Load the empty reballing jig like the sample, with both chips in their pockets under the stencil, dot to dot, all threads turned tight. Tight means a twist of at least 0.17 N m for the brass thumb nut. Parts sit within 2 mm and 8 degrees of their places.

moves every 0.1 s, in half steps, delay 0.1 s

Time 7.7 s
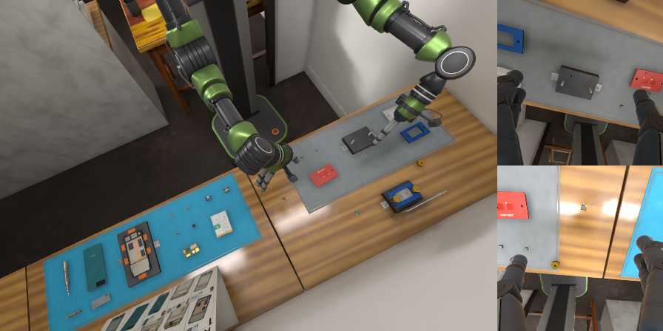C568 R507689313503600496419500442126t500425646i512574647m488574647e450628381 L601683346501600497419499442126t500575645i512426647m488426647e563612426

R499498502 L497498503
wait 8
R497494503498500499500 Lt500499500i500501500m500501500
R493476504492500498500 L492500514495500496500t500491500i500509500m500509500
R486452506482500497500 L484504531492500493500t500488500i500512500m500512500
R466422508468500495500 L473510554485500489500t500489500i500511500m500511500
R443400514456500493500 L463512572479502487500t500489500i500511500m500511500
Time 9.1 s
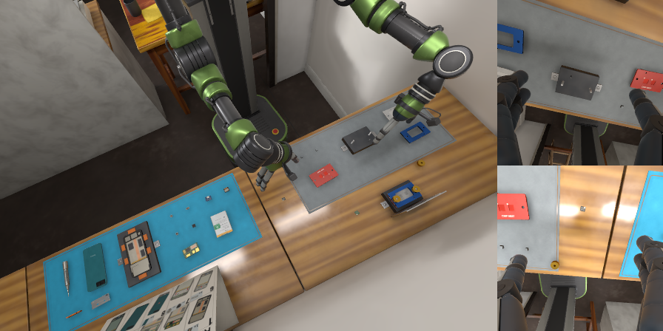C568 R506686313504600492419499442126t500425646i512574647m488574647e448630384 L600684347503600495419499442116t500568646i512434647m488434647e561616429

R416392521450502493500 L456516583476502484500t500489500i500511500m500511500
R397396523448502493500 L453518586474502484500t500489500i500511500m500511500
R380408522449502495500 L453522586472502481500t500489500i500511500m500511500
R373418520451502498500 L453524586472502481500t500489498i500511497m500511497
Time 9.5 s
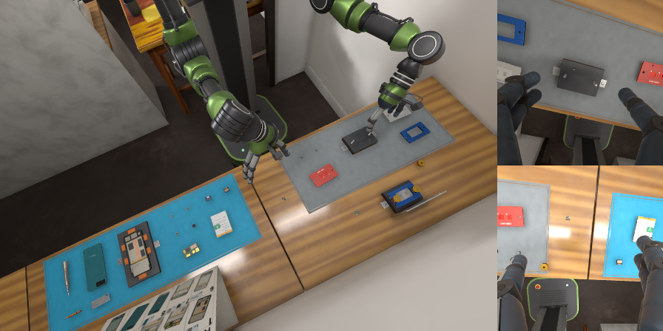C568 R496671314508594468418488444126t500425646i512574647m488574647e440638397 L595686358510598483418499443090t500554646i512447647m488447647e549632446

R367428518453502503500 L455526585474502482500t500489494i500511493m500511493
R364436519455504503500 L455528585474502482500t500488488i500512487m500512487
R362442521458504506500 L456532583474502482500t500488486i500512487m500512487
R359446522460504507500 L456536583474500482500t500489489i500511490m500511490
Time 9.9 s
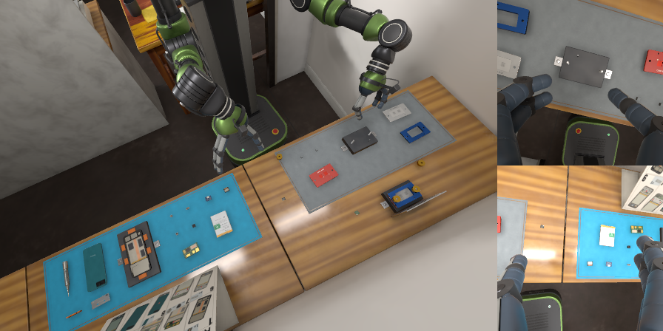C568 R476659317508583445418475449126t500425646i512574647m488574647e430643413 L588690371520593468417498444061t500540640i512462640m488462640e536641465

R357452523464504508500 L459540581474500482500t500489494i500510495m500510495
R356456521469504507500 L459544580474500482500t500490498i500509499m500509499
R356460521470504508500 L461550574472502481500t500487500i500512500m500512500
R358466520475504507500 L464558569474502482500t500498499i500502500m500502500
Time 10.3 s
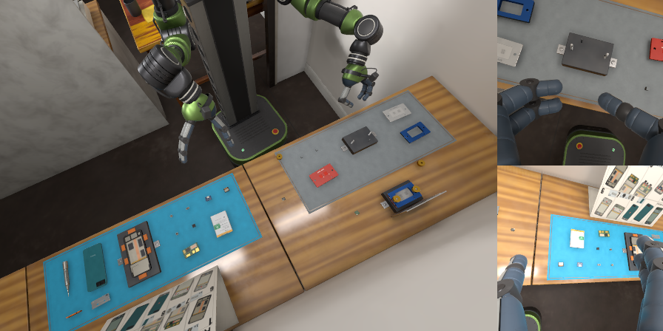C568 R454650320505570429418463457126t500425646i512574647m488574647e425644427 L581696383528585456417499444035t500527630i512475631m488475631e522644481

R369472519477504506500 L470560556476502484500t500492496i500506497m500506497
R382476516482504505500 L478560544479500485500t500496500i500505500m500505500
R408482514486502504500 L487550528483500488500t500492497i500506498m500506498
R432486511491502503500 L492540519488500490500t500500502i500501501m500501501
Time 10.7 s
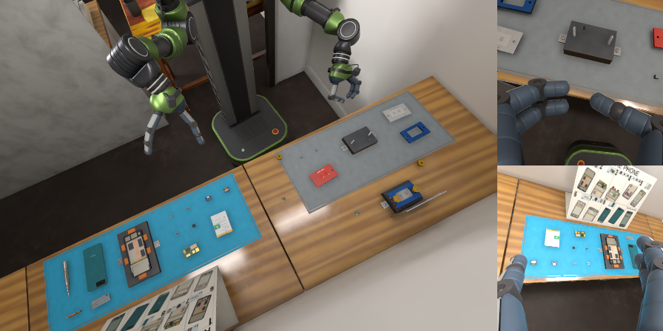C568 R432645322502561421418455464126t500425646i512574647m488574647e426644435 L577705392535575444416499446019t500518628i512482629m488482629e512644491

R458492506 L497524510t500497499i500503499m500503499
Lt500493497i500506498m500506498
Lt500499500i500501500m500501500
Lt500503502i500499501m500499501
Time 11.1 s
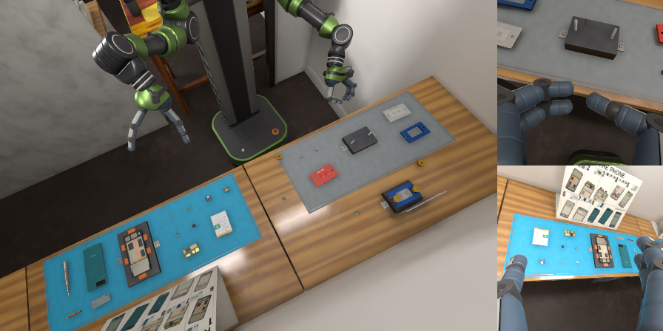C568 R424643323501558418419453466126t500425646i512574647m488574647e427644436 L576710394538571441416499446010t500514627i512486629m488486629e510643493

L498500501t500505503i500497502m500497502
hold
hold
hold
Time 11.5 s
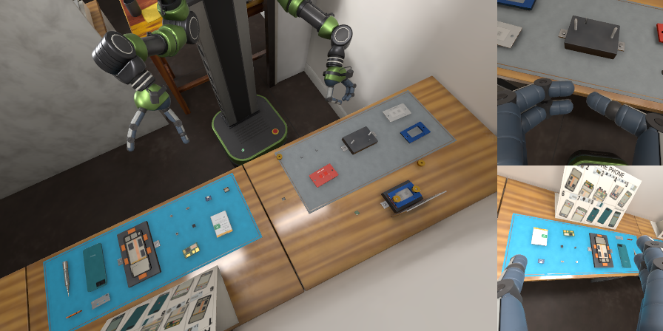C568 R424643323501558418419453466126t500425646i512574647m488574647e427644436 L576710394538571441416499446014t500516629i512485630m488485630e510643493

R499500504
R499498504 L499498502
hold
R499498504
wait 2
B501500497
B506499488
B512498475
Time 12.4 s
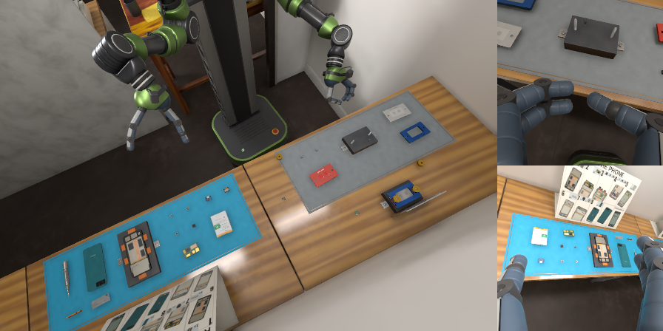C568 R423643323500558418419453466126t500425646i512574647m488574647e427644437 L576710394538571441416499446014t500516629i512485630m488485630e510643492

B519497461
B524495449
B529494439
B532493432
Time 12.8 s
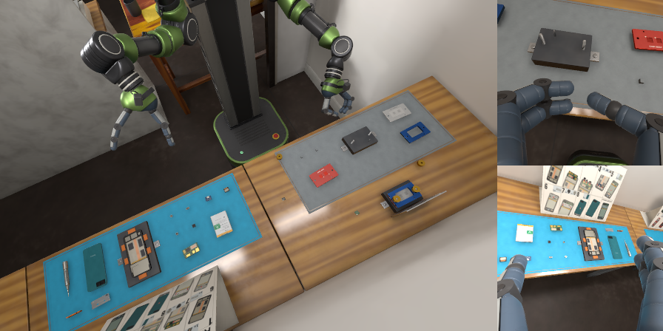C568 R410643322492557419415453475126t500425646i512574647m488574647e426644434 L569710376531571437411499455014t500516629i512485630m488485630e514643480

B535493427
L498498501 B536492424
B536492424
B534492426
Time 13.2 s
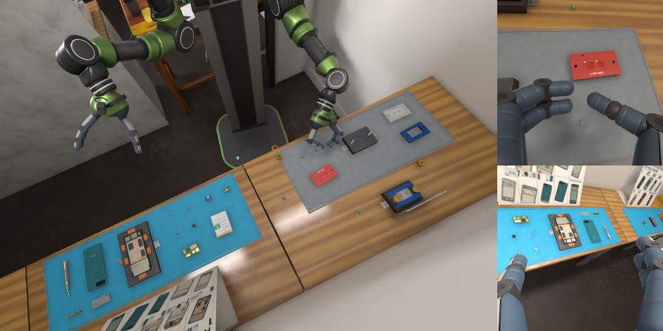C568 R383643322475558422412453494126t500425646i512574647m488574647e422644428 L550710340517571432403499475014t500516629i512485630m488485630e519643455

B532493431
B528494439
B524496449
B519497460
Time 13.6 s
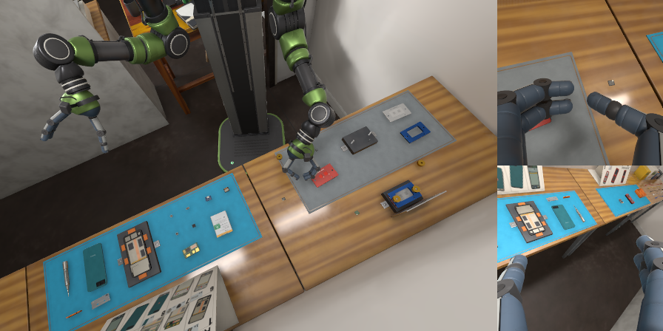C568 R358644327459558429413453512126t500425646i512574647m488574647e418644424 L525710311503571430400499495014t500516629i512485630m488485630e518643430

B513498473
B506499487
hold
hold
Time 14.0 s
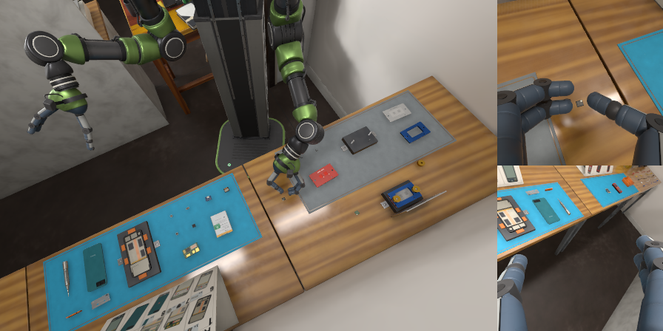C568 R347644331453558433414453519126t500425646i512574647m488574647e416644422 L513710301497571430400500504014t500516629i512485630m488485630e516643420

hold
hold
hold
hold
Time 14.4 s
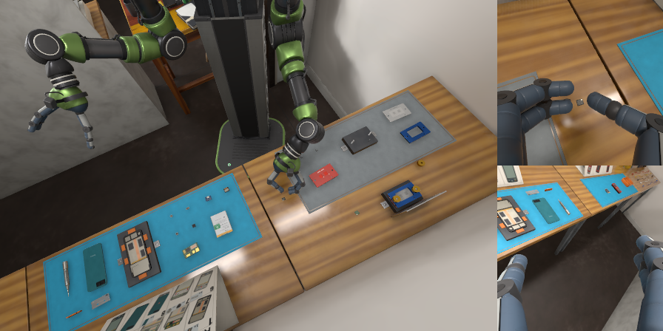C568 R348643332453558433414453519126t500425646i512574647m488574647e416644422 L513710302497571430400499504014t500516629i512485630m488485630e516643420

hold
hold
hold
L498500499513500500500
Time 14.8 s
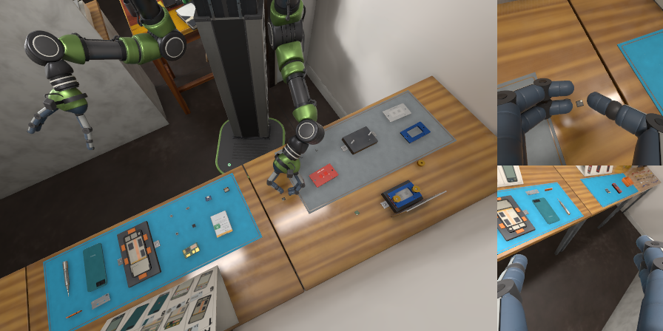C568 R348644331453558433414453519126t500425646i512574647m488574647e416644422 L513710301497571430400499504014t500516629i512485630m488485630e516643420

L495504494527500500500
L495512490548502500500
L497522491565502501500
L499530491577502502500
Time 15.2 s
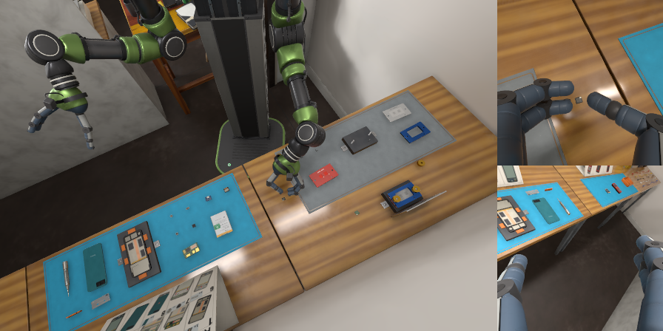C568 R348643331453558433414453519126t500425646i512574647m488574647e416644422 L512711301496578438400499504014t500516629i512485630m488485630e517644416

L500532492583502502500
L502528494577502500500
L503524497569502500500
L502520499552502499500
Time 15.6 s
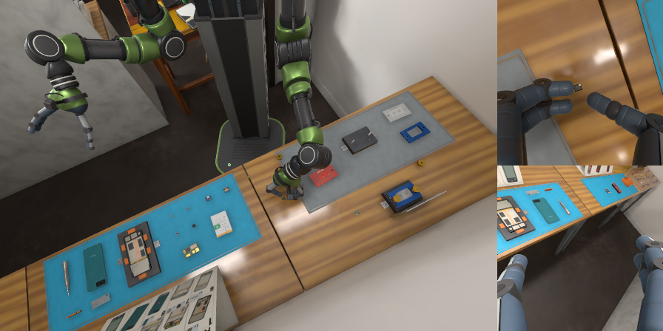C568 R348643331453558433414453519126t500425646i512574647m488574647e416644422 L512717300495597475400496505014t500516629i512485630m488485630e520644396

L501516498535500500500
L500510500
L499506502508500500500
hold
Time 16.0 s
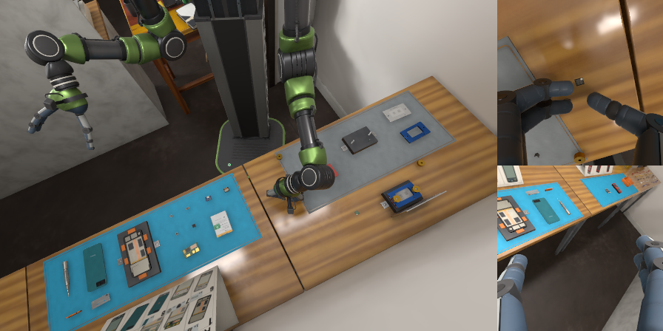C568 R348643331453558433414453519126t500425646i512574647m488574647e416644422 L512720300495600499400495504014t500516629i512485630m488485630e522641383

L501500502
hold
hold
hold
L499526502
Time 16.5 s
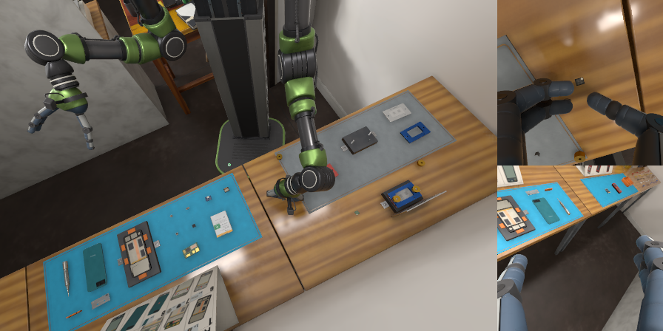C568 R348643331453558433414453519126t500425646i512574647m488574647e416644422 L512720300495600500400495504014t500516629i512485630m488485630e522641382

L499552502
L499556502
L500540500500498500500
hold
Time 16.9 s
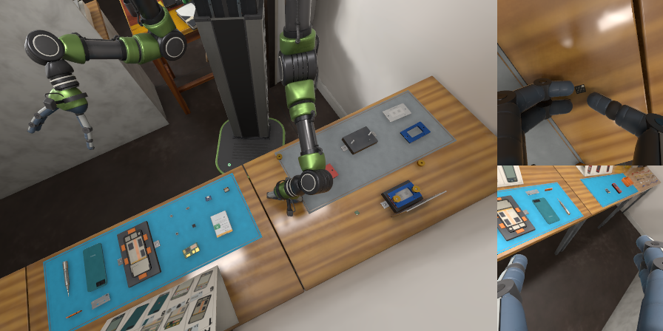C568 R348643331453558433414453519126t500425646i512574647m488574647e416644422 L512727300495600500400495504014t500516629i512485630m488485630e522640379

L501508502
L501502502500500500500
hold
hold
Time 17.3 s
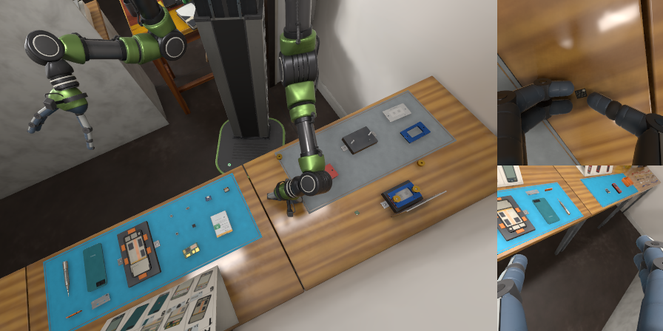C568 R348643331453558433414453519126t500425646i512574647m488574647e416644422 L512729300495600500400495503014t500516629i512485630m488485630e523640378

hold
L500502500
L500506500
L500510500
L499512502
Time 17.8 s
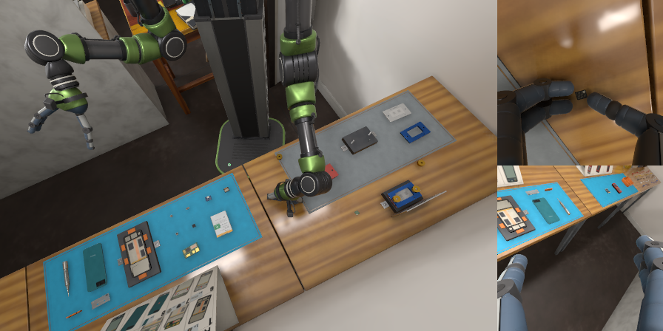C568 R348643331453558433414453519126t500425646i512574647m488574647e416644422 L512730300495600500400495503014t500516629i512485630m488485630e523640378

hold
hold
hold
hold
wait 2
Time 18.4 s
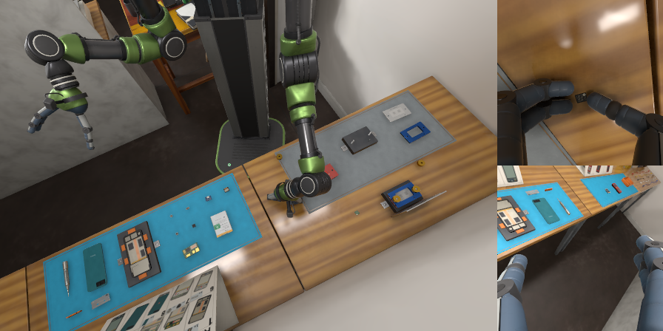C568 R348643331453558433414453519126t500425646i512574647m488574647e416644422 L512731300495600500400495503014t500516629i512485630m488485630e523639377

hold
L501502502
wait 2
Li500500501
Lm500500501
Lt500500501
Lt500496501i500504501m500504501
Lt500495500i500505500m500505500
L499500502t500495500i500505500m500505500
Lt500495500i500505500m500505500
Lt500495500i500505500m500505500
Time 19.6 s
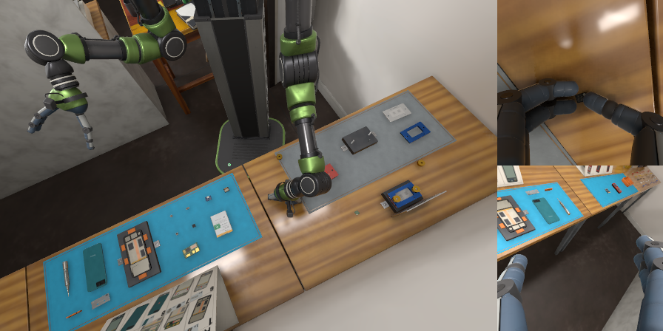C568 R348643331453558433414453519126t500425646i512574647m488574647e416644422 L512731300495600500400495503004t500512629i512490631m488490631e523639377

L501500502t500495500i500505500m500505500
Lt500499500i500500499m500501500
Lt500499499i500500499m500501499
L501500502
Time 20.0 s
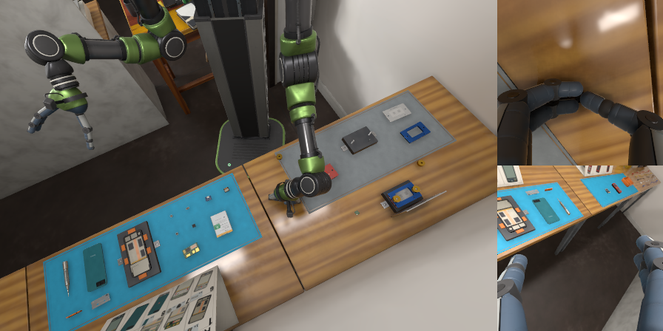C568 R348643331453558433414453519126t500425646i512574647m488574647e416644422 L512731300495600500400495503000t500509630i512494630m488492632e523639377

hold
hold
L501490502
L501478502498494499500
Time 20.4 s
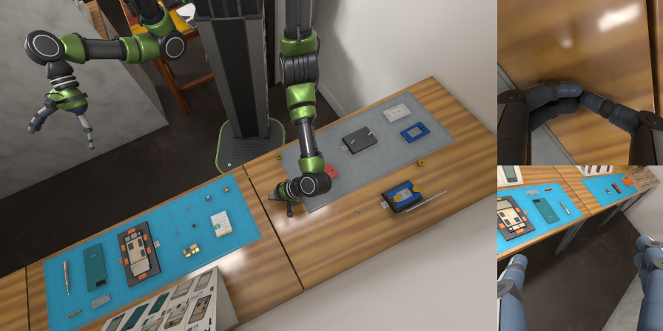C568 R348643331453558433414453519126t500425646i512574647m488574647e416644422 L512731300495600500400495503000t500509629i512493630m488492631e523640377

L506450506494472498500
L514426510490444499500
L531414522485422502500
L546416533484410504500
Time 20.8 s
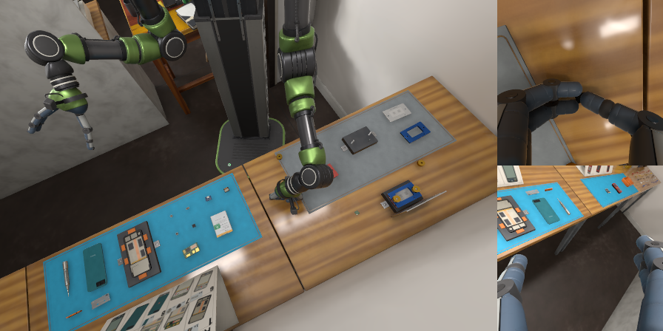C568 R348643331453558433414453519126t500425646i512574647m488574647e416644422 L514723300496600497401495487000t500509629i512493630m488492631e522642384

L564432543484406505500
L577448549488404505500
L587468551490404505500
L591482553494404506500
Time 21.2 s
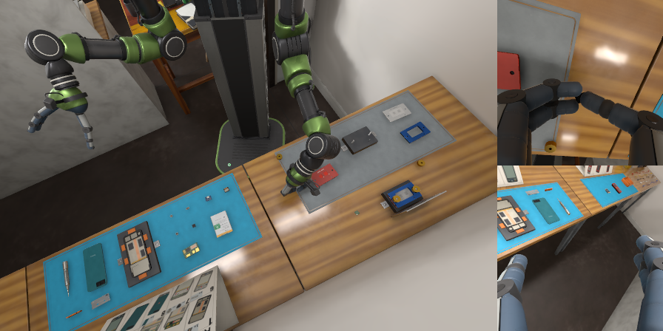C568 R348643332453558433414453519126t500425646i512574647m488574647e416644422 L524713307498599487420491441000t500509629i512493630m488492631e519644404

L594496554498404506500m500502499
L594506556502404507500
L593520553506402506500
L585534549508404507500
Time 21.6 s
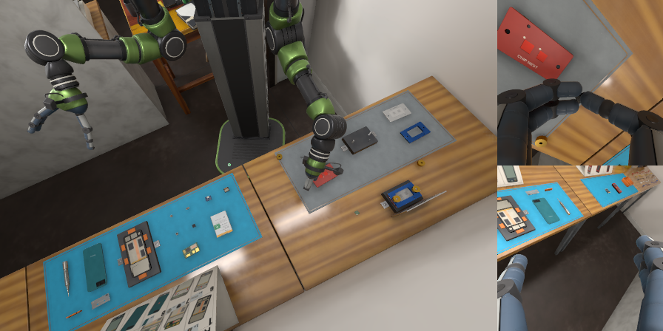C568 R348643331453558433414453519126t500425646i512574647m488574647e416644422 L538712315500599487461488409000t500509629i512493630m488492631e515644417

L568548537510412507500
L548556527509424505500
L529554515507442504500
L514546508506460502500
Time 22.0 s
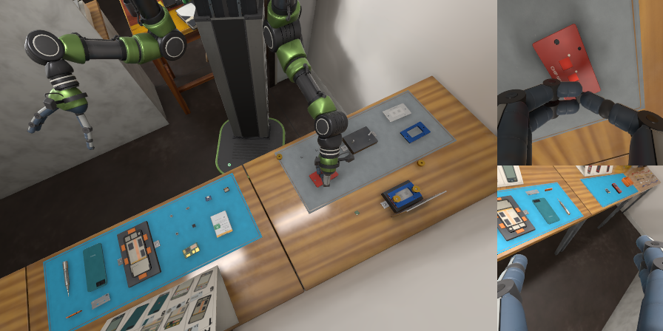C568 R348643331453558433414453519126t500425646i512574647m488574647e416644422 L549720321501600493506493400000t500509629i512493630m488493631e513643419

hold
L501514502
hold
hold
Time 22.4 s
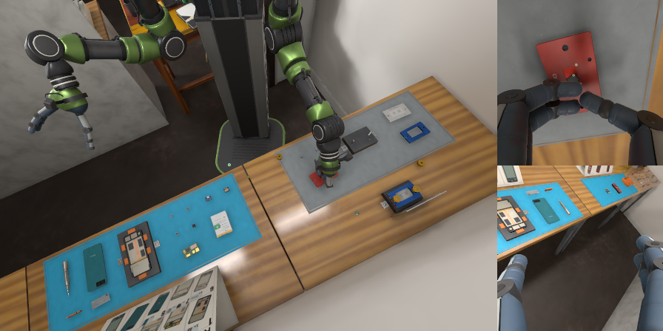C568 R348643331453558433414453519126t500425646i512574647m488574647e416644422 L550724321501600495519495402000t500508629i512493630m488493630e514644417

hold
L503504509500514500500
L508506515500530500500t500501500i500498500m500498500
L511506520500542500500t500505500i500494500m500494500
L509506517500546500500t500507501i500492501m500492501
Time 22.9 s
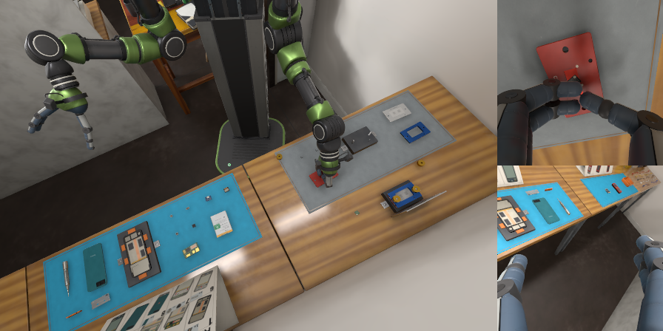C568 R348643331453558433414453519126t500425646i512574647m488574647e416644422 L550725322501600495514495401000t500508629i512493630m488493630e514644417

L508506515500548500500t500507501
L505506510500546500500m500496500
L505508506500534500500t500502500
L501512502
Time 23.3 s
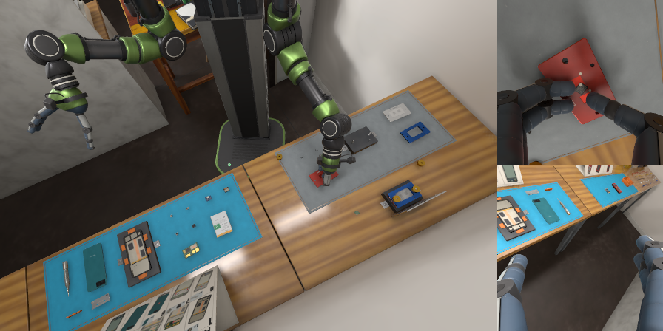C568 R348643331453558433414453519126t500425646i512574647m488574647e416644422 L551726324500600495489495401012t500516630i512486631m488486631e514644416

hold
hold
L501502502
hold
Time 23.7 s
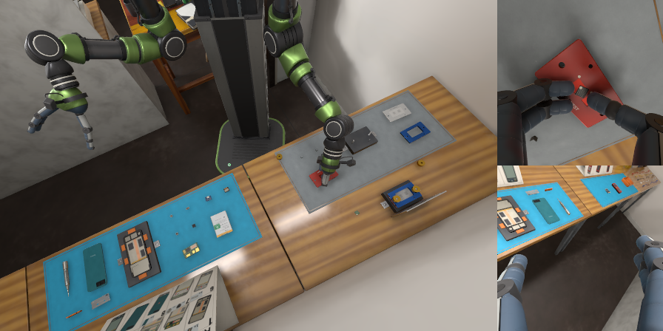C568 R348643331453558433414453519126t500425646i512574647m488574647e416644422 L551728324499600495480495402013t500516629i512485631m488485630e514644414

hold
Li500499500
Lt500496500i500504500m500504500
L501500502t500495500i500505500m500505500
hold
Lt500496500i500505500m500505500
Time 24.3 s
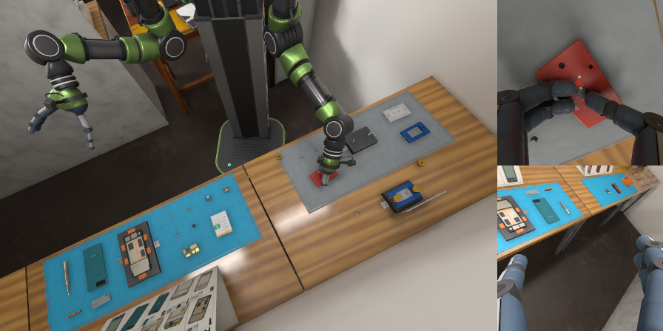C568 R348643331453558433414453519126t500425646i512574647m488574647e416644422 L551728324499600495480495402007t500512629i512489631m488489630e514644414

Lt500496500i500505500m500505500
Lt500496500i500505500m500505500
Lt500496501i500504500m500504500
L499502502t500499500i500501500m500501500
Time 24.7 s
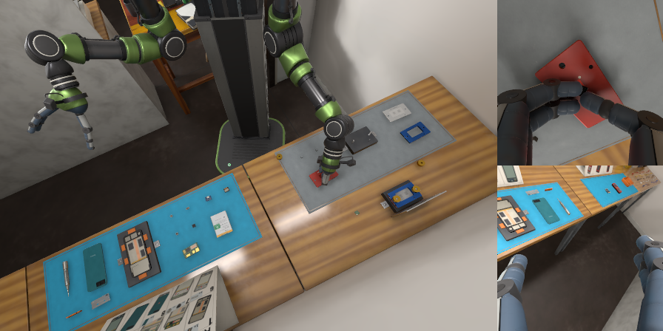C568 R348643331453558433414453519126t500425646i512574647m488574647e416644422 L551728324499600495480495402000t500508629i512494631m488494630e514644414

Lt500499500i500501500m500501500
Lt500499499
Li500501500
Lt500499500
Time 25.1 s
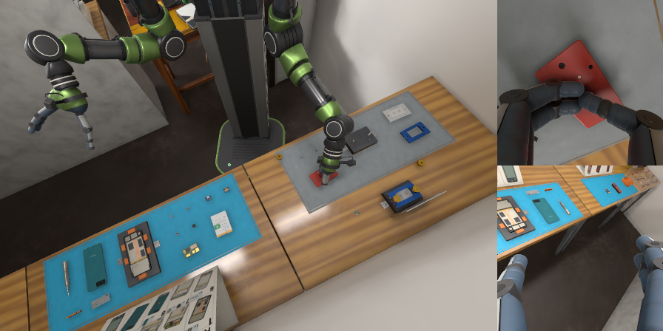C568 R348643331453558433414453519126t500425646i512574647m488574647e416644422 L551728324499600495480495402000t500507629i512495630m488495630e514644414

hold
hold
Lt500502500i500498500m500498500
Lt500506500i500493500m500493500
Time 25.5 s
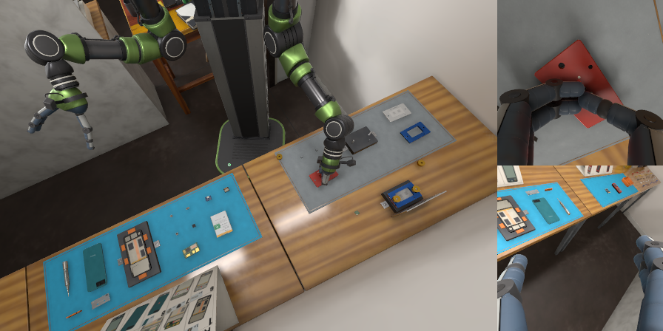C568 R348643331453558433414453519126t500425646i512574647m488574647e416644422 L551728324499600495480495402000t500507629i512496630m488495630e514644414

Lt500509501i500490500m500490500
Lt500509501i500490500
Lt500507502i500492501m500492501
Lt500506502i500496501
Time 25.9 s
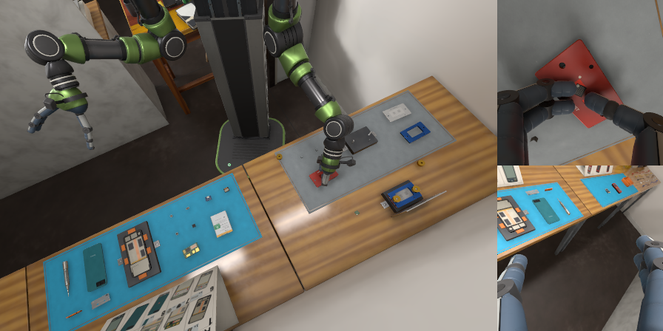C568 R348643331453558433414453519126t500425646i512574647m488574647e416644422 L551728325499600495480495402010t500514629i512487630m488487630e514644414

Li500499501m500496501
Lm500497501
hold
Lt500499500i500501500m500501500
Lt500496498i500502499m500503499
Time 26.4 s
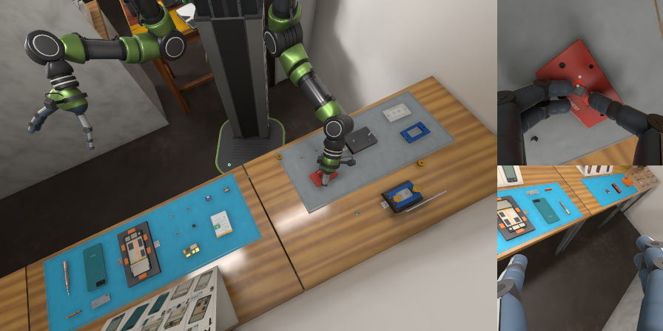C568 R348643331453558433414453519126t500425646i512574647m488574647e416644422 L551728325499600495480495402016t500517629i512485631m488483630e514644414

Lt500495497i500504498m500504498
hold
Lt500502502i500499501m500500501
Li500497502
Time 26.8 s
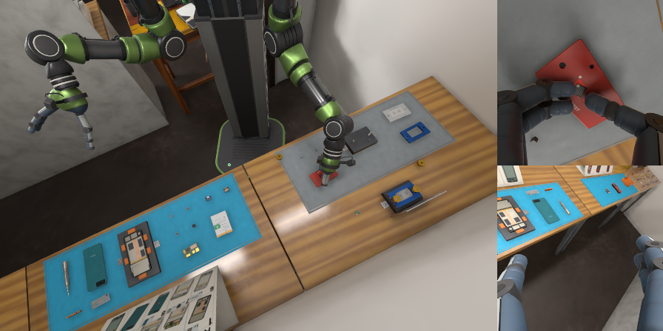C568 R348643331453558433414453519126t500425646i512574647m488574647e416644422 L551728325499600496480495402009t500513627i512488629m488486629e514644414

Lm500498502
hold
Lt500502501i500498501
Lt500502501i500498501
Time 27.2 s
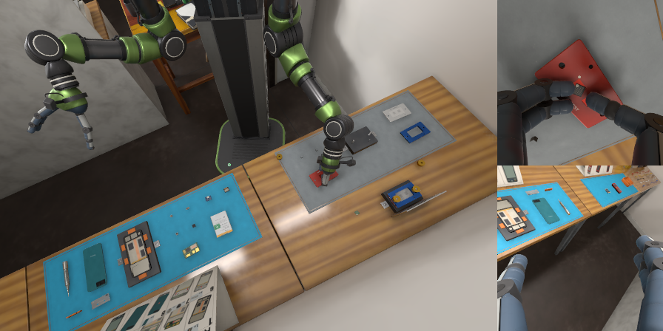C568 R348643331453558433414453519126t500425646i512574647m488574647e416644422 L551728324499600495480495402012t500515629i512486630m488486630e514644414

L501498502m500498501
L501494502500502500500t500502501i500498501
L501490502502512501500t500502501
L500488500502526501500
L505488504504534499500t500499500i500501500m500501500
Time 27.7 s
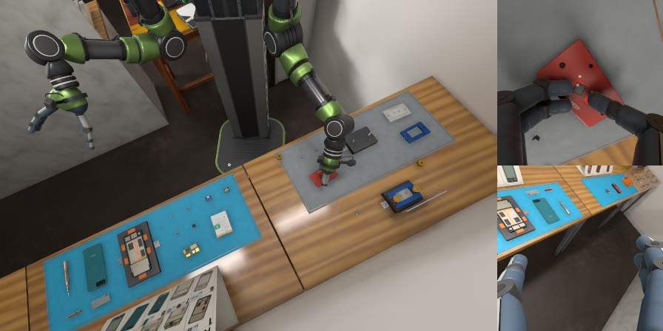C568 R348643331453558433414453519126t500425646i512574647m488574647e416644422 L551727325499600496477496403016t500517630i512484631m488484631e514644414

L510492509504538499500
L514496515507538498500
L516498517507538498500
L514500515507538496500
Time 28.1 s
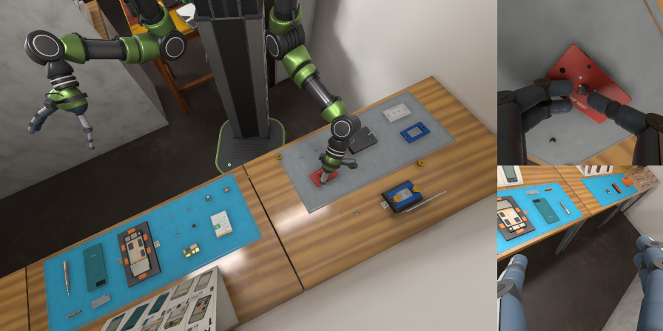C568 R348643331453558433414453519126t500425646i512574647m488574647e416644422 L553726326500600499458499409014t500516630i512485631m488485631e515644412

L511502512507540496500
L508506507505532497500
L505508504
hold
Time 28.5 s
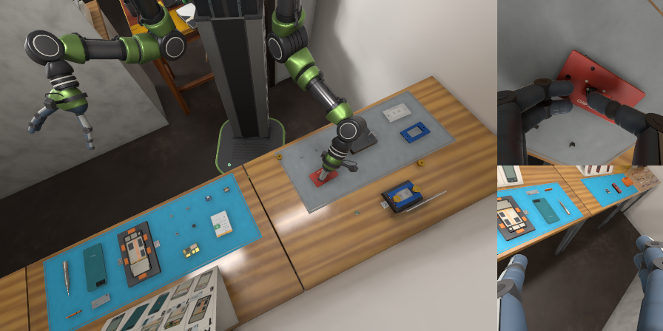C568 R348643331453558433414453519126t500425646i512574647m488574647e416644422 L555726327502600502441503419014t500516630i512485631m488485631e517644409

hold
hold
hold
Lt500501500
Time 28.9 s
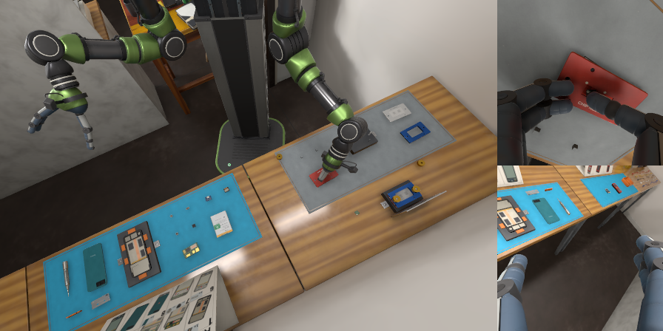C568 R348643331453558433414453519126t500425646i512574647m488574647e416644422 L555727327502600502440503420013t500515629i512485631m488485631e518644408

hold
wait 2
L497500503501500498500t500501501
hold
L494500505
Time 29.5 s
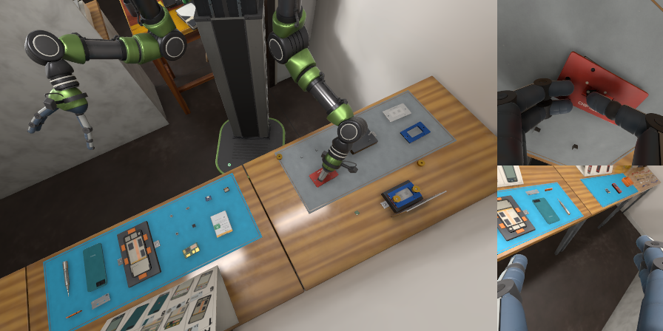C568 R348643331453558433414453519126t500425646i512574647m488574647e416644422 L555727328502600502440503420013t500516629i512485631m488485631e518644408

L494502505
L494502506t500501501
L494502505502504501500
L494502505502510501500t500502501
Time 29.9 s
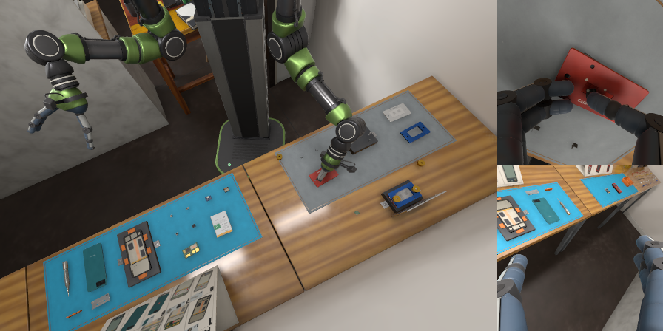C568 R348643331453558433414453519126t500425646i512574647m488574647e416644422 L554727328502600502440503420013t500516629i512485631m488485631e517644409

L495502503500518500500
L495502503500524500500
L498502501500530500500
L498500501500534500500
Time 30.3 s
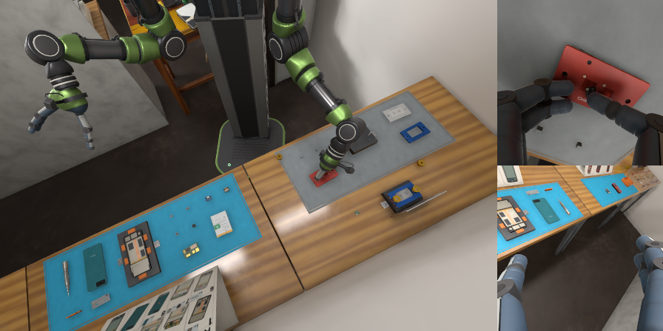C568 R348643331453558433414453519126t500425646i512574647m488574647e416644422 L553727328503600502432504426014t500516629i512485631m488485631e518644408

L498500499500536500500t500502502
L496500499500538500500
L497502497500536500500
L495502496502534501500
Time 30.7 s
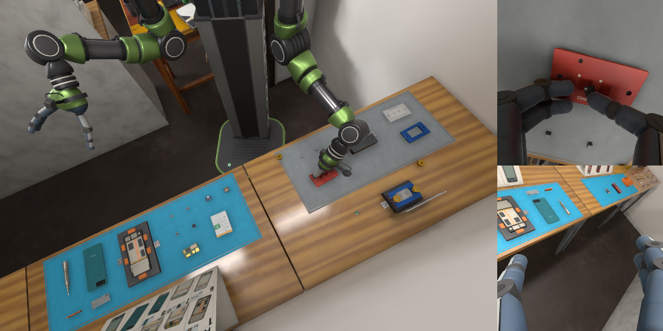C568 R348643331453558433414453519126t500425646i512574647m488574647e416644422 L553727328503600502420504441014t500516630i512485631m488485631e519644406

L496502499502524501500
hold
L498502499500508500500
hold
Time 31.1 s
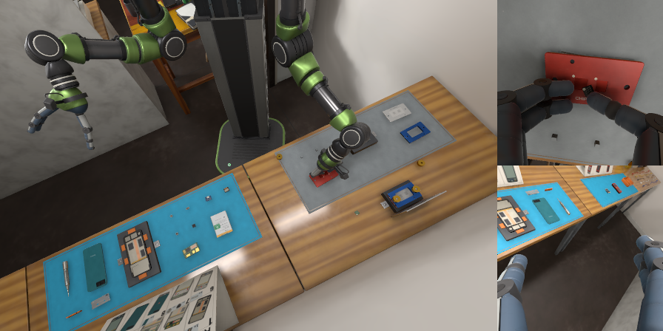C568 R348643331453558433414453519126t500425646i512574647m488574647e416644422 L552727327503600502413504451014t500516630i512485631m488485631e521644404

L499502502500502500500
L499502502
hold
L499500502
L499498502
L499496502499508502500
L500494500499522502500
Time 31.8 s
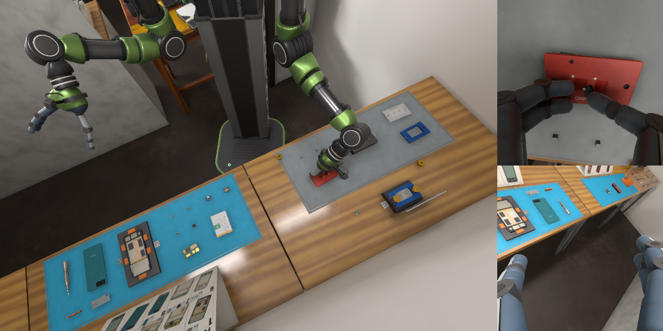C568 R348643331453558433414453519126t500425646i512574647m488574647e416644422 L552727327503600502412504452014t500516630i512485631m488485631e521644403

L500494500499534504500
L498492499500544506500t500500499
L499494498500548506500t500499499
L499496498500548506500
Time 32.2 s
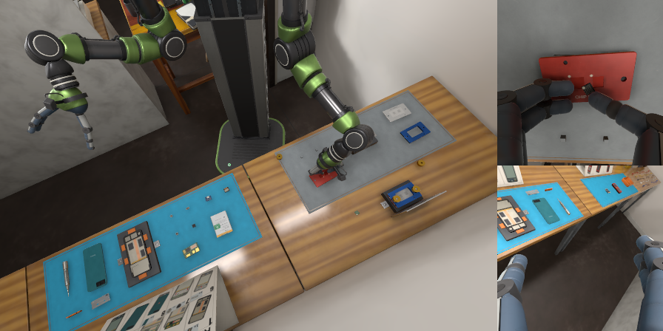C568 R348643331453558433414453519126t500425646i512574647m488574647e416644422 L552726327501600501405502469015t500517630i512485631m488485631e522644401

L498500499500550506500
L499500498498550506500
L498502499500550508500
L498502499500548506500
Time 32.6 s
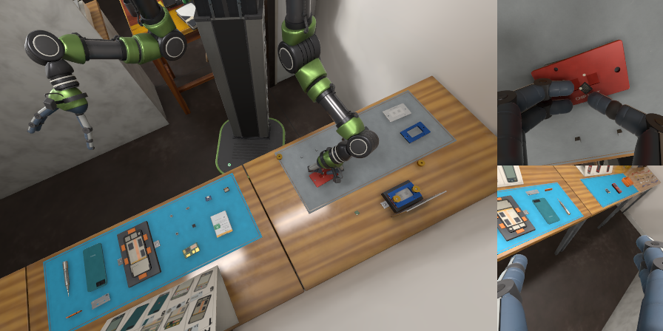C568 R348643331453558433414453519126t500425646i512574647m488574647e416644422 L552726327499600501400499495014t500517630i512485631m488485631e525644396

L498504499500542506500
L500506500499534504500
L499508502499522504500
L501508502499512502500
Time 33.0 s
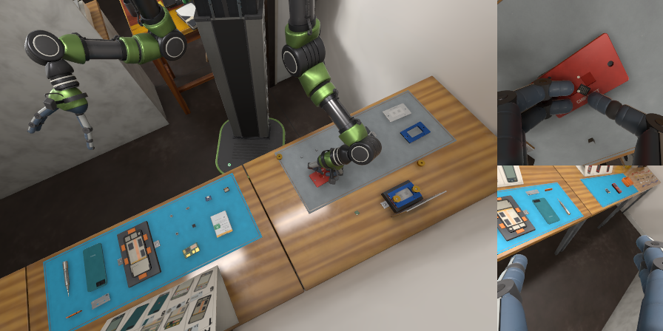C568 R348643331453558433414453519126t500425646i512574647m488574647e416644422 L551727326496600501402496518014t500517630i512485631m488485631e528643392

hold
hold
L499504502t500499500
hold
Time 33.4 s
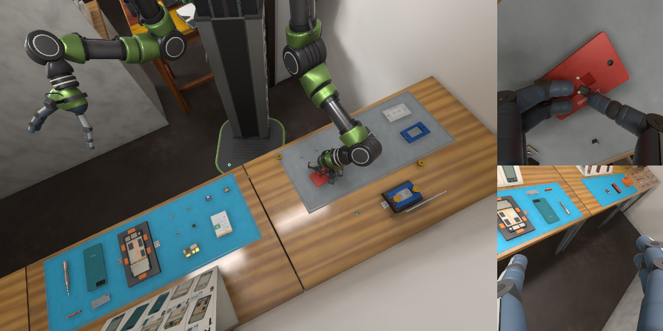C568 R348643331453558433414453519126t500425646i512574647m488574647e416644422 L551728326495600501402495521014t500516629i512485631m488485631e529642390

hold
L499502502m500499500
L498502501
hold
hold
L498502501i500499500
Lt500501500
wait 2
Lt500496500i500504500m500505500
hold
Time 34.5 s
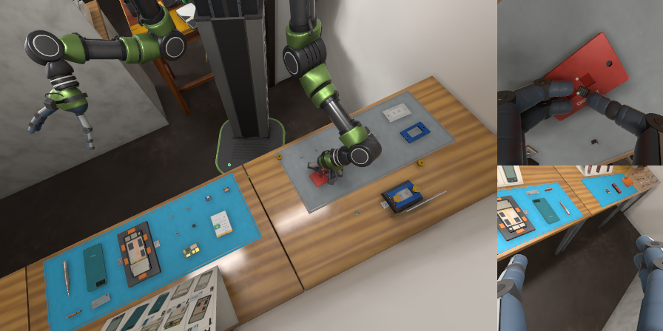C568 R348643331453558433414453519126t500425646i512574647m488574647e416644422 L551728326495600501402495521014t500516629i512485630m488485630e529642390

Li500505500
L499500502t500496500i500505500m500505500
Lt500496500i500505500m500505500
Li500505500
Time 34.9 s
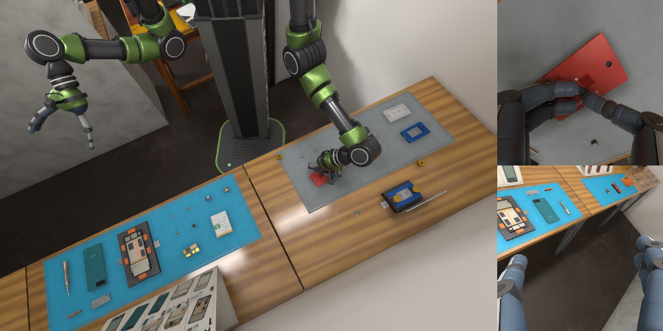C568 R348643331453558433414453519126t500425646i512574647m488574647e416644422 L551728326495600501402495521003t500511629i512490630m488491630e529642390

Lt500496501i500505500m500504500
Lt500499500i500501500m500499500
Li500501499m500500499
Lm500499500
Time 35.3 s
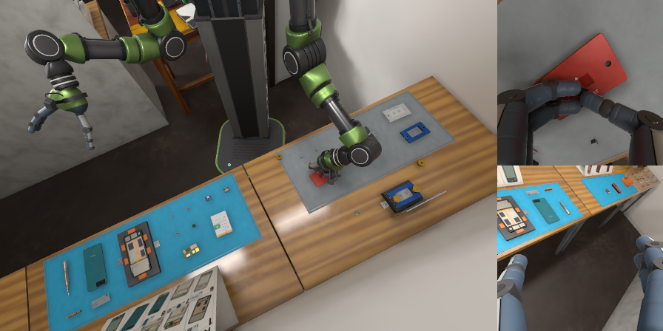C568 R348643331453558433414453519126t500425646i512574647m488574647e416644422 L551727326495600501402495521000t500509630i512492632m488494630e529642390

L499500502
hold
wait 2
L499498502
L499494502500502500500
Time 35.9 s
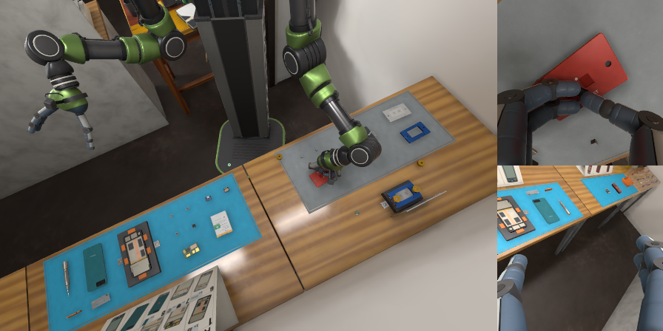C568 R348643331453558433414453519126t500425646i512574647m488574647e416644422 L551727326495600501402495521000t500509629i512492631m488493630e529642391

L498492501500512500500
L496490499500524500500
L495492496500534500500
L494494494500542500500
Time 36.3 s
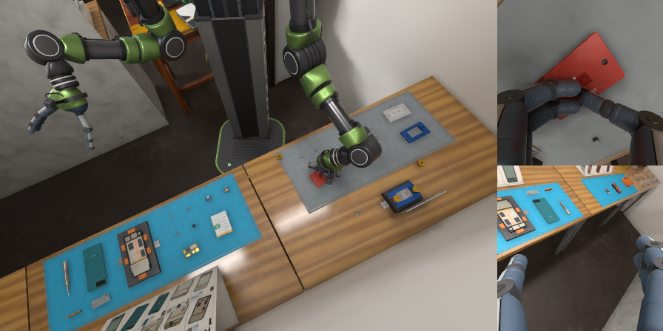C568 R348643331453558433414453519126t500425646i512574647m488574647e416644422 L551727326495600502404495528000t500509629i512492631m488493630e529642390

L492496493500546500500
L490498493500546500500
L490500493500544500500
L492500493500540500500
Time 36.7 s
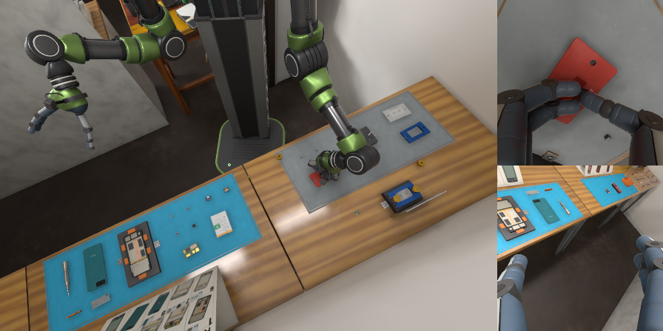C568 R348643331453558433414453519126t500425646i512574647m488574647e416644422 L549726325496600503414495550000t500509629i512492631m488493630e529642387

L495502496500534500500
L496504499500526500500
L498504501
L498504501
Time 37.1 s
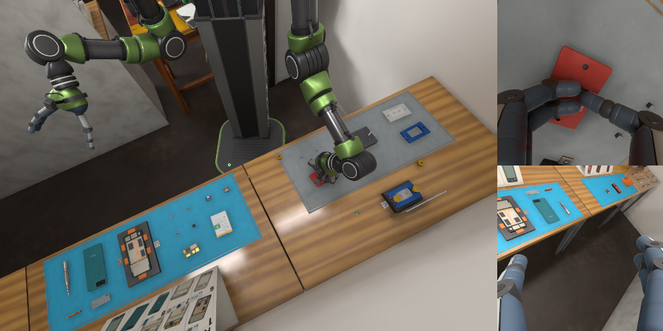C568 R348643331453558433414453519126t500425646i512574647m488574647e416644422 L548727324496600503424495565000t500509629i512492631m488493630e530641384

L500502500
L500502500500502500500
hold
hold
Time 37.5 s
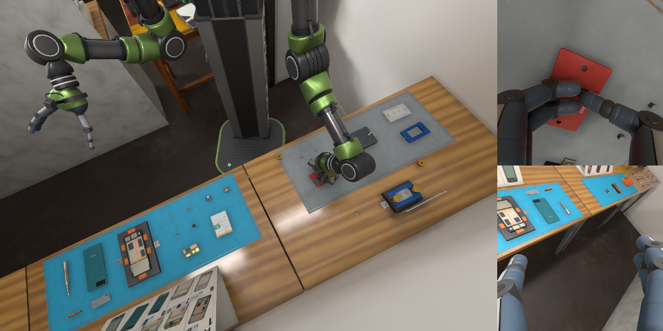C568 R348643331453558433414453519126t500425646i512574647m488574647e416644422 L548727324496600503426495567000t500509629i512492631m488493630e530641383

hold
hold
Lt500501499i500499499m500498500
Lt500504500i500496500m500495500
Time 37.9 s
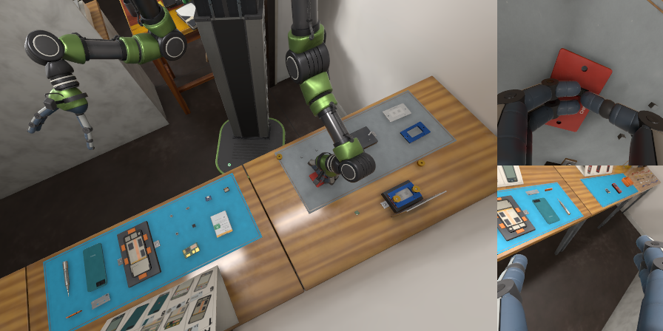C568 R348643331453558433414453519126t500425646i512574647m488574647e416644422 L548727324496600504426495567000t500509629i512492631m488493630e530641383

Lt500506500i500494500m500492500
Li500494500
Lt500504500i500496500
Lt500502500
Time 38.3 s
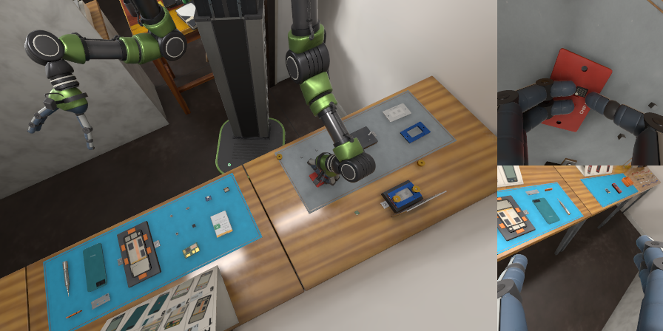C568 R348643331453558433414453519126t500425646i512574647m488574647e416644422 L548727324496600504426495567011t500515629i512486630m488486630e530641383

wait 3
L499494502499508498500
L500490500495518496500
L503488489492526491500
L507490477488528490500
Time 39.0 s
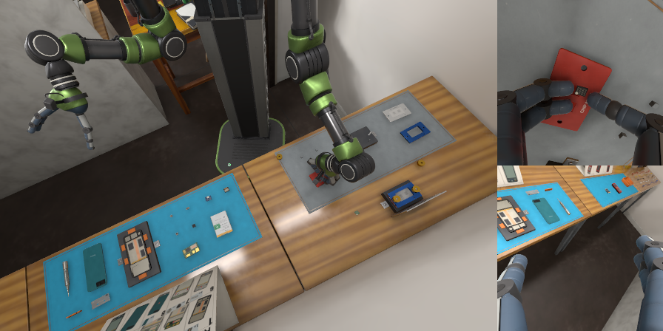C568 R348643331453558433414453519126t500425646i512574647m488574647e416644422 L548727324497600503428496569014t500516629i512485631m488485630e529641383

L507496477490532491500
L505502483494534494500
L500506492497532497500
L499506496498526499500
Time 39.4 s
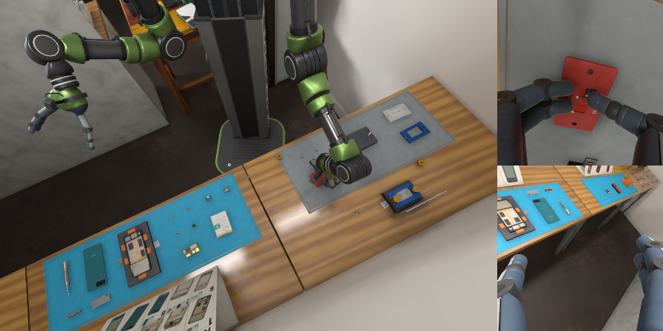C568 R348643331453558433414453519126t500425646i512574647m488574647e416644422 L549726320502600498441503580014t500516629i512485631m488485630e529641383

hold
L500502500
L499502502500504500500
hold
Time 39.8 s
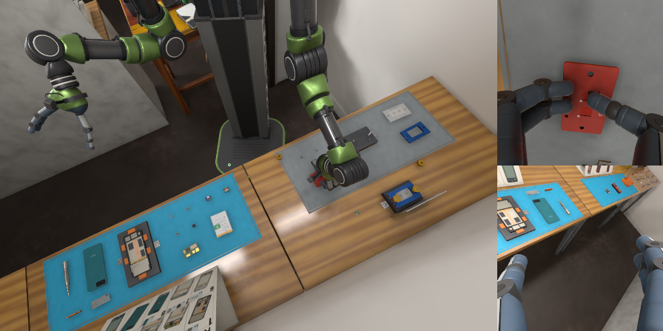C568 R348643331453558433414453519126t500425646i512574647m488574647e416644422 L549727319502600497450503587014t500516629i512485631m488485630e528640381

Lt500500501
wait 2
Lt500501501
hold
L501500502
L503502503
L505502504
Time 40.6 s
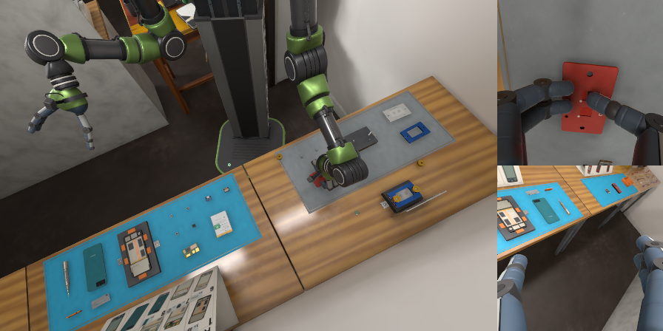C568 R348643331453558433414453519126t500425646i512574647m488574647e416644422 L549727320502600497451503587013t500515629i512485631m488485630e528640381

L506502506
Lt500502501
L505500506
L505498506
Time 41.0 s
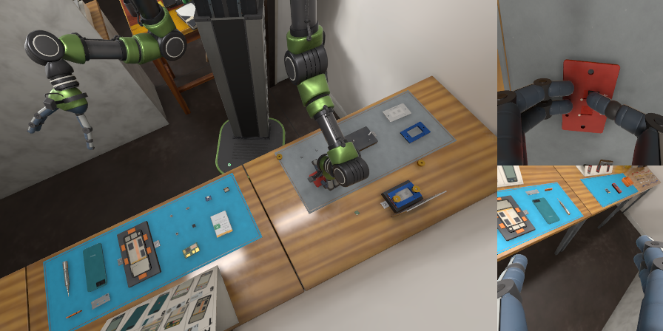C568 R348643331453558433414453519126t500425646i512574647m488574647e416644422 L550727320501600497451503587013t500516629i512485631m488485630e529640381

L503494505
L501490504t500501501
L498486506t500501501
L493490510t500499500
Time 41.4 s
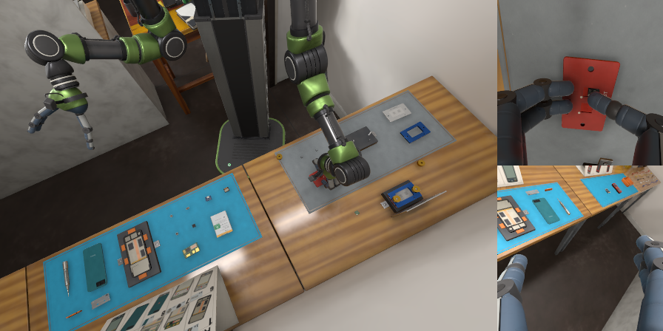C568 R348643331453558433414453519126t500425646i512574647m488574647e416644422 L550727320501600497451503587015t500517630i512485631m488485630e529641382

L487496515
L487502515
L492506512
L496508507
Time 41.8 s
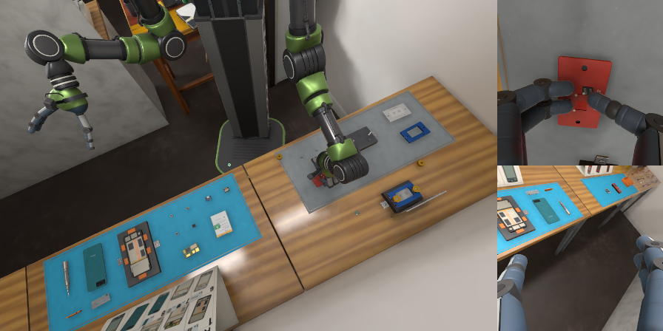C568 R348643331453558433414453519126t500425646i512574647m488574647e416644422 L549726322502600497451503587014t500516630i512485631m488485630e527641384

L499508502
hold
hold
hold
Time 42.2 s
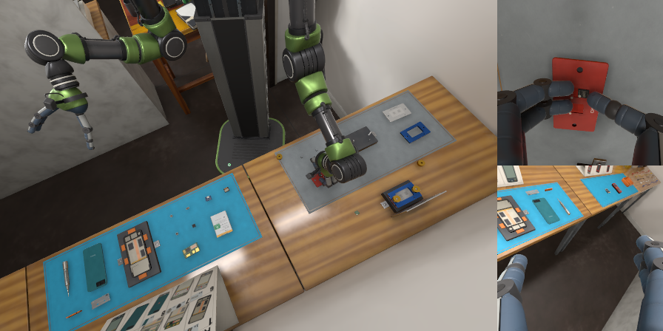C568 R348643331453558433414453519126t500425646i512574647m488574647e416644422 L549727322502600497451503587014t500516630i512485631m488485630e527641384

hold
L502500501
L502502499
L503502497t500500499
L503502497
L504500495
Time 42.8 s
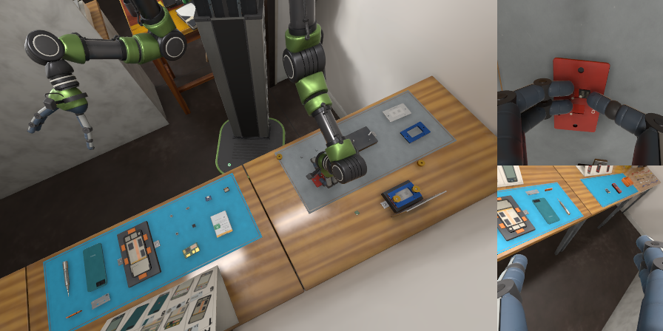C568 R348643331453558433414453519126t500425646i512574647m488574647e416644422 L549727322501600497451503587013t500516629i512485631m488485630e528641384

hold
L503500497t500501501
L503500497
L503500497
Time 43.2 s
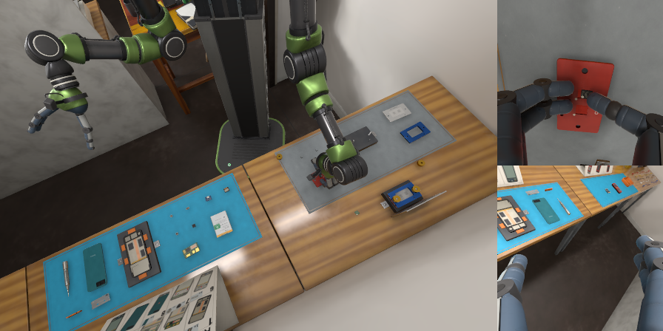C568 R348643331453558433414453519126t500425646i512574647m488574647e416644422 L549727321501600497451503587014t500516629i512485631m488485630e528641383

L503500497
L504500495t500500501
hold
L503500497
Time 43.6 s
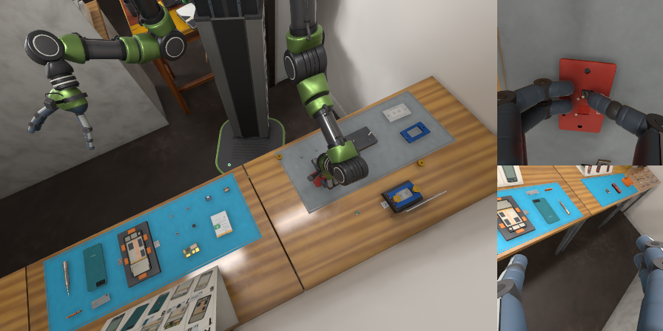C568 R348643331453558433414453519126t500425646i512574647m488574647e416644422 L550727321501600497451503587014t500516629i512485631m488485630e528641382

hold
hold
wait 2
L499490502493510496500
L501476502488524492500
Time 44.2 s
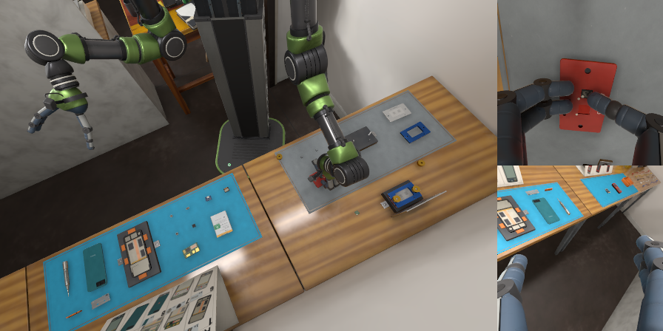C568 R348643331453558433414453519126t500425646i512574647m488574647e416644422 L550727320501600497451503587014t500516630i512485631m488485630e529640381

L502460501477544485500
L505446497469562478500
L509442490465574471500
L515444486467580465500
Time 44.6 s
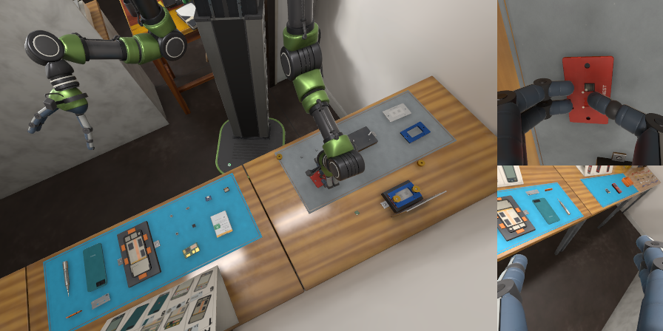C568 R348643331453558433414453519126t500425646i512574647m488574647e416644422 L551723319506599487469515594014t500516630i512485631m488485630e525643389

L520452477470582460500
L526460470475582457500
L532468464483582453500
L536476459488582450500
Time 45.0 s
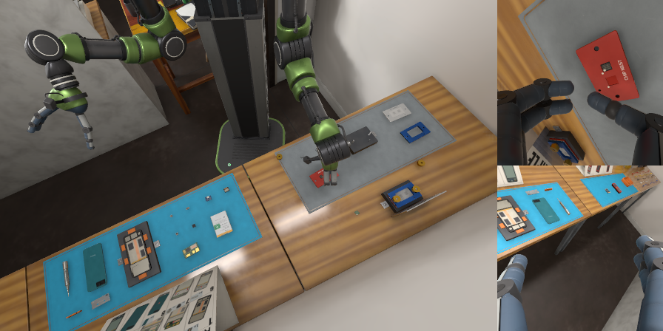C568 R348643331453558433414453519126t500425646i512574647m488574647e416644422 L554715316514593465516533593014t500516630i512485631m488485630e520644401

L537482455495580448500
L537488455501580448500
L540492451509580449500
L540494451517580451500
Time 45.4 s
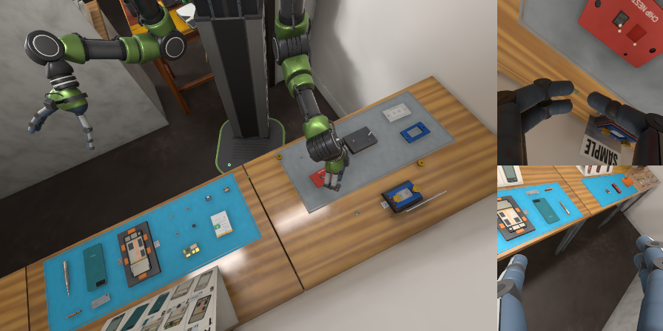C568 R348643331453558433414453519126t500425646i512574647m488574647e416644422 L560711308520586453562526574014t500516630i512485631m488485630e519644404

L540494450525580453500
L540496450532580457500
L540500450538580464500
L540502450542580471500
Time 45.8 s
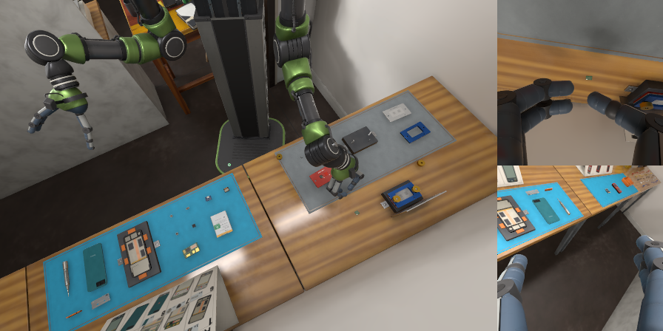C568 R348643331453558433414453519126t500425646i512574647m488574647e416644422 L566710300521586454591499541014t500516630i512485631m488485630e520644401

L542508452546580479500
L542510452549580484500
L539518453549580490500
L536524457549580496500
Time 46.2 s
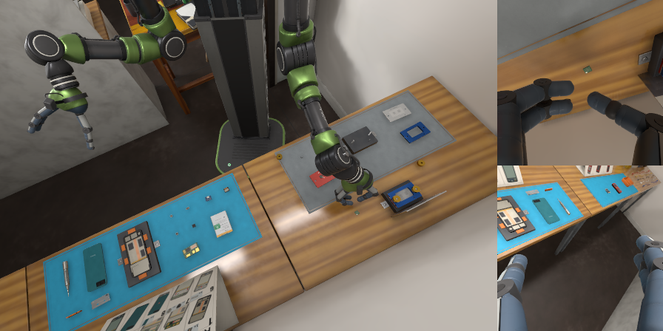C568 R348643331453558433414453519126t500425646i512574647m488574647e416644422 L572712292516594468598482496014t500516630i512485631m488485630e523643391

L529532467544574501500
L522534477539566503500
L514532488528550504500
L508526494520534504500
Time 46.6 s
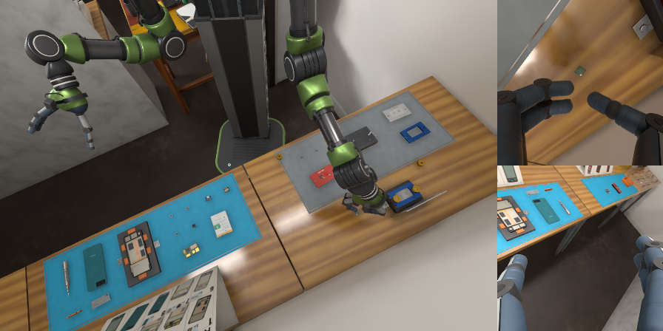C568 R348643331453558433414453519126t500425646i512574647m488574647e416644422 L576717286508599488587488453014t500516630i512485631m488485630e529640379

L502518499510520503500
L499508502
hold
hold
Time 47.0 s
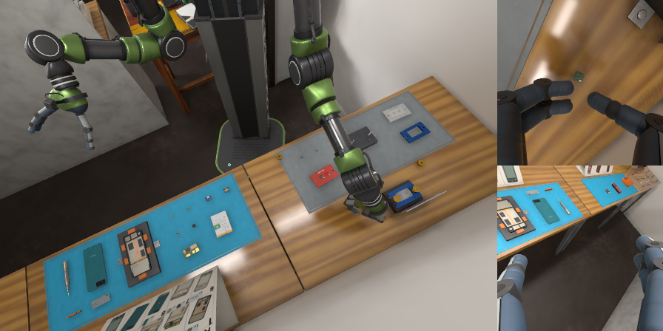C568 R348643331453558433414453519126t500425646i512574647m488574647e416644422 L577721286505600496579494439014t500516630i512485631m488485630e531638375

hold
hold
L499516502502498501500
L499532504502496501500
L497546503502494501500
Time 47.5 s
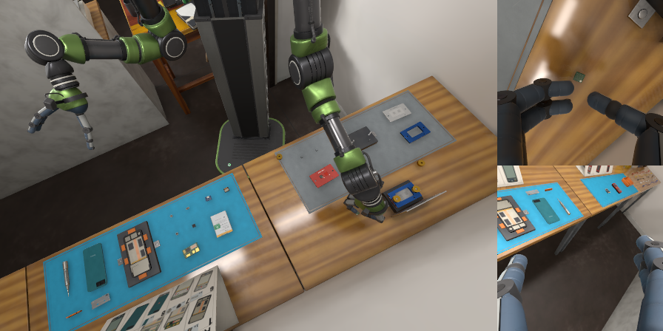C568 R348643331453558433414453519126t500425646i512574647m488574647e416644422 L577721286504600496579494439014t500516630i512485631m488485630e531638375

L498550501
L498542501500496500500
L499532502500498500500
hold
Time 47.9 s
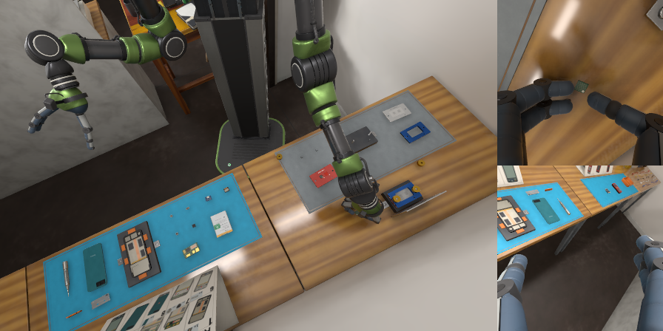C568 R348643331453558433414453519126t500425646i512574647m488574647e416644422 L577729286504600497581495441014t500516630i512485631m488485630e533636370

L499508502
hold
hold
hold
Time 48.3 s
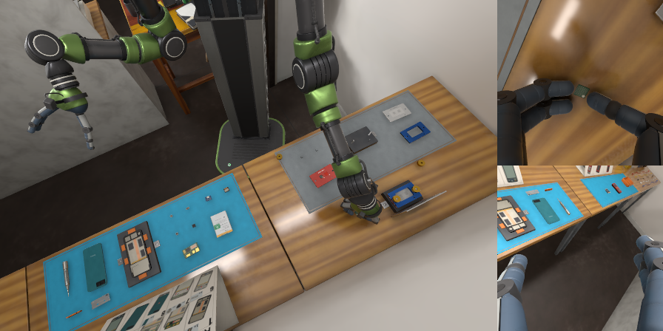C568 R348643331453558433414453519126t500425646i512574647m488574647e416644422 L577731286504600497581495442014t500516630i512485631m488485630e533635369

hold
L499504504
hold
Lt500501500
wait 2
Lt500496501i500504501m500504501
L499502502
L499500504i500504501m500504501
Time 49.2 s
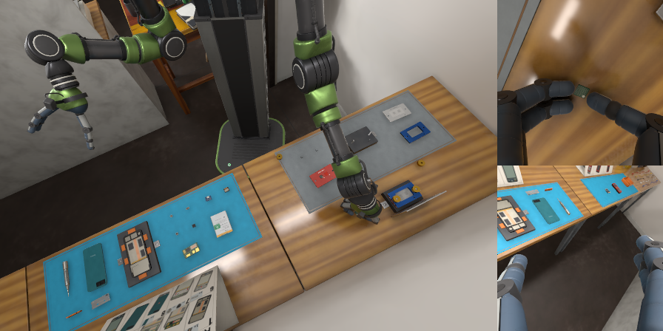C568 R348643331453558433414453519126t500425646i512574647m488574647e416644422 L577731286504600497581495442011t500515629i512487630m488487630e533635369

Lt500495500i500505500m500505500
Lt500495500i500505500m500505500
Lt500495500i500505500m500505500
L499500504t500495500i500501500m500505500
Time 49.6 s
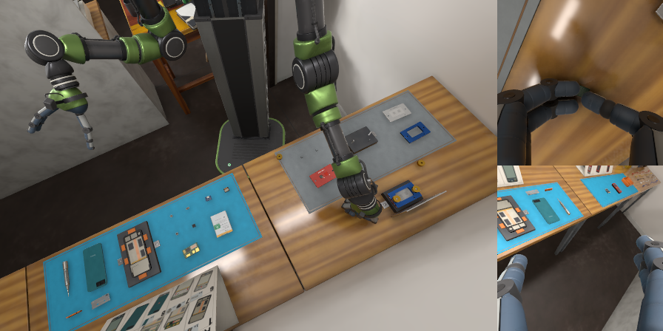C568 R348643331453558433414453519126t500425646i512574647m488574647e416644422 L577731286504600497581495442001t500510629i512491631m488492631e533635369

Lt500499499i500502499m500500499
hold
hold
hold
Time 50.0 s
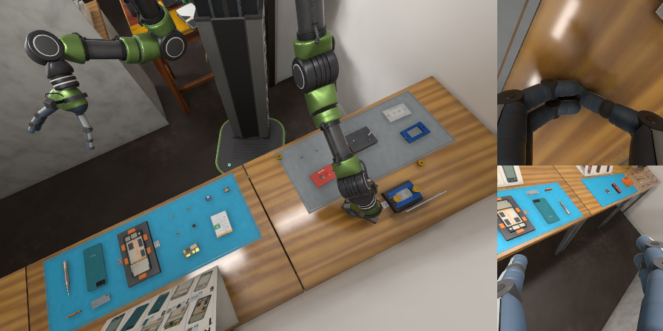C568 R348643331453558433414453519126t500425646i512574647m488574647e416644422 L577731286504600497581495442000t500509629i512491631m488493630e533635369

hold
L499492504
L499480504500496500500
L498456506494482498500
L495436511490464497500
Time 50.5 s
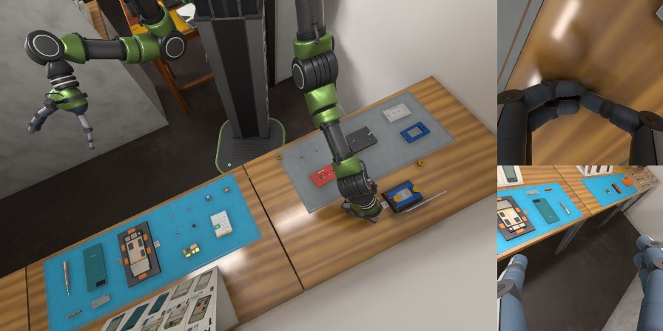C568 R348643331453558433414453519126t500425646i512574647m488574647e416644422 L577730286504600497581495442000t500510629i512491631m488493630e533636370

L487426523487452496500
L481424534484444497500
L475434549485442500500
L469446560485440500500
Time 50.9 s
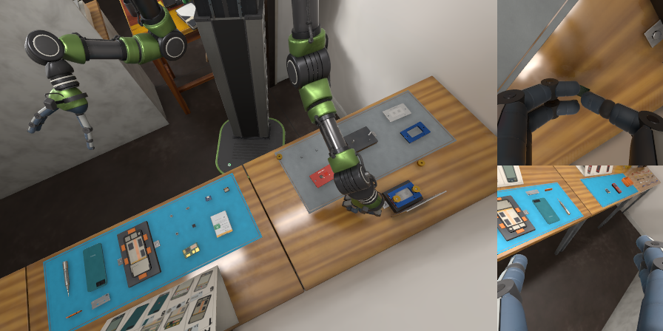C568 R348643331453558433414453519126t500425646i512574647m488574647e416644422 L576720288507599492592491461000t500510629i512491631m488493630e529639377

L464460569489440503500
L461472574491438503500
L458482575494438505500
L458490577496438507500
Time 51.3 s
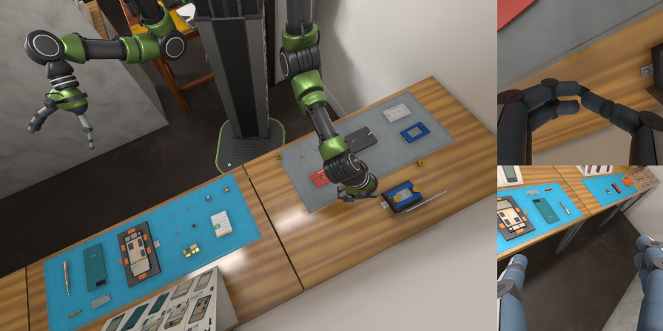C568 R348643331453558433414453519126t500425646i512574647m488574647e416644422 L570713298509599487599490493000t500510629i512491631m488493630e524642387

L458498577500440508500
L458504577501440509500
L460512576505440510500
L461518574507440511500
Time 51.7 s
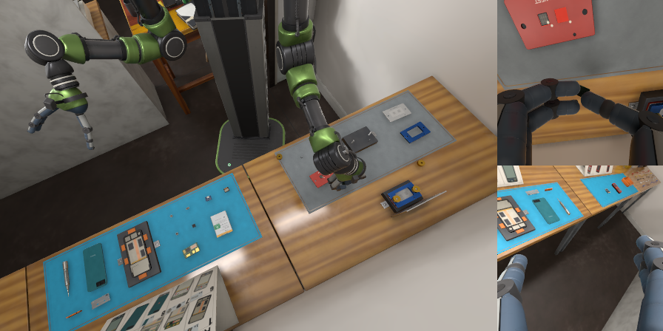C568 R348643331453558433414453519126t500425646i512574647m488574647e416644422 L564712310510599489596494527000t500510629i512491631m488493630e522643394

L464528569512440510500
L467538561514442510500
L475546547514446508500
L482550532512452508500
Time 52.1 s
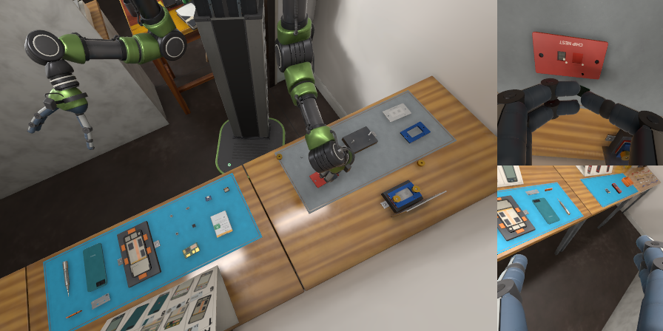C568 R348643331453558433414453519126t500425646i512574647m488574647e416644422 L558716321507600496583496556000t500510629i512491631m488493630e521644396

L490546518511464505500
L497538511507476504500
L499524504504486501500
L499512504
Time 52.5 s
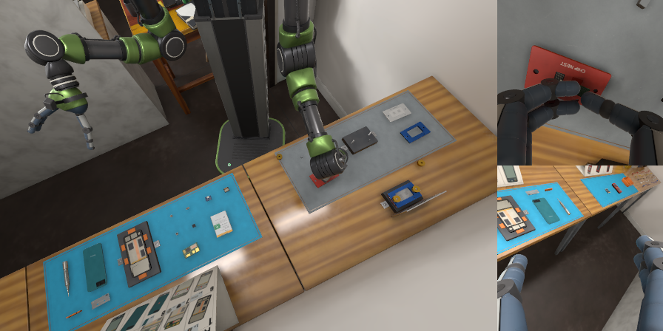C568 R348643331453558433414453519126t500425646i512574647m488574647e416644422 L556723325504600503569495573000t500510629i512491631m488493630e523643391

hold
hold
hold
hold
L502506501
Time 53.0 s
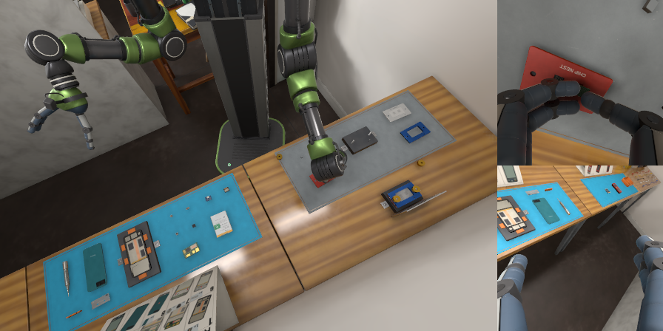C568 R348643331453558433414453519126t500425646i512574647m488574647e416644422 L555725325504600504566495575000t500510629i512491631m488493630e523643389

L502514501499502502500
L502516501
L502512501
L500508500
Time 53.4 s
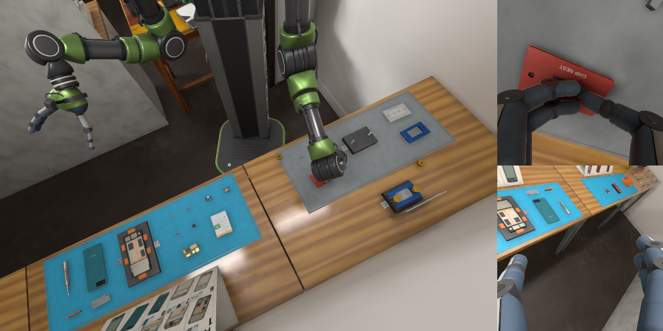C568 R348643331453558433414453519126t500425646i512574647m488574647e416644422 L556726325503600504567495574000t500510629i512491631m488493630e523643389

hold
hold
hold
Li500501499
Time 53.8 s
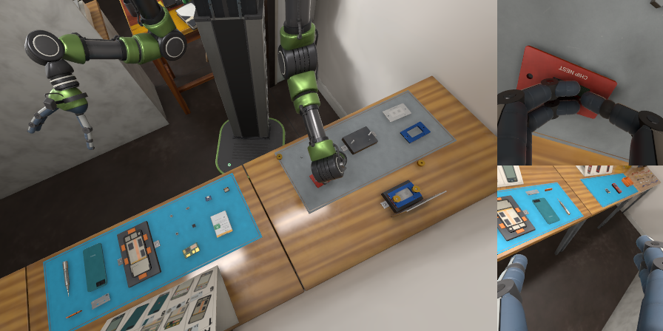C568 R348643331453558433414453519126t500425646i512574647m488574647e416644422 L556727325503600504567495574000t500510629i512491631m488493630e523642388

Lt500501500i500500499m500498500
Lt500504500i500496499m500495500
Lt500506501i500494500m500493501
Lt500506500
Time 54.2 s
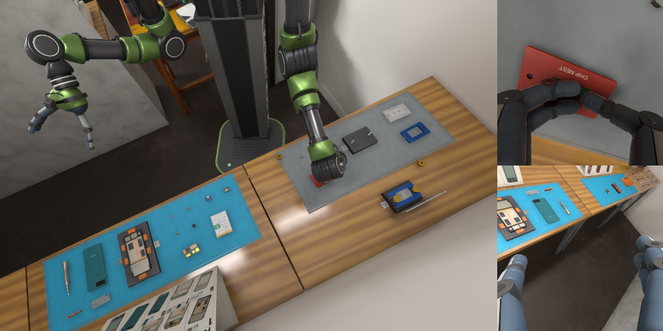C568 R348643331453558433414453519126t500425646i512574647m488574647e416644422 L556727325503600504567495574002t500510629i512491630m488491630e523642388

Lt500504500
Lm500498500
hold
hold
hold
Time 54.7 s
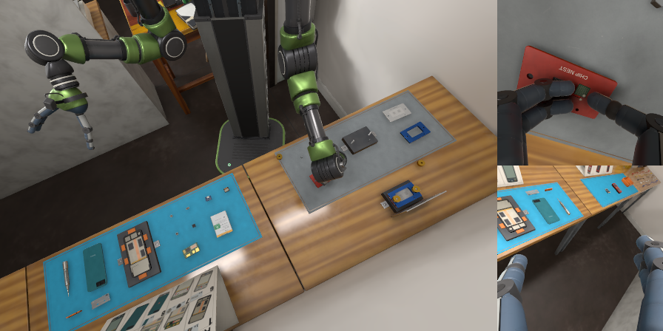C568 R348643331453558433414453519126t500425646i512574647m488574647e416644422 L556727325503600504567495574014t500517629i512486631m488485631e523642388

hold
L501494502499510502500
L499490504497518503500i500499500
L487490500492526506500
L473490498489528509500
L472496496491532510500
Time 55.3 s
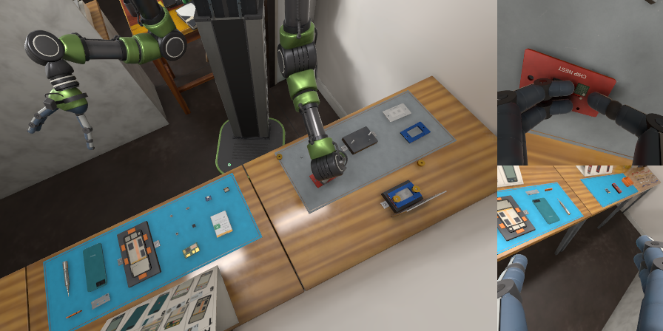C568 R348643331453558433414453519126t500425646i512574647m488574647e416644422 L555727325502600502572497569014t500517629i512485631m488485631e523643391

L480502498494534506500
L489506501497532503500
L495508503499526502500
hold
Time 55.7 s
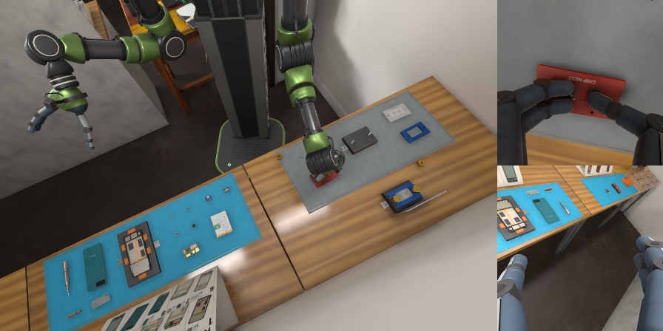C568 R348643331453558433414453519126t500425646i512574647m488574647e416644422 L552727324498600499583503555014t500517629i512485631m488485631e521644395

L499502502500508500500
hold
Lt500500501
hold
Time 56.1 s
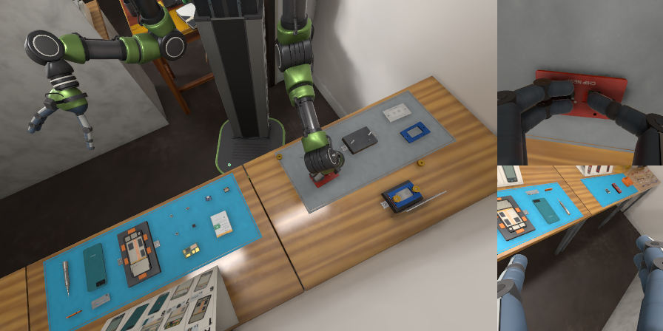C568 R348643331453558433414453519126t500425646i512574647m488574647e416644422 L551727324497600499587503549014t500516629i512485631m488485631e521644396

hold
L502502501
L502502499
L503502497
L503502497t500501501
L503502497
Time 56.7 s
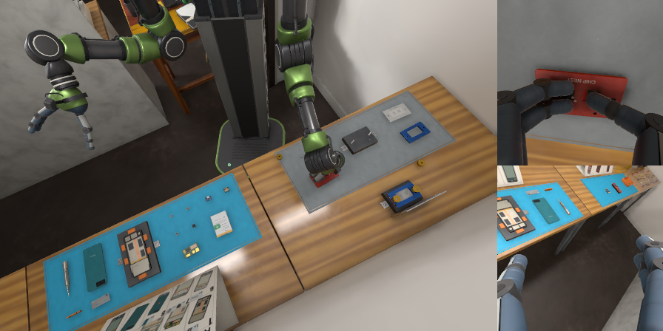C568 R348643331453558433414453519126t500425646i512574647m488574647e416644422 L552727324497600499587503549013t500515629i512485631m488485631e521644396

L503502497
L503500497
L503500497
L503498497t500502501
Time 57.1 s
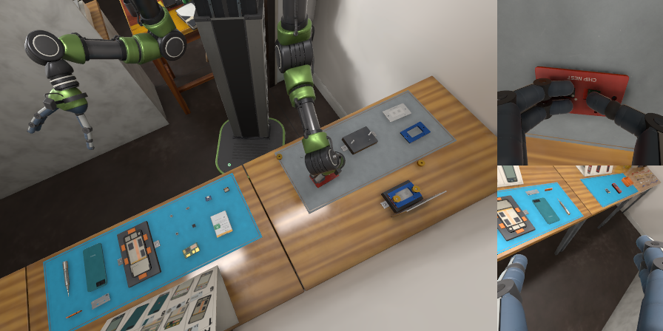C568 R348643331453558433414453519126t500425646i512574647m488574647e416644422 L552727323497600499587503549013t500515629i512485631m488485631e521644395

L502494499
L504490501
L505488504
L509490511t500499500
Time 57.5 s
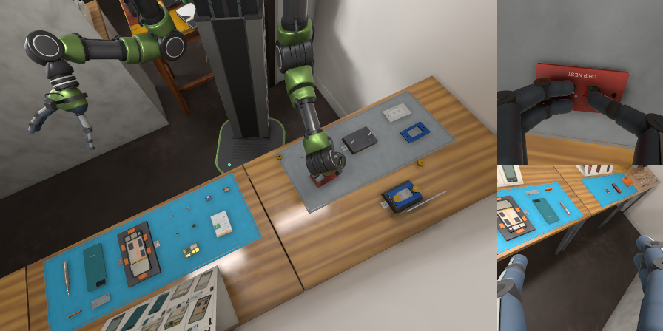C568 R348643331453558433414453519126t500425646i512574647m488574647e416644422 L552726322497600499587503549015t500517630i512485631m488485631e521644395

L514494517
L514500515
L511506512
L505510506
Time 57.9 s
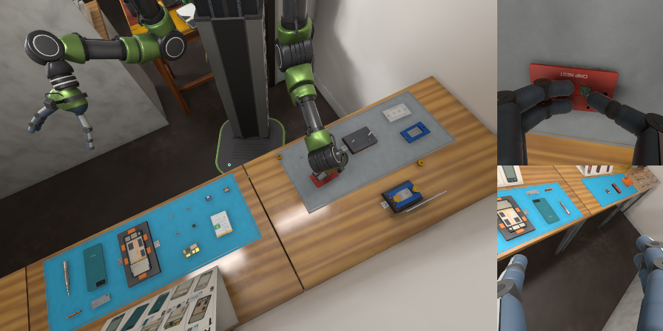C568 R348643331453558433414453519126t500425646i512574647m488574647e416644422 L554726324497600499587503549014t500516630i512485631m488485631e521644396

L501510504
hold
hold
hold
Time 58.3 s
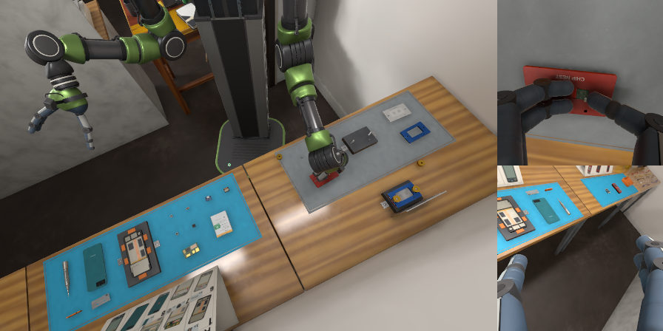C568 R348643331453558433414453519126t500425646i512574647m488574647e416644422 L554727325497600499587503549014t500516630i512485631m488485631e521644396

L498500499
L496500499
L494500498
L494500498t500501500
L494500498t500501499
hold
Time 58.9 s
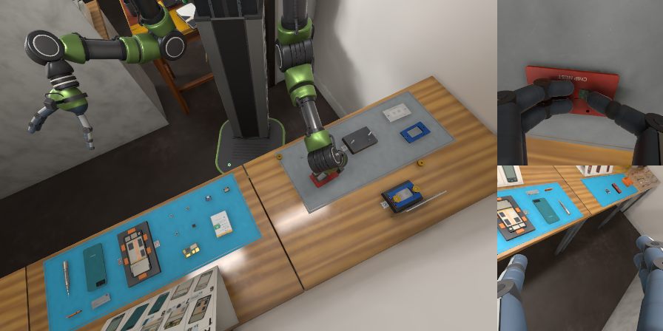C568 R348643331453558433414453519126t500425646i512574647m488574647e416644422 L554727324497600499587503549014t500516630i512485631m488485631e521644396

L496500501
L496500501
L494500500t500499501
hold
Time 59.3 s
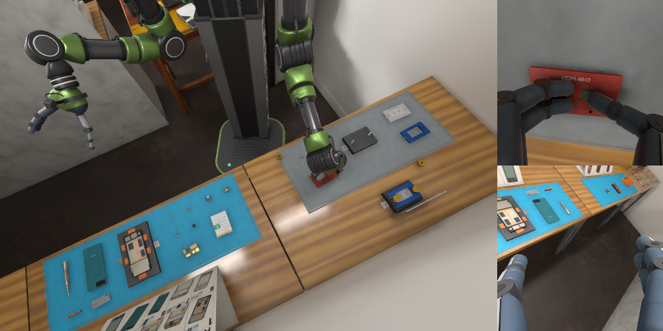C568 R348643331453558433414453519126t500425646i512574647m488574647e416644422 L553727324497600499587503549014t500517629i512485631m488485631e521644396

L494500498
hold
L496502499
hold
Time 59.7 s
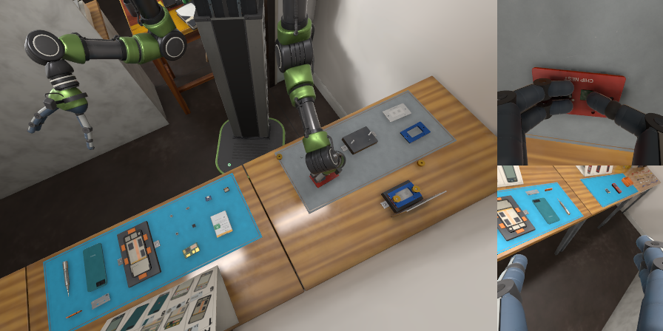C568 R348643331453558433414453519126t500425646i512574647m488574647e416644422 L552727324497600499587503549013t500516629i512485631m488485631e521644396

L498502499498500501500t500501500
hold
hold
L499500502
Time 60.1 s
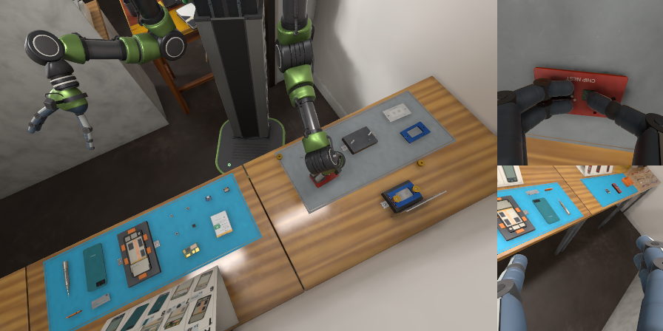C568 R348643331453558433414453519126t500425646i512574647m488574647e416644422 L552727323497600498587503549014t500516629i512485631m488485631e521644396

L499500502500500500500
L499496502t500501501
L501488502
L501474502
L501462502
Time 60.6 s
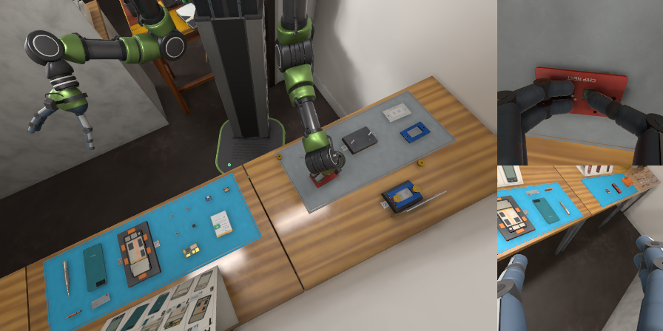C568 R348643331453558433414453519126t500425646i512574647m488574647e416644422 L552727323497600498587503549014t500517630i512485631m488485631e521644396

L499460502t500499500
hold
hold
hold
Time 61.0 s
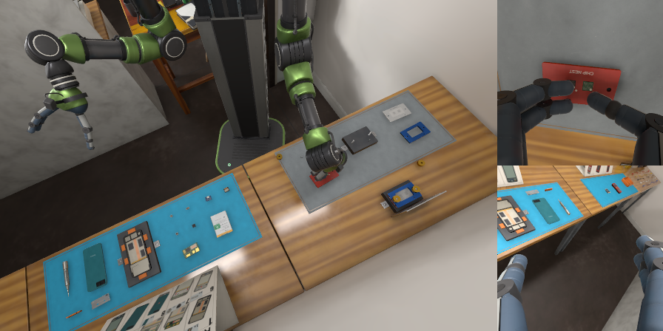C568 R348643331453558433414453519126t500425646i512574647m488574647e416644422 L552721323497600498587504549014t500516630i512485631m488485631e521644398

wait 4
L502496501
hold
hold
hold
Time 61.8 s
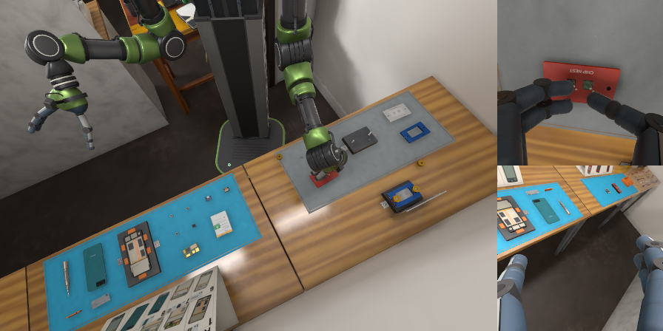C568 R348643331453558433414453519126t500425646i512574647m488574647e416644422 L552721323497600498587503549014t500516630i512485631m488485631e521644398

L499500502t500504500i500496500m500496500
Lt500513500i500488500m500487500
Lt500521505i500480505m500479505
Lt500525515i500479514m500478514
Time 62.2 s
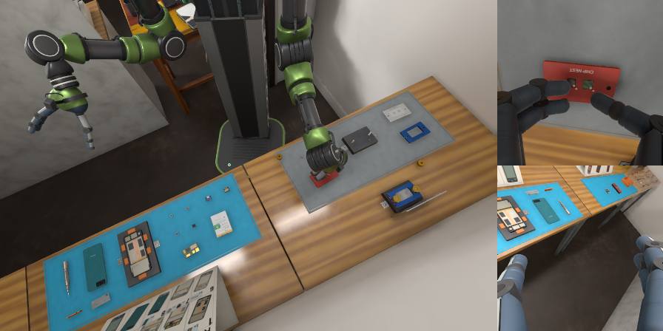C568 R348643331453558433414453519126t500425646i512574647m488574647e416644422 L552721323497600498587503549027t500523630i512478631m488479631e521644397

Lt500526515i500477514m500477514
Lt500524510i500473510m500473510
Lt500527503i500470504m500471504
Lt500521501i500477502m500478502
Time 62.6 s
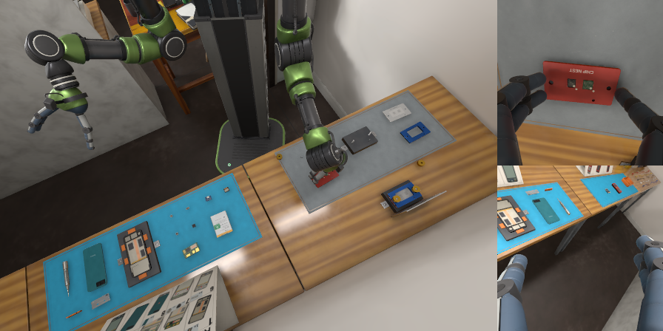C568 R348643331453558433414453519126t500425646i512574647m488574647e416644422 L552721323497600498587503549090t500554646i512448647m488447646e521644398

hold
Lt500508499i500493499m500492499
hold
L499494502t500497499i500503499m500503499
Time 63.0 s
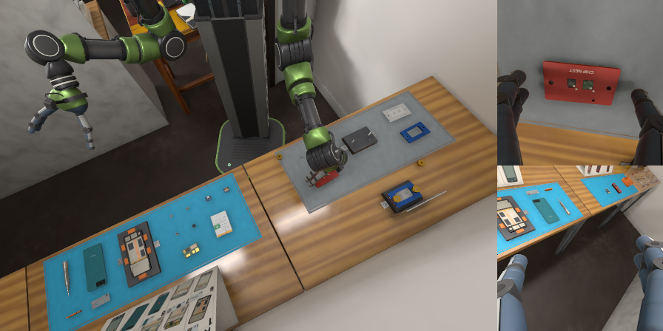C568 R348643331453558433414453519126t500425646i512574647m488574647e416644422 L552721323497600498587503549126t500573646i512428647m488428647e521644398

L499478502501500498500t500495500m500505500
L500460500503500497500t500495500i500505500m500505500
L501464498504500495500i500501500m500501500
L501478496t500493502i500505501m500506501
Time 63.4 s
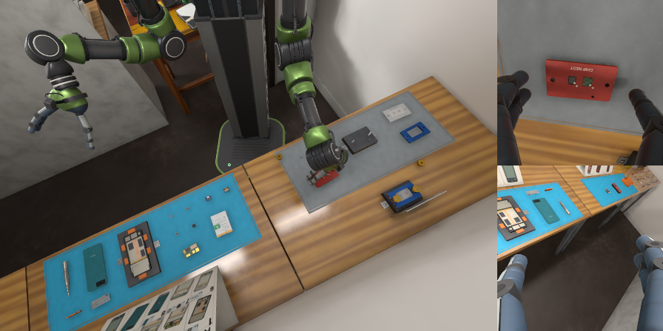C568 R348643331453558433414453519126t500425646i512574647m488574647e416644422 L552718323498600499587502549119t500569645i512432647m488433647e521644398

Lt500497500i500503500m500502500
Lt500494501i500505501m500505501
L500500500t500501499i500500499m500499499
L499500502
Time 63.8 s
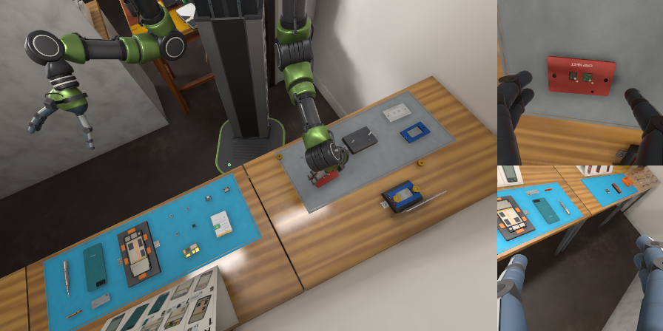C568 R348643331453558433414453519126t500425646i512574647m488574647e416644422 L552716323499600500587500549110t500564646i512436647m488436647e521644397

hold
Li500499500m500499500
L499504502
L499526502
L499548502501500498500
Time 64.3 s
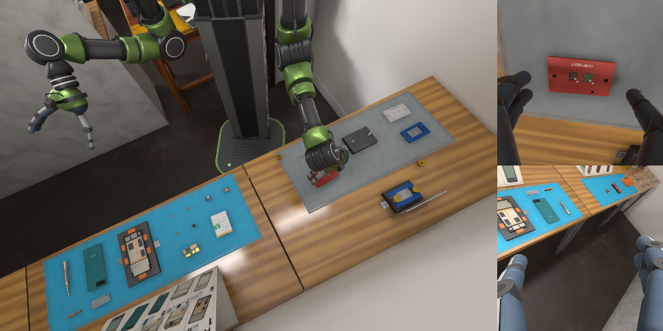C568 R348643331453558433414453519126t500425646i512574647m488574647e416644422 L552716323499600500587500549114t500566646i512435646m488434646e521644397

L499554502
L499546502
L502532501
L501520502
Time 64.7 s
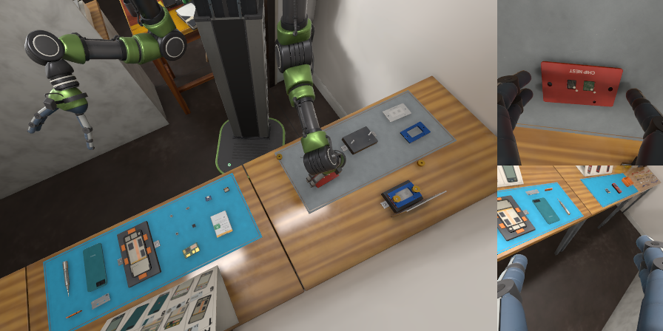C568 R348643331453558433414453519126t500425646i512574647m488574647e416644422 L552723323500600501587500549114t500566646i512435647m488435647e521644395

L501512502
hold
L499502502
hold
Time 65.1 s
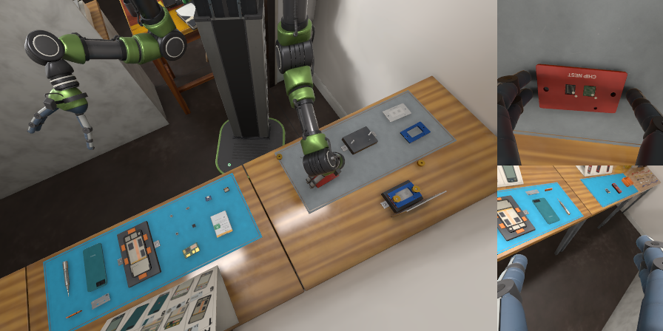C568 R348643331453558433414453519126t500425646i512574647m488574647e416644422 L552726323500600500587500549114t500566646i512435647m488435647e521644394

hold
Lt500492500i500508500m500509500
Lt500488500i500512500m500512500
Lt500498500i500501500m500501500
Lt500495501i500504501m500504501
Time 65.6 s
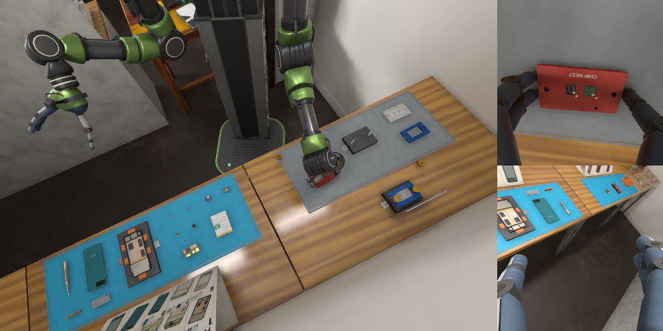C568 R348643331453558433414453519126t500425646i512574647m488574647e416644422 L552726322500600500587500549098t500558646i512442647m488442646e521644394

Lt500491501i500507501m500507501
Lt500486501i500512501m500512501
hold
hold
Lt500490500
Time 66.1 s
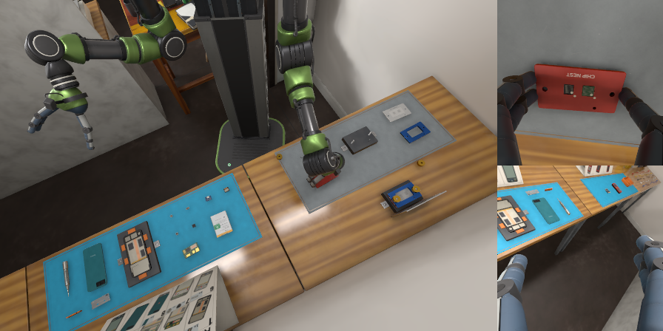C568 R348643331453558433414453519126t500425646i512574647m488574647e416644422 L552726323500600500587500549095t500555646i512443647m488443647e521644394

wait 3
L501494502
L501486502
L503466503
L508446509500502500500
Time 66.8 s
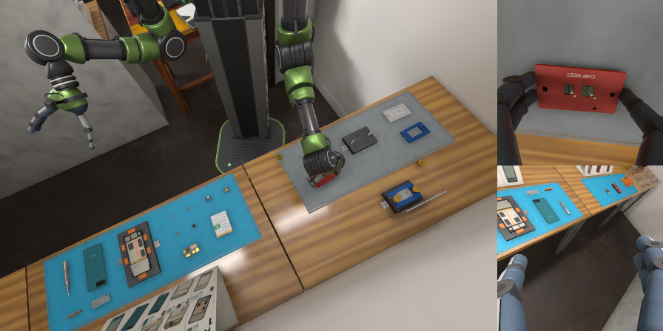C568 R348643331453558433414453519126t500425646i512574647m488574647e416644422 L552725323500600500587500549095t500555646i512443647m488443647e521644395

L529428528
L553422552500504500500
L577434576500504500500
L594454591500506500500
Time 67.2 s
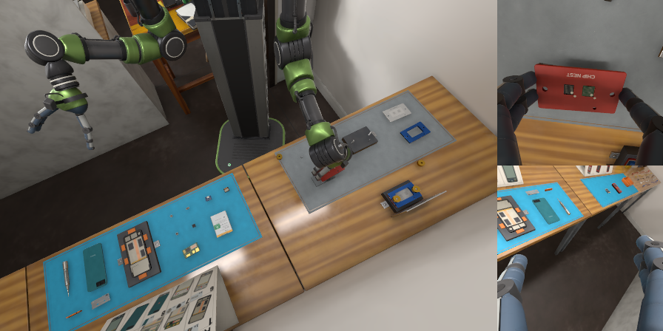C568 R348643331453558433414453519126t500425646i512574647m488574647e416644422 L557715327500600500588500548095t500555646i512443647m488443647e520644400

L603474600
L606488603501506498500
L608496604
L606502603501506498500
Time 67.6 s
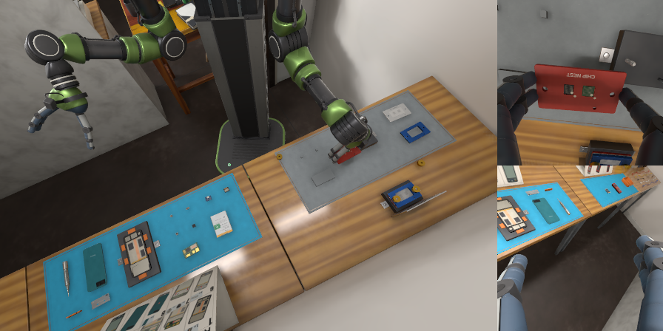C568 R348643331453558433414453519126t500425646i512574647m488574647e416644422 L573711342499600500589501545095t500555646i512443647m488443647e518644409

L599506595
L583512584501504498500
L561520560
L537526536501502498500
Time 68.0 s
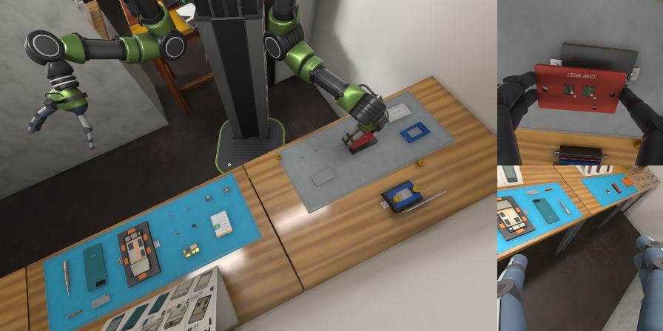C568 R348643331453558433414453519126t500425646i512574647m488574647e416644422 L588712356499600500590501543095t500555646i512443647m488443647e514644411

L518522518
hold
hold
hold
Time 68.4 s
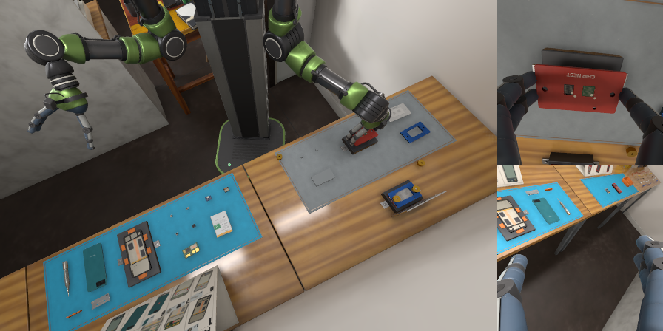C568 R348643331453558433414453519126t500425646i512574647m488574647e416644422 L591715360500600500590500543095t500555646i512443647m488443647e514644411

hold
L501500502
L502502501
L504504499
L504506499
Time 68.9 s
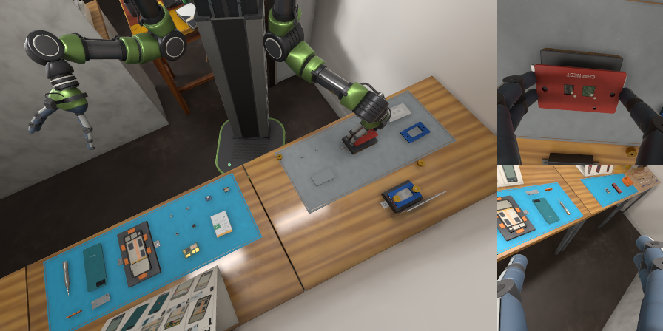C568 R348643331453558433414453519126t500425646i512574647m488574647e416644422 L591715360500600500590500543095t500555646i512443647m488443647e514644411

L502506501
L501506502
L499506502
L499506502
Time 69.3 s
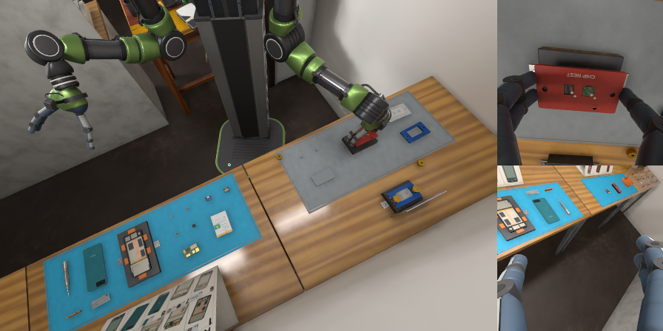C568 R348643331453558433414453519126t500425646i512574647m488574647e416644422 L592716359500600500590500543095t500555646i512443647m488443647e515644410

L499506502
L499508502
L499510502
L499512502
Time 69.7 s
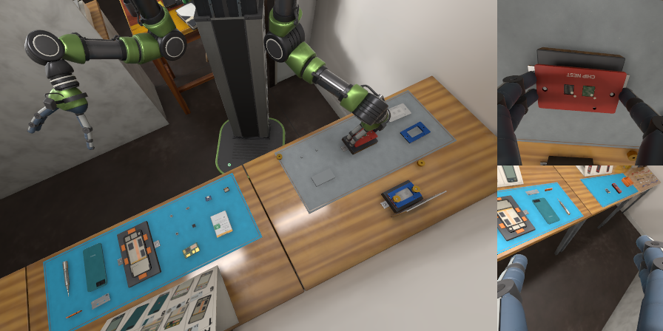C568 R348643331453558433414453519126t500425646i512574647m488574647e416644422 L592718359500600500590500543095t500555646i512443647m488443647e515644410

L499512502
L499512502
L499512502
L499512502
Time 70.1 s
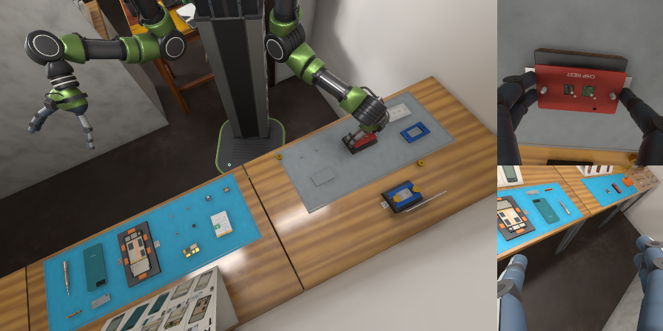C568 R348643331453558433414453519126t500425646i512574647m488574647e416644422 L592720359500600500590500543095t500555646i512443647m488443647e515644410

L499512502
hold
hold
hold
Lt500492501i500507501m500507501
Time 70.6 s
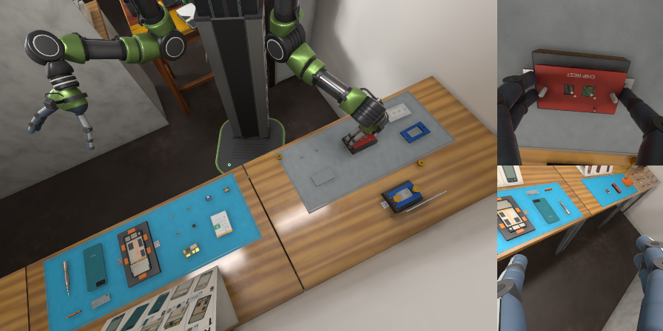C568 R348643331453558433414453519126t500425646i512574647m488574647e416644422 L592721359500600500590500543095t500555646i512443647m488443647e515644410

Lt500497500i500502500m500502500
Lt500501500i500499500m500499500
Lt500502500i500498500m500498500
Lt500503500i500497500m500497500
Lt500504500i500496500m500496500
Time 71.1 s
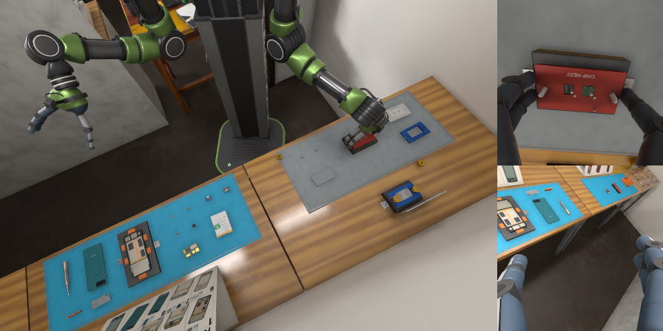C568 R348643331453558433414453519126t500425646i512574647m488574647e416644422 L592721359500600500590500543099t500557645i512441647m488441647e516644409

Lt500509500i500493500m500493500
Lt500507500i500493500m500493500
L502500501t500504500i500496500m500496500
Li500501500m500501500
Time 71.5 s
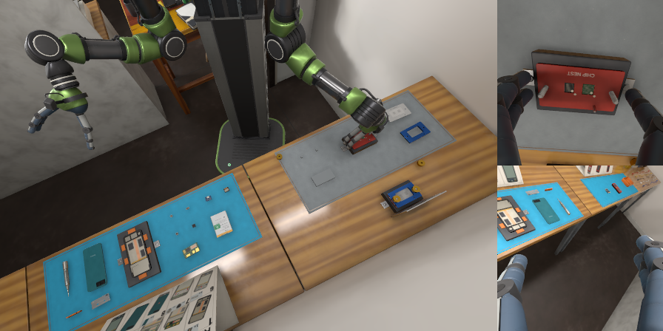C568 R348643331453558433414453519126t500425646i512574647m488574647e416644422 L592721360500600500590500543115t500566645i512433647m488433647e515644410

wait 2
L499498502m500501500
L499490502
L499480502
L499462502
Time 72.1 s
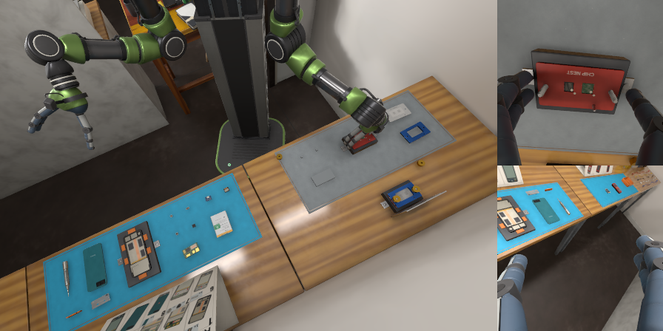C568 R348643331453558433414453519126t500425646i512574647m488574647e416644422 L592721359500600500590500543112t500565645i512436647m488436647e516644409

L499450502500502500500
L499456502
hold
hold
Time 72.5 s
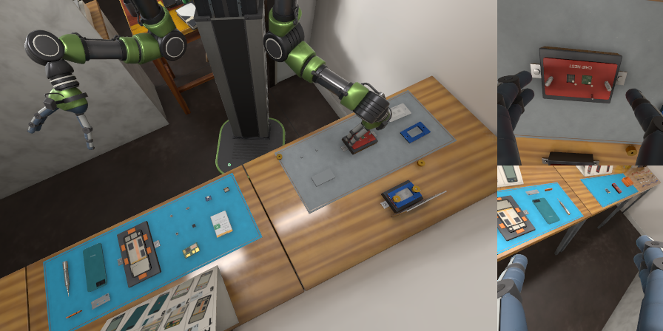C568 R348643331453558433414453519126t500425646i512574647m488574647e416644422 L592714359500600500591500542112t500565645i512436647m488436647e514644411

hold
hold
L503494505497486495500t500496500i500504500m500504500
L508490509492468491500t500488500i500512500m500512500
L514486515486444485500t500488500
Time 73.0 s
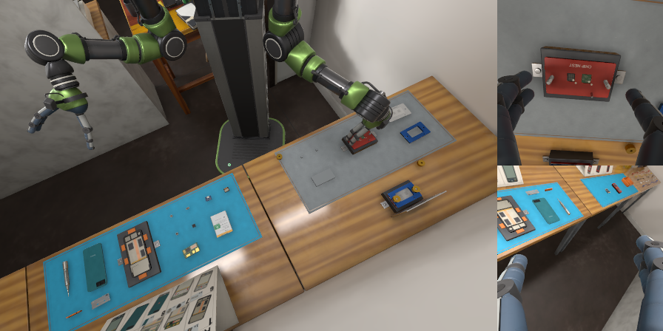C568 R348643331453558433414453519126t500425646i512574647m488574647e416644422 L592713359500600500590500543111t500565646i512437647m488437647e514644411

L519486520481426482500t500488500i500511500m500511500
L524488524477414478500t500488499i500511499m500512499
L527490527475408480500t500488495i500512496m500512496
L530492526472406481500t500488490i500512491m500512491
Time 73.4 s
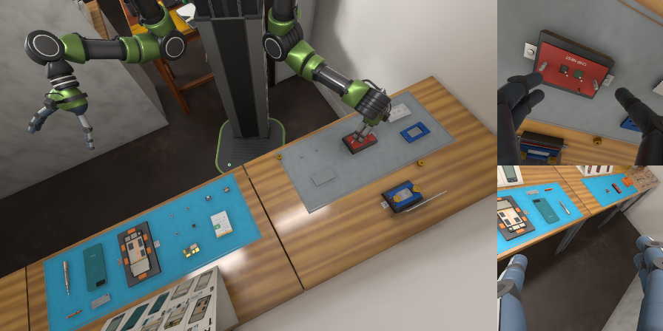C568 R348643331453558433414453519126t500425646i512574647m488574647e416644422 L595712362511599493570498572082t500550645i512450647m488451647e514644411

L530490526469406484500t500490490i500511489m500510489
L530488526467408486500t500493499i500505499m500505499
L531484528466408488500t500498497i500501497m500501497
L531482528463408491500t500496498i500502499m500502499
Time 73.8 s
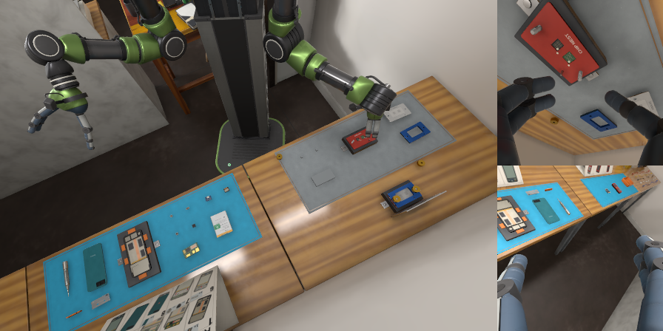C568 R348643331453558433414453519126t500425646i512574647m488574647e416644422 L600710365526596486526507596054t500536636i512465637m488465637e514644410

L531480528462408495500t500488495i500510496m500509496
L531478528459408496500t500500498i500500499m500500499
L531478528458408500500t500495498i500504499m500504499
L531480528458410502500t500506498i500497497m500497497
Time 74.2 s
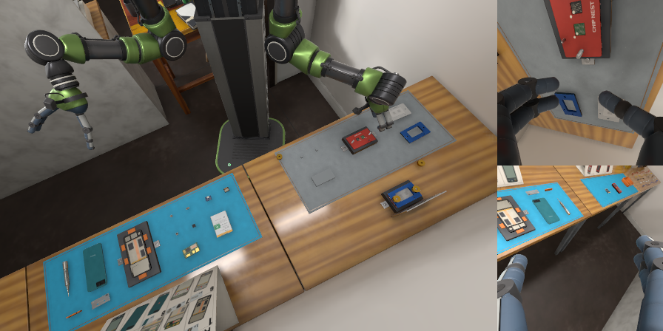C568 R348643331453558433414453519126t500425646i512574647m488574647e416644422 L605707369538591482478528594042t500529634i512470636m488469636e515644409

L531482528457410504500t500500499i500500499m500500499
L534486527456412506500t500494497i500504498m500505498
L534488527455412509500t500501500i500499500m500499500
L534494527456412514500t500498499i500502499m500502499
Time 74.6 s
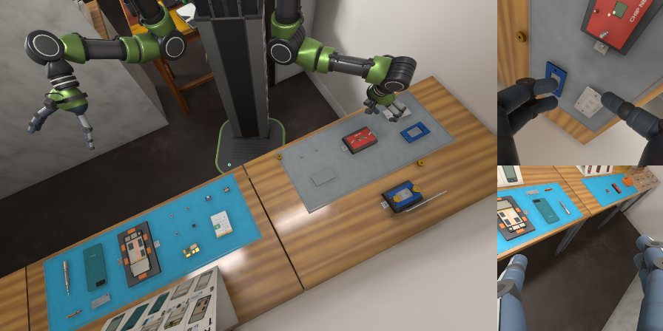C568 R348643331453558433414453519126t500425646i512574647m488574647e416644422 L610704373546587482438546563044t500530632i512469634m488469634e517644407

L532498526455410516500t500506500i500497498m500496498
L534502527457410518500t500505500i500497499m500497499
L534506527459412519500i500497499m500497499
L534508527460412521500t500502500
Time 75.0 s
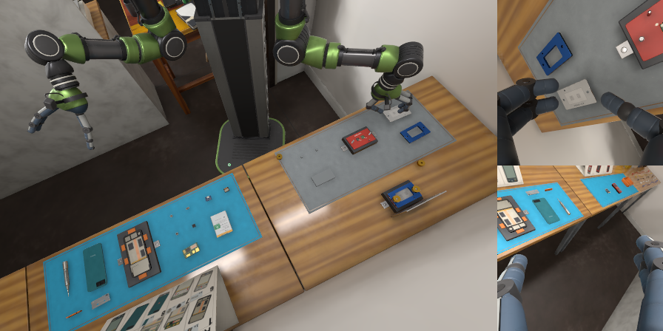C568 R348643331453558433414453519126t500425646i512574647m488574647e416644422 L615704377548587484414550514047t500532631i512468633m488468633e521644406

L534514527461412524500
L534516527463410526500
L534518527465410527500
L534520525468410530500
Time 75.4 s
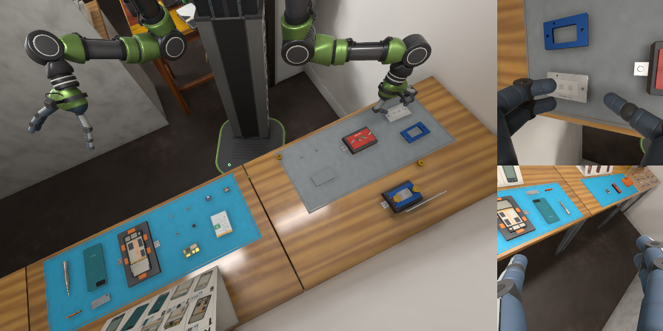C568 R348643331453558433414453519126t500425646i512574647m488574647e416644422 L621706381543589488415536462050t500534631i512467632m488467632e526644405

L534522525470410531500
L532522524474410532500
L532518524476408532500
L532514524480408532500
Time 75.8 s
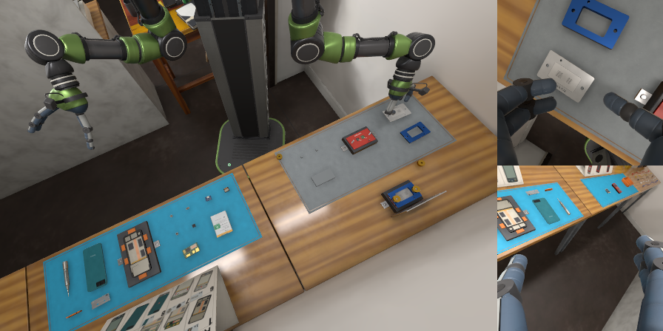C568 R348643331453558433414453519126t500425646i512574647m488574647e416644422 L626710385533594492440514421050t500534631i512467632m488467632e533643406

L532512524484408533500
L532512524486406533500
L531512522490408533500
L524516518493414531500
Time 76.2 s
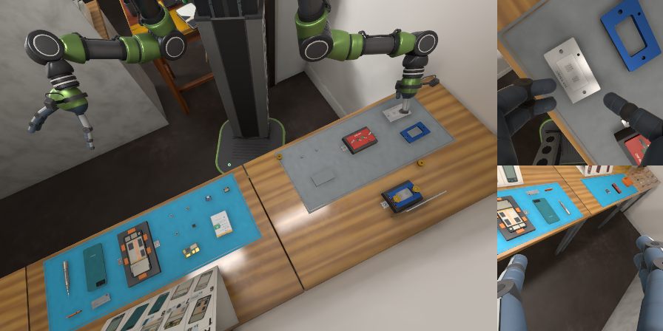C568 R348643331453558433414453519126t500425646i512574647m488574647e416644422 L631712389519598496485499401050t500534631i512467632m488467632e539642407

L519520512496426526500
L510522507498442520500
L505520504500460513500
L499514502500478508500
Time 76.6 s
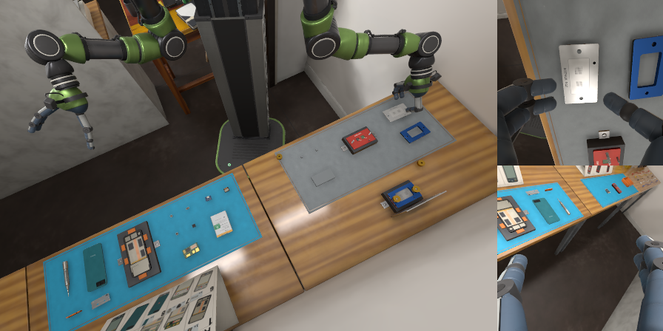C568 R348643331453558433414453519126t500425646i512574647m488574647e416644422 L635715391504600498528497404050t500534631i512467632m488467632e543641407

hold
L499502502500496500500
hold
hold
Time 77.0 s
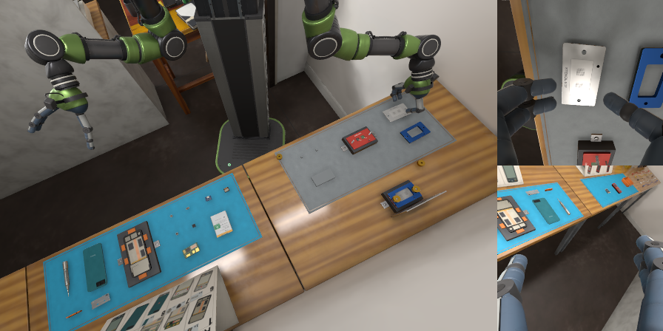C568 R348643331453558433414453519126t500425646i512574647m488574647e416644422 L635717391501600498538498407050t500534631i512467632m488467632e544641407

hold
L498524499
L499548498
L499556498
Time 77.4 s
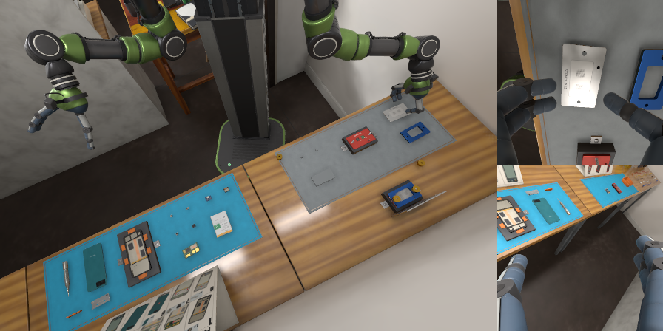C568 R348643331453558433414453519126t500425646i512574647m488574647e416644422 L635719391501600498538498408050t500534631i512467632m488467632e544641407

L498546499500502500500
L498530499
L498520501
L499510502500500500500
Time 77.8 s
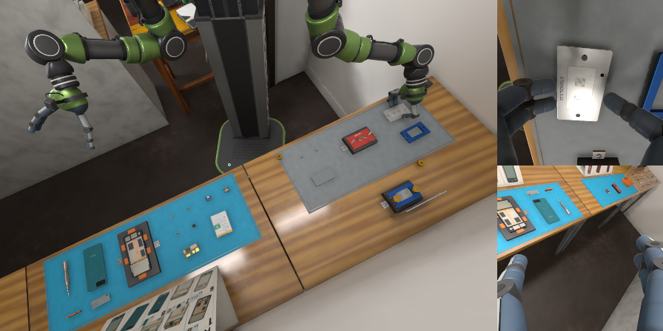C568 R348643331453558433414453519126t500425646i512574647m488574647e416644422 L635726391501600498537498407050t500534631i512467632m488467632e547640407

L499504502
hold
hold
L499502502
L498504501
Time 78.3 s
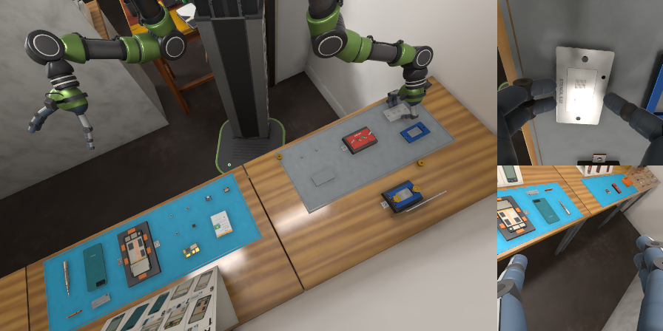C568 R348643331453558433414453519126t500425646i512574647m488574647e416644422 L635727391501600498537498407050t500534631i512467632m488467632e548640407

L498504501
L498504501
hold
hold
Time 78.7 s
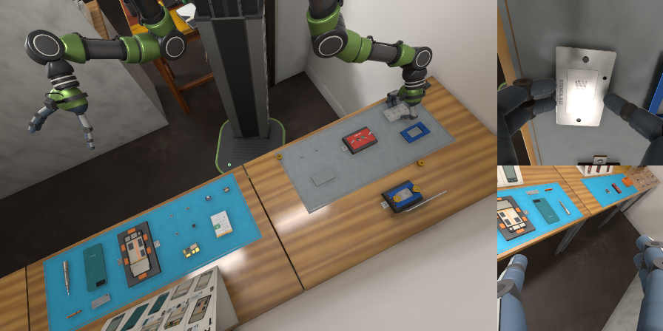C568 R348643331453558433414453519126t500425646i512574647m488574647e416644422 L634728391501600498538498407050t500534631i512467632m488467632e548640407

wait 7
Lt500497499i500502499m500502499
Lt500494498i500504499m500504499
Lt500493498i500505499m500505499
Lt500497499i500503499m500503499
Lt500497498i500503498m500504498
Lt500496497i500504498
Lt500494497i500505498m500505498
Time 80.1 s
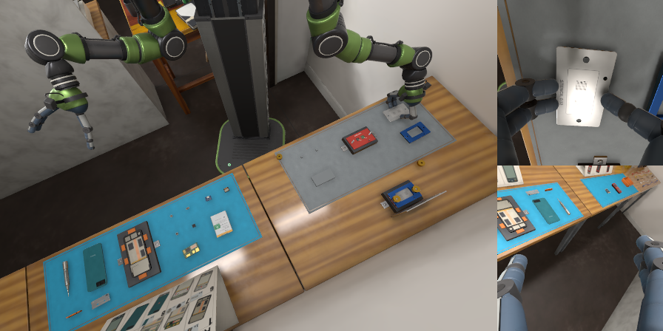C568 R348643331453558433414453519126t500425646i512574647m488574647e416644422 L634728391501600498537498407045t500531630i512469631m488469631e548640407

Lt500493497
hold
Lt500492498i500505499m500506499
hold
Lm500506498
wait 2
L498494501t500494498m500505498
L498486501
L496468501499500496500
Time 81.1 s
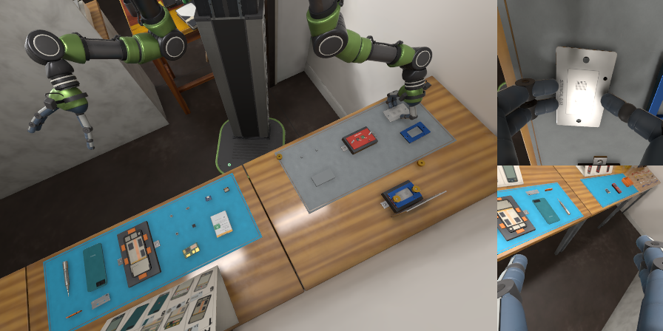C568 R348643331453558433414453519126t500425646i512574647m488574647e416644422 L634728391501600498538498407045t500531630i512469631m488469631e548640407

L492450498498500487500
L475426486495498475500
L454408473492498464500
L426408455489496459500
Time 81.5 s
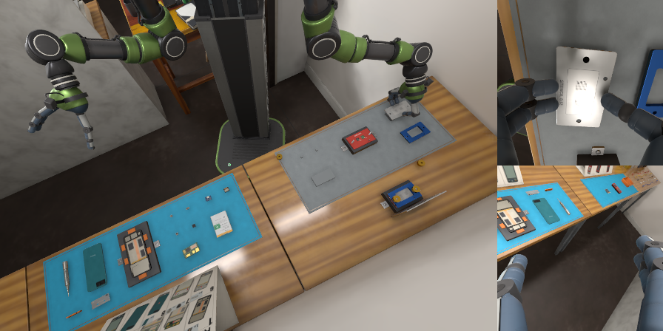C568 R348643331453558433414453519126t500425646i512574647m488574647e416644422 L634722390506600497538495407045t500531630i512469631m488469631e541642407

L403422441487496460500
L387448430486496471500t500495498
L382470422487498481500
L380488420488498498500
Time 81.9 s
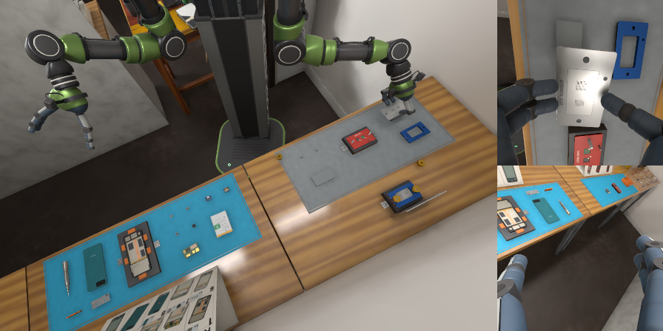C568 R348643331453558433414453519126t500425646i512574647m488574647e416644422 L621709382527596492537482409045t500531630i512469631m488469631e515644406

L383502418492498512500t500494498
L387514419500498527500
L392522421506498535500
L406528432512498537500
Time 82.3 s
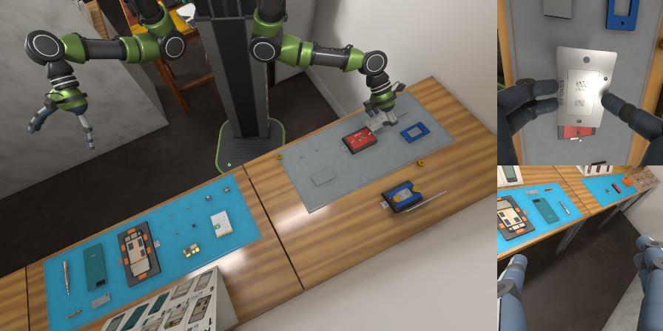C568 R348643331453558433414453519126t500425646i512574647m488574647e416644422 L603709369524596488539480410045t500531630i512470631m488470631e500642411

L423534445514498536500
L448536463513500527500
L473534479509500519500
L488524490505500510500
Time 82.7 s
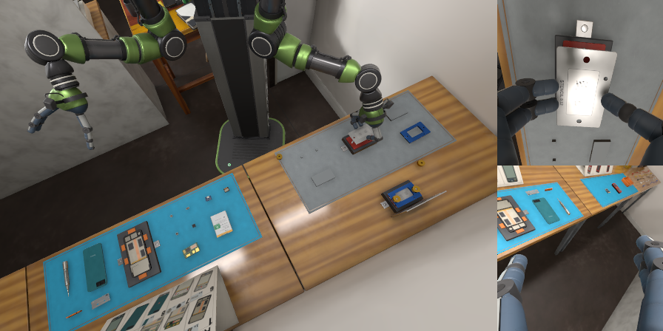C568 R348643331453558433414453519126t500425646i512574647m488574647e416644422 L589714359506600496542494410045t500531630i512470631m488470631e502643414

hold
L498506501
hold
hold
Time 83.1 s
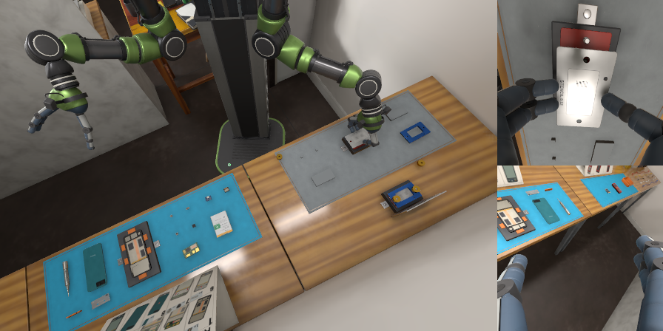C568 R348643331453558433414453519126t500425646i512574647m488574647e416644422 L587717358501600498542498409045t500531630i512470631m488470631e505643414

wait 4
L502500501
hold
hold
hold
L501498502
L503498503
L506500506
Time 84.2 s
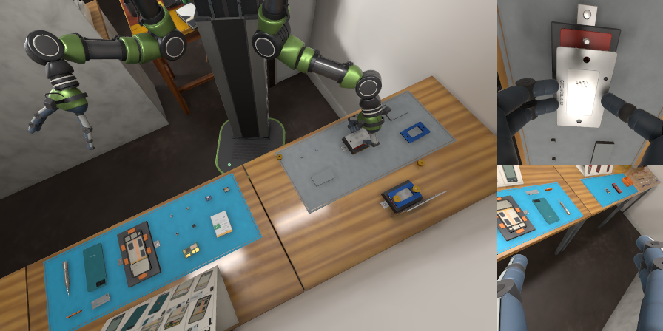C568 R348643331453558433414453519126t500425646i512574647m488574647e416644422 L588717358501600498542498409045t500531630i512470631m488470631e505643413

L510500507
L510500507
L511500505
L511500505
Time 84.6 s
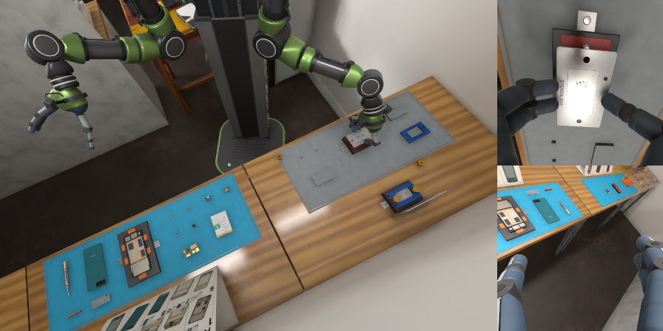C568 R348643331453558433414453519126t500425646i512574647m488574647e416644422 L589717359501600498542498409045t500531630i512470631m488470631e505643413

L510502507
L510502507
L508502507
L505502504
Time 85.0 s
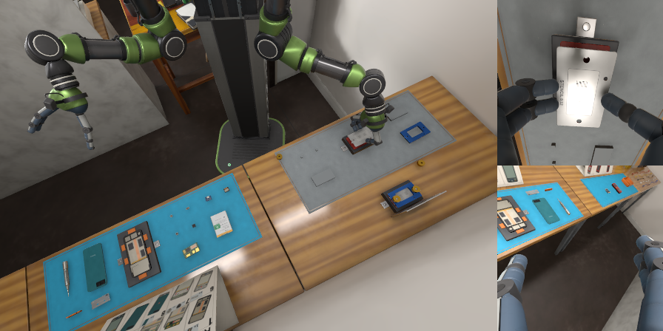C568 R348643331453558433414453519126t500425646i512574647m488574647e416644422 L591718360501600498542498409045t500531630i512470631m488470631e506643412

L501502502
L499504502
L499504502
L499504502
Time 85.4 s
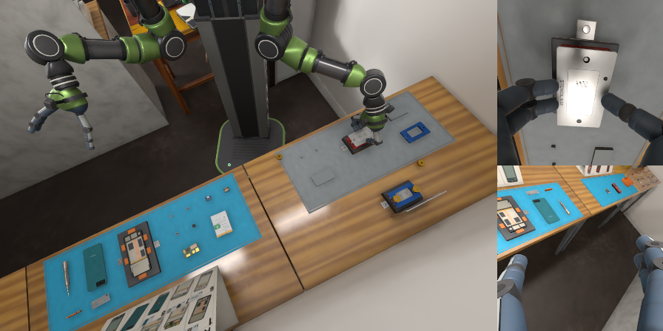C568 R348643331453558433414453519126t500425646i512574647m488574647e416644422 L591718360501600498542498409045t500531630i512470631m488470631e507643412

L501504502
L500506500
L500508500
L500510500
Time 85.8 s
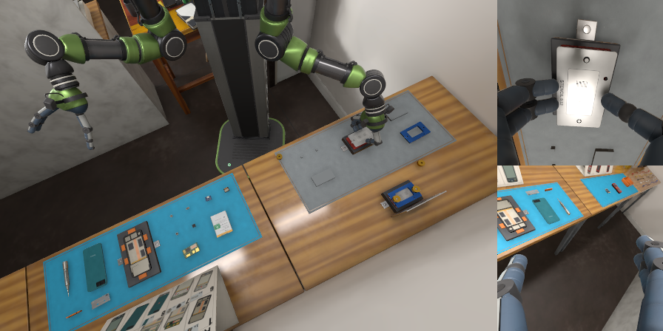C568 R348643331453558433414453519126t500425646i512574647m488574647e416644422 L591719360501600498542498409045t500531630i512470631m488470631e507643412

L499510502
L499510502
L501512502
L501512502
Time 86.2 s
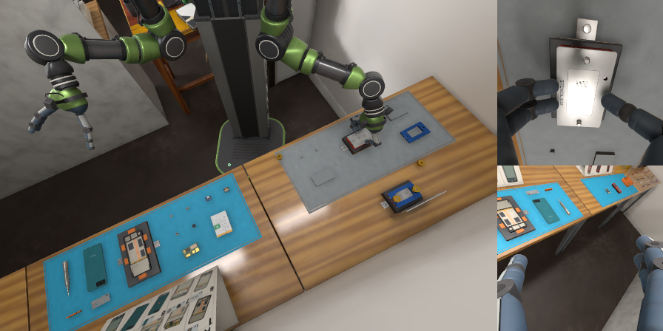C568 R348643331453558433414453519126t500425646i512574647m488574647e416644422 L591721360501600498542498409045t500531630i512470631m488470631e507643412

L499512502
L499510502
L500508500
hold
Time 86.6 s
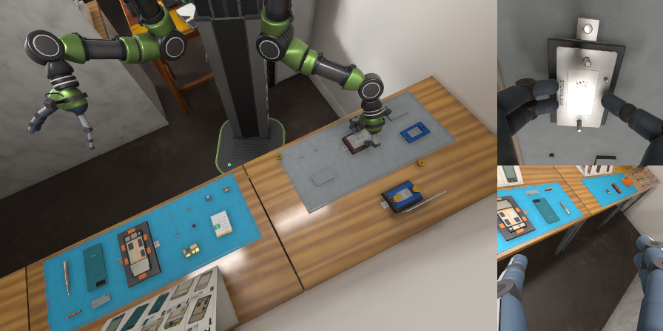C568 R348643331453558433414453519126t500425646i512574647m488574647e416644422 L591723360501600498542498409045t500531630i512470631m488470631e508644411

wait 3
L499498502t500497499i500502499m500502499
L499496502t500499500i500501500m500501500
Lt500502500i500498500m500498500
L499492502t500503502i500497501m500497502
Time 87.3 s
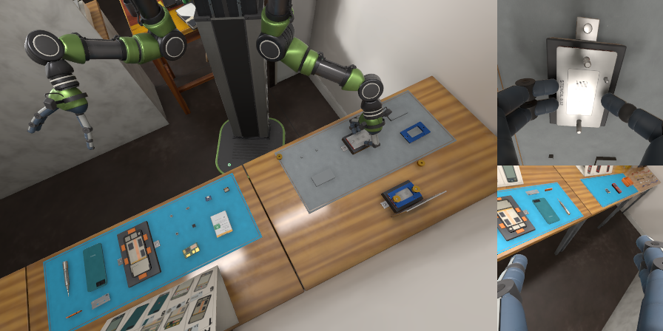C568 R348643331453558433414453519126t500425646i512574647m488574647e416644422 L591723360501600498542498409045t500531630i512470631m488469631e508644411

L499484502t500504503i500495503m500496503
L499474502i500497503
L501456502
L501442502
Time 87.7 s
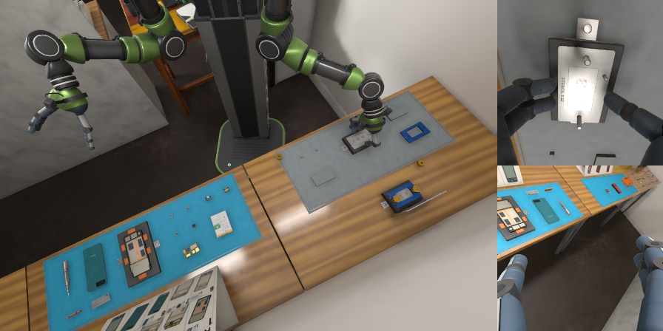C568 R348643331453558433414453519126t500425646i512574647m488574647e416644422 L591721360501600498542498409052t500535632i512465634m488466633e507643412

L499450502
hold
hold
L500496500
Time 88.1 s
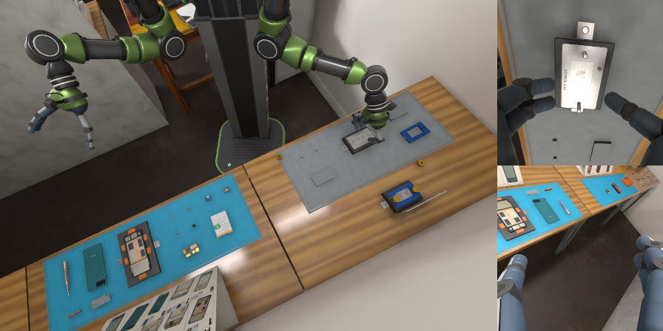C568 R348643331453558433414453519126t500425646i512574647m488574647e416644422 L591714360501600498542498409053t500536633i512465634m488465634e506643412

hold
hold
hold
hold
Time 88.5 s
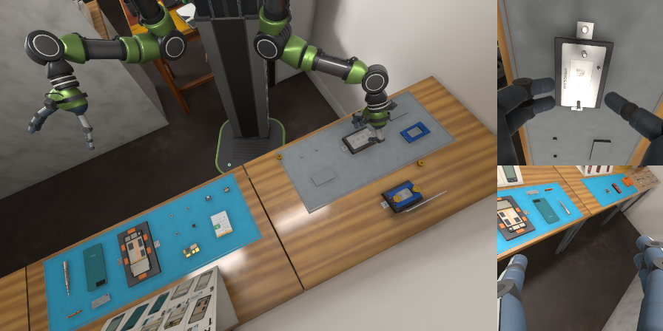C568 R348643331453558433414453519126t500425646i512574647m488574647e416644422 L591713360501600498542498409053t500536633i512465634m488465634e506643412

Lt500505505i500495504m500495505
Lt500518512i500483511m500483511
Lt500531513i500472513m500473513
Lt500532508i500468508m500468508
Lt500520502i500481503m500480503
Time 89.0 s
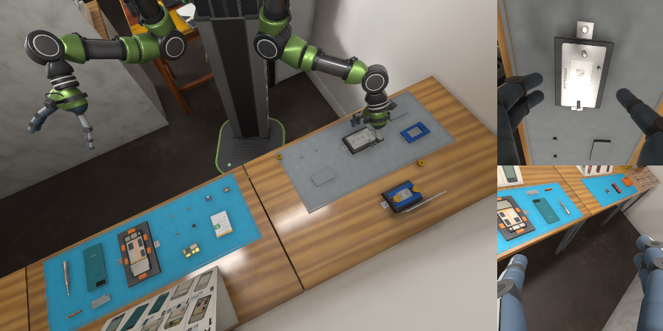C568 R348643331453558433414453519126t500425646i512574647m488574647e416644422 L591713360501600498542498409098t500559646i512443646m488444646e506643412

Lt500511499i500488499m500489499
Lm500496499
hold
L501498502t500495500i500504500m500504500
L511490503495498494500t500488500i500512500m500512500
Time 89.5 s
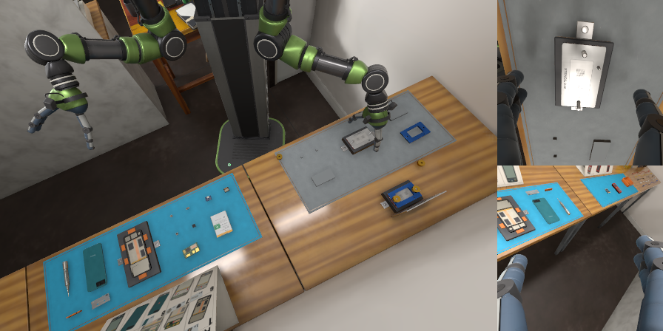C568 R348643331453558433414453519126t500425646i512574647m488574647e416644422 L591713360501600498542498409126t500575645i512426647m488427646e506643412

L527480506493498488500t500488500i500512500m500512500
L551472509488498478500t500489500i500511500m500511500
L574466512485498468500t500489500i500511500m500511500
L596468515483498466500t500489500i500511500m500512500
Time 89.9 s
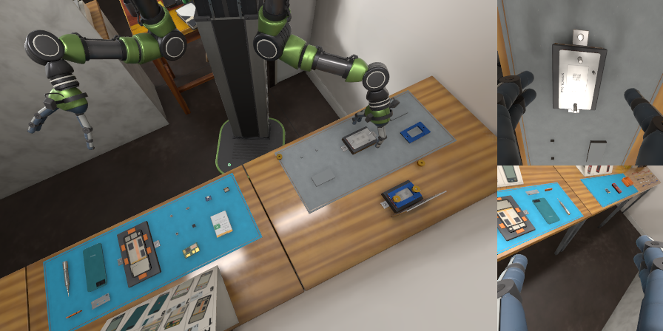C568 R348643331453558433414453519126t500425646i512574647m488574647e416644422 L595711360506600495543493410106t500562646i512439647m488440647e505643412

L612474515485498466500t500489500i500511500m500511500
L623482516492498472500t500493500i500503500m500502500
L627490516497498482500t500493500i500505500m500505500
L629500514503496497500t500498500i500502500m500503500
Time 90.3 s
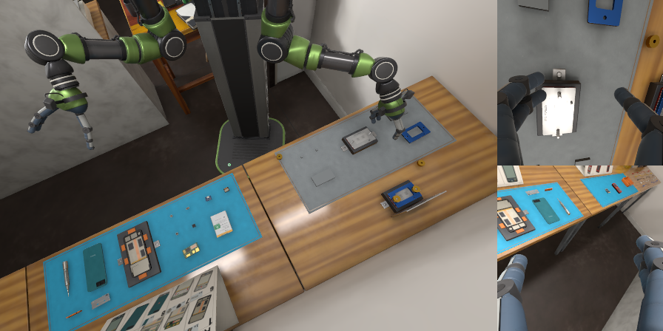C568 R348643331453558433414453519126t500425646i512574647m488574647e416644422 L611707362524596487541478411082t500550646i512451647m488451647e509644409

L631508515509496511500t500497500i500504500m500504500
L628516514513496525500t500497500i500502500
L617522513517498532500t500486499i500510500m500510500
L601526512515498534500t500499500i500503500m500502500
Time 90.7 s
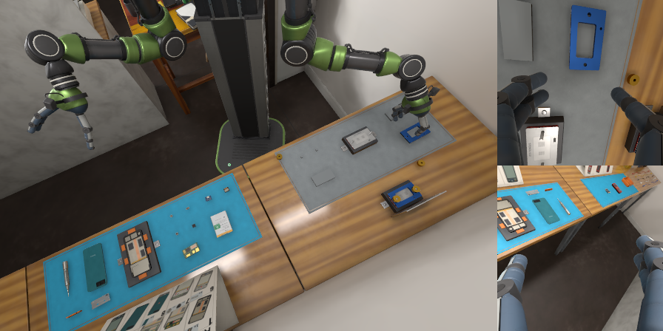C568 R348643331453558433414453519126t500425646i512574647m488574647e416644422 L632708364522597491543482412075t500546646i512453647m488454647e529644404

L581530510513498533500
L550530507509500526500
L526526504507500517500
L508518502
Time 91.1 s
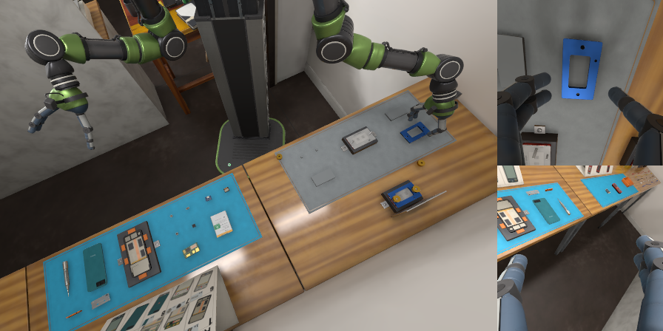C568 R348643331453558433414453519126t500425646i512574647m488574647e416644422 L646713365504600498546497411070t500544646i512457647m488457647e553638399

Lm500499500
hold
hold
hold
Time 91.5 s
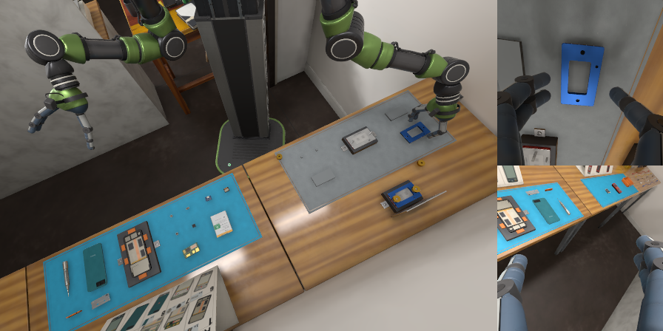C568 R348643331453558433414453519126t500425646i512574647m488574647e416644422 L647716366500600500546500411071t500545646i512457647m488456647e558636398

L498524501
L498546501
L498554501
L497544503
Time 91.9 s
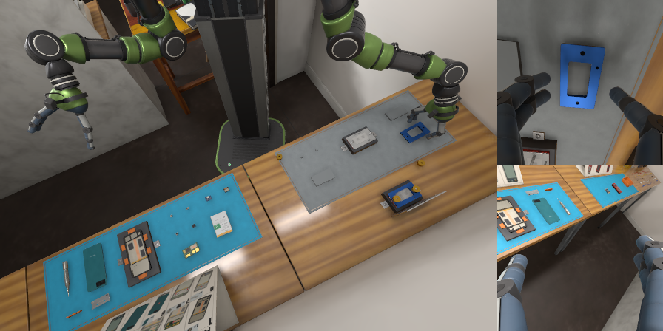C568 R348643331453558433414453519126t500425646i512574647m488574647e416644422 L647719366500600500546500411071t500545646i512457647m488456647e559635398

L497530503
L498520501
hold
hold
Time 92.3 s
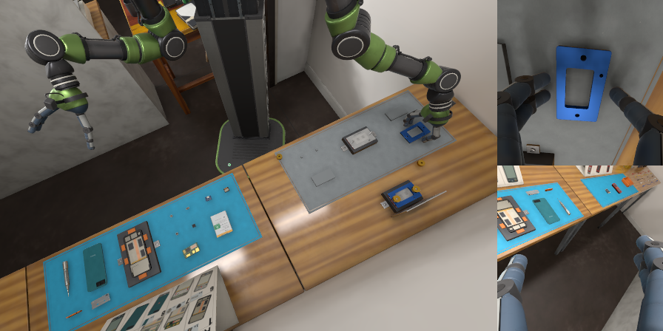C568 R348643331453558433414453519126t500425646i512574647m488574647e416644422 L646725366500600500546500411071t500545646i512457647m488456647e561634398

hold
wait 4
L497496503
hold
hold
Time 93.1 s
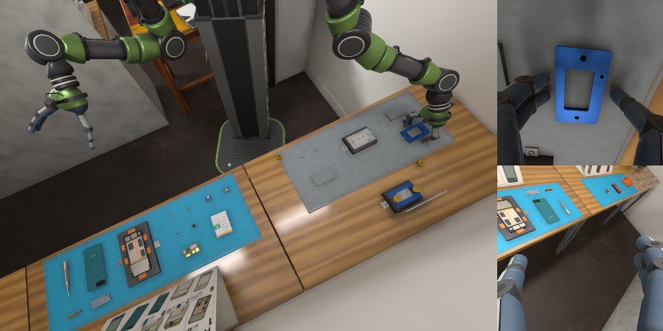C568 R348643331453558433414453519126t500425646i512574647m488574647e416644422 L646726366500600500546500411071t500545646i512457647m488456647e562634397

L498498501
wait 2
Lt500492500i500508500m500508500
Lt500489500i500511500m500512500
Lt500499500i500501500m500501500
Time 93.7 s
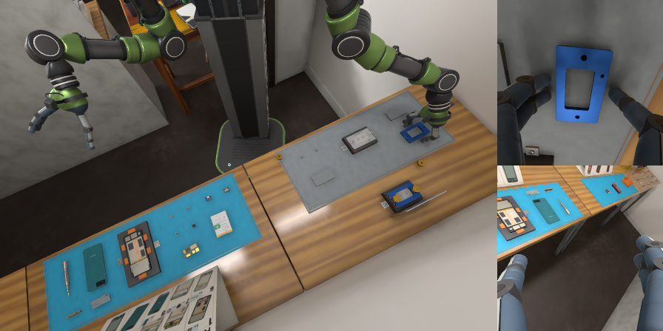C568 R348643331453558433414453519126t500425646i512574647m488574647e416644422 L646726366500600500546500411065t500542646i512460647m488459647e561634397

Lt500495499i500504499m500504499
Lt500497499
Lt500492499i500506499m500506499
Lt500490498i500508499m500508499
Lt500490498i500509499m500508499
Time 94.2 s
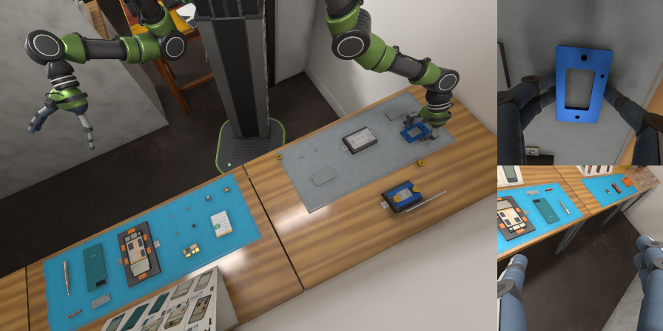C568 R348643331453558433414453519126t500425646i512574647m488574647e416644422 L646726366500600500546500411055t500537645i512464646m488464646e561634397

Lm500509499
Lt500491499
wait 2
L498492501
L498486501
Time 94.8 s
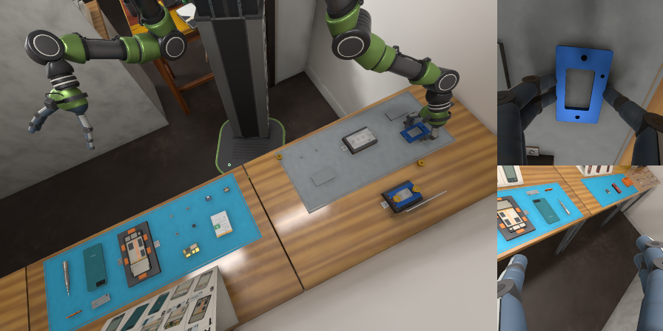C568 R348643331453558433414453519126t500425646i512574647m488574647e416644422 L646726366500600500546500411053t500536645i512465646m488465646e561634397

L496470501497500495500
L491452501495500488500
L473430500491500476500
L446416498487500467500
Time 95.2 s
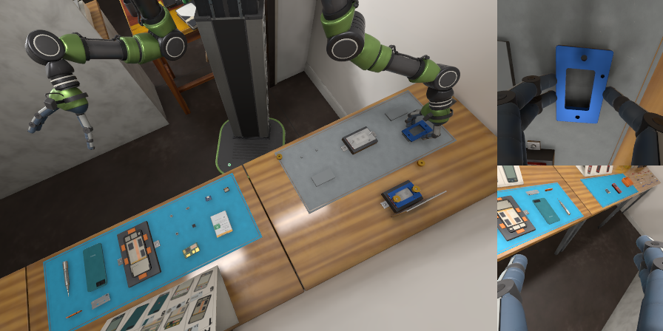C568 R348643331453558433414453519126t500425646i512574647m488574647e416644422 L646721365504600499546497411053t500536645i512465646m488465646e558635398

L412418494484502462500
L386428490484502462500
L367450489486502471500
L360470487487502479500
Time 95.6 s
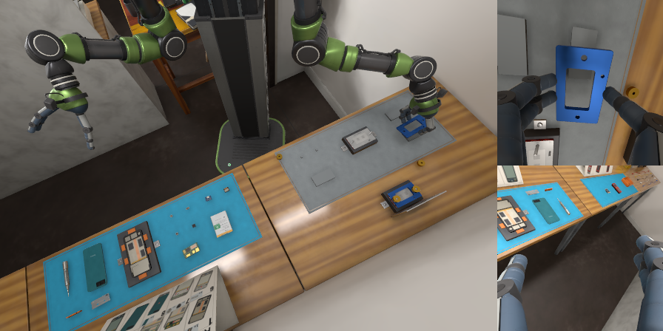C568 R348643331453558433414453519126t500425646i512574647m488574647e416644422 L633709364523597491543482411053t500536645i512465646m488465646e534643403

L357488484493502496500
L357502484499504510500
L363510483507504525500
L371516484512502535500
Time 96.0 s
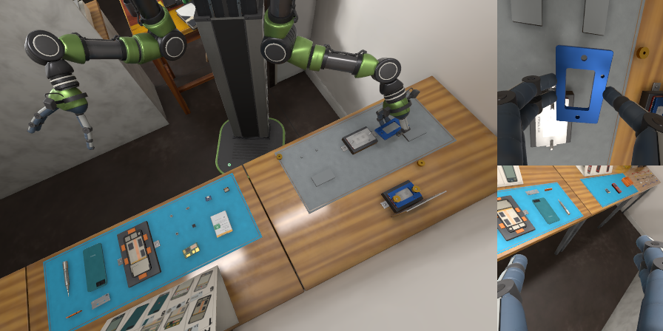C568 R348643331453558433414453519126t500425646i512574647m488574647e416644422 L611707361525596488541478412053t500536645i512465646m488465646e511644409

L390520485516502538500
L409524489517502534500
L439528494515502527500
L466528496511500520500
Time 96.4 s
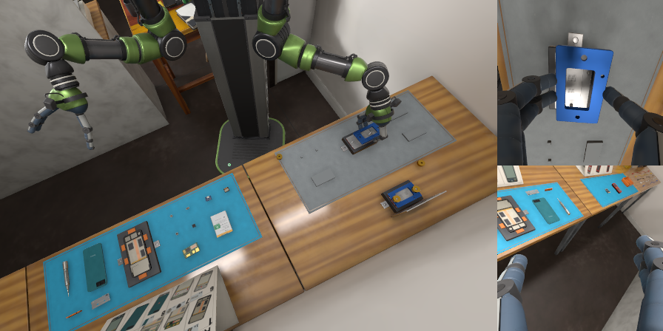C568 R348643331453558433414453519126t500425646i512574647m488574647e416644422 L593711359506600496543493410053t500536645i512465646m488465646e505643412

L486522498
L496512501
L498504501501500502500
hold
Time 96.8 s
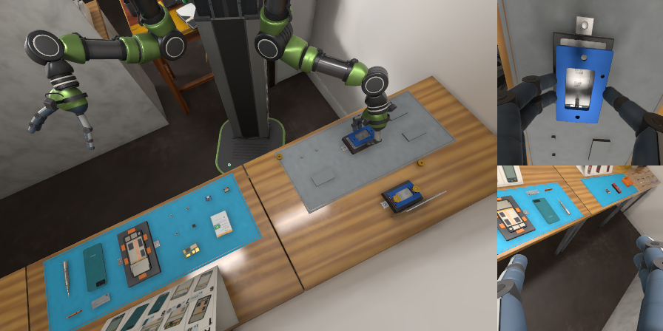C568 R348643331453558433414453519126t500425646i512574647m488574647e416644422 L590714359500600499543500410053t500536645i512465646m488465646e507643412

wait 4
L502500501
hold
hold
L501500502
hold
hold
hold
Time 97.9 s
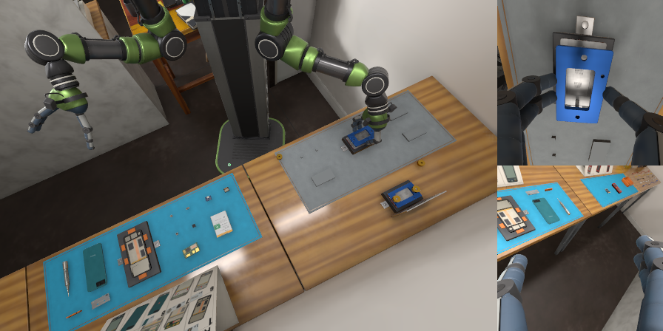C568 R348643331453558433414453519126t500425646i512574647m488574647e416644422 L590714359499600500543500410053t500536645i512465646m488465646e507643412

L501500502
L503500503
L505502506
L505502506500502500500
L505502506
L503502503
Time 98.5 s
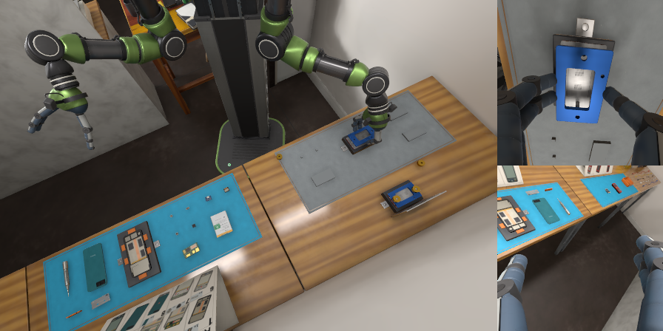C568 R348643331453558433414453519126t500425646i512574647m488574647e416644422 L591715359499600500543500410053t500536645i512465646m488465646e507643412

L501502502
L501504502
hold
L499504502
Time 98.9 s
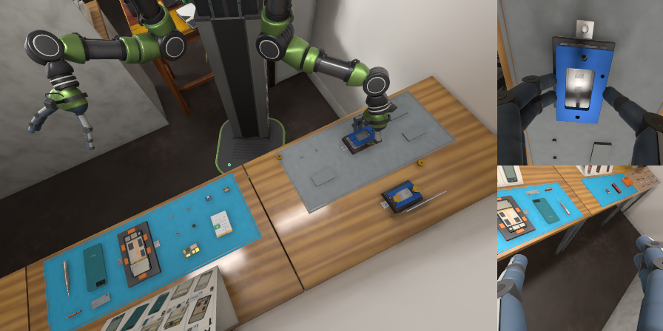C568 R348643331453558433414453519126t500425646i512574647m488574647e416644422 L591715359499600500542500409053t500536645i512465646m488465646e508644412

L499504502
L499506502
L499506502
L499508502
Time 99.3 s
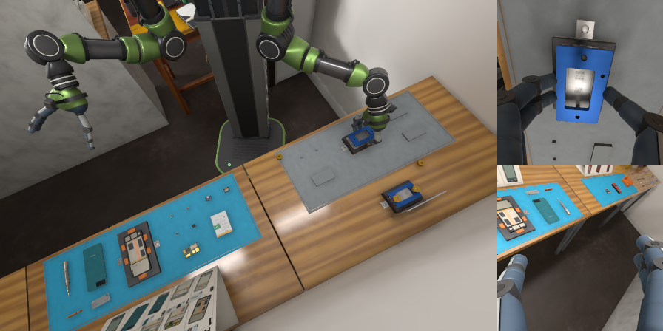C568 R348643331453558433414453519126t500425646i512574647m488574647e416644422 L591716359499600500542500409053t500536645i512465646m488465646e508644411

L499510502
L500510500
L502510501
L500510500
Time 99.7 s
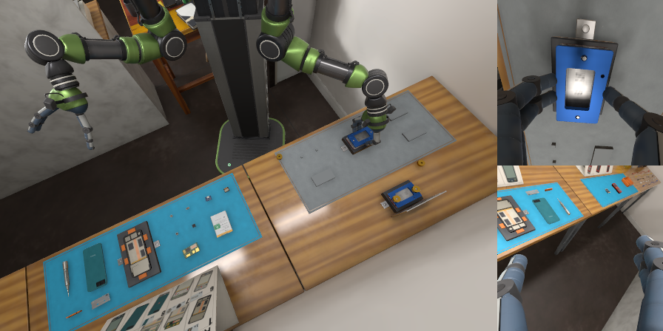C568 R348643331453558433414453519126t500425646i512574647m488574647e416644422 L591718359499600500542500409053t500536645i512465646m488465646e508644411

L499510502
L499510502
L499510502
hold
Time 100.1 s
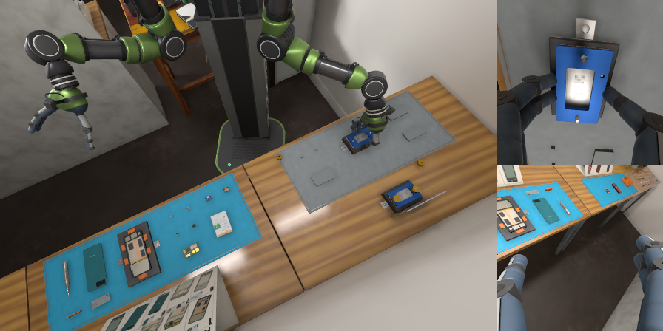C568 R348643331453558433414453519126t500425646i512574647m488574647e416644422 L591719359499600500542500409053t500536645i512465646m488465646e508644411

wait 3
Lt500495500i500504500m500504500
Lt500499500i500501500m500501500
Lt500501500i500499500m500498500
Lt500503500i500497500m500497500
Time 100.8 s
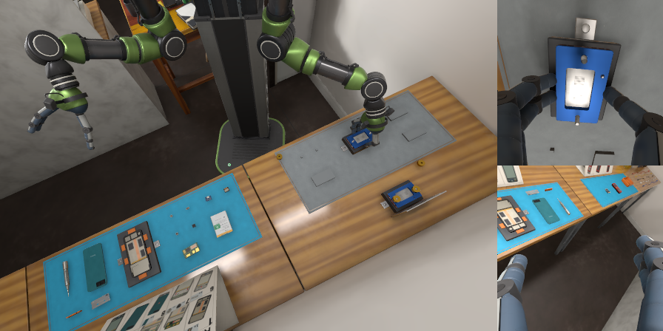C568 R348643331453558433414453519126t500425646i512574647m488574647e416644422 L591720359499600500542500409055t500537645i512465647m488465647e509644411

Lt500504500i500496500m500496500
Lt500506500i500494500m500495500
Lt500504500
Li500497500
hold
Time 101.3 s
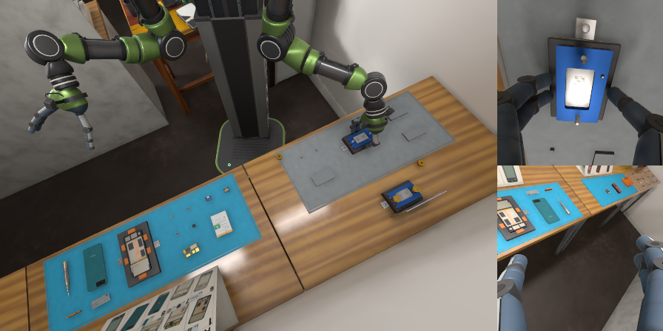C568 R348643331453558433414453519126t500425646i512574647m488574647e416644422 L591720359499600500542500409066t500542645i512459647m488460647e509644411

Lm500499500
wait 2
L499494502
L499486502
L499474502
L501460502
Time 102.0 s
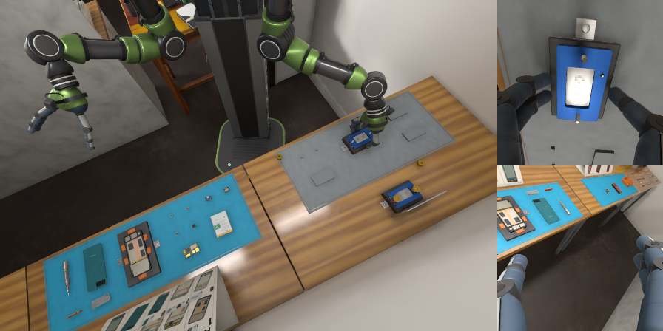C568 R348643331453558433414453519126t500425646i512574647m488574647e416644422 L591719359499600500542500409067t500543645i512458647m488458646e508644411

L501458502
L501470502
L499484502
hold
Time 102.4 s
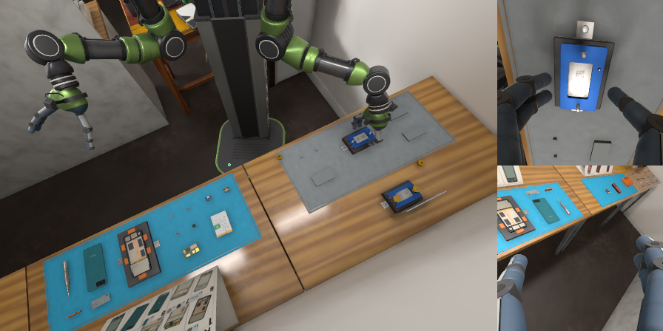C568 R348643331453558433414453519126t500425646i512574647m488574647e416644422 L591714360500600500542500409067t500543645i512458647m488458646e507643412

hold
hold
L510492495496498493500t500496500i500504500m500504500
L524482489490496486500t500488500i500512500m500512500
L544476478482492476500t500488500i500512500m500512500
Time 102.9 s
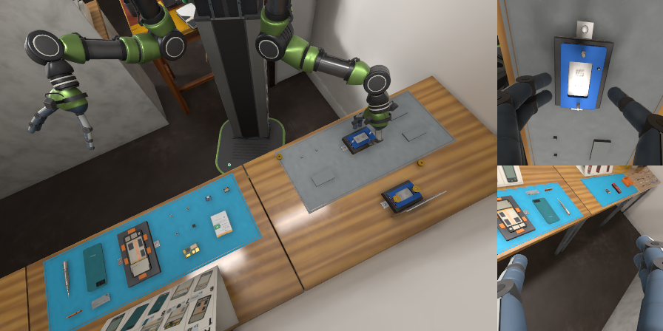C568 R348643331453558433414453519126t500425646i512574647m488574647e416644422 L592713359500600500542500409066t500542645i512459647m488459647e507643412

L566472470477490466500t500493500i500507500m500507500
L586474457474488463500t500493498i500506499m500506499
L603478450474486461500t500497500i500503500m500503500
L618484442478484470500t500493499i500505499m500505499
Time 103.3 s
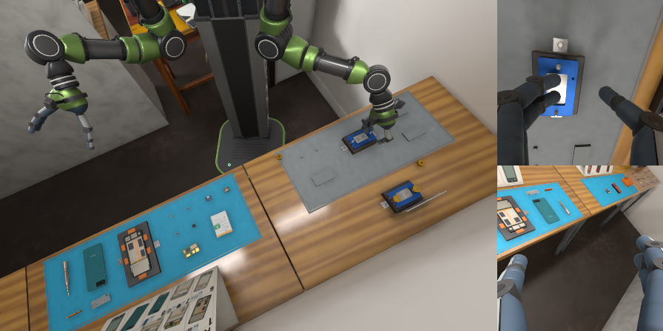C568 R348643331453558433414453519126t500425646i512574647m488574647e416644422 L601709354516598489545483412044t500531645i512469647m488469646e507643412

L626490436483482480500t500485496i500512497m500511497
L634496432494482498500t500497500i500503500m500503500
L634504430504484514500t500504501i500498501m500498501
L627510432514484529500t500509503m500495502
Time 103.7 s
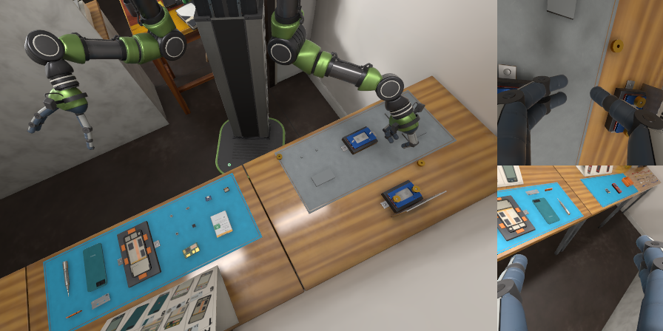C568 R348643331453558433414453519126t500425646i512574647m488574647e416644422 L620708345529594482550469419024t500519643i512478645m488478645e519644406

L614518441518486537500
L596522452520486537500
L574526464519490535500
L547528477517492526500
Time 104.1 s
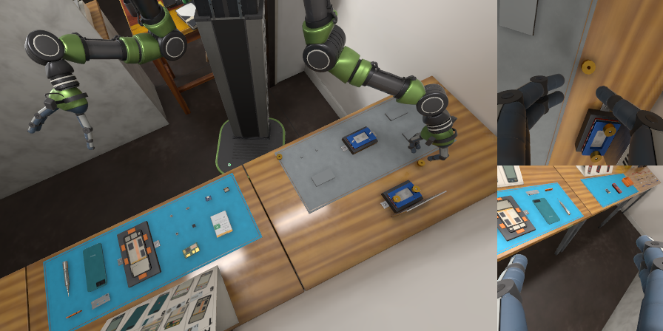C568 R348643331453558433414453519126t500425646i512574647m488574647e416644422 L639711335513599492560486421038t500528646i512473646m488473646e546639392

L524528489511496518500
hold
L502508501
hold
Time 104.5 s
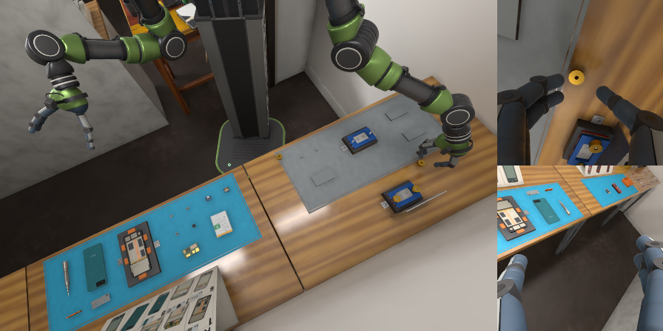C568 R348643331453558433414453519126t500425646i512574647m488574647e416644422 L645716331501600499564499423038t500528646i512473646m488473647e561631384

hold
hold
hold
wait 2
L495496503
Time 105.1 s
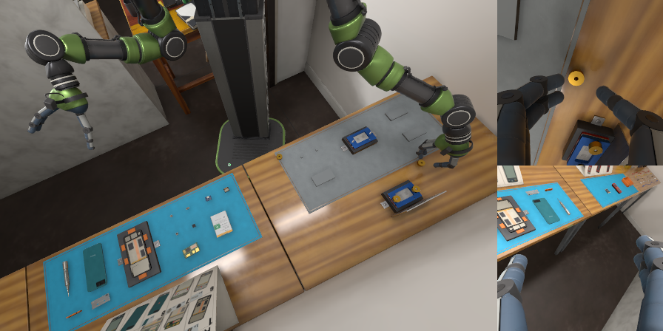C568 R348643331453558433414453519126t500425646i512574647m488574647e416644422 L645716331500600499564499423038t500528646i512473646m488473647e562631384

hold
hold
hold
hold
L497522503502498501500
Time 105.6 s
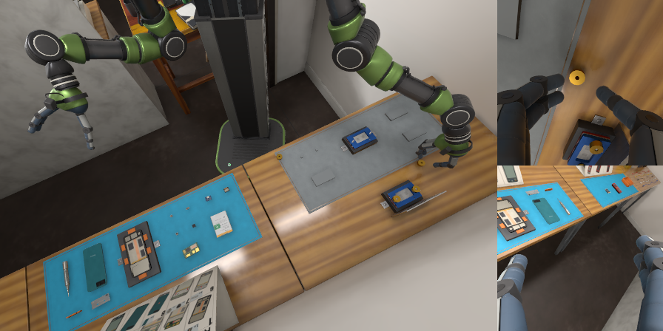C568 R348643331453558433414453519126t500425646i512574647m488574647e416644422 L645716332500600499564499423038t500528646i512473646m488473647e561631384

L496546505
L496554505
L497546503
L499532504500500500500
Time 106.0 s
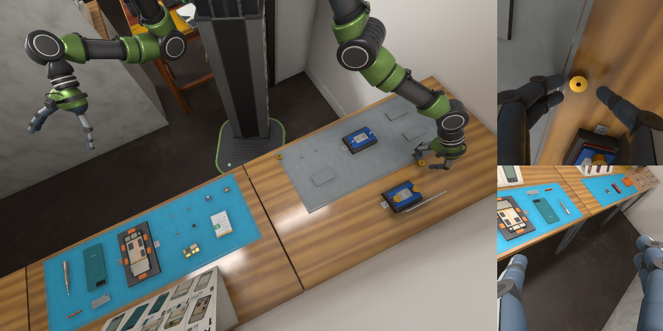C568 R348643331453558433414453519126t500425646i512574647m488574647e416644422 L644723332500600500564500424038t500528646i512473646m488473647e564629382

L497522503
hold
hold
hold
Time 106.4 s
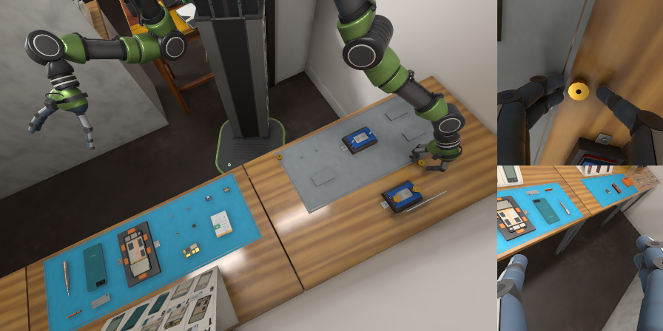C568 R348643331453558433414453519126t500425646i512574647m488574647e416644422 L644726332500600501564501423038t500528646i512473646m488473646e567627381

hold
L499500502t500495499i500504500m500504500
Lt500487500i500511500m500511500
hold
Lt500489500i500512500m500512500
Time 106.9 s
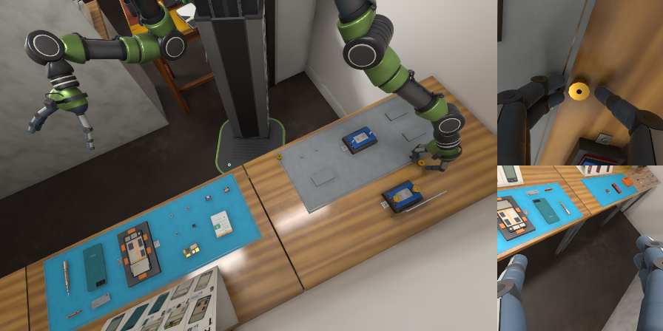C568 R348643331453558433414453519126t500425646i512574647m488574647e416644422 L644726332500600501564501423031t500524645i512476646m488476646e567627380

Lt500497499i500502500m500502500
Lt500495498i500504499m500503499
Lt500492496i500506497m500505497
hold
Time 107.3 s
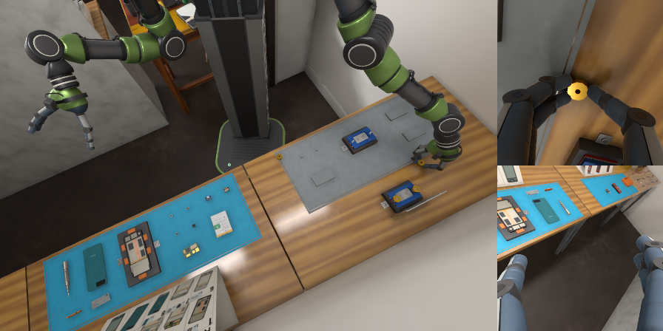C568 R348643331453558433414453519126t500425646i512574647m488574647e416644422 L644726332500600501564501423017t500517646i512482647m488483647e567627380

Lt500491497i500508498m500507498
Lt500492497
hold
hold
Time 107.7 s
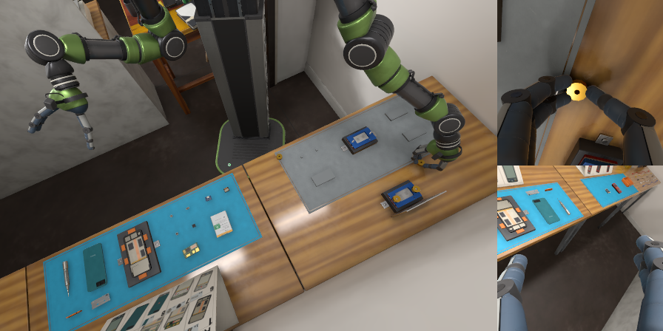C568 R348643331453558433414453519126t500425646i512574647m488574647e416644422 L644726332500600501564501423015t500515645i512482646m488483646e567627380

L498486501498500499500
L497468503497502497500
L489442509493504488500
L478422516488508478500
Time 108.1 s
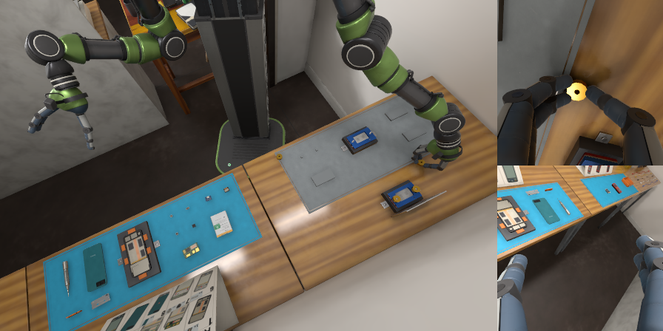C568 R348643331453558433414453519126t500425646i512574647m488574647e416644422 L644725332500600500564500423015t500515645i512483646m488483647e566628381

L455414530484510470500
L430418550483514468500
L407434566486516471500
L391454576492516477500
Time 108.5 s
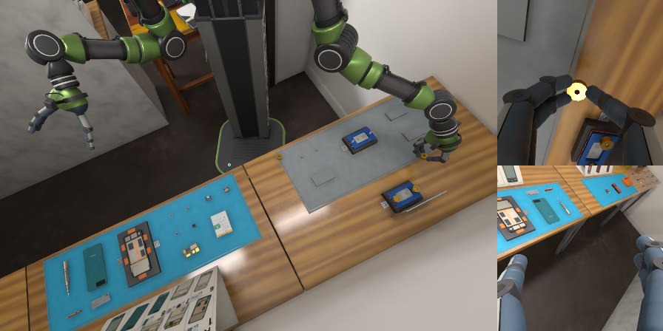C568 R348643331453558433414453519126t500425646i512574647m488574647e416644422 L639713335513599493559486421015t500515645i512483646m488483647e547639392

L386474580498516487500
L383488582505516497500
L385498582512516510500
L388504581518516522500
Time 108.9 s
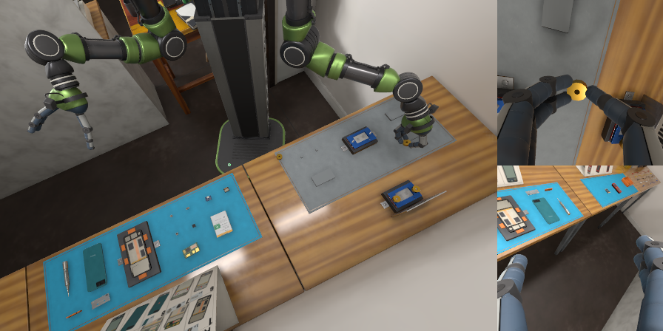C568 R348643331453558433414453519126t500425646i512574647m488574647e416644422 L623708347522597489551479416015t500515645i512483646m488483647e524644404

L398510574522516530500
L413514566521514534500t500493498m500508497
L435520549518510531500
L459526531512506522500
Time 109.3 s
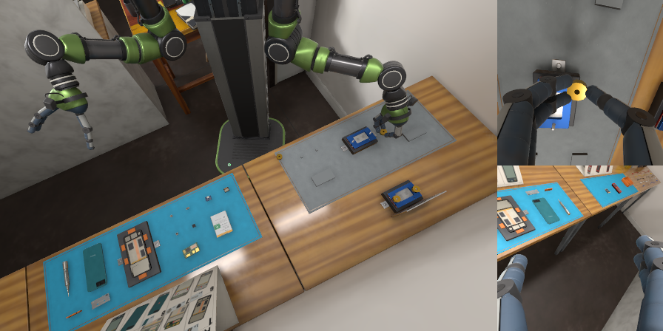C568 R348643331453558433414453519126t500425646i512574647m488574647e416644422 L606709359509600497545493411015t500515645i512483646m488483646e514644408

L480524517508504515500
L491516508
L497508503
hold
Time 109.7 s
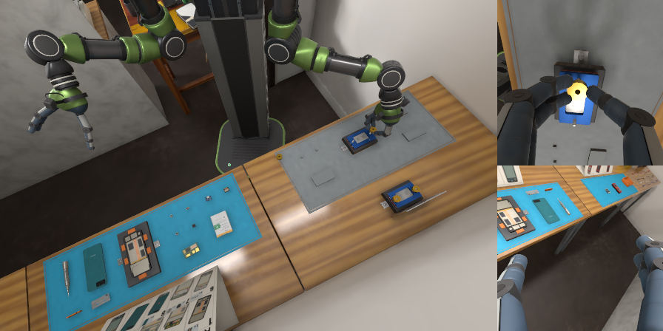C568 R348643331453558433414453519126t500425646i512574647m488574647e416644422 L601712363499600502542503409015t500516645i512483646m488484646e514644408

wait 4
L502500501
hold
hold
hold
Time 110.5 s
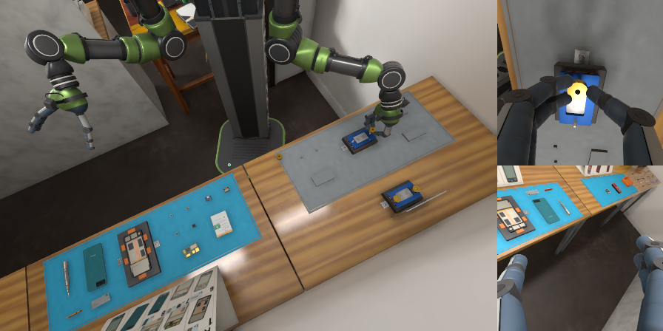C568 R348643331453558433414453519126t500425646i512574647m488574647e416644422 L601713363498600503542503409015t500516645i512483646m488484646e515644408

L499500502
hold
L502502501
L502504501
L502506501
L499506502
L499506502
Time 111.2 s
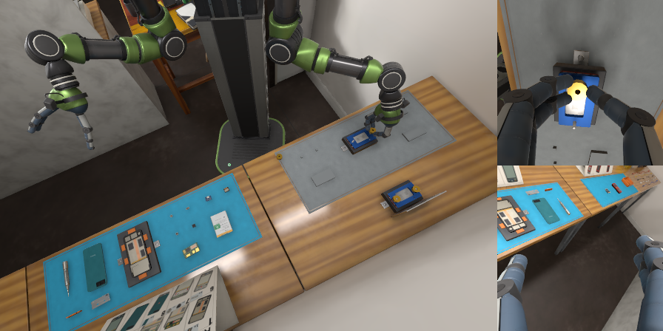C568 R348643331453558433414453519126t500425646i512574647m488574647e416644422 L601714363498600503542503409015t500516645i512483646m488484646e515644408

L499504502
L499506502
L499506502
L499508502
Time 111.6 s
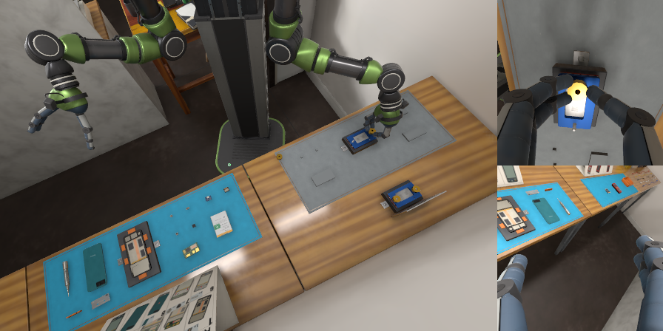C568 R348643331453558433414453519126t500425646i512574647m488574647e416644422 L601715363498600503542503409015t500516645i512483646m488484646e515644408

L499508502
L499508502
hold
hold
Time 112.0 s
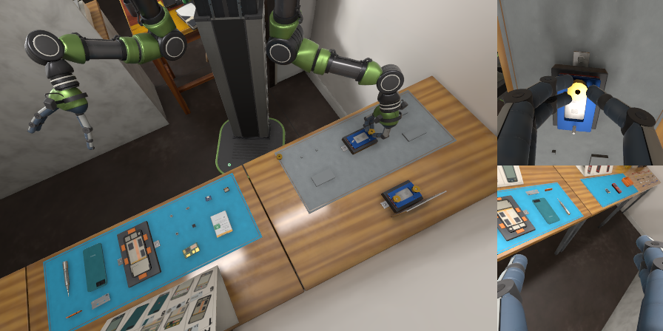C568 R348643331453558433414453519126t500425646i512574647m488574647e416644422 L601716363498600503542503409015t500516645i512483646m488484646e515644408

hold
Lt500495498i500506498m500505499
Lt500498499i500502499m500502499
Lt500501500i500499500m500499500
L500500500t500502500i500498500m500498500
Lt500503500i500497500m500497500
Lt500502500
hold
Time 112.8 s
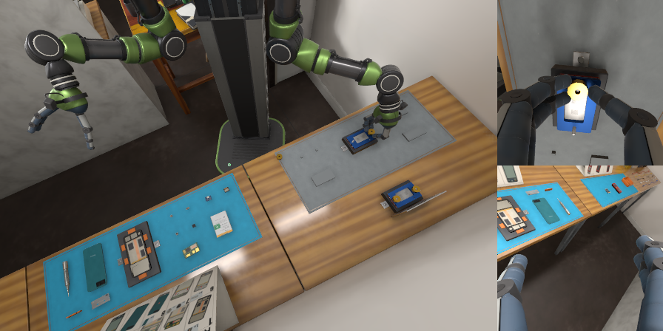C568 R348643331453558433414453519126t500425646i512574647m488574647e416644422 L601717363498600503542503409019t500518645i512481646m488482646e515644408

Lm500501500
Lm500501500
hold
L503498505
L516498524497500497500
L523498541495500496500i500501500
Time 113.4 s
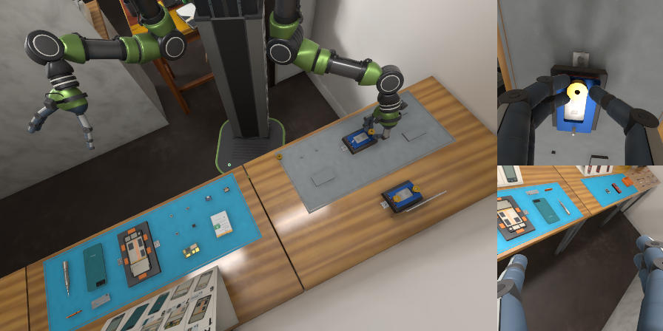C568 R348643331453558433414453519126t500425646i512574647m488574647e416644422 L601717363498600503542503409022t500519645i512480646m488481646e515644408

L501498538
L468498522496498499500
L446498492
L438500469500498500500t500496499
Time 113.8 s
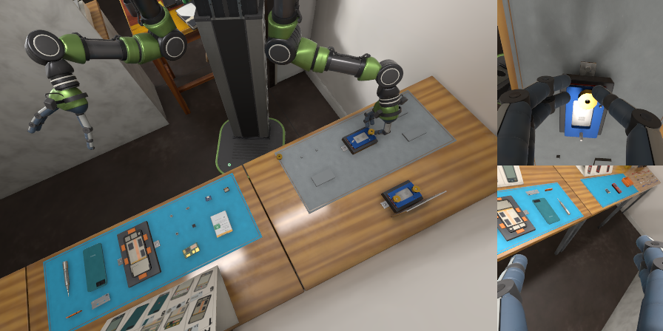C568 R348643331453558433414453519126t500425646i512574647m488574647e416644422 L602716367501600500543500410027t500525647i512480646m488481646e514644408

L453502454t500491498
L483502453500498500500t500488497
L526498464t500494498
L553500483t500501500m500499500
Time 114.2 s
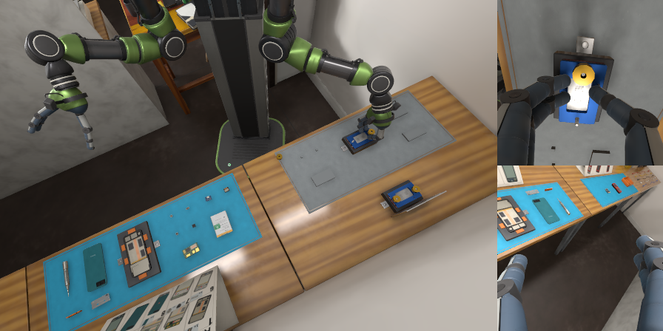C568 R348644331453558433414453519126t500425646i512574647m488574647e416644422 L596716361500600500544500410020t500518645i512481646m488481646e510644410

L565500512500498500500
L565500534500498500500t500503501
L539500550i500511498
L513498552499498498500m500506499
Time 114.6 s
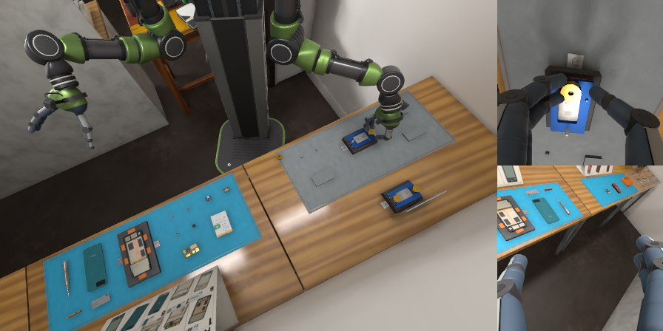C568 R348643332453558433414453519126t500425646i512574647m488574647e416644422 L604716362500600501545501411027t500520645i512478647m488473648e516644407

L474500538t500501500i500502499m500508498
L446500519500498500500i500499500m500503499
L436498489500498500500m500501500
L440498465
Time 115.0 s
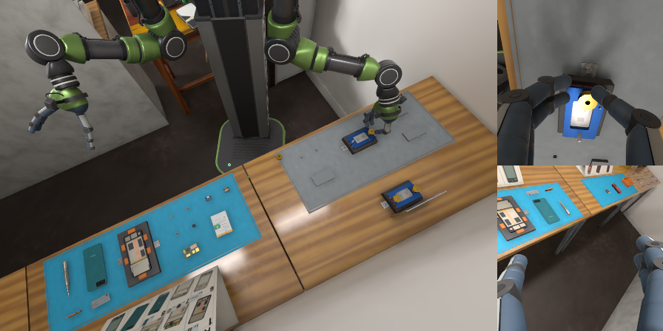C568 R348643331453558433414453519126t500425646i512574647m488574647e416644422 L602716368501600500546500411026t500524646i512481646m488481646e513644408

L456502451501498502500t500493499m500499501
L488500450t500490498
L527498466500498500500t500495499
L554500487498498499500t500499500
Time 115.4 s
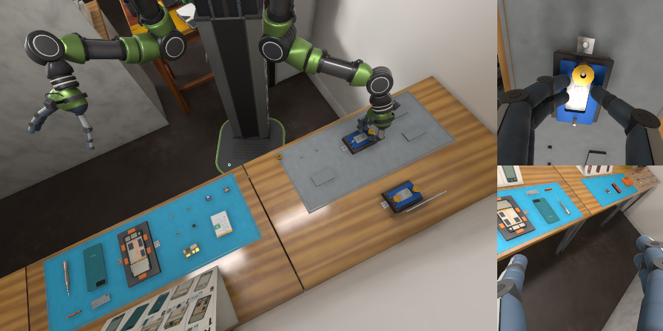C568 R348644331453558433414453519126t500425646i512574647m488574647e416644422 L596716360500600501547501412023t500520645i512480646m488480647e510644410

L564500515498498499500t500501500
L564500538498498499500i500507499
L537500549t500501500i500511498
L511498552501498498500m500506498
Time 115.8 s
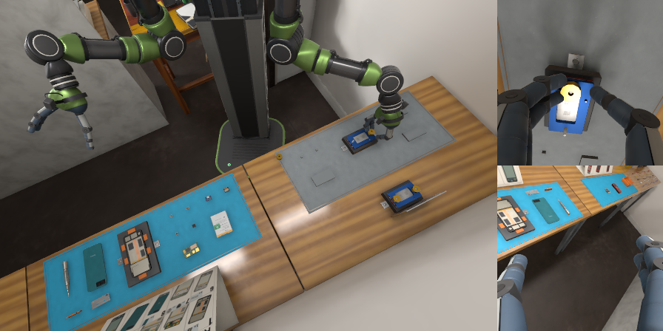C568 R348643331453558433414453519126t500425646i512574647m488574647e416644422 L604716363499600500548500413028t500520645i512478647m488473648e516644407

L472500537i500501500m500508498
L445500517500498500500m500503499
L437498487500498500500
L440500463500498500500
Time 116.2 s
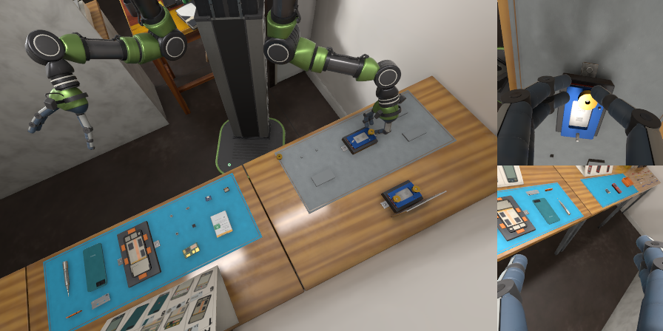C568 R348643331453558433414453519126t500425646i512574647m488574647e416644422 L602716368501600500550500413026t500524646i512481647m488481646e512644408

L456502451
L490500451500498500500t500491498
L529498467
L556500488t500499500
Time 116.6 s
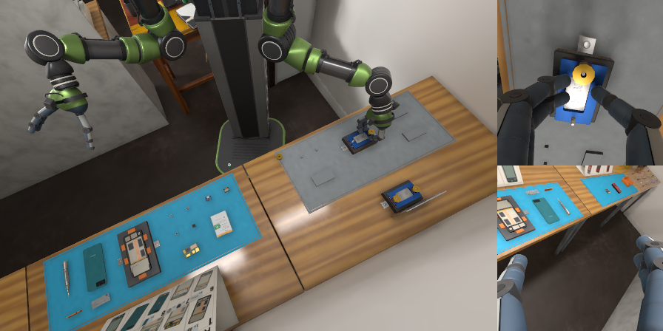C568 R348644331453558433414453519126t500425646i512574647m488574647e416644422 L596716360500600501550500414023t500521645i512481647m488481646e509644410

L564500517500498500500
L563498540500498500500
L537500551i500511497
L511498553499498498500
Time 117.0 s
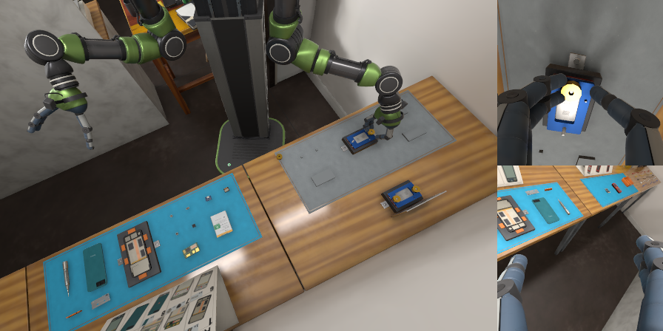C568 R348643331453558433414453519126t500425646i512574647m488574647e416644422 L603716363499600501552501414028t500521645i512478647m488474648e515644408

L472500536i500502500m500507499
L443500514500498500500i500499501
L438498485500498500500m500501500
L443500462500496500500i500499500
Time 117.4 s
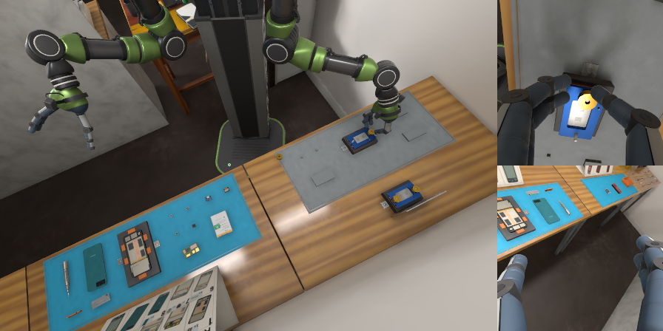C568 R348643331453558433414453519126t500425646i512574647m488574647e416644422 L601716368501600500553500415026t500524646i512481647m488481647e512644409

L459502450m500499500
L492500452t500491498
L531498468500498500500
L555500490t500499500
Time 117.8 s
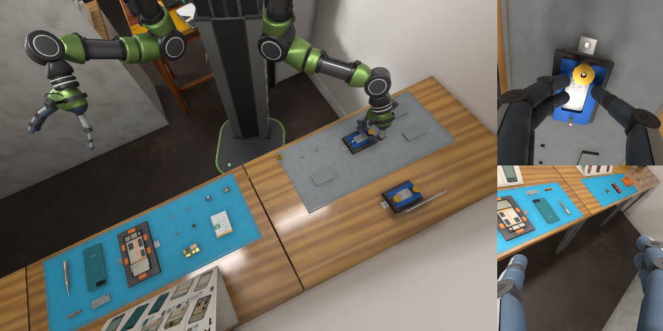C568 R348644331453558433414453519126t500425646i512574647m488574647e416644422 L596716360500600500554500416023t500521646i512480647m488480647e509644411

L563500519
L561498541498498499500t500501500i500507499
L534500552498498499500i500511498
L507498552m500506499
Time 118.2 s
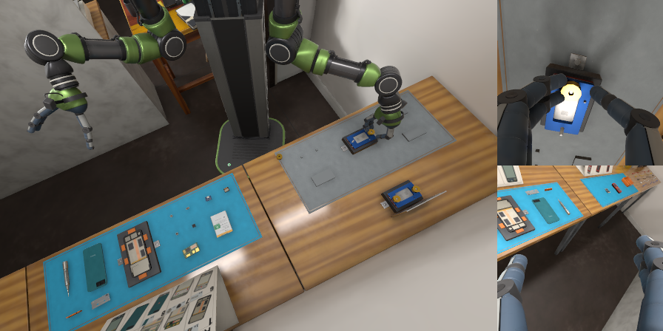C568 R348643331453558433414453519126t500425646i512574647m488574647e416644422 L604717363500600500555501416028t500521646i512478647m488473648e515644408

L471500535500498500500i500501500m500508499
L444500512m500504499
L439498481500498500500m500501500
L444500458500498500500
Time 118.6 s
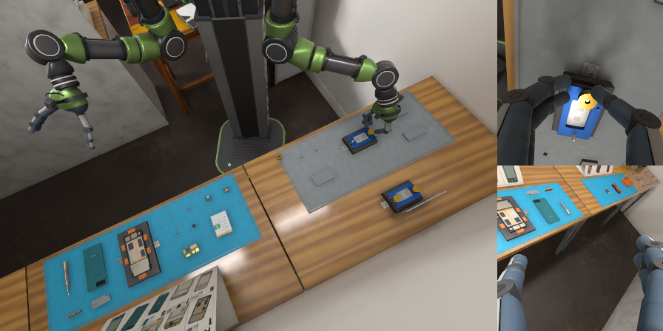C568 R348643331453558433414453519126t500425646i512574647m488574647e416644422 L601716368501600500556500417026t500524646i512481647m488481646e511644409

L461502449t500493499m500499500
L494502452500498500500t500491498
L532498470
L557500492t500499500
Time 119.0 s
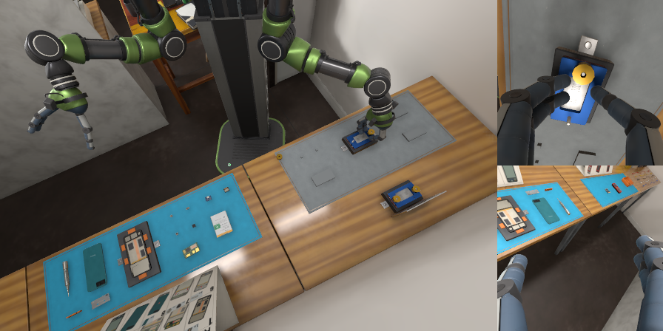C568 R348644331453558433414453519126t500425646i512574647m488574647e416644422 L596717360500600500557500418023t500520645i512481647m488480647e509644411

L563500521t500501500
L560498543
L532500554t500501500i500511497
L507498552m500506499
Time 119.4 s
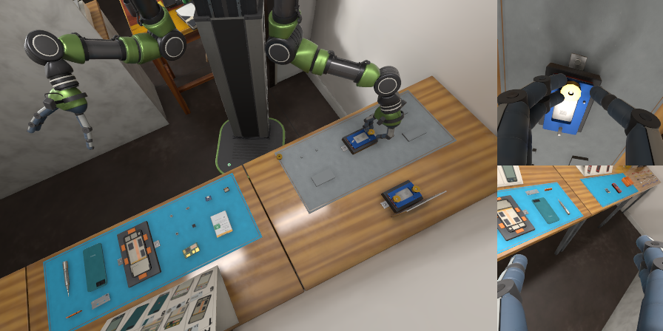C568 R348643331453558433414453519126t500425646i512574647m488574647e416644422 L604717363500600500558500418028t500521645i512478647m488473648e515644408

L471500535i500502499m500508498
L445500510i500499500m500503499
L437498481m500501500
L444498458i500499501
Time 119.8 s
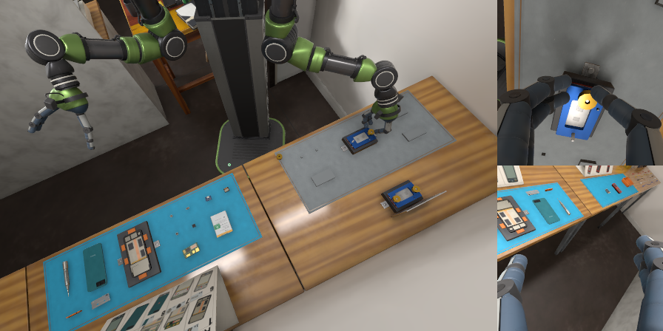C568 R348643331453558433414453519126t500425646i512574647m488574647e416644422 L601716368501600500558499418026t500524646i512481646m488481646e511644409

L461502449t500494499
L494502452t500491498
L533500468t500495499
L557500492t500499500
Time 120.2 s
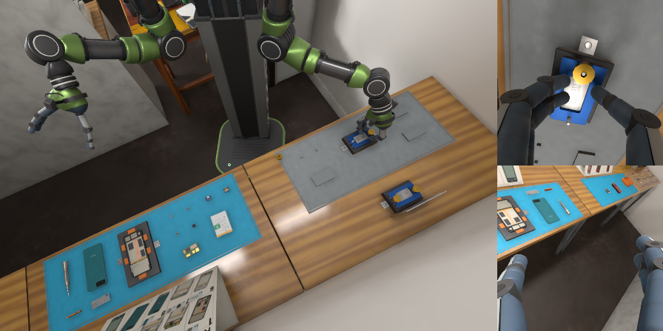C568 R348644331453558433414453519126t500425646i512574647m488574647e416644422 L596716360501600500557500418023t500521645i512480647m488480646e509644411

L563500521
L561500541
L543500538t500501500i500511497
L530498526i500507498
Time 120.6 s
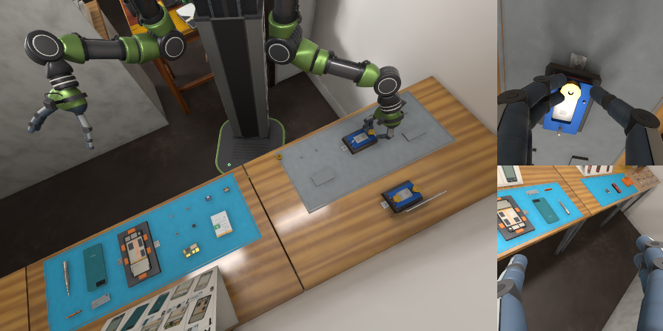C568 R347643331453558433414453519126t500425646i512574647m488574647e416644422 L604717363500600500558500418028t500520645i512478647m488473648e515644408

Li500502499m500509498
Li500499501m500509498
Lm500509498
Lm500508498
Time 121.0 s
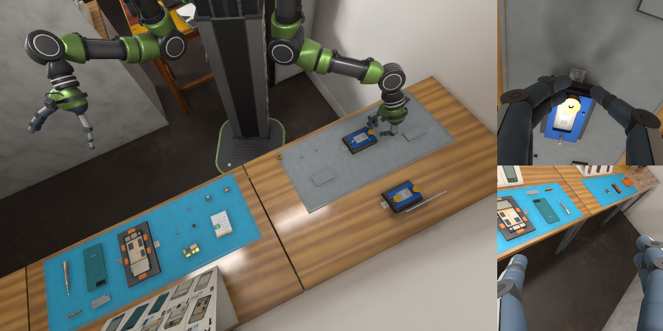C568 R348643331453558433414453519126t500425646i512574647m488574647e416644422 L607717365500600500557500418025t500521645i512481646m488477647e516644407

L497498503m500508498
L489498515m500508498
L477500527
L458500523m500507498
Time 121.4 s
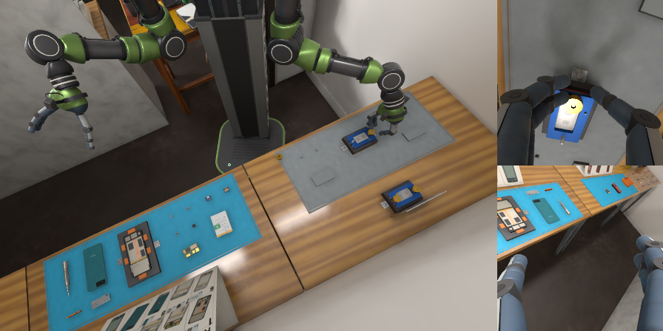C568 R348643331453558433414453519126t500425646i512574647m488574647e416644422 L606717366500600500557500418023t500521645i512480647m488481647e516644407

L441500507
L437498479m500497500
L444500458m500495501
L463504449t500494499
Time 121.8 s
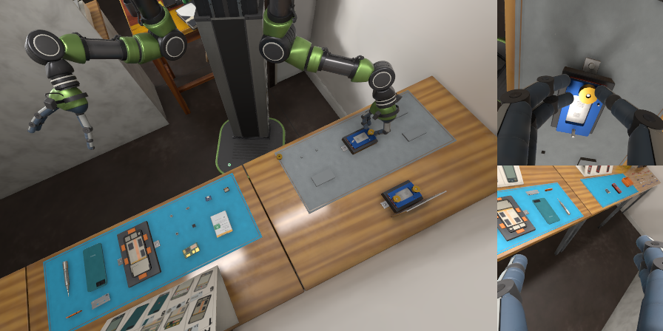C568 R348643331453558433414453519126t500425646i512574647m488574647e416644422 L599716366501600500558499418028t500528646i512480647m488485645e509644410

L494504452t500492499m500497501
L533500468m500498501
L557500492t500499500
L563500521t500501500
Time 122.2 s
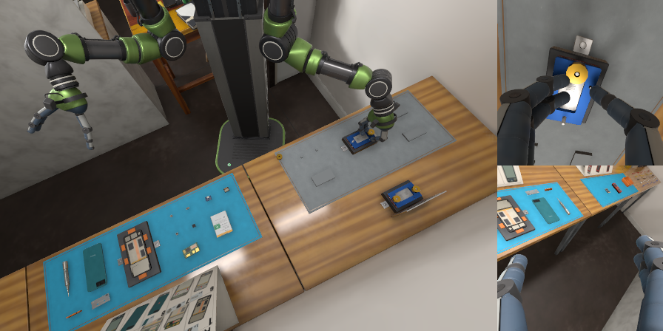C568 R348644331453558433414453519126t500425646i512574647m488574647e416644422 L598717359500600500557500418024t500520645i512477648m488481647e511644410

L557498545i500507498
L532500554i500511497
L507498552i500507498
L471500533i500501500m500508498
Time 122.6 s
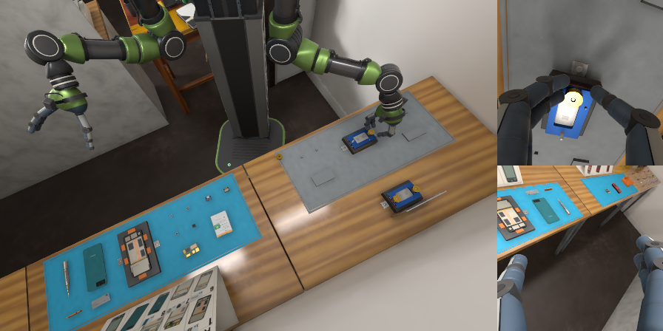C568 R348643331453558433414453519126t500425646i512574647m488574647e416644422 L605717365500600500557500418026t500521646i512480646m488476648e515644408

L445500510m500503499
L437500481
L446500458
L463504449t500494499m500499500
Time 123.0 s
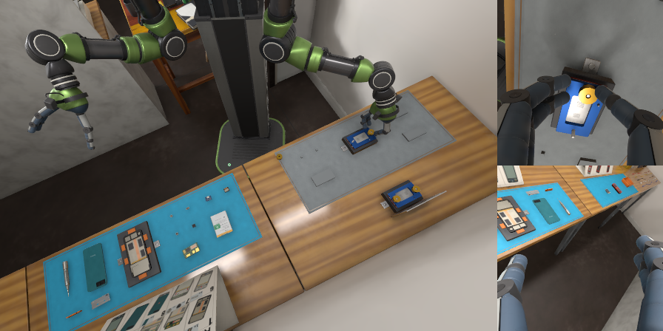C568 R348643331453558433414453519126t500425646i512574647m488574647e416644422 L599716366501600500558499418030t500528647i512481646m488481646e510644410

L494502452t500491498
L532498470t500495499
L557498492t500499500
L563500521t500501500
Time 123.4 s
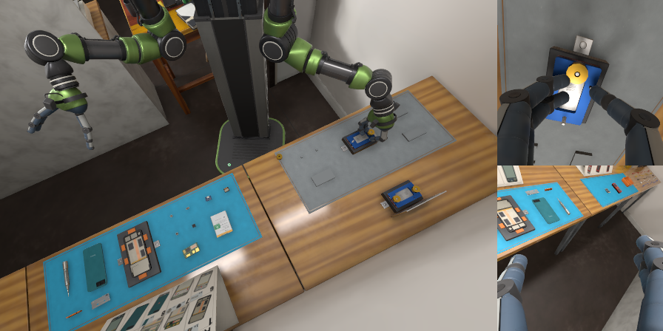C568 R348644331453558433414453519126t500425646i512574647m488574647e416644422 L598717359500600500557500418024t500520645i512477647m488480646e511644410

L560498543
L532500554i500511498
L505498552m500507499
L471500535i500502499m500508498
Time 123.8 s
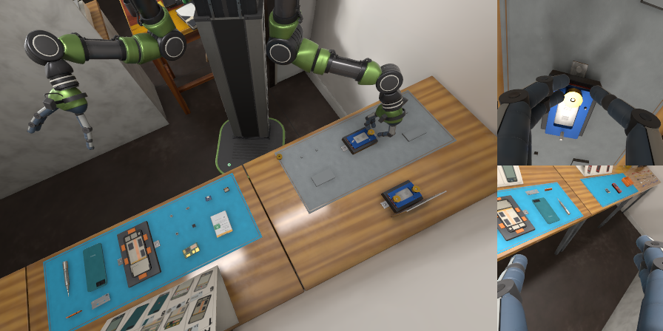C568 R348643331453558433414453519126t500425646i512574647m488574647e416644422 L605717365500600500557500418026t500521645i512480647m488476647e515644408

L445500510i500499500m500503499
L439498481
L444500458
L463504449
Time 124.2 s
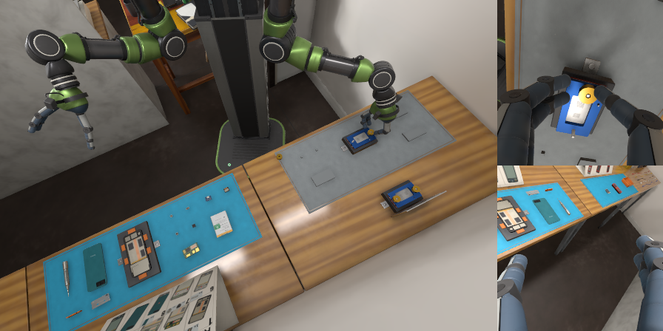C568 R348643331453558433414453519126t500425646i512574647m488574647e416644422 L599716366501600500558499418029t500526646i512480646m488481646e510644410

L494506452t500493499m500499501
L533500468
L557500492t500499500
L563500521t500501500
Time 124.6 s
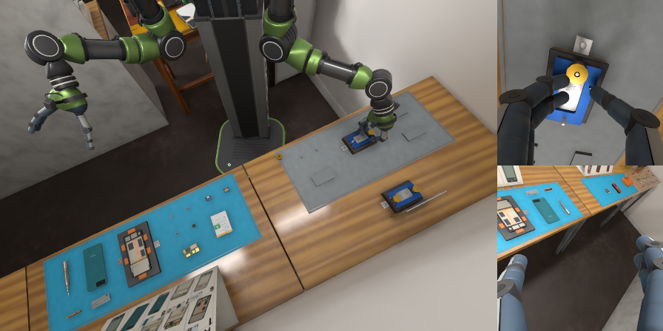C568 R348644331453558433414453519126t500425646i512574647m488574647e416644422 L598717359500600500557500418024t500520645i512477647m488480647e511644410

L560498543i500507499
L537500545i500512498
L516498536m500505498
L486502510i500502499m500508497
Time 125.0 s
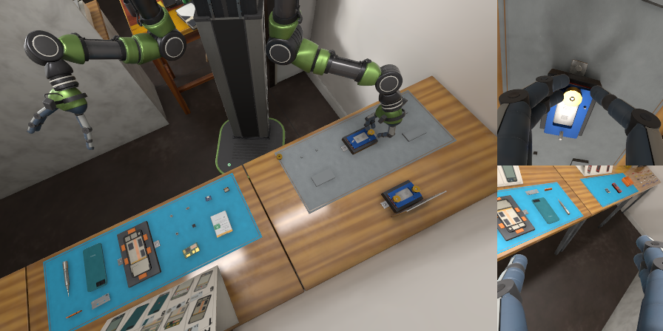C568 R348644331453558433414453519126t500425646i512574647m488574647e416644422 L605717364500600500558500418026t500521645i512480647m488475648e515644408

L468504488i500499500m500507498
L470502482
hold
L492498493500500500500
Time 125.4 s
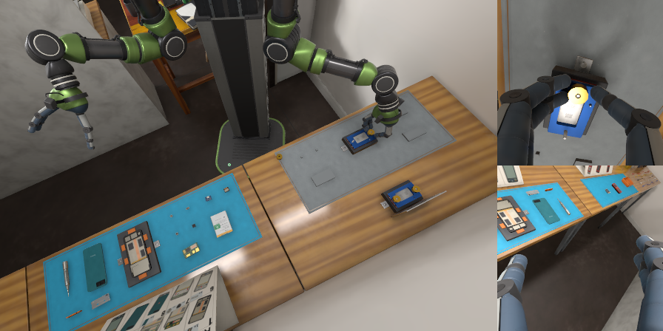C568 R348643331453558433414453519126t500425646i512574647m488574647e416644422 L601717364500600500557500418023t500521645i512480646m488480646e513644409

L498500499
Lm500499500
Lm500498501
Lt500496500i500504500m500503501
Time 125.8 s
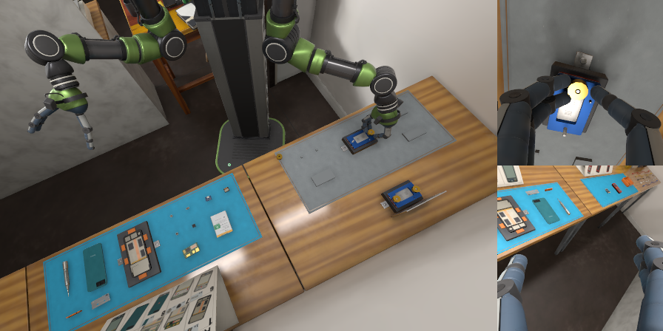C568 R348643331453558433414453519126t500425646i512574647m488574647e416644422 L601717363500600500557500418023t500521645i512480646m488482646e512644409

Li500505500
Lt500495500m500505500
Lt500495500i500501500m500500499
Lt500496499i500504499m500505499
Lt500486494i500512496m500513495
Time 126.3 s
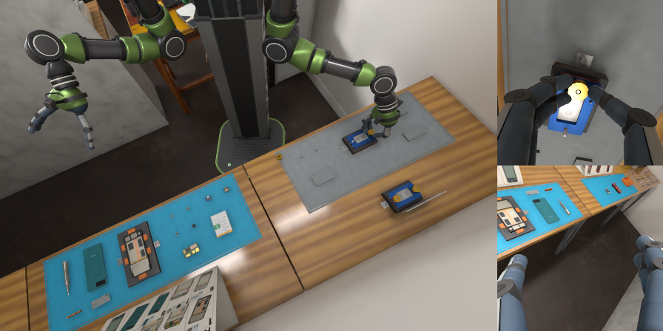C568 R348643331453558433414453519126t500425646i512574647m488574647e416644422 L601717363500600500557500418017t500517646i512483647m488483647e512644409

Lt500478488i500519492m500521492
Lt500475486i500521490m500522490
Li500521491m500522490
hold
Lt500476488
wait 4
L499496502
hold
hold
L499496502500516500500
L497494503500532500500
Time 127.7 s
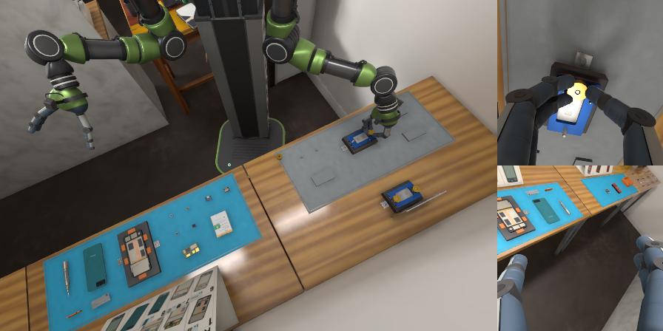C568 R348643331453558433414453519126t500425646i512574647m488574647e416644422 L601718363500600500557500418012t500515644i512485646m488485646e512644409

L497494503498546499500
L498494501498550499500
L498496501498554499500
L498496501498554499500
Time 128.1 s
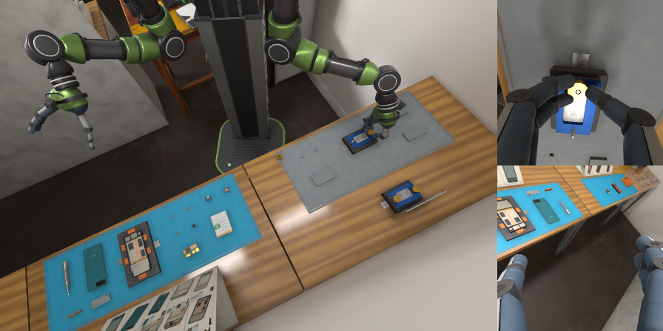C568 R348643331453558433414453519126t500425646i512574647m488574647e416644422 L601718363500600500540500408012t500515644i512485646m488486646e514644408

L499496502500554500500
L499494502500552500500
L499494502500544500500
L499494502498534499500
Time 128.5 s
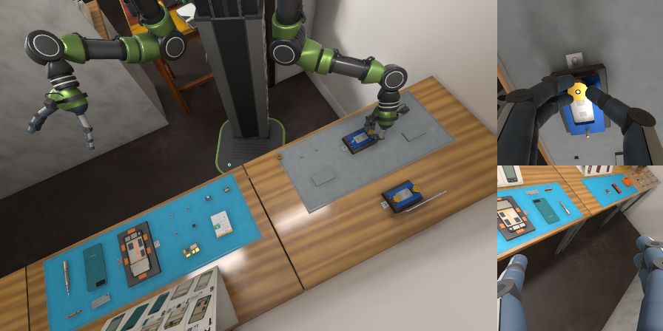C568 R348643331453558433414453519126t500425646i512574647m488574647e416644422 L600718363500600500513500401012t500515644i512485646m488486646e518644407

L499496504498526499500
L499496504500522500500
L499496502500520500500
L499496502500520500500
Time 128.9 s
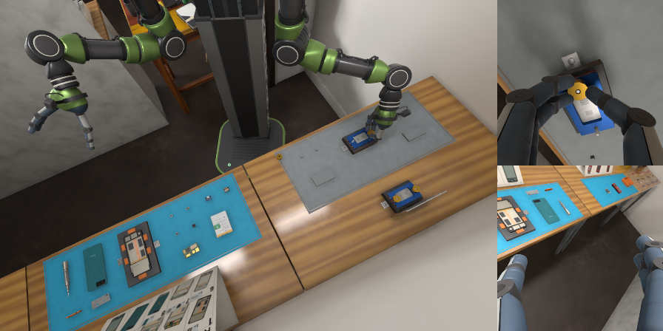C568 R348643331453558433414453519126t500425646i512574647m488574647e416644422 L600717363500600500496500400012t500515644i512485646m488486646e520644406

L499496502500520500500
L499496502500520500500
L499496502500518500500
L499496502500518500500
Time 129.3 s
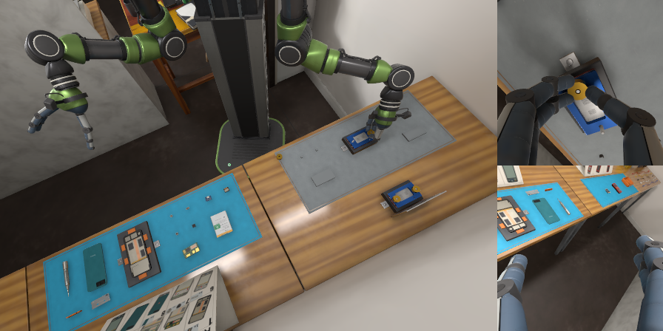C568 R348643331453558433414453519126t500425646i512574647m488574647e416644422 L600718363500600500487500401012t500515644i512485646m488486646e522644405

L499496502500520500500
L501496504500520500500i500522490m500520491
L501496504498520499500
L501496502498520499500
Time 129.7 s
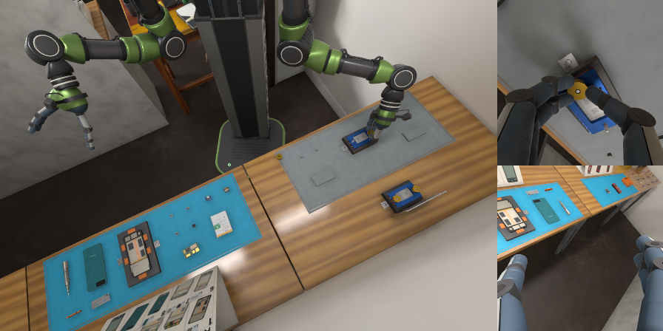C568 R348643331453558433414453519126t500425646i512574647m488574647e416644422 L600717363500600500477500403012t500515644i512485646m488486646e523644405

L499496502500520500500
L499496502500520500500
L501496502500520500500
L501496502500520500500
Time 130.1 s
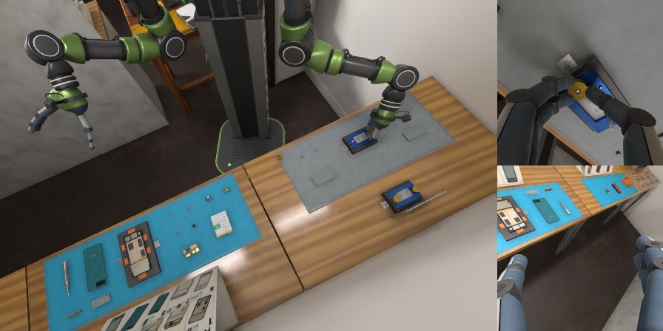C568 R348643331453558433414453519126t500425646i512574647m488574647e416644422 L600717363500600500468500405012t500515644i512485646m488486646e525644405

L501496502500520500500
L499498502500498500500
hold
hold
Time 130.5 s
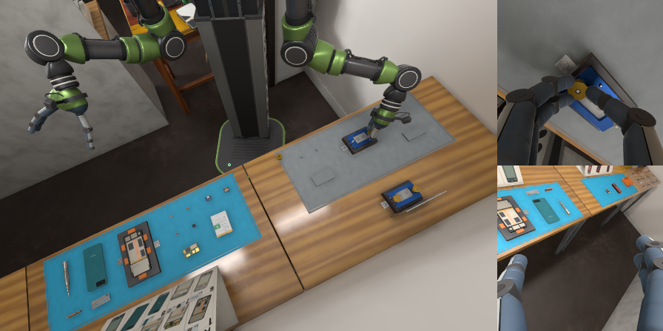C568 R348643331453558433414453519126t500425646i512574647m488574647e416644422 L600718363500600500461500408012t500515644i512485646m488486646e526644404

hold
hold
Lt500482492i500517493m500515494
Lt500494498i500506498m500505498
Lt500501500i500499500m500499500
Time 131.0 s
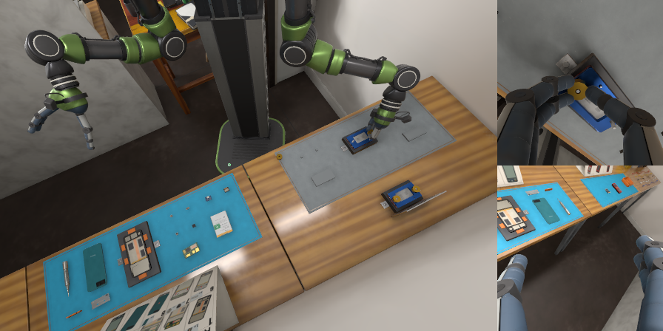C568 R348643331453558433414453519126t500425646i512574647m488574647e416644422 L600718363500600500465500406012t500515644i512485646m488486646e525644404

Lt500502500i500498500m500498500
Lt500503500i500497500m500497500
Lt500503500i500496500m500496500
Lt500511500i500489500m500488500
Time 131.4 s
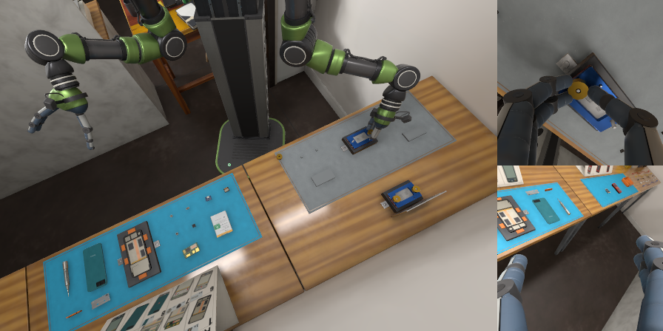C568 R348643331453558433414453519126t500425646i512574647m488574647e416644422 L600717363500600500465500406018t500518645i512482647m488484647e525644404

Lt500509501i500491500m500487500
Li500494500m500491500
Lt500505501m500497500
Lt500505501
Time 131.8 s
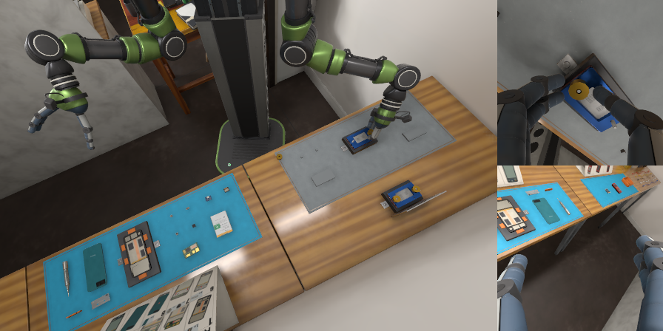C568 R348643331453558433414453519126t500425646i512574647m488574647e416644422 L600717363500600500464500407034t500524645i512473647m488472647e526644404

Lt500506501m500501500
L498498499t500507501
L494480498500502500500
L482462497500508500500t500508501
L447458490500526500500t500502500
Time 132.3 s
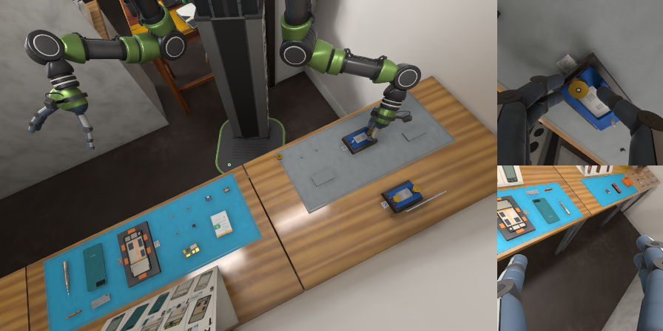C568 R348643331453558433414453519126t500425646i512574647m488574647e416644422 L600716363501600500464500407040t500530646i512473647m488473647e525644404

L407466484500546500500t500498500
L375478479500560500500
L358488478500568500500t500497500
L353494476499570502500
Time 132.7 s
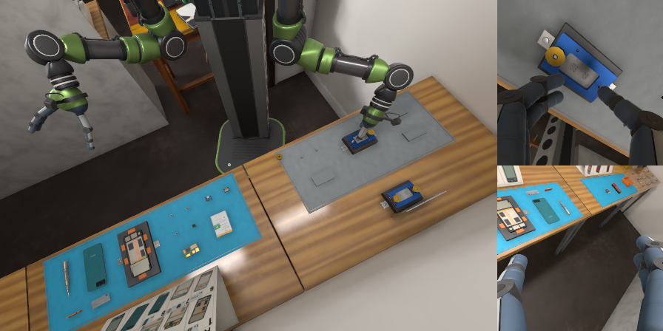C568 R348643331453558433414453519126t500425646i512574647m488574647e416644422 L586711360501600500443501418039t500529646i512473647m488473647e518644407

L353498476499572502500
L353500474499572502500
L353500474499570502500
L353500474499570502500
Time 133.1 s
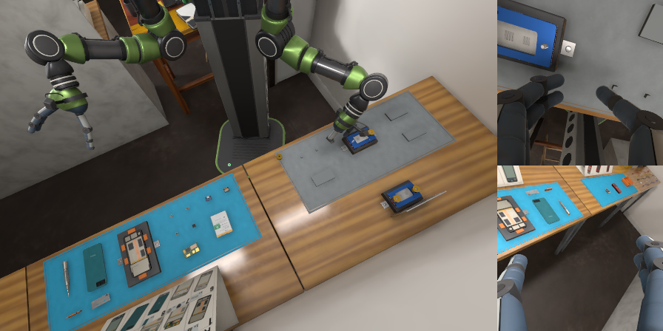C568 R348643331453558433414453519126t500425646i512574647m488574647e416644422 L563710356501600500416501446038t500528646i512473647m488473647e508643413

L353500476499570502500
L351500475499572502500
L351500475499572502500
L351502474499572504500
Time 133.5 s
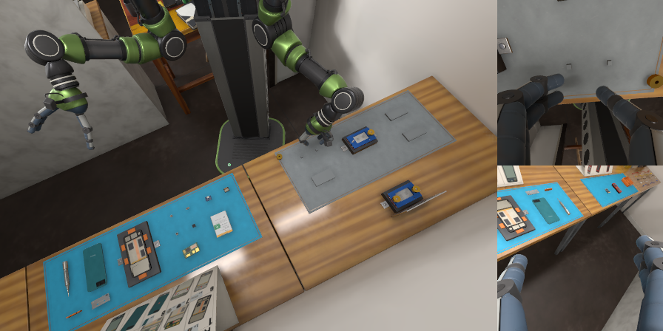C568 R348643331453558433414453519126t500425646i512574647m488574647e416644422 L539710352502600500402502481038t500528646i512473647m488473647e506642423

L355504475499570504500
L367510476499564504500
L385516480499556502500
L417524485499542502500
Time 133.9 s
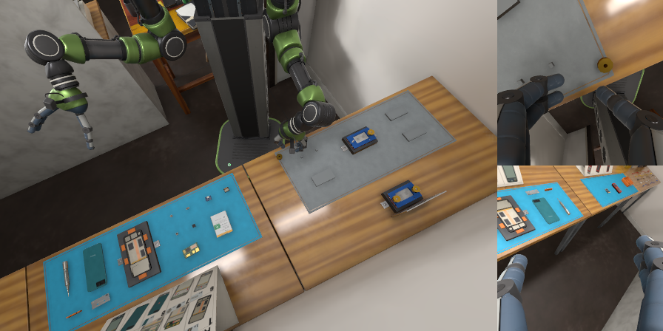C568 R348643331453558433414453519126t500425646i512574647m488574647e416644422 L517711348501600500402501518038t500528646i512473647m488473647e513642427

L449530491499530502500
L476524495
hold
L498506499
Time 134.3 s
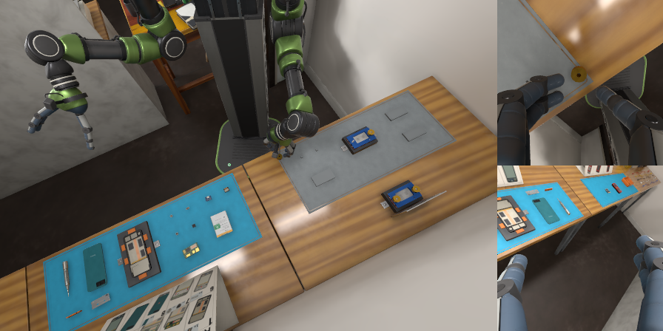C568 R348643331453558433414453519126t500425646i512574647m488574647e416644422 L509715346501600500406501534038t500528646i512473647m488473647e517643425

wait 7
L502500501
hold
hold
hold
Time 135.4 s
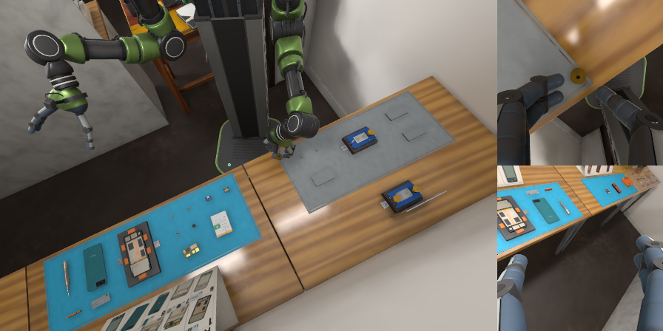C568 R348643331453558433414453519126t500425646i512574647m488574647e416644422 L509716346500600499406501534038t500528646i512473647m488473647e517643424

L500522500502500501500
L501544498
L501554498
L501548498
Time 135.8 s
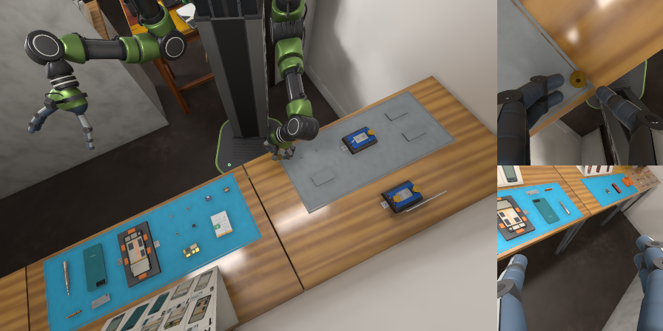C568 R348643331453558433414453519126t500425646i512574647m488574647e416644422 L509720345500600500406500534038t500528646i512473647m488473647e517643423

L500534500
L500524500
hold
L501506502
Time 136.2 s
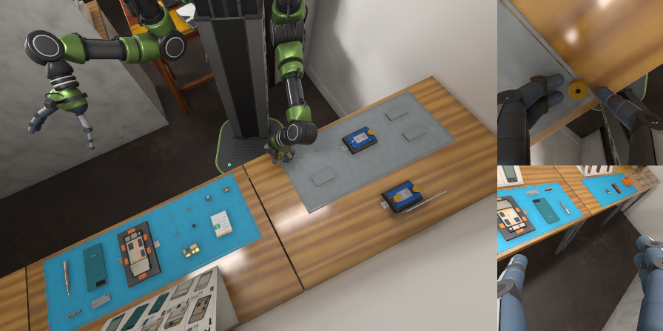C568 R348643331453558433414453519126t500425646i512574647m488574647e416644422 L509726345500600500406500535038t500528646i512473647m488473647e517643421

hold
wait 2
Lt500495500i500505500m500504500
Lt500487500i500512500m500512500
Lt500487500i500512500m500512500
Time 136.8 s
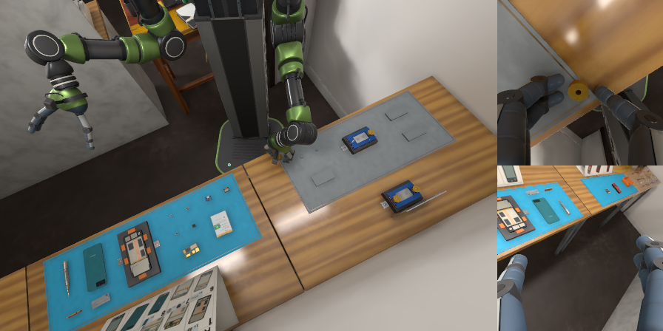C568 R348643331453558433414453519126t500425646i512574647m488574647e416644422 L509726345500600500406500535034t500526646i512475647m488474647e517643420

Lt500494500i500511500m500512500
Lt500495500i500506500m500506500
Lt500496499i500502499m500501499
Lt500492497i500503498m500502498
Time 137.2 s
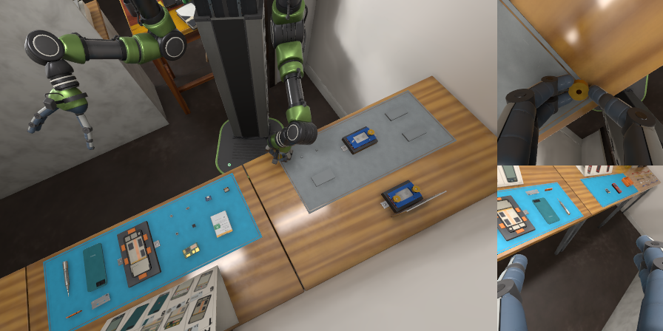C568 R348643331453558433414453519126t500425646i512574647m488574647e416644422 L509726345500600500406500534016t500518647i512484647m488484647e517643420

Lt500489495i500506497m500505497
Li500507497m500507497
Li500508497
Lt500492497m500508497
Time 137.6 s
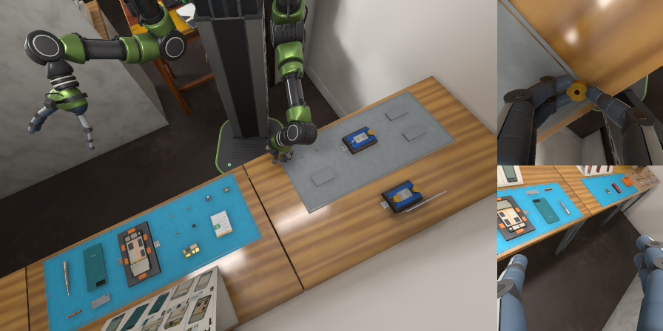C568 R348643331453558433414453519126t500425646i512574647m488574647e416644422 L509726345500600500406500534014t500515645i512483647m488483646e517643420

hold
Lm500508498
hold
hold
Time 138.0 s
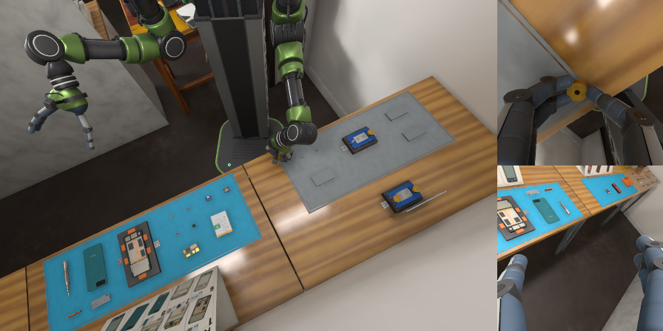C568 R348643331453558433414453519126t500425646i512574647m488574647e416644422 L509726345500600500406500534014t500515645i512483646m488483646e517643420

L499484502
L504466501499496502500
L518438503500484500500
L538418505500470500500
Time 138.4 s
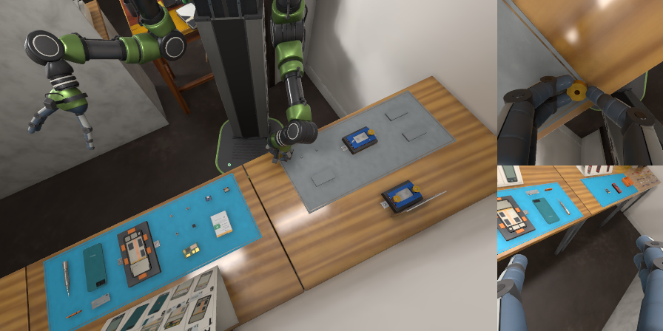C568 R348643331453558433414453519126t500425646i512574647m488574647e416644422 L509723345500600500406500533014t500515645i512483646m488484647e517643421

L566418510500460500500
L592432515501454498500
L612454517501452498500
L624474519501452498500
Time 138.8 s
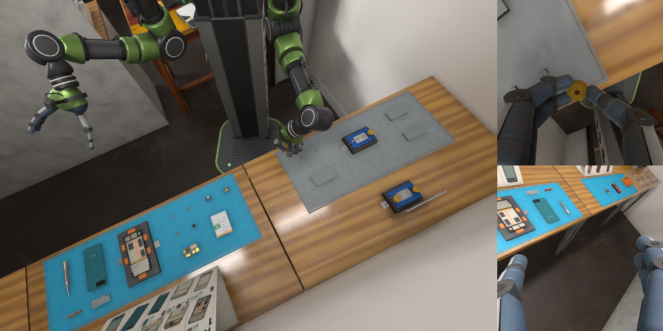C568 R348643331453558433414453519126t500425646i512574647m488574647e416644422 L520711346500600500401500513014t500515645i512483646m488484647e514642425

L628488518502452499500
L632494519501452496500
L632498519501452496500
L632500519501452496500
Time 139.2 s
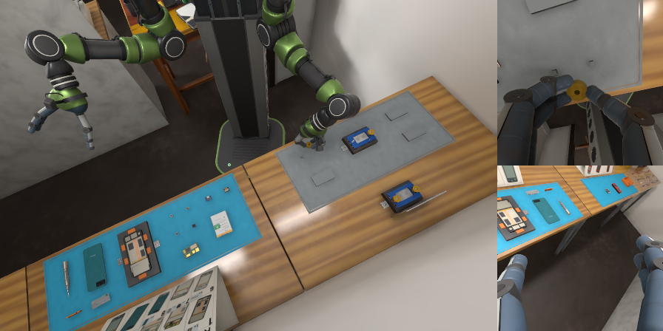C568 R348643331453558433414453519126t500425646i512574647m488574647e416644422 L539709349500600501401500487014t500515645i512483646m488484647e509642422

L632502519501452496500
L632502519501452496500
L632502519501452496500
L630504519501454496500
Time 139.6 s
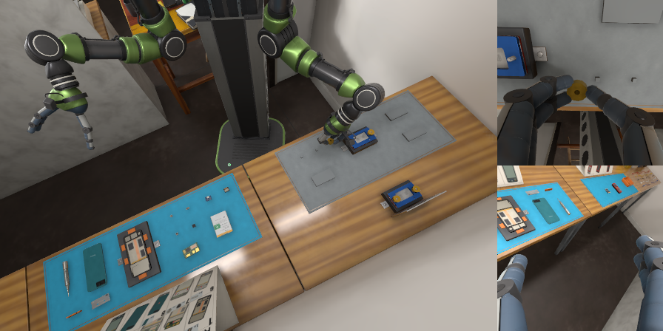C568 R348643331453558433414453519126t500425646i512574647m488574647e416644422 L560709352501600501408501462014t500515645i512483646m488484647e510644414

L620508518501458496500
L604512515501462498500
L572520511501470498500
L541524508501480498500
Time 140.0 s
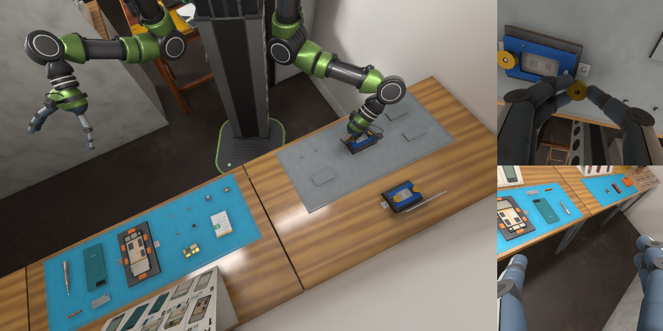C568 R348643331453558433414453519126t500425646i512574647m488574647e416644422 L578711354501600502419502442014t500515645i512483646m488484647e517644407

L519520506
hold
hold
hold
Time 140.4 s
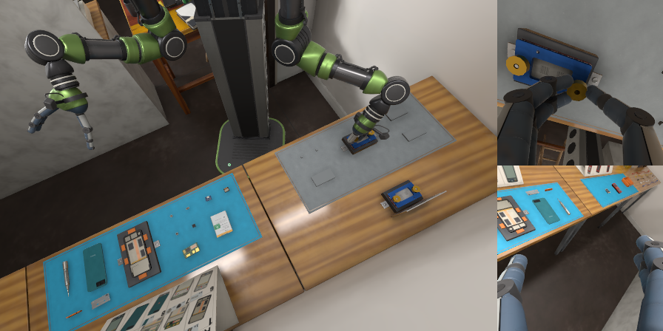C568 R348643331453558433414453519126t500425646i512574647m488574647e416644422 L582714354502600502423503437014t500515645i512483646m488484647e520644406

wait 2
L498498501
hold
L498502501
L499504502
L499506502
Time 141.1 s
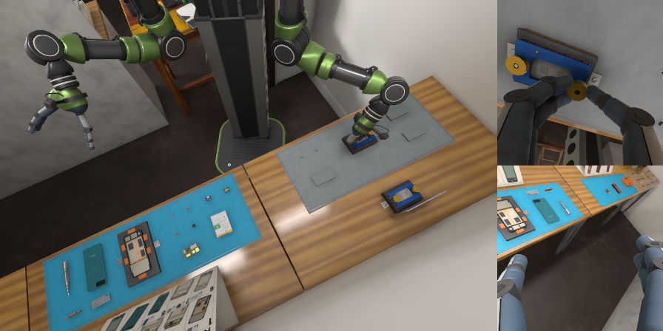C568 R348643331453558433414453519126t500425646i512574647m488574647e416644422 L582714354502600502423503437014t500515645i512483646m488484647e520644406

hold
L500504500
L500506500
L499508502t500493498m500509497
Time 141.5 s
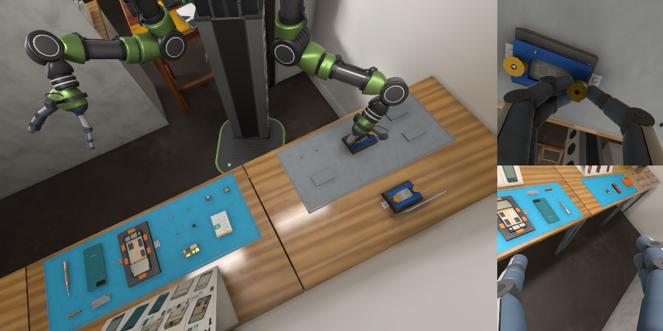C568 R348643331453558433414453519126t500425646i512574647m488574647e416644422 L582715354502600502423503436014t500515645i512483646m488484647e520644406

L499508502
L499510502
hold
hold
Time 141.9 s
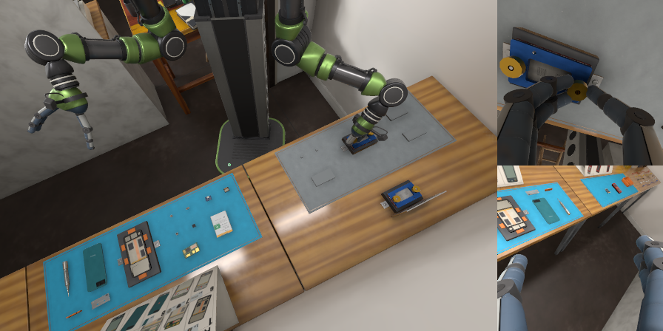C568 R348643331453558433414453519126t500425646i512574647m488574647e416644422 L582716355502600502423503436014t500515645i512484646m488484647e520644406

hold
L500500500
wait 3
Lt500496499i500504499m500504499
Lt500500501i500501500m500501500
Lt500502500i500498500m500498500
Lt500503500i500497500m500497500
Lt500503499i500497499m500497499
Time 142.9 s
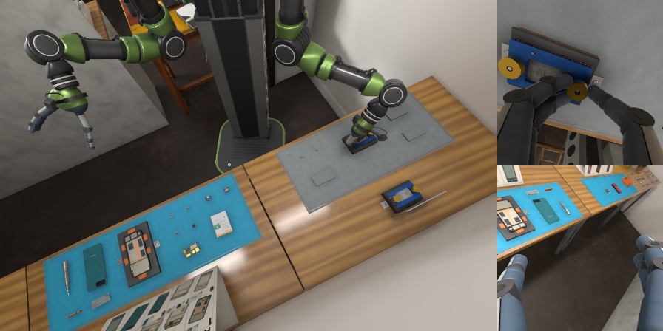C568 R348643331453558433414453519126t500425646i512574647m488574647e416644422 L582717355502600502423503436017t500517646i512482647m488482647e520644406

Li500497500
Li500499500m500498500
Lt500501500i500501500
Li500501500
L499496502
L513496498498500501500t500501500m500501500
L537494488497500503500
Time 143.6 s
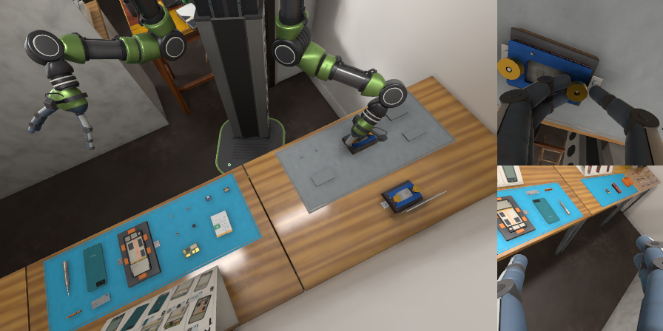C568 R348643331453558433414453519126t500425646i512574647m488574647e416644422 L582717354502600502423503437023t500520645i512481646m488479647e520644405

L542496498495496503500t500501500
L526498525497492503500
L492498546498486501500
L460498550500484500500
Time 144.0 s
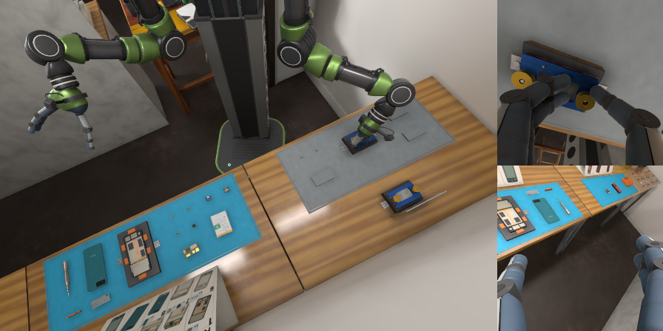C568 R348643331453558433414453519126t500425646i512574647m488574647e416644422 L587716354500600500424500435024t500522646i512481646m488480647e524644404

L438500540502482501500
L437500514502482501500t500489498
L458498479500482500500t500490498
L488500450500482500500t500497499
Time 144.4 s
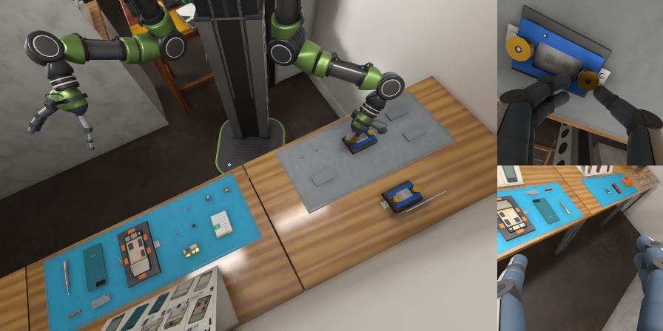C568 R348643331453558433414453519126t500425646i512574647m488574647e416644422 L580716359500600500430500428025t500523646i512481646m488480647e516644408

L522502442500482500500t500501500
L551502449498482499500
L561502472498482499500
L560498502498482499500i500509498
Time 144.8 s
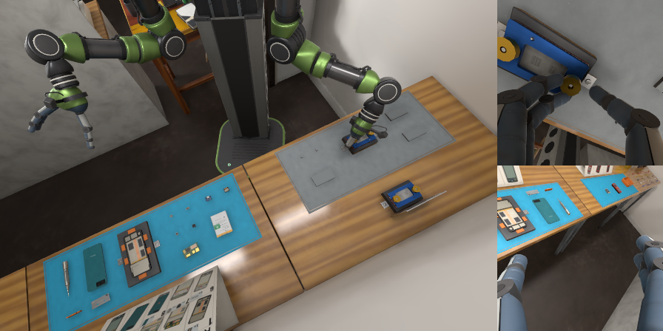C568 R348643332453558433414453519126t500425646i512574647m488574647e416644422 L580716353500600501438501422027t500520645i512474648m488477647e518644407

L536500532498482499500i500503499m500508498
L503498553500482500500i500501500
L469498555500482500500i500499501m500501500
L444498541500480500500
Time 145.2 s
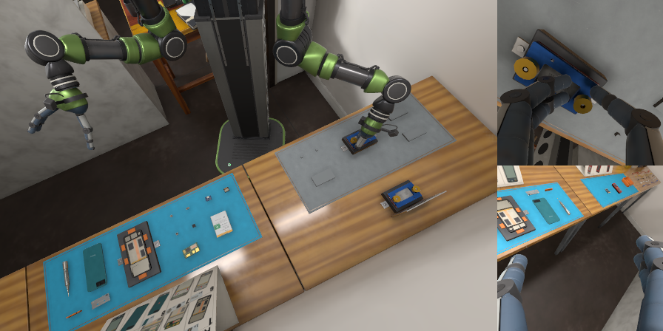C568 R348643331453558433414453519126t500425646i512574647m488574647e416644422 L587717354500600500446500416023t500521645i512481646m488480646e520644406

L429502520502482501500
L437502493500482500500t500491498
L468498467500482500500t500492499
L505498449500482500500t500498500
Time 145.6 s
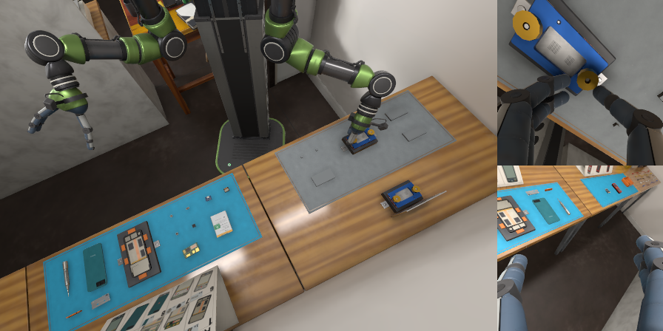C568 R348643331453558433414453519126t500425646i512574647m488574647e416644422 L579716358500600500455500411025t500523646i512480647m488480647e510644410

L539500453500482500500
L564500467498482499500t500501500
L567502491498482499500i500510498
L557498519498482499500i500509497
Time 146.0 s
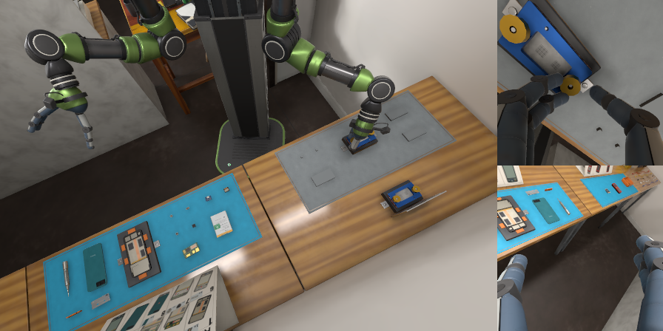C568 R348643332453558433414453519126t500425646i512574647m488574647e416644422 L581716352500600501465501407028t500520645i512474648m488477647e514644409

L526500539498482499500i500503499m500508498
L488500553500482500500i500499500
L455500545500482500500
L434498524500482500500m500500501
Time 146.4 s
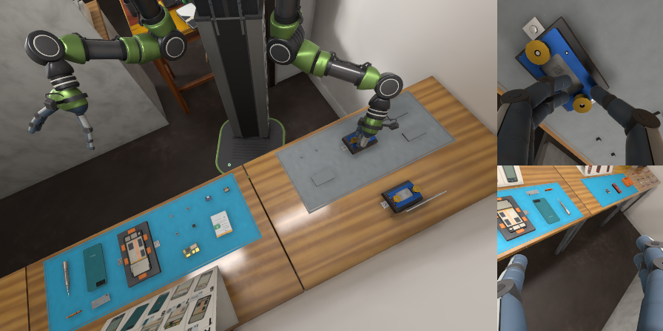C568 R348643331453558433414453519126t500425646i512574647m488574647e416644422 L587717356500600500474500403023t500521645i512481646m488480646e515644408

L427500499500482500500m500499500
L442500476502482501500t500491498
L481498459500482500500t500492498
L522498454500482500500t500498499
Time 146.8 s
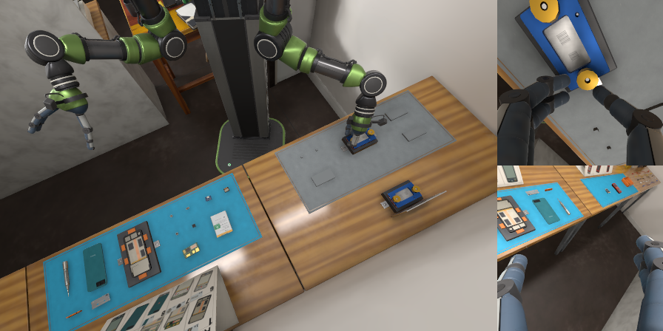C568 R348643331453558433414453519126t500425646i512574647m488574647e416644422 L578716357500600500484500401025t500522646i512480647m488480646e506643413

L552500466500482500500
L572500489498482499500t500501500i500504499
L567502512498482499500t500501501i500510498
L550500536498482499500i500510498m500504500
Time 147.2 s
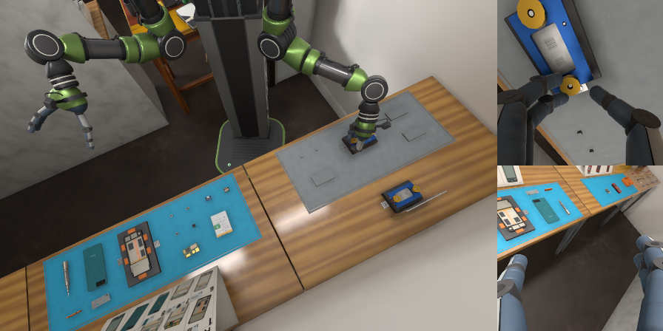C568 R348643332453558433414453519126t500425646i512574647m488574647e416644422 L582716352500600501494501400028t500520645i512473648m488476647e510644411

L513500546498482499500i500503500m500508499
L471500546500482500500i500500501m500506499
L443498529501480498500i500498501m500502500
L430498504501480498500i500499500
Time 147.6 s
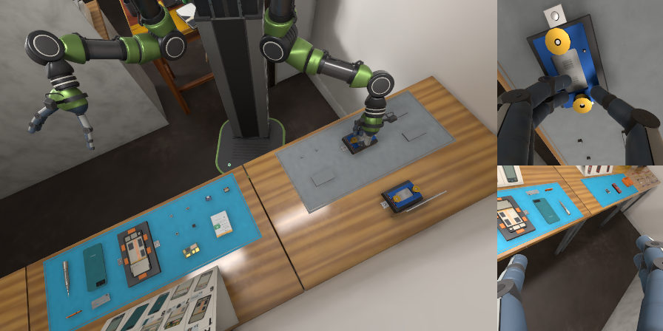C568 R348643331453558433414453519126t500425646i512574647m488574647e416644422 L587717357500600500504500400023t500521646i512481647m488480647e509644411

L433500480499482502500t500497499m500499500
L453502461499482502500t500491498
L495498455500482500500t500492498
L534500462500482500500t500498499
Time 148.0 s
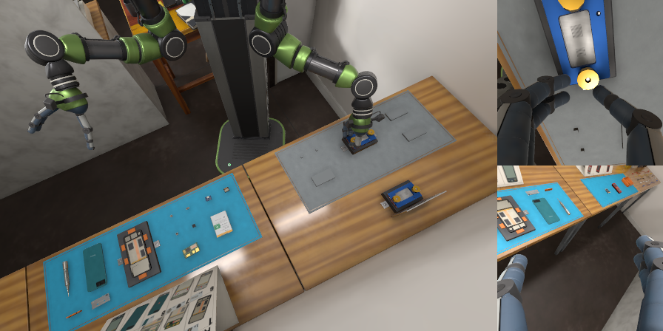C568 R348643331453558433414453519126t500425646i512574647m488574647e416644422 L577716356500600500515500401025t500523646i512480647m488480647e502642416

L562500483500482500500
L572500509500482500500
L562500531498482499500i500509498
L535498548499482498500i500510498
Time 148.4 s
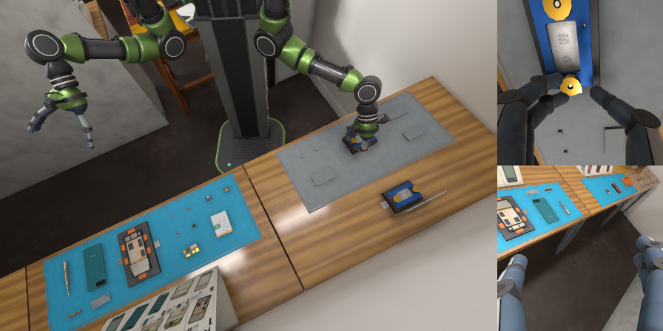C568 R348643332453558433414453519126t500425646i512574647m488574647e416644422 L583717352499600500525500403028t500520645i512473648m488477647e507643413

L501500546499482498500i500503499m500508498
L462500536500482500500m500506499
L440500511500482500500i500499501m500502500
L434498482500482500500i500499500
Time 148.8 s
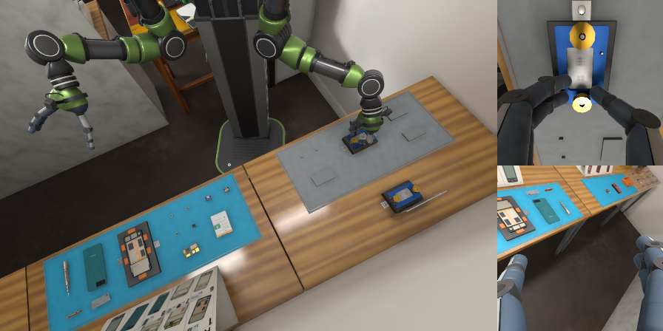C568 R348643331453558433414453519126t500425646i512574647m488574647e416644422 L586717358500600500535500406022t500520645i512481646m488480646e504643414

L443502460499482502500t500497500i500499500m500499500
L467504450501482502500t500493499
L509500457500486500500t500493499
L544498474500490500500t500498499
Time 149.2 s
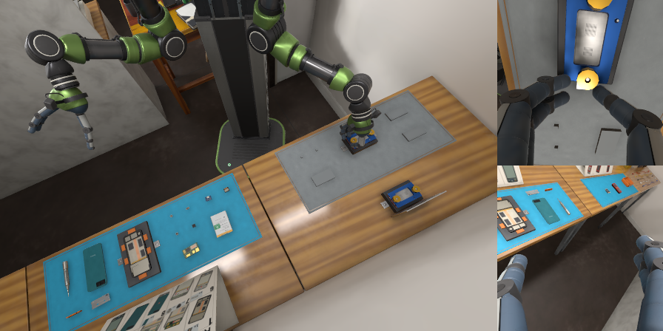C568 R348643331453558433414453519126t500425646i512574647m488574647e416644422 L578717354500600500544500410025t500522646i512480646m488480646e501642419

L561500500
L567498527t500501500
L552500543i500510498
L528498552i500510499m500503500
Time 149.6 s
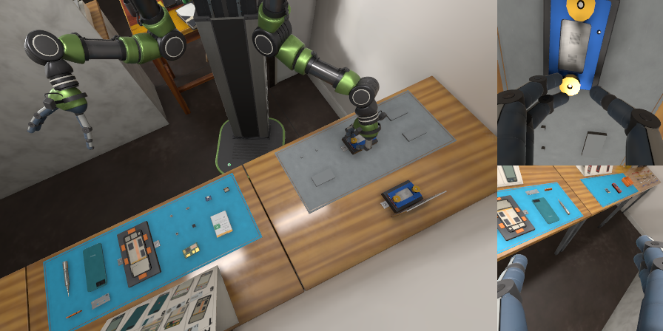C568 R348643332453558433414453519126t500425646i512574647m488574647e416644422 L583717352499600500548501412028t500520645i512473648m488477647e506643415

L493500544i500503500m500508499
L458500529m500507499
L439500502i500499500m500502499
L436498476
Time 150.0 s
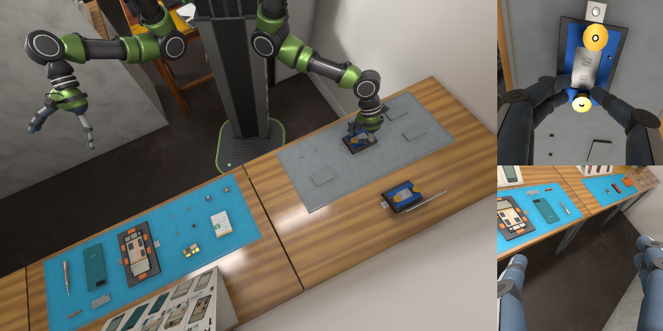C568 R348643331453558433414453519126t500425646i512574647m488574647e416644422 L585717359500600500548500412023t500521645i512481647m488480647e503643415

L446502457i500499500m500499500
L473502452t500492499
L510500459t500492499
L546498474t500498499
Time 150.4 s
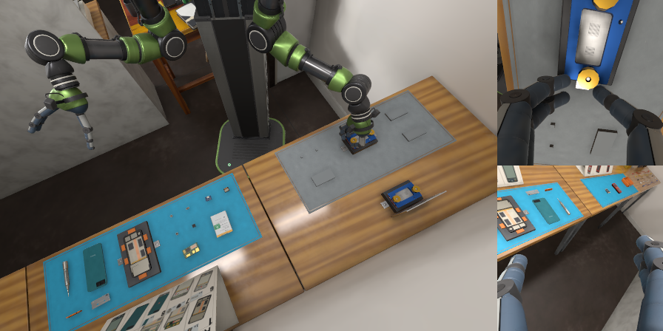C568 R348643331453558433414453519126t500425646i512574647m488574647e416644422 L577717354500600500548500412025t500523646i512480647m488481646e501642419

L561500500
L567500527t500501500
L556500536i500510498
L541498529i500510498
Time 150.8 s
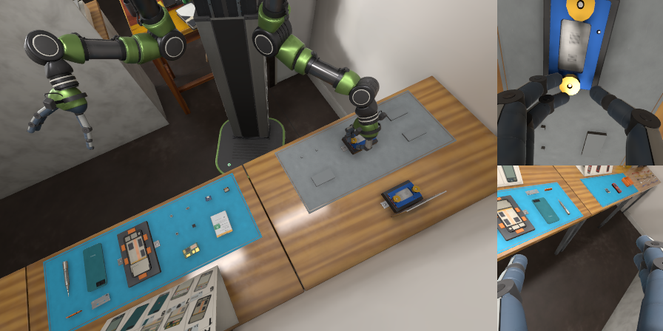C568 R347643332453558433414453519126t500425646i512574647m488574647e416644422 L583717352499600500548501412028t500520645i512473648m488478647e506643415

Li500504499m500508498
L511500505i500501500m500509498
Li500499500m500509498
Lm500508498
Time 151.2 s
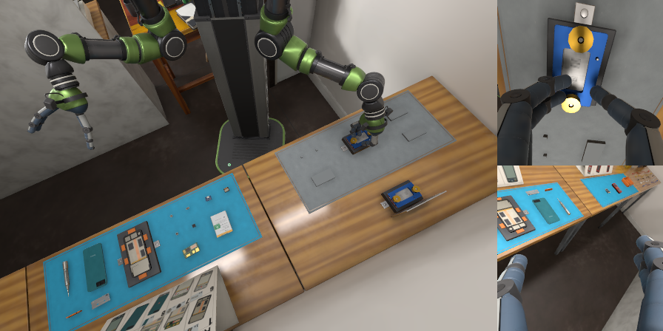C568 R348643331453558433414453519126t500425646i512574647m488574647e416644422 L589716356500600500548500412024t500521645i512481646m488477647e507643413

Lm500508498
L495498509
L486500525m500508498
L470500531
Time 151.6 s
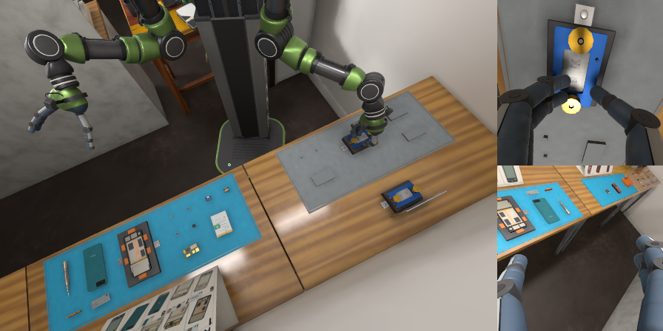C568 R348643331453558433414453519126t500425646i512574647m488574647e416644422 L589716356500600500548500412024t500521645i512481646m488479647e507643413

L449500522m500505499
L437498500m500499500
L437498474m500496501
L446502458m500495501
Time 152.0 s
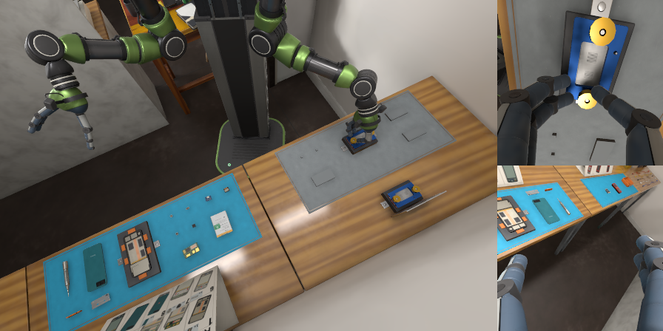C568 R348643331453558433414453519126t500425646i512574647m488574647e416644422 L584716359501600500548499412023t500524646i512480646m488486645e501642416

L471506451m500496501
L511504457t500494499
L546500474t500498499
L563500500
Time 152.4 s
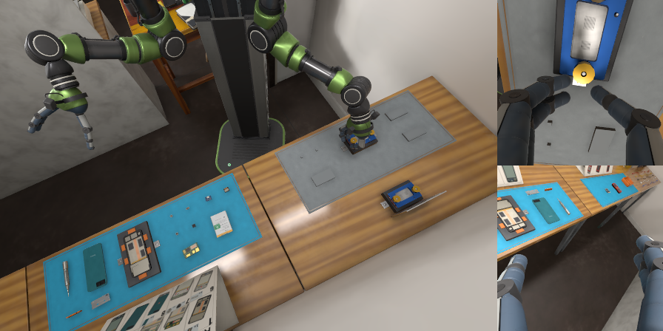C568 R348644331453558433414453519126t500425646i512574647m488574647e416644422 L578716352500600500548500412023t500521646i512480646m488481646e503642419

L567498527t500501500
L552498543i500510498
L528498552i500510498
L495500544i500504500m500508499
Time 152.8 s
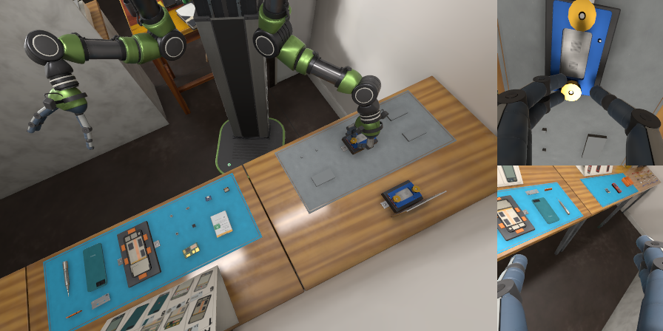C568 R347644331453558433414453519126t500425646i512574647m488574647e416644422 L585717354499600500548500412028t500521645i512478647m488473648e506643414

L460500530i500500501m500506499
L441500503i500499500m500502499
L436498476i500499500m500499500
L446502457m500499500
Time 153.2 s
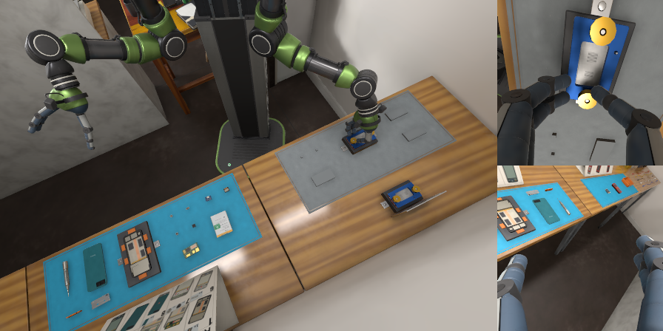C568 R348643331453558433414453519126t500425646i512574647m488574647e416644422 L584716359501600500548499412026t500524646i512481647m488481646e501642416

L471504451t500492499
L511502457t500493499
L546498474t500498500
L561500500
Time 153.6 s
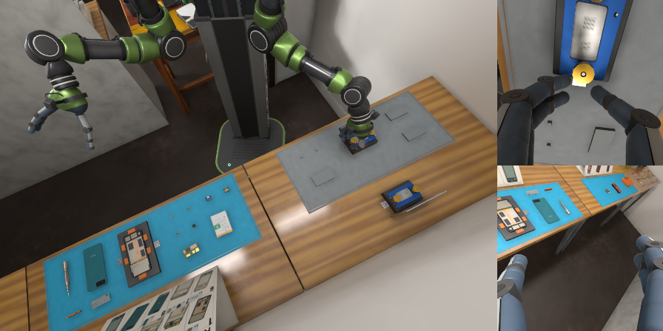C568 R348644331453558433414453519126t500425646i512574647m488574647e416644422 L578717352500600500548500412023t500521646i512481647m488480646e503642419

L567498527t500501500
L551500545i500510498
L528498552i500510498
L493500544i500504499m500508499
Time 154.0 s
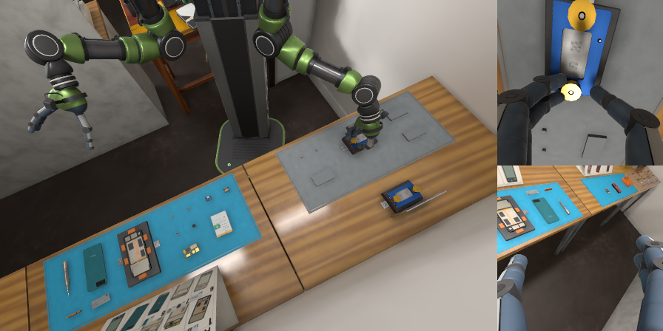C568 R347644331453558433414453519126t500425646i512574647m488574647e416644422 L585717354499600500548500412028t500521646i512478647m488473648e506643414

L458500529i500501500m500506499
L441500503i500499500m500502500
L436498476
L448502457
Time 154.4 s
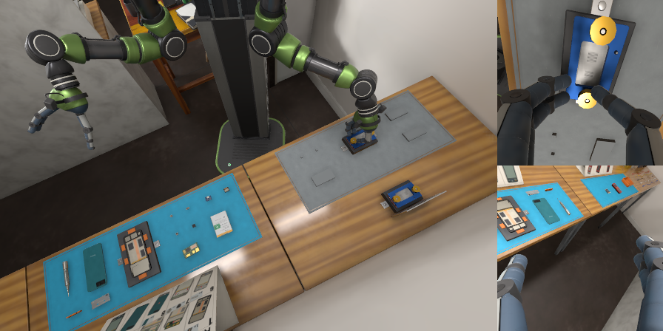C568 R348643331453558433414453519126t500425646i512574647m488574647e416644422 L583716359501600500548499412026t500524646i512481646m488481647e501642416

L471504451t500492498
L511500457t500493498
L546498474t500498500
L563500500
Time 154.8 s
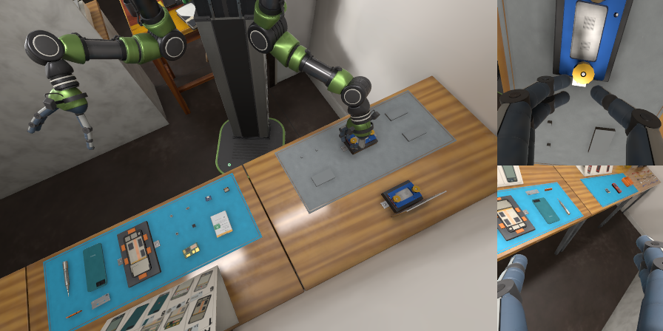C568 R348644331453558433414453519126t500425646i512574647m488574647e416644422 L578717352500600500548500412023t500521645i512480646m488480647e503642419

L567498527t500501501
L553500539t500501500i500510498
L530500538i500511498
L504502522i500504500m500508498
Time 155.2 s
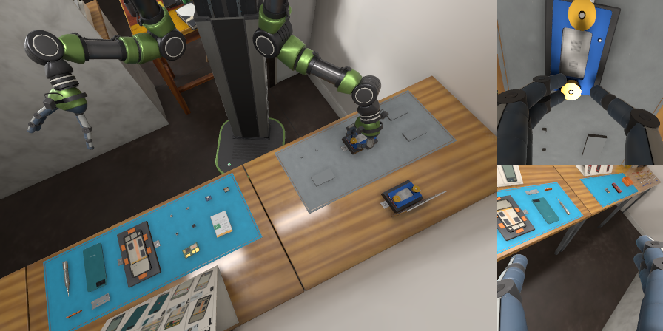C568 R347644331453558433414453519126t500425646i512574647m488574647e416644422 L585717354499600500548501412028t500521646i512478647m488473648e506643414

L475504501i500501500m500508498
L466502488i500498500
L472500487m500504499
Lm500505498
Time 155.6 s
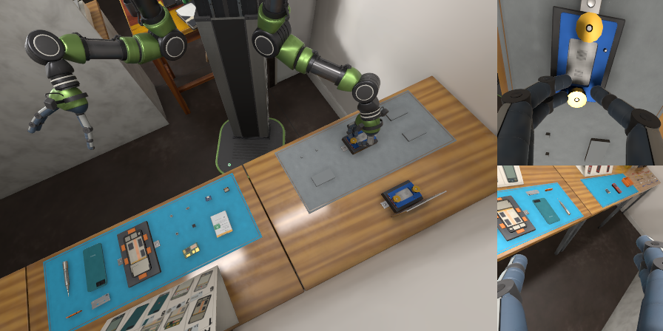C568 R348643331453558433414453519126t500425646i512574647m488574647e416644422 L585717356500600500548500412024t500521645i512481646m488479647e504643415

hold
Lm500501500
Lm500499500
Lm500499501
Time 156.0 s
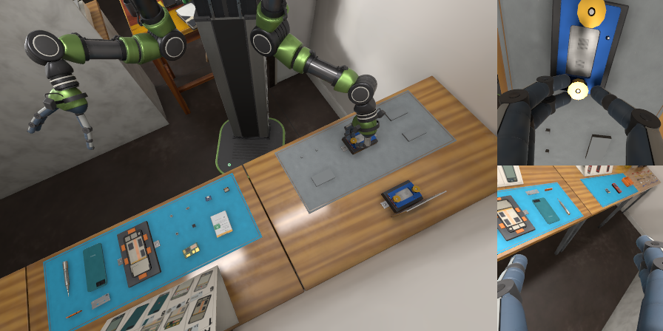C568 R348643331453558433414453519126t500425646i512574647m488574647e416644422 L583717355500600500548500412023t500521645i512480646m488482646e504643416

Lt500495500i500504500m500498500
hold
Lt500495500i500504500m500499500
Li500499500
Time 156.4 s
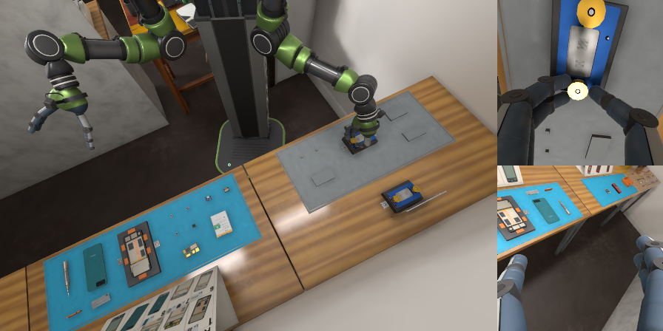C568 R348643331453558433414453519126t500425646i512574647m488574647e416644422 L583717355500600500548500412020t500518645i512482646m488481646e504643416

Lt500492497i500506498m500506499
Lt500484492i500513495m500512496
Lt500481491i500516494m500514495
L499500502t500483492
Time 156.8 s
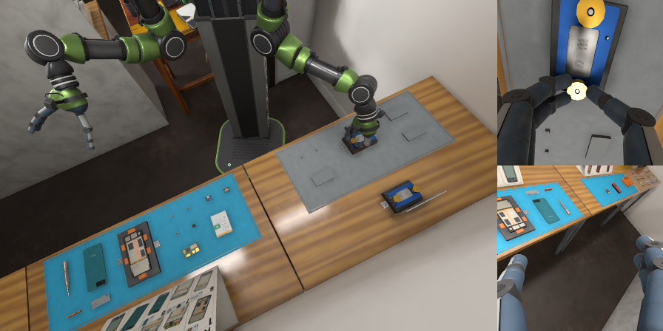C568 R348643331453558433414453519126t500425646i512574647m488574647e416644422 L583717354500600500548500412015t500515644i512483646m488483646e504643416

Lt500482491i500517493m500514495
Lt500479489i500519492m500515494
Lt500477488i500521491m500517493
hold
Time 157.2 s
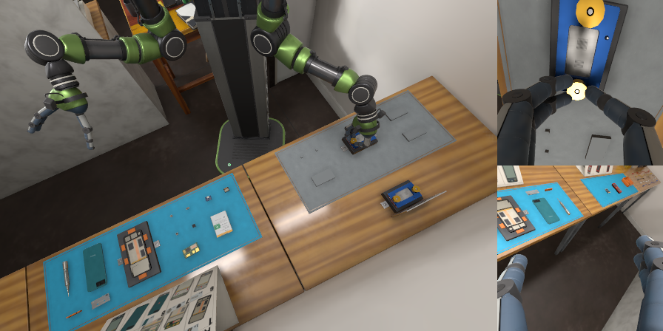C568 R348643331453558433414453519126t500425646i512574647m488574647e416644422 L583717354500600500548500412014t500514644i512483646m488484645e504643416

hold
L499498504500516500500i500520492
L499498504500532500500
L499500504500546500500
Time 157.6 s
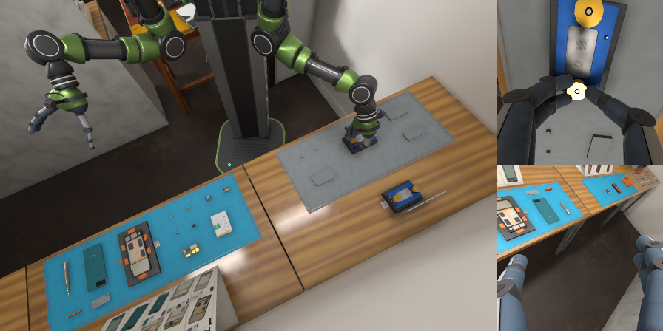C568 R348643331453558433414453519126t500425646i512574647m488574647e416644422 L583717354500600500544500410013t500514644i512484646m488484645e504643416

L499500504500552500500
L499498504498554499500
L499498502498554499500
L499498502498554499500
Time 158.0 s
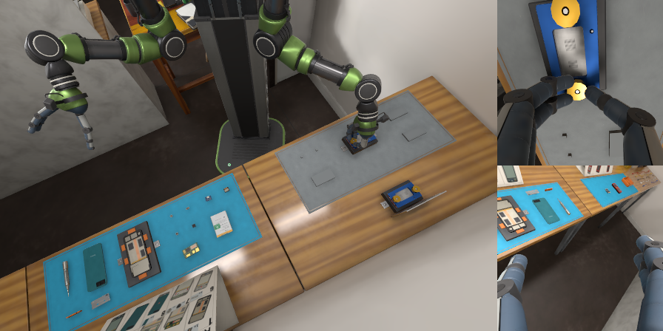C568 R348643331453558433414453519126t500425646i512574647m488574647e416644422 L582717354500600500519500402012t500514644i512484646m488485645e506643414

L499498502500556500500
L499498504500556500500
L501498504500556500500
L501498504500556500500
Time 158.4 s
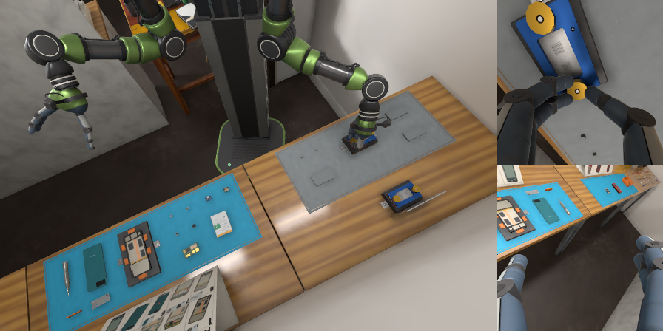C568 R348643331453558433414453519126t500425646i512574647m488574647e416644422 L582717354500600500490500401012t500514644i512484646m488485645e509644412

L501498504500554500500
L501498502500544500500
L501498502500534500500
L503500503500526500500
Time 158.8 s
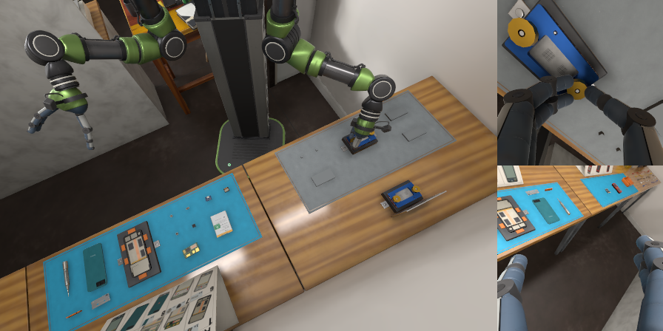C568 R348643331453558433414453519126t500425646i512574647m488574647e416644422 L582717354500600500464500407012t500514644i512484646m488485645e513644409

L503500503500522500500
L503500503500520500500
L503498503500518500500
L503498503500520500500
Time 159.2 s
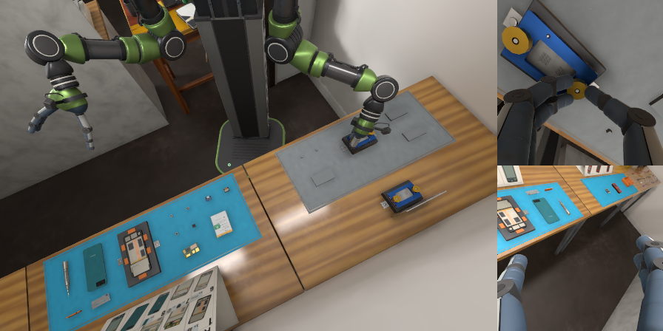C568 R348643331453558433414453519126t500425646i512574647m488574647e416644422 L582717354500600500454500411012t500514644i512484646m488486645e515644408

L503500503500520500500t500479489i500521490m500514494
L503500503500520500500
L503500503500520500500
L503498503500520500500
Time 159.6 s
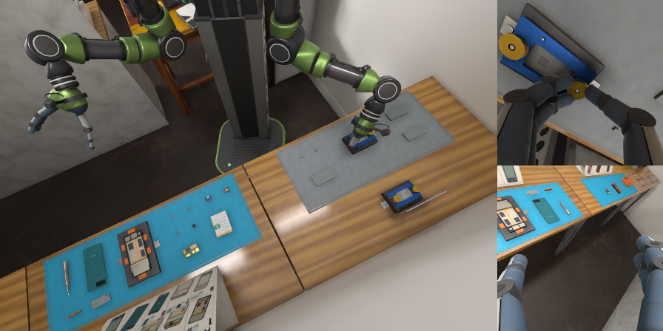C568 R348643331453558433414453519126t500425646i512574647m488574647e416644422 L582717355500600500445500416012t500514644i512484646m488486645e516644408

L503498503500520500500
L503500503501520498500
L504500501501520498500
L504500501501520498500
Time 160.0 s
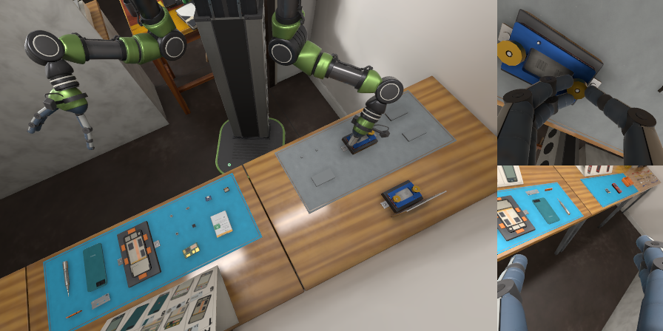C568 R348643331453558433414453519126t500425646i512574647m488574647e416644422 L582717355500600500438500422012t500514643i512484646m488486645e518644407

L504498501500520500500
L504498501498520499500
L501500502500496500500
hold
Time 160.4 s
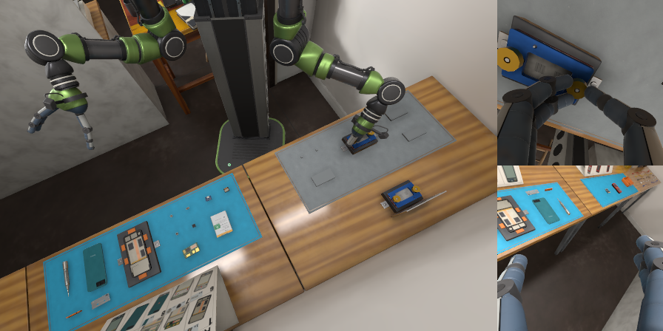C568 R348643331453558433414453519126t500425646i512574647m488574647e416644422 L581717355500600500431500428012t500514643i512483646m488486645e519644406

hold
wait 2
Lt500488495i500513495m500508497
Lt500499500i500501500m500501500
Lt500501500i500499500m500499500
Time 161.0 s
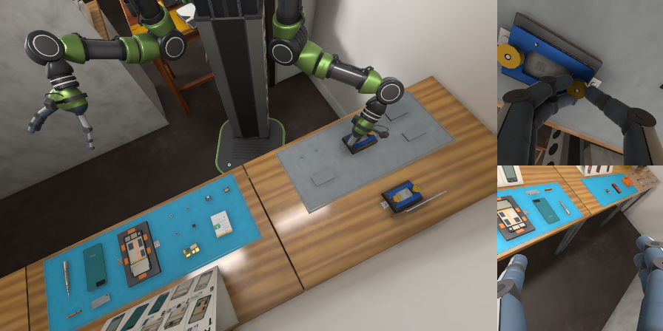C568 R348643331453558433414453519126t500425646i512574647m488574647e416644422 L581717355500600500435500424013t500514643i512483646m488486645e518644407

Lt500502500i500498500m500497500
Lt500503500i500497500m500496500
Lt500507500i500493500m500492500
Lt500519501i500484500m500481501
Lt500521501i500483500m500480501
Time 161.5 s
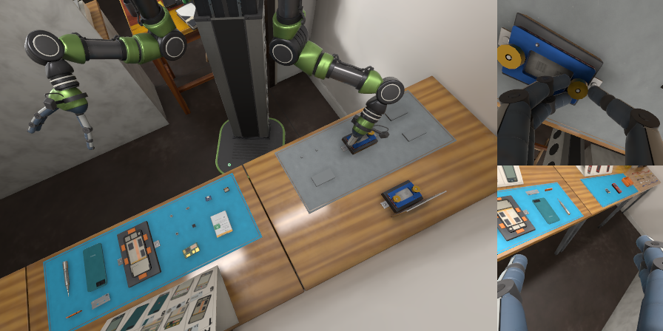C568 R348643331453558433414453519126t500425646i512574647m488574647e416644422 L582717355500600500434500425021t500519644i512479646m488481645e518644407

Lt500515501m500485501
hold
hold
hold
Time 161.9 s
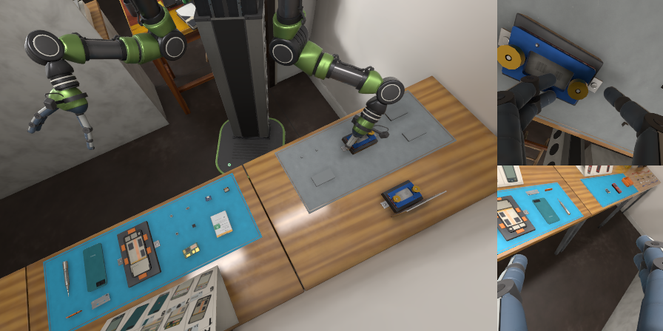C568 R348643331453558433414453519126t500425646i512574647m488574647e416644422 L582717355500600500434500425059t500538645i512463646m488462646e518644407

Lt500501500
hold
L500490500
L499474502
L499448502
L498420501
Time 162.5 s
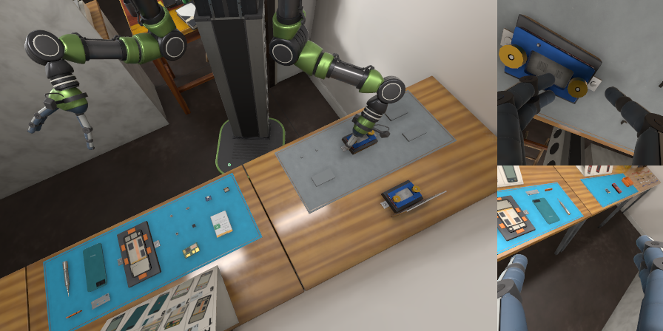C568 R348643331453558433414453519126t500425646i512574647m488574647e416644422 L582715355500600500434500425059t500539645i512462646m488462646e518644407

L497398503
L494386506
L488390513
L477406520
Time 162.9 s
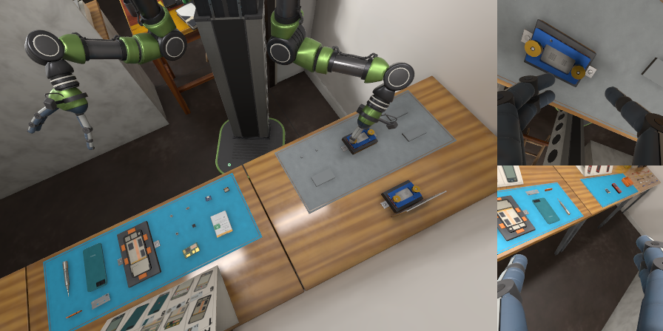C568 R348643331453558433414453519126t500425646i512574647m488574647e416644422 L581700355500600500434500425060t500539645i512462646m488462646e516644408

L472434525
L471464527
L475486522
L485496514500500500500
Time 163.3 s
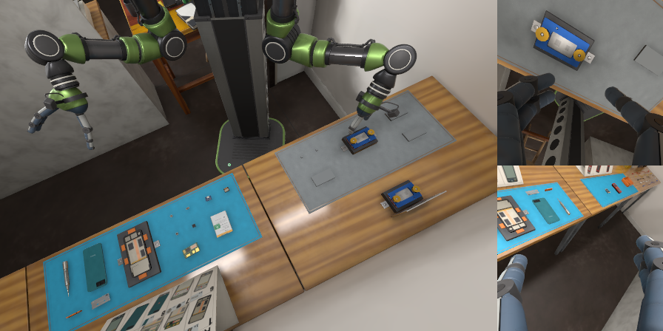C568 R348643331453558433414453519126t500425646i512574647m488574647e416644422 L577690358500600500434500425060t500539645i512462646m488462646e513644409

hold
hold
hold
hold
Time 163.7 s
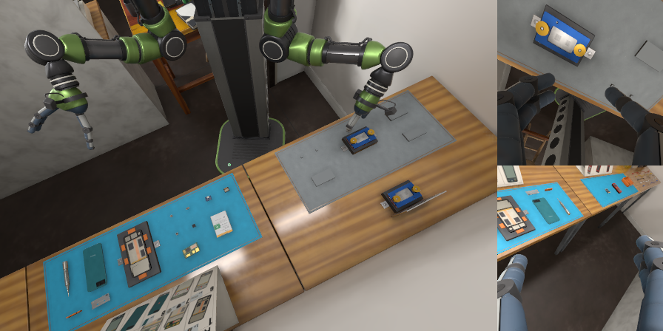C568 R348643331453558433414453519126t500425646i512574647m488574647e416644422 L576690359500600500434500425060t500539645i512462646m488462646e510644410

hold
L499500502
hold
hold
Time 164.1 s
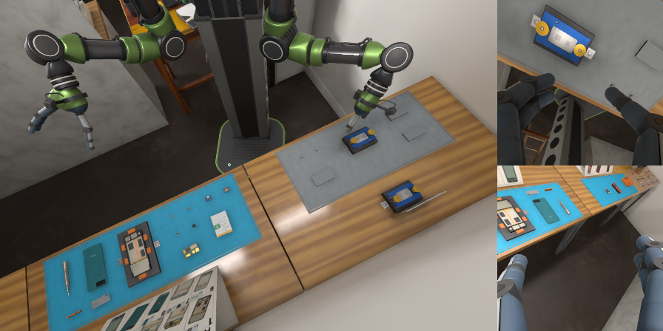C568 R348643331453558433414453519126t500425646i512574647m488574647e416644422 L576690359500600500434500425060t500539645i512462646m488462646e510644410

hold
hold
hold
hold
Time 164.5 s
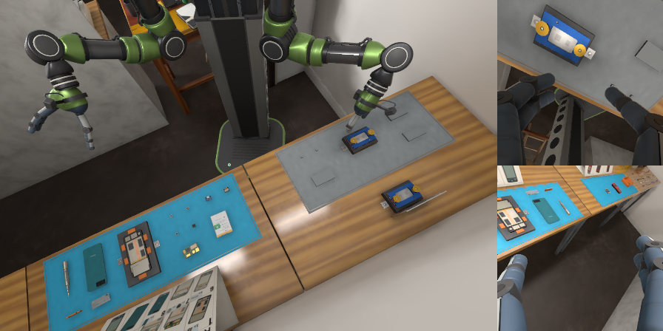C568 R348643331453558433414453519126t500425646i512574647m488574647e416644422 L576690360500600500434500425060t500539645i512462646m488462646e510644410

done
